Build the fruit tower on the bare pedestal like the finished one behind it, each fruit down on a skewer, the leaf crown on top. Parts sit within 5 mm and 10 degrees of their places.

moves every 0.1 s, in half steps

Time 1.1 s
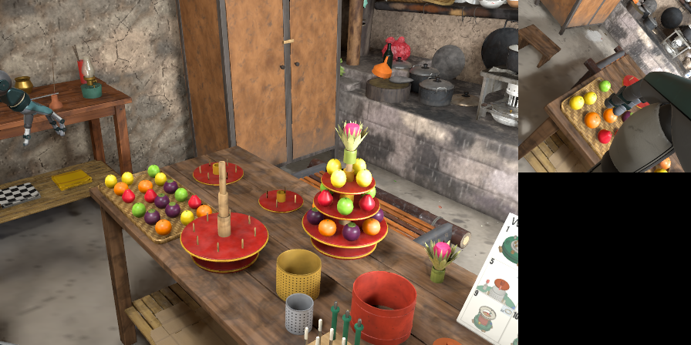C526 R327658641499600500565500576096t515488623i521606624m504606625e258580551

hold
B503500496
B510500486
B521499471
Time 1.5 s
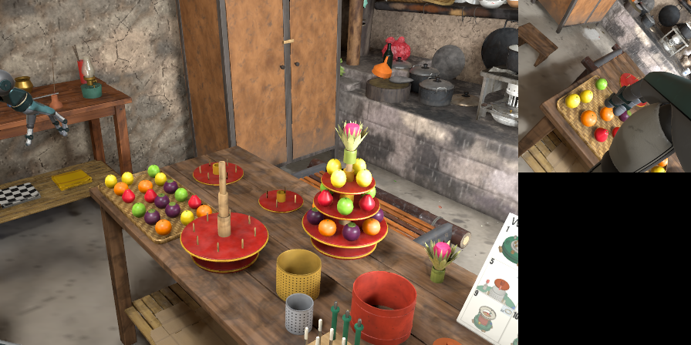C526 R331658639500600500567500575096t515488623i521606624m504606625e259580551

R504502499 B531499457
B539498446
B545497437
R502500499 B551497431
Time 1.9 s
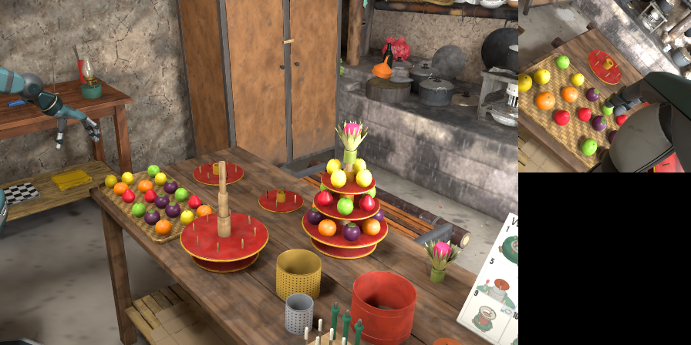C526 R361658628500600500578500562096t515488623i521606624m504606625e273580554

B554497428
B554496426
B553496426
B549497434
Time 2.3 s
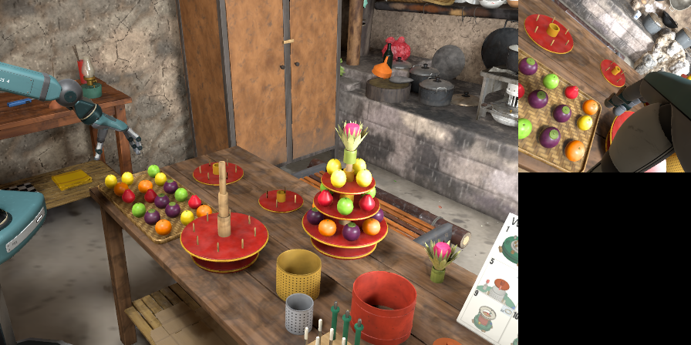C526 R397658606499600500590500543096t515488623i521606624m504606625e294580553

B544497441
B537498450
B528499463
B518499476
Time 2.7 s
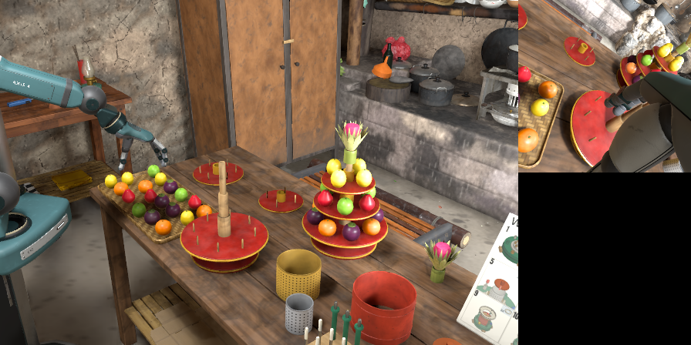C526 R416658589499600501595500531096t515488623i521606624m504606625e309580550

R497498502 B508499488
hold
hold
hold
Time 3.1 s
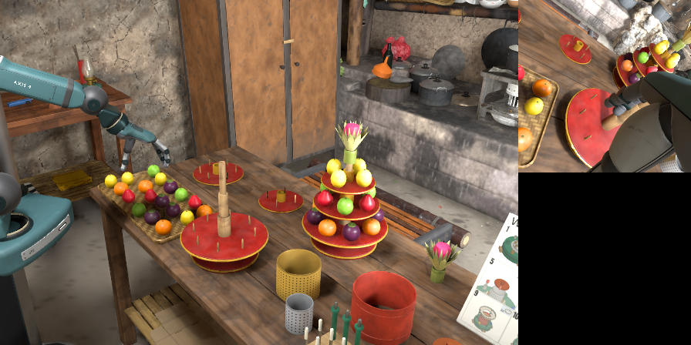C526 R417658588500600501595500530096t515488623i521606624m504606625e311580549

hold
R493506514500496500500t500510501i500490501m500489500 B500500500
R483514533500490500500t500512501i500488501m500488500
R473528556500482500500t500514501i500487500m500488500
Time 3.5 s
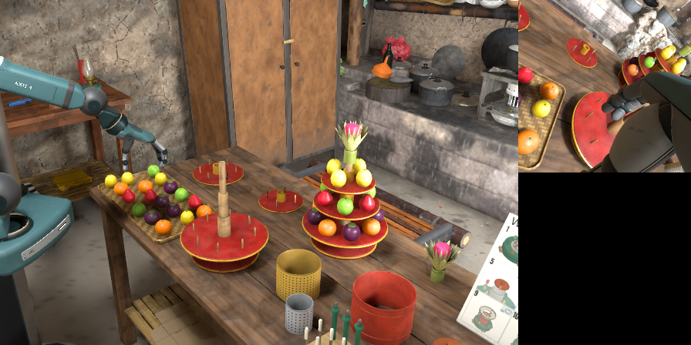C526 R415660592500600501594500535082t515498624i521594625m504596625e311580549

R461538576500474500500t500511500i500490500m500488500
R455544587500470500500t500510501i500494501m500496500
R452548594500470500500t500504500i500496500m500497500
R450548598500468500500t500509500i500494500m500497500
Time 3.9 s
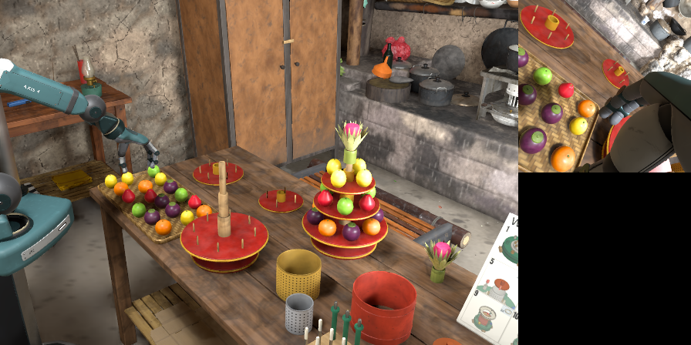C526 R406670610500600500584500554064t515508625i521586626m504589625e316579548

R448550599500468500500t501521498i500486499m500492499
R446548600503470501500t500503500i500497500m500497500
R447548602503472501500t500492500i500505500m500501500
R446550600503472501500
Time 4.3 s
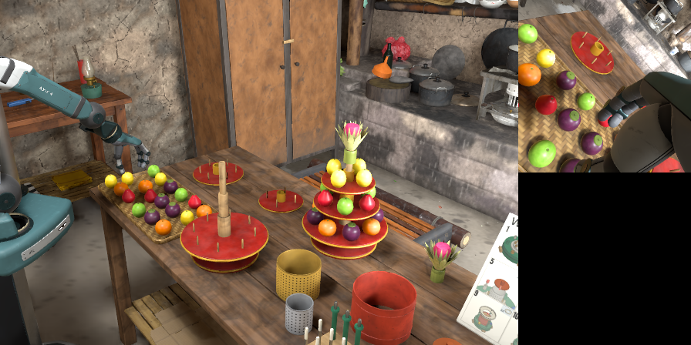C526 R396680630500600500570500571056t515513625i521583626m504585625e326578554

R446550600501472502500
R446550600500474500500
R447552597502474499500
R447554595503476501500t500499500
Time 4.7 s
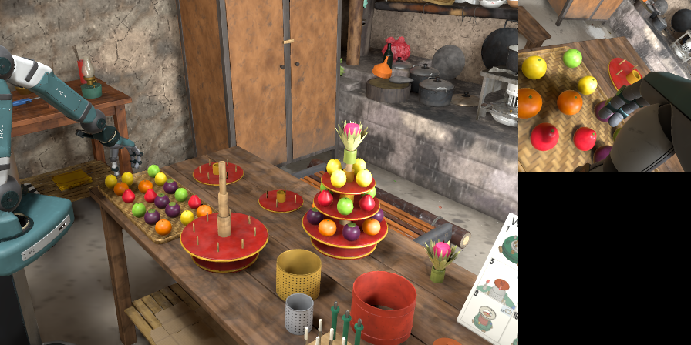C526 R386691650500600499555501584062t515509625i521585626m504586625e336580567

R449556594503478501500
R451558590501480502500
R455558580501484502500
R466546558503488501500
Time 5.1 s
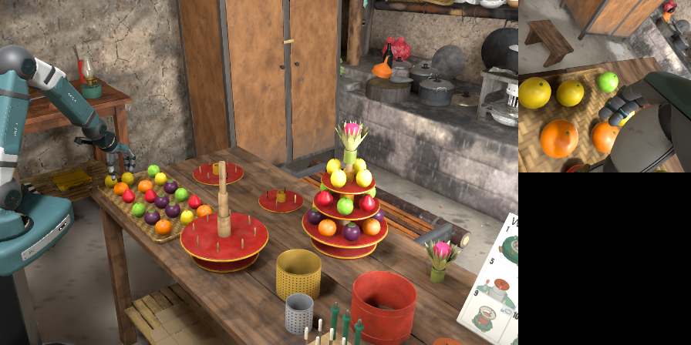C526 R377703667500600499543501590063t515508625i521585626m504586625e342585585

R477534537502492499500
R488518518
R493506507
hold
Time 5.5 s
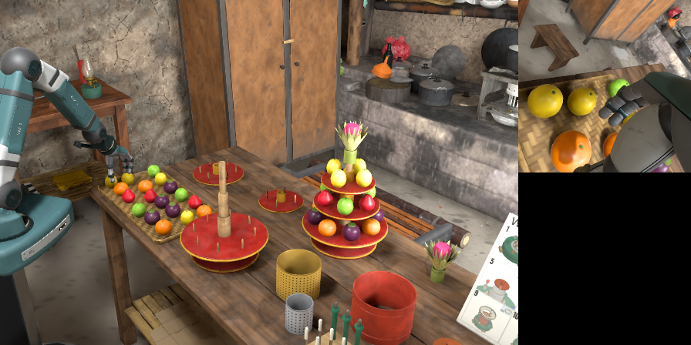C526 R375707671500600500541500591063t515508625i521585626m504586625e343588590

hold
R498516501
R499536503
R499550503500500500500
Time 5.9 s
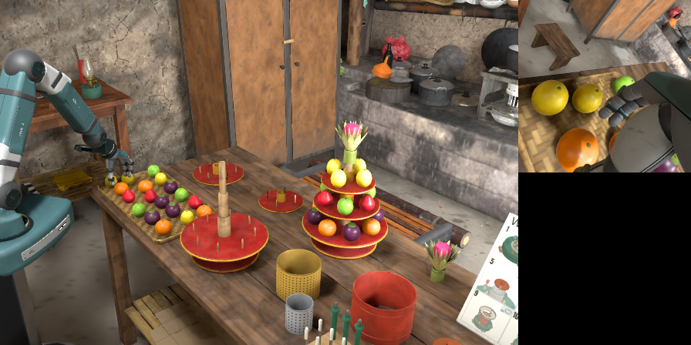C526 R375712671500600500541500591063t515508625i521585626m504586625e344589593

R501552502
R500542500
R500528500
R500514500
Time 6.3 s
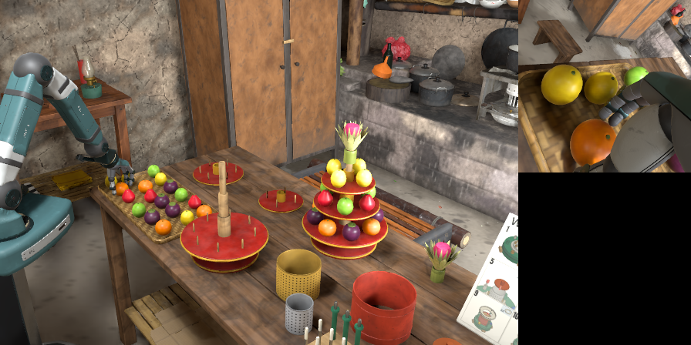C526 R375720671500600500541500591063t515508625i521585626m504586625e347593599

hold
hold
hold
R500500500t500511500i500489500m500488500
R500502500
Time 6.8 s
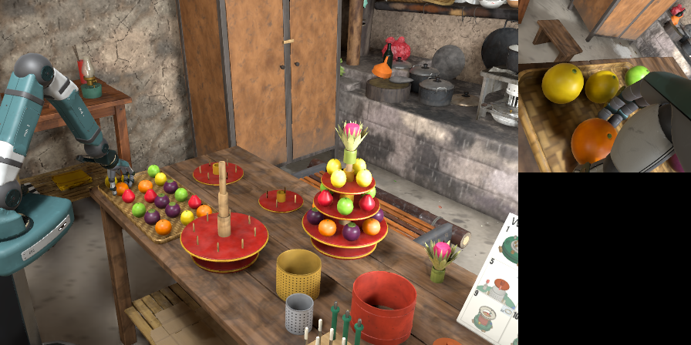C526 R375720671500600500541500591052t515513625i521580626m504580625e347594599

Rt500510500i500490500m500489500
Rt500499500i500499500m500500499
Rt500503499i500497499m500500499
Rt500508499i500495499m500499500
Rt501511499i500493499m500497500
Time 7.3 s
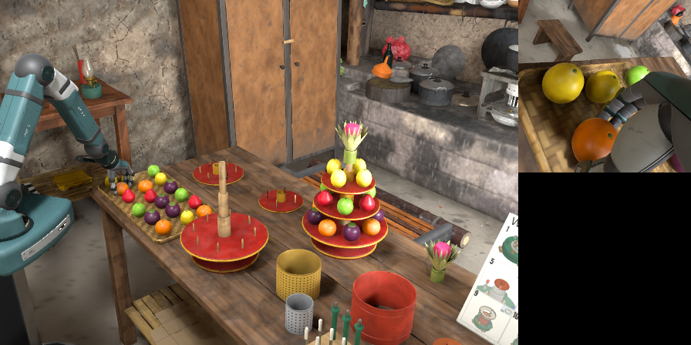C526 R375720671500600500541500591047t515514624i521577625m504577625e347594600

R500498500t501510499
R500484500t501511499i499492499m500495499
R501466497
R504450492500502500500
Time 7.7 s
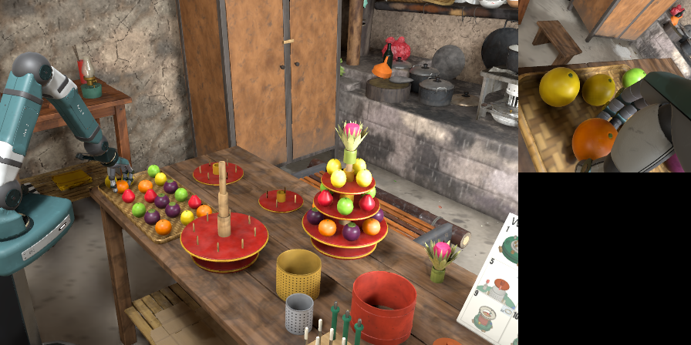C526 R375717671500600500541500591046t515515625i521576625m504575625e346592597

R513440487500504500500t501512498
R530436468500510500500
R546436446500516500500
R556444429500520500500
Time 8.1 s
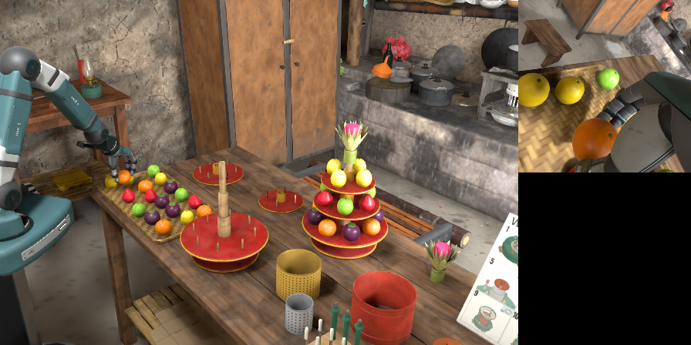C526 R381704665500600500547500588045t515515624i521576625m504575625e343585585

R562454420500522500500
R564464415499522498500
R563468410499524498500
R562474406498526501500
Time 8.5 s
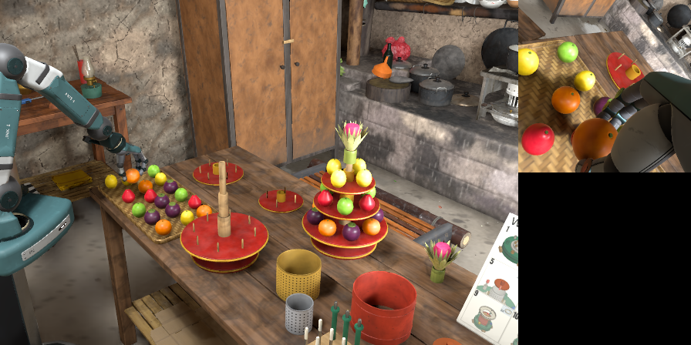C526 R393695648500600501561499579045t515515624i521576625m504575625e340581572

R562478406498526501500
R564480405499528498500
R564482400499528498500
R564486400499528498500
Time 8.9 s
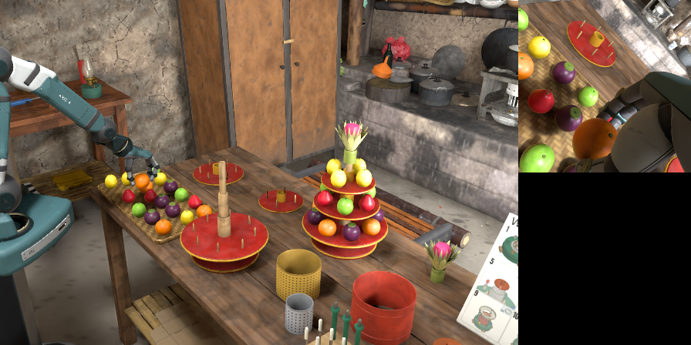C526 R406691628500600501576500565045t515515624i521576625m504575625e337579563

R565490402498530501500
R565492402498530501500
R566492401499530498500
R566494401499530498500
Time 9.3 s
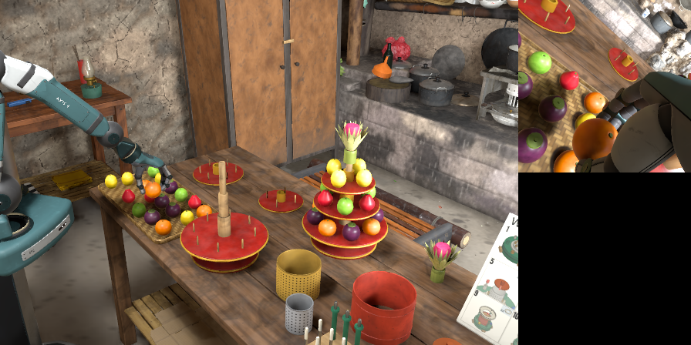C526 R417689611499600500587500549045t515515624i521576625m504575625e336579560

R567496403499530498500
R571498405497528499500t500511499i500492499
R574500405497526499500
R576502409499526498500
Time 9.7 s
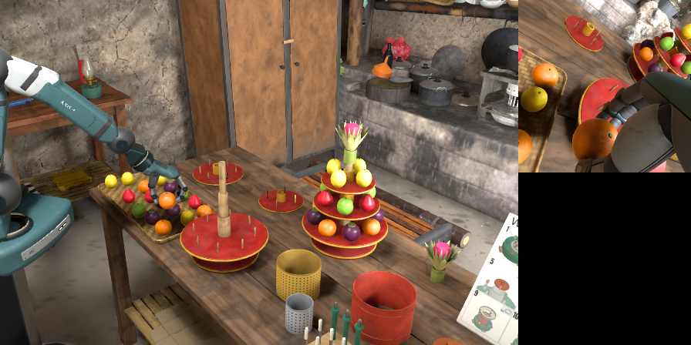C526 R433688590500600500596500528045t515515624i521576625m504575625e341579559

R579502409499524498500
R582504414499522498500
R587506421500520500500
R592508429500518500500
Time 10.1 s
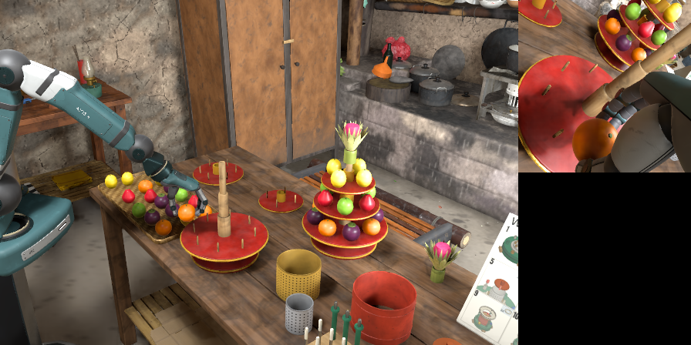C526 R450689573500600500599500511045t515515624i521575625m504575625e352582558

R597510436499514498500
R602512447499510498500
R602512459499508498500
R602514473
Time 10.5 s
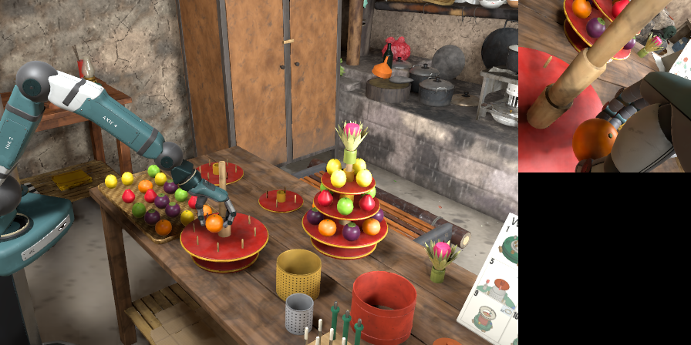C526 R470691563499600500600501503045t515515624i521575625m504575625e369589556

R595516485499502498500
R573516495
R548516500
R523508502
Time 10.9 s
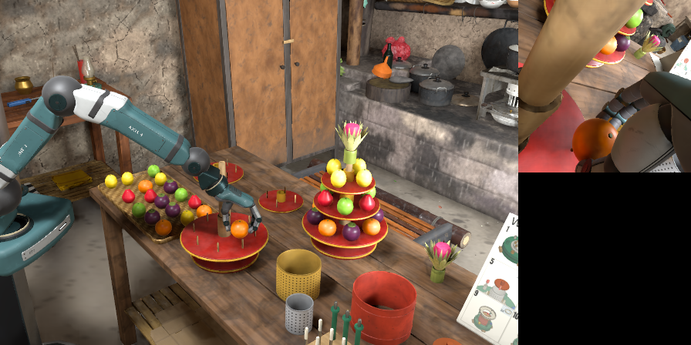C526 R486694561499600500600501502045t515515624i521575625m504575625e381597556

hold
hold
hold
R500508500
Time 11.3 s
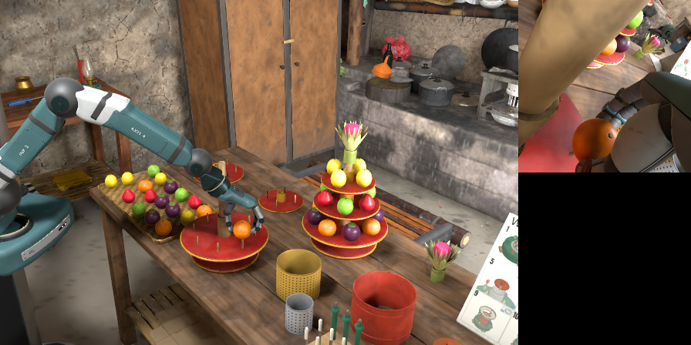C526 R487694561500600500600500502045t515515624i521575625m504575625e382598556

R502514499
R502518499
R500518500
R498522501
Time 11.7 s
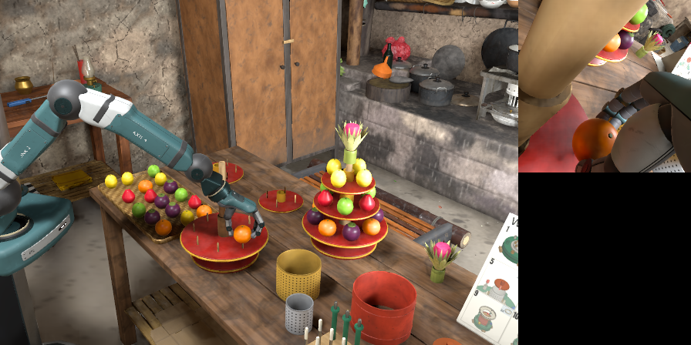C526 R487698561500600500600500502045t515515624i521575625m504575625e383599556

R500526500
R500524500
R500520500
R500514500
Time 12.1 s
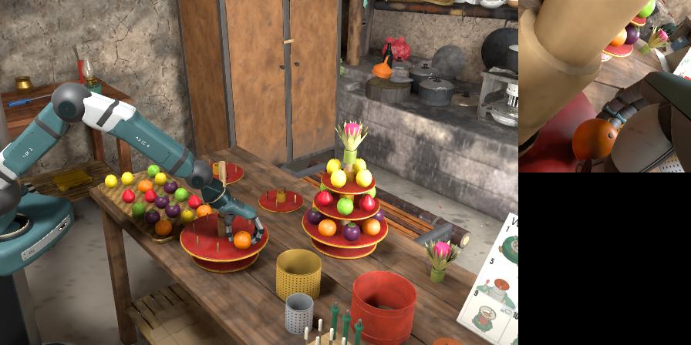C526 R487703561500600500600500502045t515515624i521575625m504575625e385601556

R500510500
R500506500
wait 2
R500502500t501506500i500497500m500498500
R500500500t501500500i500500501m500500501
Rt500498500i500502500m500502500
Rt500496500i500504500m500504500
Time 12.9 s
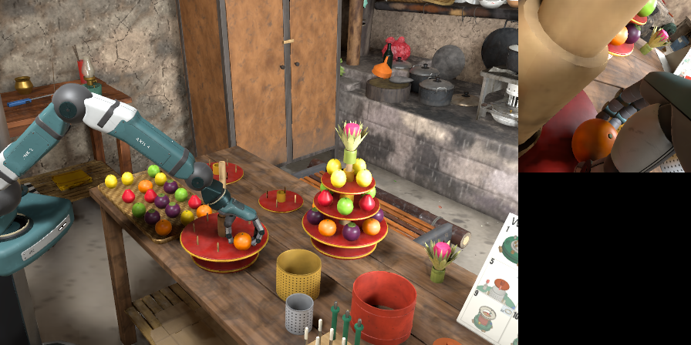C526 R487704561500600500600500502049t515513625i521577626m504577625e386602556

R500500500t500492499i500510499m500510499
R500494500t500493500m500509500
R500480500t500497500
R500468500i500501500
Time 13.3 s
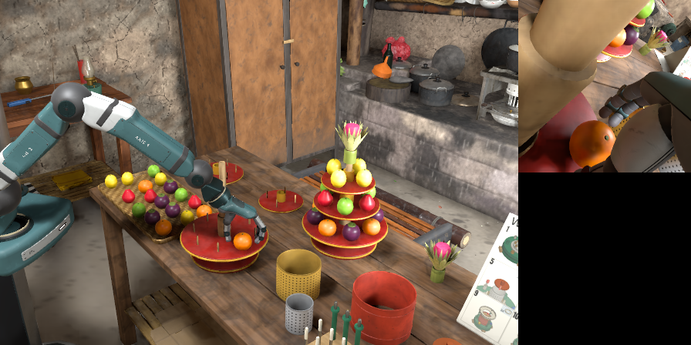C526 R487701561500600500600500502065t515506624i521586625m504586625e385601556

R499460498
R494458499t500501500
R477460498
R456460498499498498500
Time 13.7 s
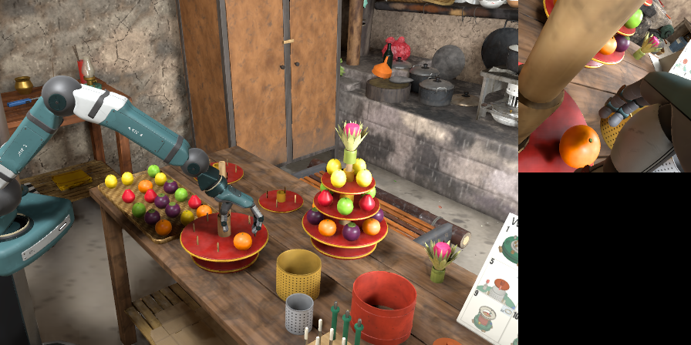C526 R484693561500600500600500502064t515507624i521586625m504586625e380597556

R430454499496494498500
R411450504495492496500
R402454515494488494500
R399462526492484496500
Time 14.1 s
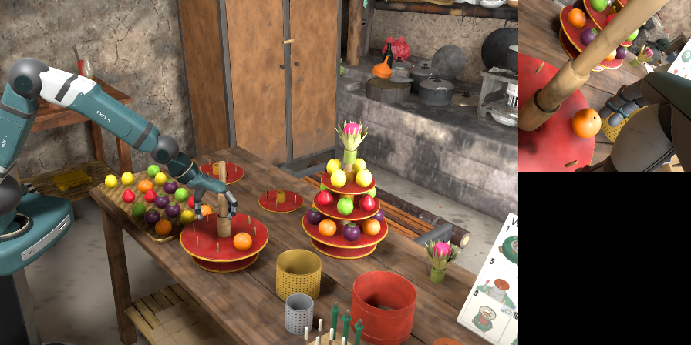C526 R465683563505600496599495509063t515507624i521586625m504586625e362586556

R403474545492480496500
R408486563492474496500
R420502579492470496500
R434514592492466496500
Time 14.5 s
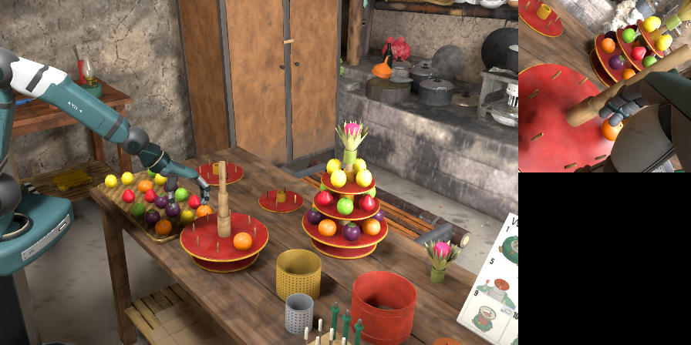C526 R447681576511599491595492529063t515507624i521586625m504586625e345580557

R446522600491464494500
R455526606493462493500
R462530609494462492500
R466532611494462492500
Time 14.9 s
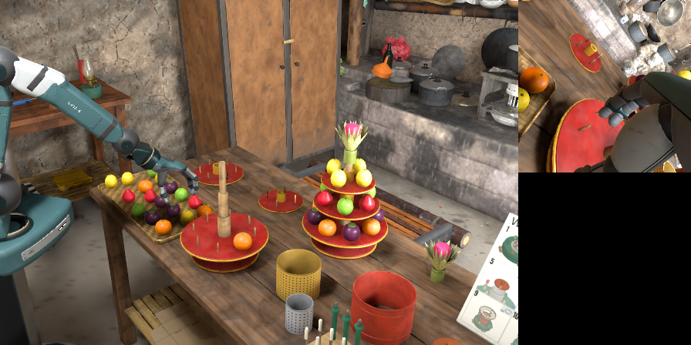C526 R439687597519597489583489554063t515507624i521586625m504586625e343580560

R470532614494464492500
R471532615494464492500
R472530614496466491500
R472528614497468492500
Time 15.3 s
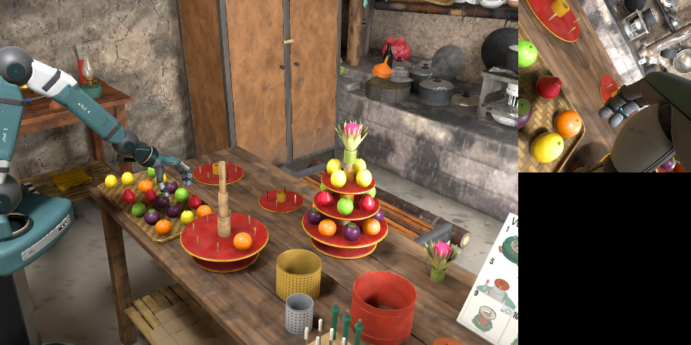C526 R433693619528596491566487574063t515507624i521586625m504586625e348582567

R472526617498468494500
R471526615498470494500
R470524614499474496500
R470522614501476497500
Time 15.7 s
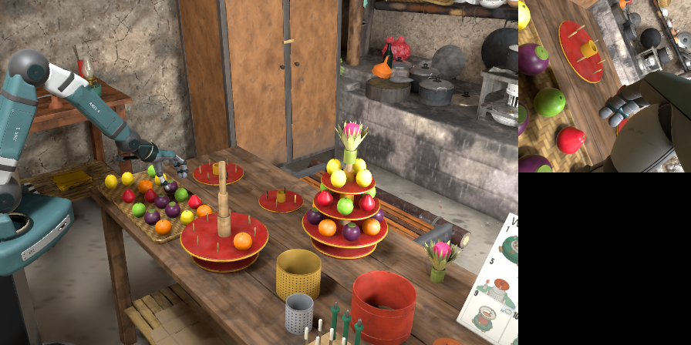C526 R428698642533594496549486586063t515507624i521586625m504586625e354586577

R467522613502478499500
R463524611503480501500
R461528605501482502500
R465530595500482500500
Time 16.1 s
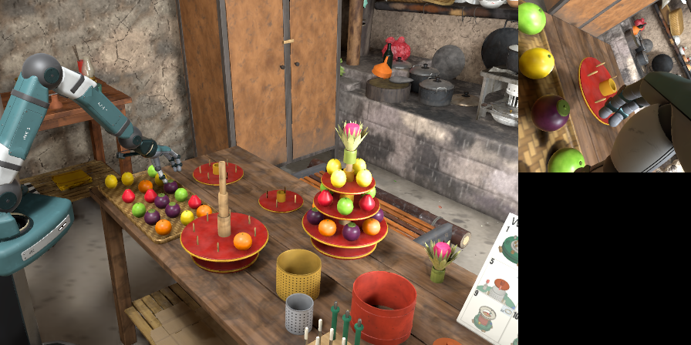C526 R421703664533594501537487592063t515507624i521586625m504586625e357591589

R473528571502486499500
R479524545502492499500
R487514523
R494504509
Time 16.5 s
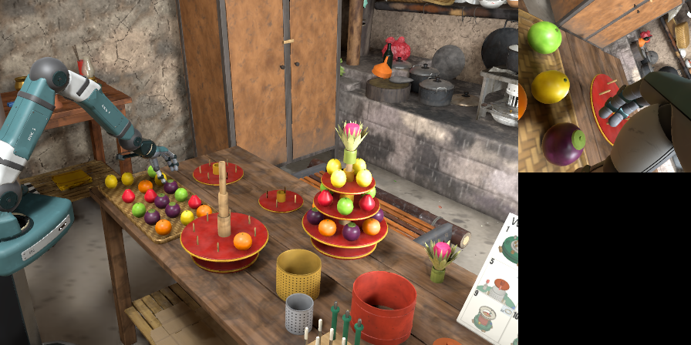C526 R418707673533594503531486594063t515507624i521586625m504586625e358595595

hold
hold
R499518503500500500500
R502536506
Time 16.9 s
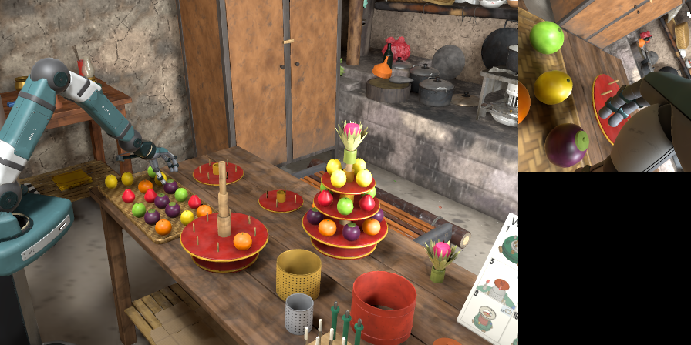C526 R418710673533594503531486594063t515507624i521586625m504586625e359596596

R503548508
R500550507
R499542506
R501530504500500500500
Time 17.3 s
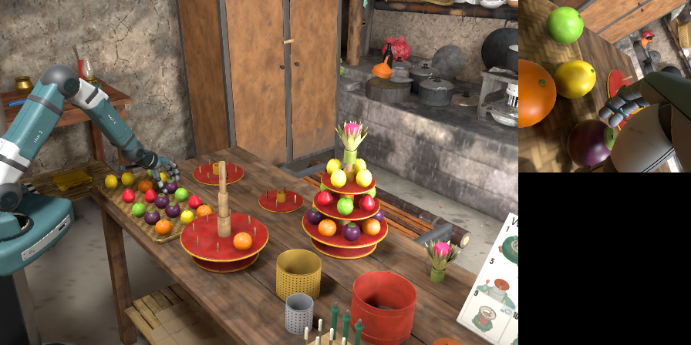C526 R418718674533594503531486594063t515507624i521586625m504586625e363602601

R501514502
R500504500
hold
hold
Rt500506500i500494500m500494500
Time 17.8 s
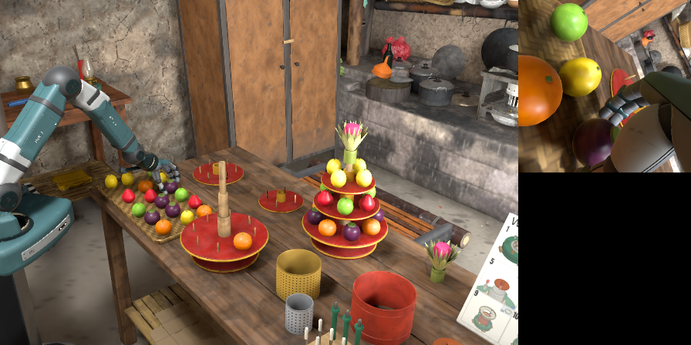C526 R418720675533594503531486594063t515508624i521586625m504586625e363603602

R500502500t500512500i500488500m500488500
Rt500512500i500488500m500488500
Rt501501500i500499500m500500499
Rt501504499i500500499m500503499
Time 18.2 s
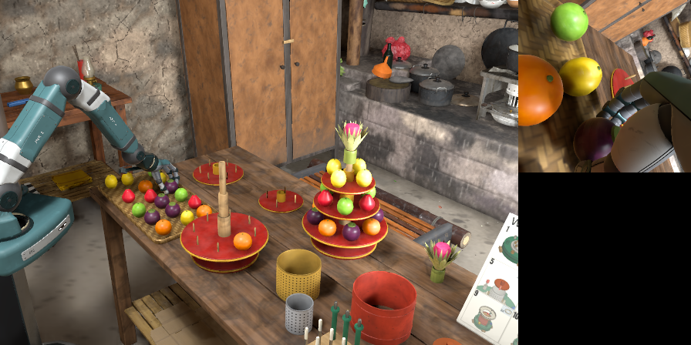C526 R418721675533594503531486594049t515514625i521578626m504578625e364603603

Rt501508499i500497499m500502499
Rm500499500
R500496500t500509499i500492499m500496500
R500482500i499491499m500496500
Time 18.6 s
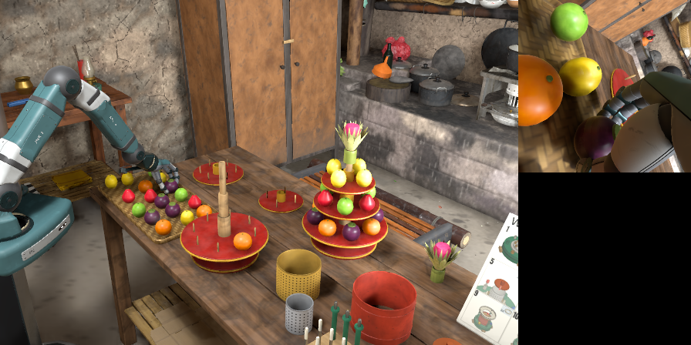C526 R418720675533594503531486594046t515517624i522578625m504578625e363603603

R499468498t500509499m500496500
R500462493t500510499
R502462484500502500500
R503458462500506500500
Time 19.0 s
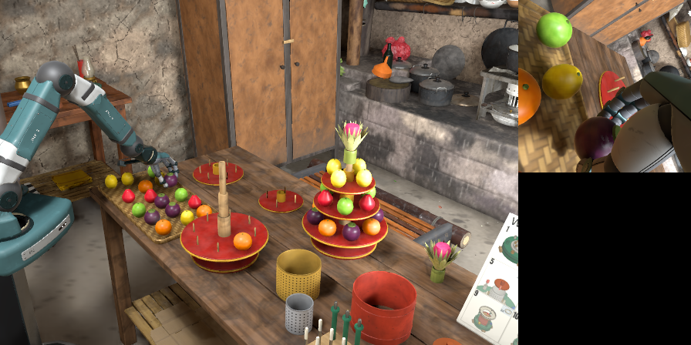C526 R419712672533594503532486594046t515516624i521578625m504577625e361599599

R506456436500508500500
R513452415500512500500
R520452403500516500500
R527456396500518500500
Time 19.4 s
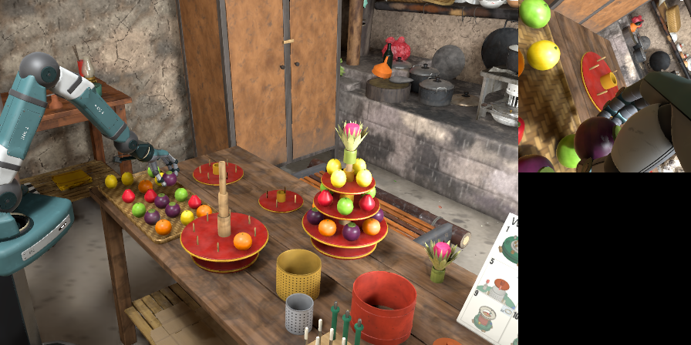C526 R421702654533594500541485590046t515516624i521577625m504577625e356590586

R533462394498520501500
R539470393498522501500
R542476393500524500500
R545480391500526500500
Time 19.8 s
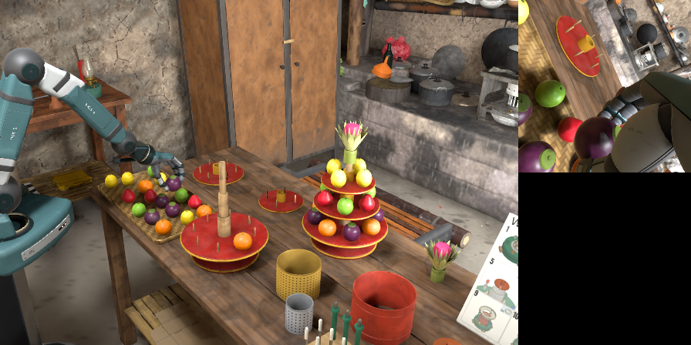C526 R429696632533594495556485582046t515516624i521577625m504577625e352584575

R550486390498526501500
R553490391497526499500
R554494390497526499500
R551496389499526498500
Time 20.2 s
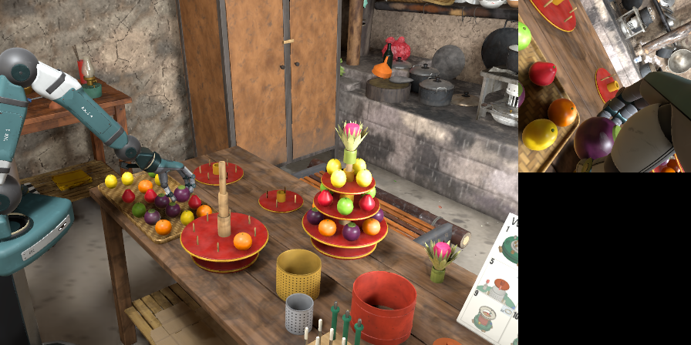C526 R439694610531594488570486570046t515516624i521577625m504577625e351583567

R551496389499528498500
R548496391500526500500
R543498398498524501500
R531500420497518499500
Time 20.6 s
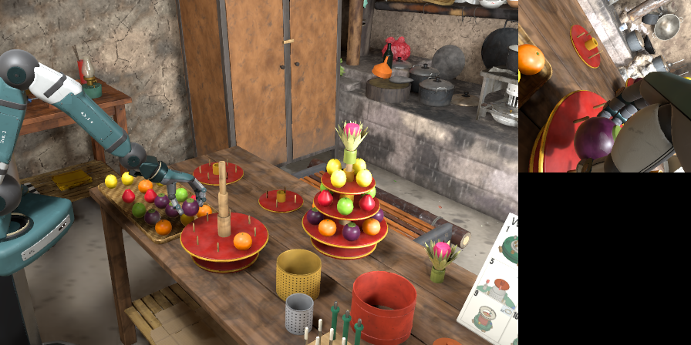C526 R448694589528595483582486556046t515516624i521577625m504577625e353583563

R520502443499512498500
R511502469
hold
hold
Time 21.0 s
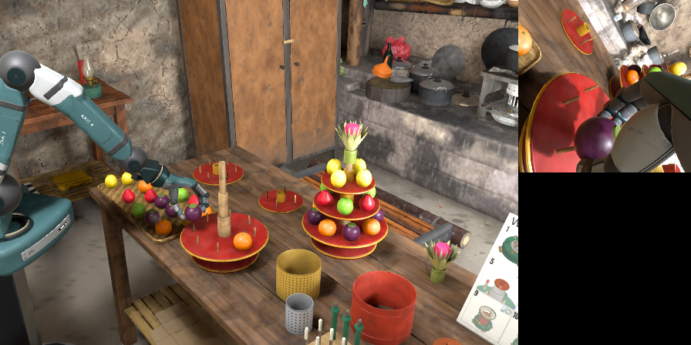C526 R450694583528594481584486553046t515516624i521577625m504577625e354583561

hold
R502500499500500500500
hold
R499502498
R499510498
R499516498
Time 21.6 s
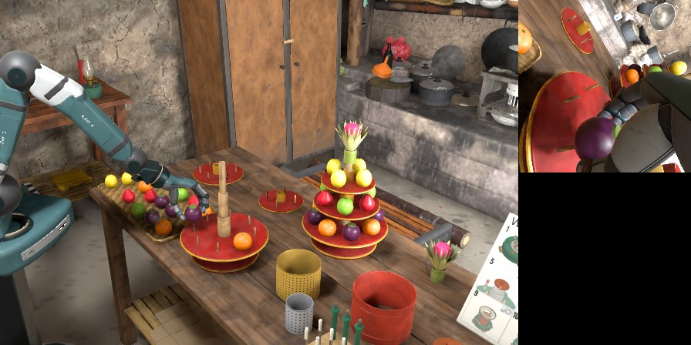C526 R450695583528594481584486553046t515516624i521577625m504577625e355583561

R500518500
R500520500
R500524500
R500526500
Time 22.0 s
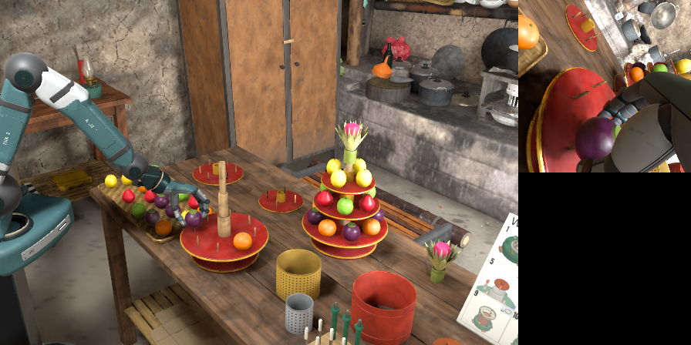C526 R450700583528594481584486553046t515516624i521577625m504577625e359585562

R500522500
R500518500i500492500m501497499
R500512500
R500508500
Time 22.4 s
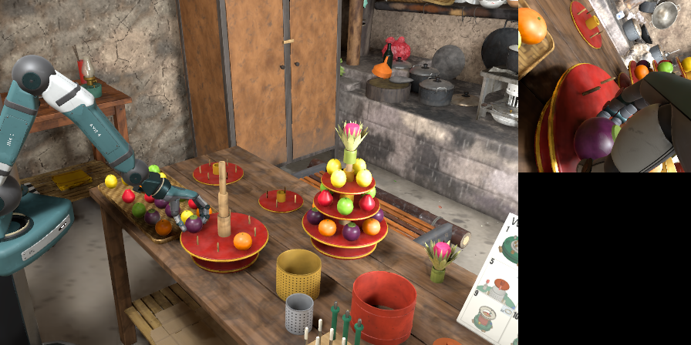C526 R450704583528594481584486553046t515516624i521577626m504576625e362586563

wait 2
R500500500t500508499i500495499
R500498500t500503500i500498500m500499500
Rt500499500i500501500m500501500
Rt500497500i500503500m500503500
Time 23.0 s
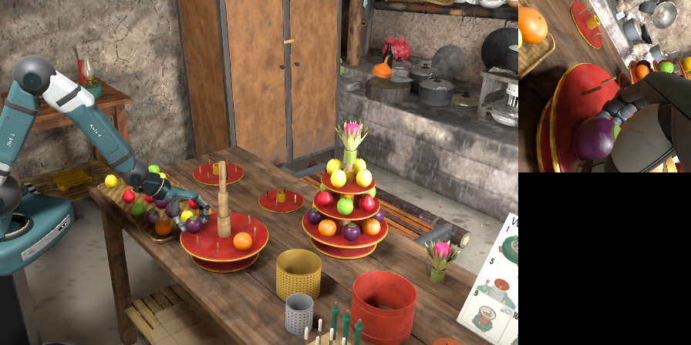C526 R450704583528594481584486553048t514514624i521578626m504577625e362586563

R499498498t500495500i500505500m500505500
R499494498t501492500i500509500m500508500
R499484498t501494500i500506500
R498472497t501497500
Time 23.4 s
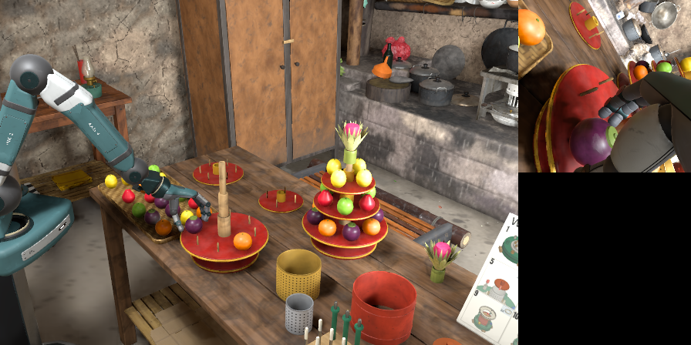C526 R450702583528594481584486553063t515507624i521586626m504585625e361586562

R495462496500502500500
R494460499501502502500
R497464514504502502500
R500472533508502504500t500501500
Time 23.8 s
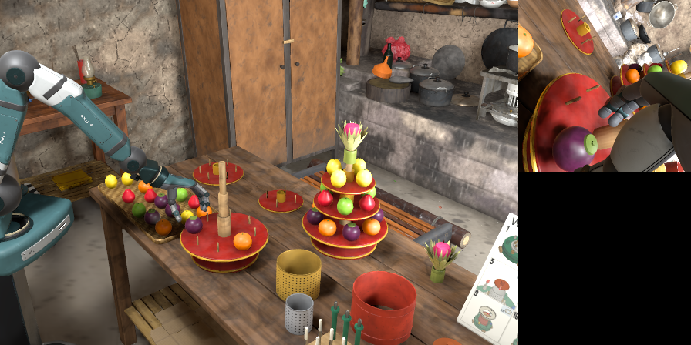C526 R449694585527595483584486552064t515507624i521586626m504586625e354583561

R504476557515504509500
R507478577522508512500
R509484583526512514500
R508494581527516518500
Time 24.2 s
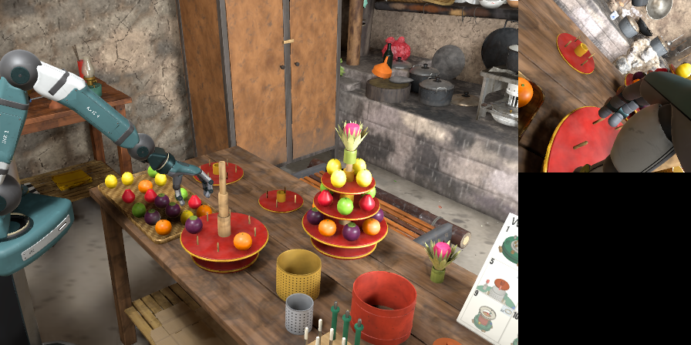C526 R450690601516599497589486543063t515508624i521586626m504586625e354583564

R507506577527518518500
R508514574525520517500
R509528571524520518500
R509538568524520518500
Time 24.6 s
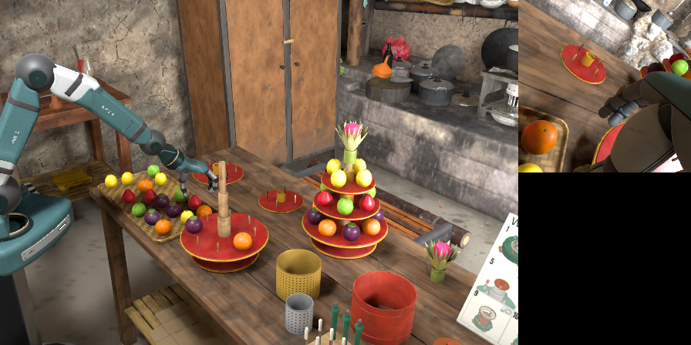C526 R451695616503599513596493527063t515508624i521586626m504586625e361587570

R511550564520520516500
R511556557519518514500
R509548542513512508500
R505532526508508504500
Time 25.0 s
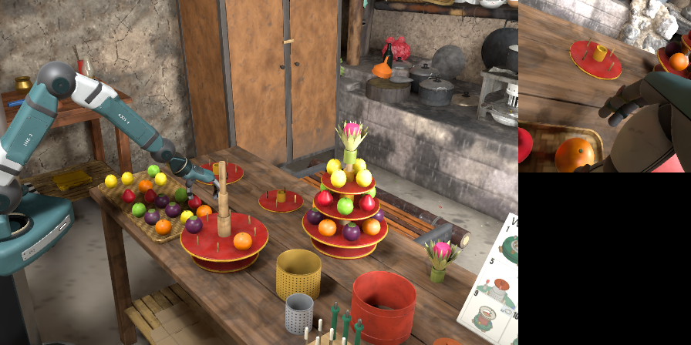C526 R453705627496597524599500516063t515508624i521586626m504586625e370593577

R501516512
hold
R500500500500500500500
hold
R500502500
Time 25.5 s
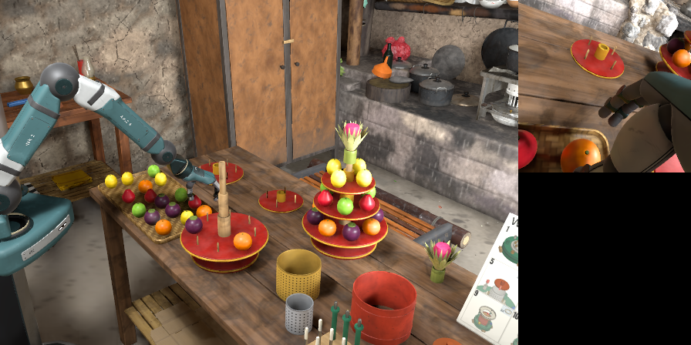C526 R454706628496597526599500515063t515508624i521586626m504586625e372595578

R500518500
R498536501
R498548501
R500552500
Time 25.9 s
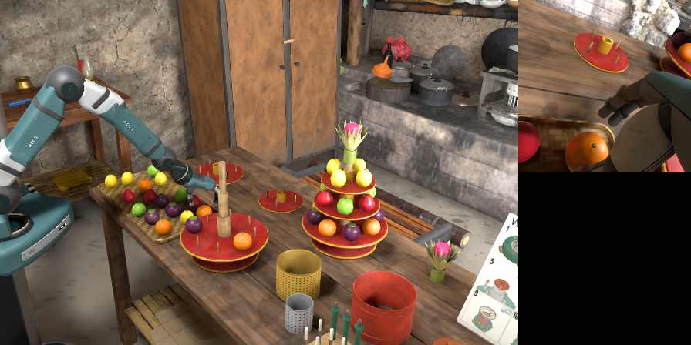C526 R453713629496597526599500515063t515508624i521586626m504586625e375598580

R500542500
R500528500
R499514498
hold
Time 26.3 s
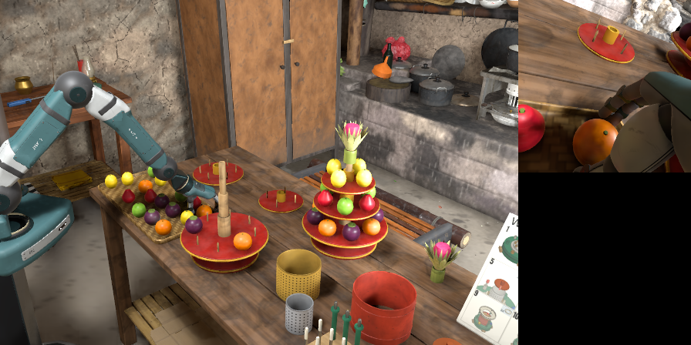C526 R453720629496597526599500515063t515508624i521586626m504586625e378601582

hold
hold
R500502500t500512500i500490499m500488500
hold
Rt500510500i500489500m500490500
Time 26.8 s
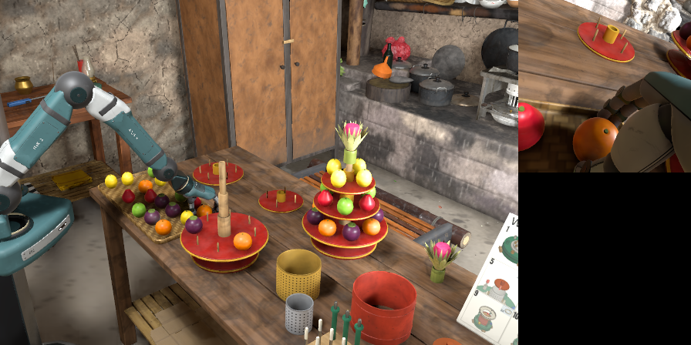C526 R453720629496597526599500515048t515515625i521579625m504578625e379601582

R500500500t500500499i500501500m500502499
Rt500504499i499500500m500501499
Rt500509499i499498499m500500499
Rm500498500
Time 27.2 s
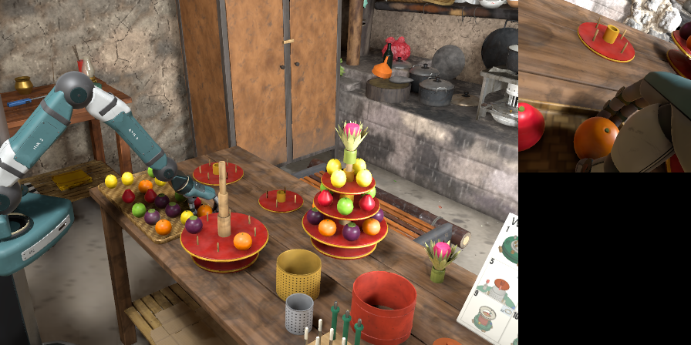C526 R453720629496597526599500515047t515517624i521579625m504579625e379601582

R500496500t500510499i500493499m500494499
R500484500
R499468498i500492500
R501462494
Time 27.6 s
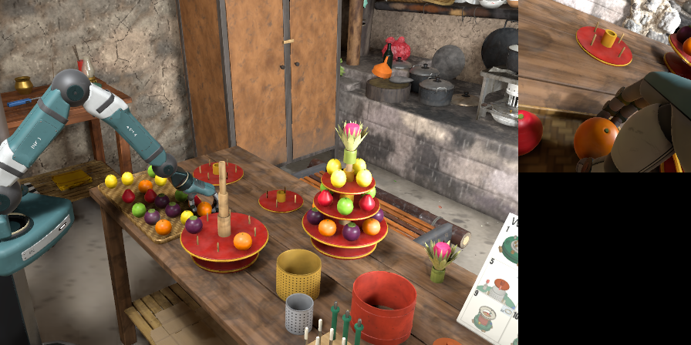C526 R453716628496597526599500515045t515517624i521577625m504578625e377600581

R504460488500502500500
R509452470500506500500
R512442449500510500500
R513432429500514500500
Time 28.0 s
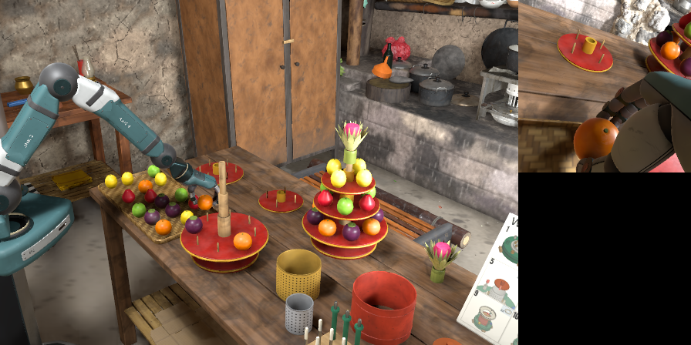C526 R455705621498597526600500509045t515517624i521577626m504577625e372594576

R513430417500516500500
R514444412500518500500
R514464412498518501500
R512482427498514501500
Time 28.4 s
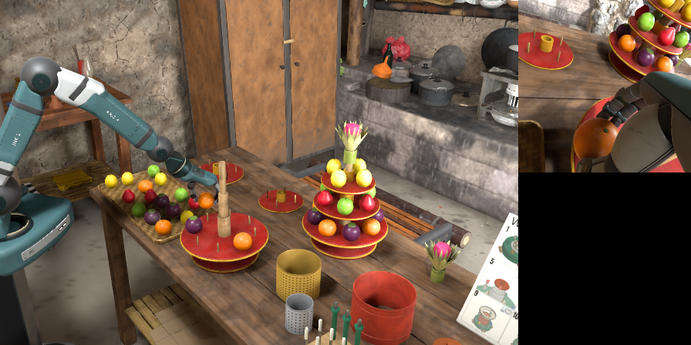C526 R458694603501596526600500497045t515517624i521577626m504577625e365588567

R509492448498510501500
R506498472
hold
hold
R501500497
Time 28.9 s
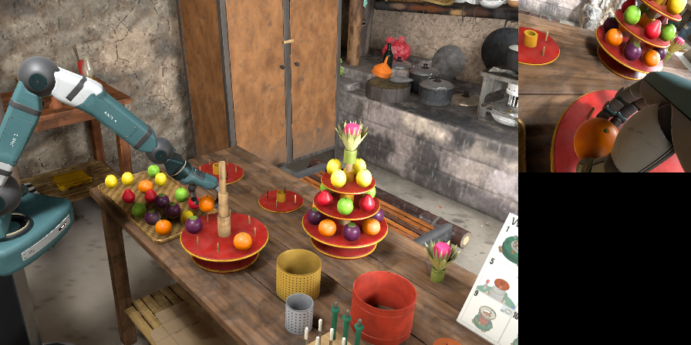C526 R459694598501597526600500494045t515517624i521577626m504577625e364587565

hold
hold
R500506500
R498514501
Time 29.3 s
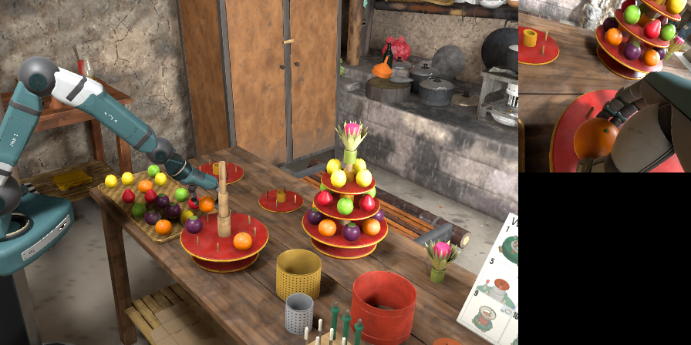C526 R459695598501597526600500494045t515517624i521577626m504577625e365588565

R500518500
R500520500
R499522498
R500526500
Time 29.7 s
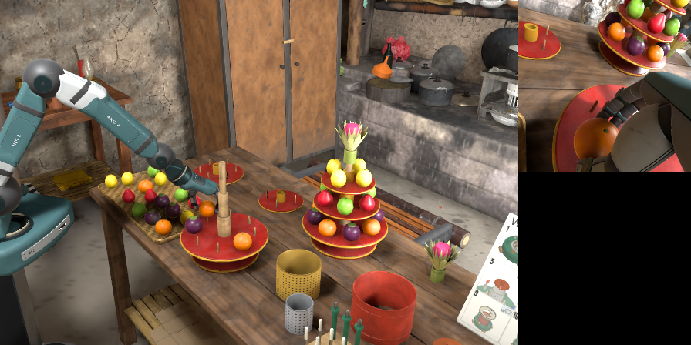C526 R459699598501597526600500494045t515517624i521577626m504577625e367589566

R500524500
R500520500
R500516500
R500510500
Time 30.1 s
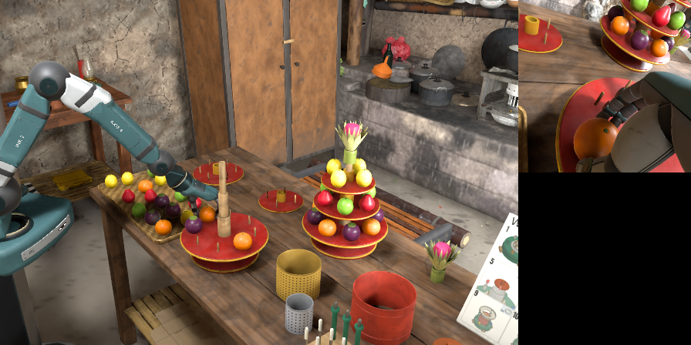C526 R459704598501597526600500494045t515517624i521577626m504577625e370591566

R500504500
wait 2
Rt501505499i500497499m500498500
R500500500t500499500i500500501m500500501
Rt500498500i500502500m500502500
Rt500496500i500504500m500504500
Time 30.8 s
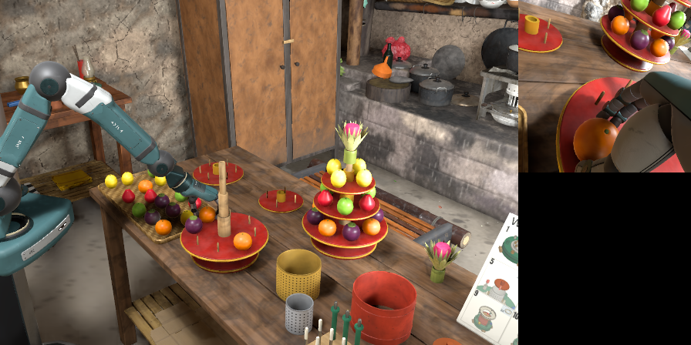C526 R459704598501597526600500494049t515514624i521578626m504579625e370591566

Rt500492500i500509499m500509499
R500494500m500507500
R499482498t500496500m500504500
R499468498i500501500
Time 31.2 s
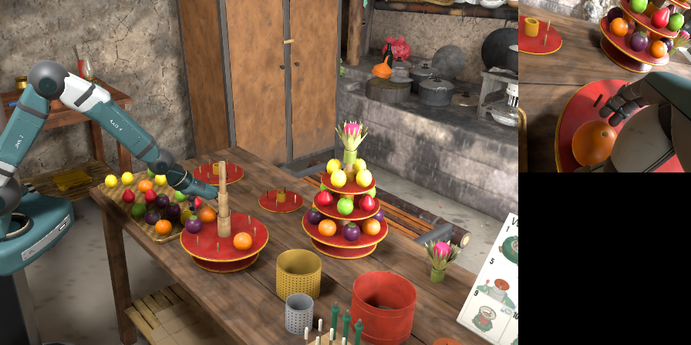C526 R459702598501597526600500494064t515507624i521586625m504586625e369590566

R500460500
R501458504
R493464519502496499500
R485472539502494499500
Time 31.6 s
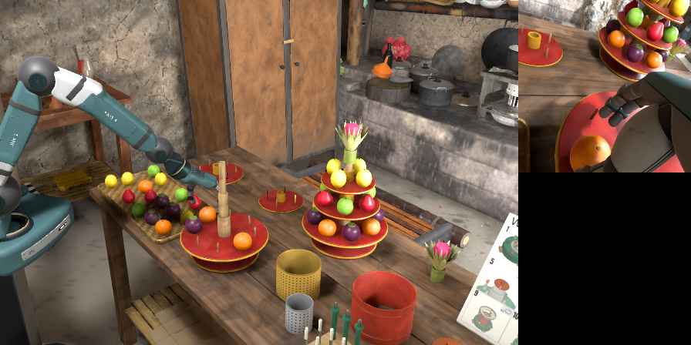C526 R458693600502596526600500495064t515507624i521586625m504586625e364587565

R469478559504492499500
R453482574507490500500
R435498576509490499500
R426516573510490501500
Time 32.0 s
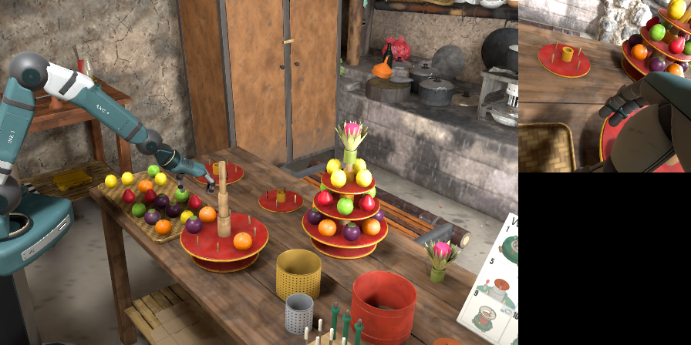C526 R447692615500595531600499502064t515507624i521586625m504586625e358585568

R422532566510492501500
R422544559511494502500
R430552554511494502500
R441554549508492502500
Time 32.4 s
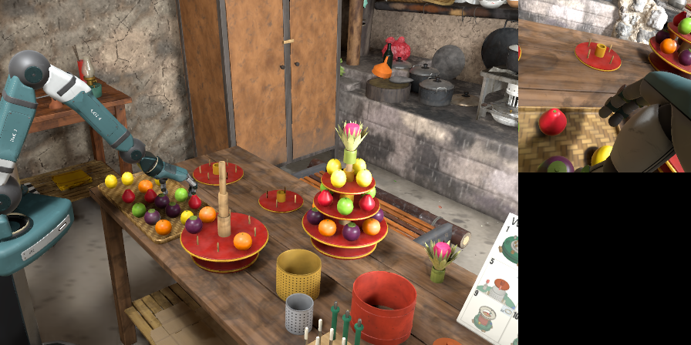C526 R432701627497592538600500507064t515507624i521586625m504586625e356585572

R458544538506494501500
R473530525503496501500
R486516514
hold
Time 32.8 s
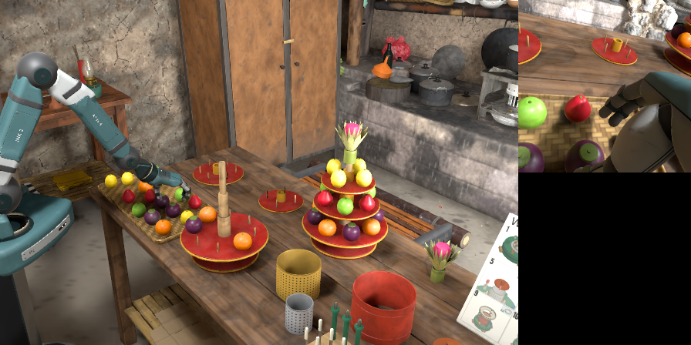C526 R427707631496592540599500510064t515507624i521586625m504586625e359587576

R498500501500500500500
hold
R500502500
R501518502
R499536503
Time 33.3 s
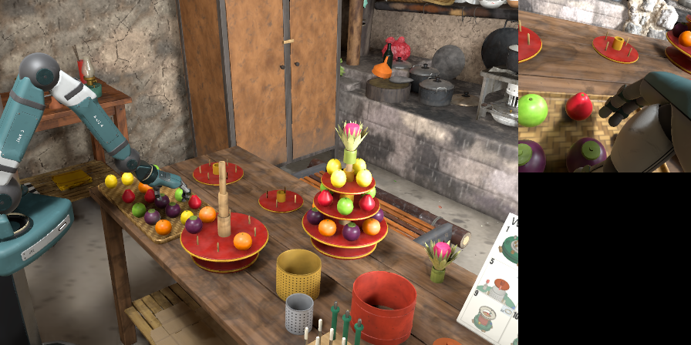C526 R427709632496592540599500510064t515507624i521586625m504586625e360588577

R499548503
R499552503
R499542503
R498530501
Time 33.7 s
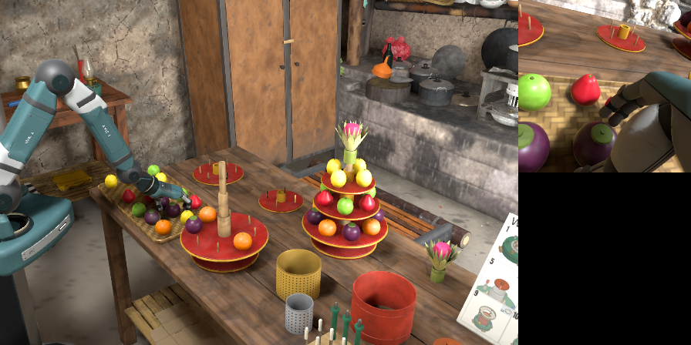C526 R427719632495592540599500511064t515507624i521586625m504586625e367593582

R500514500
R500504500500500500500
hold
hold
Rt500513500i500488500m500488500
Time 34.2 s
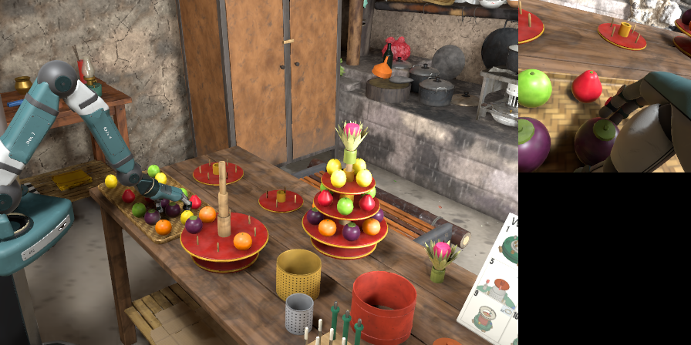C526 R427720632495592540599500511063t515508624i521586625m504585625e368595583

R500502500
Rt500507500i500493500m500493500
Ri500501500m500502500
Rt501506499i500498499m500501499
Rt501509499i499496499m500499499
hold
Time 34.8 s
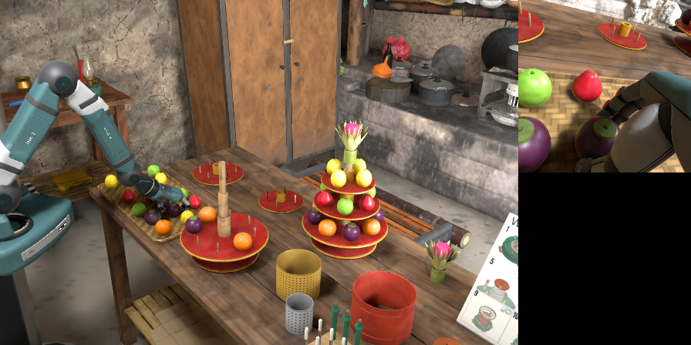C526 R427720633495592540599500511047t515516624i521578625m504579625e369595583

R500498500t500509499i500492500m500495500
R500484500
R501470497t500510499
R501462494
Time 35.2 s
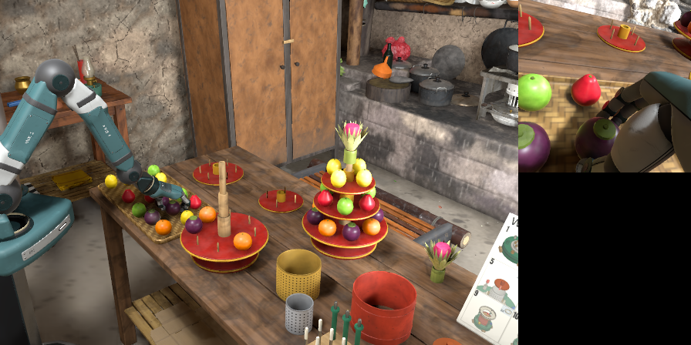C526 R427717632495592540599500511046t515516624i522577626m504578625e366593582

R506460491500502500500
R518452476500506500500
R526444456500512500500
R534436439500516500500
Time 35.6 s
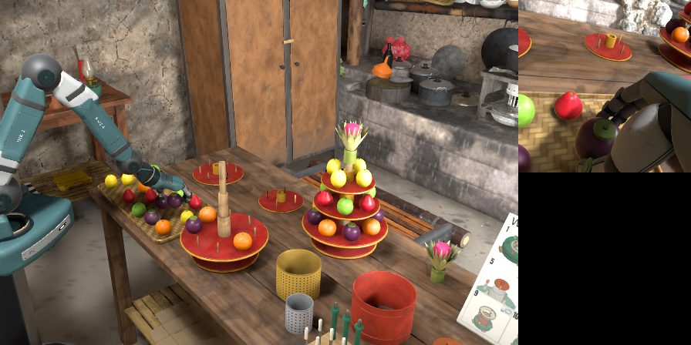C526 R430707627497592540600500506046t515516624i522577626m504578625e360588575

R538434427500518500500
R541436418500520500500
R541440410500522500500
R541448406500522500500
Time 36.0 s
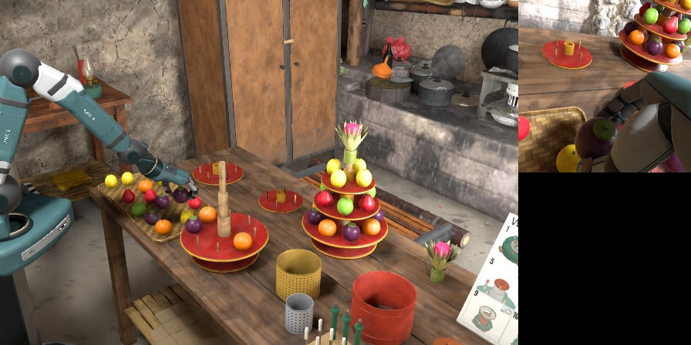C526 R439694611503591540600500491046t515516624i522577626m504578625e352583565

R541458403499524498500
R544468399499524498500
R546478395500524500500
R548490394498524501500
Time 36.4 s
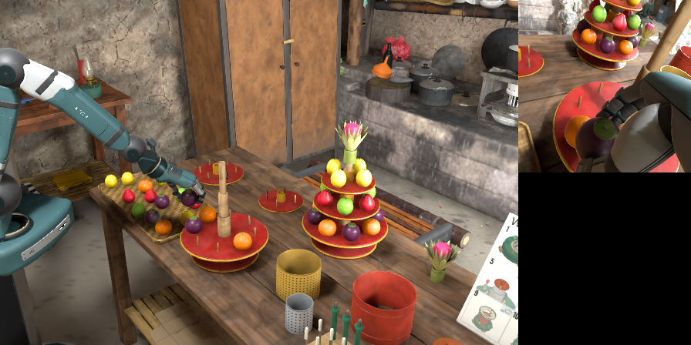C526 R448686591511591539596500473046t515516624i522577626m504578625e349581560

R552500394500524500500
R554512397500524500500
R559520401500522500500
R560526410499518498500
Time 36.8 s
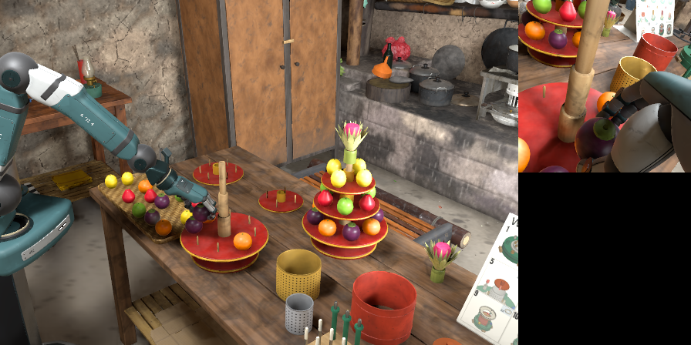C526 R459688570517591537590501457046t515516624i522577626m504578625e356583556

R557530419499516498500
R543528438499512498500
R530524459
R516512480500504500500
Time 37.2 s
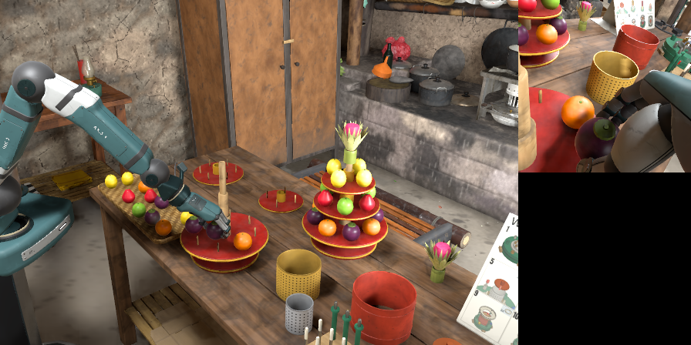C526 R468693558520592535587500450046t515516624i522577626m504578625e366588553

R504504492500502500500
R499500496
hold
hold
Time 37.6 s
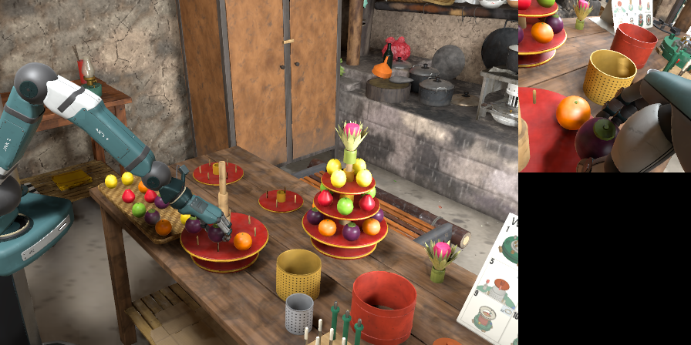C526 R470694556520592535586500449046t515516624i522577626m504578625e367588553

hold
R501504502
R501512502
R501518502
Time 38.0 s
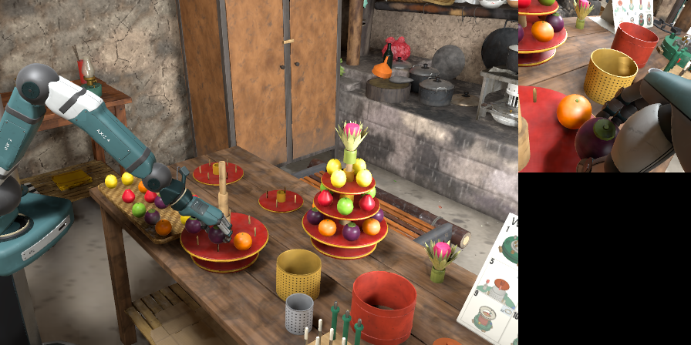C526 R470696557521592535586500449046t515516624i522577626m504578625e368589553

R500520500
R500522500
R500524500
R498526501
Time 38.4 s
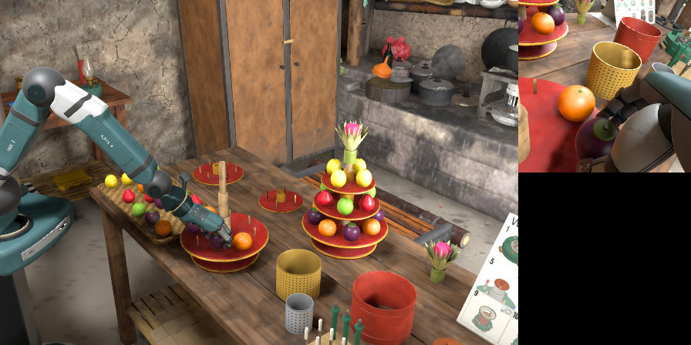C526 R470701557520592535586500449046t515516624i522577626m504578625e371590553

R500522500
R500514500
R499510498
hold
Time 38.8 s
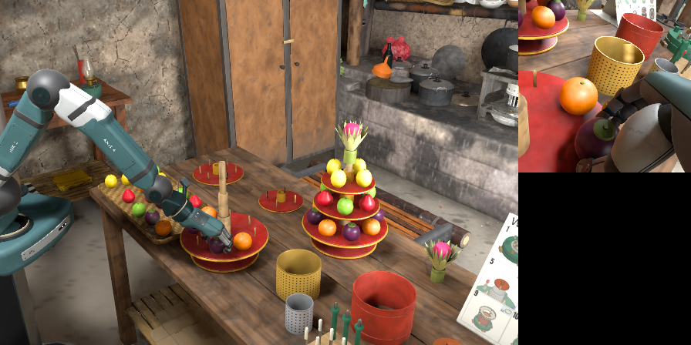C526 R470704557521592535586500449046t515516624i522577626m504578625e373592553

Rt502510499i499493499m501496499
R500500500
hold
Rt501508499i499495499m500497499
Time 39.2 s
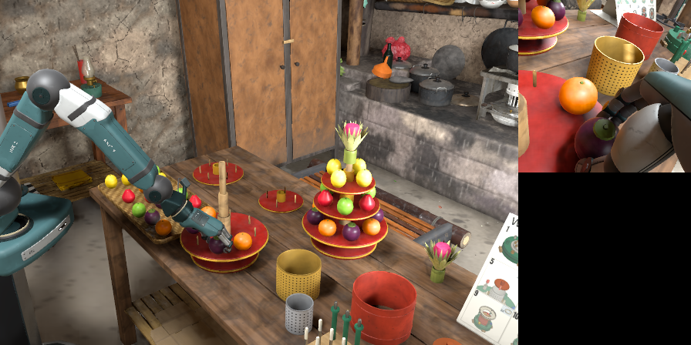C526 R470704557520592535586500449046t516516624i521577626m504577625e373592553

Rt500503500i500498500m500499500
R500498500t500499500i500501500m500501500
Rt500497500i500503500m500503500
R500498500t500495500i500505500m500505500
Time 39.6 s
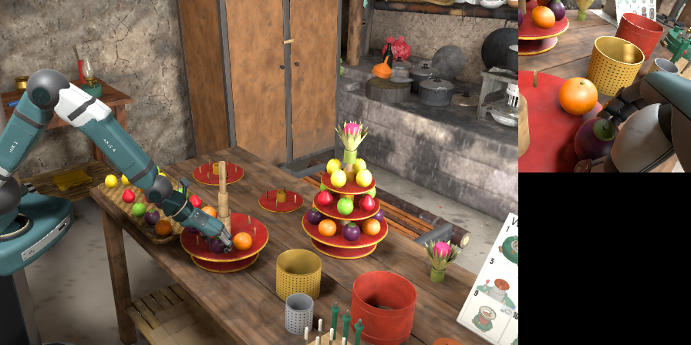C526 R470704557520592535586500449051t515514625i521579626m504580625e373592553

R500498500t500492500i500509500m500509500
R500494500t500494500i500506500m500506500
R499482498t500497500m500503500
R499468498
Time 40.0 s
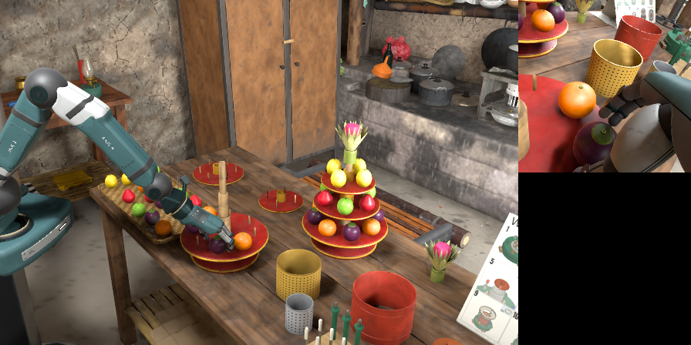C526 R470701557521592535586500449064t515507625i521586626m504586625e372591553

R496456498
R492448503
R479450519502496499500
R463456541502494496500
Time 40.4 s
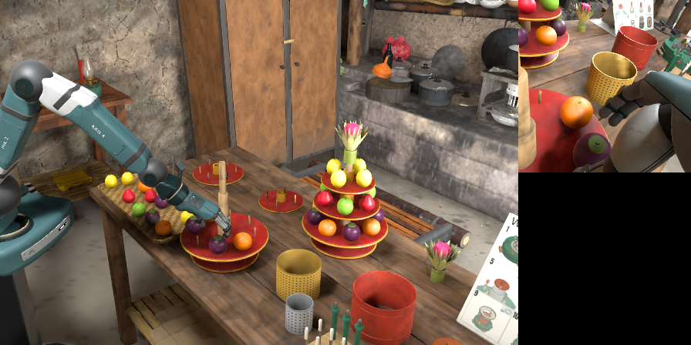C526 R466691559521591535587499450064t515507625i521586626m504586625e364587553

R448466563503492493500
R439478579504488492500
R437490590506486491500
R438502594509486492500
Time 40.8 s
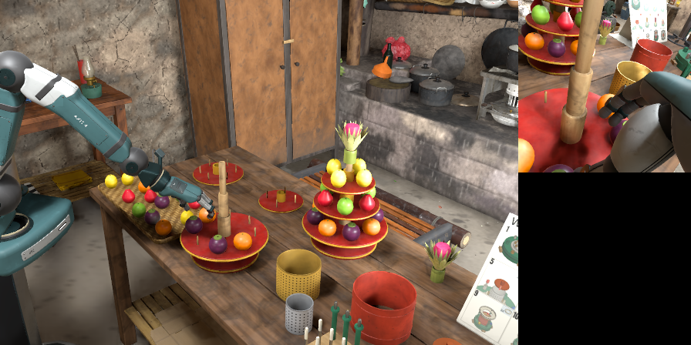C526 R454687576523588541591495458064t515507625i521586626m504586625e352582557

R441512596511486491500
R444520597512484490500
R445526599512484490500
R447532597513482491500
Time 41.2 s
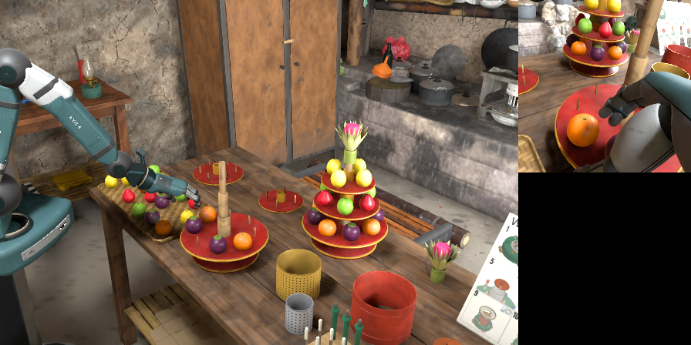C526 R442691595525583550594491468064t515507625i521586626m504586625e349581560

R449536596513482491500
R449538596516482492500
R446540596516482492500
R445540594514480493500
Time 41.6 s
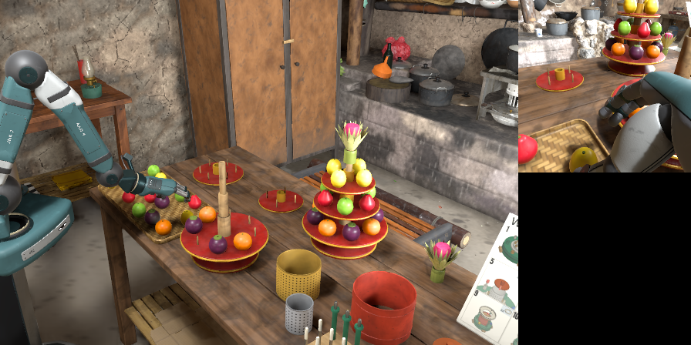C526 R431699615522575562597488480064t515507625i521586626m504586625e356584568

R444538592514480496500
R443536591512480497500
R442534586511480498500
R446530579511480498500
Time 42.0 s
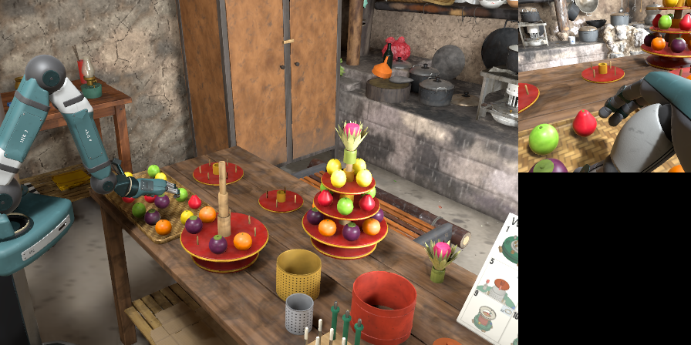C526 R419706633515570570599486493064t515507625i521586626m504586625e362590580

R456522560506484498500
R470516541503488501500
R485508522
hold
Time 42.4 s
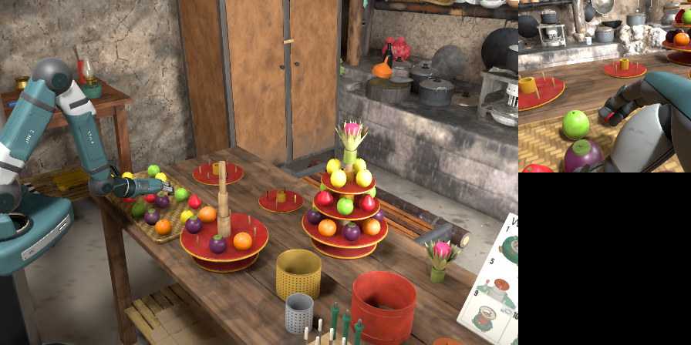C526 R414709641510568572599486500064t515507625i521586626m504586625e364593586

hold
R498500501
R499502503
R503514508
R504530514500498500500
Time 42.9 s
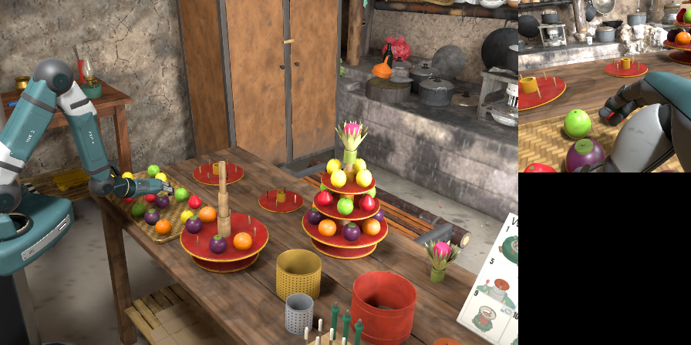C526 R414710641510568573599486500064t515507625i521586626m504586625e365595587

R504544521500496500500
R507546524
R505538518500498500500
R503526512500498500500
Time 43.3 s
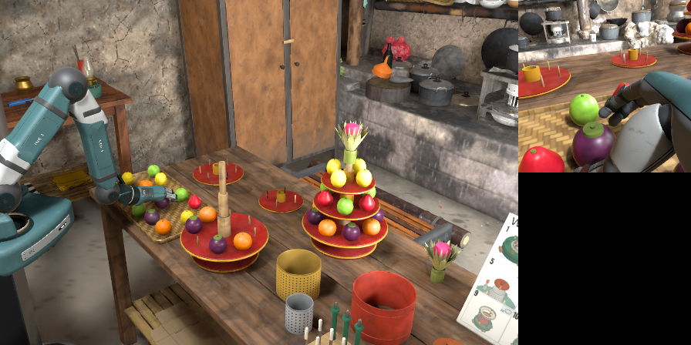C526 R415719646508568573599486502064t515507625i521586626m504586625e371602594

R502512506
hold
hold
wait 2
R500500500t500512500i500489500m500488500
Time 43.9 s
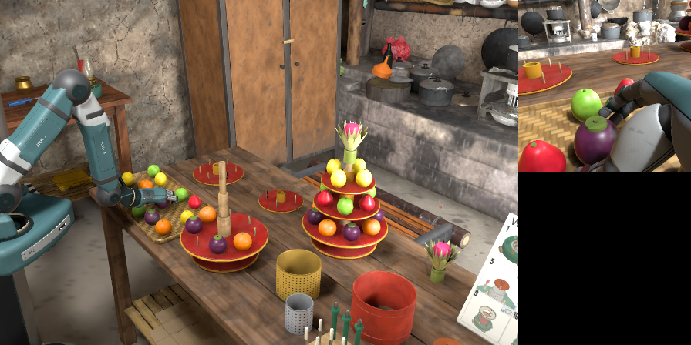C526 R415720647508568573599486502064t515507625i521586626m504586625e372604596

R501502502
Rt500511500i500489500m500489500
Rt500502499i500500499m500500499
Rt500506499i500498499m500500499
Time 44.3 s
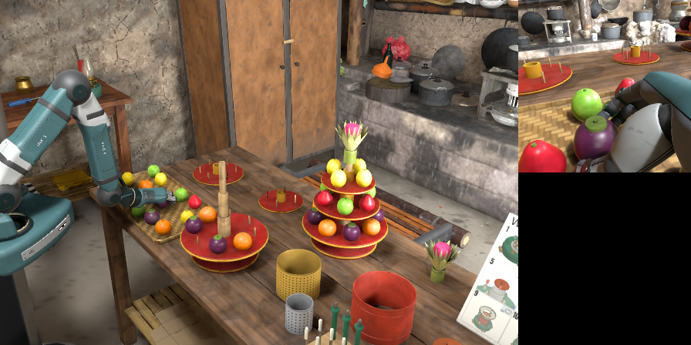C526 R415721647508568573599486503047t515515625i521578625m504577625e372604596

Rt500510498i500496499m500499499
hold
R500496500t501510499i499493499m500495499
R500482500i499492499
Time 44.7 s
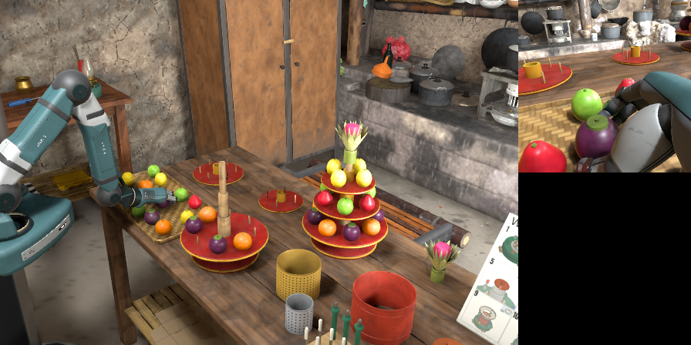C526 R415720647508568573599486503046t515517624i521577625m504578625e372604596

R499464498
R502442492500502500500
R510424482500504500500
R520416465500508500500
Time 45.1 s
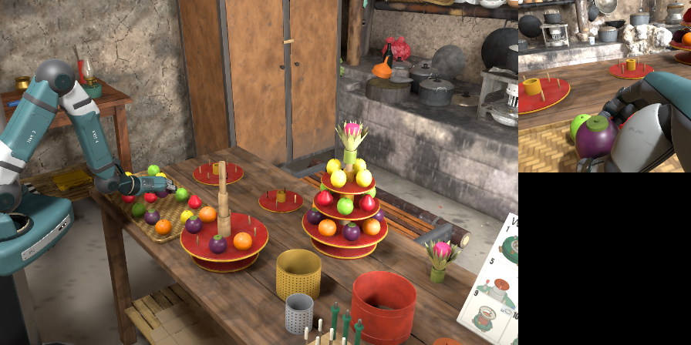C526 R417707644509568573599486500045t515516624i521577625m504577625e365595588

R528414448500512500500
R535418436500516500500
R538426427500518500500
R541436420500522500500
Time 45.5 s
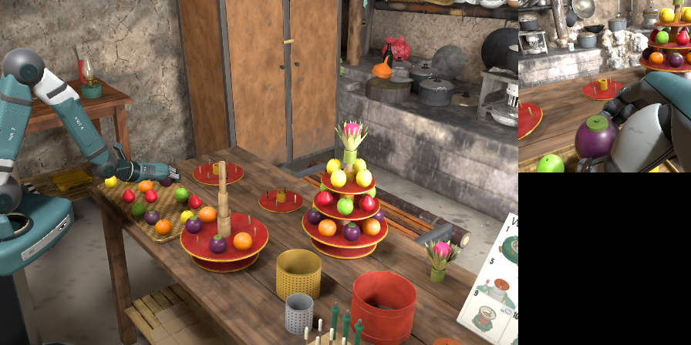C526 R424690630518568571598486488045t515516624i521577625m504577625e352584572

R542444415500522500500
R544450411500524500500
R545456405500524500500
R546464403499526498500
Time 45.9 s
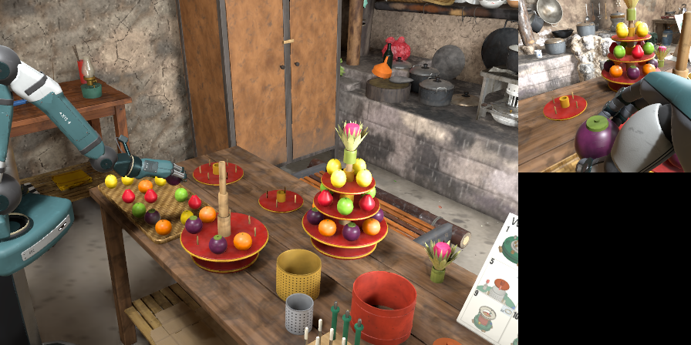C526 R434679612530568567595486471045t515516624i521577625m504577625e343580562

R548472401499526498500
R551480399500526500500
R553484398500526500500
R555492399498526501500
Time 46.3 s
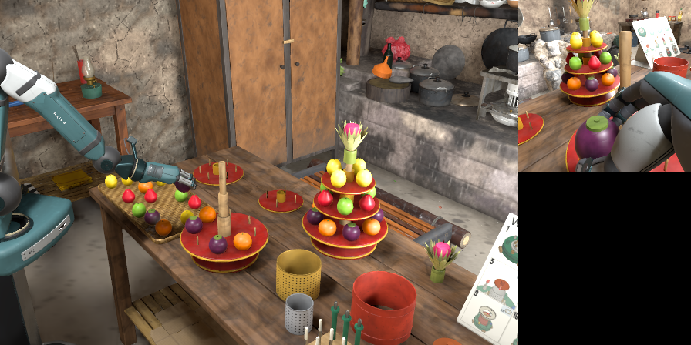C526 R444675591542568560588486454045t515516624i521577625m504577625e340579558

R558498402497524499500
R563506403499524498500
R567510405500522500500
R575518414500520500500
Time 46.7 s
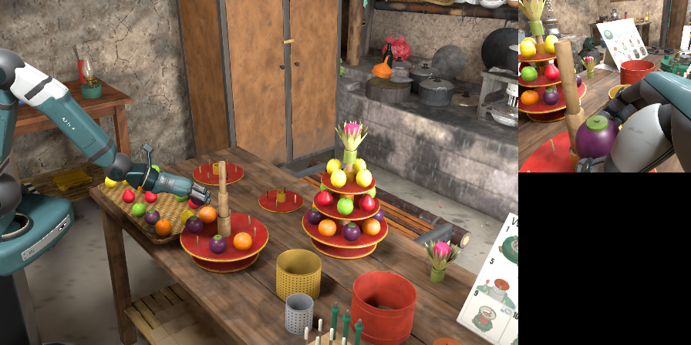C526 R458676572551568552579487440045t515516624i521577625m504577625e347581556

R582524424499516498500
R592530444499512498500
R597532465
R598536495500500500500
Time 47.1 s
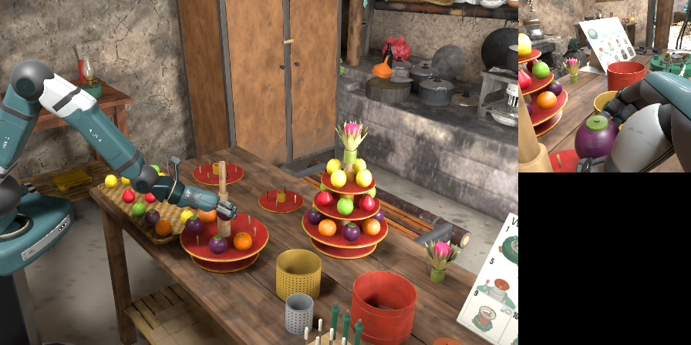C526 R478682563555568548575486435045t515516624i521577625m504577625e364587554

R592540523500496500500
R580544545500492500500
R565546555499490498500
R541540547499492498500t500511499i500494500
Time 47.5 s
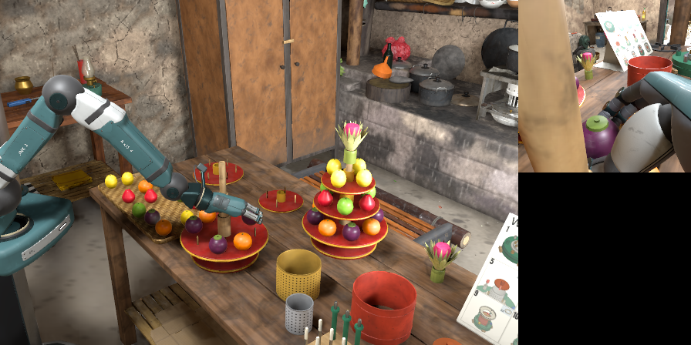C526 R493691572552569551578486439045t515516624i521577625m504577625e380597557

R523530535502494499500
R509516518
R503508508
hold
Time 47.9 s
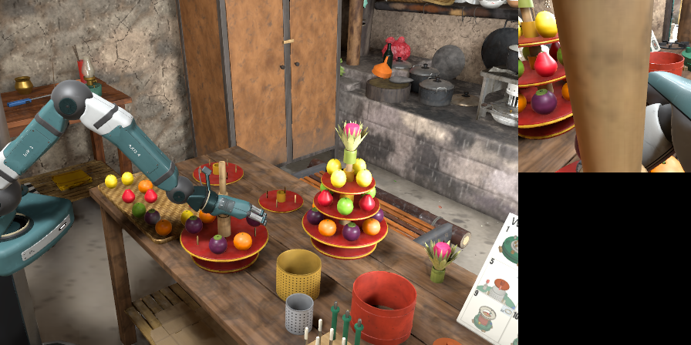C526 R495694576551568553579487441045t515516624i521577626m504577625e384600559

R500500500
R500500500
R500506500
R499512503
R500516500
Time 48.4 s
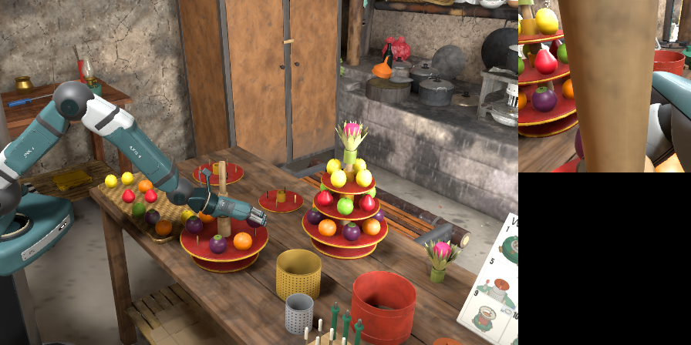C526 R495696576551568553579487441045t515516624i521577626m504577625e385601559

R500520500
R500524500
R500526500
R499524498
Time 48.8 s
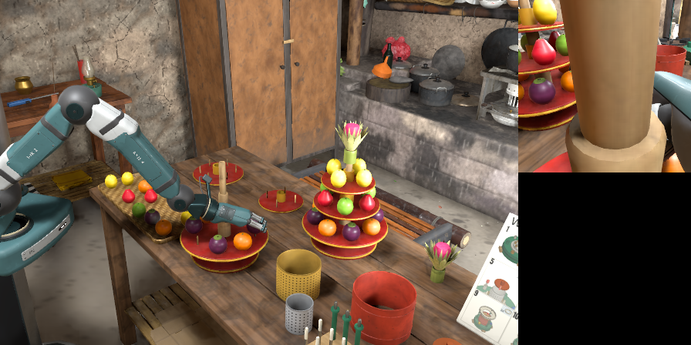C526 R495701576551568553579487441045t515516624i521577626m504577625e388604559

R499520498
R500514500
R500510500
R500506500
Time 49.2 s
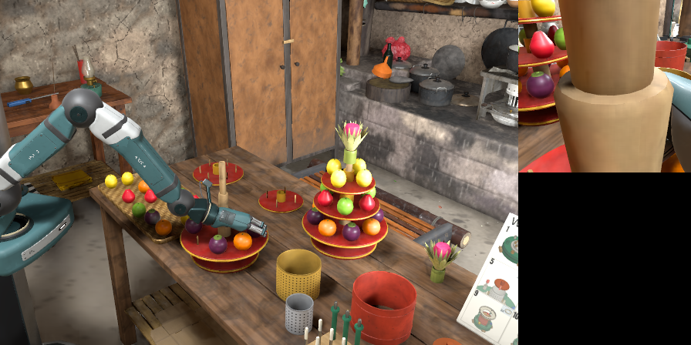C526 R495704576551568553579487441045t515516624i521577626m504577625e389606559

hold
hold
R500498500t501508499i500495499m501497500
R499496498t500503500i500498500m500499500
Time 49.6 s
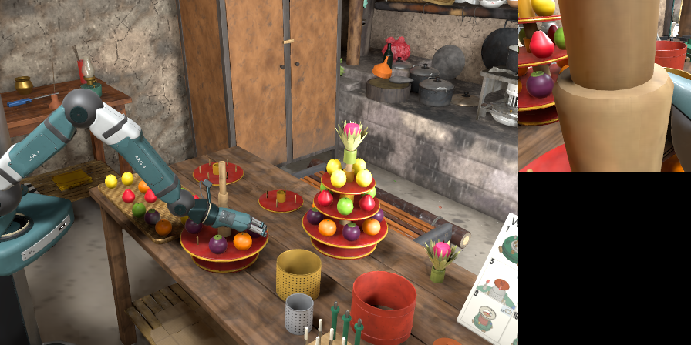C526 R495704576551568553579487441046t515516624i521577626m504577625e390606559

Rt500499500i500501500m500501500
Rt500497500i500503500m500503500
Rt500495500i500505500m500505500
R497496499t501492500i500509500m500509500
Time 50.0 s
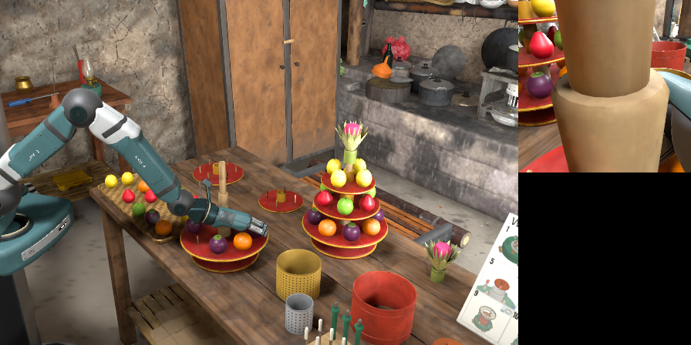C526 R495704576551568553579486441054t515512625i521581626m504581625e389606559

R492484496i500506500m500506500
R489474491t500497500
R486468490500502500500
R485466488
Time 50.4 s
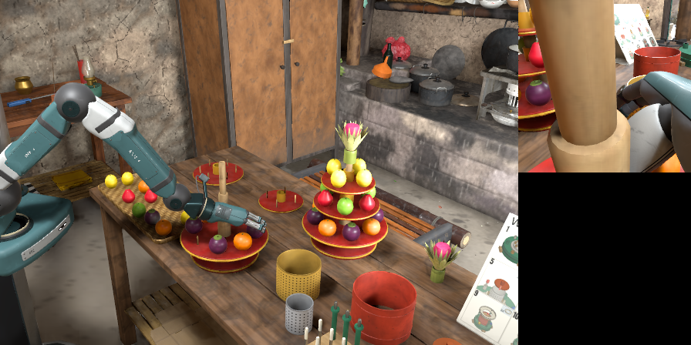C526 R493698574552568552579486440064t515507625i521586626m504586625e386602558

R484470479497502499500
R482472469496502501500
R474468457492504503500
R461458449489504502500
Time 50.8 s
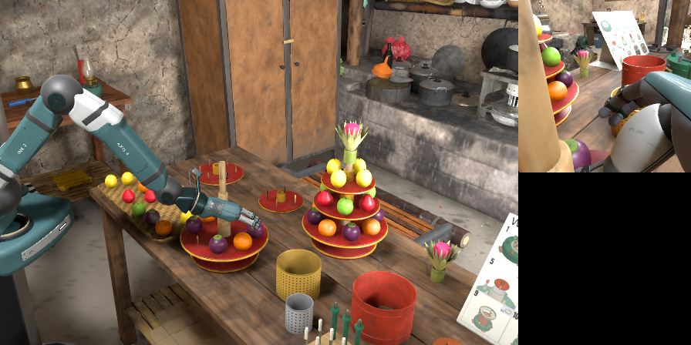C526 R488691566552571548578484439063t515507625i521586626m504586625e379596556

R445450453485500503500
R430448467483496504500
R417452495482492505500
R412458522480484506500
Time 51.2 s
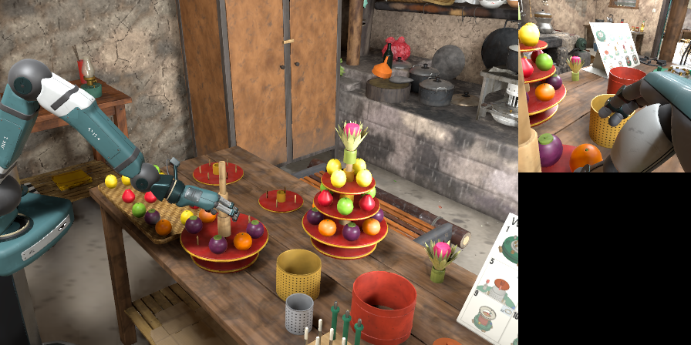C526 R472681561549577541580479444063t515507625i521586626m504586625e363586554

R414466547478476507500
R419476566476472507500
R428484576477468505500
R436490581477466505500
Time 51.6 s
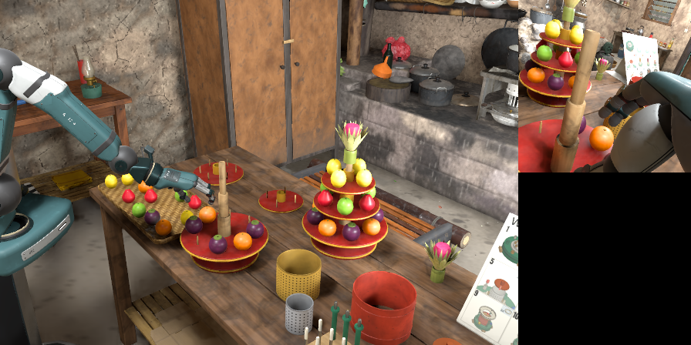C526 R455676574538586535590474466063t515507625i521586626m504586625e346580556

R443496581478466503500
R448498580479466502500
R450502581479466502500
R452502580479464502500
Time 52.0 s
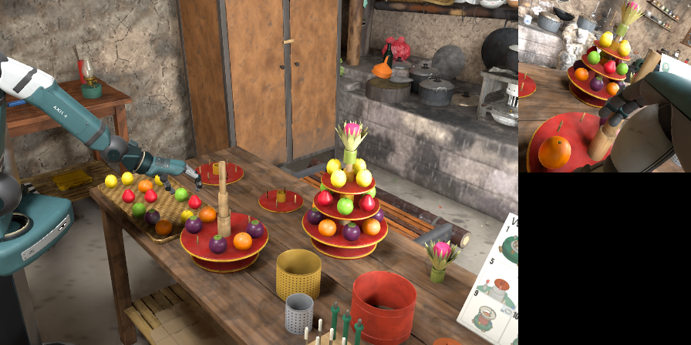C526 R443677589529591529596471494063t515507625i521586626m504586625e338579557

R455504577479464502500
R458506578481464500500
R458508578480464499500
R458508578482464498500
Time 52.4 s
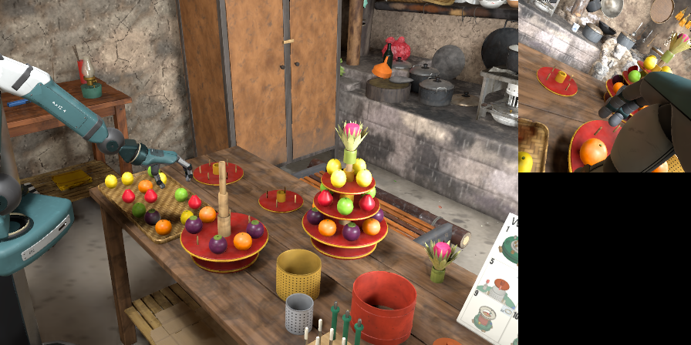C526 R435678602524595522594472519063t515507625i521586626m504586625e335579558

R458510578482464498500
R460512577482464498500
R460512577483466497500
R460514577482464495500
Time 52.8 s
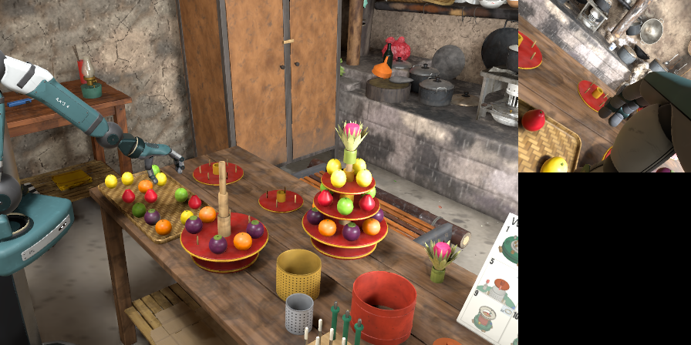C526 R426681619522597513583475550063t515507625i521586626m504586625e336579560

R459516575484464494500
R458516578484464494500
R458518578484464494500
R456522579484464494500
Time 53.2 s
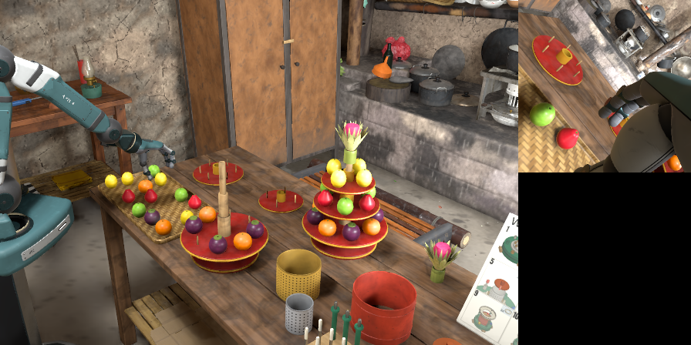C526 R418684634524597507565479573063t515507625i521586626m504586625e339580564

R458522581486466493500
R455524580486466493500
R454530583487464492500
R451534585487464492500
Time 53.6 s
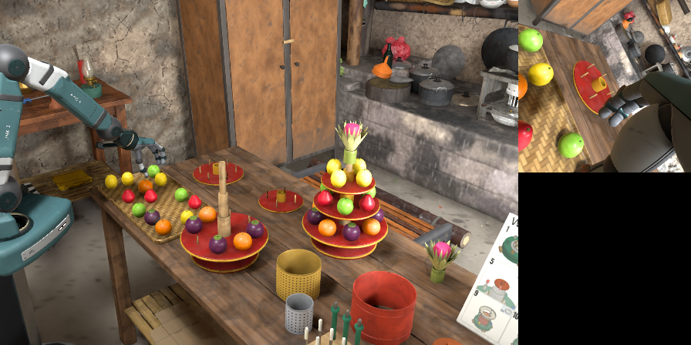C526 R409690651529596503543485589063t515507625i521586626m504586625e343582573

R449540586487464492500
R449544589489464491500
R448552585490468492500
R451556575493472493500
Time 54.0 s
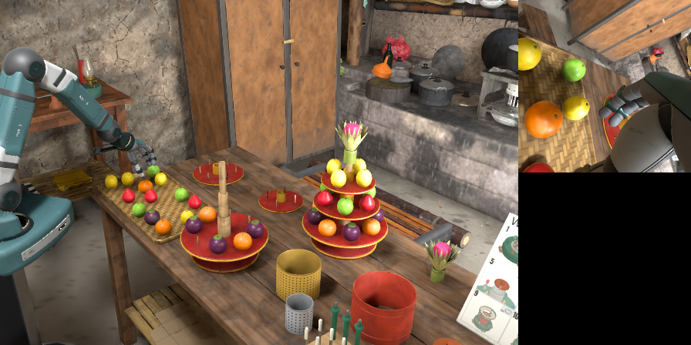C526 R399700668534594502519491598063t515507625i521586626m504586625e347587586

R464548555496478493500
R474536534498486497500
R486520514499494498500
R493506504
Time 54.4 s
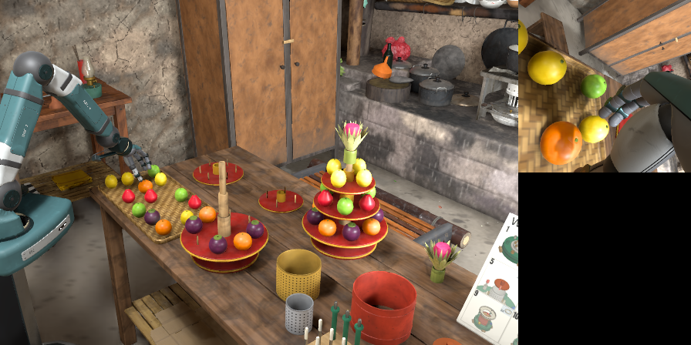C526 R395707674537593503510493599063t515507625i521586626m504586625e349591594

hold
hold
R499518503
R499536503
R501548504
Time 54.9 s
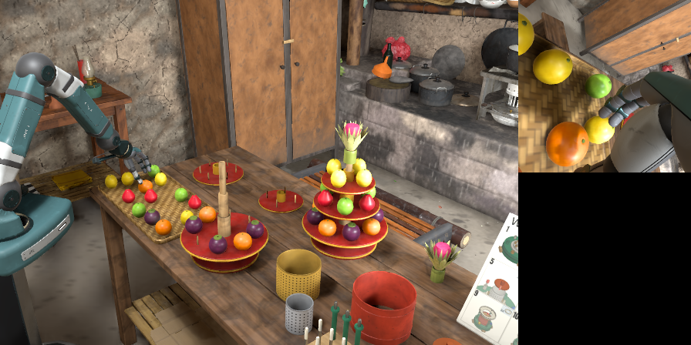C526 R395710675536593503510493599063t515507625i521586626m504586625e350593597

R499552503500500500500
R499544503
R499530503
R500514500
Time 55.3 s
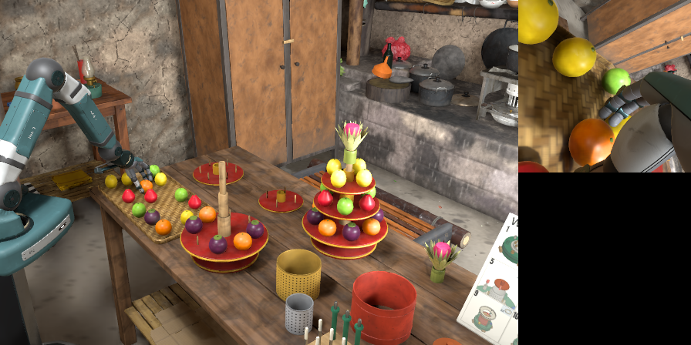C526 R395720676536593503509493599063t515507625i521586626m504586625e353598602

hold
hold
hold
R500500500t500511500i500489500m500488500
R500502500
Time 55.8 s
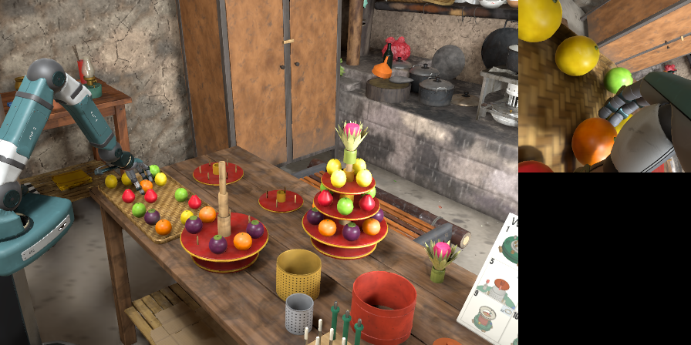C526 R395720676536593503509493599059t515510625i521583626m504584626e353598603

Rt500511500i500489500m500489500
Rt500499500i500498500m500499500
Rt501503499i499497499
Rt501508499i499495499m500499499
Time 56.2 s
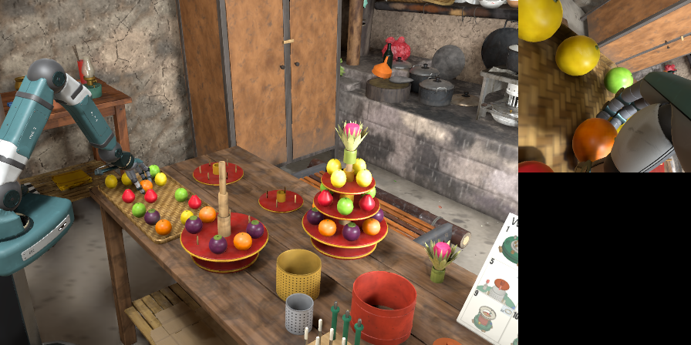C526 R395720676536593503509493599048t515514624i521577626m504576626e354598603

Rt501512499i500493499m500497499
R500496500t501510499
R500482500t501511499i500491499m501496499
R500468500
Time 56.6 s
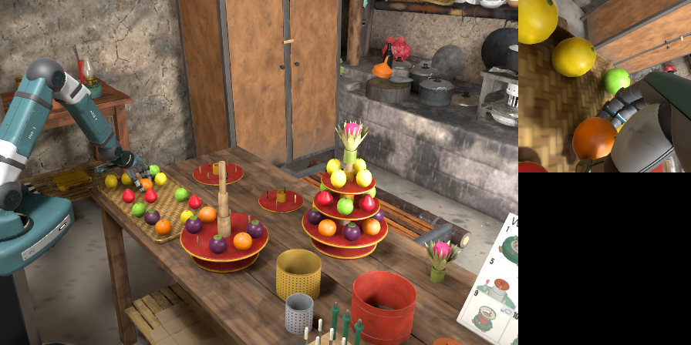C526 R395718676536593503509493599046t515515625i522576626m504575625e353597602

R502462496
R505462489500502500500
R515456471500506500500
R526450452500510500500
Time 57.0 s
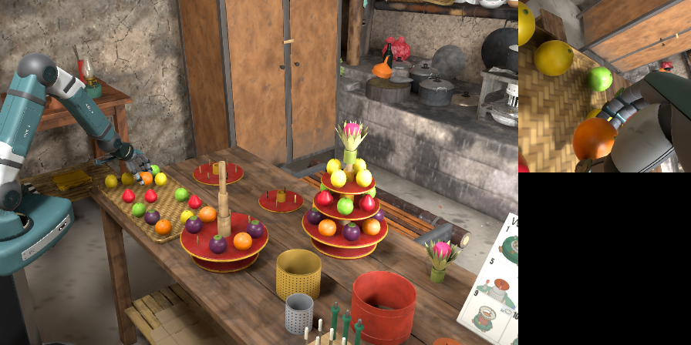C526 R397709671536593502512493599045t515515625i521576626m504575625e351593596

R537444432500514500500
R544442421500518500500
R545444413500520500500
R546450410498520501500
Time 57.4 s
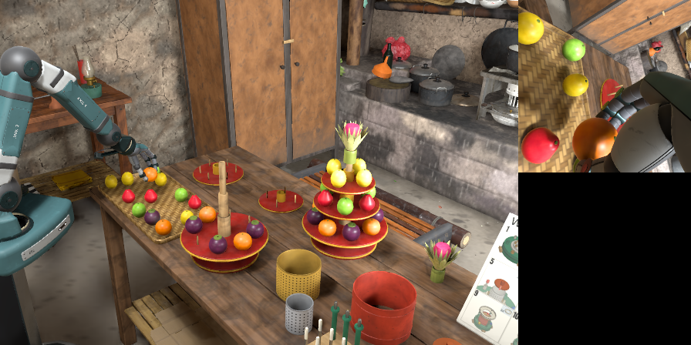C526 R406697655536593498525492597045t515515625i521576626m504575625e347585582

R546454407498522501500
R549458403500522500500
R549462400499524498500
R551468399499524498500
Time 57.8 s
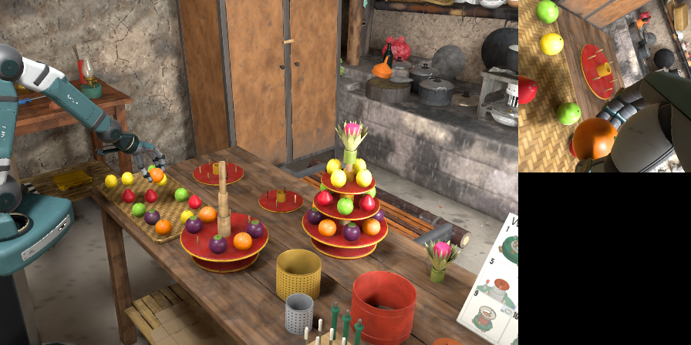C526 R415689635535593492541492591045t515515625i521576626m504575625e341581569

R550474398498526501500
R551478396498526501500
R553484395499528498500
R556488396499528498500
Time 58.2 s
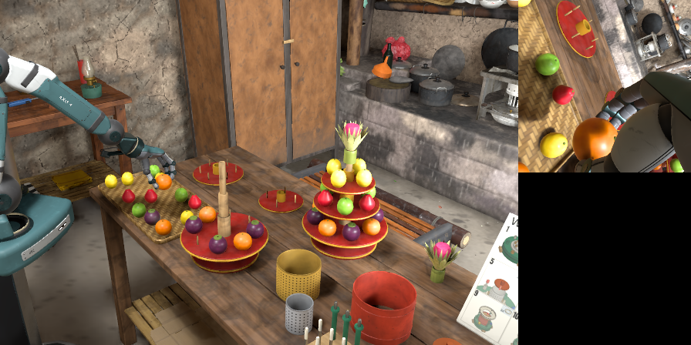C526 R425685614533593485558492581045t515515625i521576626m504575625e337579561

R556494396498528501500
R558500395498528501500
R558506395499528498500
R560510395499528498500
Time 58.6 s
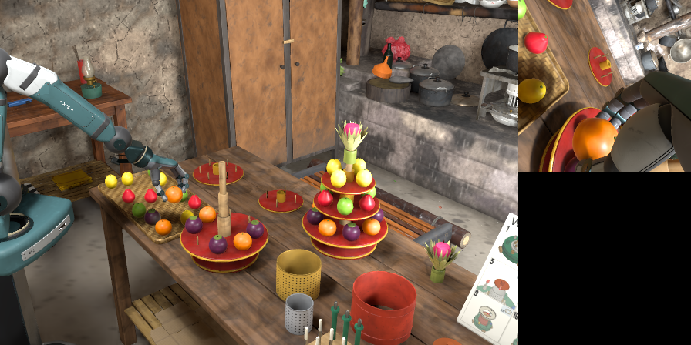C526 R436685593529593479573493568045t515515625i521576626m504575625e339579559

R563516399499528498500
R564522400500526500500
R562528409500524500500
R557532419499520498500
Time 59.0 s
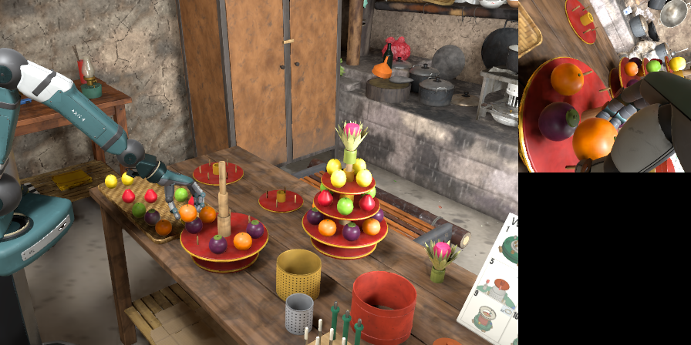C526 R449690574524594474584493553045t515515625i521576626m504575625e348581559

R544530440499514498500
R528524460499508498500
R515514478
hold
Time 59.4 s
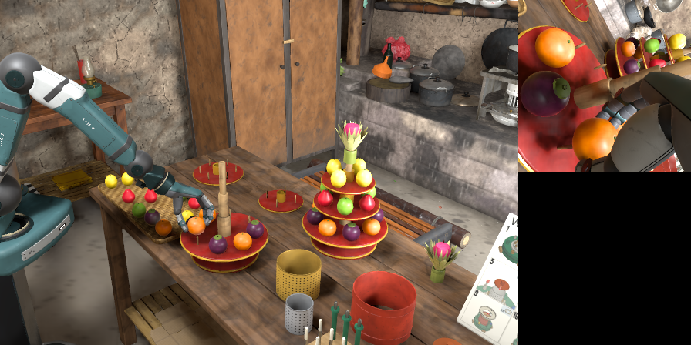C526 R454694567523593472587493549045t515515625i521576626m504575625e356583558

R502500496500500500500
hold
hold
R500506500
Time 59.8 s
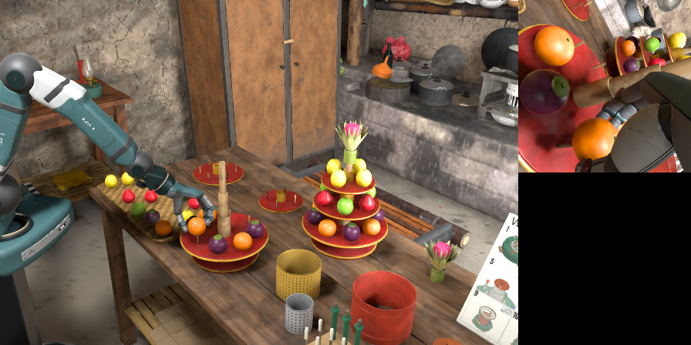C526 R454694566523593472587493549045t515515625i521576626m504575625e357584558

R502512499
R502516499500500500500
R499520498
R499524498
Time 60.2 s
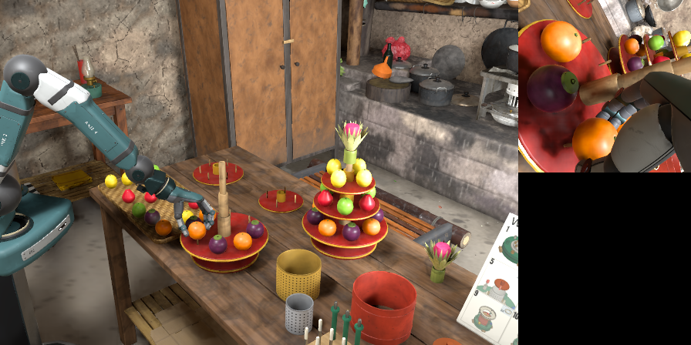C526 R454698566523593472587493549045t515515625i521576626m504575625e359585558

R500526500
R500524500
R500520500
R500514500
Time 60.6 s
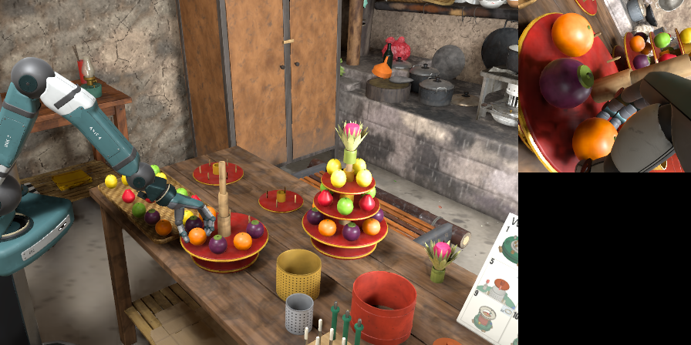C526 R454703566523593472587493549045t515515625i521576626m504575625e363586558

R500510500
hold
R500502500
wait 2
R500500500t500509499i500495499m499498500
R500498500t500503500i500498500m500499500
Rt500499500i500501500m500501500
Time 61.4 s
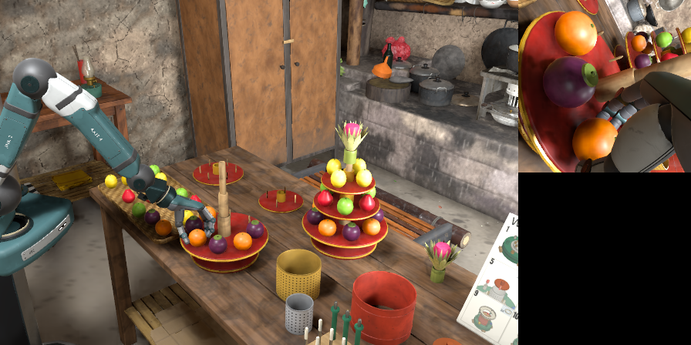C526 R454704566523593472587493549046t515515625i522576626m504575625e364587558

Rt500497500i500503500m501503500
R500498500t500495500i500505500m500505500
R500494500t500492500i500510500m500510500
R497482499t500495500i500507500m500508500
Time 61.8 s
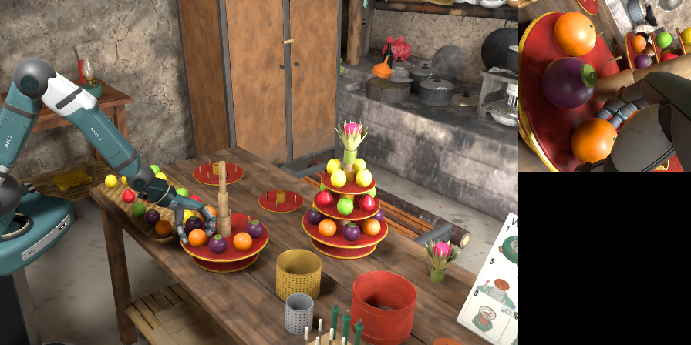C526 R454703566523593472587493549058t515509625i522582626m504581625e364587558

R496470498t500498500
R496462498
R494458502
R484464515498496501500t500501500
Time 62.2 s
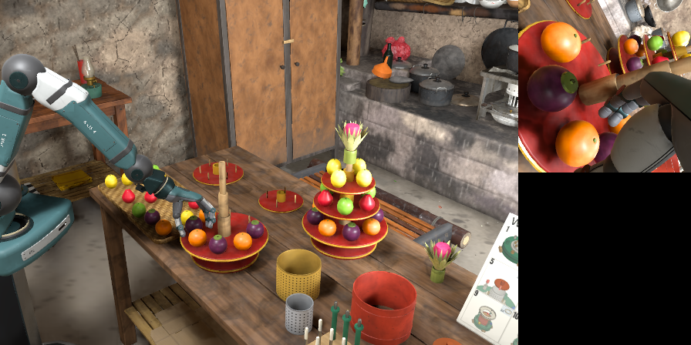C526 R454696566523593472587493549064t515507625i522586626m504586625e357584558

R470470532497488502500
R456472553494480502500
R445472572494474502500
R441484585492468503500
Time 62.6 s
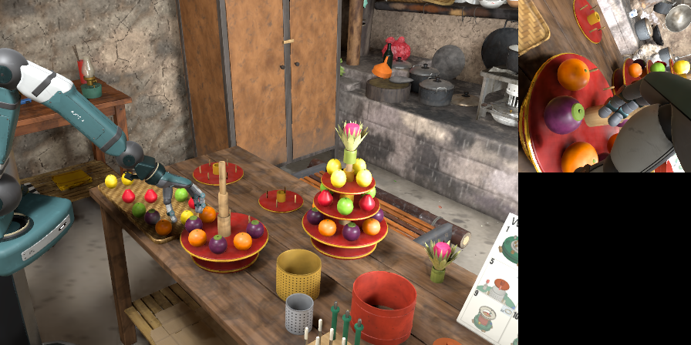C526 R445689577526592472580496560063t515508625i522586626m504586625e347581559

R441500589491466504500
R447516590491464504500
R447528590489464502500
R446538589489464502500
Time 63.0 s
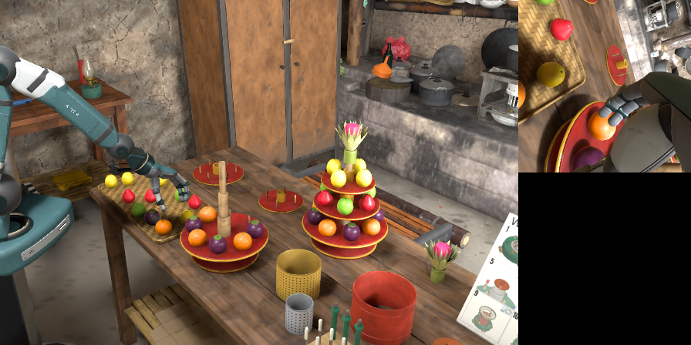C526 R434692594532590472562503579063t515508625i522586626m504586625e343580561

R445542587489464502500
R441544585489464502500
R437544582491464501500
R435542579493464500500
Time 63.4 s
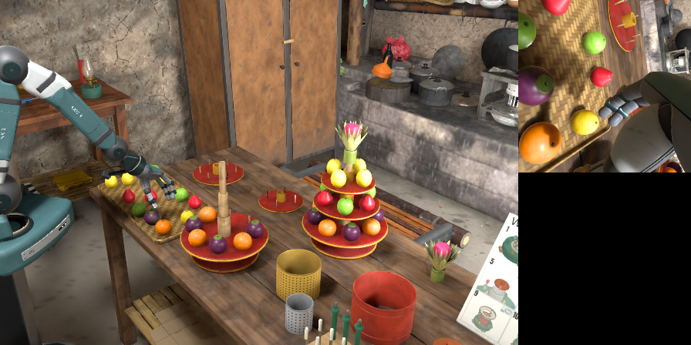C526 R422701611538589474539510592063t515508625i522586626m504586625e346581567

R436536571493468500500
R450528555496476501500
R465520538498486501500
R480512520500492500500
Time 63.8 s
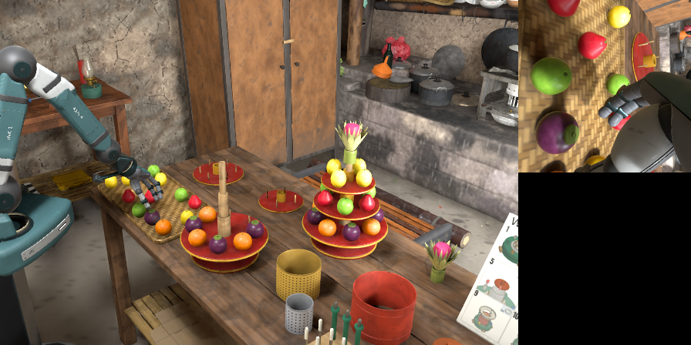C526 R412707622543588478522514597063t515508625i522586626m504586625e348583573

hold
R498500504
hold
hold
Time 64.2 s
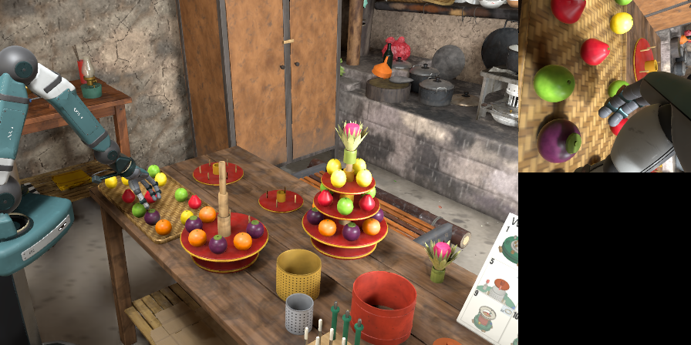C526 R411707624543587478520514597063t515508625i522586626m504586625e348583573

hold
R498518497
R498536494
R498548494500502500500
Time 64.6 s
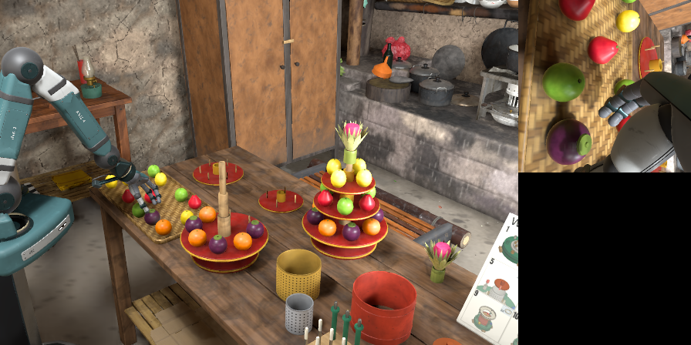C526 R411712623543587478521514597063t515508625i522586626m504586625e351584575

R497552492
R497544492
R499530496
R499514498
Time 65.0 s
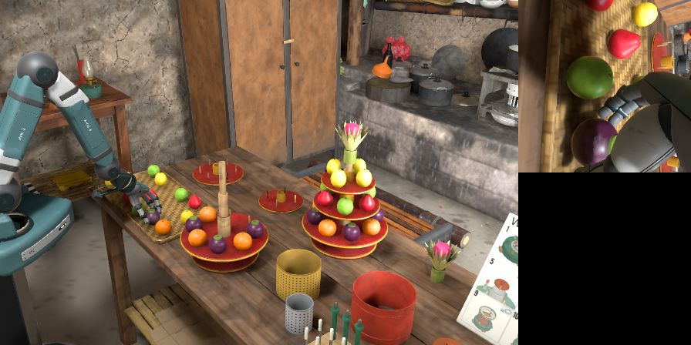C526 R411720622543587478521514597063t515508625i522586626m504586625e357588581

hold
hold
hold
R500500500t500511500i499489500m500488500
R500502500
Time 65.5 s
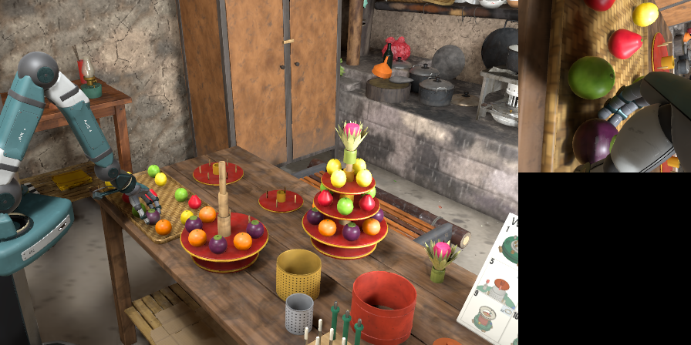C526 R411721622543587478521514597052t515513625i521580626m504580625e358588581

Rt500510500i500489500m500490500
Rt500498500i500498500m500499500
Rt501503499i500498499m500499499
Rt501508499i500496499m500498499
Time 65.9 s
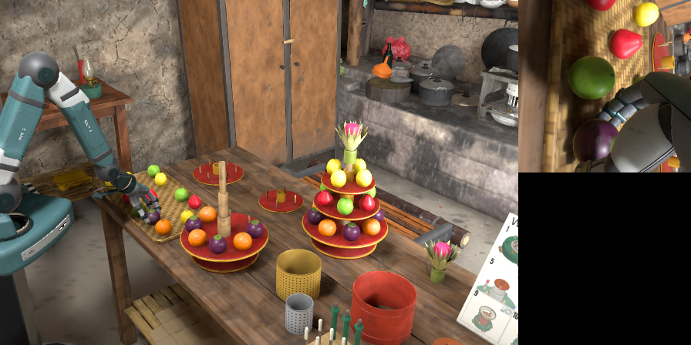C526 R411721622543587478521514597048t515514625i521576625m504577625e358589581

Rt501512498i500495499m500497499
R500498500t501510499
R500484500t501511499i500493499m500495499
R502470499m500494499
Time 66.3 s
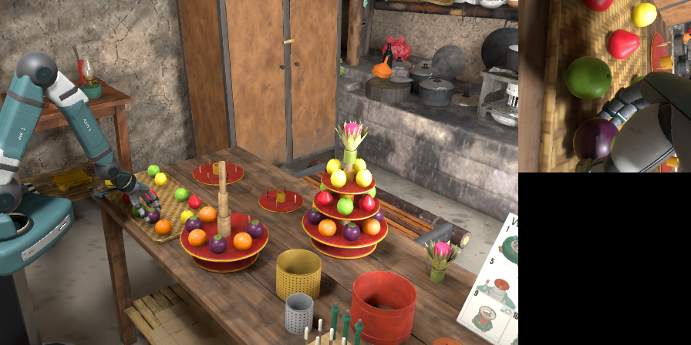C526 R411719622543587478521514597046t515515624i521576625m504577625e357588581

R506464498500502500500
R513466498500504500500i499493499m500495499
R537464495500508500500
R561460491500512500500
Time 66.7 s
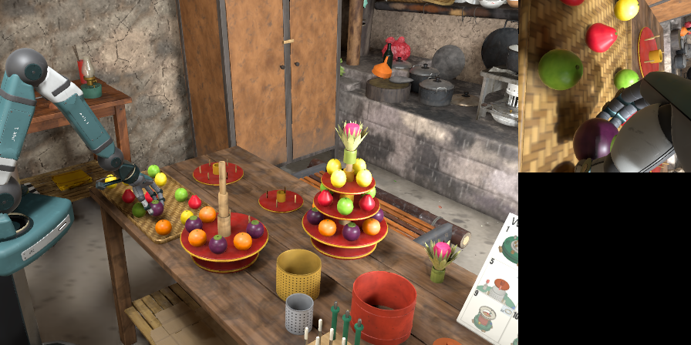C526 R416711621542588477525513596046t515515624i521576625m504576625e353585576

R582456486500514500500
R594452486500516500500
R600450484500516500500
R602450480500516500500
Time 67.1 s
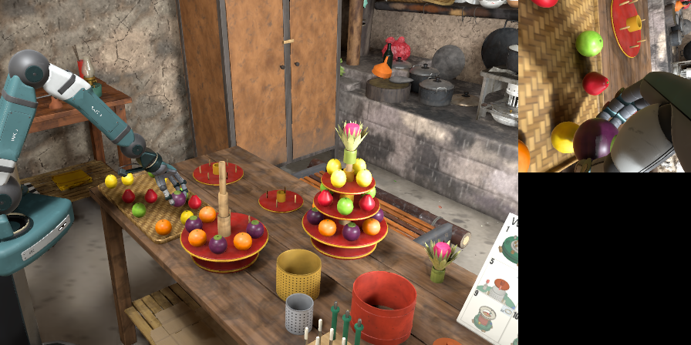C526 R436701618539588472536514592046t515515624i521576625m504576625e356585573

R603454478500514500500
R603458475499514498500
R603466468499516498500t499511498
R603476460499516498500
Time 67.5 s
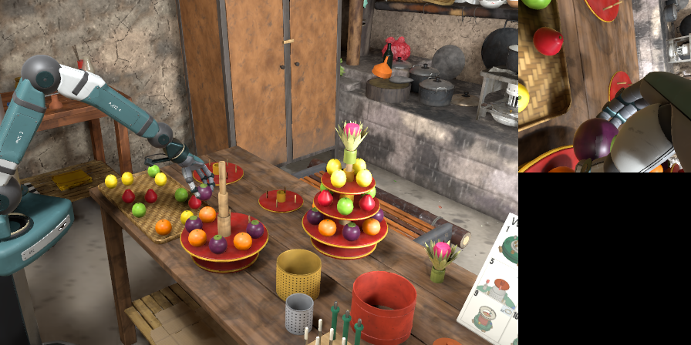C526 R458693613535588467546514587046t515515624i521576625m504576625e363588573

R597492455499516498500
R586504453501514497500
R566510461501510497500
R540510474500506500500
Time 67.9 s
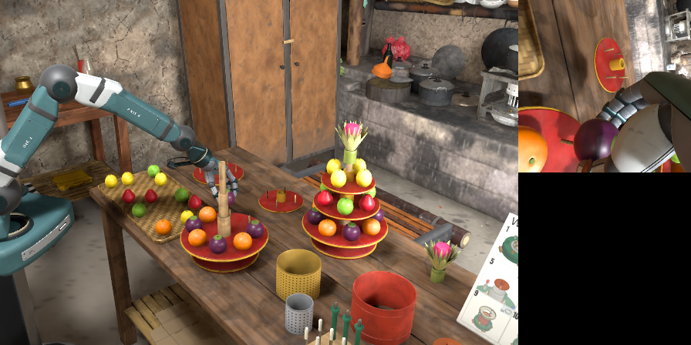C526 R474694604532588464554514583046t514515624i521575625m504576625e374594572

R519506485500504500500
hold
hold
hold
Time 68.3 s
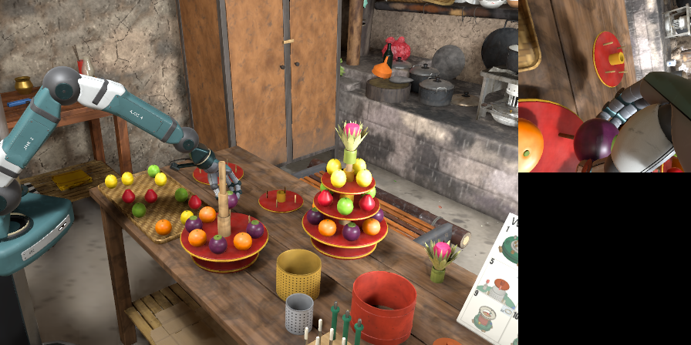C526 R475694603531588464555514582046t514515624i521575625m504576625e375595572

R500506500
R500514500
R500520500
R500520500
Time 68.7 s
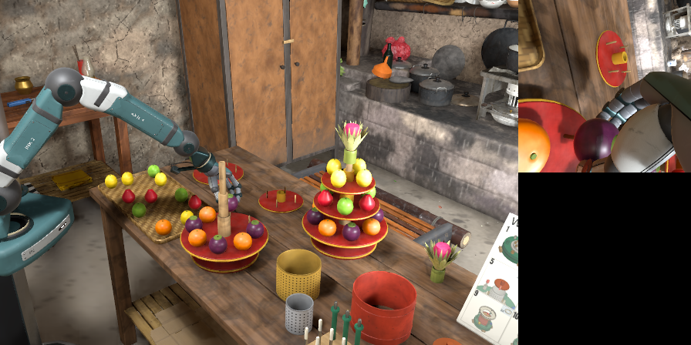C526 R476697603532588464555514582046t514515624i521575625m504576625e376596572

R500522500
R500524500
R500524500
R498522501
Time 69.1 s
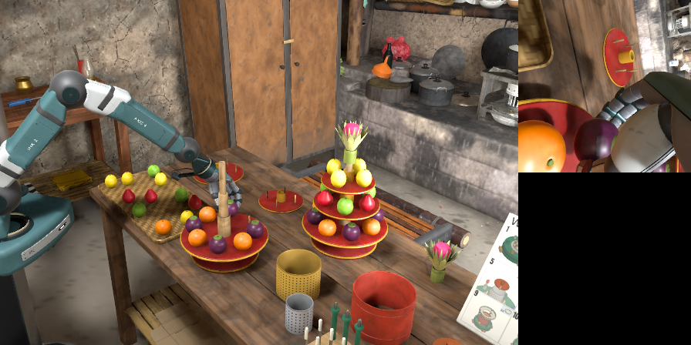C526 R476703603531588464555514582046t514515624i521575625m504576625e379598573

R498516501
R500510500
hold
hold
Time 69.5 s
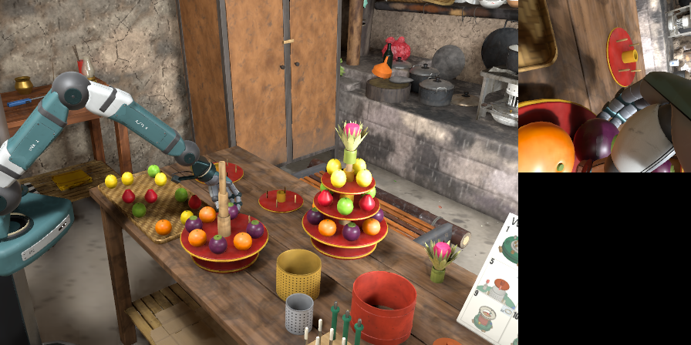C526 R476705603532588464555514582046t514515624i521575625m504576625e380599573

hold
Rt500506500i500497500m500498500
R500498500t500499500i500499500m500499500
Rt500498500i500502500m500502500
R500498500t500496500i500504500m500504500
R500496500t500493500i500510500m500510500
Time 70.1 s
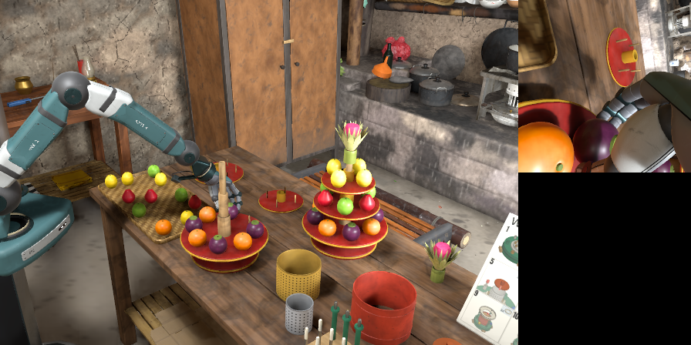C526 R476704603532588464555514582051t514512624i521578625m504578625e380599573

R500494500m500508500
R501482502t501497500
R502468503t501500500m500501500
R501460504500498500500
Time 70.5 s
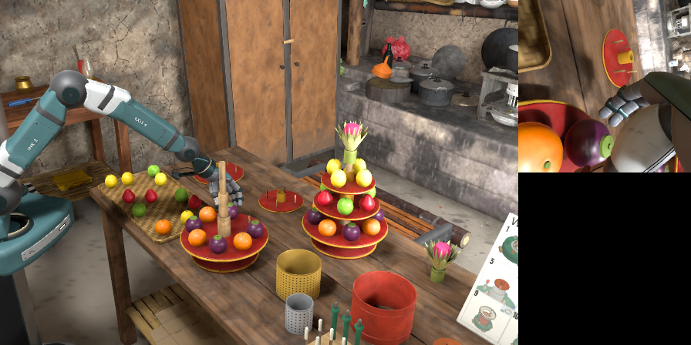C526 R476700604532588464555514582064t515507624i521586626m504586625e378598573

R496460505
R476466507499496498500
R450474504498492497500
R421480507498488494500
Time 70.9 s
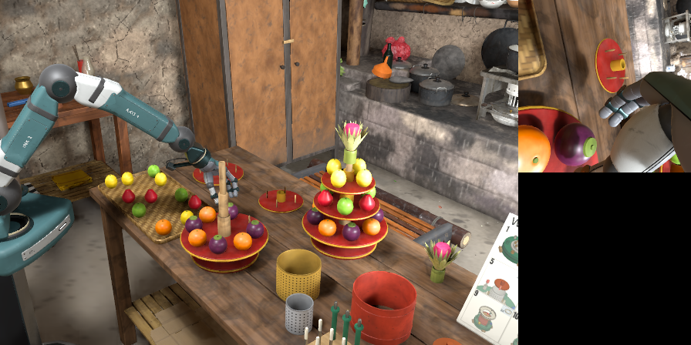C526 R471693605534587464552514584063t515507624i521586625m504586625e372593572

R400488508497484492500
R388502509494480492500
R386520508493478490500
R390536508495476489500
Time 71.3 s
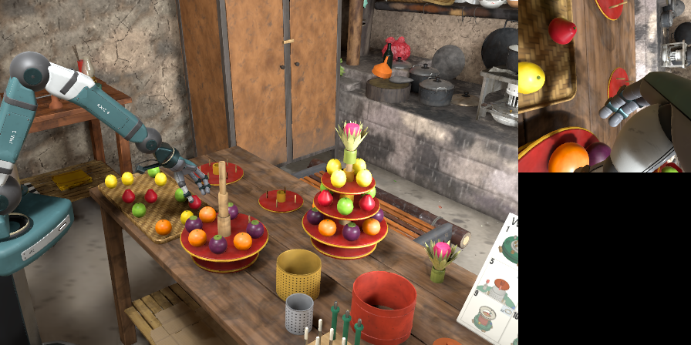C526 R448693607545583467541513590063t515507624i521586625m504586625e357585569

R395546507495476489500
R402550507494478492500
R411548506496482493500
R433540504498486497500
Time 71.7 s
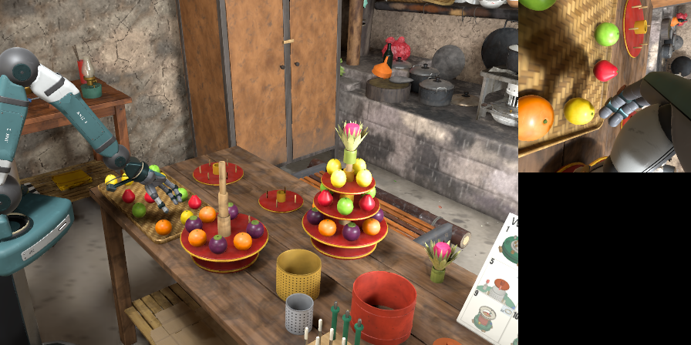C526 R428703608556578473527514595063t515507624i521586625m504586625e351583569

R456530503499492498500
R481516503
R494506502
hold
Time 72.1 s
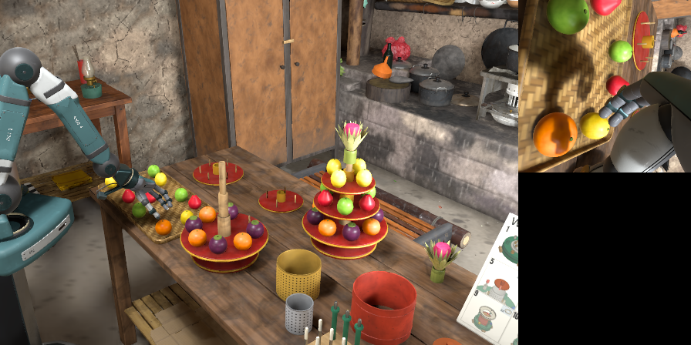C526 R422707608558577475523514596063t515507624i521586625m504586625e351583570

hold
R499516498
R499534496
R501548494
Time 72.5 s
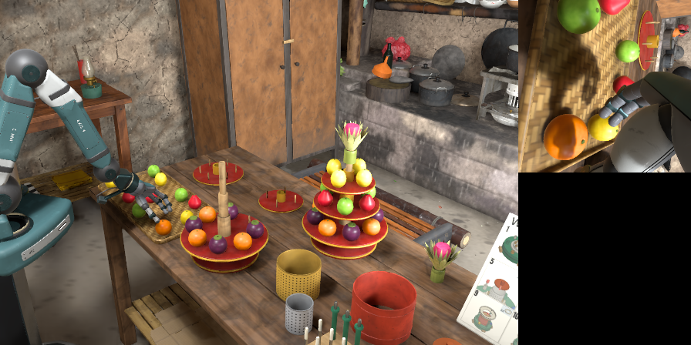C526 R422712608558578475523514596063t515507624i521586625m504586625e355585572

R498552494500502500500
R498542494
R498528497
R499514498
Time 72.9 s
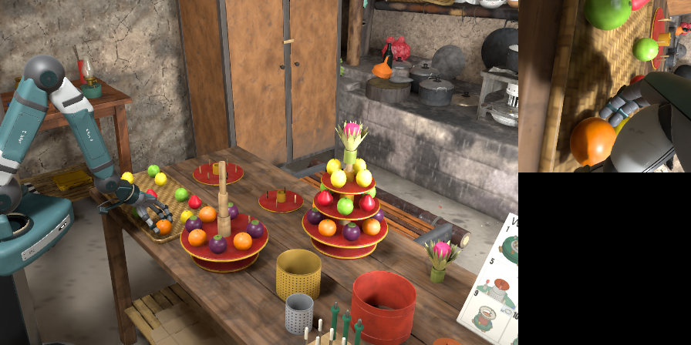C526 R422720607557578474524514596063t515507624i521586625m504586625e363589577

hold
hold
hold
R500500500t500513500i500489500m500488500
R500502500
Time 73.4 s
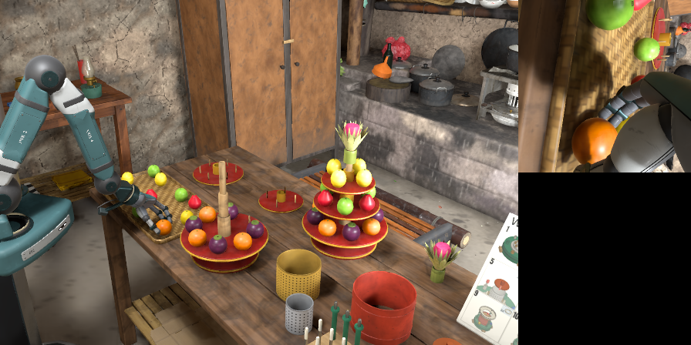C526 R422720607558578474524514596051t515514624i521580626m504580626e363590577

Ri500489500m500490500
Rt500501500i500501500m500501500
Rt501506499i500499499m500501499
Rt501509499i500497499m500500499
Rm500498499
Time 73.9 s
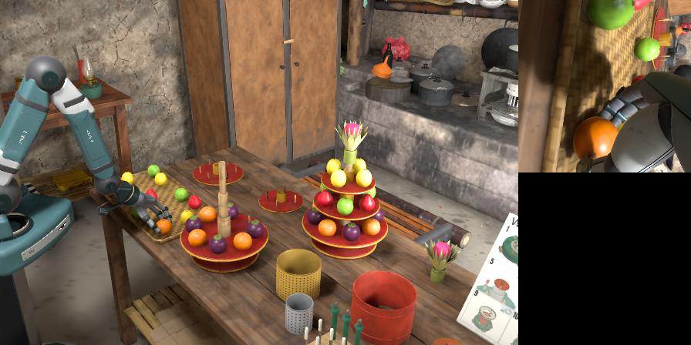C526 R422721607558578474524514596046t515517624i521578625m504579625e364590577

R500498500t501510499i500492499m500494499
R500484500
R500470500
R502464499
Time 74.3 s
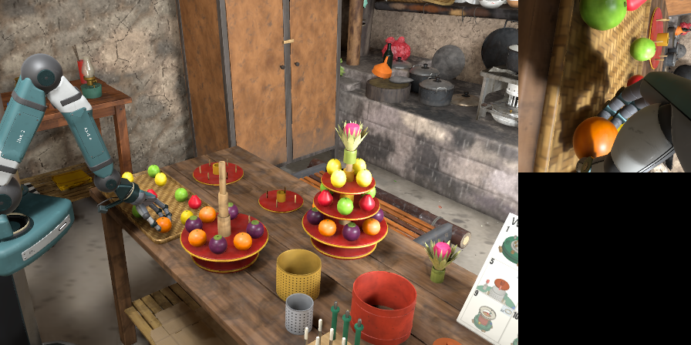C526 R422718607557578474524514596044t516517624i521577625m504577625e361588575

R509462499500502500500
R527454497500504500500
R546446494500508500500
R561436491500510500500
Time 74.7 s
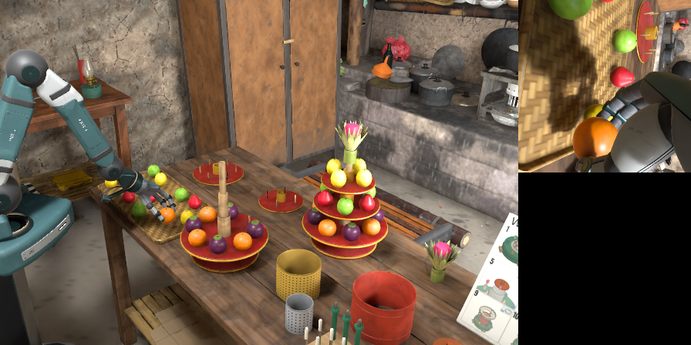C526 R427708606557578472527514595044t516517624i521577625m504576625e354584570

R574428492500510500500
R581428492500510500500
R587434490500512500500
R592444487499512498500
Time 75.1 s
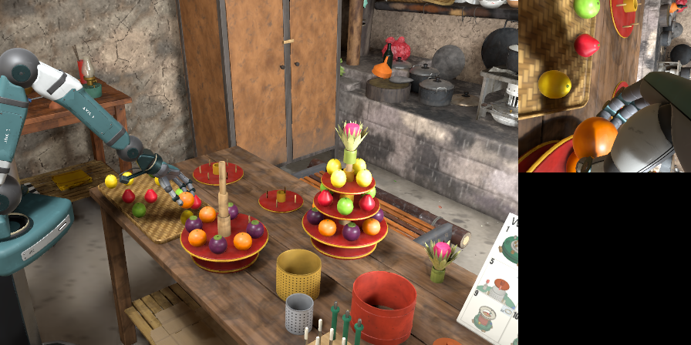C526 R444693604554578468535514593044t516517624i521577625m504576625e353583567

R597452487499510498500
R602468483499510498500
R605482481501512497500
R605500478502512499500
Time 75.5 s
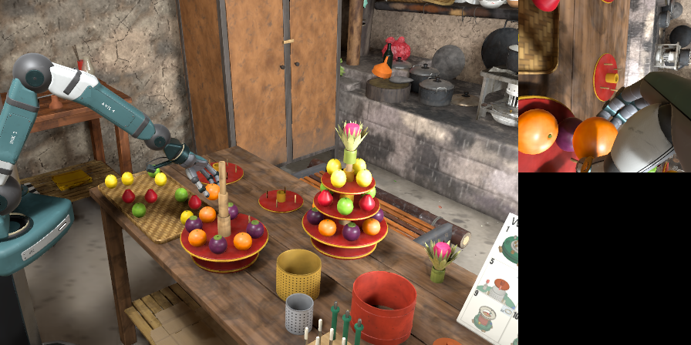C526 R465686601551578464542514590044t516517624i521577625m504576625e362587568

R602516476500510500500t499510498m501496499
R593530474499510498500
R582536475501508497500
R559532480501506497500
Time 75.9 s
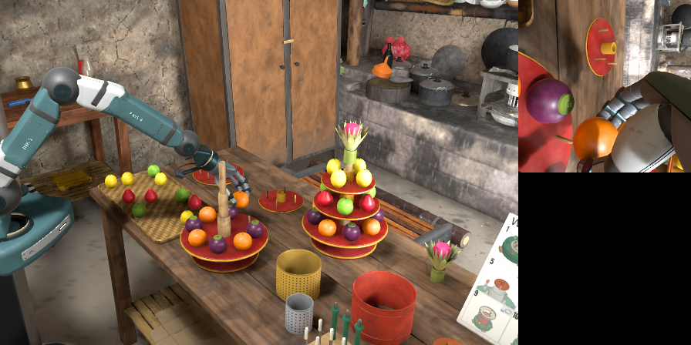C526 R485691596548578460549514586044t515517624i522577625m504576625e377596570

R536526488
R516514495
R505504497
hold
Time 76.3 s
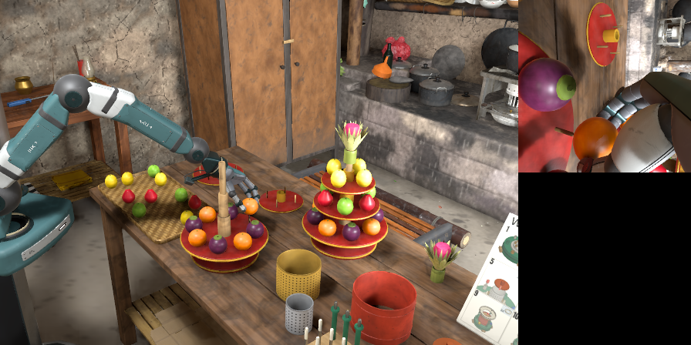C526 R490694594548577459550514586044t515517624i522577625m504576625e382600570

R500500500500500500500
hold
Rt501510499
R499504498
R499510498
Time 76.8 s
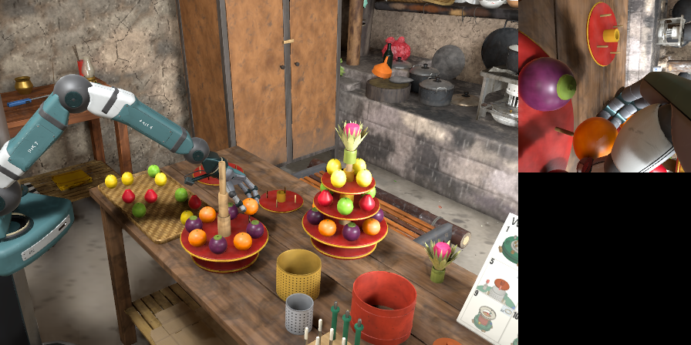C526 R490695594548577459550514586044t515517624i522577625m504576625e382600570

R499516498
R500520500
R500524500
R500526500
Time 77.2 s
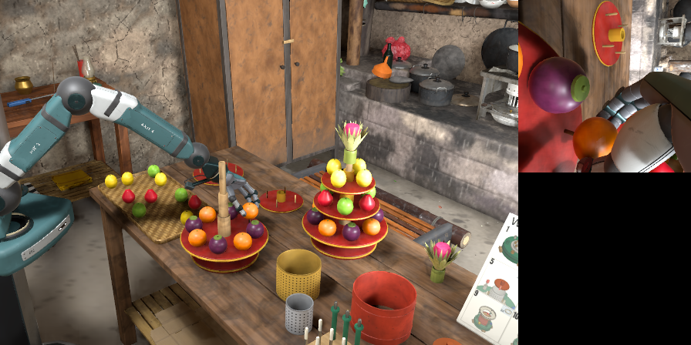C526 R491699594548577459550514586044t515517624i522577625m504576625e384602570

R499524498
R500520500
R500516500
R498512501
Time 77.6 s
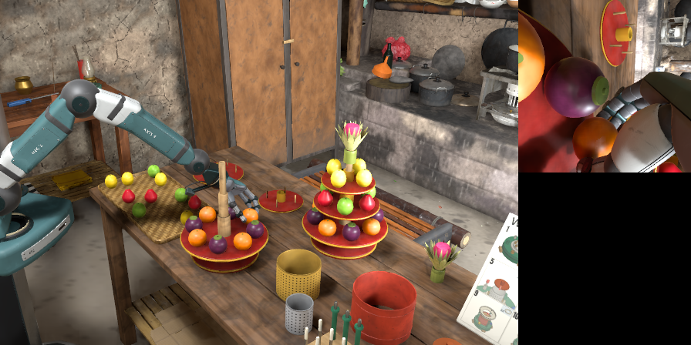C526 R491704594548577459550514586044t515517624i522577625m504576625e386604571

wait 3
Rt501505500i499497500m500498500
R500498500t500501500i500500501m500499500
Rt500498500i500502500m500502500
Rt500496500i500504500m500504500
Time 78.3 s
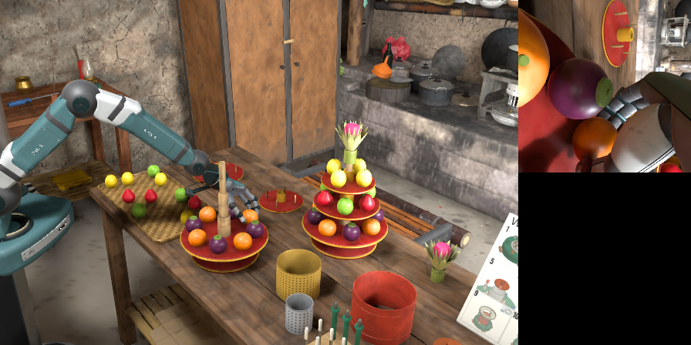C526 R490704594548577459550514586047t515516624i521578626m504577625e386604571

R500498500t500491500i500509500m500509500
R500494500i500507500
R501482502t500495500
R502470503t500499500
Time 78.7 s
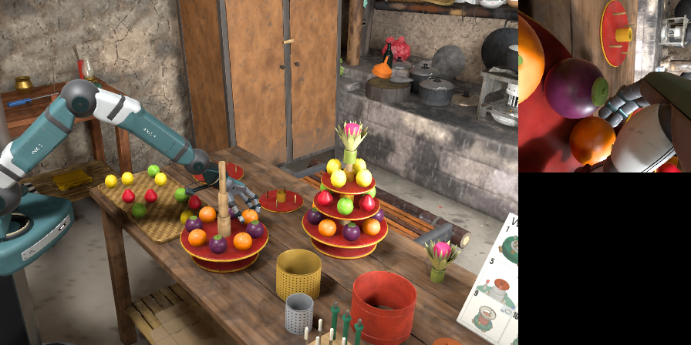C526 R490702594548577459550514586063t515508625i522586626m504586625e385603571

R503462505
R503460508
R497470524500496500500
R491484544500492500500
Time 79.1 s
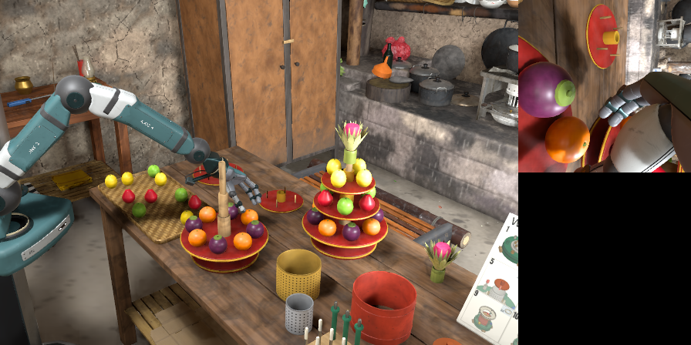C526 R491695597549578460549514586063t515508624i521586625m504586625e382601571

R484492570502488499500
R477496589502486499500
R472500600502484496500
R471502605502482496500
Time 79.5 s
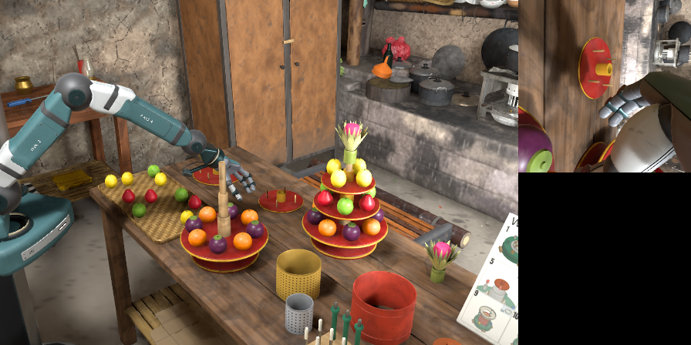C526 R487694614554577466540512591063t515508624i521586625m504586625e380601577

R471506608503482498500
R470508606503484498500
R470510606503484498500
R469510605505484497500
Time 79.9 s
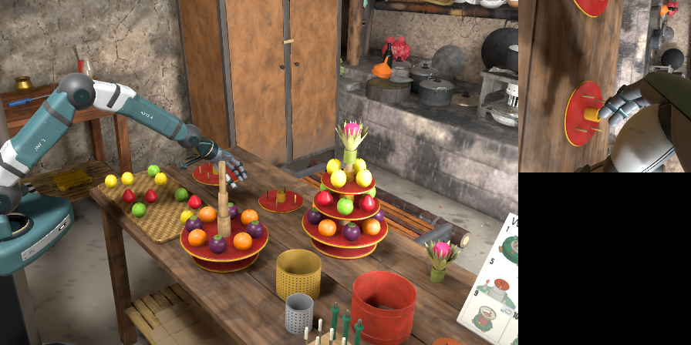C526 R481695637559577474529510595063t515508625i521586625m504586625e379604585

R469514605505484497500
R469514605505484497500
R467516606505486497500
R466516604505486497500
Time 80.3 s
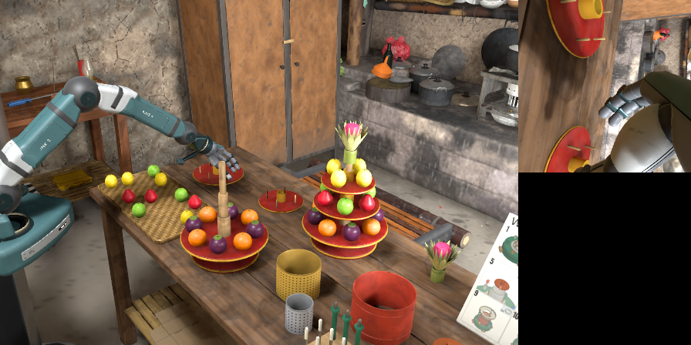C526 R475699659563576483518507598063t515508625i522586625m504586625e379609594

R466518604505486497500
R466520604503486498500
R466520604503486498500
R466518604505486497500
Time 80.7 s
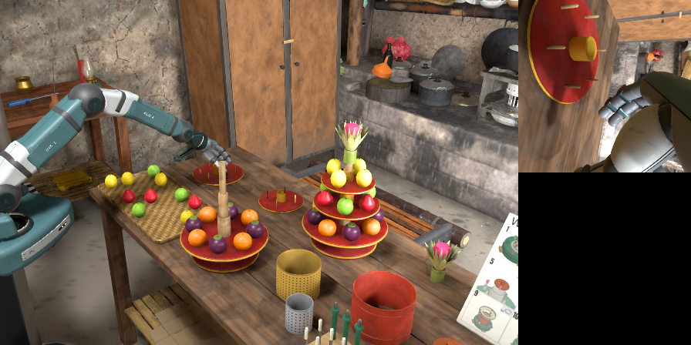C526 R468703682565575492508504600063t515508625i521586625m504586625e379617604

R467520603506488498500
R467520603504488499500
R469520598503488498500
R472518588503488498500
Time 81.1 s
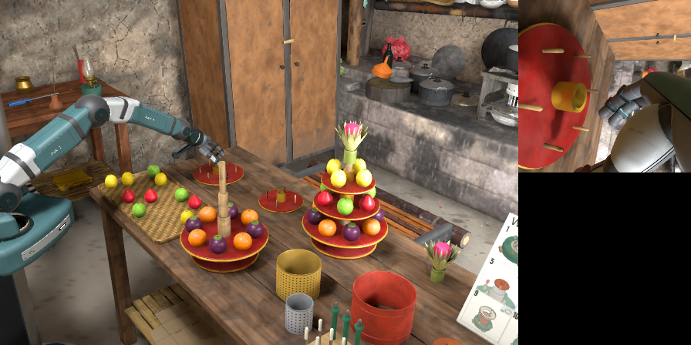C526 R462707703566575500499501600063t515508625i521586625m504586625e378628614

R478514568502492499500
R484512544
R491506523502498499500
hold
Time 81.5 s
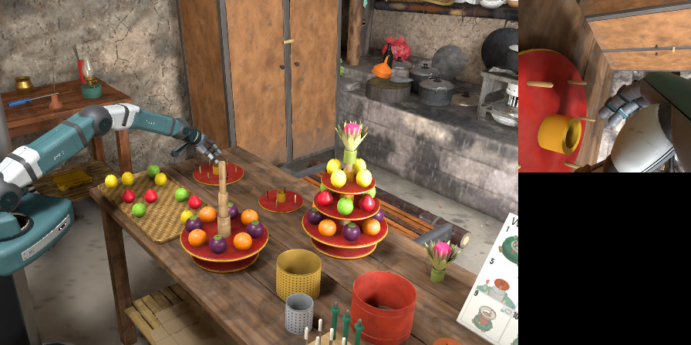C526 R458710714566575504494500600063t515508625i522586625m504586625e377637618

hold
R497500499500500500500
hold
R500498500
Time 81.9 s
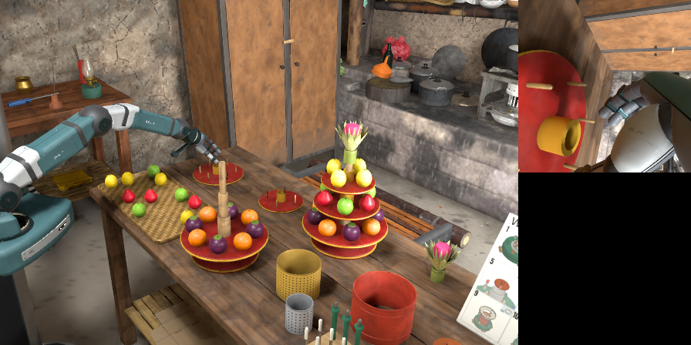C526 R458710714566575504494500600063t515508625i522586625m504586625e377637618

R502506499t501502500i500498500m500499500
R502520499t501507500i499496500m500498500
R502534499t500502500i500499500m500499500
R500542500t500505500i500496500m500497500
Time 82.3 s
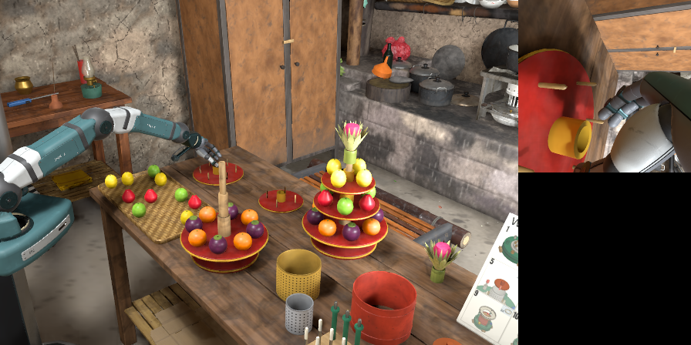C526 R458715714566575504494500600057t515512625i521584625m504585625e377639619

R499540498t500501500i500498500m500499500
R499530498t500506500i500496500m500498500
R500516500t500498500i500501500
R500508500
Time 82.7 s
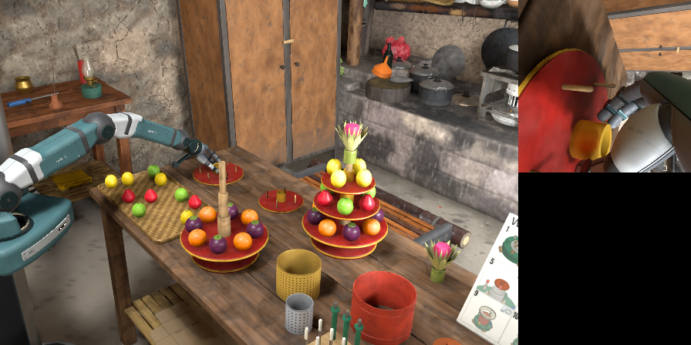C526 R458720714566575504494500600053t515514625i521581625m504583625e378643620

hold
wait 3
R500500500t500506500i500494500m500494500
Rt500512500i500488500m500488500
Rt500512500i500488500m500488500
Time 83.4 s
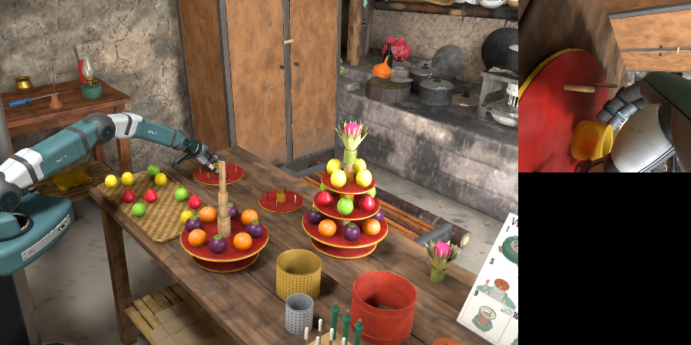C526 R458721714566575504494500600045t515517625i521577626m504577625e378643620

R500500500t500501500i500499500m500499500
Rt500506499i500497499m500500499
Rt501514497i499493498m500498498
Rt501518495i499489497m500495498
Rt501517496
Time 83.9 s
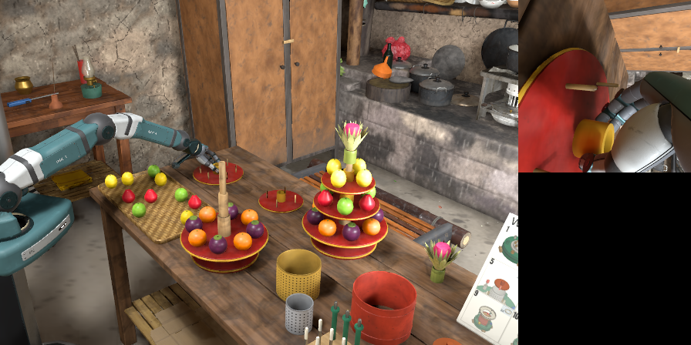C526 R458721714566575504494500600036t515522624i521573625m504573625e378644620

Rt501518496i500486497m500492499
hold
hold
R499496498
R499484498
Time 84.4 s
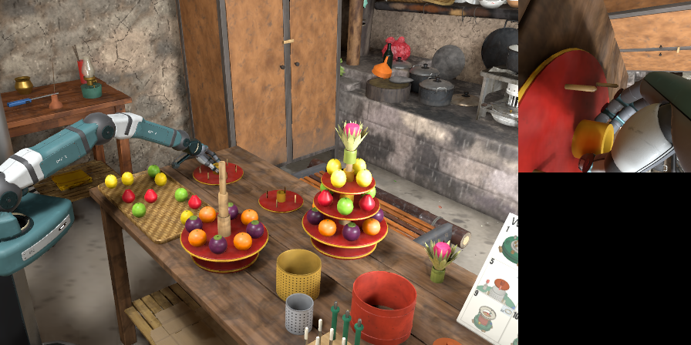C526 R458720714566575504494500600035t515521624i521571625m504572625e378643620

R500472500
R501464494
R501464487
R502458467500504500500
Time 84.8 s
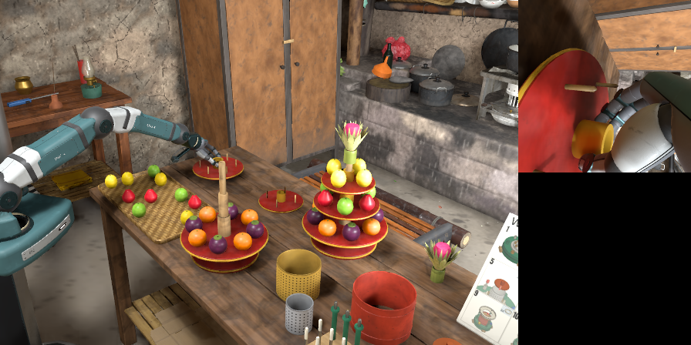C526 R458713712567574503495500600035t515521624i522571625m504572625e377638619

R504452445500506500500
R508442425500508500500
R509436415500510500500
R510432410498510501500
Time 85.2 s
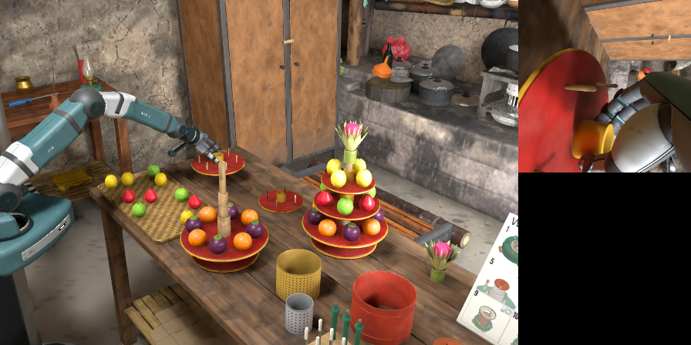C526 R460701696567574500501499600035t515521624i522571625m504572625e376621610

R509430408498510501500
R510428407500510500500
R511428409500512500500
R510428410498512501500
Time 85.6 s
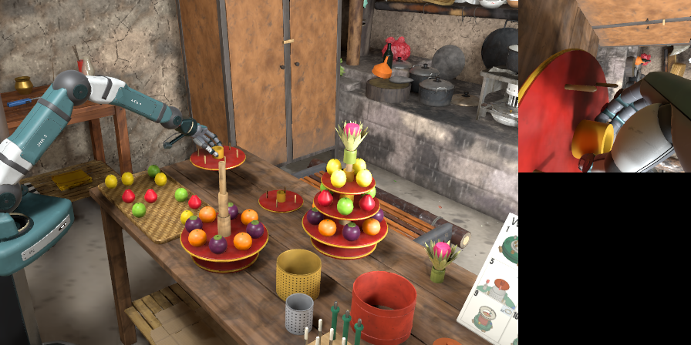C526 R461686677567574495508499600035t515521624i522571625m504572625e371605598

R510428410498512501500
R510428410498512501500
R511428409498512501500
R511428409500512500500
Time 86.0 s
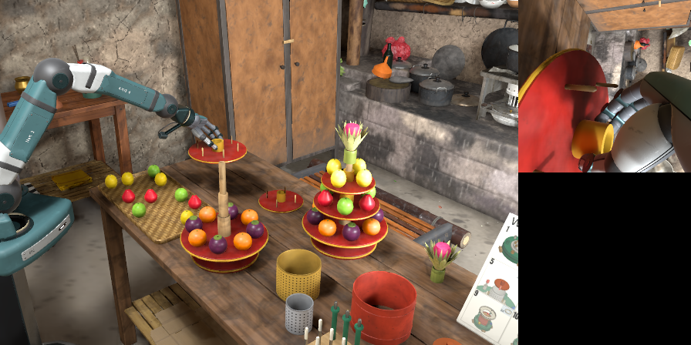C526 R463671658566575489517500599035t515521624i522571625m504572625e365594586

R509428408500514500500
R509428408500514500500
R510430407498514501500
R512432406498514501500
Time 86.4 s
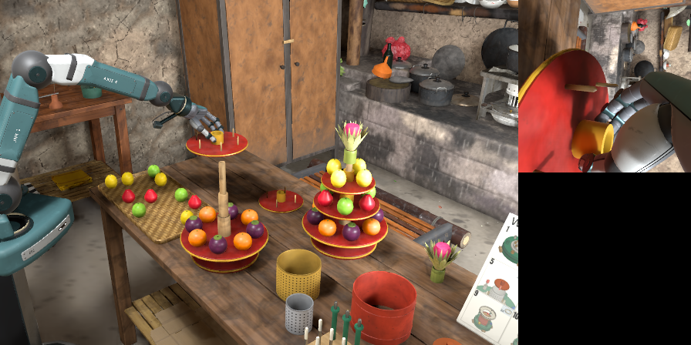C526 R464656639564575482527500596035t515521624i522571625m504572625e357586575

R513434403500516500500
R513438400500516500500
R512444399500518500500
R513450396500518500500
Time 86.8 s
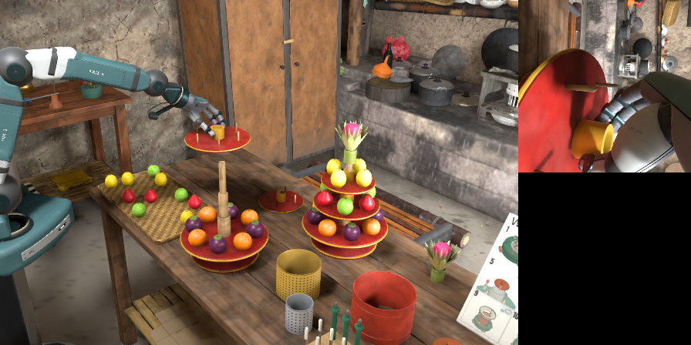C526 R466643618561575475538499592035t515521624i522571625m504572625e349582566

R514458395498518501500
R518468390498520501500
R519480387500522500500
R517496391500520500500
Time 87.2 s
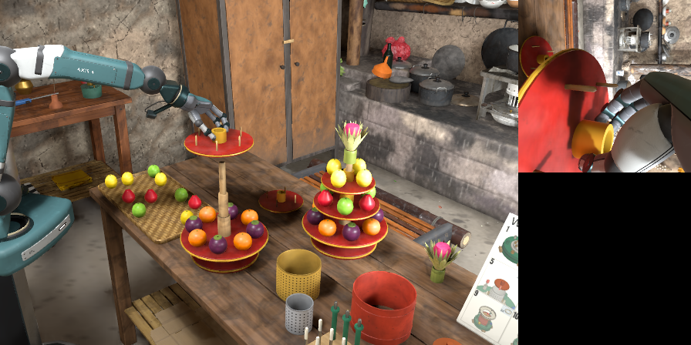C526 R470638595557575466552500586035t515521624i522571625m504572625e345580561

R518508400499518498500
R514516424500514500500i499488498m501493498
R510516450500510500500
R506510472
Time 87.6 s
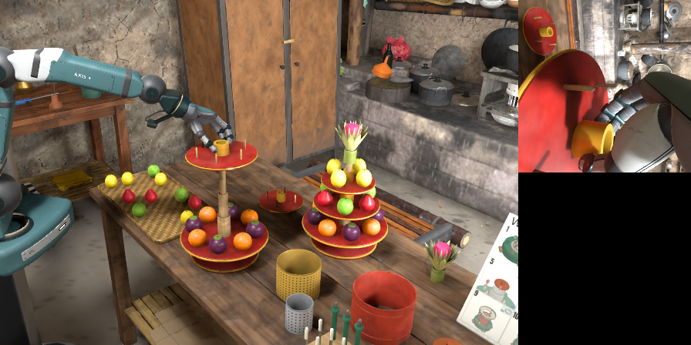C526 R472641581554575461559500580035t515521624i521571625m504572625e344580559

hold
hold
hold
R499502498504504502500
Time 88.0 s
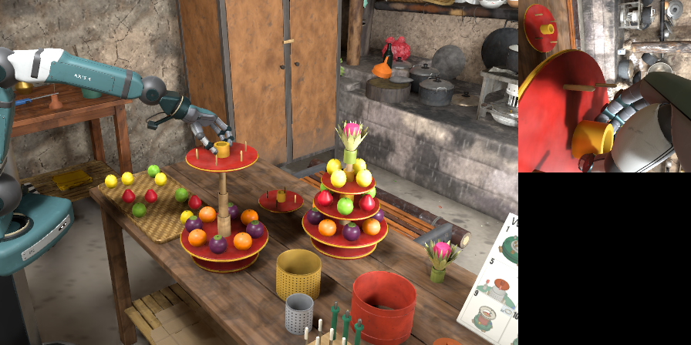C526 R472641580553575460560500580035t515521624i521571626m504572625e345580558

R499506498505506504500
R500518500
R500532500
R500548500
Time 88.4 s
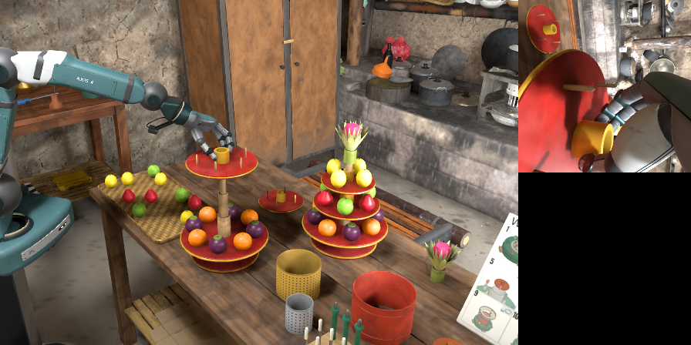C526 R472647580551576461562499579035t515521624i521571626m504572625e346580559

R500558500
R500564500
R500564500
R498558501
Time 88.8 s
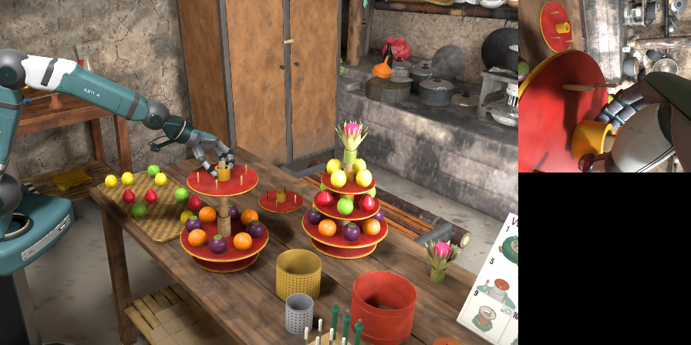C526 R472660580551576461562499579035t515521624i521571626m504572625e350582559

R498550501502500499500
R498538501
R500526500500500500500
R500520500
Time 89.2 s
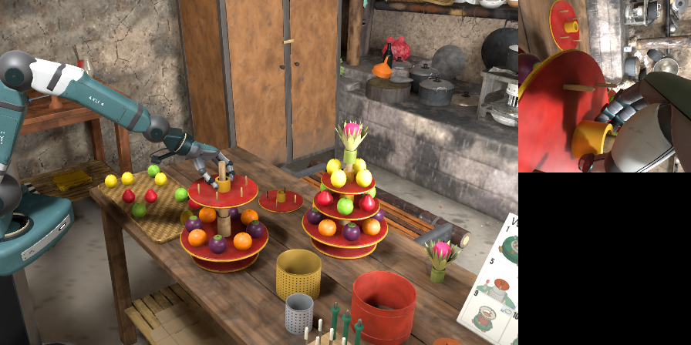C526 R472668580551576461562498579035t515521624i521571626m504572625e354583560

R500520500
R500524500
R500530500
R497544499
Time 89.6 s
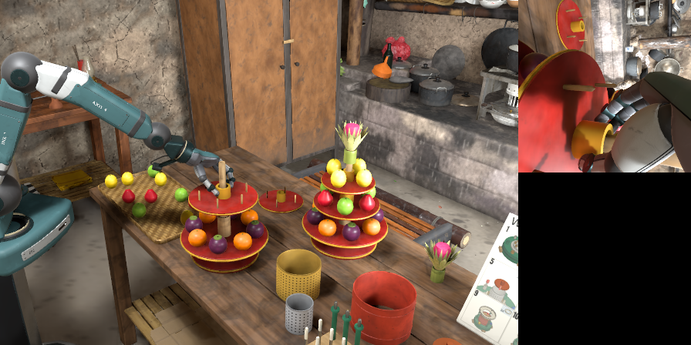C526 R472674580551576461562498579035t515521624i521571626m505572625e357584561

R497554499
R500552500
R500544500
R500532500
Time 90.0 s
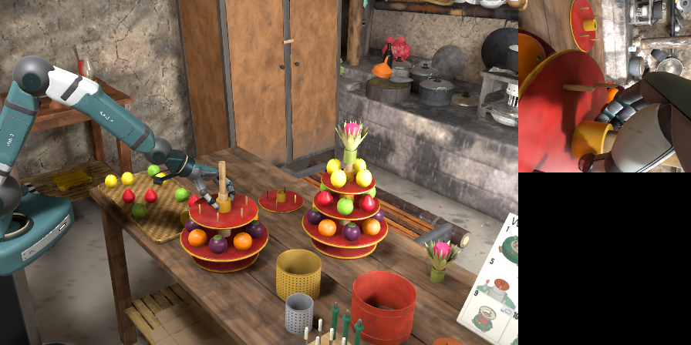C526 R472685580551576461562499579035t515521624i521571626m505572625e362586562

R500522500
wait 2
R498500501
hold
R500500500t502514497i499491498m500495498
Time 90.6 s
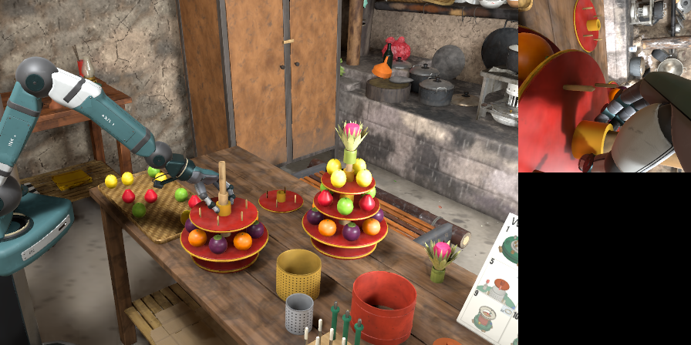C526 R472687580551576461562499579036t515521624i521572626m504572625e364587562

Rt501505499i500497499m500498499
R500498500t500499500i500501500m500501500
Rt500497500i500503500m500503500
Rt500495500i500505500m500505500
R499498498t500490500i500511500m500510500
Rt500493500i500508500m500507500
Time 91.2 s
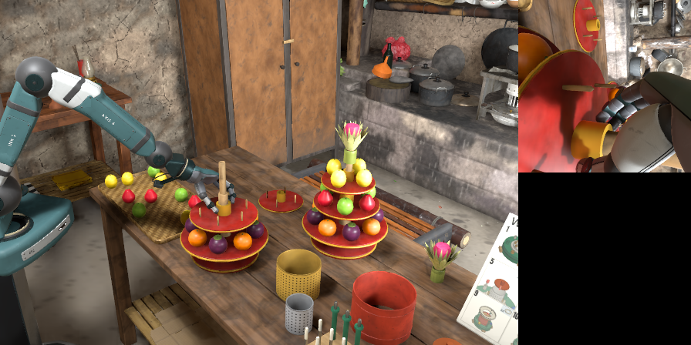C526 R472687580551576461562499579048t515515624i521578626m504578625e364587562

R500498500
R500494500
R500482500
R500472500
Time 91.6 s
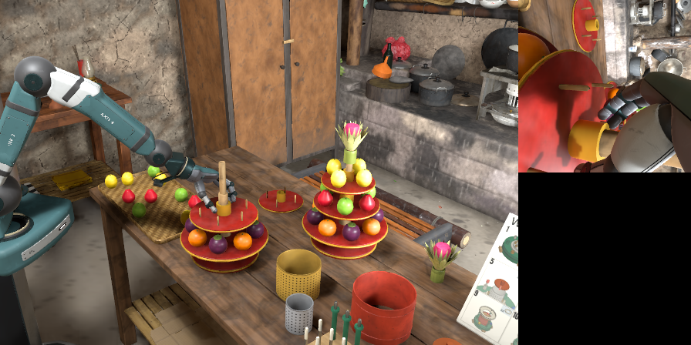C526 R472685580551576461562499579056t515511624i521583626m504582625e363586562

R495472503
R486478512500498500500
R466490528501494502500
R448504544502492503500
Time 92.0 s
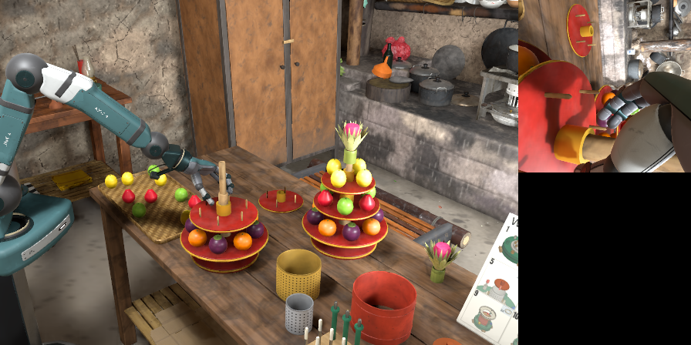C526 R468680583552577462560498580056t515511624i521583626m504582625e358584562

R432512560506490506500
R423516568507490507500
R416516572508488509500
R416516572509488511500
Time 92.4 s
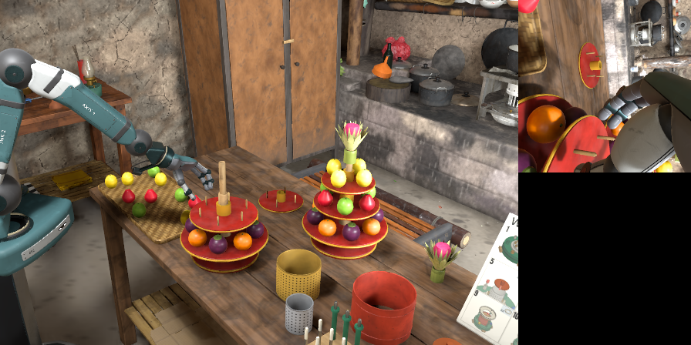C526 R452684597551581470554497584056t515511624i521583626m504582625e350582563

R417516574508488512500
R417518574509488513500
R416516577509488513500
R416516577507488514500
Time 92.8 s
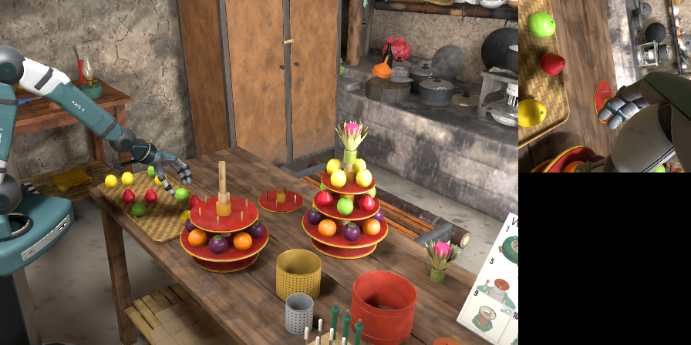C526 R435687612546586479547496588056t515511624i521583626m504582625e344581564

R414518576507488514500
R416520577507488514500
R416522577505488516500
R416522577504486517500
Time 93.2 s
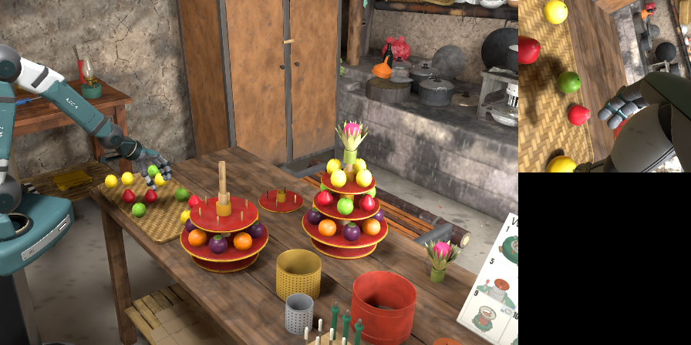C526 R417692627539591487539497592056t515511624i521583626m504582625e341580567

R415524578503486515500
R415526578504486514500
R415530578503484512500
R416534577502484511500
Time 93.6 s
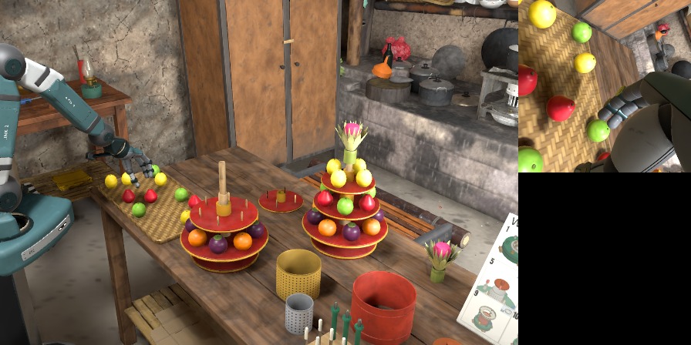C526 R400697643531595492529499596056t515511624i521583626m504582625e341581573

R420536572501484509500
R428538565501486509500
R445534548500488507500
R463526531499492503500
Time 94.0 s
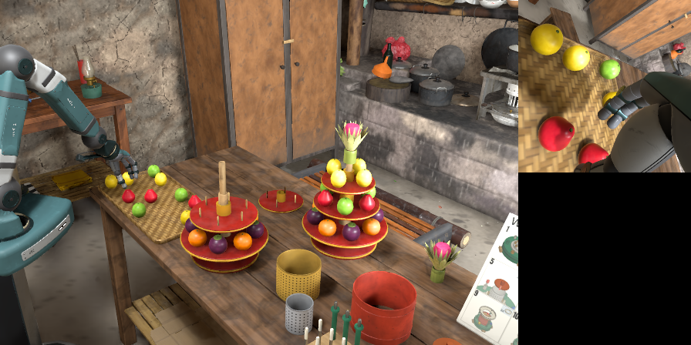C526 R386705655526596495519500598056t515511624i521583626m504582625e343584582

R479514516501496502500
hold
hold
R498500501
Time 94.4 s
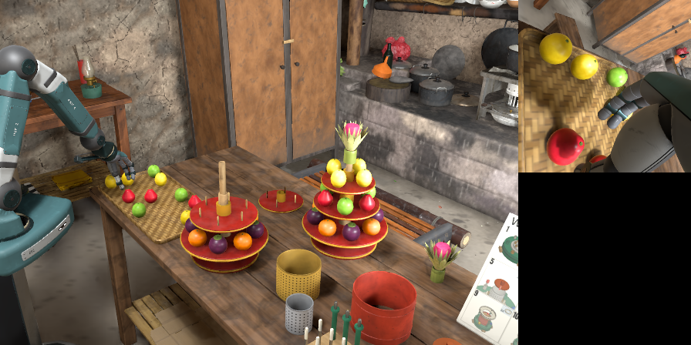C526 R383707657525597495517500599056t515511624i521583626m504582625e343585584

R498504501
R500518500
R500534500
R501548502
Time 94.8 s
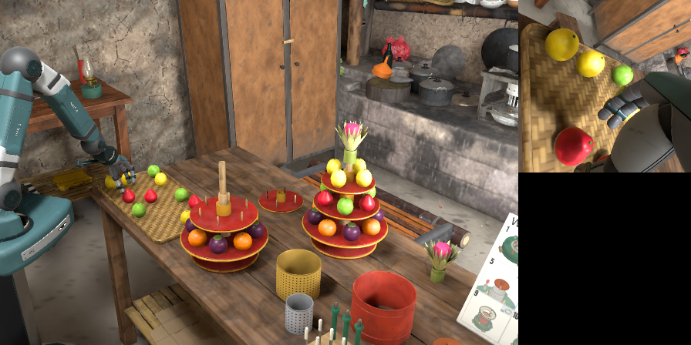C526 R383712658525597495517500598056t515511624i521583626m504582625e344586587

R500552500
R500544500
R500530500
R500514500
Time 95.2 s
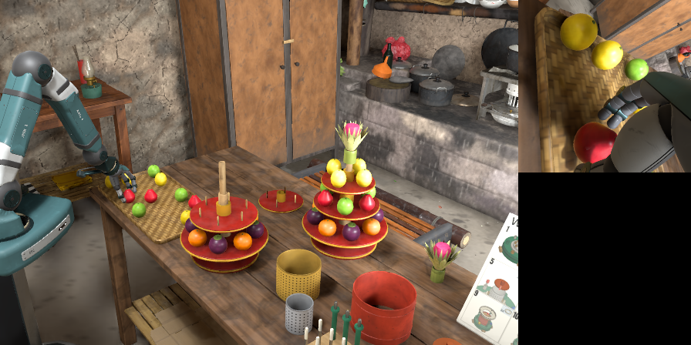C526 R384720658525597495517500598056t515511624i521583626m504582625e348591594

hold
R499500498
hold
Rt500507500i500494500m500494500
R500500500t500513500i500488500m500488500
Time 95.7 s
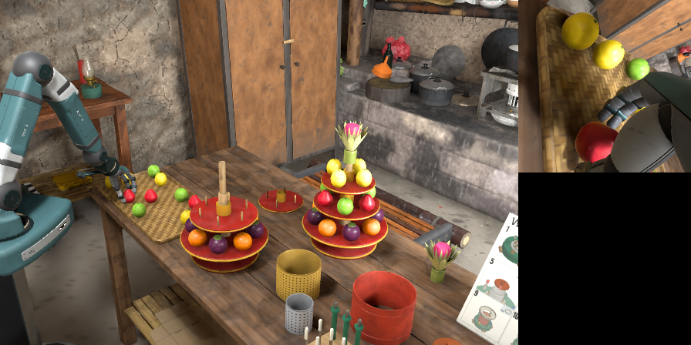C526 R383720658525597496517500598050t515514624i521579626m504579625e349591594

R500502500i500488500m500488500
Rt500503500i500499500m500500499
Rt500507499i500499499m500501499
Rt501511498i500497499m500500499
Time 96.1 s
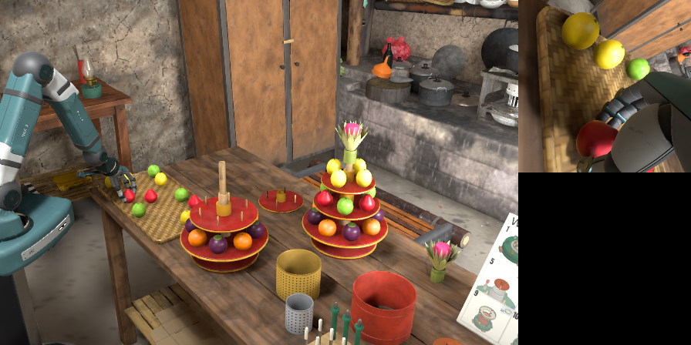C526 R383721658525597496517500598042t515519624i521576625m504576625e349591594

Rm500497499
Rt501510498i499493499m500494499
R500498500
R500484500
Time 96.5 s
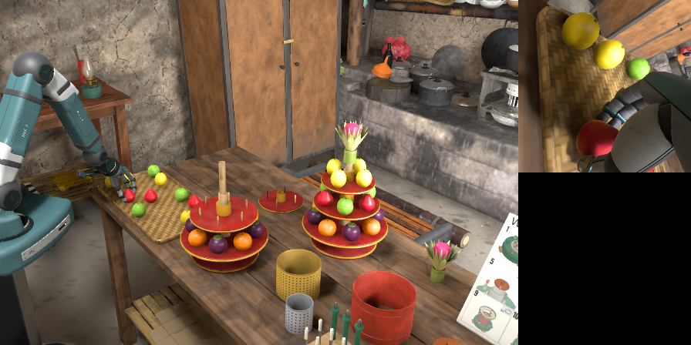C526 R383720658525597495517500598041t515520624i521575625m504575625e349591594

R500470500
R503466498
R510468493500502500500
R528466481500508500500
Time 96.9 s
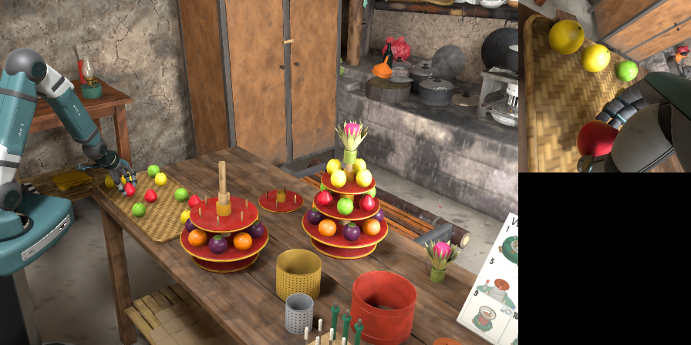C526 R385713657525597495519500598040t515519624i521575625m504575625e346588589

R547464466500514500500
R564460455500520500500
R578456448500522500500
R585454444500524500500
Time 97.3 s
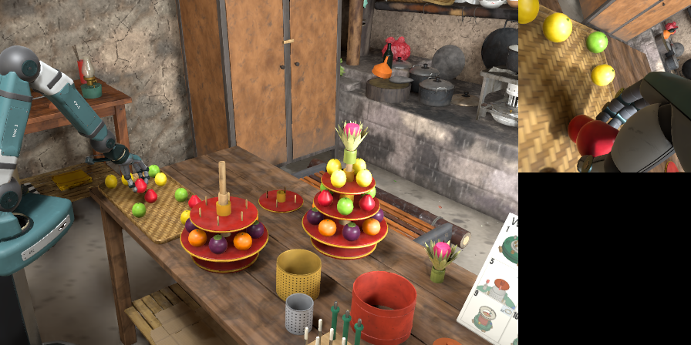C526 R399705647524597492533500594040t515519624i521575625m504575625e346585581

R587456443500524500500
R588458442499524498500
R590458440499524498500
R589460439499524498500t499510498m500496499
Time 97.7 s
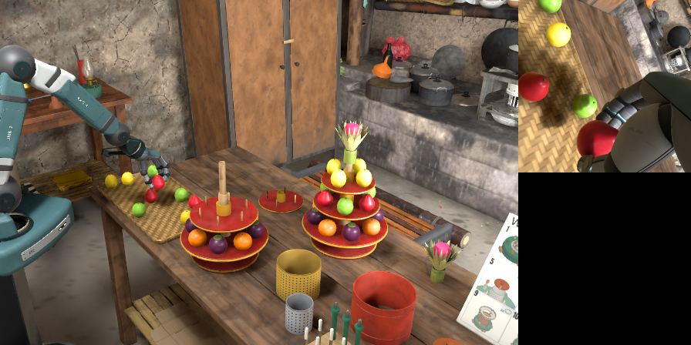C526 R417696635522597488549500587040t515519624i521575625m504575625e347583573

R590460440499524498500
R590462440499522498500
R592464439499522498500
R592464439500522500500
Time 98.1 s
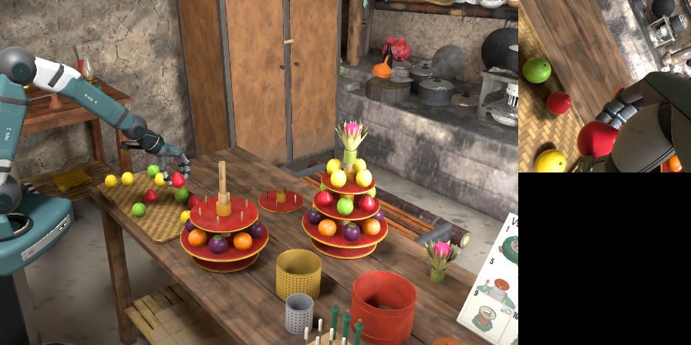C526 R435688623520597484563500578040t514519624i521575625m504575625e350583570

R590466440500520500500
R591466438499520498500
R591470438499518498500
R592472439499518498500
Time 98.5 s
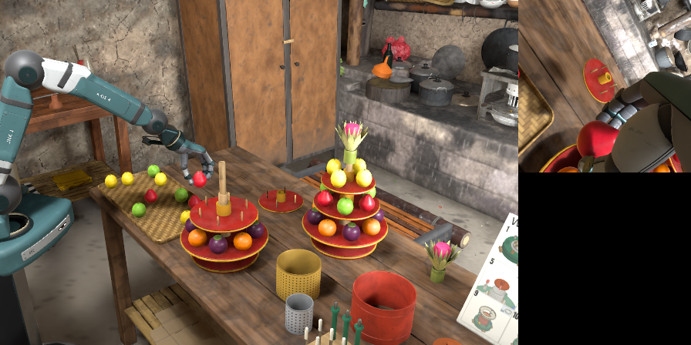C526 R454681611517597481573500568040t514519624i521575625m504575625e356584568

R592474439500518500500
R587476443500516500500
R577480446499514498500
R561490458499510498500
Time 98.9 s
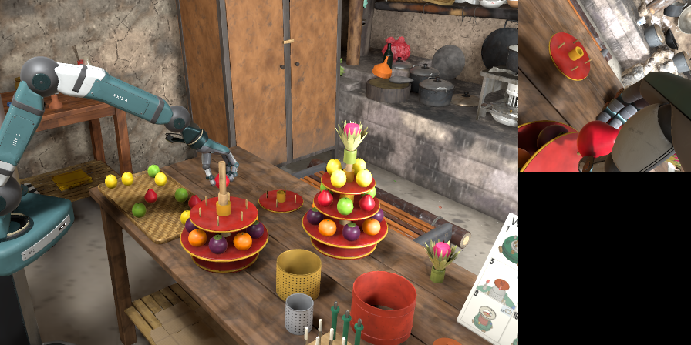C526 R472676600514597479581501559040t514519624i521575625m504575625e365588567

R541496471499506498500
R521500484
hold
hold
hold
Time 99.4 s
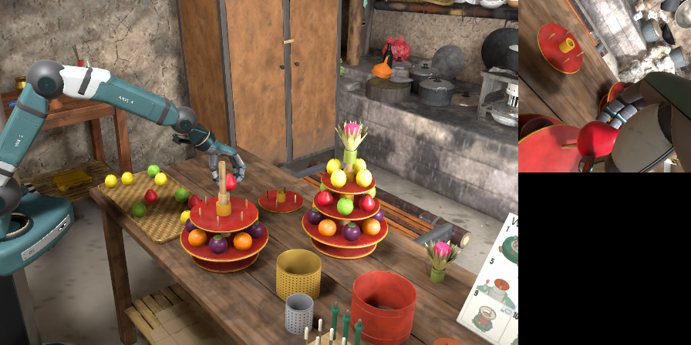C526 R476676597515597479582500558040t514519624i521575625m504575625e368590567

R499506498
R496512498
R497518499
R500522500
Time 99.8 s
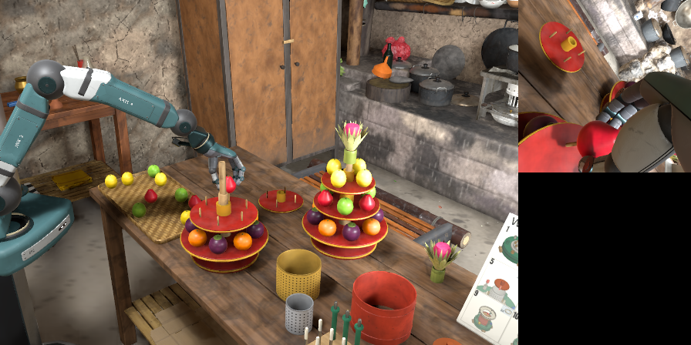C526 R475679597515597478582500558040t514519624i521575625m504575625e369590567

R500526500
R500528500
R504522499502502499500
R508516497
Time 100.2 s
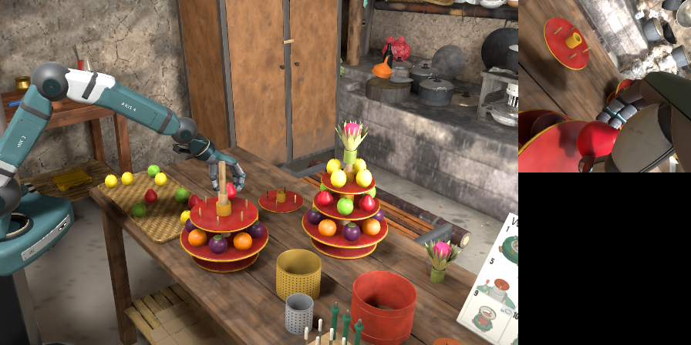C526 R476684597515597479582500557040t514519624i521575625m504575625e371592567

R512508497
R514502496
R514500496500502500500
R511502495
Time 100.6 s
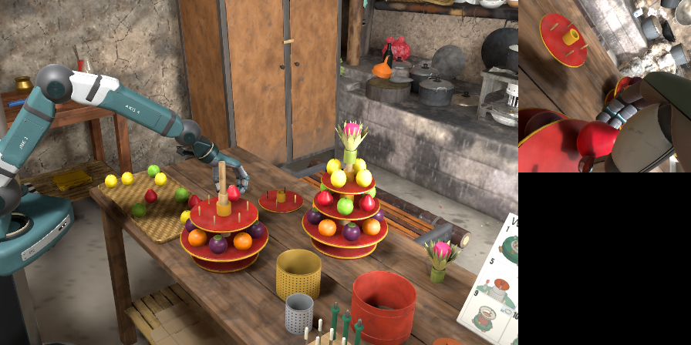C526 R478685596515597479583500556040t514519624i521575625m504575625e373593567

R505506497
R502506499
hold
Rt501510499
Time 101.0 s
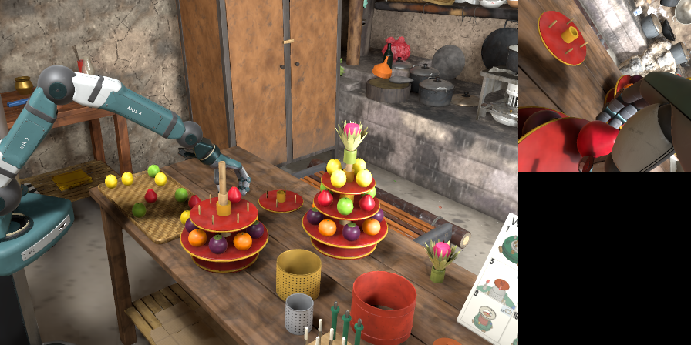C526 R479686596515597479583500556040t514519624i521575625m504575625e374594567

hold
hold
Rt500505500i500497500m500498500
R500498500t500500499i500500501m500499500
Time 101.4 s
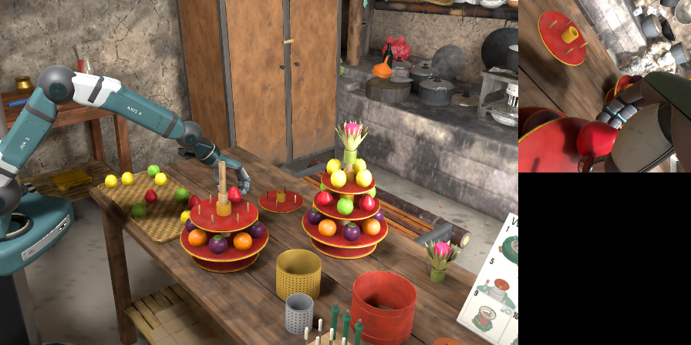C526 R479686596515597479583500556041t515519624i521575625m504575625e374594567

Rt500498500i500502500m500502500
R500498500t500496500i500504500m500504500
R500498500t500493500i500507499m500508500
R500494500m500506500
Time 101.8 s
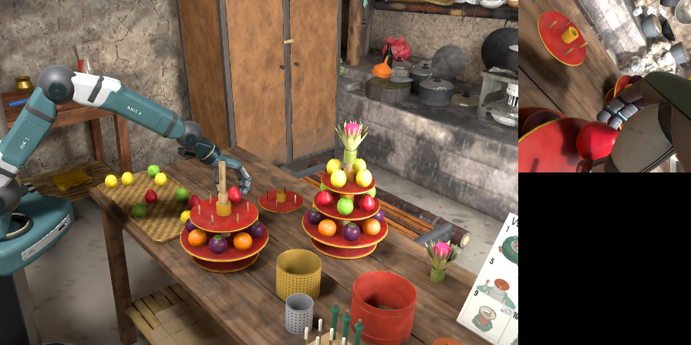C526 R479686596515597479583500556050t514515624i521580626m503580625e374594567

R500482500
R500468500i500501500
R498460501
R496462505t501500500m501500500
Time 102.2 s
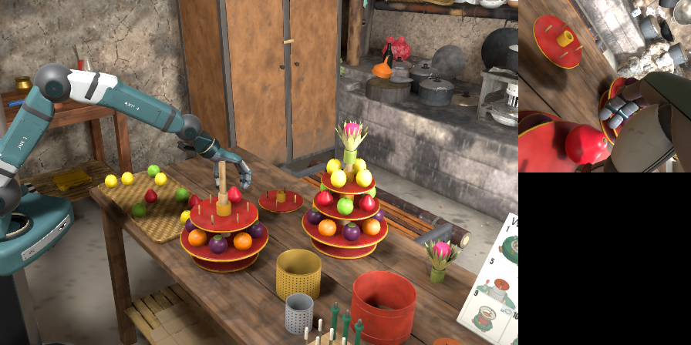C526 R479680596515597479583500556057t514511624i521583625m503583625e372592567

R484478520500496500500
R473496539500492500500
R457510562502488499500
R444514578503486498500
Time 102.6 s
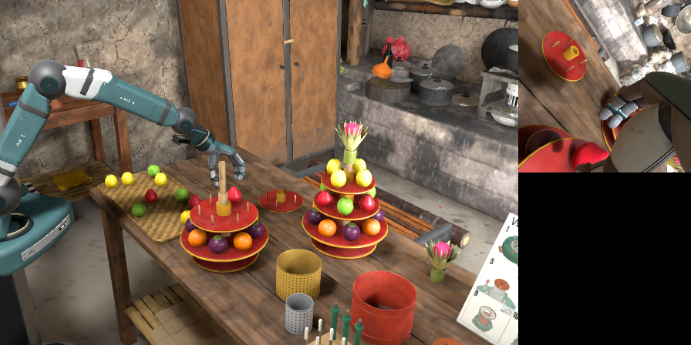C526 R474678604516597480580499561057t515511624i521583625m504583625e368590569

R436518585503484498500
R434518589503484498500
R434520589504484499500
R431520588506484498500
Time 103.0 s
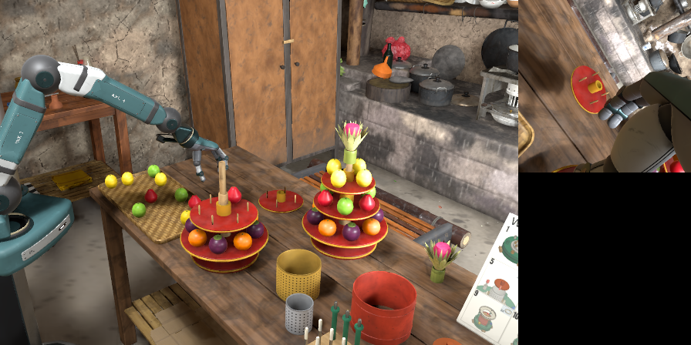C526 R460682622520597485572496570057t515511624i521583625m504583625e363588573

R431520588506484498500
R430520590506484498500
R430522590506484498500
R430522587506484498500
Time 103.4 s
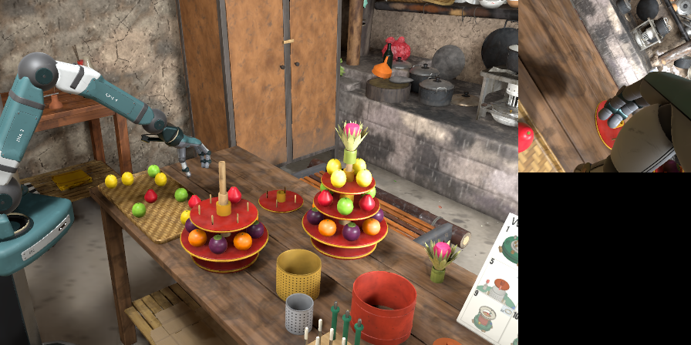C526 R446687641523597492563492578057t515511624i521583625m504583625e359588578

R428522586506484498500
R428522586509484499500
R429524588507484500500
R429524588507484500500
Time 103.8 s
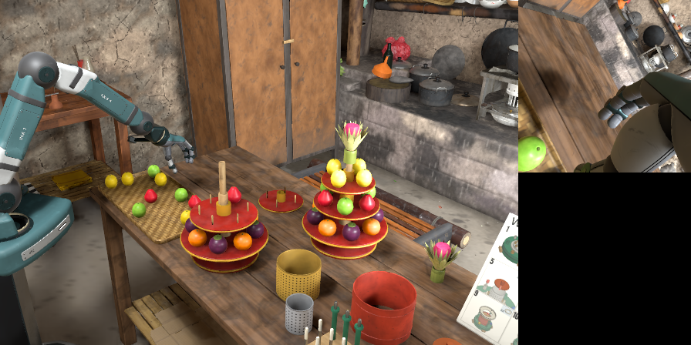C526 R431692659524597499553487584057t515511624i521583625m504583625e357589584

R430524587507484500500
R429526585507484500500
R429526585507484500500
R430526587507484500500
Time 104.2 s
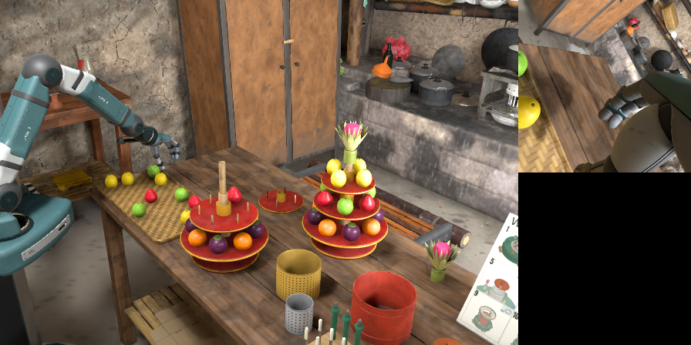C526 R417697677524597507542483589057t515511624i521583625m504583625e355593593

R431526588506484501500
R432528586506484501500
R436528581506486501500
R443526574506488501500
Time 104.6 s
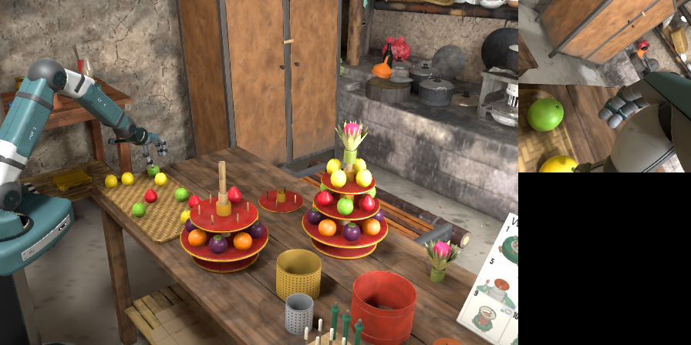C526 R403703696522597513532480593057t515511624i521583625m504583625e354599603

R457522558503490501500
R470516539500492500500
R483510518
hold
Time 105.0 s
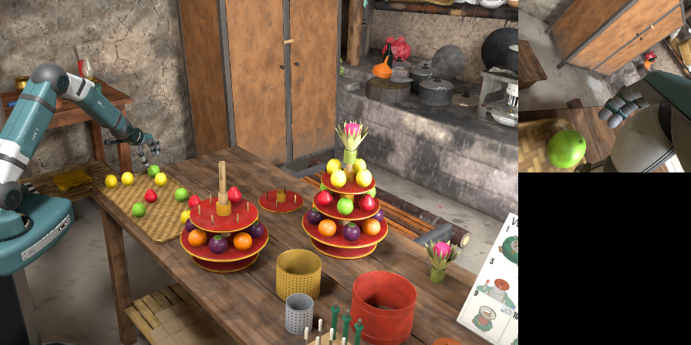C526 R397707704521597515527480594057t515511624i521583625m504583625e353603609

hold
hold
R502516503
R503534508
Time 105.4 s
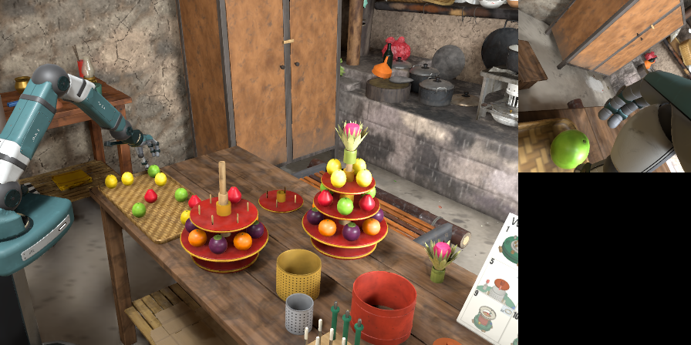C526 R397709705521597515527480594057t515511624i521583625m504583625e353604609

R504548509
R502550511
R503542508
R502528506
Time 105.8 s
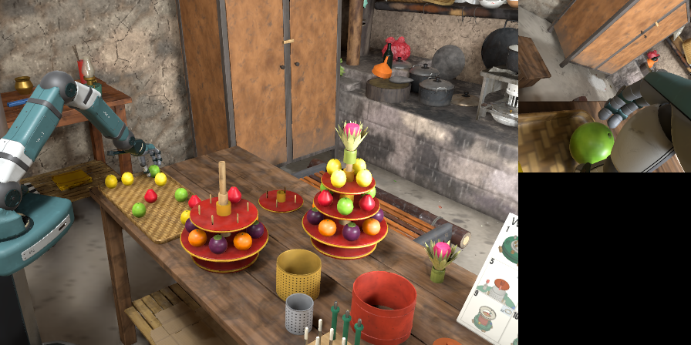C526 R397719707521597515527480594057t515511624i521583625m504583625e355610615

R501514502
hold
hold
hold
R500500500t500512500i500488500m500488500
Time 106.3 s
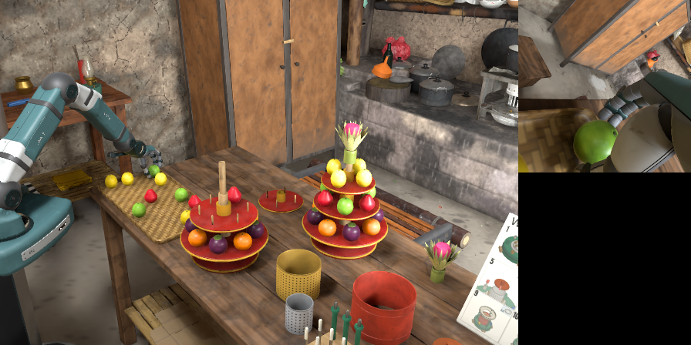C526 R398720707521597515527479594056t515511624i521582625m504583625e356611615

hold
R500502500t500503500i500496500m500496500
Rt500503500i500500499
Rt501507499i500498499m500501499
Rt501510498i500495499m500499499
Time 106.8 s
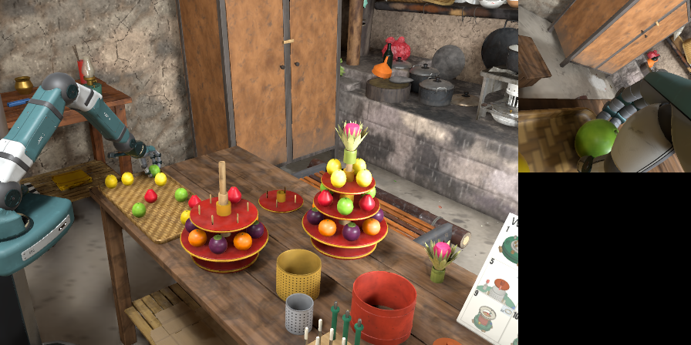C526 R398720707521597515527479594041t515520624i521575625m504576625e356611616

Rt501508499
R500496500t500509499i500492499m500496499
R500482500t500508499
R500468500m500496500
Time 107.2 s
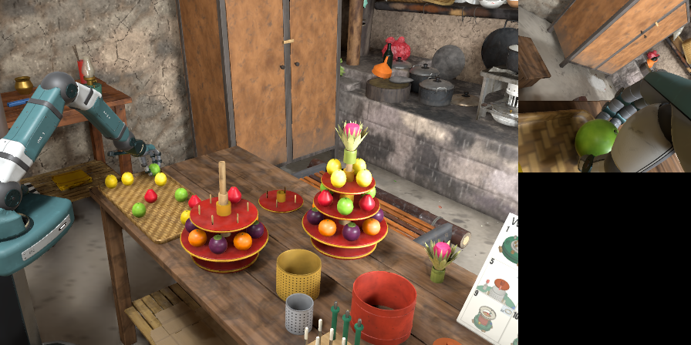C526 R398718707521597515527479594039t515520624i521574625m504575625e356611615

R501460494t501509499
R506458487500502500500
R517456467500506500500
R527452446500508500500
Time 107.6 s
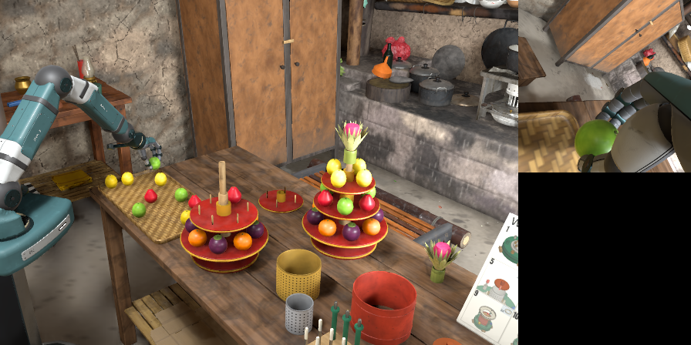C526 R400709702522597515529479593039t515520624i521574625m504574625e355605610

R534446425500512500500
R536448414500514500500
R536452406500514500500
R536454402500516500500
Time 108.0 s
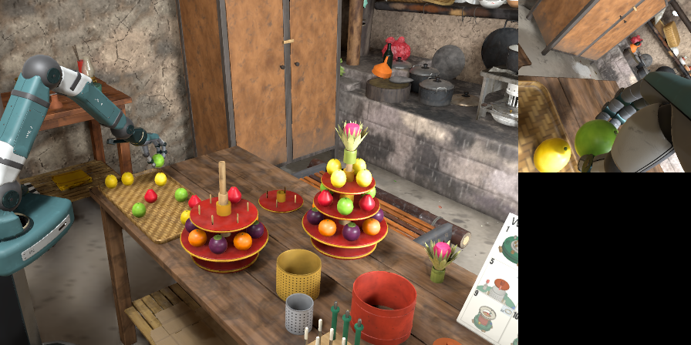C526 R407698684523596513538478590038t515520624i521574625m504574625e353594597

R535456400498516501500
R535460400498516501500
R535464398498518501500
R534464396500518500500
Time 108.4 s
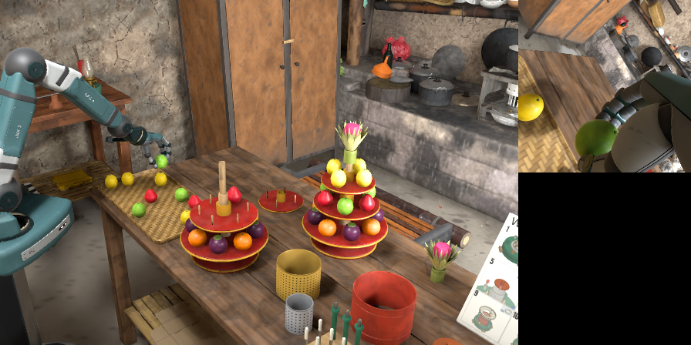C526 R414690663524597510549479584038t515520624i521574625m504574625e349586583

R533466394499518498500
R533468394497520499500
R536470395498522501500
R535472393498522501500
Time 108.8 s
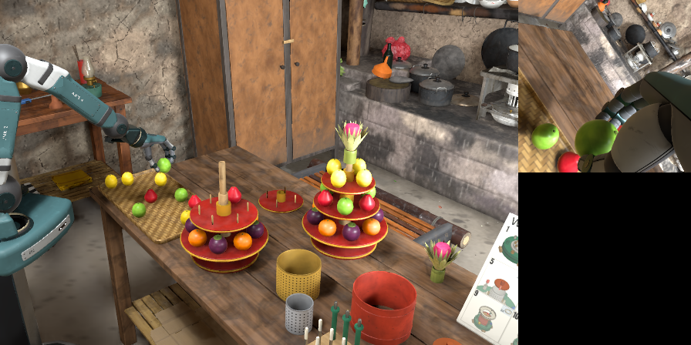C526 R420683641525597506561479576038t515520624i521574625m504574625e343581570

R535474393500524500500
R536476392500524500500
R539478393497526499500
R541480391497526499500
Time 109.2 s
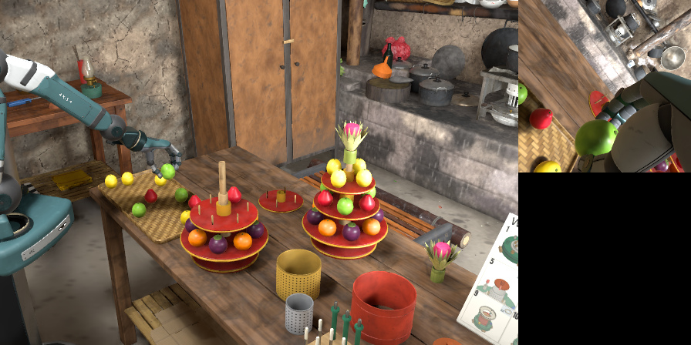C526 R428678619526597502574479564038t515520624i521574625m504574625e336579561

R544482392499526498500
R545484391498528501500
R549486393498528501500
R553488395499528498500
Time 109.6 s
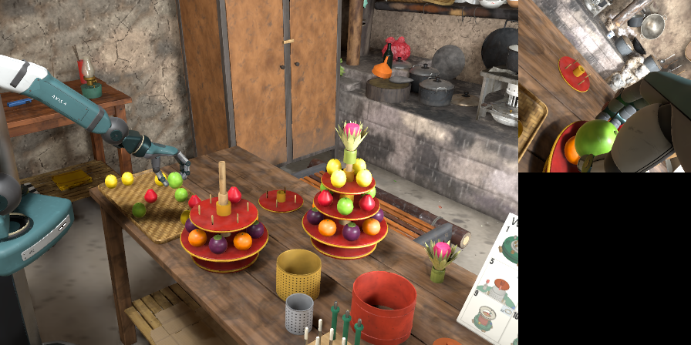C526 R437675597526597497585479548038t515520624i521574625m504574625e333578557

R557490398499526498500
R563492399498526501500
R569496402498526501500
R574500405499524498500
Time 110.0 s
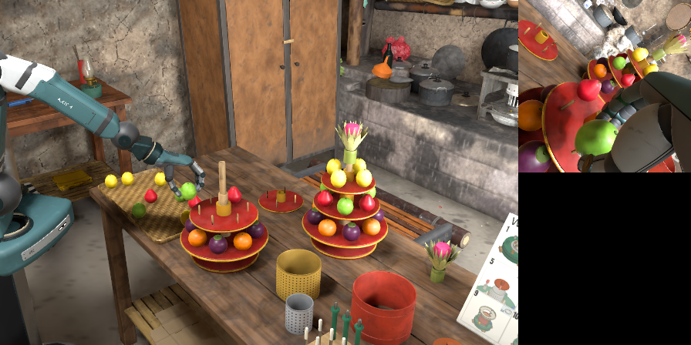C526 R450674577524597492593480532038t515520624i521574625m504574625e338579557

R577504418499520498500
R576506430499516498500
R562508449499512498500
R543508467
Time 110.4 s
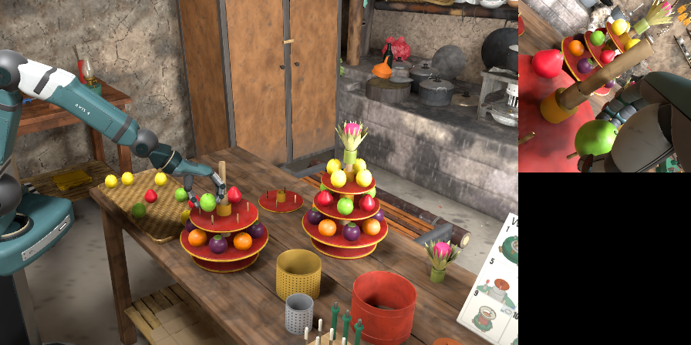C526 R464675565523597489595479522038t515520624i521574625m504574625e350581556

R522504483
hold
hold
R501500497500500500500
hold
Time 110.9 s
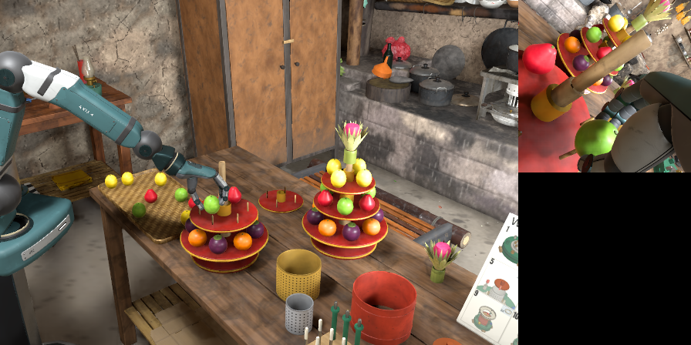C526 R465676564524596489595479522038t515520624i521574625m504574625e353582556

R500506500
R499512498
R499516498
R500520500
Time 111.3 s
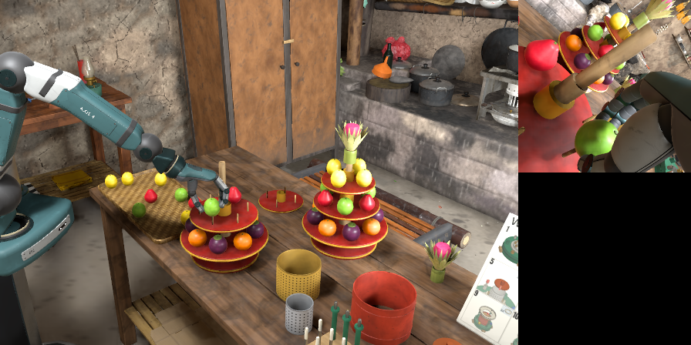C526 R466678564524596489595479522038t515520624i521574625m504574625e354582556

R500524500
R500526500
R500524500
R500520500
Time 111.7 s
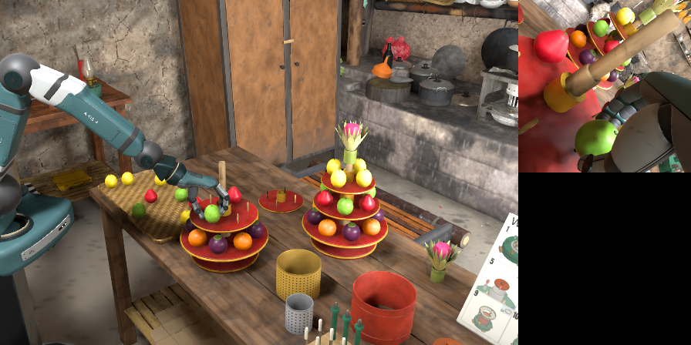C526 R466683564524596489595479522038t515520624i521574625m504574625e357584556

R500516500
R500510500
R500504500
hold
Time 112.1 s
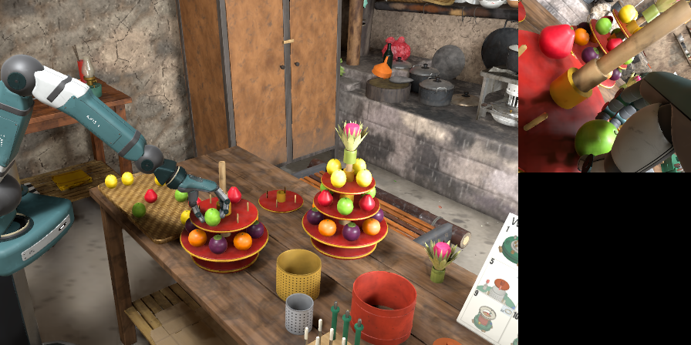C526 R466686564524596489595479522038t515520624i521574625m504574625e358584556

hold
Rt500505499i500497500m500499499
R499498498t499500500i500499500m500499500
Rt500498500i500502500m500502500
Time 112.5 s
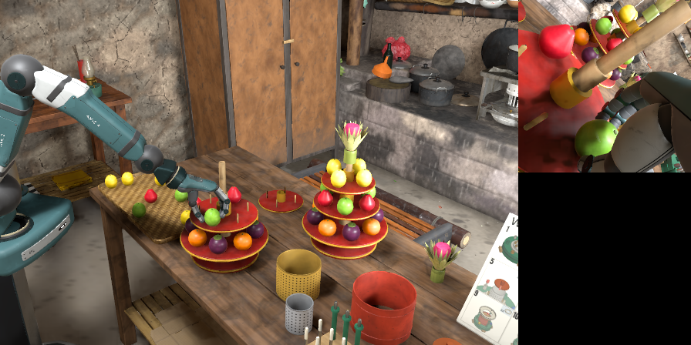C526 R466685564524596489595479522040t515519624i521574625m504575625e358584556

Rt500496500i500504500m500504500
R500498500t500491500i500509500m500509500
R500494500i500507500m500507500
R497482499t500495500i500504500
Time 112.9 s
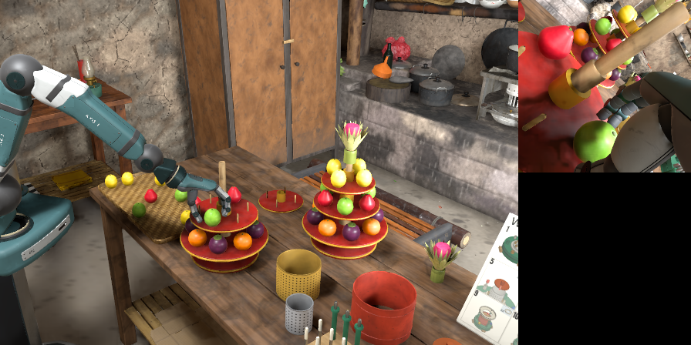C526 R465685564524597489595479522056t515511625i521583625m504583625e358584556

R492470498
R489460498
R486456500
R474462512500498500500
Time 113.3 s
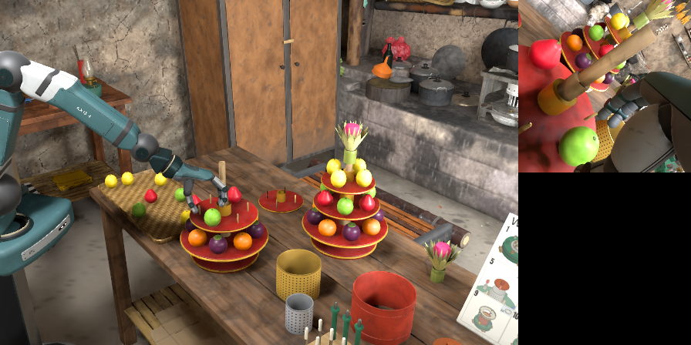C526 R463676564524596489595479522057t515511625i521583625m504583625e352582556

R458472528500494500500
R444486549498486501500
R435496569494478502500
R440506583492472503500
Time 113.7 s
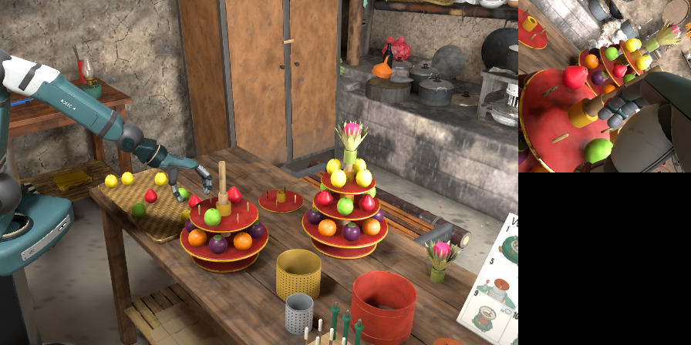C526 R450674575525596489592480534057t515511625i521583625m504583625e341579556

R449514594492470503500
R458522600492468503500
R466526604491466501500
R472530607489464502500
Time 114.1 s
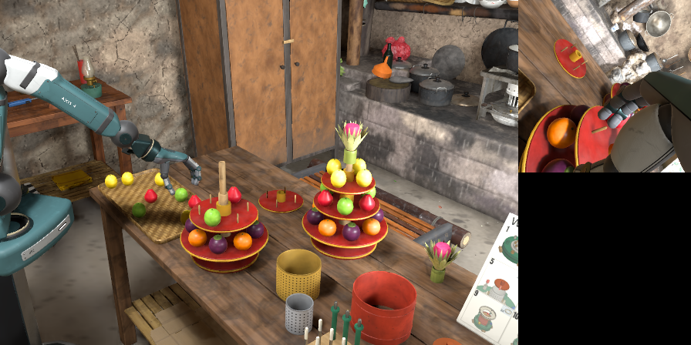C526 R442678595527596488581484556057t515511625i521583625m504583625e339579558

R475534608489464502500
R480536607490466499500
R482536608490466499500
R482538608490466499500
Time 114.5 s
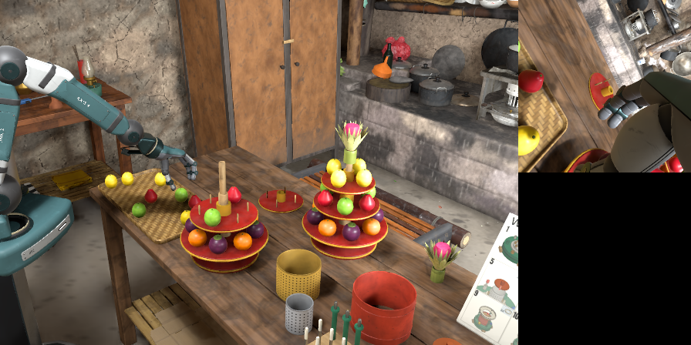C526 R439686616530594486565490576057t515511625i521583625m504583625e346581565

R481540609490468499500
R481540606491468497500
R480542604491470497500
R477544604492472498500
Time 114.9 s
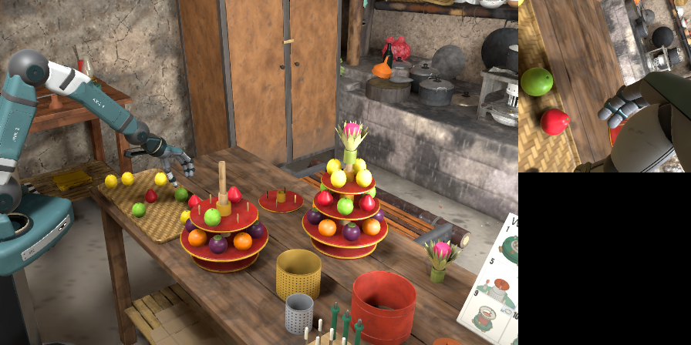C526 R435694638534593487546496589057t515511625i521583625m504583625e355585575

R475546600493472497500
R474548594495474496500
R476546583496480498500
R480538561497486499500
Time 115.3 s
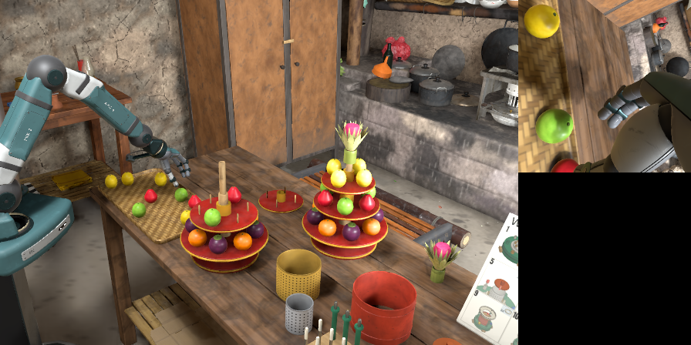C526 R431704656538592488530500595057t515511625i521583625m504583625e360592587

R487528538499490498500
R492516520
hold
hold
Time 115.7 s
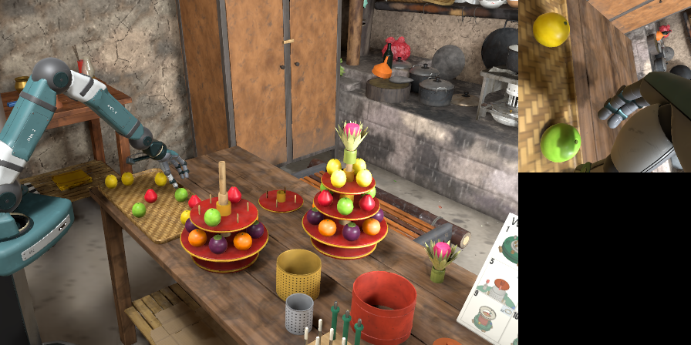C526 R430707659539591489527500596057t515511625i521583625m504583625e362595591

hold
R500516500
R500536500
R500550500
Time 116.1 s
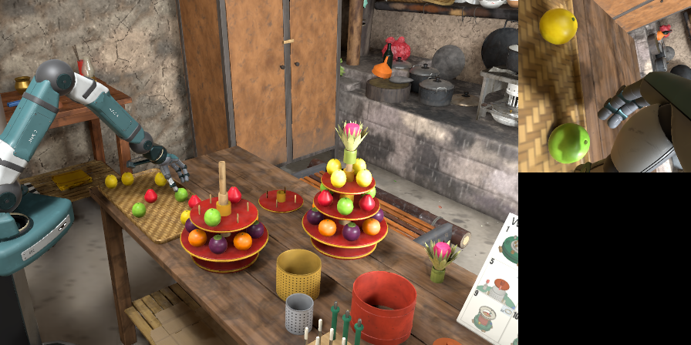C526 R430712660539592489527500596057t515511625i521583625m504583625e363596593

R499552498
R499542498
R500528500
R500514500
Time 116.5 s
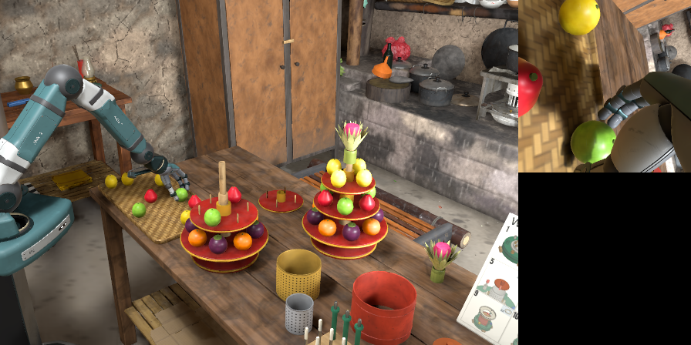C526 R430720659539592490527499596057t515511625i521583625m504583625e367601596

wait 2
R500500500
Rt500507500i500494500m500494500
R500502500t500513500i500488500m500488500
Ri500488500m500488500
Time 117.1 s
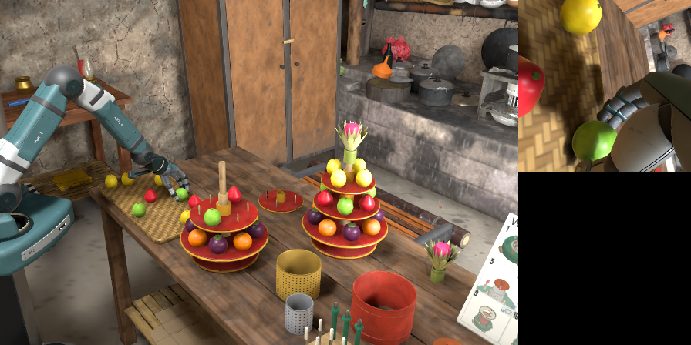C526 R430720660539592490527499596046t515516625i521577625m504577625e367601597

Rt500503500i500499500m500501500
Rt501505499i499499500m500503500
Rt501509498i499497499m500502499
Ri499495499m500499499
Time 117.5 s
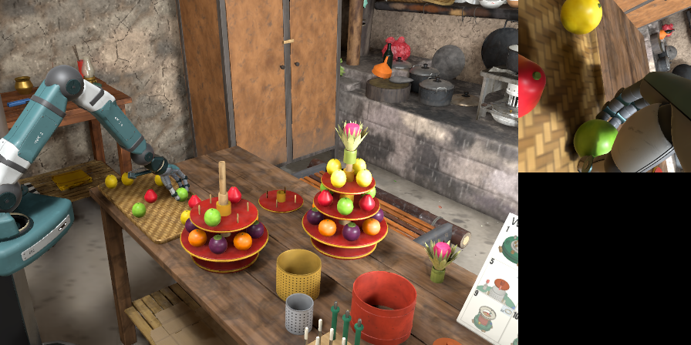C526 R430720660539592490527499596041t515520624i521576626m504576625e367601597

Rt501509498i500491498m500495499
R500498500i500490499
R500484500
R499470498t500510499i500492499m500498500
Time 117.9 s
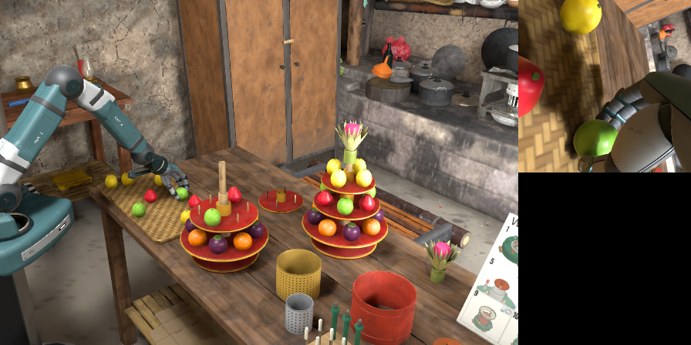C526 R430719660539592490527500596039t515520624i521574625m504574625e367601596

R501464494
R505464489500502500500
R515460471498506501500
R523454451498510501500
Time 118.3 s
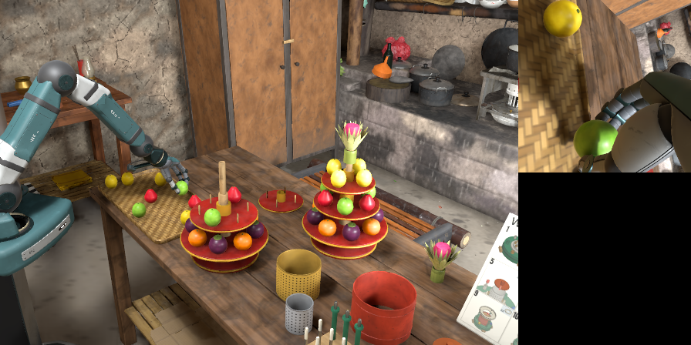C526 R431711657539592488529500596039t515520624i522574625m504574625e364596592

R531444434500514500500
R536438424500516500500
R540436419500518500500
R541436418500518500500
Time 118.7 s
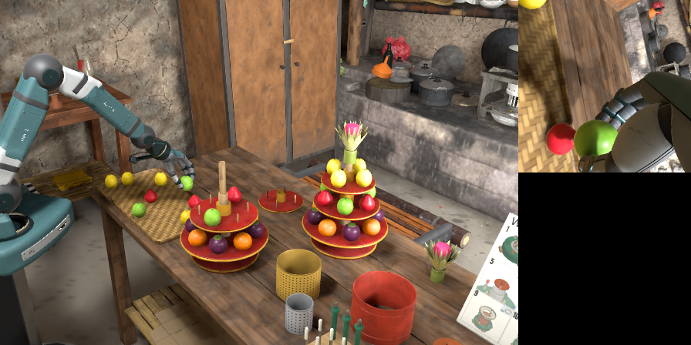C526 R438698641537592484540500592039t515520624i522574625m504574625e360589581

R543440416500518500500
R544440414498520501500
R547444411498520501500
R549448410500520500500
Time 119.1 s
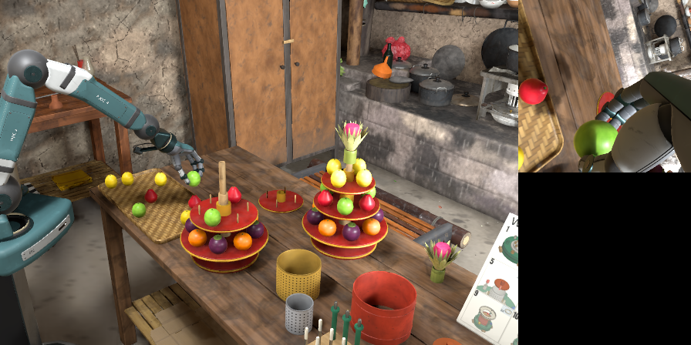C526 R447686624534592479552500585039t515520624i522574625m504574625e355585571

R549456408499520498500
R548462406499520498500
R549468408500520500500
R545476413500520500500
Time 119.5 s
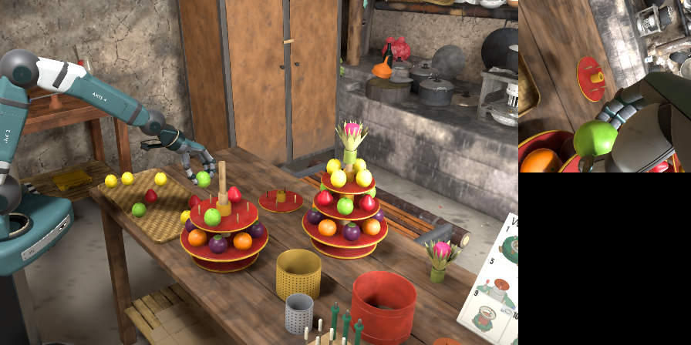C526 R457677605531592474565500576039t514520624i522574625m504574625e354583565

R536488431500516500500t502510498
R522496454500510500500
R512500475
hold
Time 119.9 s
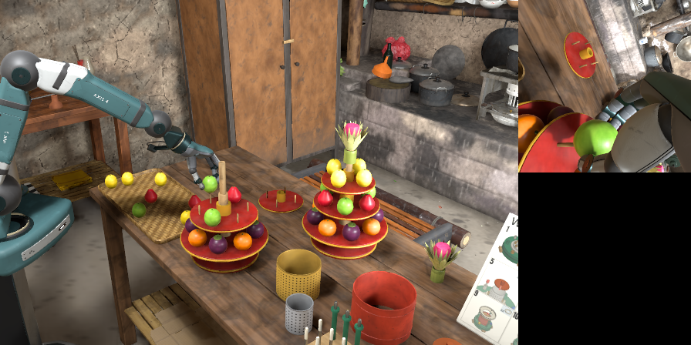C526 R462676595528592472571500571039t515520624i522574625m504574625e355583563

hold
R499498498
R499500498
R499504498500500500500
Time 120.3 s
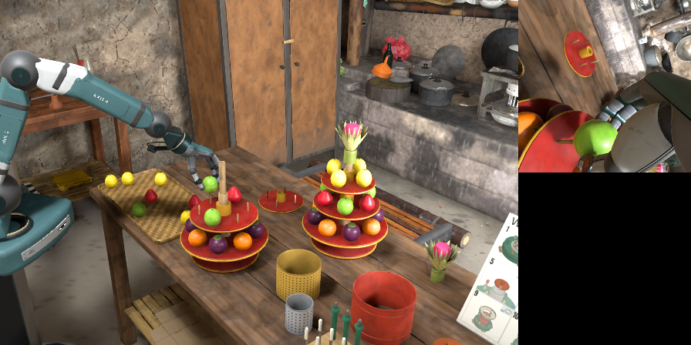C526 R462676594528592472571500571039t515520624i522574625m504574625e355583563

R499510496
R499514496
R499518498
R498524501
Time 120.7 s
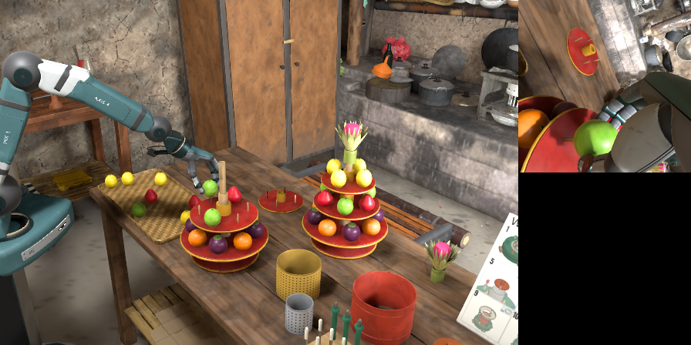C526 R462679594528592472571500570039t515520624i522574625m504574625e356584564

R498526501
R500524500
R500520500
R500516500
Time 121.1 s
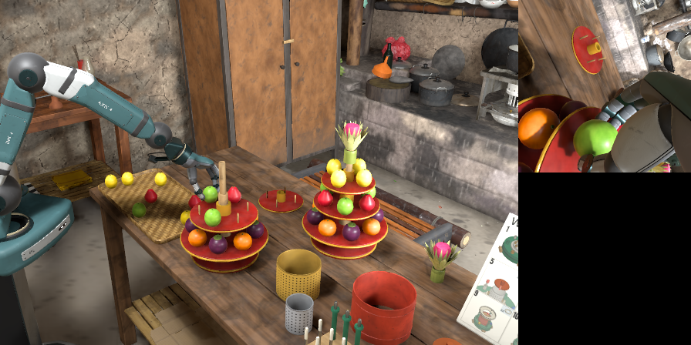C526 R462684594528592472571500570039t515520624i522574625m504574625e359585564

R500510500
R500504500
hold
R499500498
Rt500509499
hold
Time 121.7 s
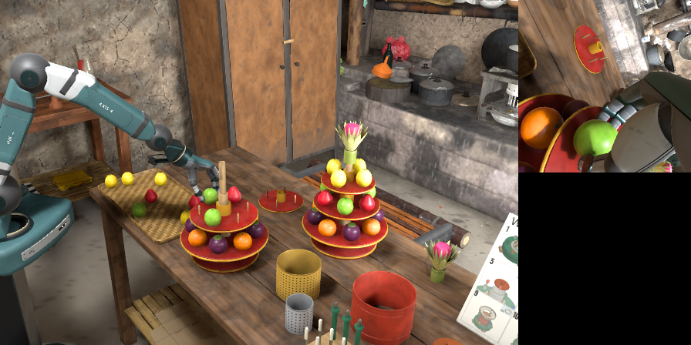C526 R462685594528592472571500570039t515520624i522574625m504574625e360585565

hold
Rt500505499i500496499
R500498500t500501500i500499500m500499500
Rt500498500i500502500m500502500
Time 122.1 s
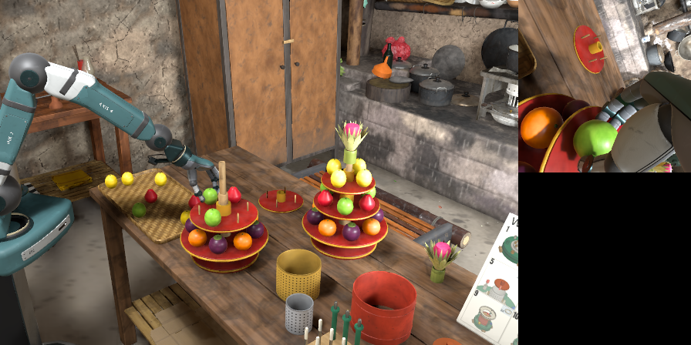C526 R462685594528592472571500570040t515519625i522575625m504574625e360585565

R500498500t500496500i500504500m500505500
R500496500t500492500i500509500m500509500
R500494500t500492500m500507500
R500482500t500495500i499504500
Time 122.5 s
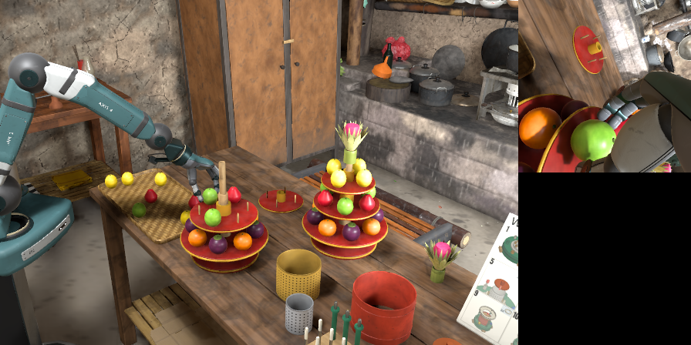C526 R462685594528592472571500570055t515512625i522583625m504582625e359585564

R500470500
R497462499
R495462503
R481478518501496502500
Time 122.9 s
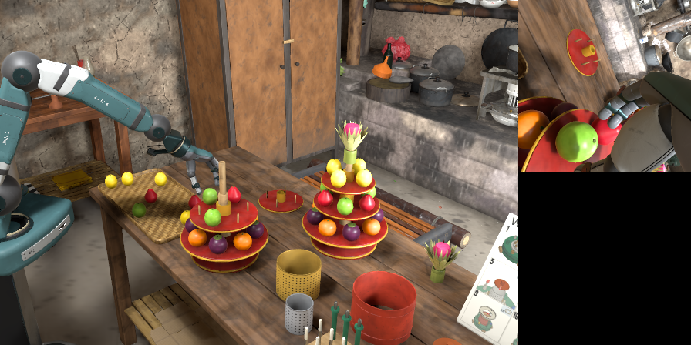C526 R461677594528592472571500571057t515511625i521583625m504583625e355584563

R464500533501494504500
R444516549501492509500
R428524562503492512500
R420528567504494517500
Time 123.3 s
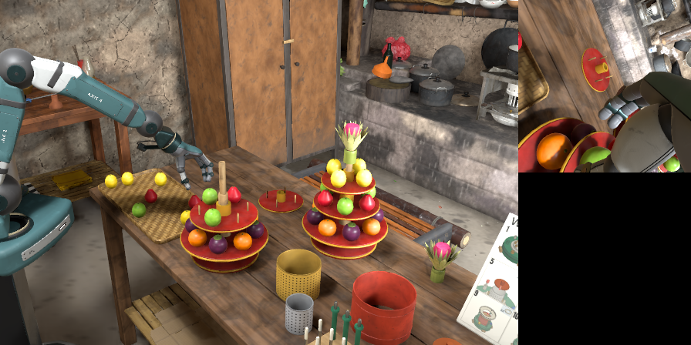C526 R450680604525594475567503574057t515511625i521583625m504583625e351582564

R415532568504494521500
R414536566503496522500
R413536565501498523500
R412540563501498523500
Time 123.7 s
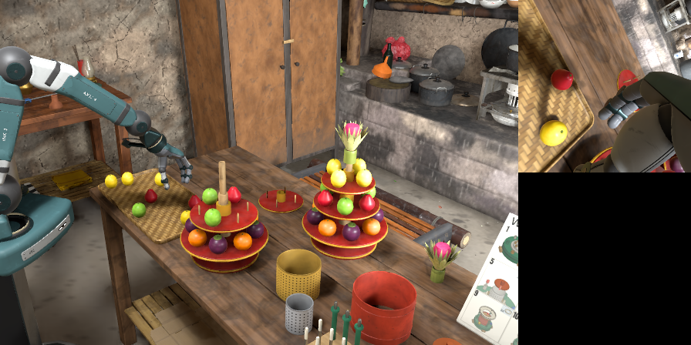C526 R432687617510597477563512577057t515511625i521583625m504583625e348582567

R413542560498496523500
R412546558497496521500
R413550557496496519500
R419554556497494517500
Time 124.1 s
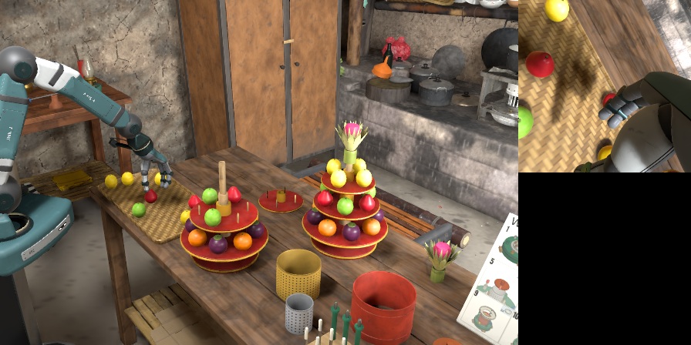C526 R413697628496597475558522578057t515511625i521583625m504583625e349583573

R427554549496492512500
R443544538497492507500
R462530525499494503500
R480514513
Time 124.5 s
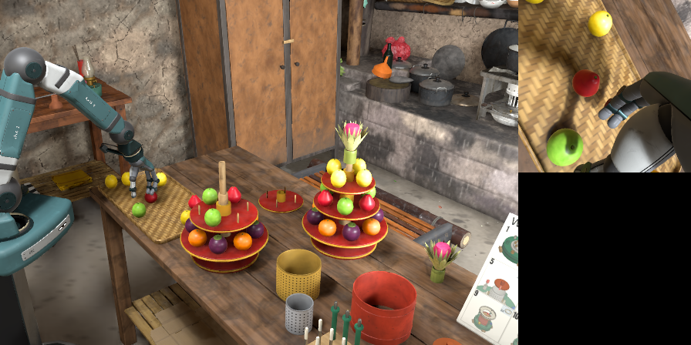C526 R401706636492596472552528581057t515511625i521583625m504583625e351585580

hold
hold
R498500501500500500500
hold
hold
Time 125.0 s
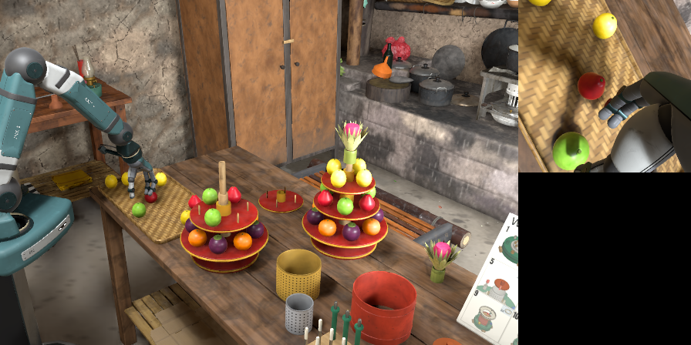C526 R400707637492596473552528581057t515511625i521583625m504583625e350586580

R498516497
R496534493
R492548488
R491550487
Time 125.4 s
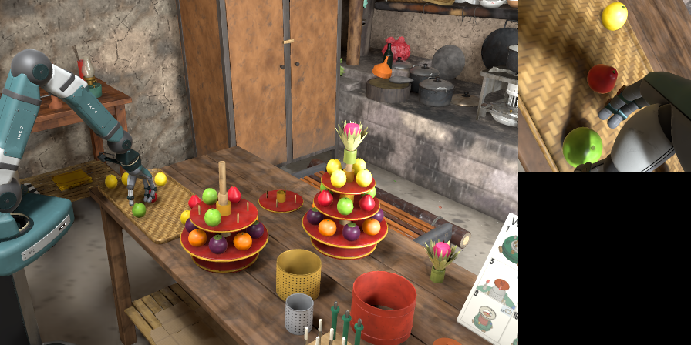C526 R399715635492596473552528581057t515511625i521583625m504583625e353587583

R495540489500502500500
R497528492
R498514497
R499504498
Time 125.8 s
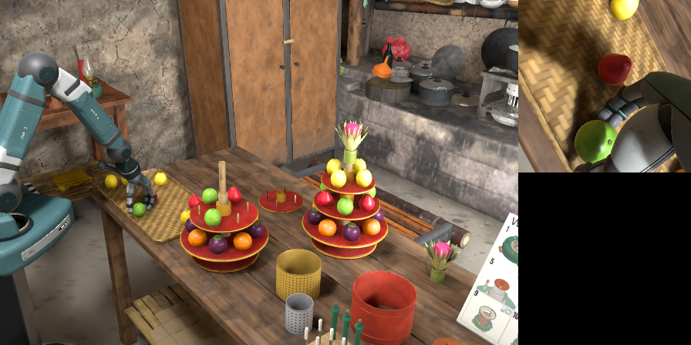C526 R398720634491596473553528580057t515511625i521583625m504583625e356589585

hold
R500500500
Rt500507500i500494500m500494500
Rt500513500i500488500m500488500
R500502500i500488500m500488500
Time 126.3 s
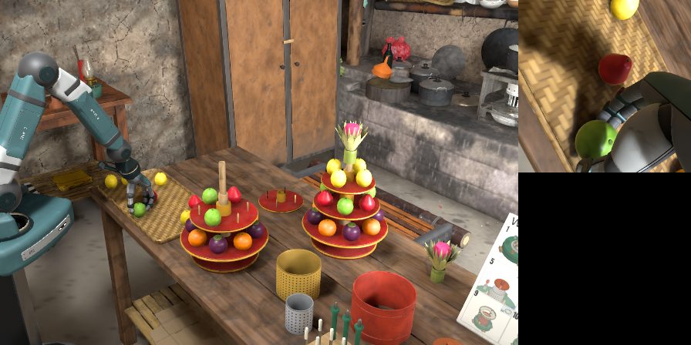C526 R398720634491596473553528580042t515518625i521575626m504575625e356589586

Rt501503500i500498500m500499500
Rt501506498i500499499m500501499
Rt501510498i500497499m500500499
hold
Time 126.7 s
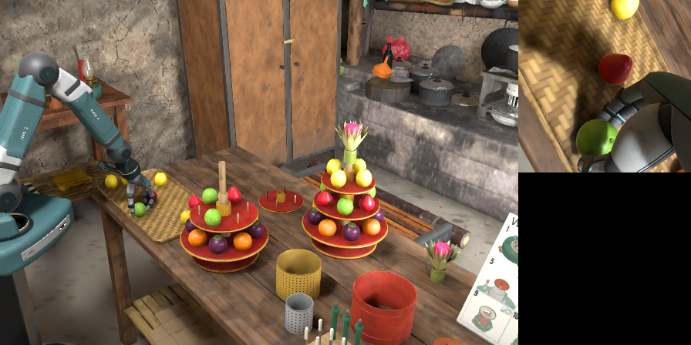C526 R398720634491596473553528580040t515520624i521575625m504575625e356590586

Rt500509498i500493499m500496499
R500498500m500495499
R500484500t500509499i500493499
R500468500
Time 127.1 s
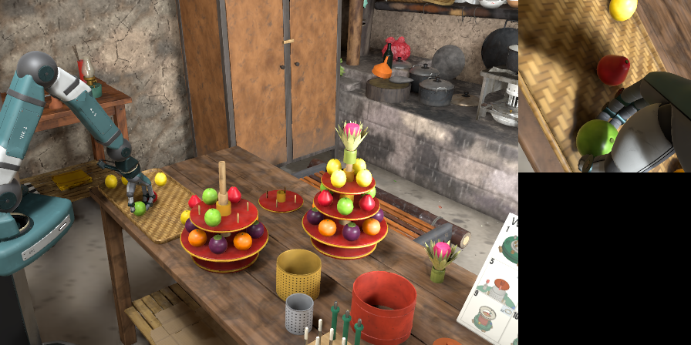C526 R398718634491596473553528580039t515520624i521574625m504574625e355589585

R505464497
R512466492500504500500
R532464483500510500500
R552458473500514500500
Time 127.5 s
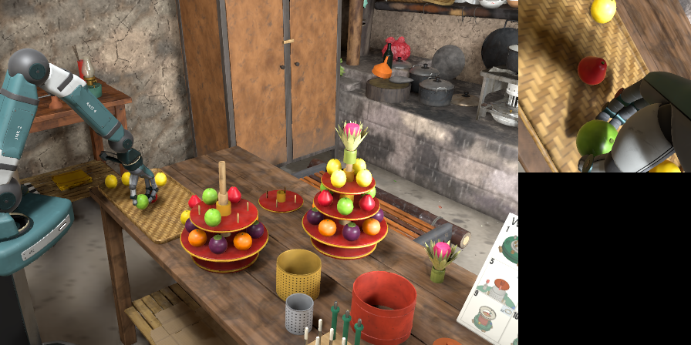C526 R403710631490596473557527578038t515520624i521574625m504574625e352586580

R571450465500518500500
R584442461500520500500
R589440458500522500500
R589442458500520500500
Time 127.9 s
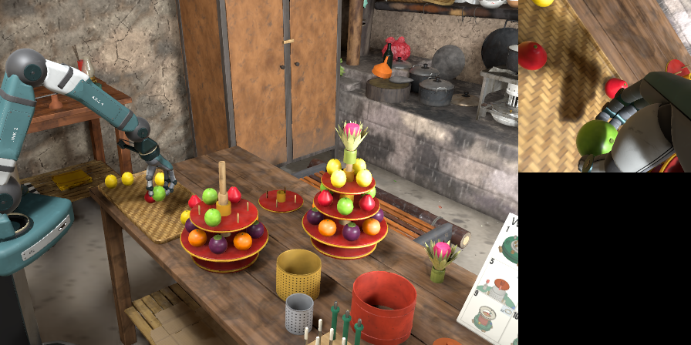C526 R420698624486596475568527568038t515520624i521574625m504574625e354585575

R589440458500518500500
R589440458500518500500
R592442458500518500500
R591444459500516500500
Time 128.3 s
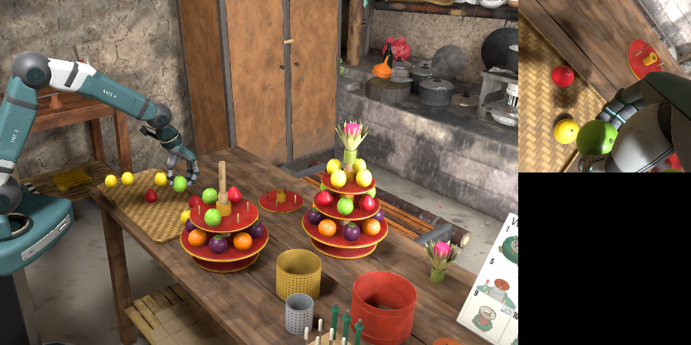C526 R439685616482596477576528558038t515520624i521574625m504574625e358586572

R591444459499516498500
R591446457499516498500
R592448454500514500500
R592452454500514500500
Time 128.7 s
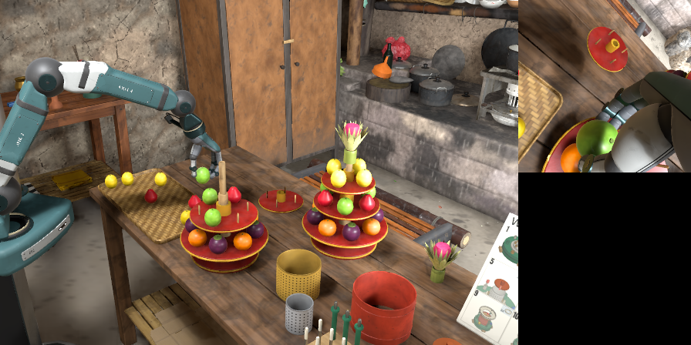C526 R458674607480596479582528549038t515520624i521574625m504574625e366589570

R594460450501514497500
R595468444501514497500
R593480438500516500500
R587496433500516500500
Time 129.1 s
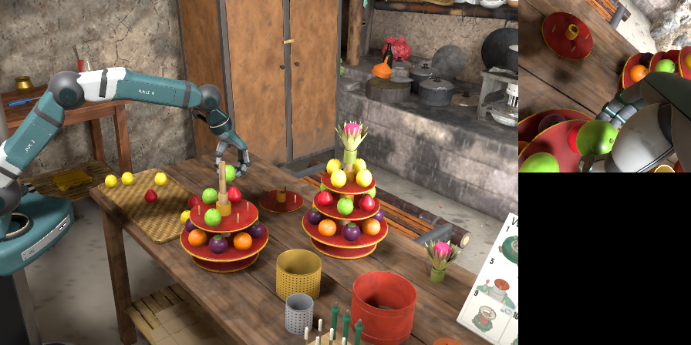C526 R478668595477596482588528539038t515520624i521574625m504574625e379598569

R576518430499514498500
R561532433499512498500
R541534449499510498500
R524528467501506497500
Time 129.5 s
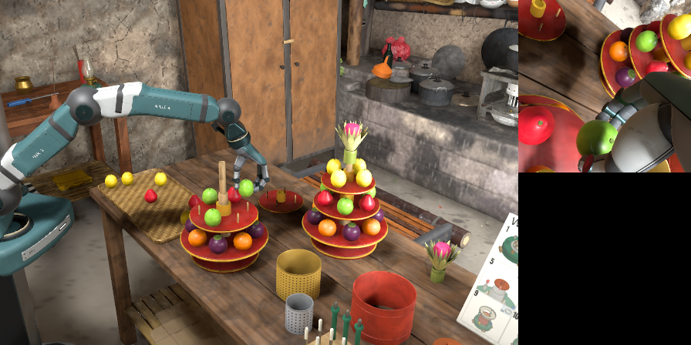C526 R490674583476596484591528532038t515520624i521574625m504574625e390607565

R511516483
R503506493500500500500
R499500498
hold
hold
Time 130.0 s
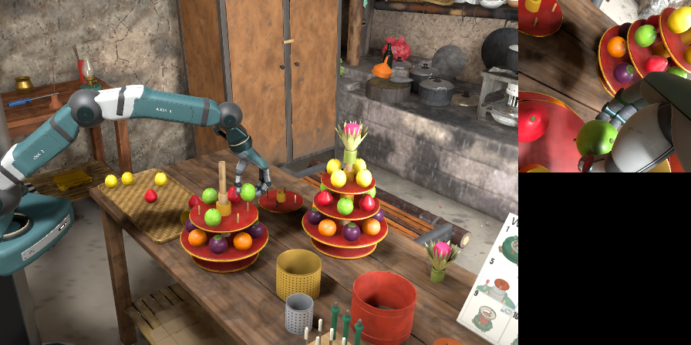C526 R491676582476596484591528531038t515520624i521574625m504574625e391608565

R498504501
R497510499
R497516499
R500520500
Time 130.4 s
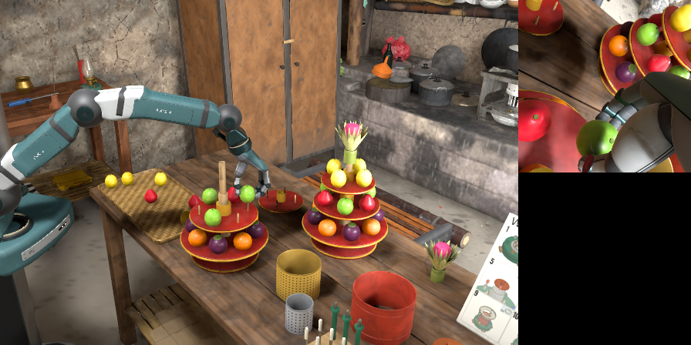C526 R490678582476596484591528531038t515520624i521574625m504574625e391608565

R500524500
R500526500
R501522497
R501520497
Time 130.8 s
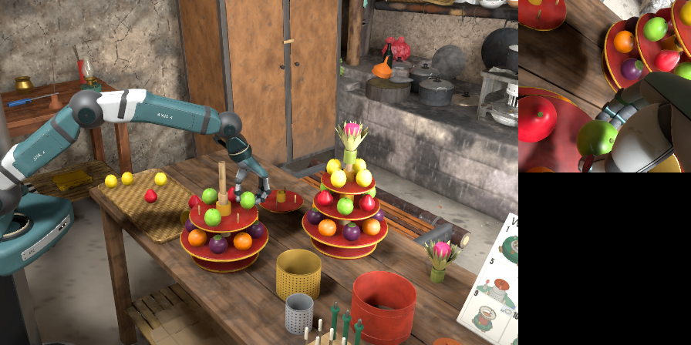C526 R490683582477596484591528531038t515520624i521574625m504574625e391609565

R499516498
R500510500
R500504500
hold
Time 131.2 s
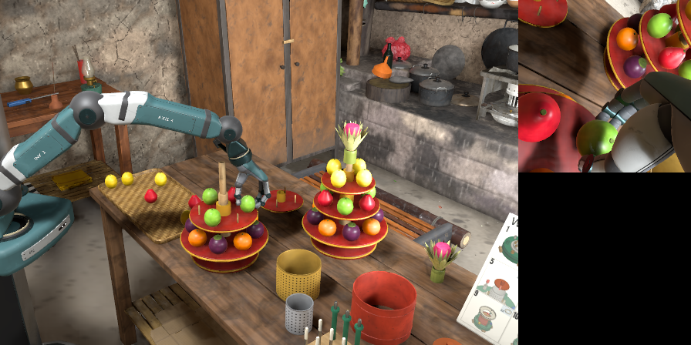C526 R490685582476596484591528531038t515520624i521574625m504574625e392609565

hold
hold
Rt501505499i500497500m500498500
R500498500t500501500i500499500m500499500
Rt500498500i500502500m500502500
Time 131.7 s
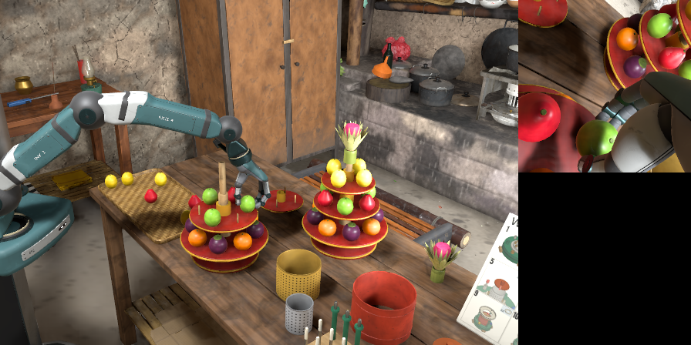C526 R490685582477596484591528531040t515519624i521575625m504574625e392609565

R500498500t500496500i500504500m500504500
R502496499t500491500i500508500m500508500
R502494499
R503484501t500495500i500503500m500504500
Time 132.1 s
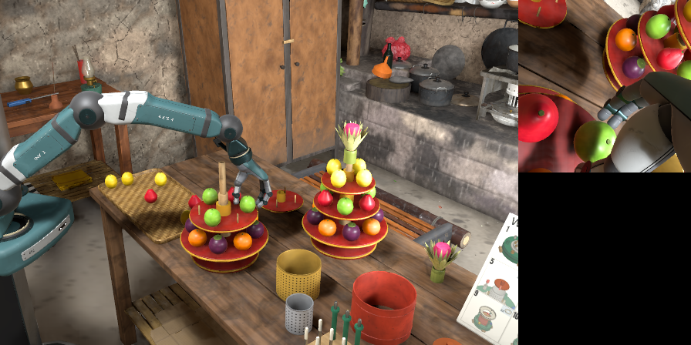C526 R491684582476596483591528531056t515511624i521582625m504582625e392609565

R507472503t500499500m500501500
R509462503
R508462509
R495468522500496500500
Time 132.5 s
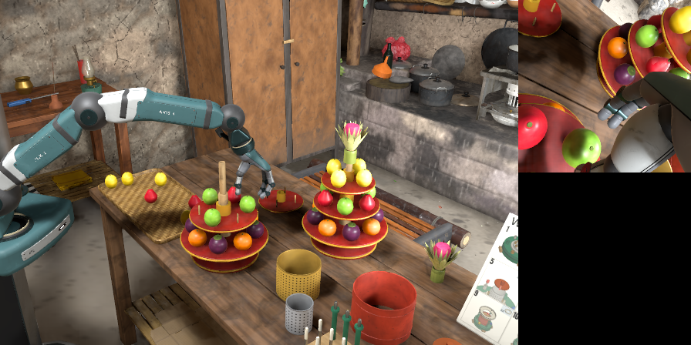C526 R492677584477596484591528531056t515511624i521582625m504582625e392610565

R480476539500492500500
R461484561502490496500
R445494577504488492500
R431504581506488487500
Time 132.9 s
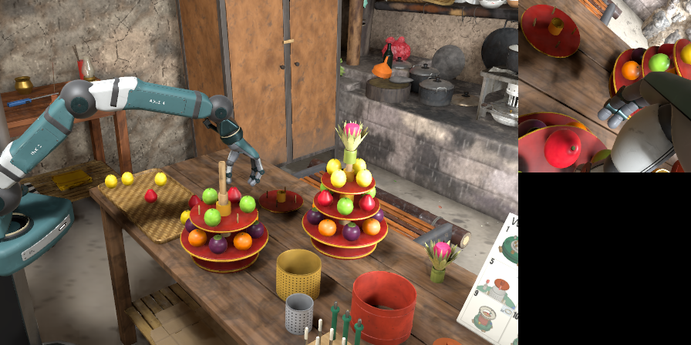C526 R483674597482597483589523539056t515511624i521582625m504582625e386603569

R426516580508490483500
R423528575511492481500
R423536572513492480500
R421546569515492478500
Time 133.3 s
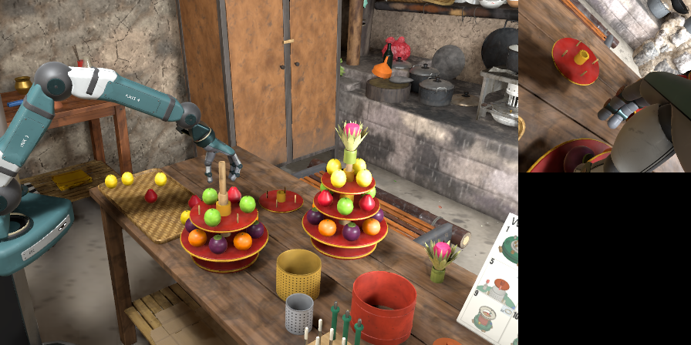C526 R468681613498600491589506546056t515511624i521582625m504582625e371592571

R424552567516492477500
R426556566519492478500
R429558566520492480500
R433558569518490481500
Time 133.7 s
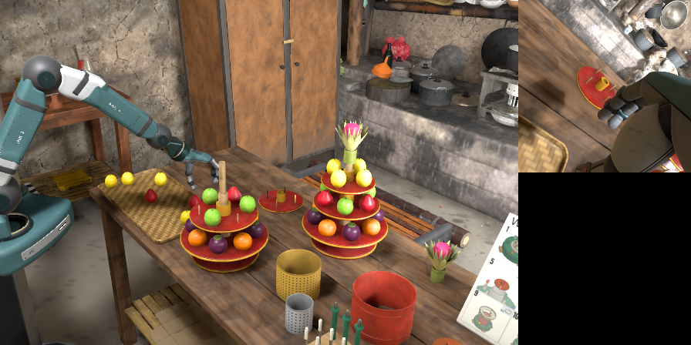C526 R453693627515599504585485551056t515511624i521582625m504582625e363589574

R435558569516488485500
R443556569516488487500
R452552565512488490500
R467542551507490496500
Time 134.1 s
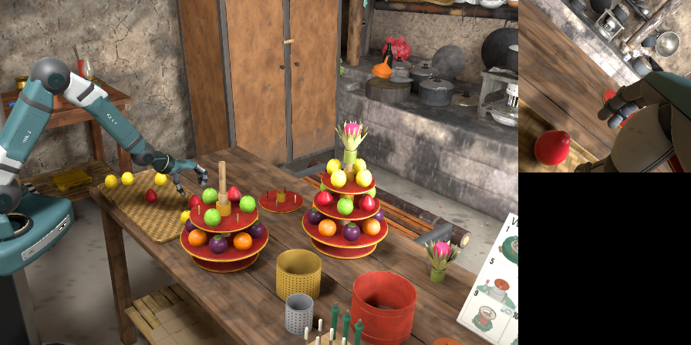C526 R442705641522596515578473556056t515511624i521582625m504582625e365592581

R478530536504494499500
R488514518
R494504506500498500500
hold
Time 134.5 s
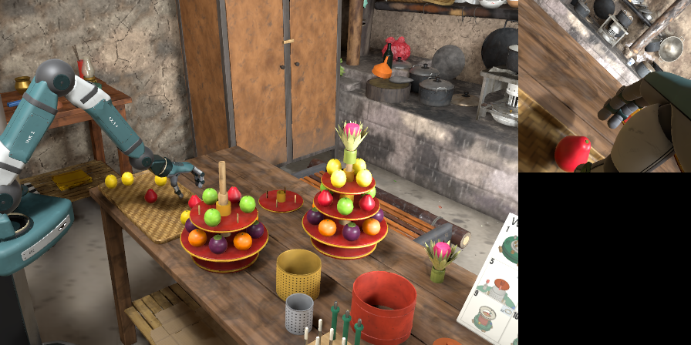C526 R440707644522596517577472558056t515511624i521582625m504582625e367594584

hold
R505516504
R509534506
R513548508
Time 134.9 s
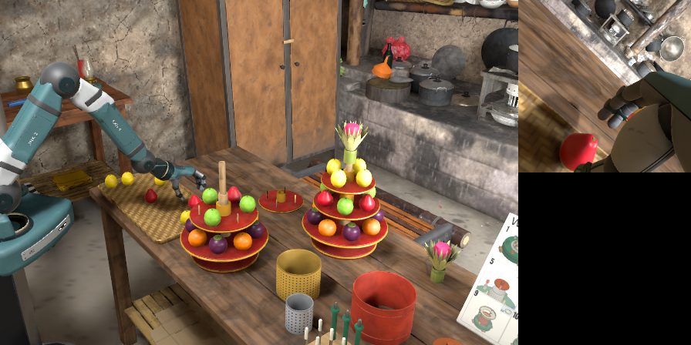C526 R441712645522596516577472558056t515511624i521582625m504582625e369596586

R511552509
R509542506
R505528504
R503512501
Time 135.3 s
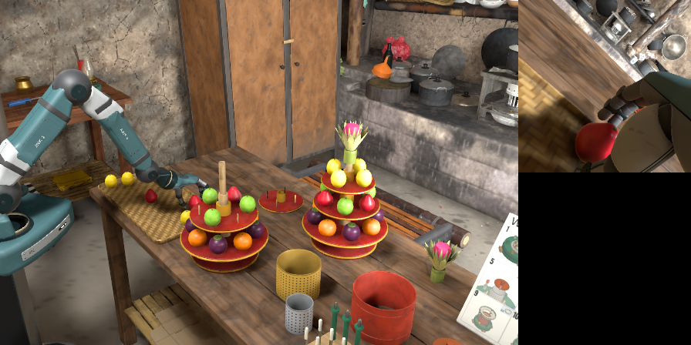C526 R443720646522596516577473558056t515511624i521582625m504582625e374602590

hold
R500500500
hold
Rt500506500i500494500m500494500
R500500500t500512500i500488500m500488500
R502502499t500512500i500489500m500488500
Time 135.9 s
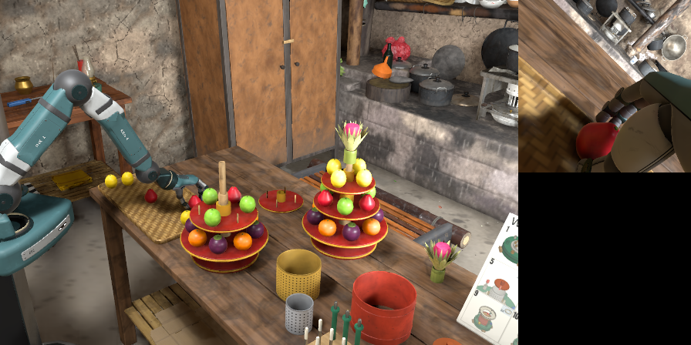C526 R443720646522596517577472558041t515518625i521574626m504574625e375603590

Rt501503500i500498500m500499500
Rt501506499i500498499m500501500
Rt501510498i499495499m500500499
hold
Rt500510498i500492499m500495499
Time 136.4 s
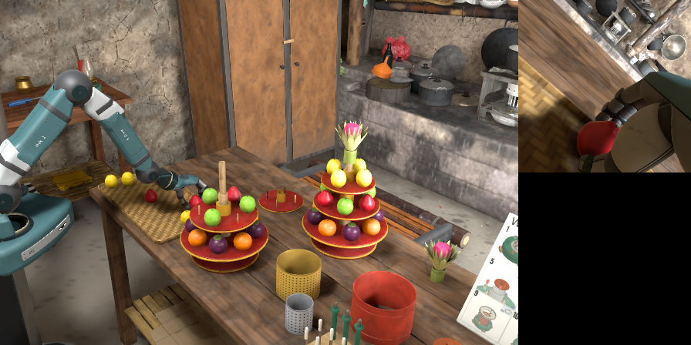C526 R443721646522596517577472558039t515520624i521575625m504575625e375603590

R500498500i500491498
R500484500
R500470500
R499464496
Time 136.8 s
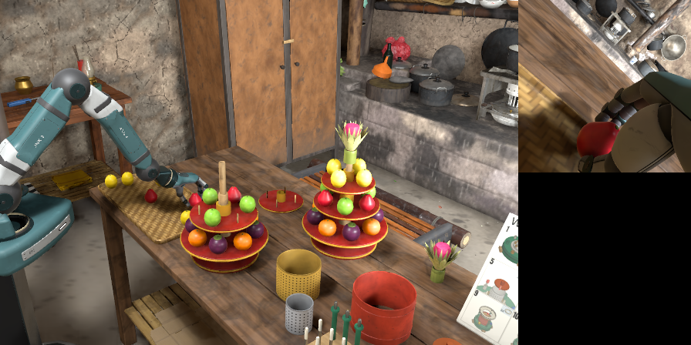C526 R443717646522596516577472558038t515520624i521573625m504573625e373601589

R501464487500502500500
R505460468500506500500
R506454448500510500500
R507446428500512500500
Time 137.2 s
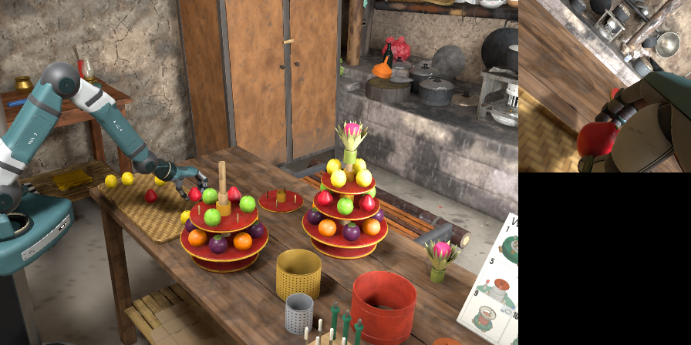C526 R444709640523596516579472554038t515519624i521573625m504573625e369595583

R505438417500514500500
R505432413500516500500
R502430412500516500500
R501430411498516501500
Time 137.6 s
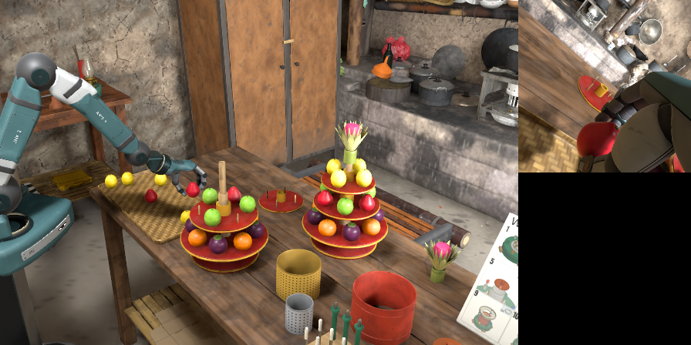C526 R445695622525596514585472545038t515519624i521573625m504573625e358586572

R501430411498516501500
R504434408500518500500
R508440406500520500500
R517450402498522501500
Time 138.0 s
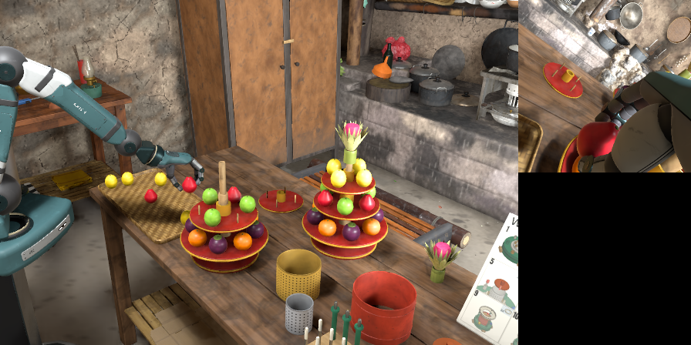C526 R445681603526596510590472533038t515519624i521573625m504573625e345580561

R526460399498522501500
R536476402498522501500
R540490409500522500500
R535500429499516498500
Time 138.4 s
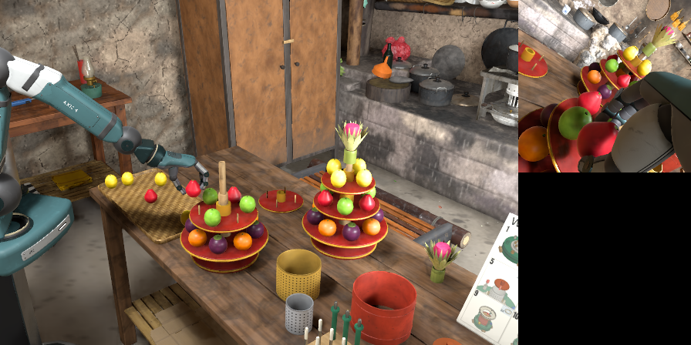C526 R452675584527596506594473518038t515519624i521573625m504573625e342580558

R526506452499510498500
R514504474
hold
hold
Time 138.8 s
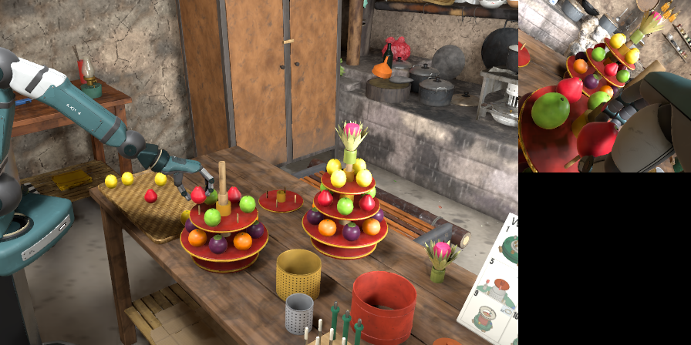C526 R455676578528596504595472514038t515519624i521573625m504573625e344580557

R501500497500500500500
hold
hold
R500508500
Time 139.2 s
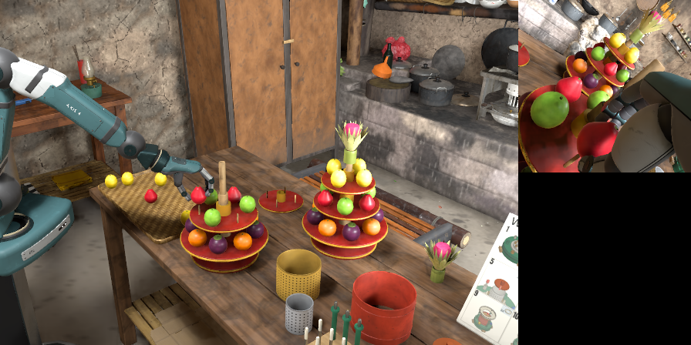C526 R455676577528596504595472514038t515519624i521573625m504573625e344580557

R498514501
R498520501
R499522498
R499524498
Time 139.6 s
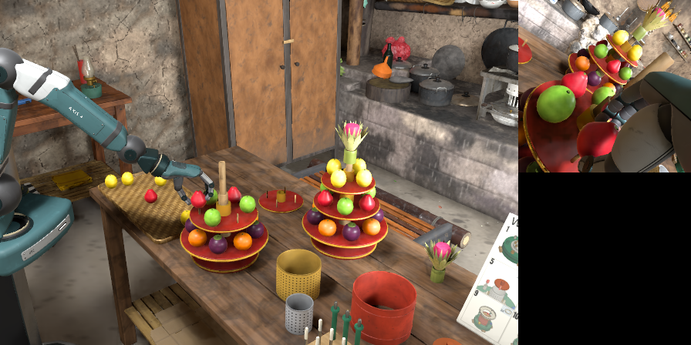C526 R455680578528596504595472514038t515519624i521573625m504573625e347581558

R500524500
R500524500
R500522500
R500516500
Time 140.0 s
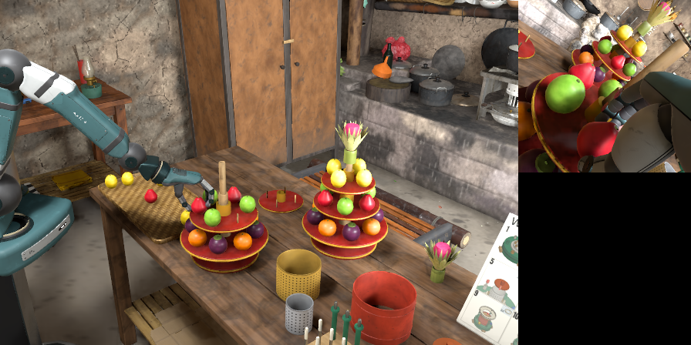C526 R455685577528596504595472514038t515519624i521573625m504573625e351582558

R500510500
hold
Ri499494499
hold
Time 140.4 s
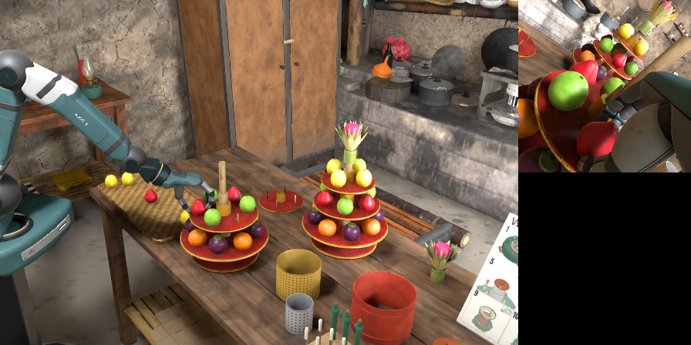C526 R455686578528596504595472514038t515519624i521573625m504573625e352582558

hold
Rt501505500i500497500m500498500
R499500498t500499500i501500500m500499500
Rt500498500i500502500m500502500
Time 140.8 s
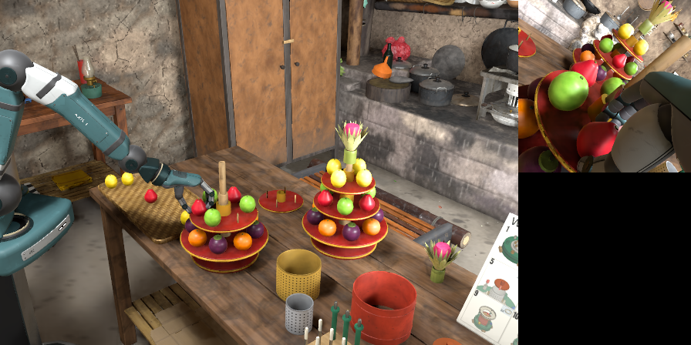C526 R455686577528596504595472514040t515519624i521574625m504574625e351582558

R500498500t500496500i500504500m500504500
R500498500t500493500i500508500m500509500
R500494500
R494482499
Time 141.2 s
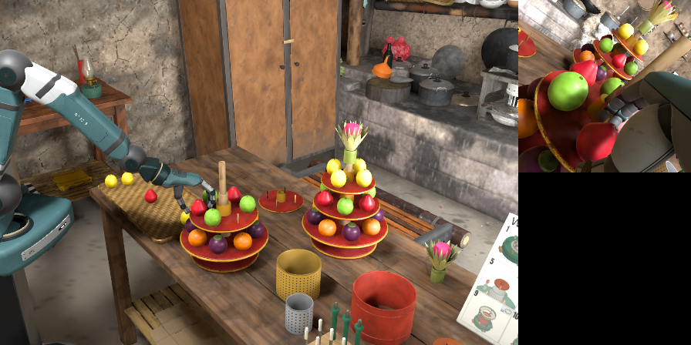C526 R455686577528596504595472514054t514512624i521581625m504581625e351582558

R490470499t501499500
R487464499
R488462503
R487470520500494500500
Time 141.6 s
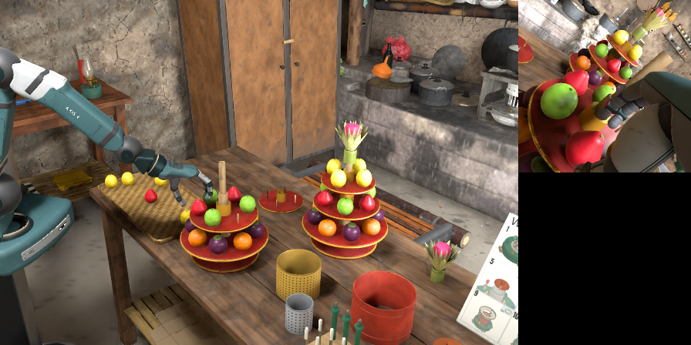C526 R453678578528596504595472514056t515511624i521582625m504583625e344580557

R482480541500490500500
R472488566502486503500
R463496585506486506500
R455506592510486508500
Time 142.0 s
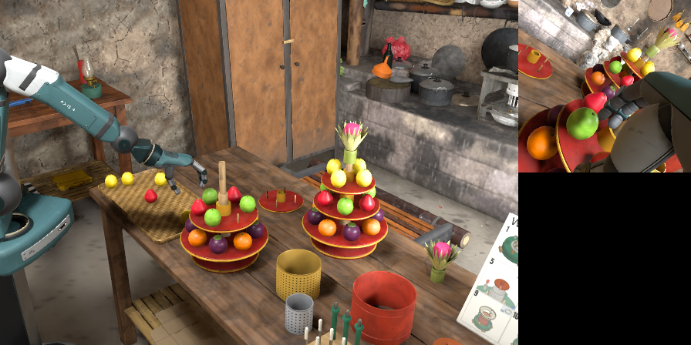C526 R447675590525596508594473522056t515511624i521582625m504583625e339579558

R449516594509488511500
R445524591512488514500
R443530591512490514500
R443534588513492516500
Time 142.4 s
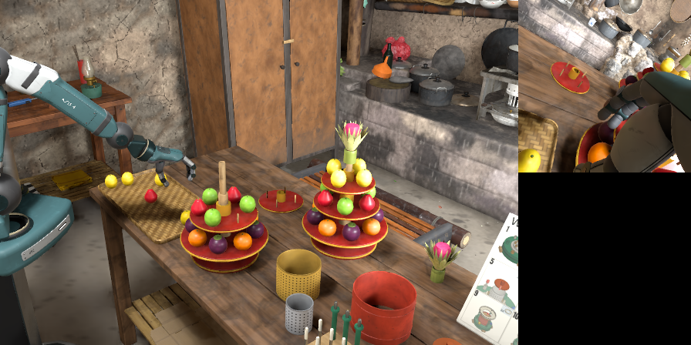C526 R435680609516597517594480529056t515511624i521582625m504583625e339579560

R442538586513492516500
R441542585511492517500
R440544583511494517500
R441544585508494516500
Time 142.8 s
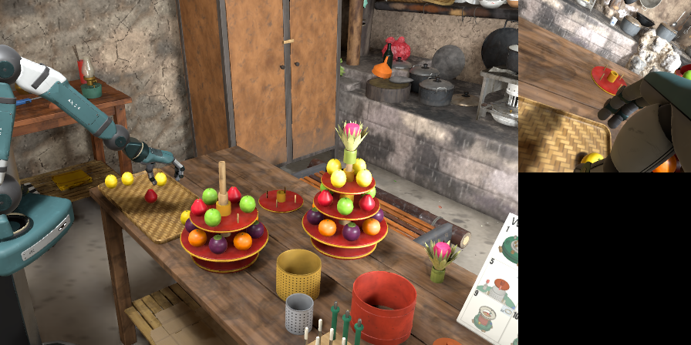C526 R423689627503597526594488532056t515511624i521582625m504583625e343580566

R442546586508492516500
R445546587507492514500
R448546585504490514500
R453546581502490511500
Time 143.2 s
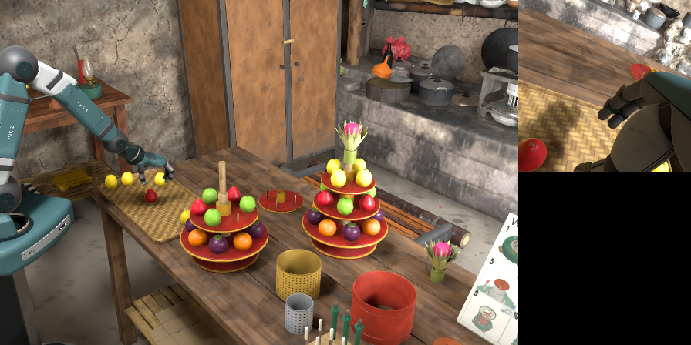C526 R411699644491595529593497538056t515511624i521582625m504583625e349584575

R459544575503490508500
R469536559502492503500
R479526538503492501500
R488514518
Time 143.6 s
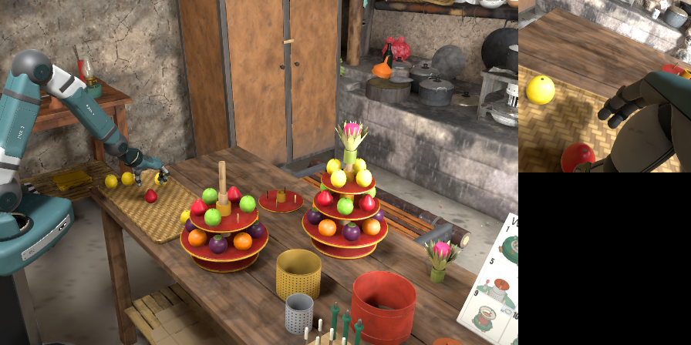C526 R405707656486595529590500544056t515511624i521582625m504583625e353588585

hold
R498498501500500500500
hold
hold
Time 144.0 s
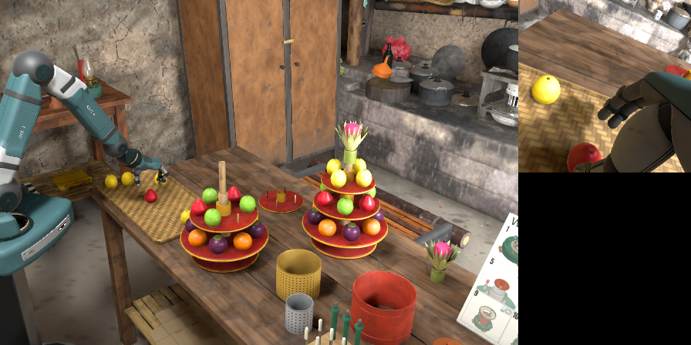C526 R404707657486594529590500544056t515511624i521582625m504583625e353588585

R500518500
R500536500
R500550500
R500550500
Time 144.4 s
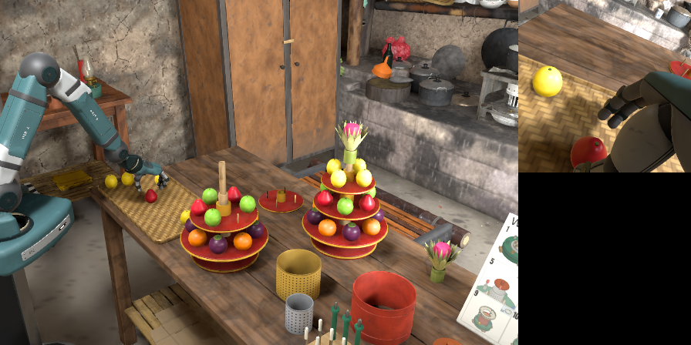C526 R404714657486594529590500544056t515511624i521582625m504583625e356591589

R502542499
R502528499
R500514500
hold
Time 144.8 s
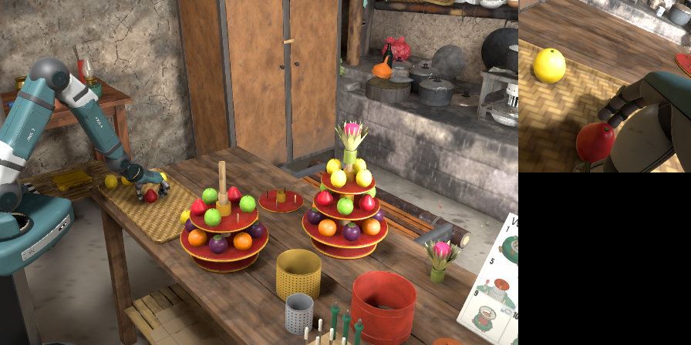C526 R404720657486594530590500544056t515511624i521582625m504583625e360595593

R499500498
hold
hold
hold
R500502500t500512500i500488500m500488500
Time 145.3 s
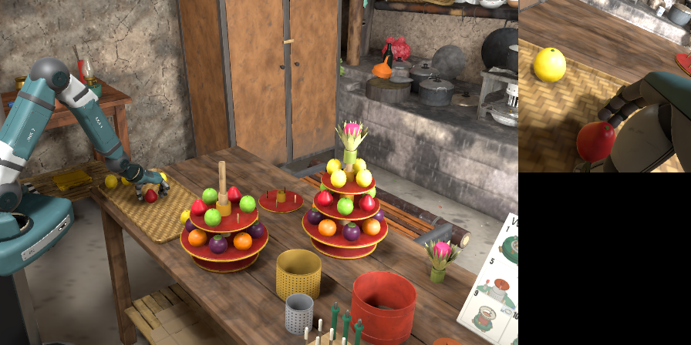C526 R404720657486594530590500544056t515511624i521582625m504583625e360595593

hold
Rt500507500i500493500m500492500
R500500500t500502499i499500499m500503499
Rt501506499i499498499m501503499
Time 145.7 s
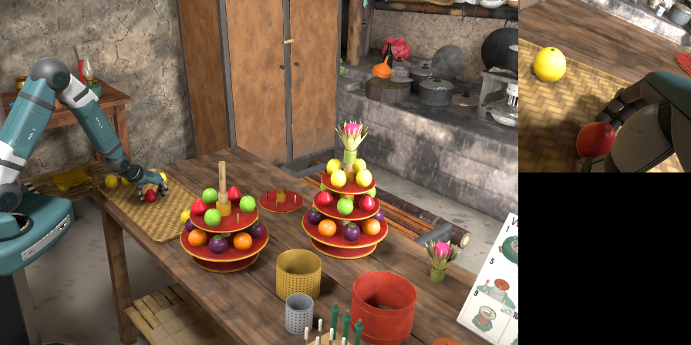C526 R404721657486594530590500544042t515517625i521575625m504574625e360595594

Rt501509498i499496499m501501499
hold
R500496500t500509499i500492499m500496500
R500484500
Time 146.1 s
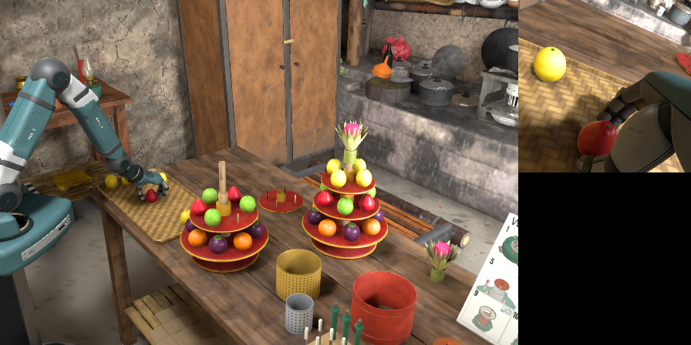C526 R404721657486594530590500544041t515520624i521576625m504576625e360595593

R502470499
R502464496t500510498
R506464491500502500500
R520462475500508500500
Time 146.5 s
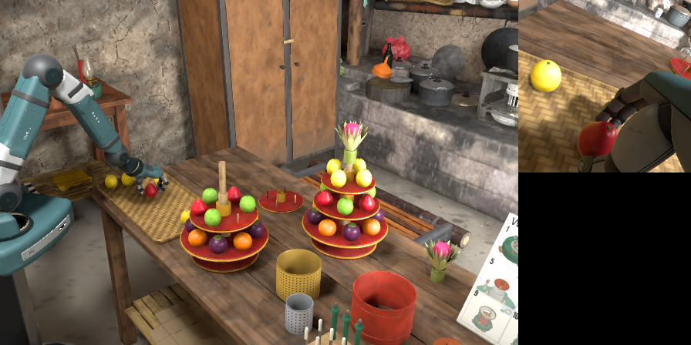C526 R405714657486594530590500544041t515519624i521575625m504575625e356591589

R532456457500512500500
R541448439500516500500
R546444424500520500500
R547444419500522500500
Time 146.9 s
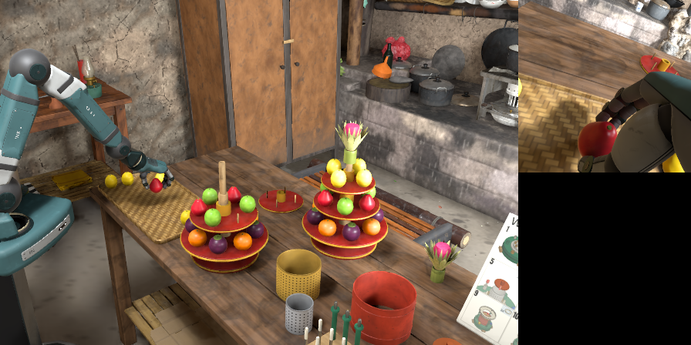C526 R413703645489594532594500533040t515519624i521575625m504575625e352586578

R546444414498522501500
R546444414498522501500
R546446410500522500500
R546450410499522498500
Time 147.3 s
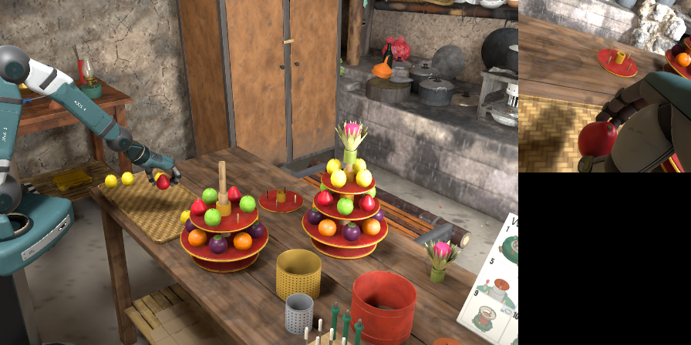C526 R422691627494594533599500517040t515519624i521575625m504575625e345581567

R546450407499524498500
R546452407498524501500
R546454407498524501500t501509499m500497499
R549456408500524500500
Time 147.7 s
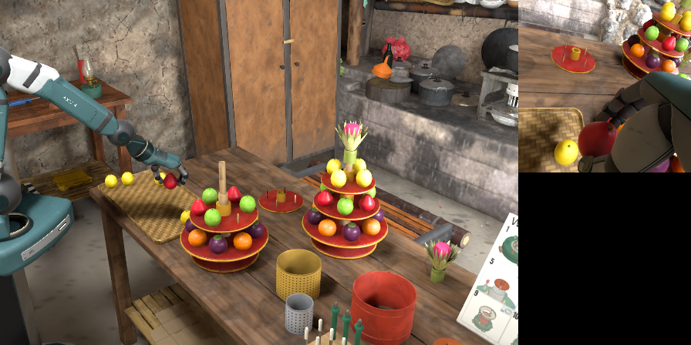C526 R432681609500594533600500499040t515519624i521575625m504575625e339579560

R553458405499524498500
R554460404499524498500
R555464406498524501500
R562468409498522501500
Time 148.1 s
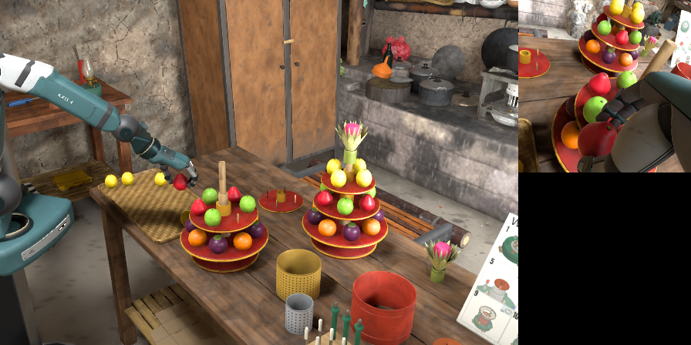C526 R443672590506594533598500482041t515519624i521575625m504574625e337579557

R567474410499522498500
R574482415499520498500
R580488421500518500500
R592500432500516500500
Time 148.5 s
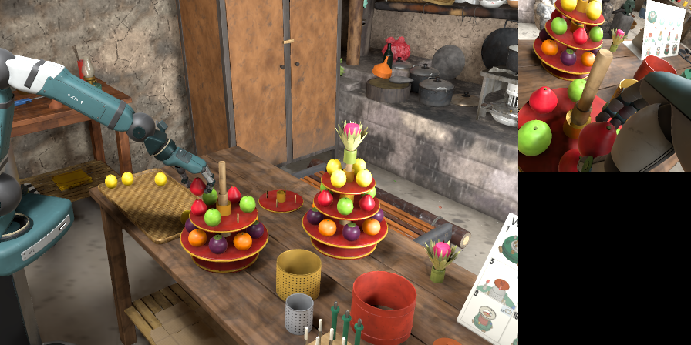C526 R458668573511594531594500467041t515519624i521575625m504574625e346580556

R595514444499512498500
R596526463499506498500
R586534481
R565534493
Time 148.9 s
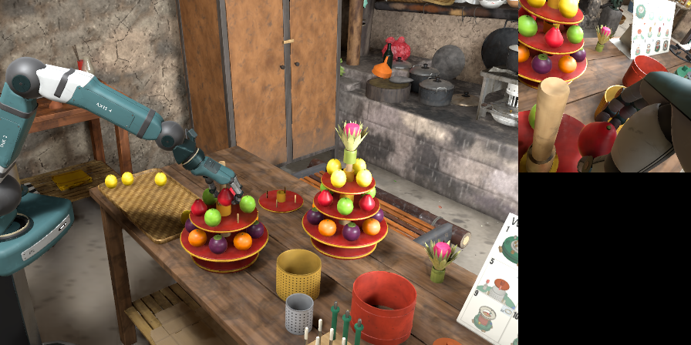C526 R478672565512595530592501462041t515519624i521575625m504574625e363586555

R541526497
R519514500
hold
hold
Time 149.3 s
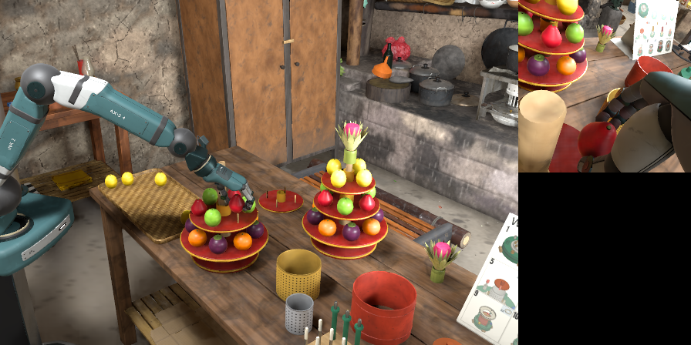C526 R483676565512594530592500462041t515519624i521575625m504574625e369589555

hold
R501506502
R501514502
R501518502
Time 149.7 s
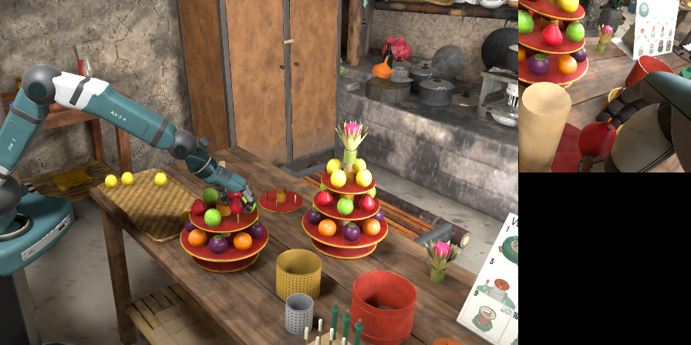C526 R484678565513594530593500462041t515519624i521575625m504574625e370590556

R498520501
R498524501
R500526500
R499524498
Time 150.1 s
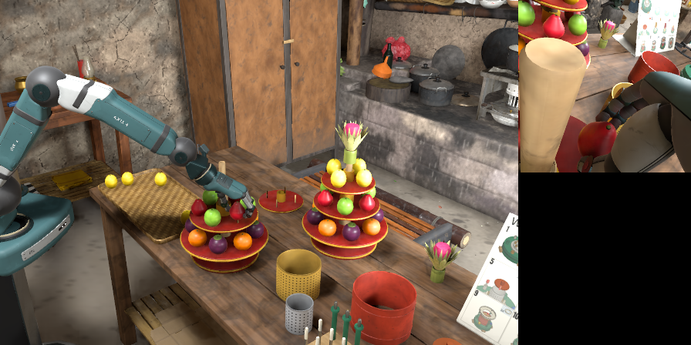C526 R483683566513594530593500462041t515519624i521575625m504575625e372591556

R499520498
R499516498
R500512500
hold
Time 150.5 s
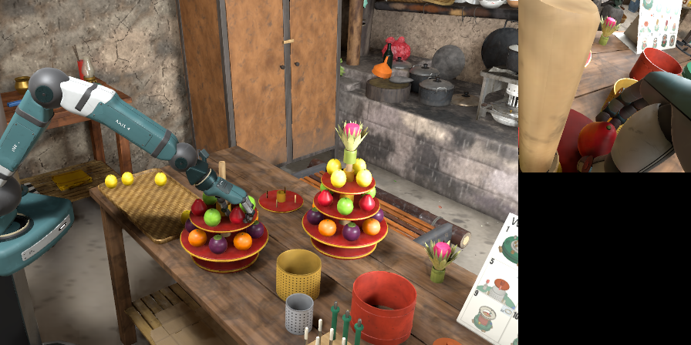C526 R483686566513594530593500462041t515519624i521575625m504574625e373592556

hold
hold
Rt501505500i500497500m500498500
R499496498t500501500i500499500m500499500
Rt500498500i500502500m500502500
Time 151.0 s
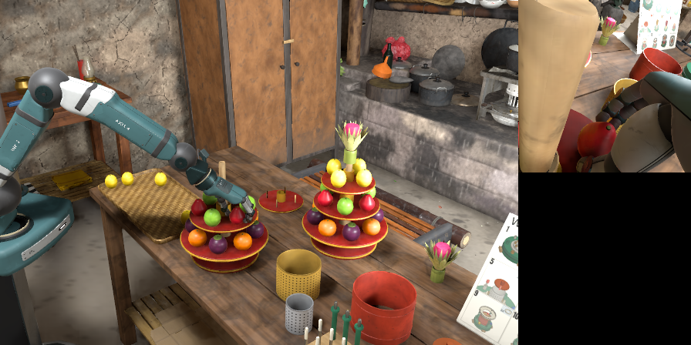C526 R483686565513594530593500462042t515518624i521575625m504575625e373592556

Rt500496500i500504500m500504500
R500498500t500493500i500507500m500507500
R500494500
R500482500t500497500i500503500
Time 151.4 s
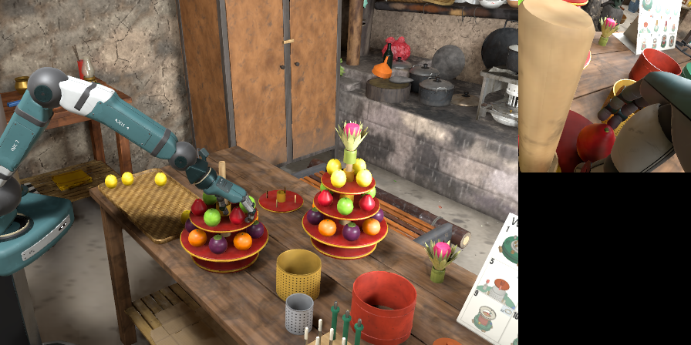C526 R483685565513594530593500462055t515511624i521582625m504582625e373592556

R500470500
R500460500
R504456502
R520460508
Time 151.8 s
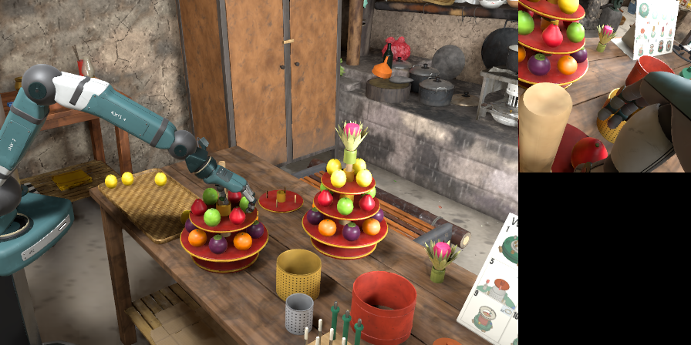C526 R484676566513594531593500462056t515511624i521582625m504582625e370590556

R539464520500496500500
R559470542500492500500
R570474562500490500500
R566486578502490499500
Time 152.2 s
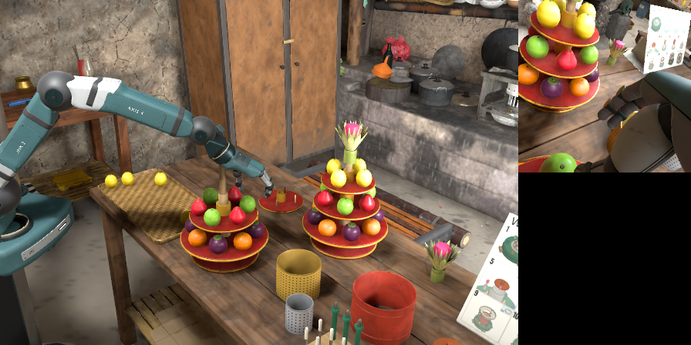C526 R497670576511594531595500467056t515511624i521582625m504582625e377595558

R558498591505490497500
R545508597508494494500
R537516600510496493500
R528524601513498491500
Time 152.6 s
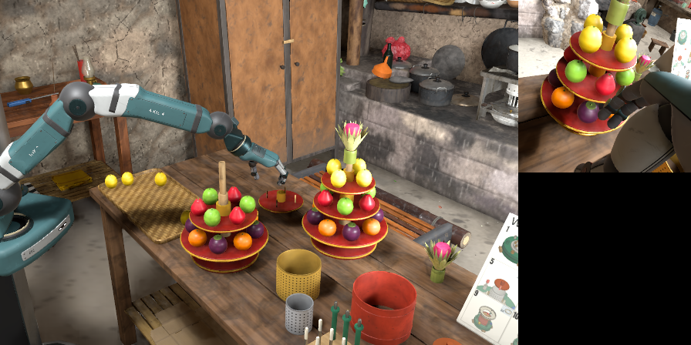C526 R506672597512592537596499472056t515511624i521582625m504582625e386603565

R524532602516500492500
R518538600518502491500
R516542597519502492500
R515546595519502492500
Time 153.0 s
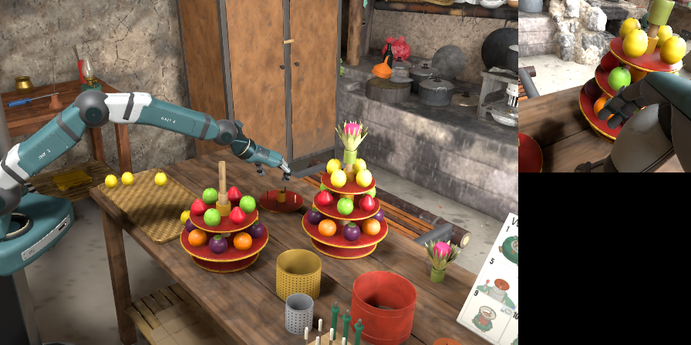C526 R511681618517586549596498471056t515511624i521582625m504582625e392611573

R514550594520502494500
R514554594520502494500
R514558589520502494500
R514564587518502495500
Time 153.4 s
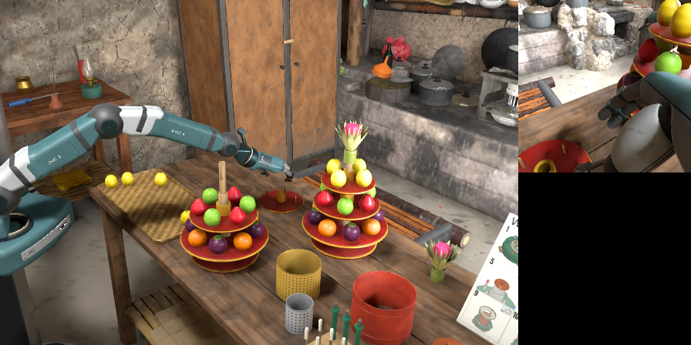C526 R514692638521577560595498469056t515511624i521582625m504582625e397623582

R516566585517502496500
R517566577515500497500
R519562564512500497500
R514550546511500498500
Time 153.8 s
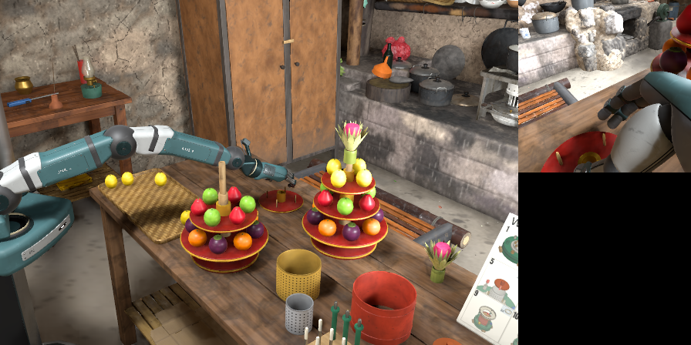C526 R518706654522571567595500469056t515511624i521582625m504582625e402642589

R509536528
R503518512503500498500
hold
R500498500
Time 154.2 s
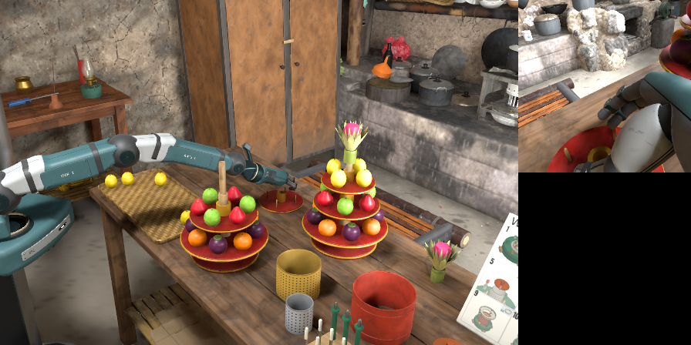C526 R518709657523569569595500469056t515511624i521582625m504582625e403649591

hold
R500502500t500505500i500495500m500496500
R500514500i500497500m500499500
R500528500i500496500m500496500
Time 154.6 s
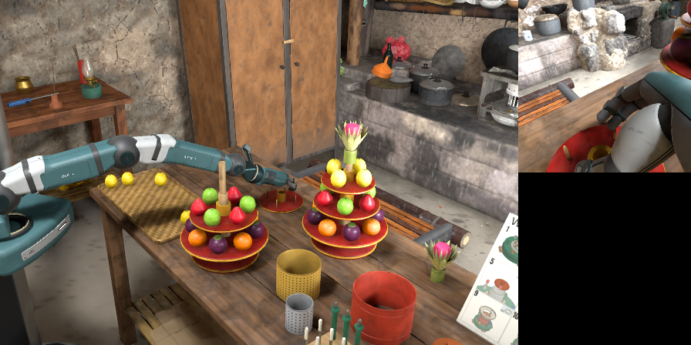C526 R519711657523569569595500469049t515515624i521579625m504580625e403650591

R500540500t500503500m500499500
R500542500t500501500m500498500
R500534500t500503500i500497500
R500522500t500499500i499500500
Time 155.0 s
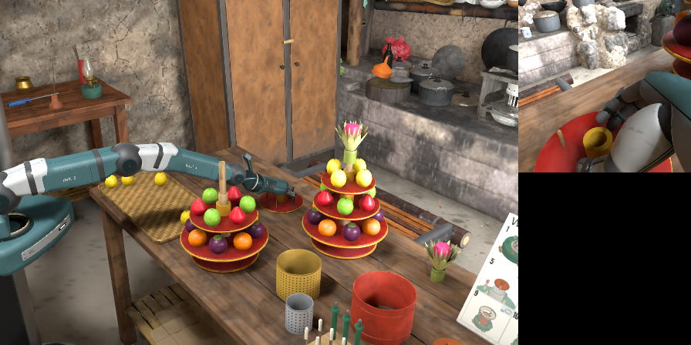C526 R519719657523569569595500469045t515517624i521576625m504578625e403656591

R499512498t500499500i500501500
hold
hold
hold
R500500500t500512500i500488500m500488500
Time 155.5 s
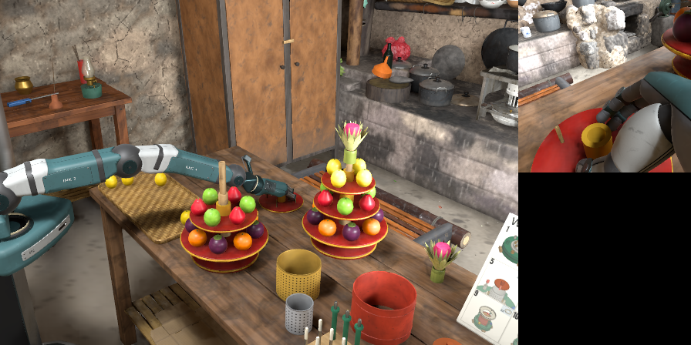C526 R518720657523569569595500469046t515516624i521577625m504577625e403657591

R500502500
Rt500512500i500488500m500488500
Rt500502499i500499499m500500499
R500500500t501509497i500495498m500499498
Rt501517495i499491497m500497498
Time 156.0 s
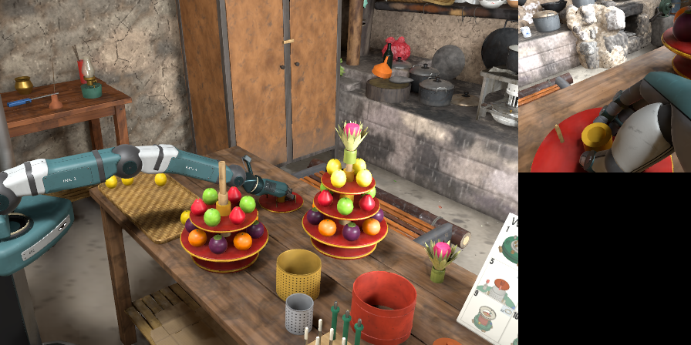C526 R519721657523569569595500469028t515525624i521568625m504568625e404657591

Rt501518495i499489497m500495499
Rt502518495i499488496m500493498
Ri500487497
hold
hold
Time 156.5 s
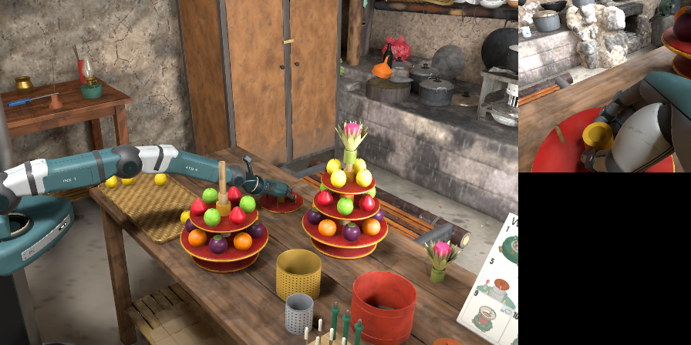C526 R519721657523569569595500469025t515527624i522567625m504568625e404657591

R500496500
R500484500t502515496i499490497m501495499
R499470498t501512497i499492498m500496499
R497458495
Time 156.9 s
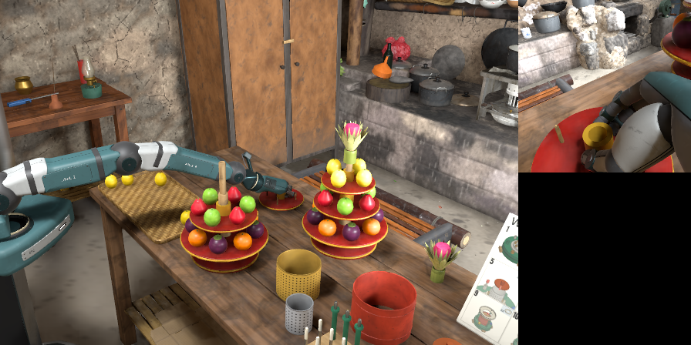C526 R518717657523569569595500469026t515527624i521567625m504568625e403655591

R493450490t502513497
R482438476500502500500t502515496i500490497m501494498
R471428459500504500500t502517495i499488496
R463416448500504500500t502518495
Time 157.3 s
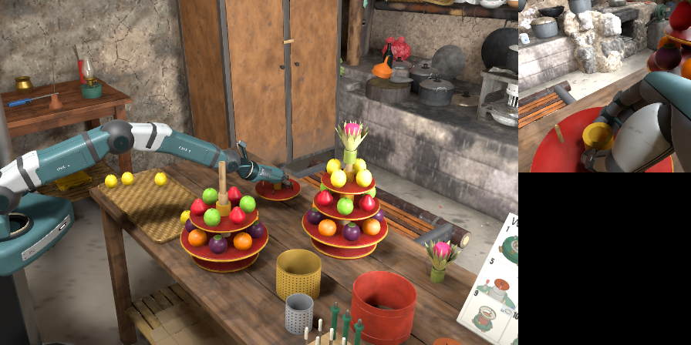C526 R514703650524569568594499467025t515527624i521567625m504568625e401637589

R460412443499504503500
R457412442499506503500m500494498
R457412442
R457410442500504500500
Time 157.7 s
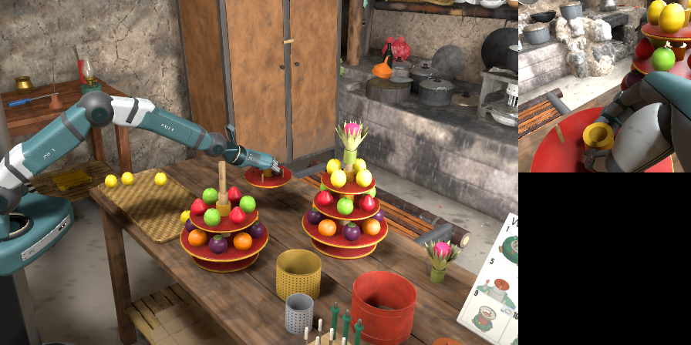C526 R505684638527569567593500463025t515527624i520567625m504568625e391614582

R459410441500506500500
R459410441498506501500
R459412441498506501500
R458412439498506501500
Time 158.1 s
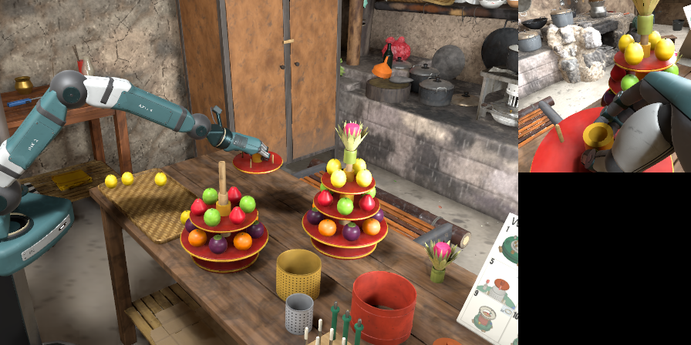C526 R496665625530569566591499459025t515527624i520567625m504568625e379598574

R458414439499508503500
R459416434501508502500
R458420429500508500500
R458424425498510501500
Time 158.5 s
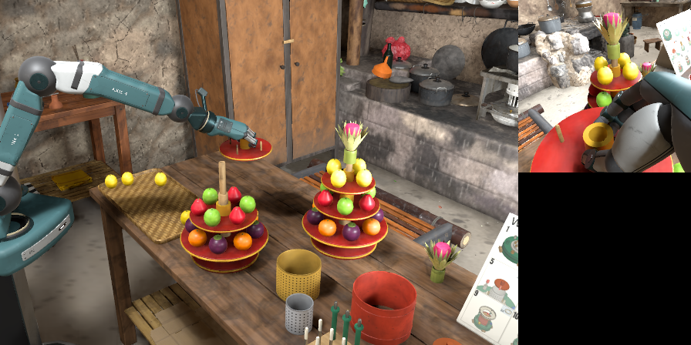C526 R487648611534569564589500454025t515527624i520567625m504568625e364588566

R454432420498512501500
R453446411500514500500
R454462406500514500500
R458484403498516501500
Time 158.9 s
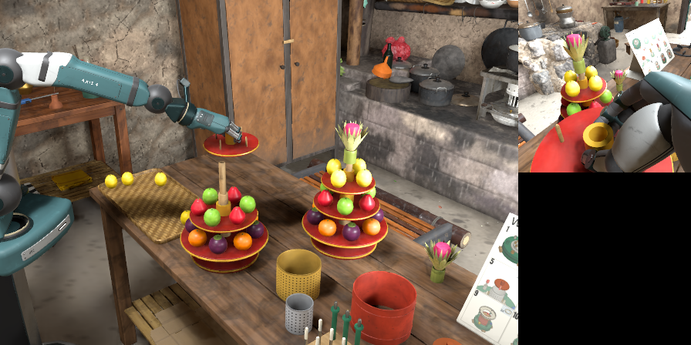C526 R477638592540569561584500445025t515527624i520567625m504568625e349581559

R462504410499516503500
R474516431499512503500
R484518453500508500500
R493512476
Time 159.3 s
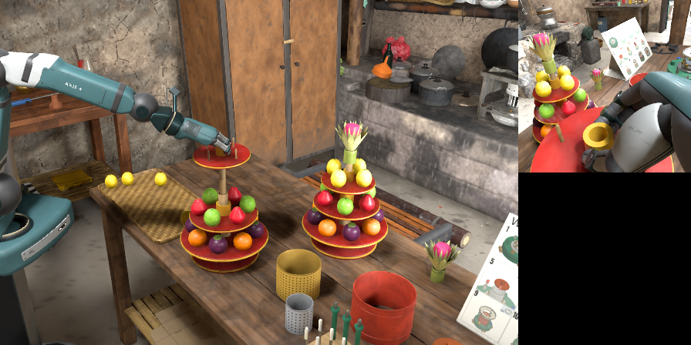C526 R472641579545569557579500439025t515527624i520567625m504568625e342579556

hold
R501498497498500501500
hold
hold
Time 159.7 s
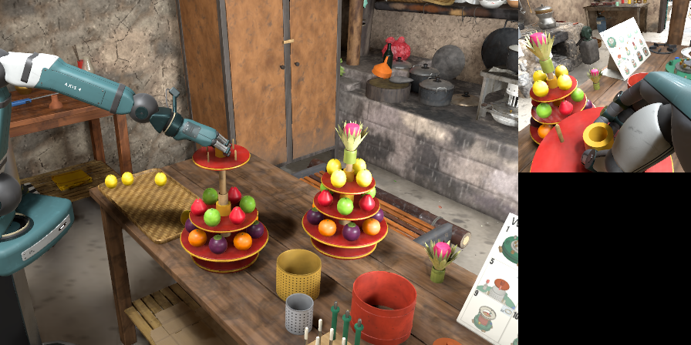C526 R472641579544569557579500439025t515527624i520567625m504568625e341579556

R503502501497498502500
R504506502495496503500
R504512502
R500518500
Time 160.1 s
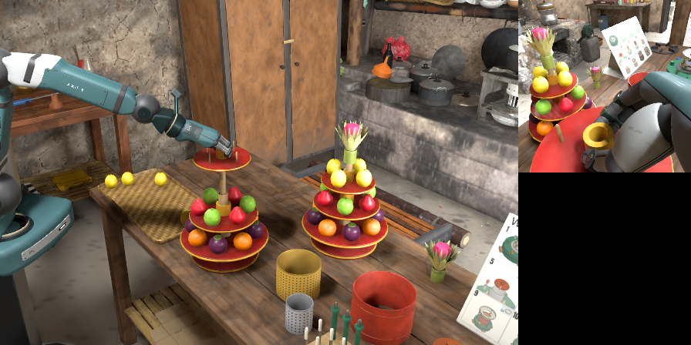C526 R473643579542571556580500440025t515527624i520567625m504568625e343580556

R497520499
R500520500
R500522500
R500530500
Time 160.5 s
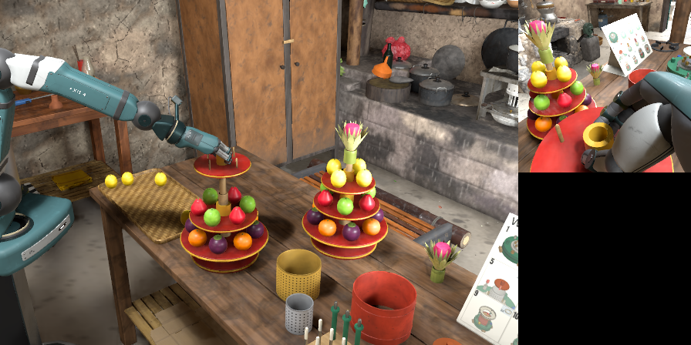C526 R473648579542571556580500440025t515527624i520567625m504568625e344580556

R499542498
R500552500
R500560500
R500560500
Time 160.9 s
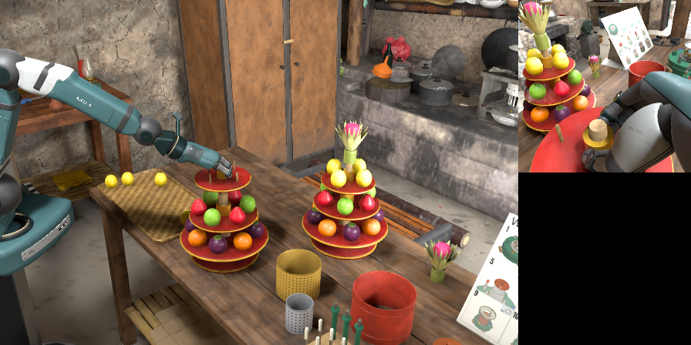C526 R473659579542571556580500440025t515527624i520567625m504568625e349581557

R499554498
R499544498
R499530498
R500518500
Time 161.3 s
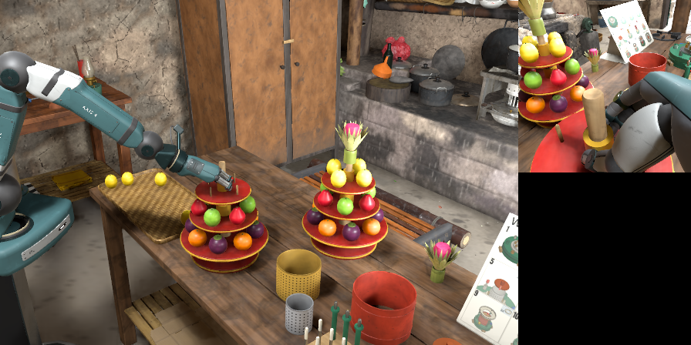C526 R473668579542571556580500440025t515527624i520567625m504568625e354583557

R500508500
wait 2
Rt501509498i500494499m500497499
Rt499500500i500499500m500499500
R500498500t500498500i500502500m500502500
Rt500496500i500504500m500504500
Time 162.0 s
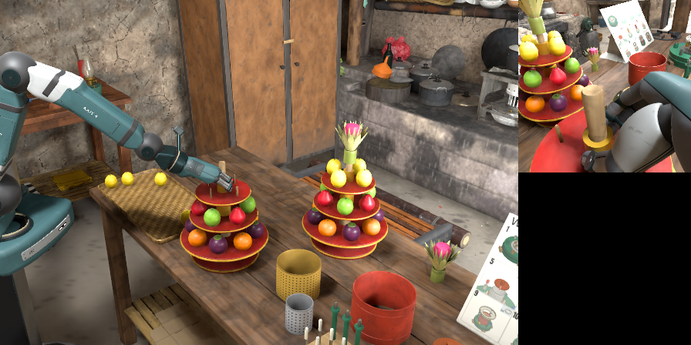C526 R473668579542571556580500440028t514524624i521568625m504568625e354583557

Rt500492500i500509500m500510500
Rt501492500i500509500m500508500
R500498500i500506500
R500494500
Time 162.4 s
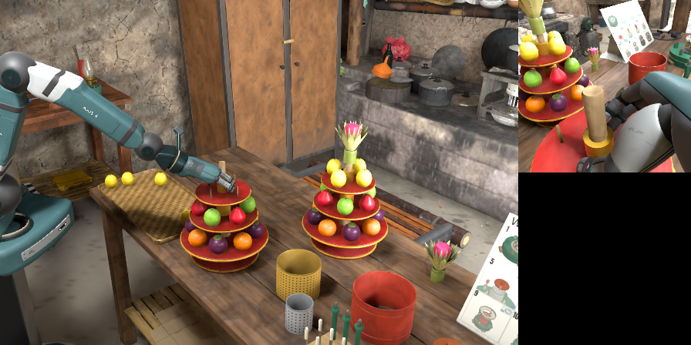C526 R473668579542571556580500440045t515517624i521577625m504577625e354583557

R500482500
R500470500
R502468503498498501500
R508468512497496499500
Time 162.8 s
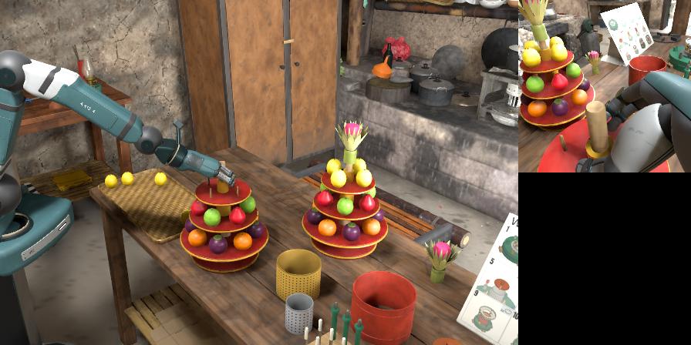C526 R473663579542572556580500440047t515516624i521578625m504578625e352582557

R519468536496490501500
R526466562491484501500
R525472584487476502500
R513478599484470501500
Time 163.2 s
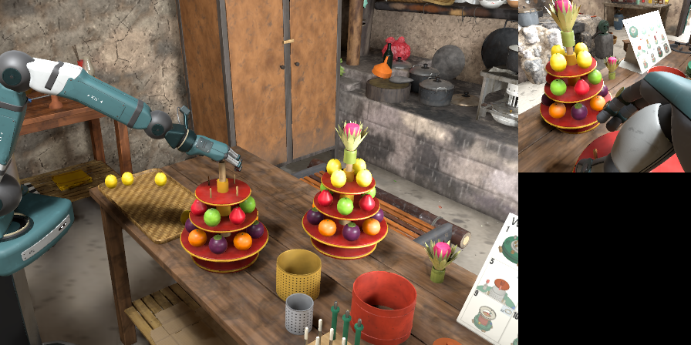C526 R477657591535576556587497450047t515516624i521578625m504578625e354583560

R493488605483468499500
R477500604482466498500
R463512596482466498500
R456520589480468499500
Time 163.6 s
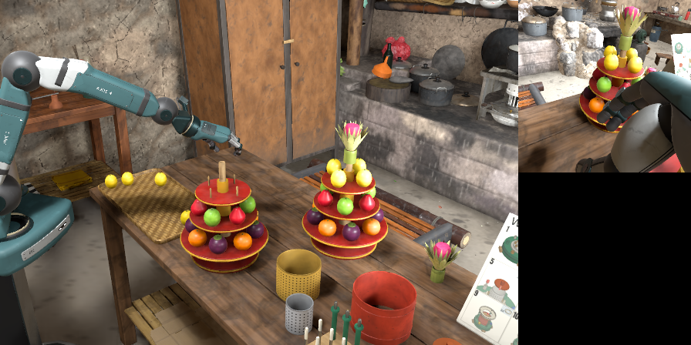C526 R474656610524582552595491471047t515516624i521578625m504578625e356584564

R450526584480468499500
R446528579481468496500
R445530572481466496500
R443532569481466496500
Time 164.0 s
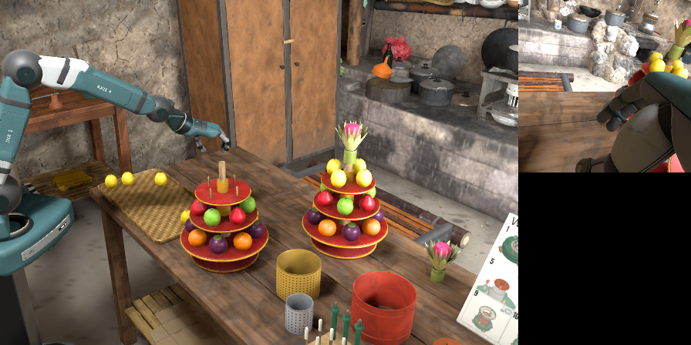C526 R462663628513590542599486500047t515516624i521578625m504578625e355584568

R443534566481468496500
R442534565481468496500
R442534565482466495500
R441536563482466495500
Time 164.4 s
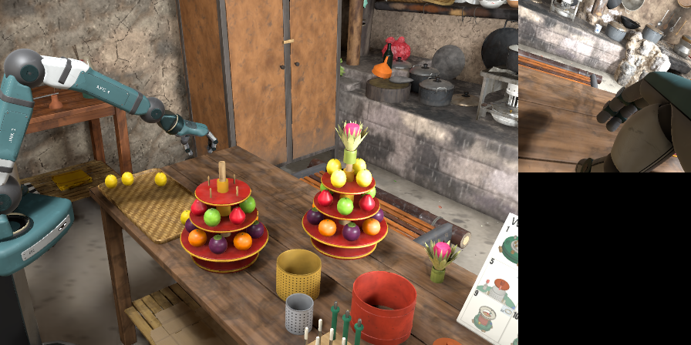C526 R450670641507595531595484526047t515516624i521578625m504578625e354584572

R442538560482466495500
R442536560484466494500
R443538562483466492500
R443540562484466494500
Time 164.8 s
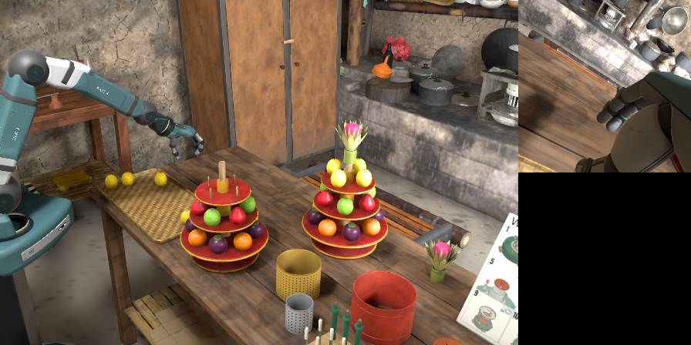C526 R438679653506598519585485551047t515516624i521578625m504578625e354586577

R441540563486466493500
R438542562486466493500
R438544565486466493500
R438546570487466492500
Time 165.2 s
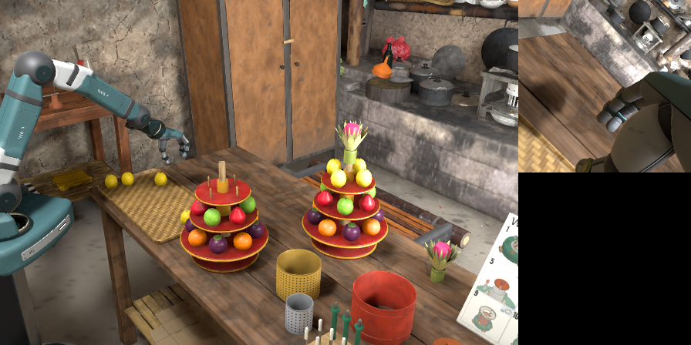C526 R425688666508599509568488572047t515516624i521578625m504578625e355589585

R438548572487466492500
R436552574487466492500
R440554573490468492500
R447552569493472493500
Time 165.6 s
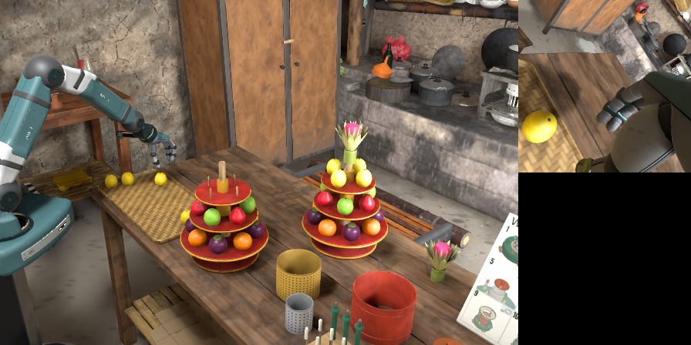C526 R413699681513599503547492588047t515516624i521578625m504578625e356594596

R460540553495480496500
R474530534498488497500
R487516516
R494504506500498500500
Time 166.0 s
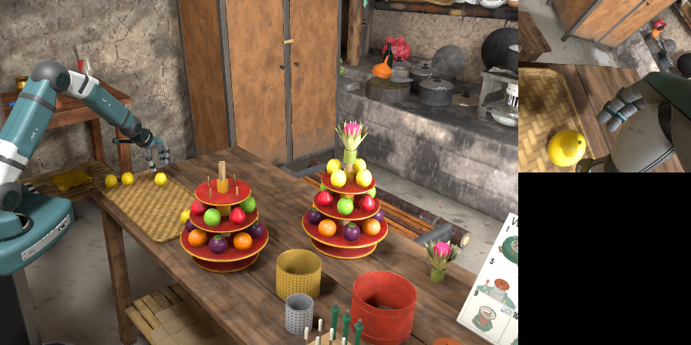C526 R407706688516599501538493592047t515516624i521578625m504578625e356599602

hold
hold
R498518501t500496500i500504500m500504500
R498536501
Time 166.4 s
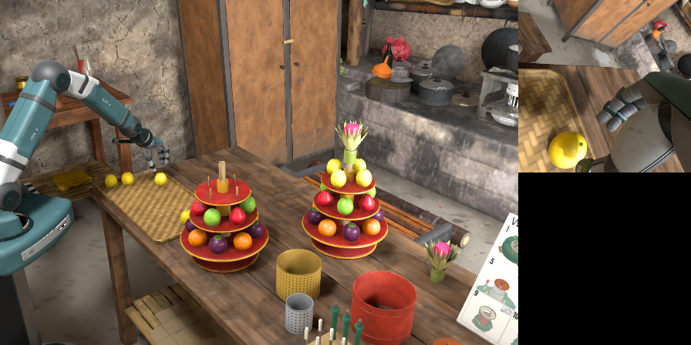C526 R407707689515599501537493593048t515515624i521578625m504579625e357600603

R499550503
R502550503
R501542502
R501530502
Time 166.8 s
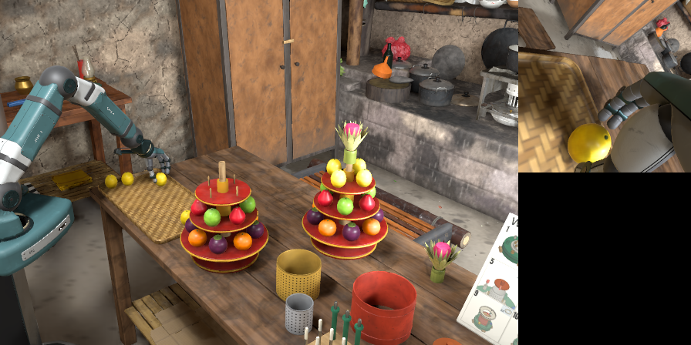C526 R407718689515599501537493593054t515512624i521581625m504581625e359605607

R500514500
R500504500
hold
hold
R500500500t500513500i500488500m500488500
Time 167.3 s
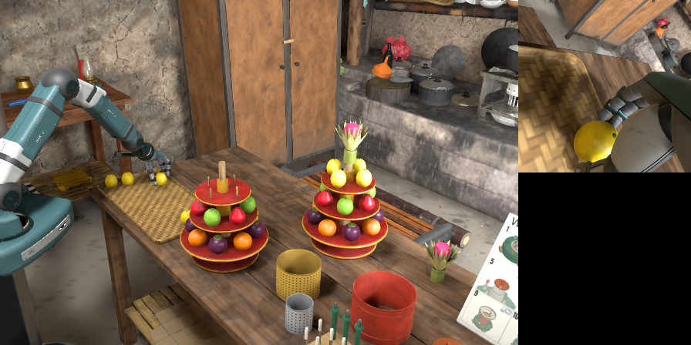C526 R407720690515599501537493593054t515512624i521581625m504581625e360606608

R500502500
Rt500502500i500499500m500499500
Rt500503499i500500499m500503499
Rt501508498i500497499m500502499
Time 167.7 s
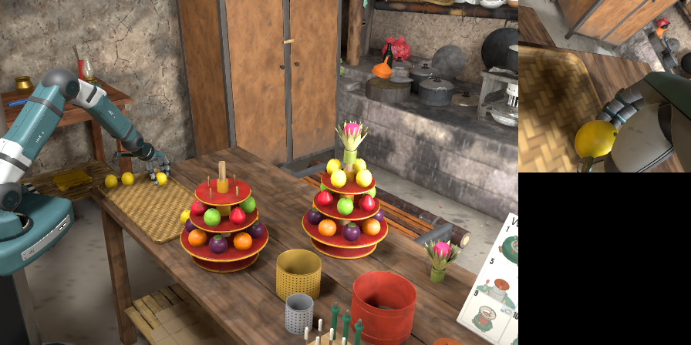C526 R407720690515599501537493593042t515518625i521575626m504575625e360606608

Rt501509498i500495499m500499499
Rt501507499
R500496500t500508499i500492499m500496500
R500484500
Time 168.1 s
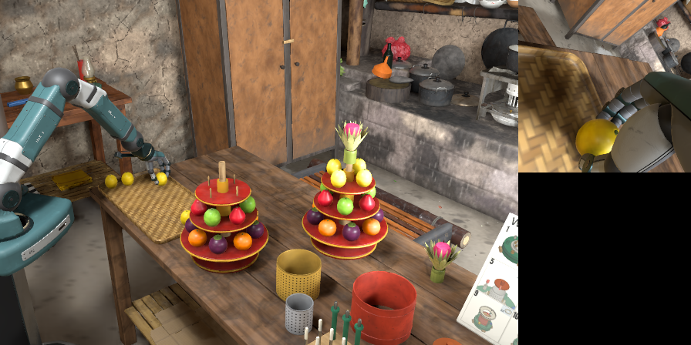C526 R407720690515599501537493593039t515521624i521575625m504575624e360606608

R499470498
R501464494t501509499
R507466488500502500500
R517466472500506500500
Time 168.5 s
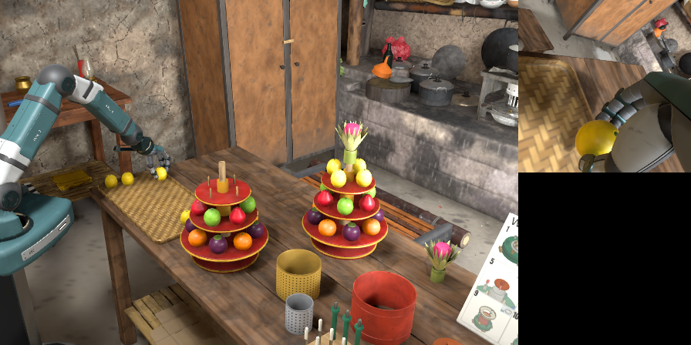C526 R408713688515599501538493592038t515521624i521574625m504574625e358602605

R526462452500508500500
R537456432500512500500
R544450421500516500500
R546446417500516500500
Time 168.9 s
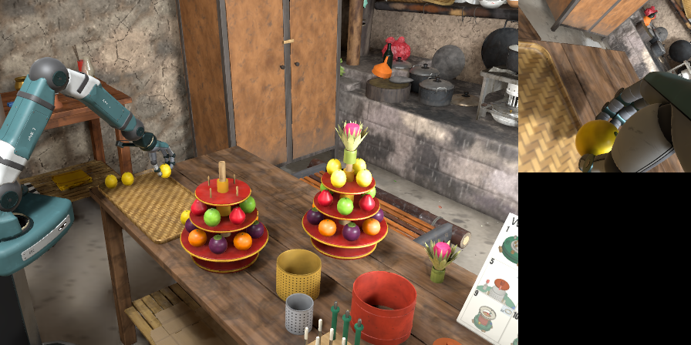C526 R415704675516599500546493589037t515521624i521574625m504574625e357595595

R547444416500518500500
R549444415500518500500
R548446413498518501500
R548446413498518501500t501510498i499492499m500497499
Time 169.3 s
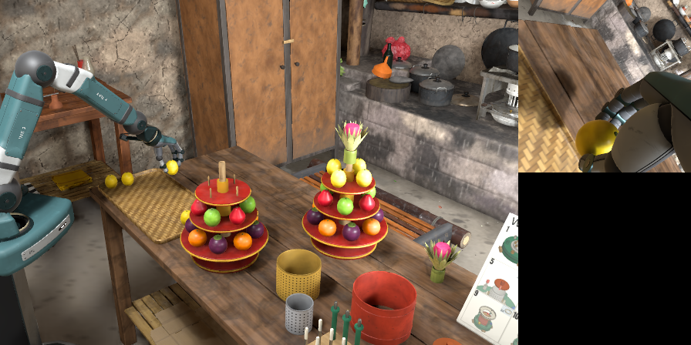C526 R424692658515599498557492582037t515521624i521574625m504574625e354588583

R549444415500518500500
R546444414500518500500
R546444414498518501500
R548446413498520501500
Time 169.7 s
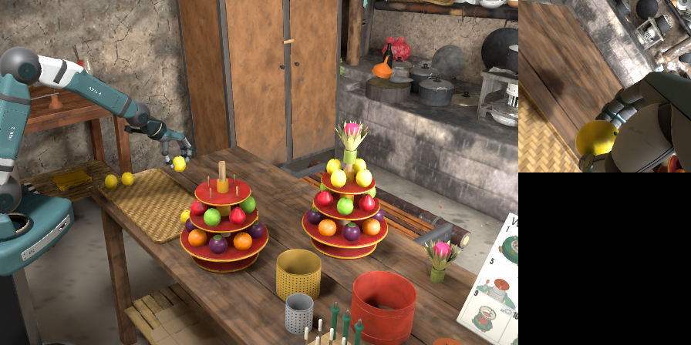C526 R434680640515599496568493573037t515521624i521574625m504573625e350583572

R550446412500520500500
R550448412499520498500
R549450410499520498500
R549454408500522500500
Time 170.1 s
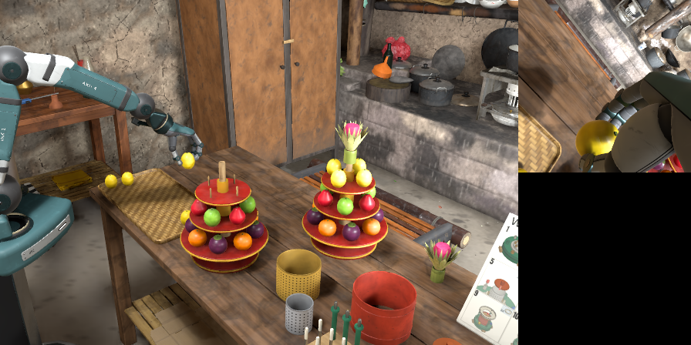C526 R444669622514599494578493562037t515521624i521574625m504573625e346581565

R551456406500522500500
R551460406498522501500
R553464405497520499500
R549470408499520498500
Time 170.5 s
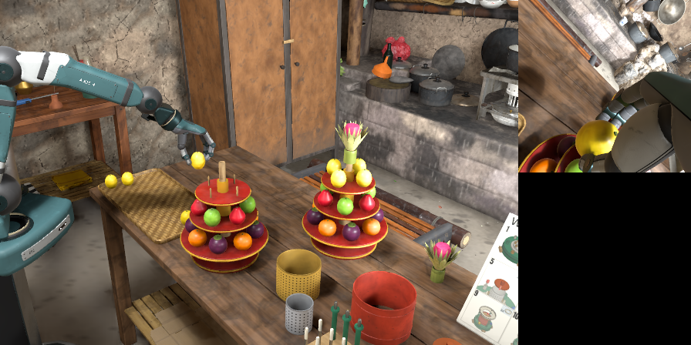C526 R454660603512599491587493549037t515521624i521574625m504573625e346581561

R546476414499520498500
R535486434500514500500
R525496455500510500500
R512500475
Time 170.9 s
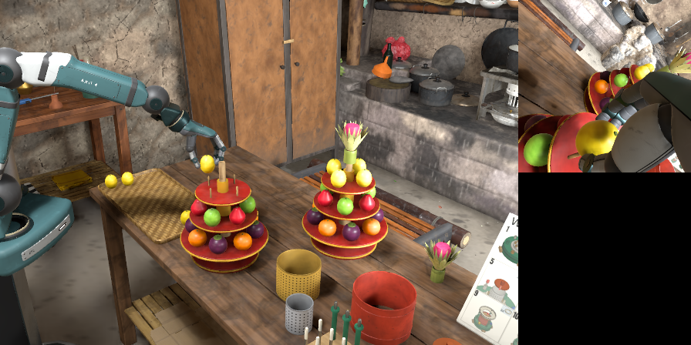C526 R462657589512599490592493538037t515521624i521574625m504573625e348581560

hold
hold
hold
R499506498
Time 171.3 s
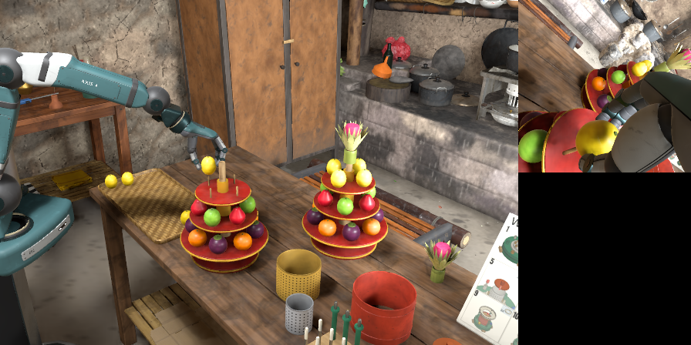C526 R462657588512599490592493538037t515521624i521574625m504573625e348581560

R499514498
R499520498500500500500
R502522499
R500524500
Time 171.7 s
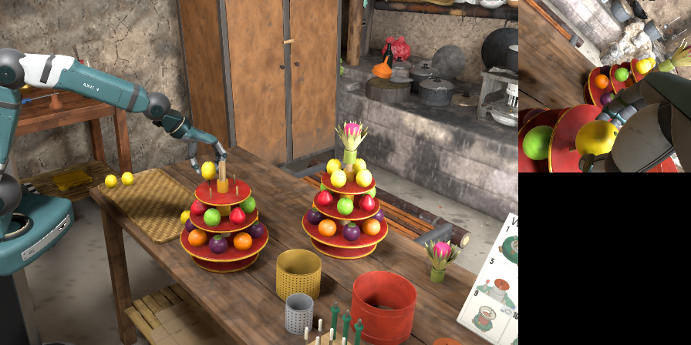C526 R462662587512599490592493538037t515521624i521574625m504573625e349581560

R500526500
R502522503
R506516506500498500500
R508508509
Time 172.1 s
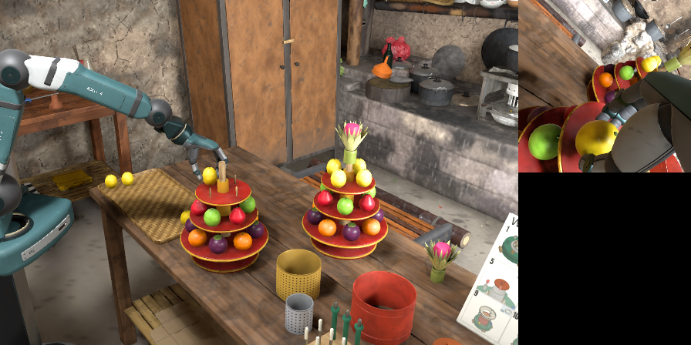C526 R463666588512599490592493538037t515521624i521574625m504573625e352582560

R509504511500498500500
R508502509
R507502507
R504502502
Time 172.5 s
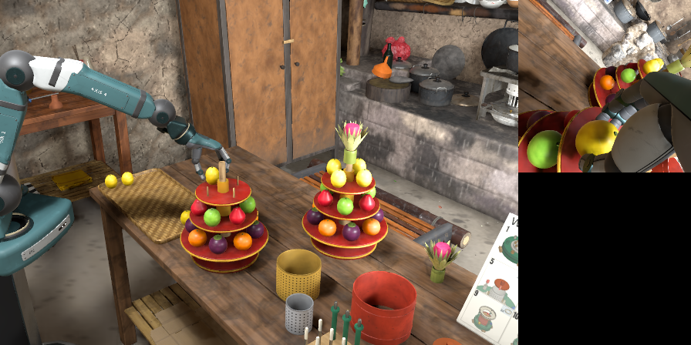C526 R465667590512599490592493539037t515521624i521574625m504573625e354583561

R500504500
R500504500
R500502500
hold
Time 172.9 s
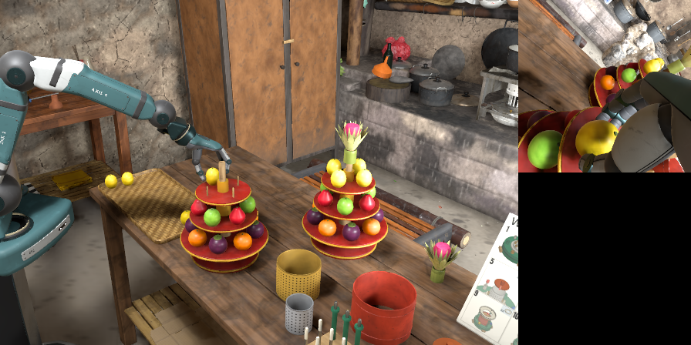C526 R465667590512599490592493539037t515521624i521574625m504573625e354583561

hold
Rt501507499i500495499
R500498500t500502500i500498500m500499500
Rt500499500i500501500m500501500
Rt500497500i500503500m500503500
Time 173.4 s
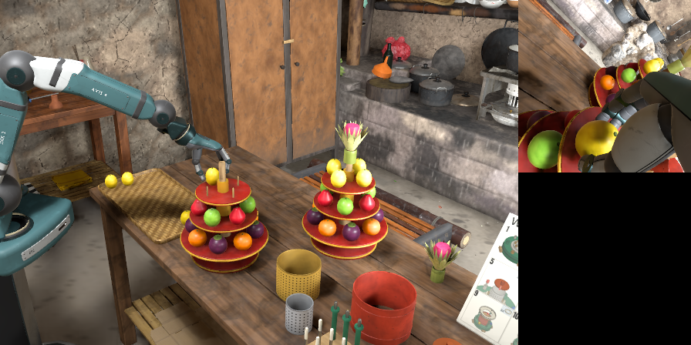C526 R465667590512599490592493539039t515520624i521574625m504574625e354583561

R500498500t500496500i500505500m500505500
R499494498t500491500i500508500m500508500
R497480499t500493500i500505500m500505500
R497466499
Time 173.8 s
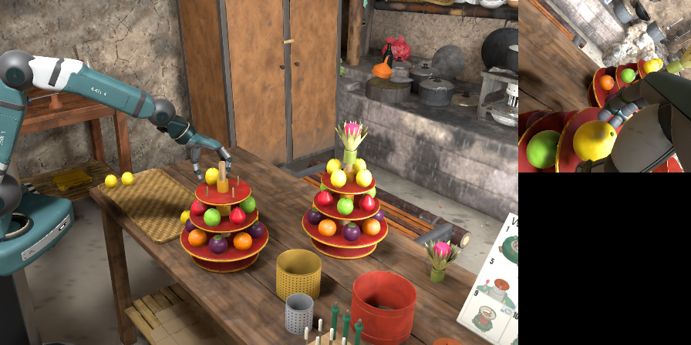C526 R464665590512599490592493539054t515513624i521582625m504581625e353583561

R497460499
R494464506500498500500
R488478525500494500500
R480494549500490500500
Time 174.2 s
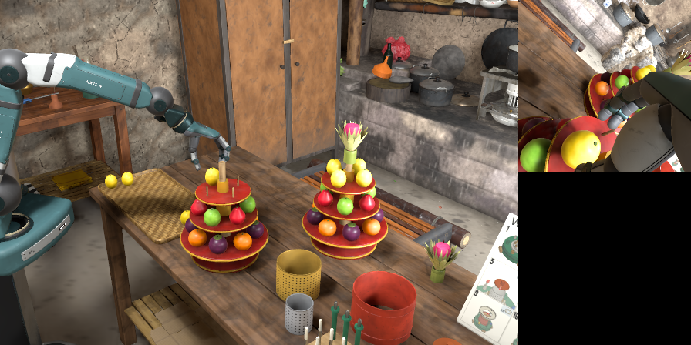C526 R463658592512599490591493541055t515511624i521582625m504581625e350582561

R466508573500484500500
R453516589501480502500
R443520595501480502500
R439524596502480503500
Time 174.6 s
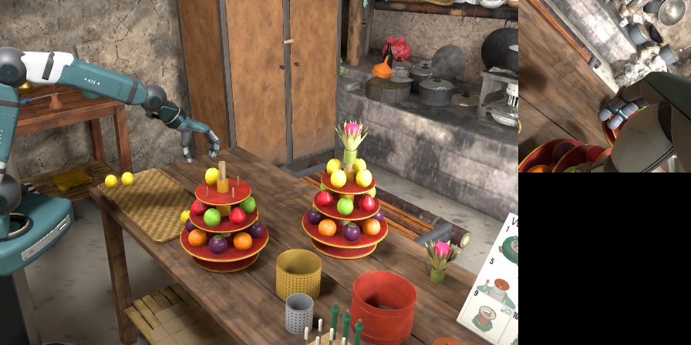C526 R454661609513599492585493552055t515511624i521582625m504581625e348581563

R432528593502482503500
R430530590504482502500
R426532587503482505500
R424534584503482505500
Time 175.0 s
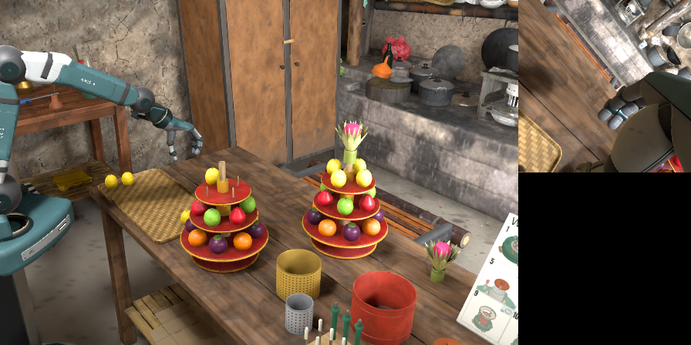C526 R440667628511599495577494564055t515511624i521582625m504581625e345581566

R421536581503482505500
R420536579503482505500
R419538577502482506500
R419540577502482506500
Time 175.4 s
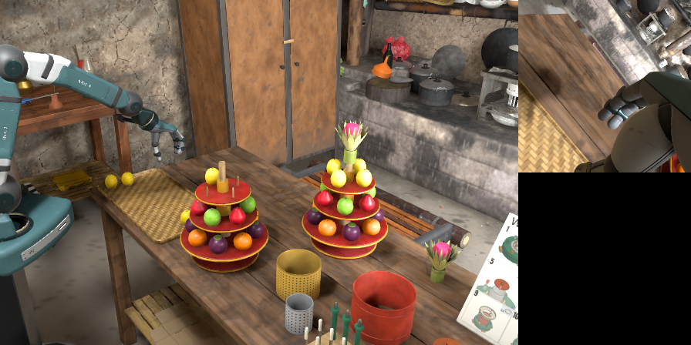C526 R423675644508600498568496573055t515511624i521582625m504581625e344581570

R418542576502482506500
R418542576502482506500
R418542576503484505500
R417544574502482506500
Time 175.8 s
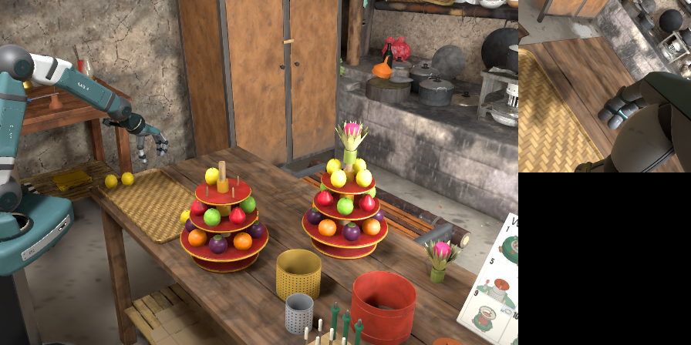C526 R406684659505600499558498581055t515511624i521582625m504581625e345583577

R420544575501482504500
R423546575501482504500
R424548577501484504500
R425548576501484504500
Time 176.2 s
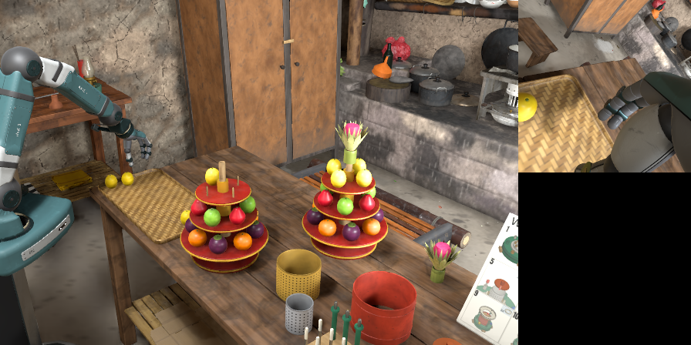C526 R392693673502600499548499588055t515511624i521582625m504581625e345587588

R431550574502484503500
R439548567501486502500
R455538551501490502500
R470528534503494501500
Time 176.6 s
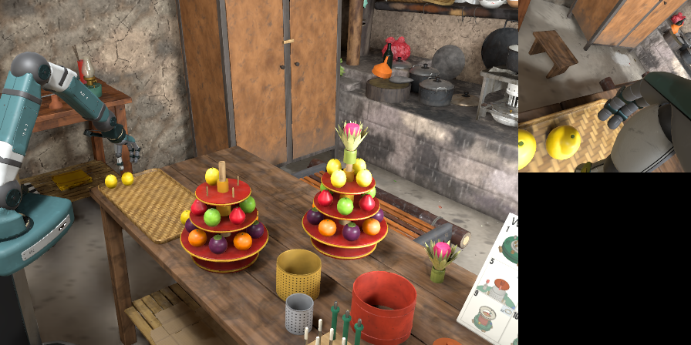C526 R378704688500600499538500593055t515511624i521582625m504581625e345593599

R482516517
hold
R498500501500500500500
R500498500
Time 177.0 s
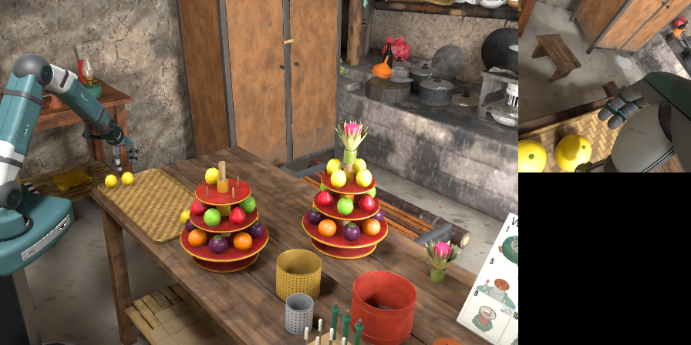C526 R376706691500600500537500593055t515511624i521582625m504581625e345594601

hold
hold
hold
R500518500
R500536500
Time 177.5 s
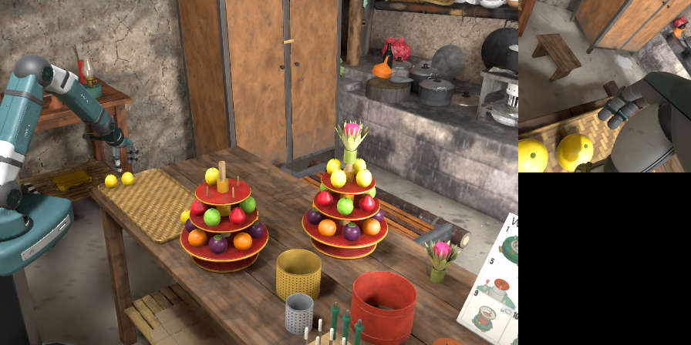C526 R376709691500600500537500593055t515511624i521582625m504581625e345595602

R500550500
R500552500
R500544500
R500530500
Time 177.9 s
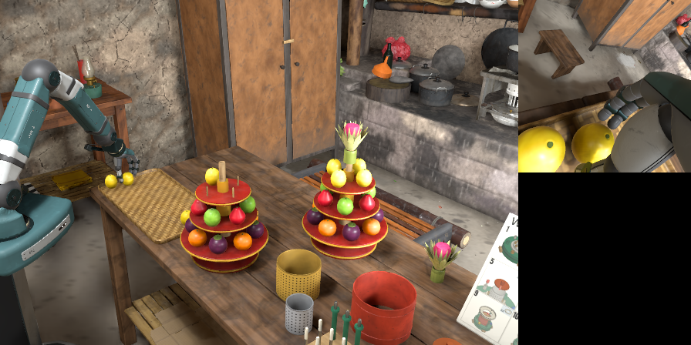C526 R376719691500600500537500593055t515511624i521582625m504581625e348600607

hold
hold
R500500500
hold
Rt500507500i500494500m500495501
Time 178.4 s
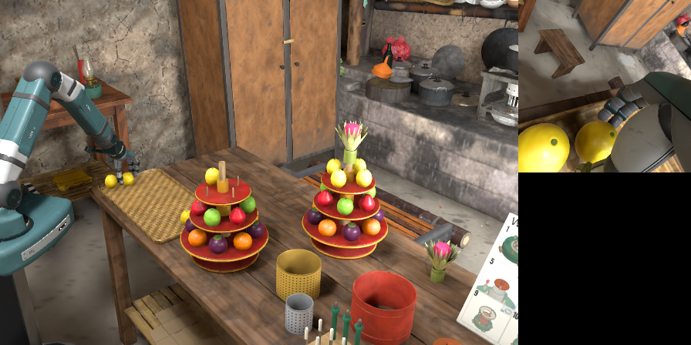C526 R376720691500600500537500593055t515512624i521582625m504581625e348601608

Rt500513500i500488500m500489501
R501502497i500488500m500489500
Rt501504500i500498500m500499500
Rt501506499i500498499m500501499
R500502500t501510498i500496499m500500499
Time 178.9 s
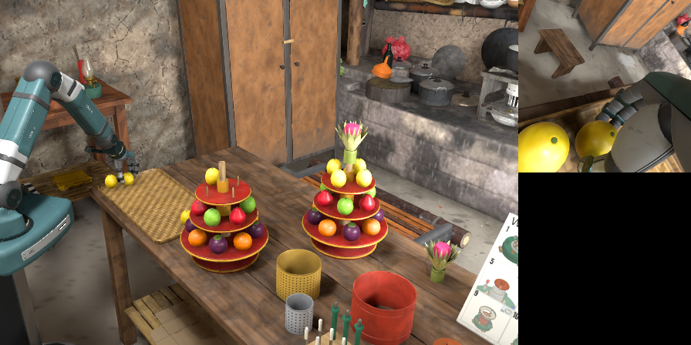C526 R376720691500600500537500593040t515520625i521575626m504575626e348601608

Ri500494499
Rt501510498i500492498m500495499
R500498500
R500484500i500492499
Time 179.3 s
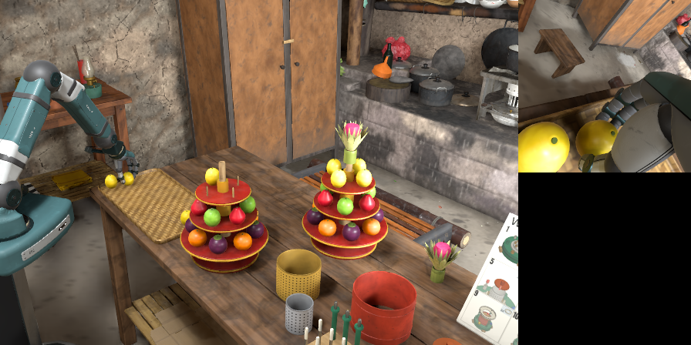C526 R376719691500600500537500593037t515521624i521574625m504573625e348601608

R500468500
R504462495
R508466487500502500500
R522464468500506500500
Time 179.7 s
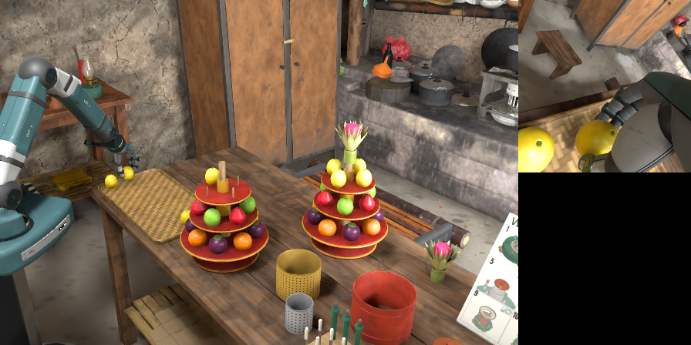C526 R378712689500600500538500593037t515521624i522573625m504573625e347597604

R537458447500512500500
R548452428500516500500
R554450419498518501500
R555448413498518501500
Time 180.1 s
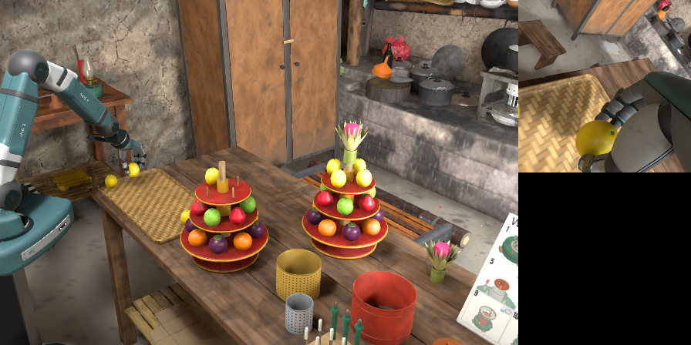C526 R388702674500600500548500587037t515521624i522573625m504573625e347589592

R557446412500520500500
R557446409500520500500
R557448409497520499500
R557448409497522499500
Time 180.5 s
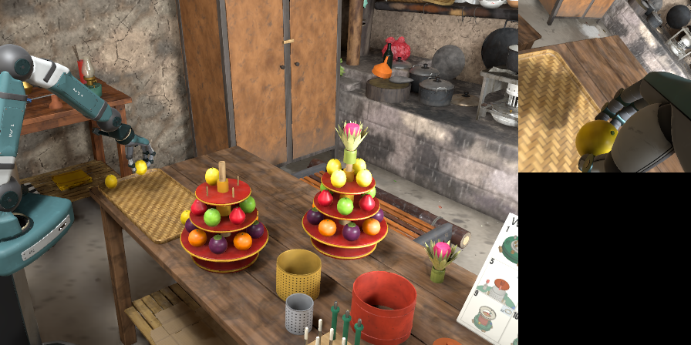C526 R399691655500600500561500579037t515521624i522573625m504573625e343583577

R557448409500522500500
R557448409500524500500
R559448408498524501500
R560448405497524499500
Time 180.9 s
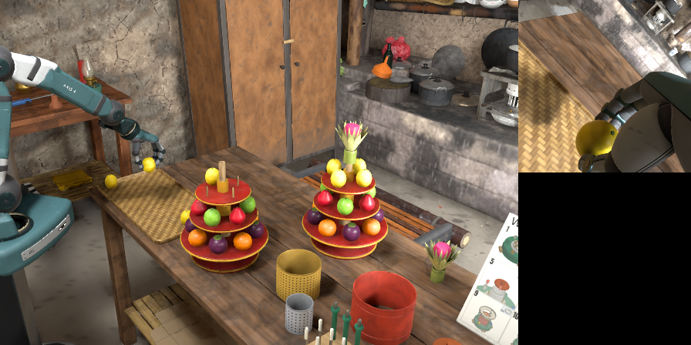C526 R410680637500600500574500567037t515521624i522573625m504573625e338579565

R558450406499524498500
R557450405500526500500
R559450404498526501500
R561452404498526501500
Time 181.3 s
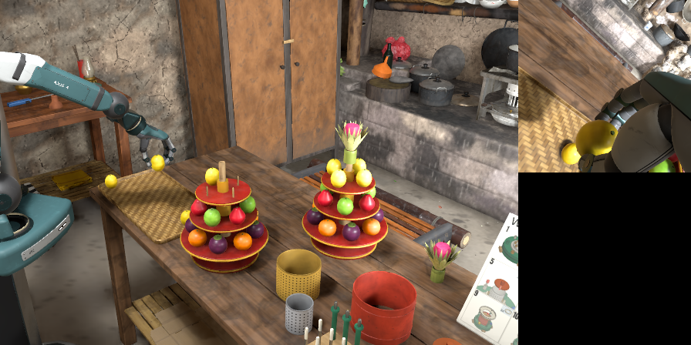C526 R422669618500600500585500552037t515521624i522573625m504573625e332578558

R562452406499526498500
R561454404499526498500
R563454403499526498500
R566456404498526501500
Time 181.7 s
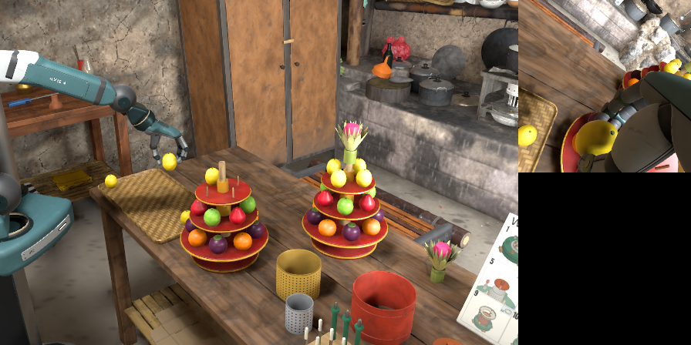C526 R434659599500600501594500534037t515521624i522573625m504573625e330578556

R567458405498526501500
R570462406499524498500t500510499i499493499m501498500
R574466408499524498500
R580472411500522500500
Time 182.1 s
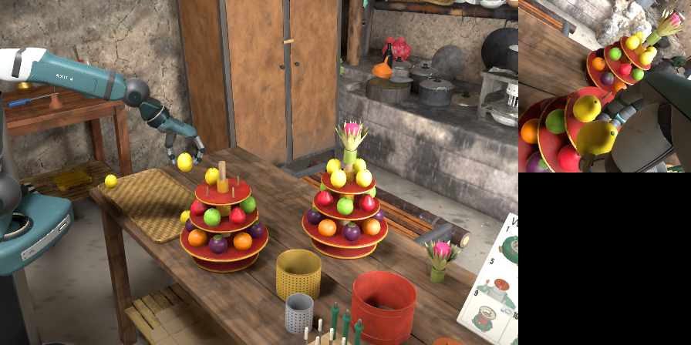C526 R449651581500600501599500517037t515521625i521573626m504574625e335579556

R586480417498520501500
R592492429499516498500
R597506443499512498500
R594522469
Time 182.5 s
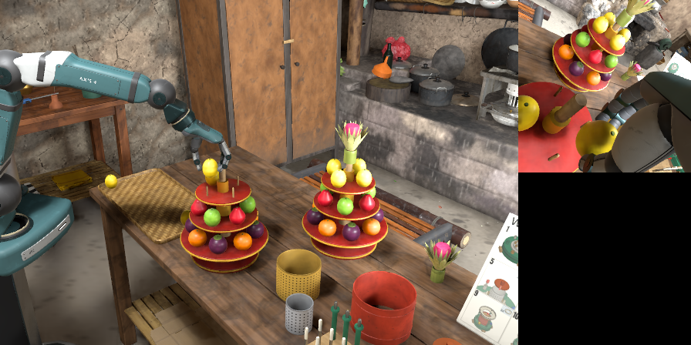C526 R468651568499600500600501506037t515521625i521574626m504574626e350581556

R588534492
R568534505
R544526509
R520512508
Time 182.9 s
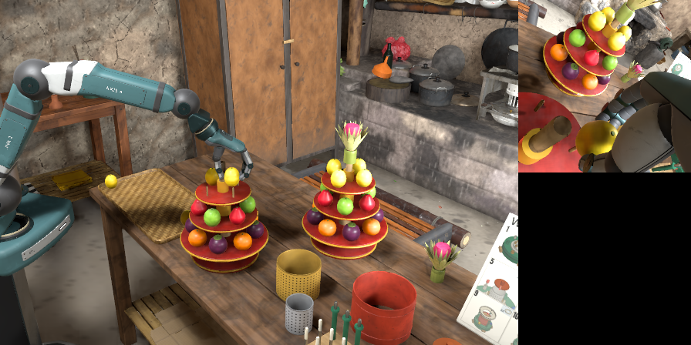C526 R480657569499600500600501506037t515521625i521574626m504574626e365587557

R507504503
R500502500499498498500
R500500500
hold
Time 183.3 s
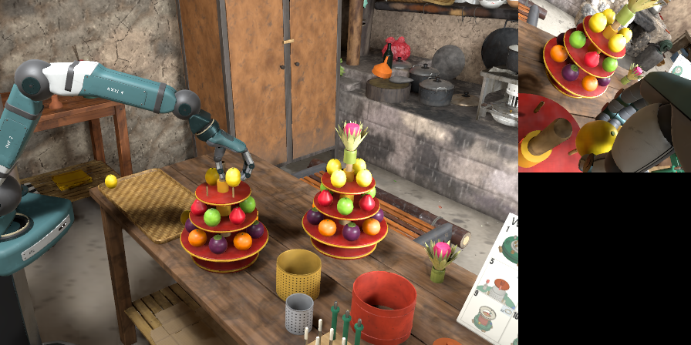C526 R481657569500600500600500507037t515521625i521574626m504574626e365587557

R500500500
R498506501
R498512501
R498516501
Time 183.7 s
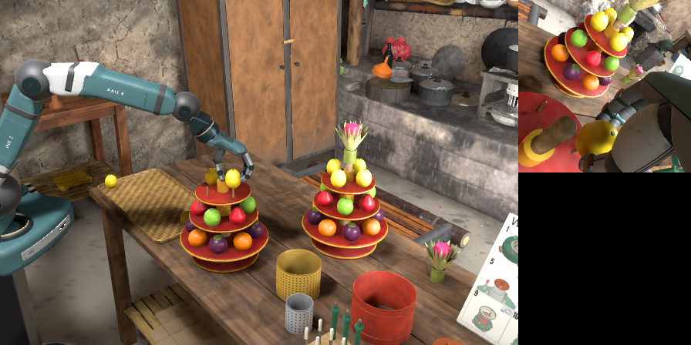C526 R480659569500600500600500507037t515521625i521574626m504574626e365587557

R500518500
R500522500
R500526500
R500524500
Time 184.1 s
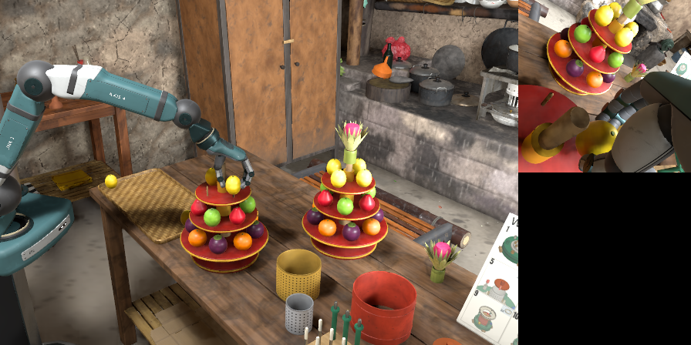C526 R480664569500600500600500507037t515521625i521574626m504574626e367588557

R500520500
R500516500
R500510500
R502504499
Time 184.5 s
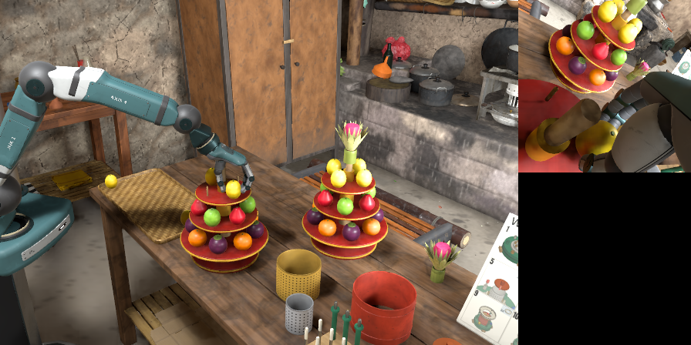C526 R481667569500600500600500507037t515521625i521574626m504574626e367589558

hold
R500500500
hold
Rt501507499i500494499
R500498500t500502500i500498500m500499500
Rt500499500i500501500m500501500
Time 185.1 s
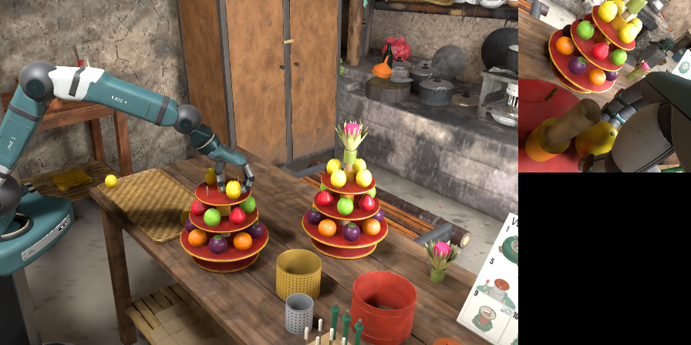C526 R481667569500600500600500507038t514520625i521574626m504574626e368589558

R500498500t500497500i500503500m500504500
R500498500t500495500i500505500m500506500
R500496500t500491500i500509500m500508500
R500494500t501493500i500506500m500505500
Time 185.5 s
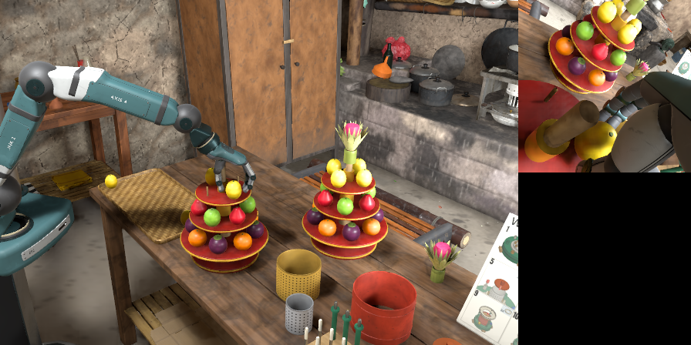C526 R481666569500600500600500507053t514513625i521581626m504581626e368589558

R500482500t501496500i500502500
R500466500
R498442501
R496422505
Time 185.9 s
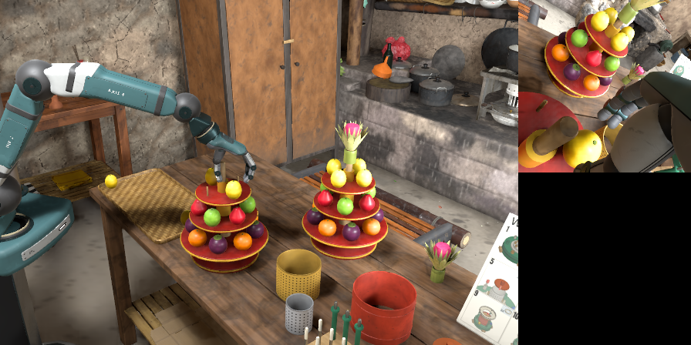C526 R481657570500600500600500507056t515511625i521582626m504582626e366588557

R487420516500498500500
R477432530500494500500
R469456544500492500500
R465480559501490502500
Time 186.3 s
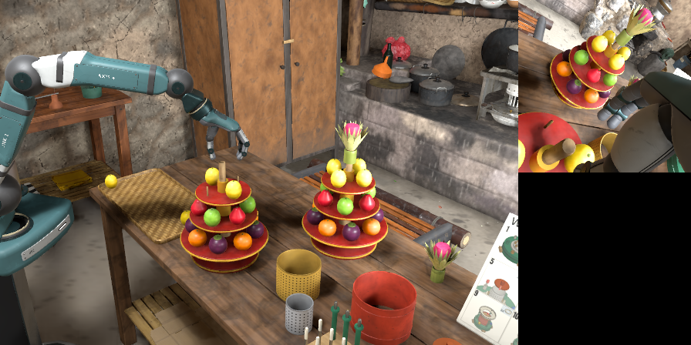C526 R475644577501600500599499512056t515511625i521582626m504582626e360585558

R459510573501488502500
R458534581502486503500
R458552581502488503500
R460564577505492504500
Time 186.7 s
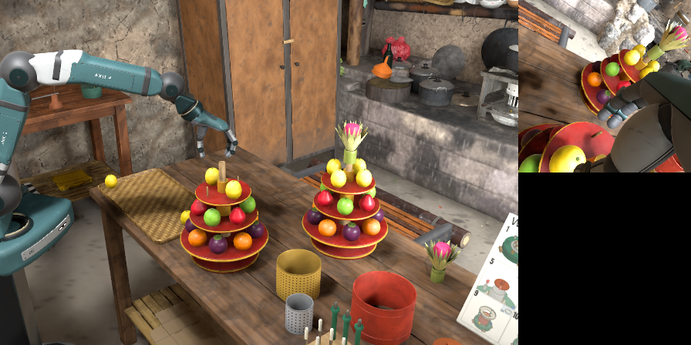C526 R467652593498600502598501521056t515511625i521582626m504582626e356583561

R458572571505494504500
R459578565505494504500
R461582557505494504500
R460586553505496504500
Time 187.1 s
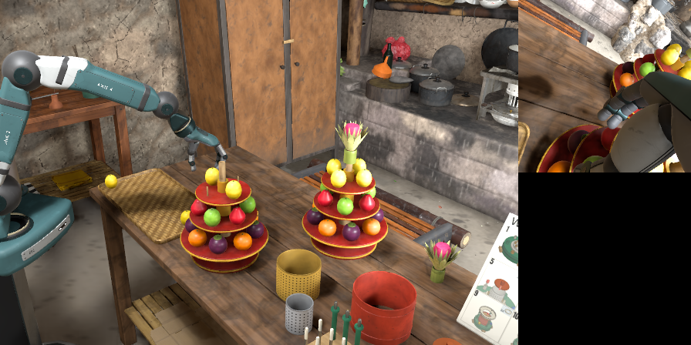C526 R458670606495600505597503525056t515511625i521582626m504582626e356584564

R460588548505498504500
R459592544503498505500
R458592538503496505500
R457590533503498505500
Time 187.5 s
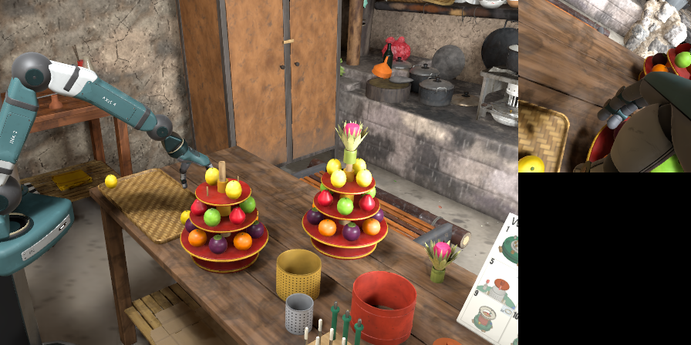C526 R449689615492599508596506528056t515511625i521582626m504582626e359586569

R458588528502498503500
R462580525502496503500
R472562519
R482540512502498499500
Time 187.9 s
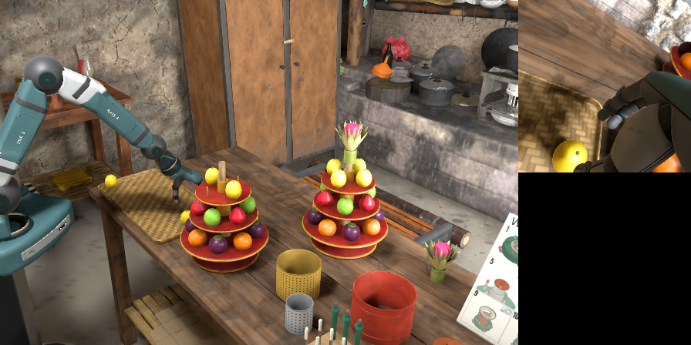C526 R442705619490599509595507530056t515511625i521582626m504582626e364589573

R492520506
hold
hold
hold
R500516500
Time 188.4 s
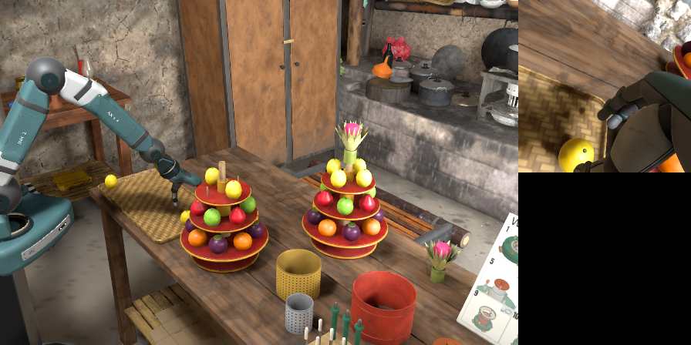C526 R441706620490599509595506530056t515511625i521582626m504582626e365590574

R497536499
R497550499
R497550499
R497542499
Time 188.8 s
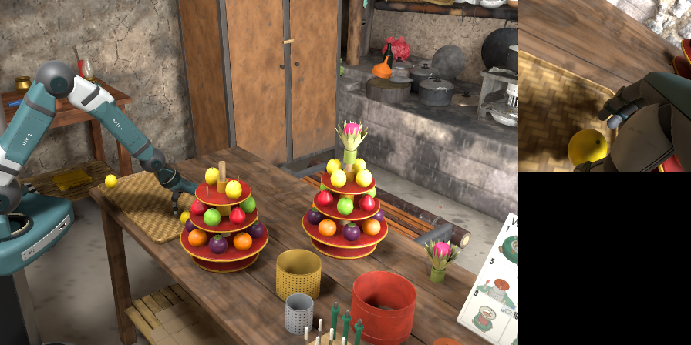C526 R441715619490599509595507530056t515511625i521582626m504582626e370593577

R497530499
R497514499
R499504498
hold
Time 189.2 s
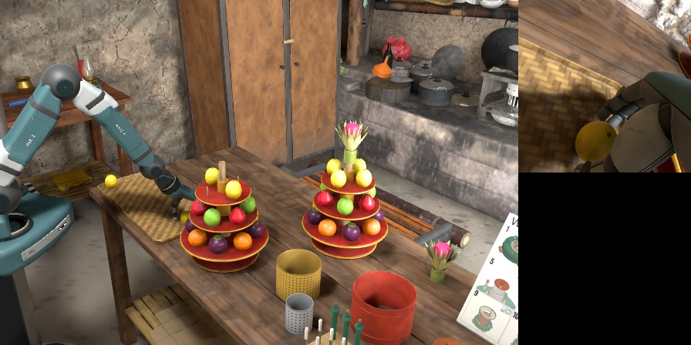C526 R441720619490599509595506530056t515511625i521582626m504582626e372595578

R500500500
Rt500506500i500494500m500494500
R500500500t500513500i500488500m500488500
R500502500i500488500m500488500
Rt500503499i500497499m500498499
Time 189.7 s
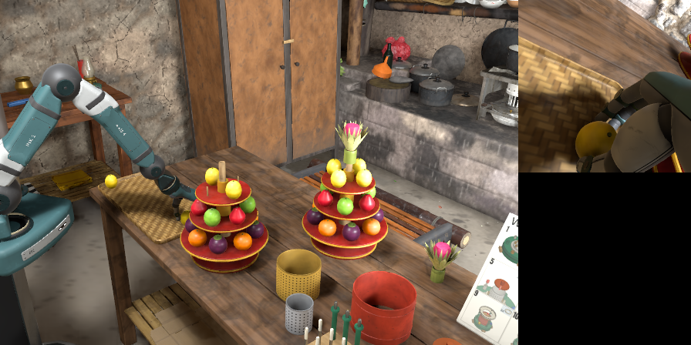C526 R441720619490599509595506530039t515519625i521573626m504573626e373595578

Rt500506499i500497499m500500499
Rt501511498i499495499m500499499
Ri499494499
Rt501511498i499492498m500495499
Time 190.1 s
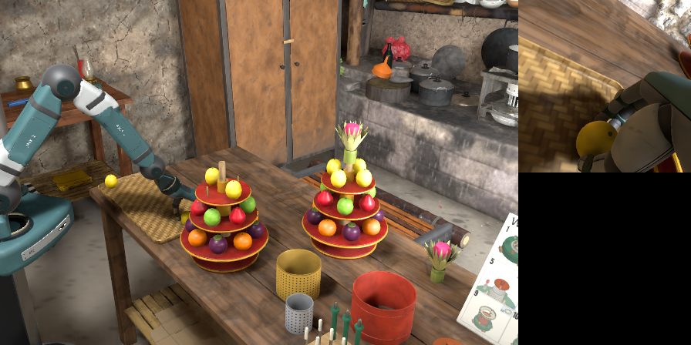C526 R441720619490599509595506530038t515520624i521573626m504574625e373595578

R500498500i500491498
R500484500
R500468500
R502462499
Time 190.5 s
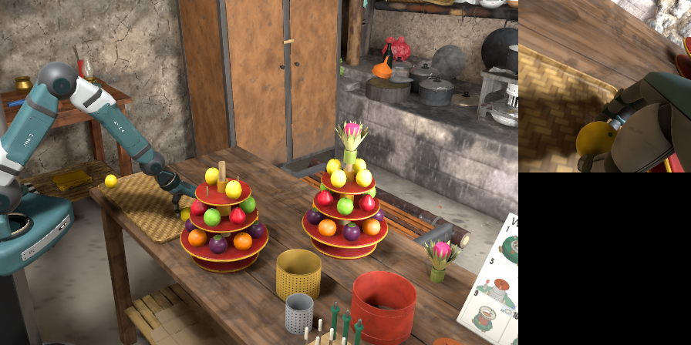C526 R441715619490599509595506530037t515520624i521572625m504573625e371594577

R507460496
R518450491498502501500
R530434487500506500500
R542420484500508500500
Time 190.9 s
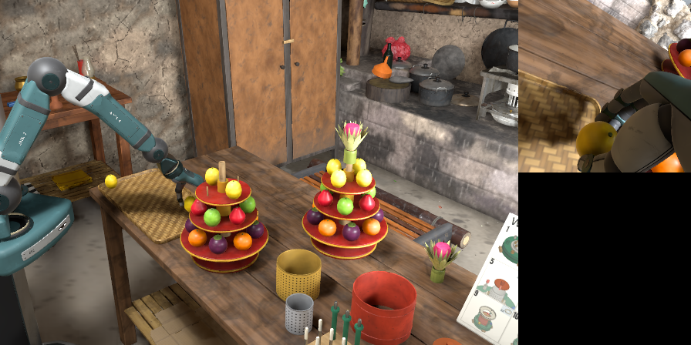C526 R445703617491599509596507527037t515520624i521572625m504573625e366590574

R549410484500508500500
R554406484500508500500
R556408480500508500500
R558408479500508500500
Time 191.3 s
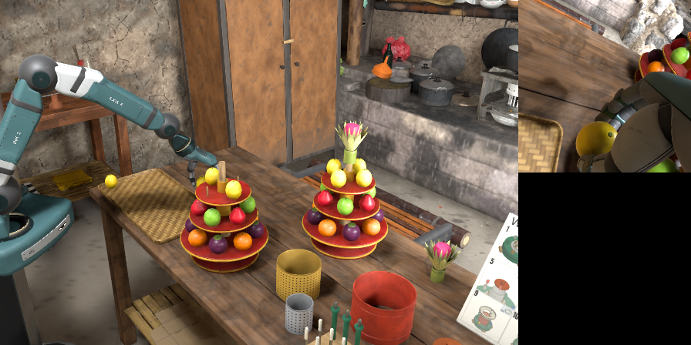C526 R457684614491599510597507522037t515520624i521572625m504572625e363588570

R560410475500508500500
R561416469500510500500
R563422458500510500500
R563430446500512500500
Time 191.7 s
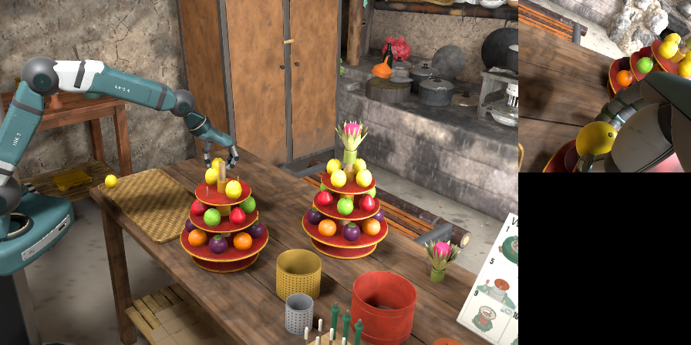C526 R470666607491599510599507514037t515520624i521572625m504572625e365588567

R561440433500514500500
R556456425500516500500
R550470424500516500500
R536486438499512498500
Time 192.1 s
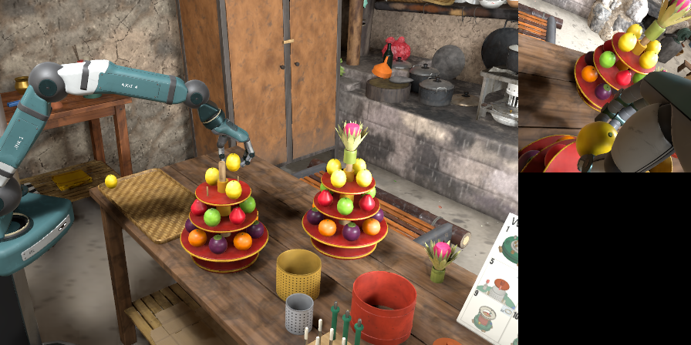C526 R482657592492599512600508503037t515520624i521572625m504572625e370591564

R523496456499508498500
R511500476
hold
hold
Rt499510498
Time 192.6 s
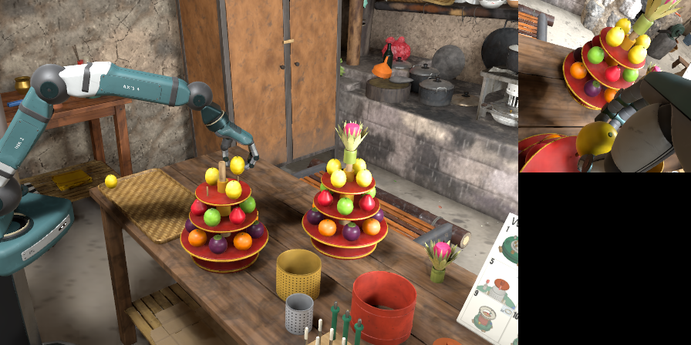C526 R484657588493599511600507501037t515520624i521572625m504572625e372592563

R499500498
R499504498
R500510500
R500516500
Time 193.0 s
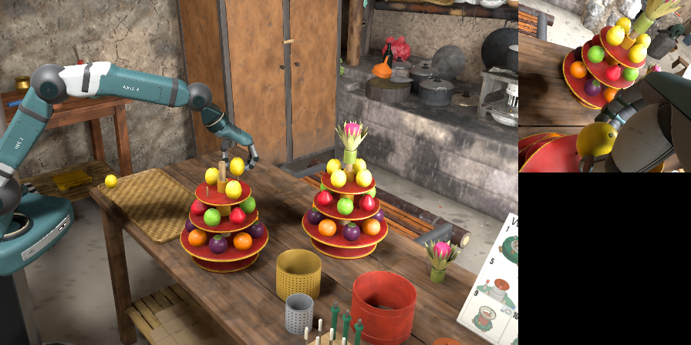C526 R483658588493599511600507501037t514520624i521572625m504573625e372592563

R500520500
R499524498
R500526500t502511498i499493499
R500524500
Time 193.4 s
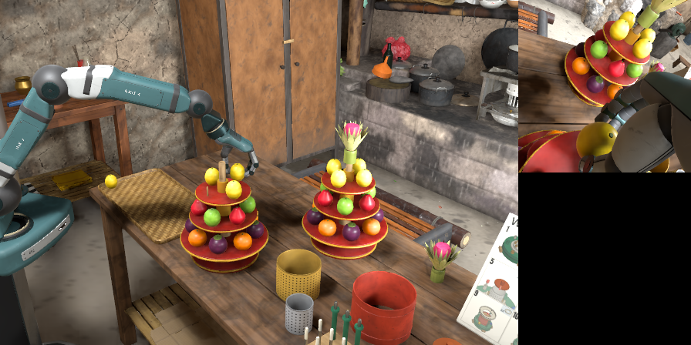C526 R484663587493599511600507501037t514520624i521572625m504573625e373592563

R500520500
R499516498
R500510500
R500504500
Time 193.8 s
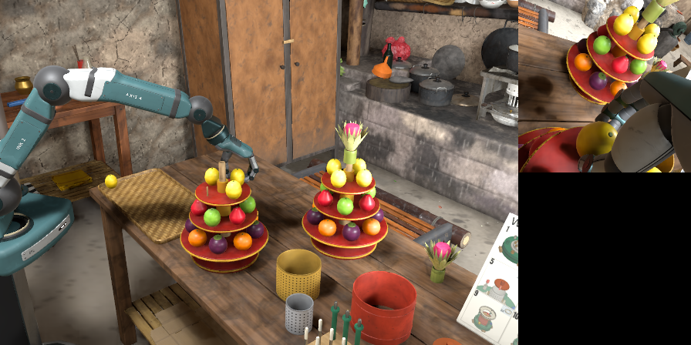C526 R483667587493599511600507501037t515520624i521572625m504572625e374593563

hold
hold
R500498500t500508499i500495499m500497499
Rt500503500i500498500m500499500
R500498500t500499500i500501500m500501500
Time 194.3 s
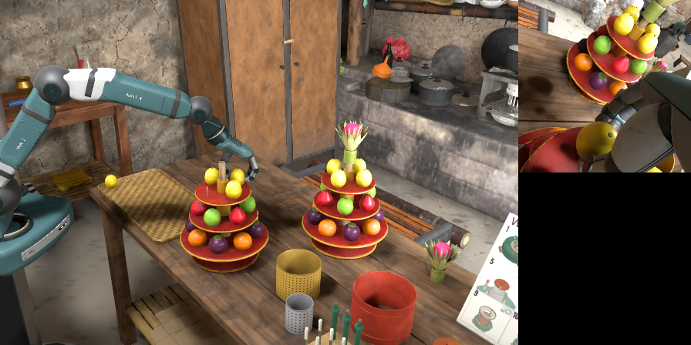C526 R484667588493599511600507501038t515520624i521572625m504572625e374593563

Rt500497500i500503500m500504500
R500496500t500495500i500505500m500505500
R500494500t500492500i500509500m500508500
R502480499t500494500i500507500
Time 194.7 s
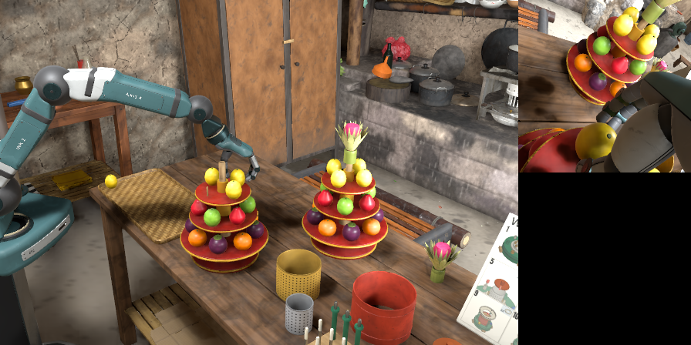C526 R484666588493599511600507501049t515514625i521578626m504578625e374593563

R502468499t500497500i500504500
R501460502
R500462507
R492474527500496500500
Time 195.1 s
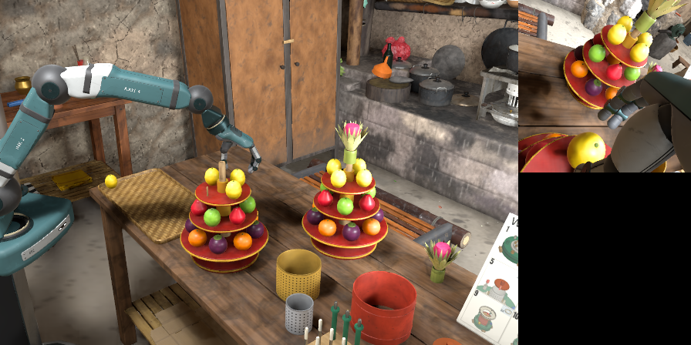C526 R484659588493599511600507501056t515511625i521582626m504582625e373592563

R482486548500492500500
R465496571502488499500
R449504586502486499500
R437512590503486501500
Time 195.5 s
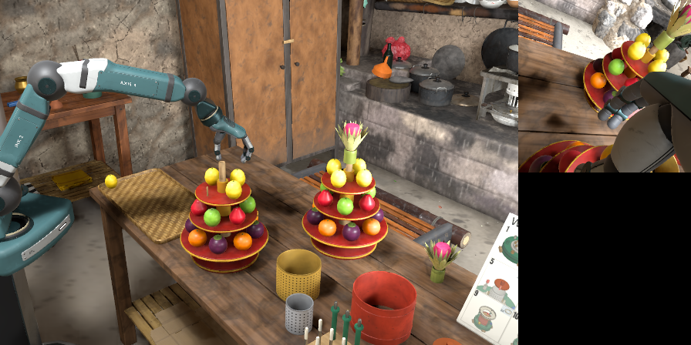C526 R477657602493599512599506509056t515511625i521582626m504582625e368590566

R430518587504486499500
R425520583504488499500
R419522580506488501500
R415528575506490501500
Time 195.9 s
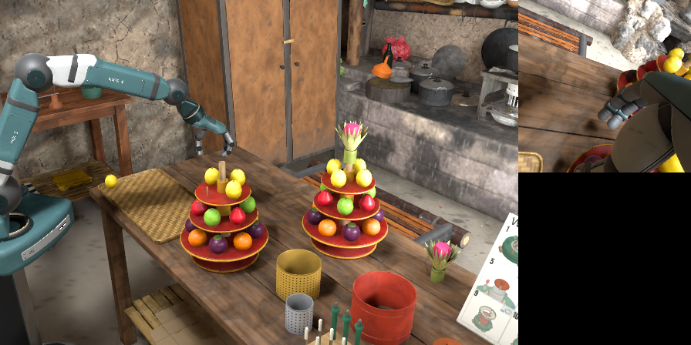C526 R461662619492599514598506519056t515511625i521582626m504582625e360586569

R414532569507490503500
R412532566507490503500
R410534564507490503500
R411536561507490503500
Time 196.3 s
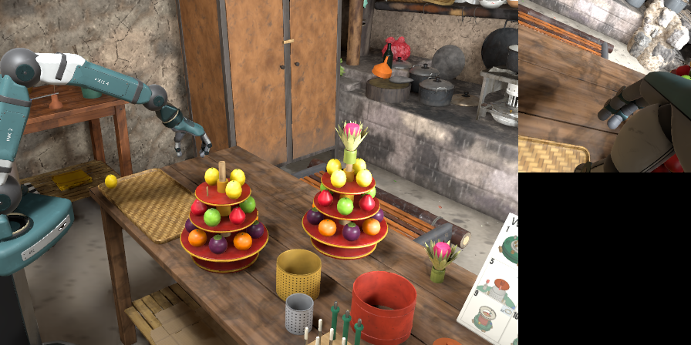C526 R443669633489598518596506526056t515511625i521582626m504582625e352583570

R410536560507488503500
R409538558507488503500
R406540557507488503500
R408540556507488503500
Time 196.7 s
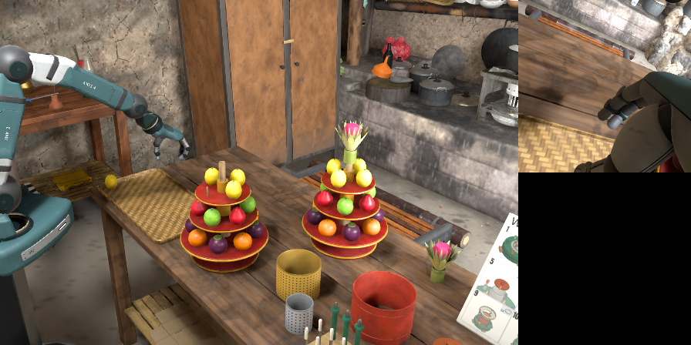C526 R423677645486597521594506535056t515511625i521582626m504582625e346582571

R408540556507488503500
R408540556507486503500
R408542556507486503500
R409542558506486506500
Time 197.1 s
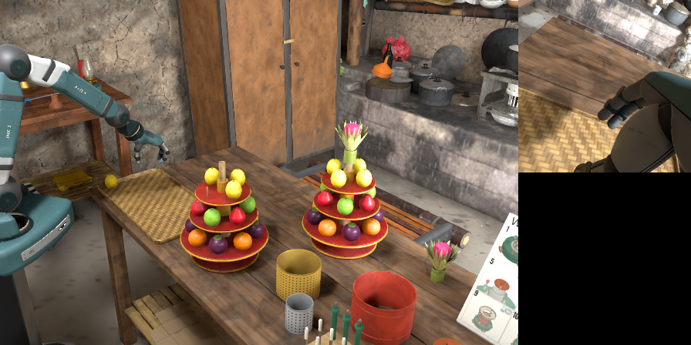C526 R404686656482595524589505544056t515511625i521582626m504582625e344582574

R409542558506486506500
R410542560505484504500
R411540561505484504500
R411542561505484504500
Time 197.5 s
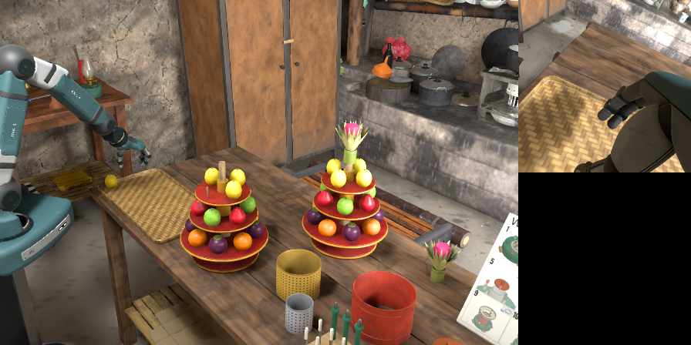C526 R386695668476594525584507554056t515511625i521582626m504582625e343584582

R412542563504482502500
R418540564502482503500
R425536561502484503500
R444528549501488502500
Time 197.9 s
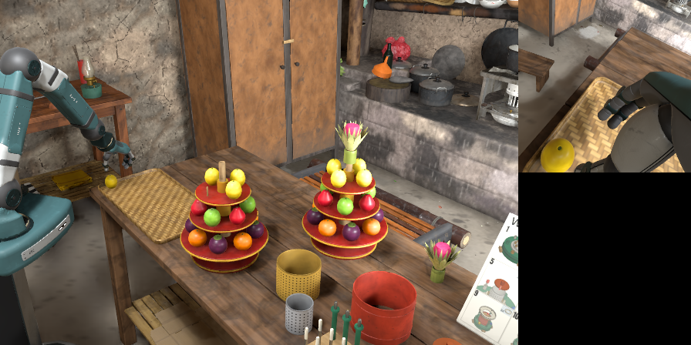C526 R369704681471593523576507565056t515511625i521582626m504582625e342589593

R464518533501492502500
R482508517502496499500
R492502506502498499500
hold
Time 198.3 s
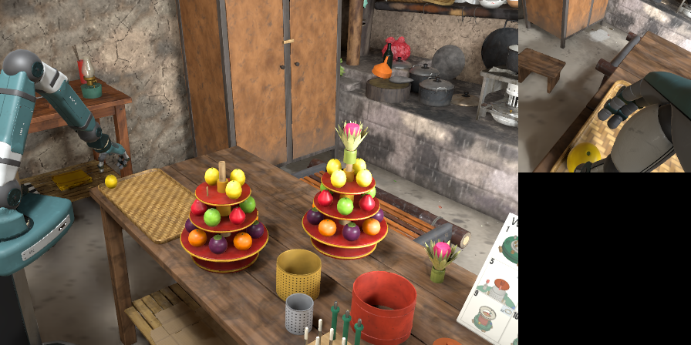C526 R364706685471593522573507568056t515511625i521582626m504582625e341591596

hold
R500518500
R497536499
R496548498
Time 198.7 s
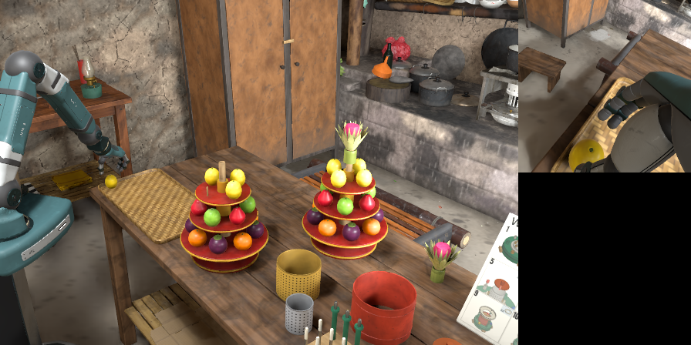C526 R363710685470593523573507568056t515511625i521582626m504582625e342592599

R496552498500500500500
R496544498
R497530499
R499514498
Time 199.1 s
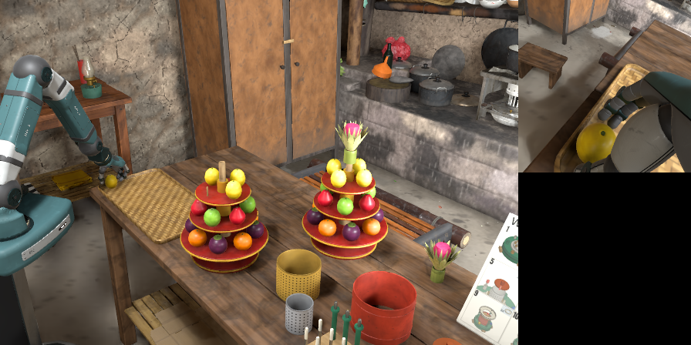C526 R363719685470593523573507568056t515511625i521582626m504582625e344596605

hold
hold
hold
R500500500t500513500i500488500m500488500
R500502500
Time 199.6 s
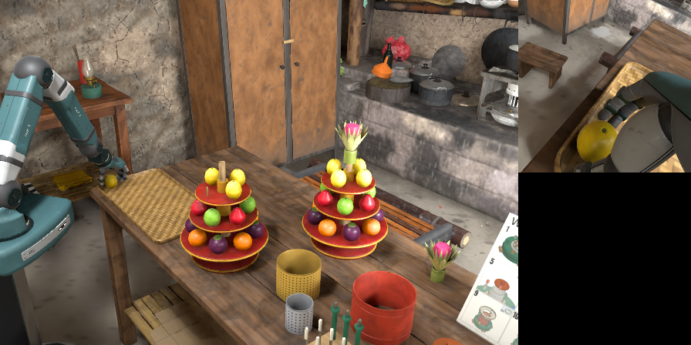C526 R363720685470593523573507568050t515514625i521579626m504579625e344597605

Rt500507500i500492500m500493500
Rt501503499i500499499m500501499
Rt501508498i500497499m500500499
Rt501511498i500495499m500499499
Rt500509498m500497499
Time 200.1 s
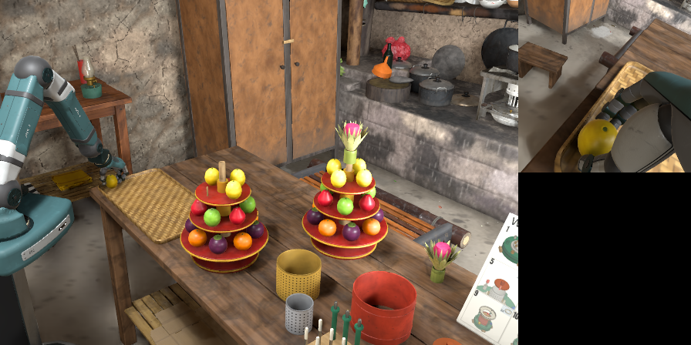C526 R363720685470593523573507568038t515521624i521574625m504574625e344597605

R500496500t500509499i500492499m500496500
R500482500
R502468499t501509499
R504466495t501510498m500496499
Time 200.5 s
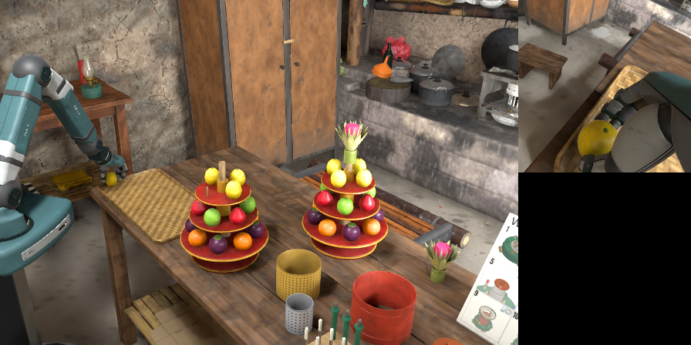C526 R363716685470593523573507568037t515521624i522573625m504573625e343595603

R510468486500502500500
R527468468500508500500
R544464447500514500500
R557460431500518500500
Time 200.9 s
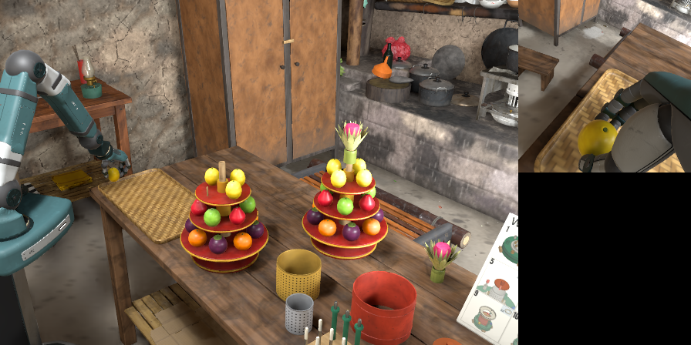C526 R368709679472593524577507564037t515521624i522573625m504573625e343590595

R566456423500520500500
R570454420498522501500
R570452418498522501500
R570452418499524498500
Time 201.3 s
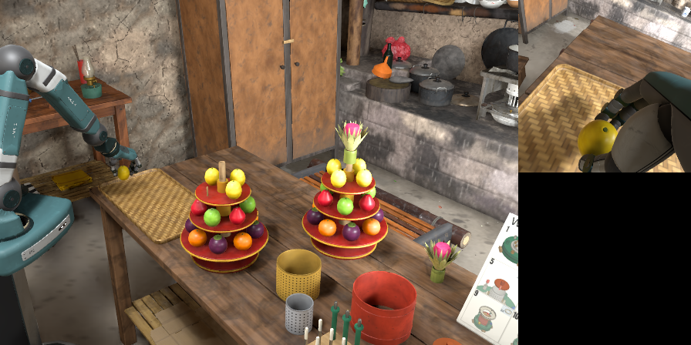C526 R382700662475593529586507551037t515521624i522573625m504573625e342583580

R572450417499524498500
R572450417499526498500
R570450418500526500500
R573450418498526501500
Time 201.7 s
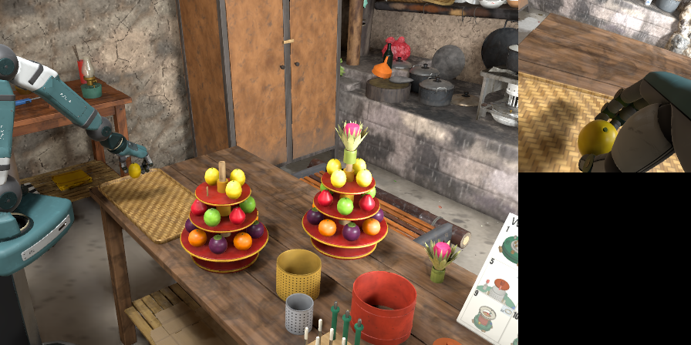C526 R397689645481592533594507534037t515521624i522573625m504573625e338580567

R573450418497526499500
R574450415499526498500
R574450415499526498500
R574450415500528500500
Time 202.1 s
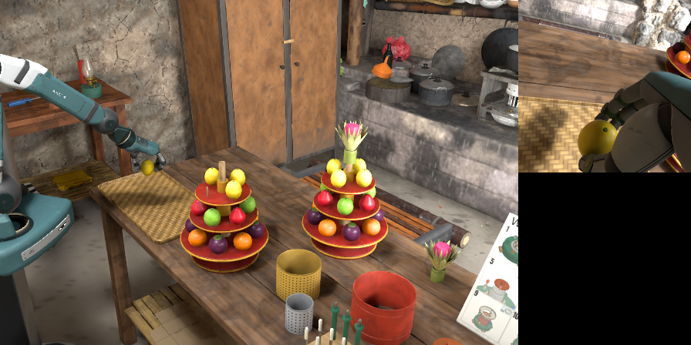C526 R411678629488593536599507515037t515521624i522573625m504573625e332578559

R574454415500528500500
R574454413499526498500
R574456413497526499500
R574458413498526501500
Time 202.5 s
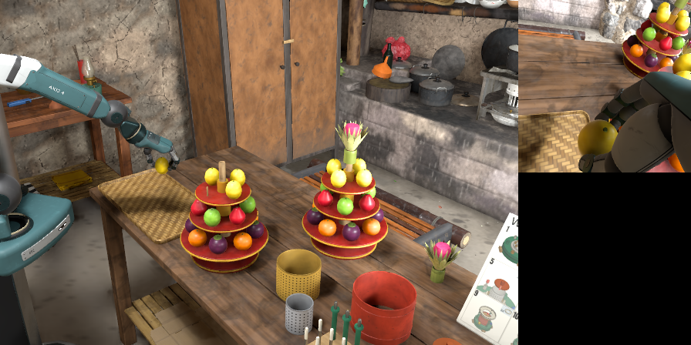C526 R426669612495593537600507496037t515521624i522573625m504573625e330578556

R576462412499526498500
R576464412499526498500
R576466409499524498500
R576472409499524498500
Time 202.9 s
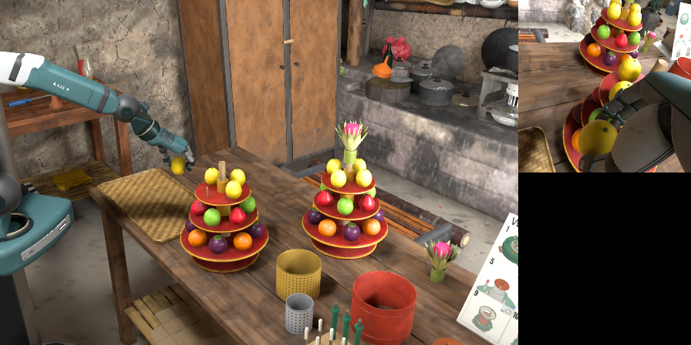C526 R442661594502593538597507477037t515521624i522573625m504573625e333578556

R578476408500524500500
R576482412500522500500
R570488418499518498500
R555496435499514498500
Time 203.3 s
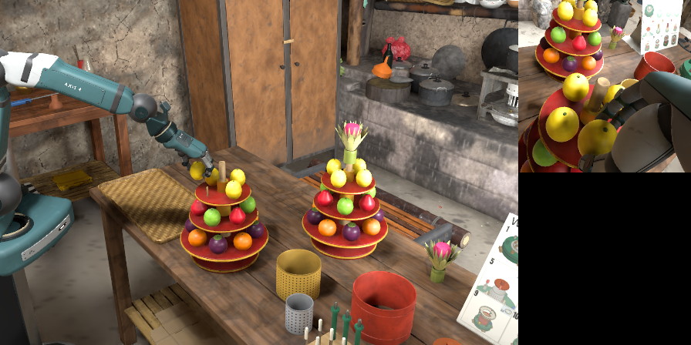C526 R458657577508593537592507462037t515521624i522573625m504573625e342580556

R537500454499510498500
R520502475
hold
hold
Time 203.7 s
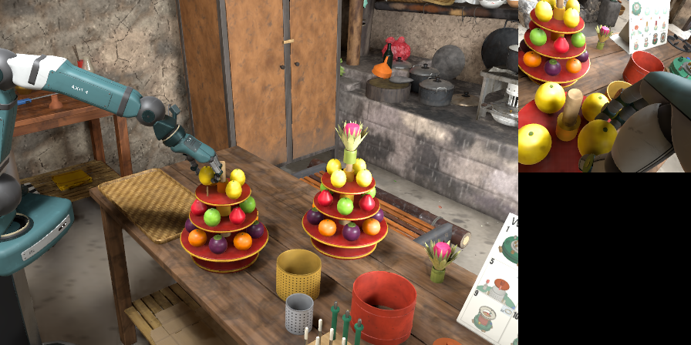C526 R463657571510593536591507458037t515521624i522573625m504573625e346580556

hold
R499504498
R499512498
R500518500
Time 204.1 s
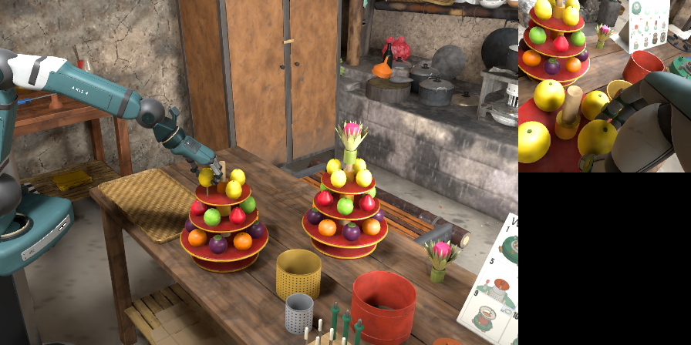C526 R463659571510593536591507458037t515521624i522573625m504573625e346580556

R500520500
R500522500
R500524500
R498524501
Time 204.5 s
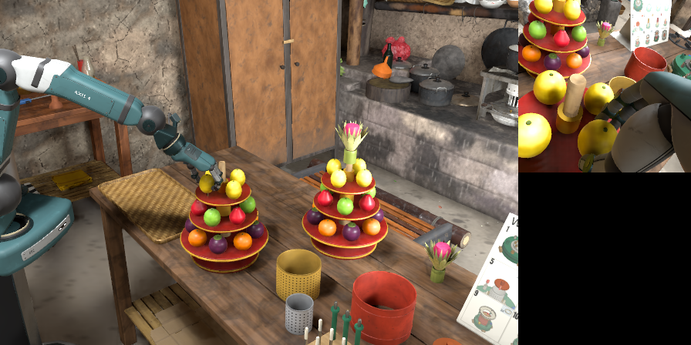C526 R463664571510593536591507458037t515521624i522573625m504573625e348581556

R498522501
R500516500
R500510500
hold
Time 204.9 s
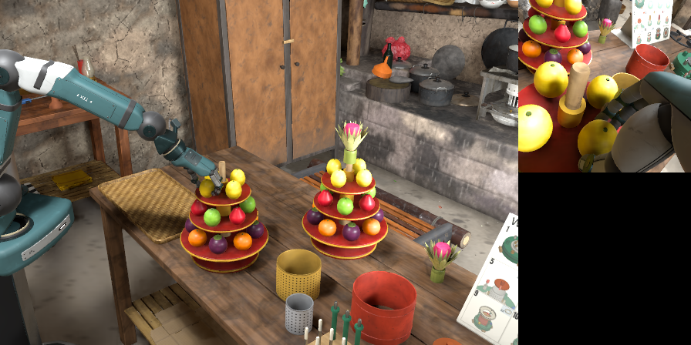C526 R462667571510593536591507458037t515521624i522573625m504573625e349581556

hold
R500500500
hold
Rt502507499i499495499m501497499
Rt501502500i500498500m500499500
R500498500t500499500i500501500m500501500
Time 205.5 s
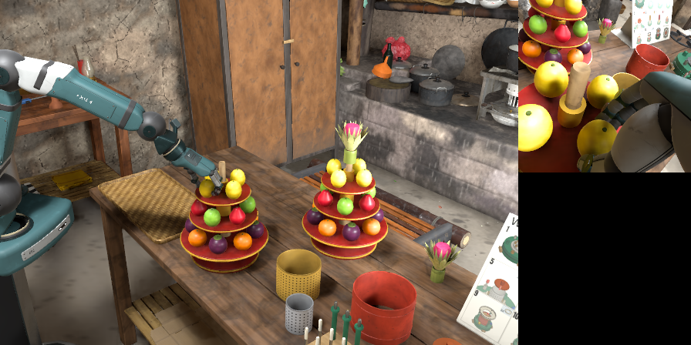C526 R462667571510593536591507459038t515520624i521573626m504573625e349581556

Rt499497500i500503500m500504500
R500498500t499496500i500505500m500505500
R500496500t500492500i500508500m500508500
R500494500t500494500i500506500m500506500
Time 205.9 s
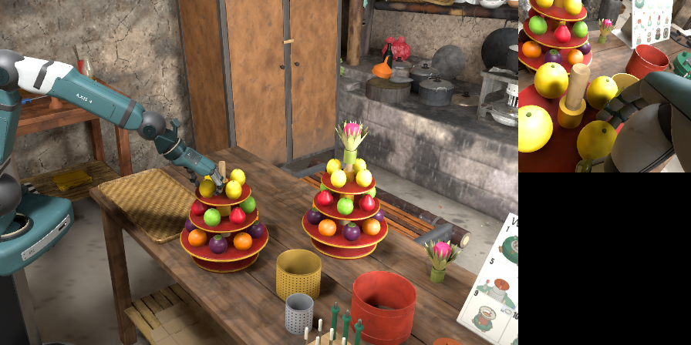C526 R463666571510593536591507459051t515514624i521580626m504580625e349581556

R501480497m500503500
R501464497
R502456496
R503456491
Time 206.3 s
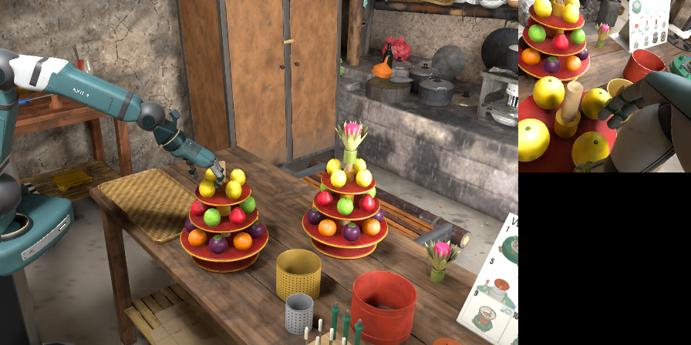C526 R463659571510593536591506458055t515512624i521582626m504582625e347581556

R507450474500506500500
R508446461501510502500
R508452458500508500500
R508464466500506500500
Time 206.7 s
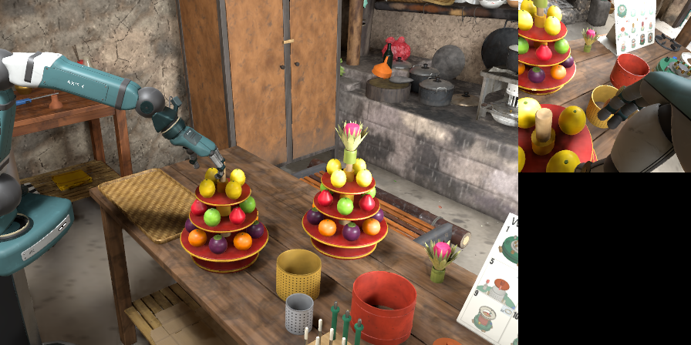C526 R465649563512593535588507453055t515512624i521582626m504582625e345580555

R504480481
hold
R501500497500500500500
hold
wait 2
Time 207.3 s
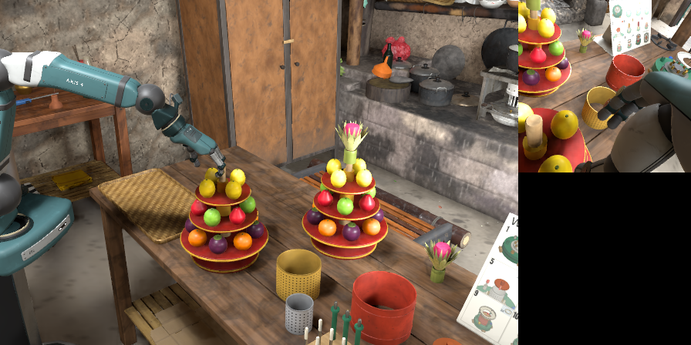C526 R465647561512593535588507452055t515512624i521582626m504582625e345580554

B500500497
B500500487
B500500472
B500500458
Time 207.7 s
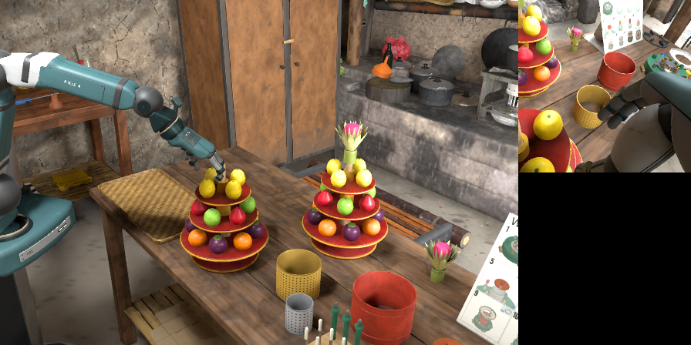C526 R465647553514593535585507448055t515512624i521582626m504582625e345580553

R501500497 B500500446
B500500437
R499500498 B500500430
R499500498 B500500427
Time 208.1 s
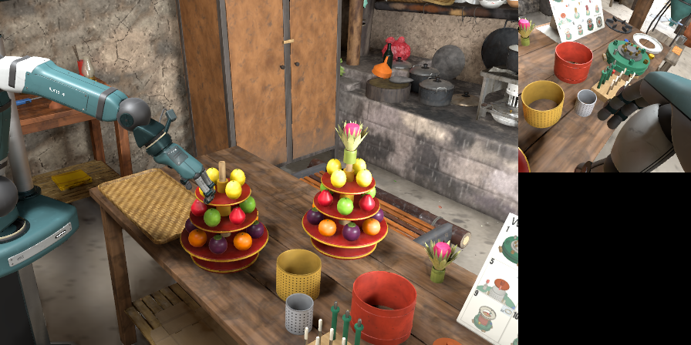C526 R462647528519593532575507434055t515512624i521582626m504582625e343580547

B500500426
B500500428
B500500433
B500500442
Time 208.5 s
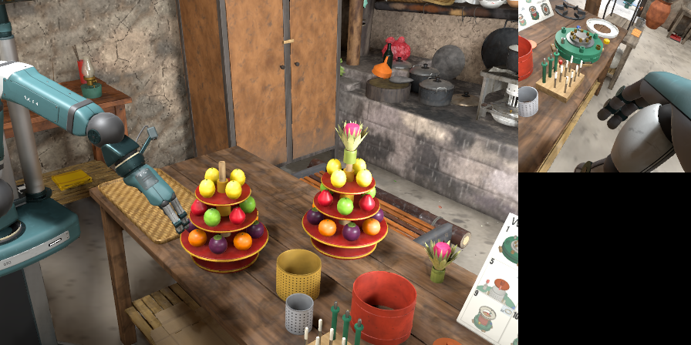C526 R450647493526593526557507418055t515512624i521582626m504582625e340580541

R500500500500500500500 B500500453
B500500465
R500500500 B500500479
R499500503 B501500493
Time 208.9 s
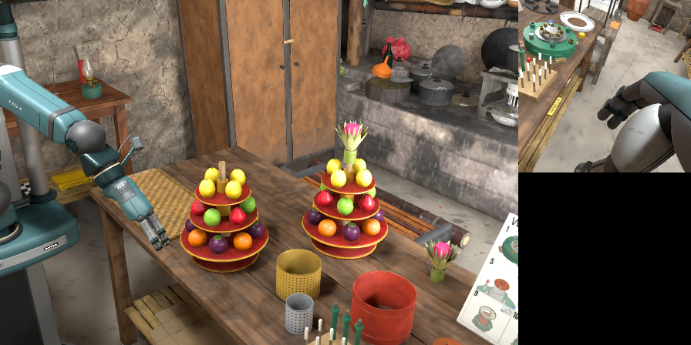C526 R444647481529593524550507414055t515512624i521582626m504582625e338580538

B506500503
B515500508
R502500496 B525500513
B535501517
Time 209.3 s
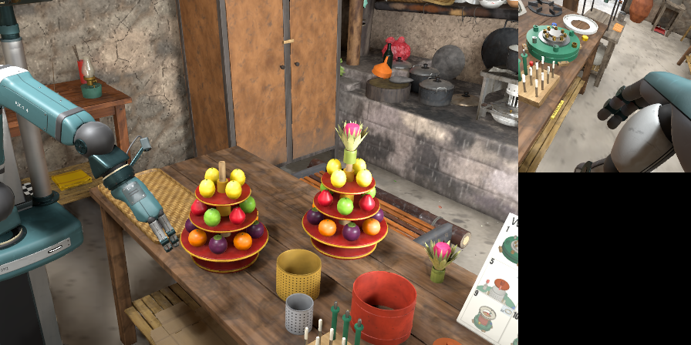C526 R451647479528593525552507415055t515512624i521582626m504582625e342580534

B543501521
R503502501 B550501523
B556501526
B561502529
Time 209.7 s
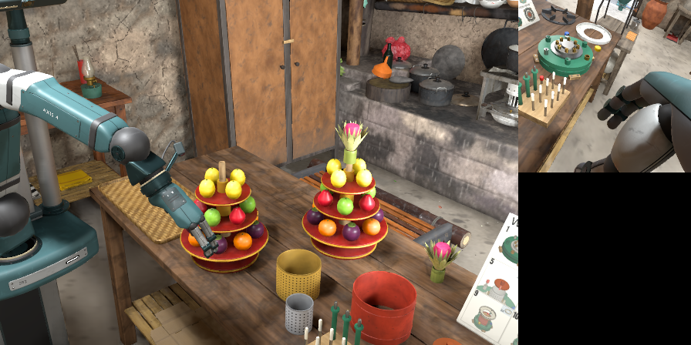C526 R472647474526593527558507419055t515512624i521582626m504582625e358580521

B565502531
B568502532
B570502533
B570502533
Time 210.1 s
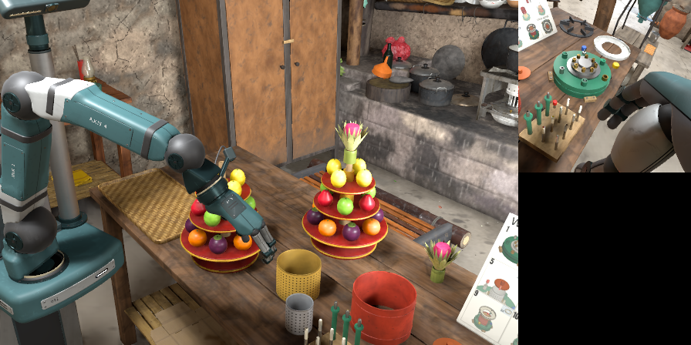C526 R500647469523593529566507425055t515512624i521582626m504582625e382580505

B568502532
B565502531
B562502529
B556502526
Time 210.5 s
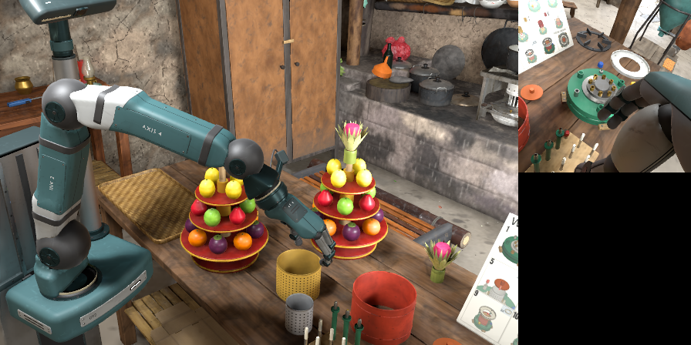C526 R527647466520593531573507432055t515512624i521582626m504582625e406580491

B550501523
B543501519
B534501516
R497498499 B525501512
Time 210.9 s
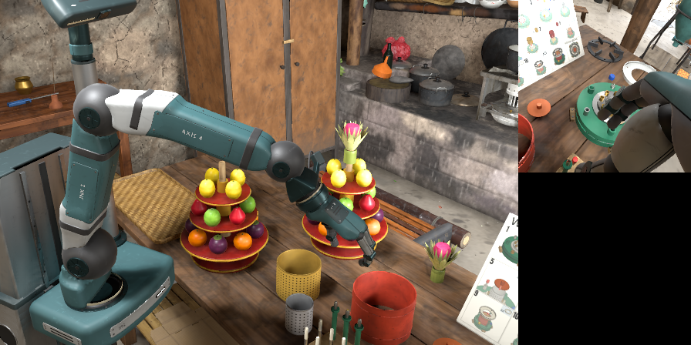C526 R544647466518593532577507436055t515512624i521582626m504582625e423580483

B516501507
hold
R498500501
hold
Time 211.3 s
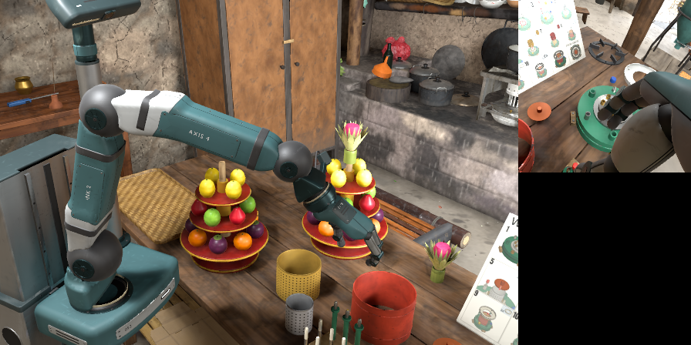C526 R546647466518593532577507436055t515512624i521582626m504582625e427580482

hold
hold
hold
hold
hold
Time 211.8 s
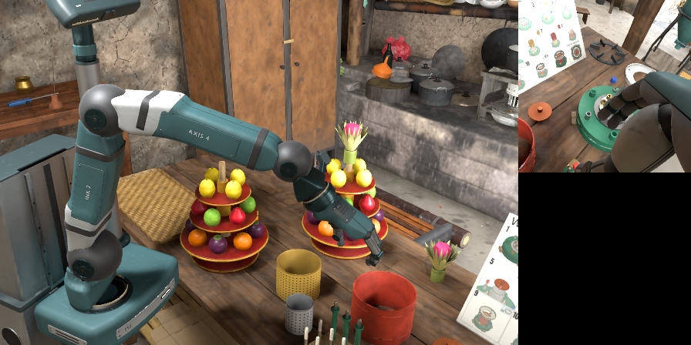C526 R546647466518593532577507437055t515512624i521582626m504582625e427580482

R511506509497494499500t500502500i500499500 B500500500
R524512522494488499500t501506500i500497500m500498500
R539522537492480498500t500501500i499500500m500499500
R548530547488474496500i500499500m500499500
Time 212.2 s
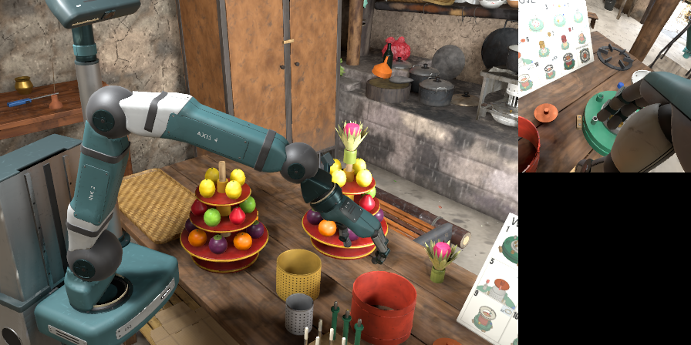C526 R551650470516594530582504443050t515515624i521580626m504581625e431581482

R549536552484470494500
R548538555482468495500
R544536555481468493500
R538536554481468493500
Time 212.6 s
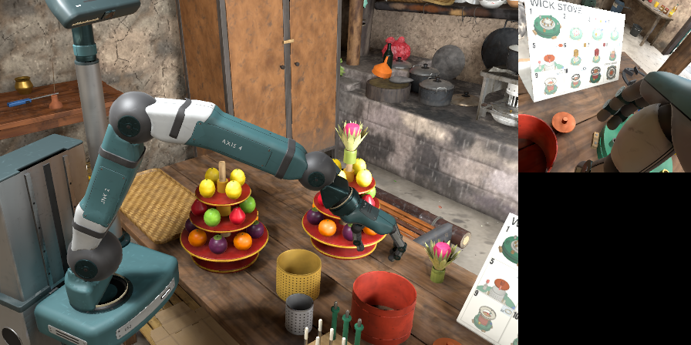C526 R561658481514597521593495464052t515514624i521580626m504581625e441584483

R534534554480468492500
R531532554480468492500
R528532553480470492500
R525532553480470492500
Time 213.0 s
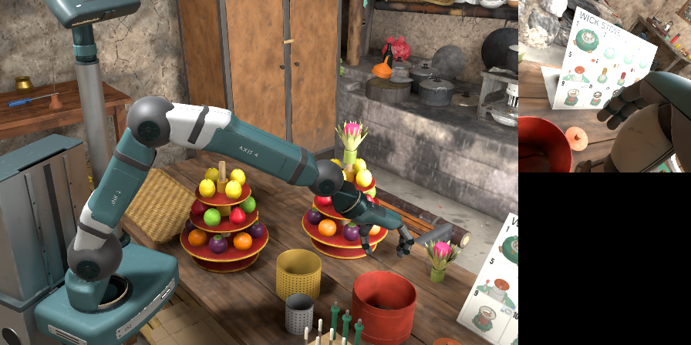C526 R568665492515598509598486488052t515514624i521580626m504581625e448587486

R523532552479470490500
R521530551479470490500
R520530552479470490500
R520530552478470488500
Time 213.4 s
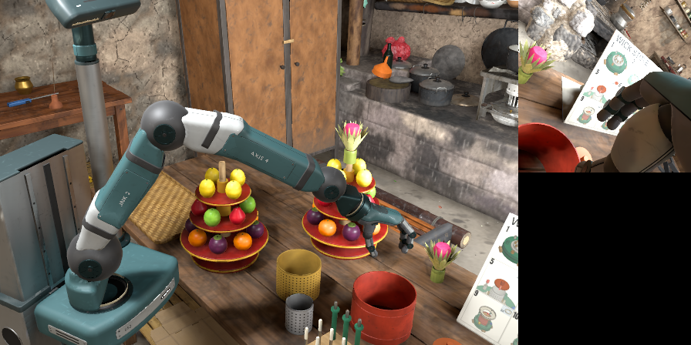C526 R573672502521598497597479513052t515514624i521580626m504581625e454591489

R520530552478470488500
R520530552478472488500
R518530553478472488500
R515532552478472488500
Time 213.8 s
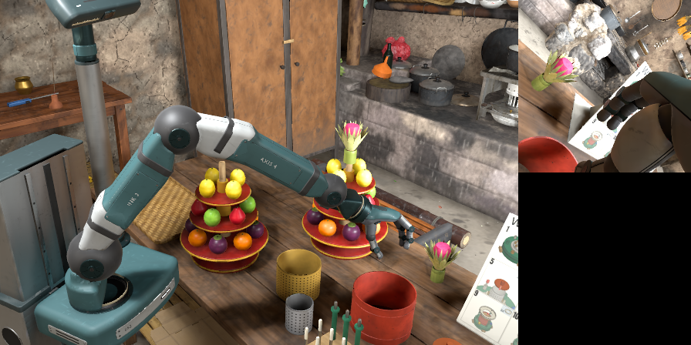C526 R577678512531594487589476538052t515514624i521580626m504581625e459595493

R517532551477472487500
R518532553477474487500
R518534553477474487500
R516534554477474487500
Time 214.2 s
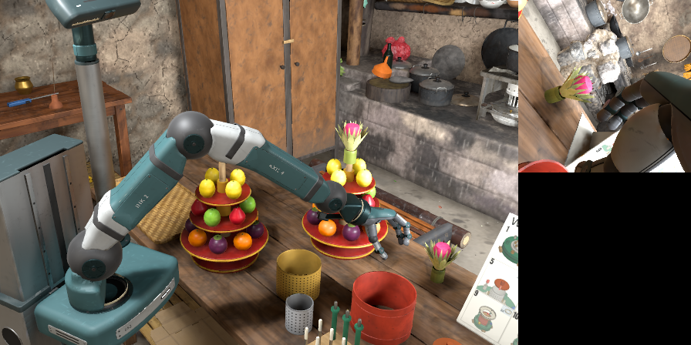C526 R582685523544587478577476559052t515514624i521580626m504581625e464600498

R518534553476474485500
R519534554476474482500
R521536553477476484500
R524538554477476484500
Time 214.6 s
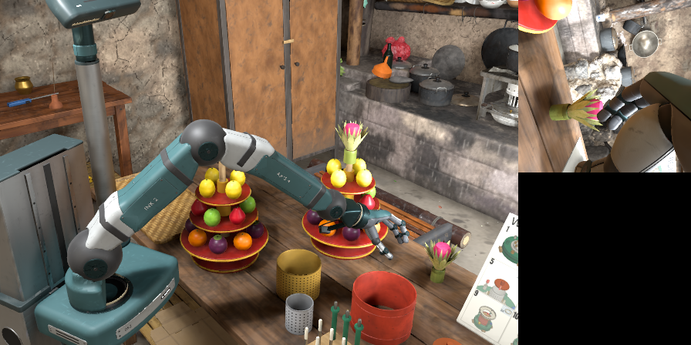C526 R587692534558577473562480576052t515514624i521580626m504581625e470606503

R528542556475476483500
R533544557473476482500
R542548556475478480500
R550552553475480480500
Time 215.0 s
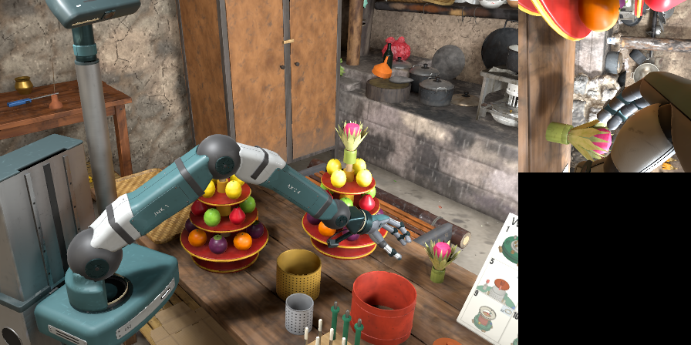C526 R595701545572563471545489588052t515514624i521580626m504581625e477618510

R559556542476484482500
R566554531479488483500
R554544517485492488500
R537528505490496492500
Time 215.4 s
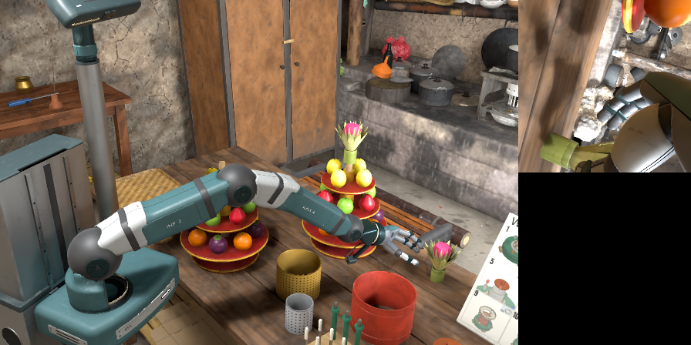C526 R608712552581550469536499593052t515514624i521580626m504581625e485638514

R519510500
hold
hold
hold
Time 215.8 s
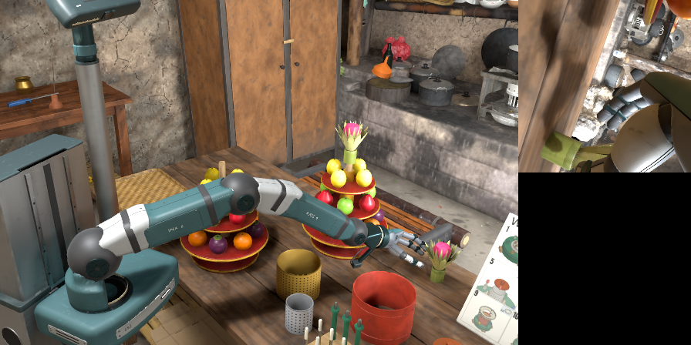C526 R611713552582548469535500594052t515514624i521580626m504581625e487642514

R513512494
R528526488500502500500
R539536484500504500500
R541534482502504499500
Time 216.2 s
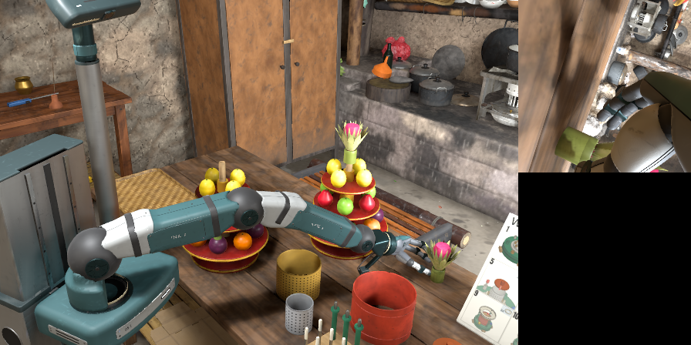C526 R617719549581548467537500593052t515514624i521580626m504581625e489651513

R535528484
R525520491500502500500
hold
R502502499
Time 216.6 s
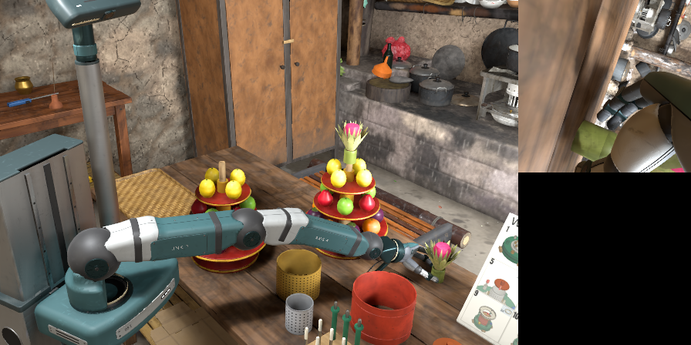C526 R621723547581548466538500592052t515514624i521580626m504581625e490664512

hold
hold
Rt500506500i500494500m500494500
R502500499t500512500i500488500m500488500
Ri500487500m500488500
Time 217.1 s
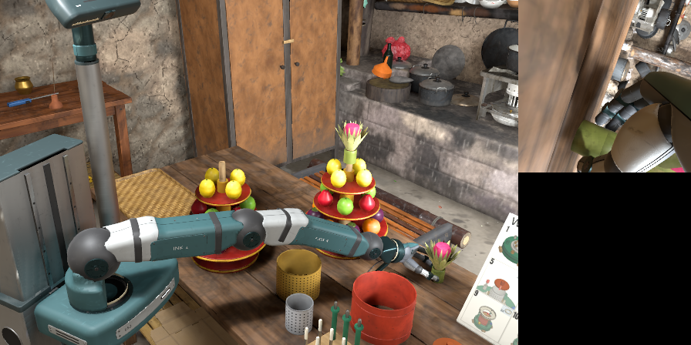C526 R621723547581548466538500592036t515521625i521572626m504572626e490665512

Rt500510500i500494500m500494500
Rt500498500i500499500m500497500
Rt501505499i500495499m500498499
Rt501511497i499491497m500496498
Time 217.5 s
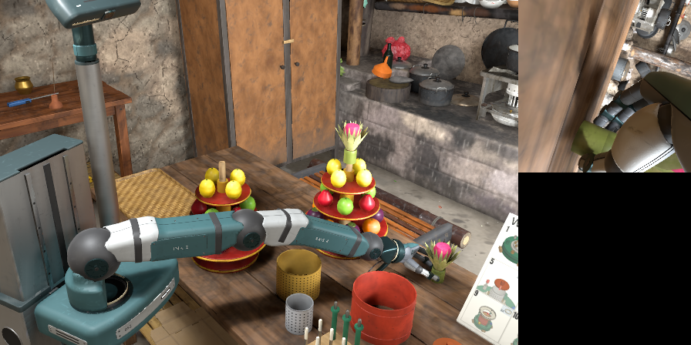C526 R621723547581548466538500592032t515522625i521568626m504569626e490665512

Rt501517496i499489497m500495498
hold
Rt501516496i500489497m500495498
hold
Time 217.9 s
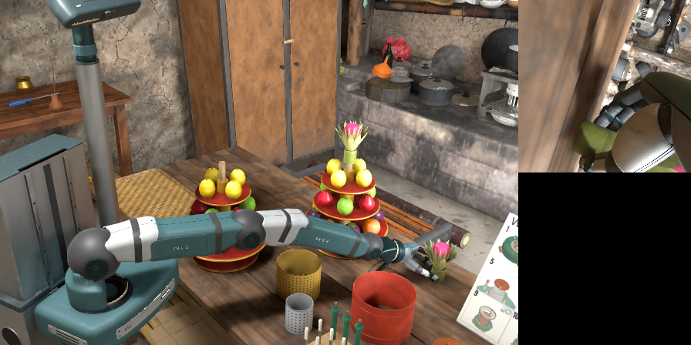C526 R621723547581548466538500592030t515523624i521568625m504569625e490665512

R500496500
R500486500
R500474500
R497466499
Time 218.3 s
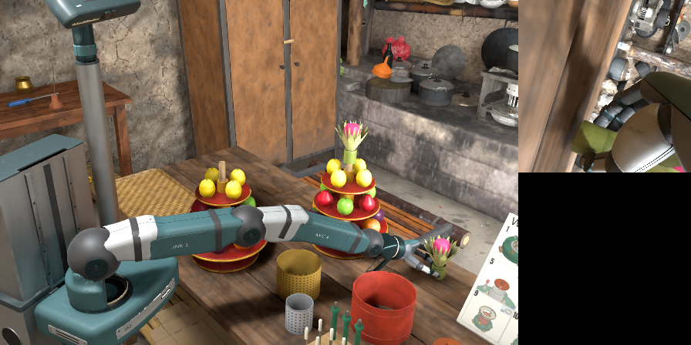C526 R621719547581548466538500592030t515523624i522568625m504569625e490662512

R490464499
R474458500
R453452502500498500500
R433442504500496500500
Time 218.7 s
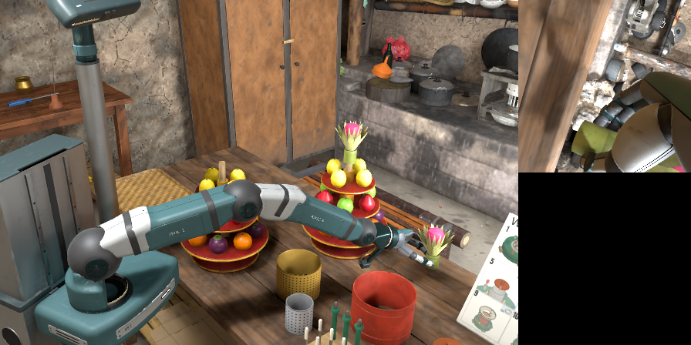C526 R614710548582547467537500593030t515523624i522568625m504569625e488646512

R418436504500496500500
R413434502500496500500
R413436502498496501500
R411438504499494503500
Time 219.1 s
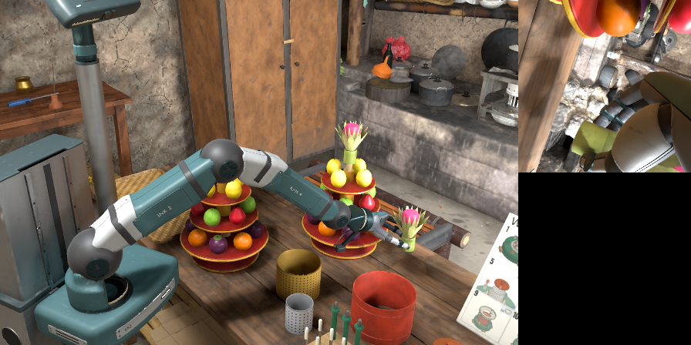C526 R595696549583547470534500594030t515523624i522568625m504568625e478620511

R410438505
R411438504500494500500
R411438504500494500500
R410438505499494503500
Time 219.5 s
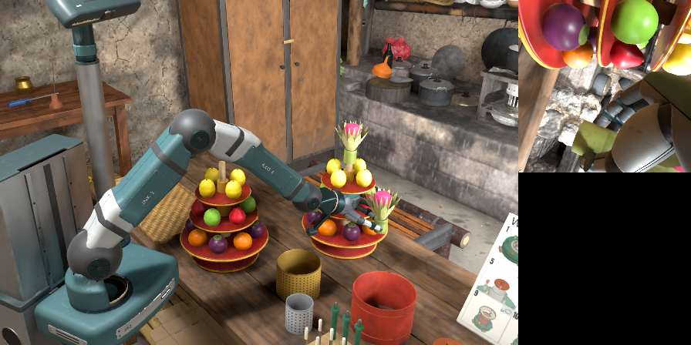C526 R576683550584547474529500596030t515523624i522568625m504568625e463602509

R410440505499494503500
R411440506500492500500
R411440506500492500500
R411440506500492500500
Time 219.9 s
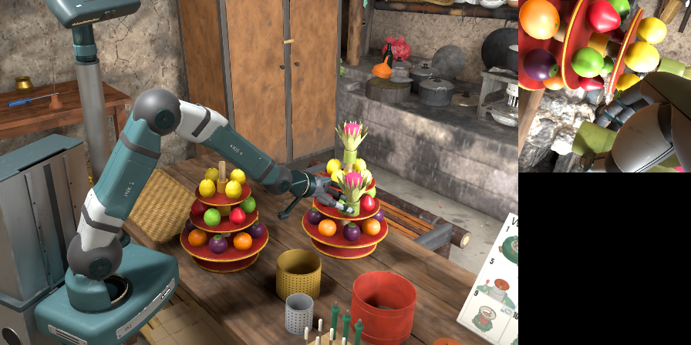C526 R556670552586547479524500597030t515523624i522568625m504568625e446589504

R409438507499492503500
R412438508499490503500
R412438508500490500500
R410438509500490500500
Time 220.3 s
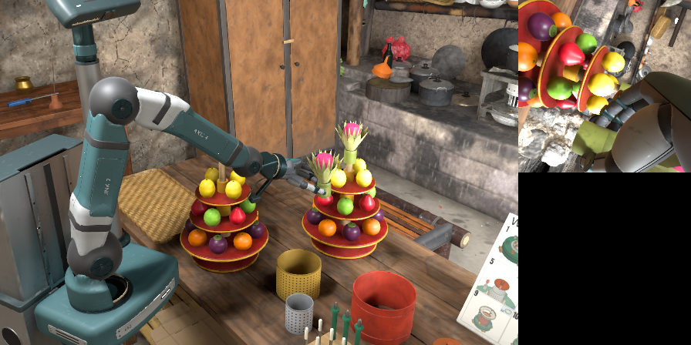C526 R537657554587547485517500599030t515523624i522568625m504568625e427581496

R410438509500490500500
R415440509500488500500
R421446507499490503500
R440460506499492503500
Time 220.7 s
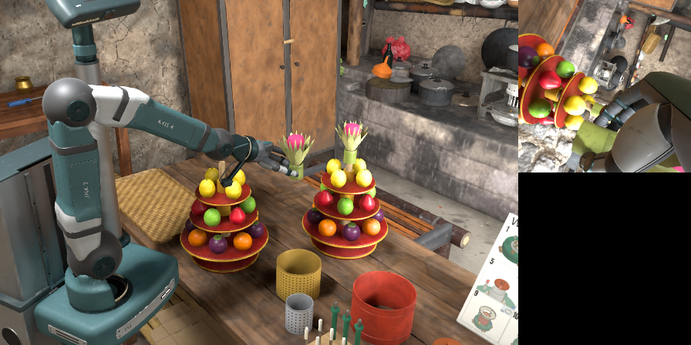C526 R519645555588547492509500600030t515523624i522568625m504568625e409578486

R461476507500494500500
R482490505
hold
hold
hold
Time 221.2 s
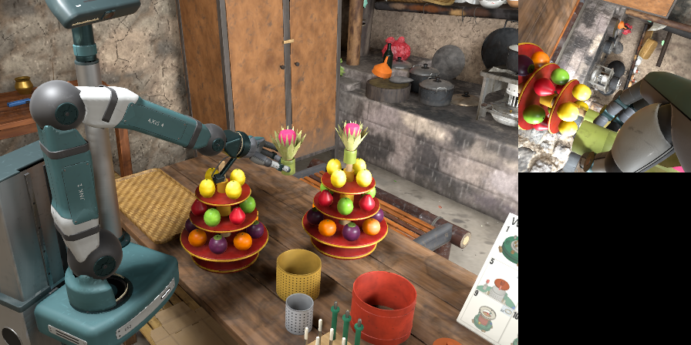C526 R515643556588547494507500600030t515523624i522568625m504568625e405578482

B497500500
B486500500
R497500499500500500500 B472500500
R494498502 B458500500
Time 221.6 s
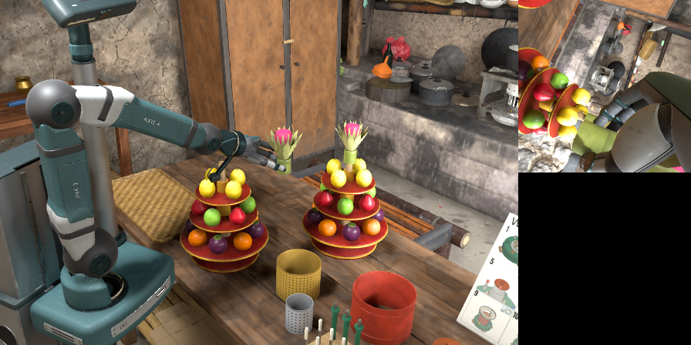C526 R511643558588547494507500600030t515523624i522568625m504568625e400578485

B448500501
B442500501
B440500501
B441500500
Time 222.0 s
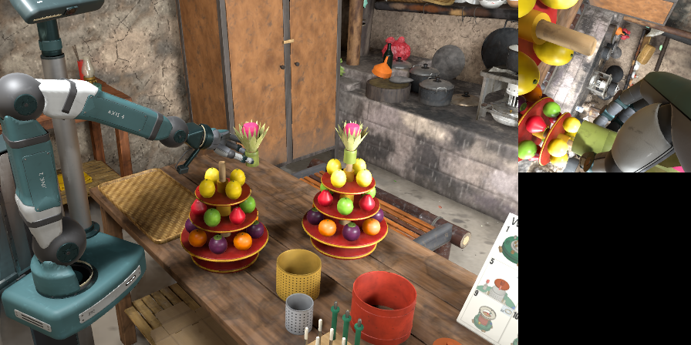C526 R489643570588547494507500600030t515523624i522568625m504568625e378578496

B447500500
B456500500
B468500500
B483500500
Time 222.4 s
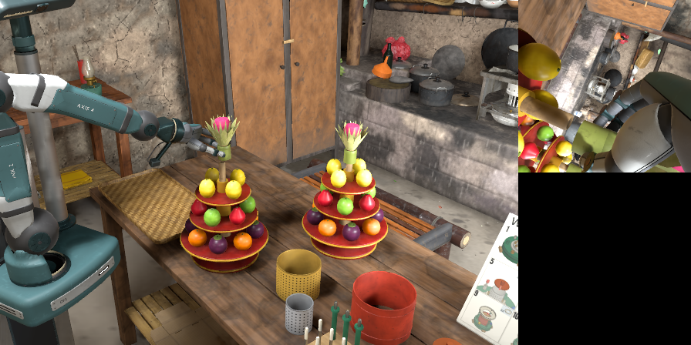C526 R472643579588547494507500600030t515523624i522568625m504568625e361578505

hold
hold
hold
hold
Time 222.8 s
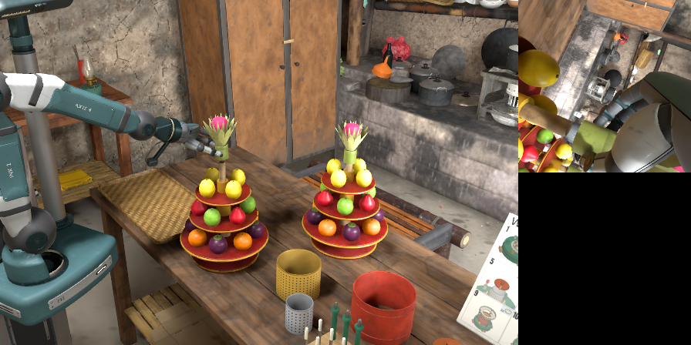C526 R471643580588547494507500600030t515523624i522568625m504568625e360578506

hold
hold
R503502501501502502500
R503506501502502506500
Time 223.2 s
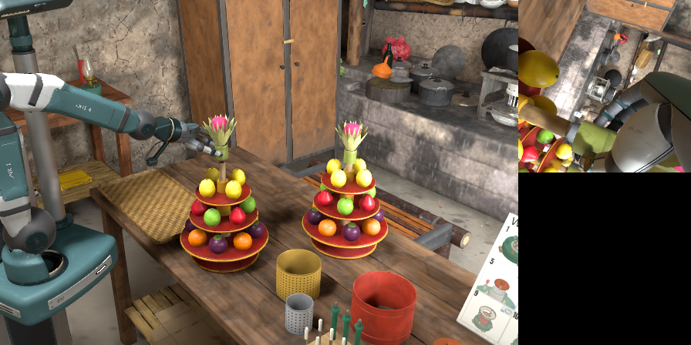C526 R471643580588548494507500600030t515523624i522568625m504568625e361578506

R503512501
R500518500
R500522500
R500522500
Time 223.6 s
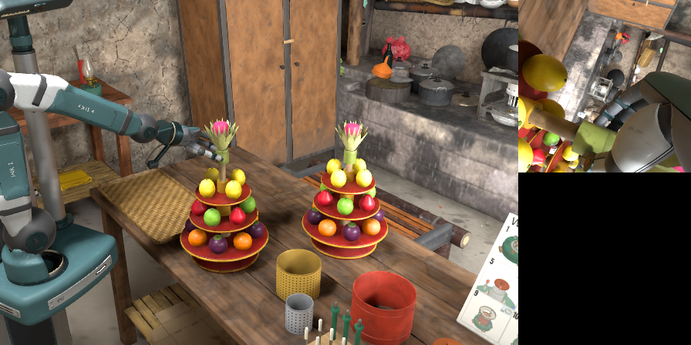C526 R472647580587550493508499600030t515523624i522568625m504568625e362578508

R500526500
R499532498
R500530500
R500522500
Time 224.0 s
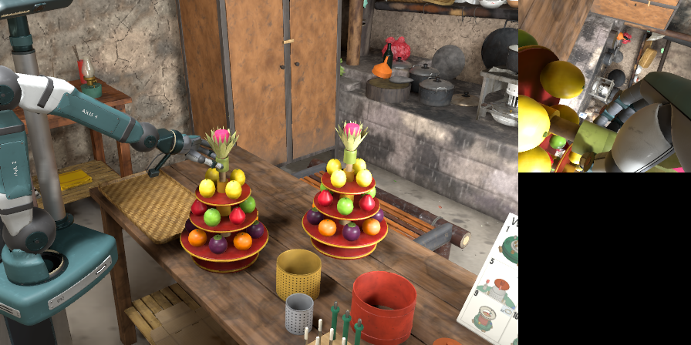C526 R471653580587550493508499600030t515523624i522568625m504568625e365578509

R500512500
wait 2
Rt501508499i499494499m500498500
R500500500t501500500i500499500m500499500
Rt500498500i500502500m500502500
R500500500t500496500i500504500m500504500
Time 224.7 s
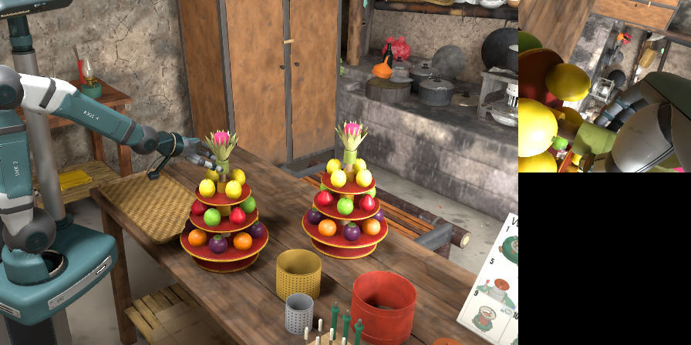C526 R471654580587550493508499600033t514521624i521569625m504569625e365578510

Rt500491500i500511500m500511500
R497498499i500511500
Rt501495500i500507500
R496496501t501499500i500502500
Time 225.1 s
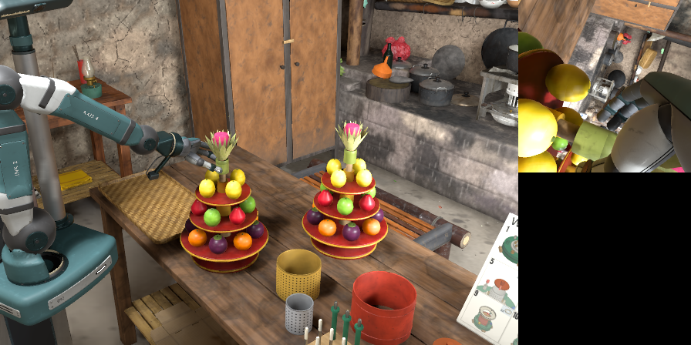C526 R471654580587550493508499600051t515513624i521580625m504580625e365578510

R488490501500498500500
R477482501500496500500
R469474501500496500500
R466472503500494500500
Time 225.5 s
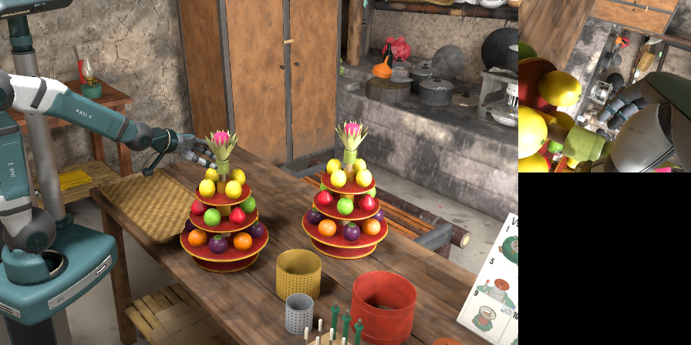C526 R467650580587550495506499600052t515513624i521580626m504580625e361578506

R470480513500494500500
R473490525500492500500
R476496547500488500500
R474498570500484500500
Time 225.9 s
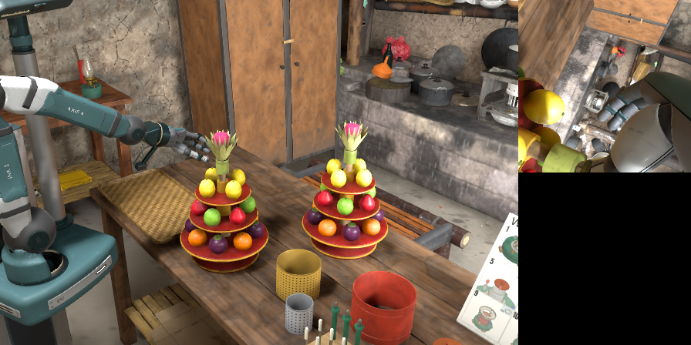C526 R461648586587549501499499600052t515513624i521580626m504580625e359579504

R481496587500482500500
R489492599500482500500
R497490605500484500500
R503488606500486500500
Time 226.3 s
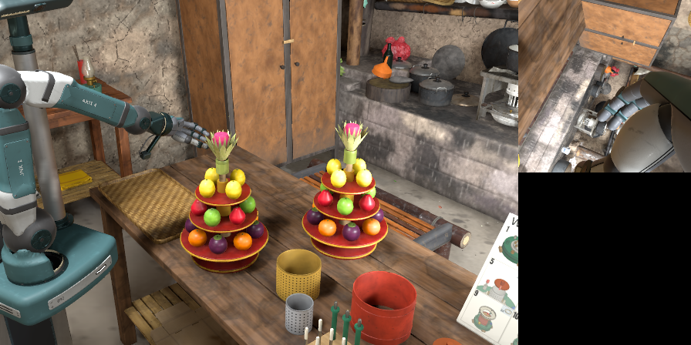C526 R459646606586550512487500599052t515513624i521580626m504580625e367578512

R502490602502488499500
R499494592502488499500
R495496568500492500500
R492496546500494500500
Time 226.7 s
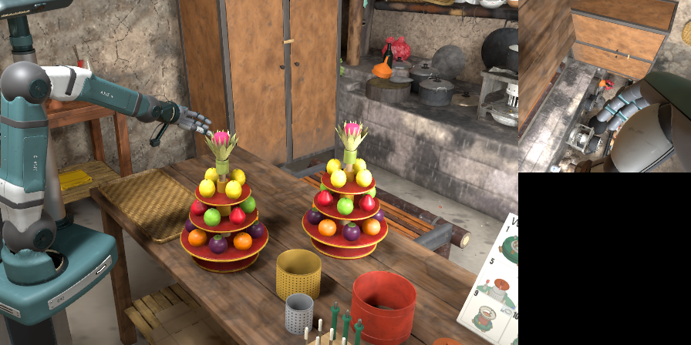C526 R459645625585550518479500598052t515513624i521580626m504580625e374580522

R494496523
R497498509
hold
hold
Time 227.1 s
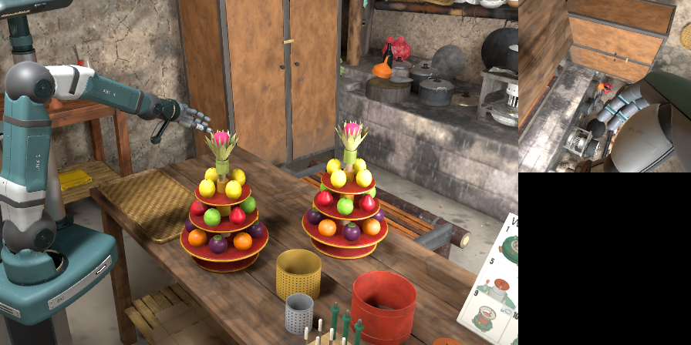C526 R459644628585550520477500597052t515513624i521580626m504580625e375580524

hold
hold
hold
hold
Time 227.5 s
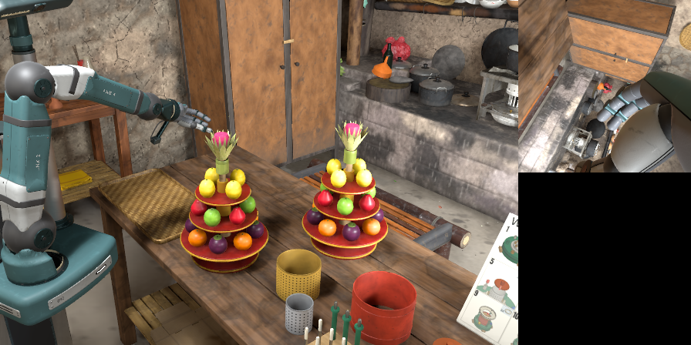C526 R459644628585550520477500597052t515513624i521580626m504580625e375580524

hold
hold
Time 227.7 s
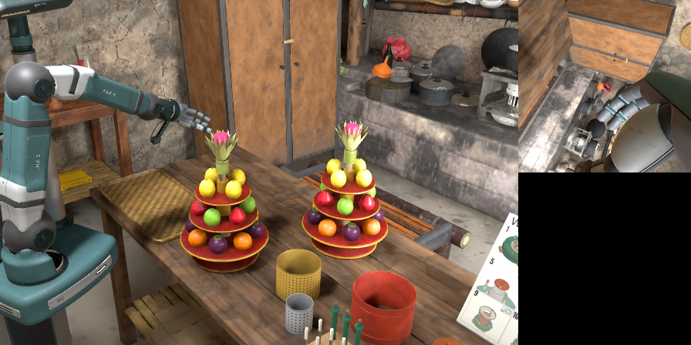C526 R459644628585550520477500597052t515513624i521580626m504580625e375580524

hold
hold
hold
hold
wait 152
done
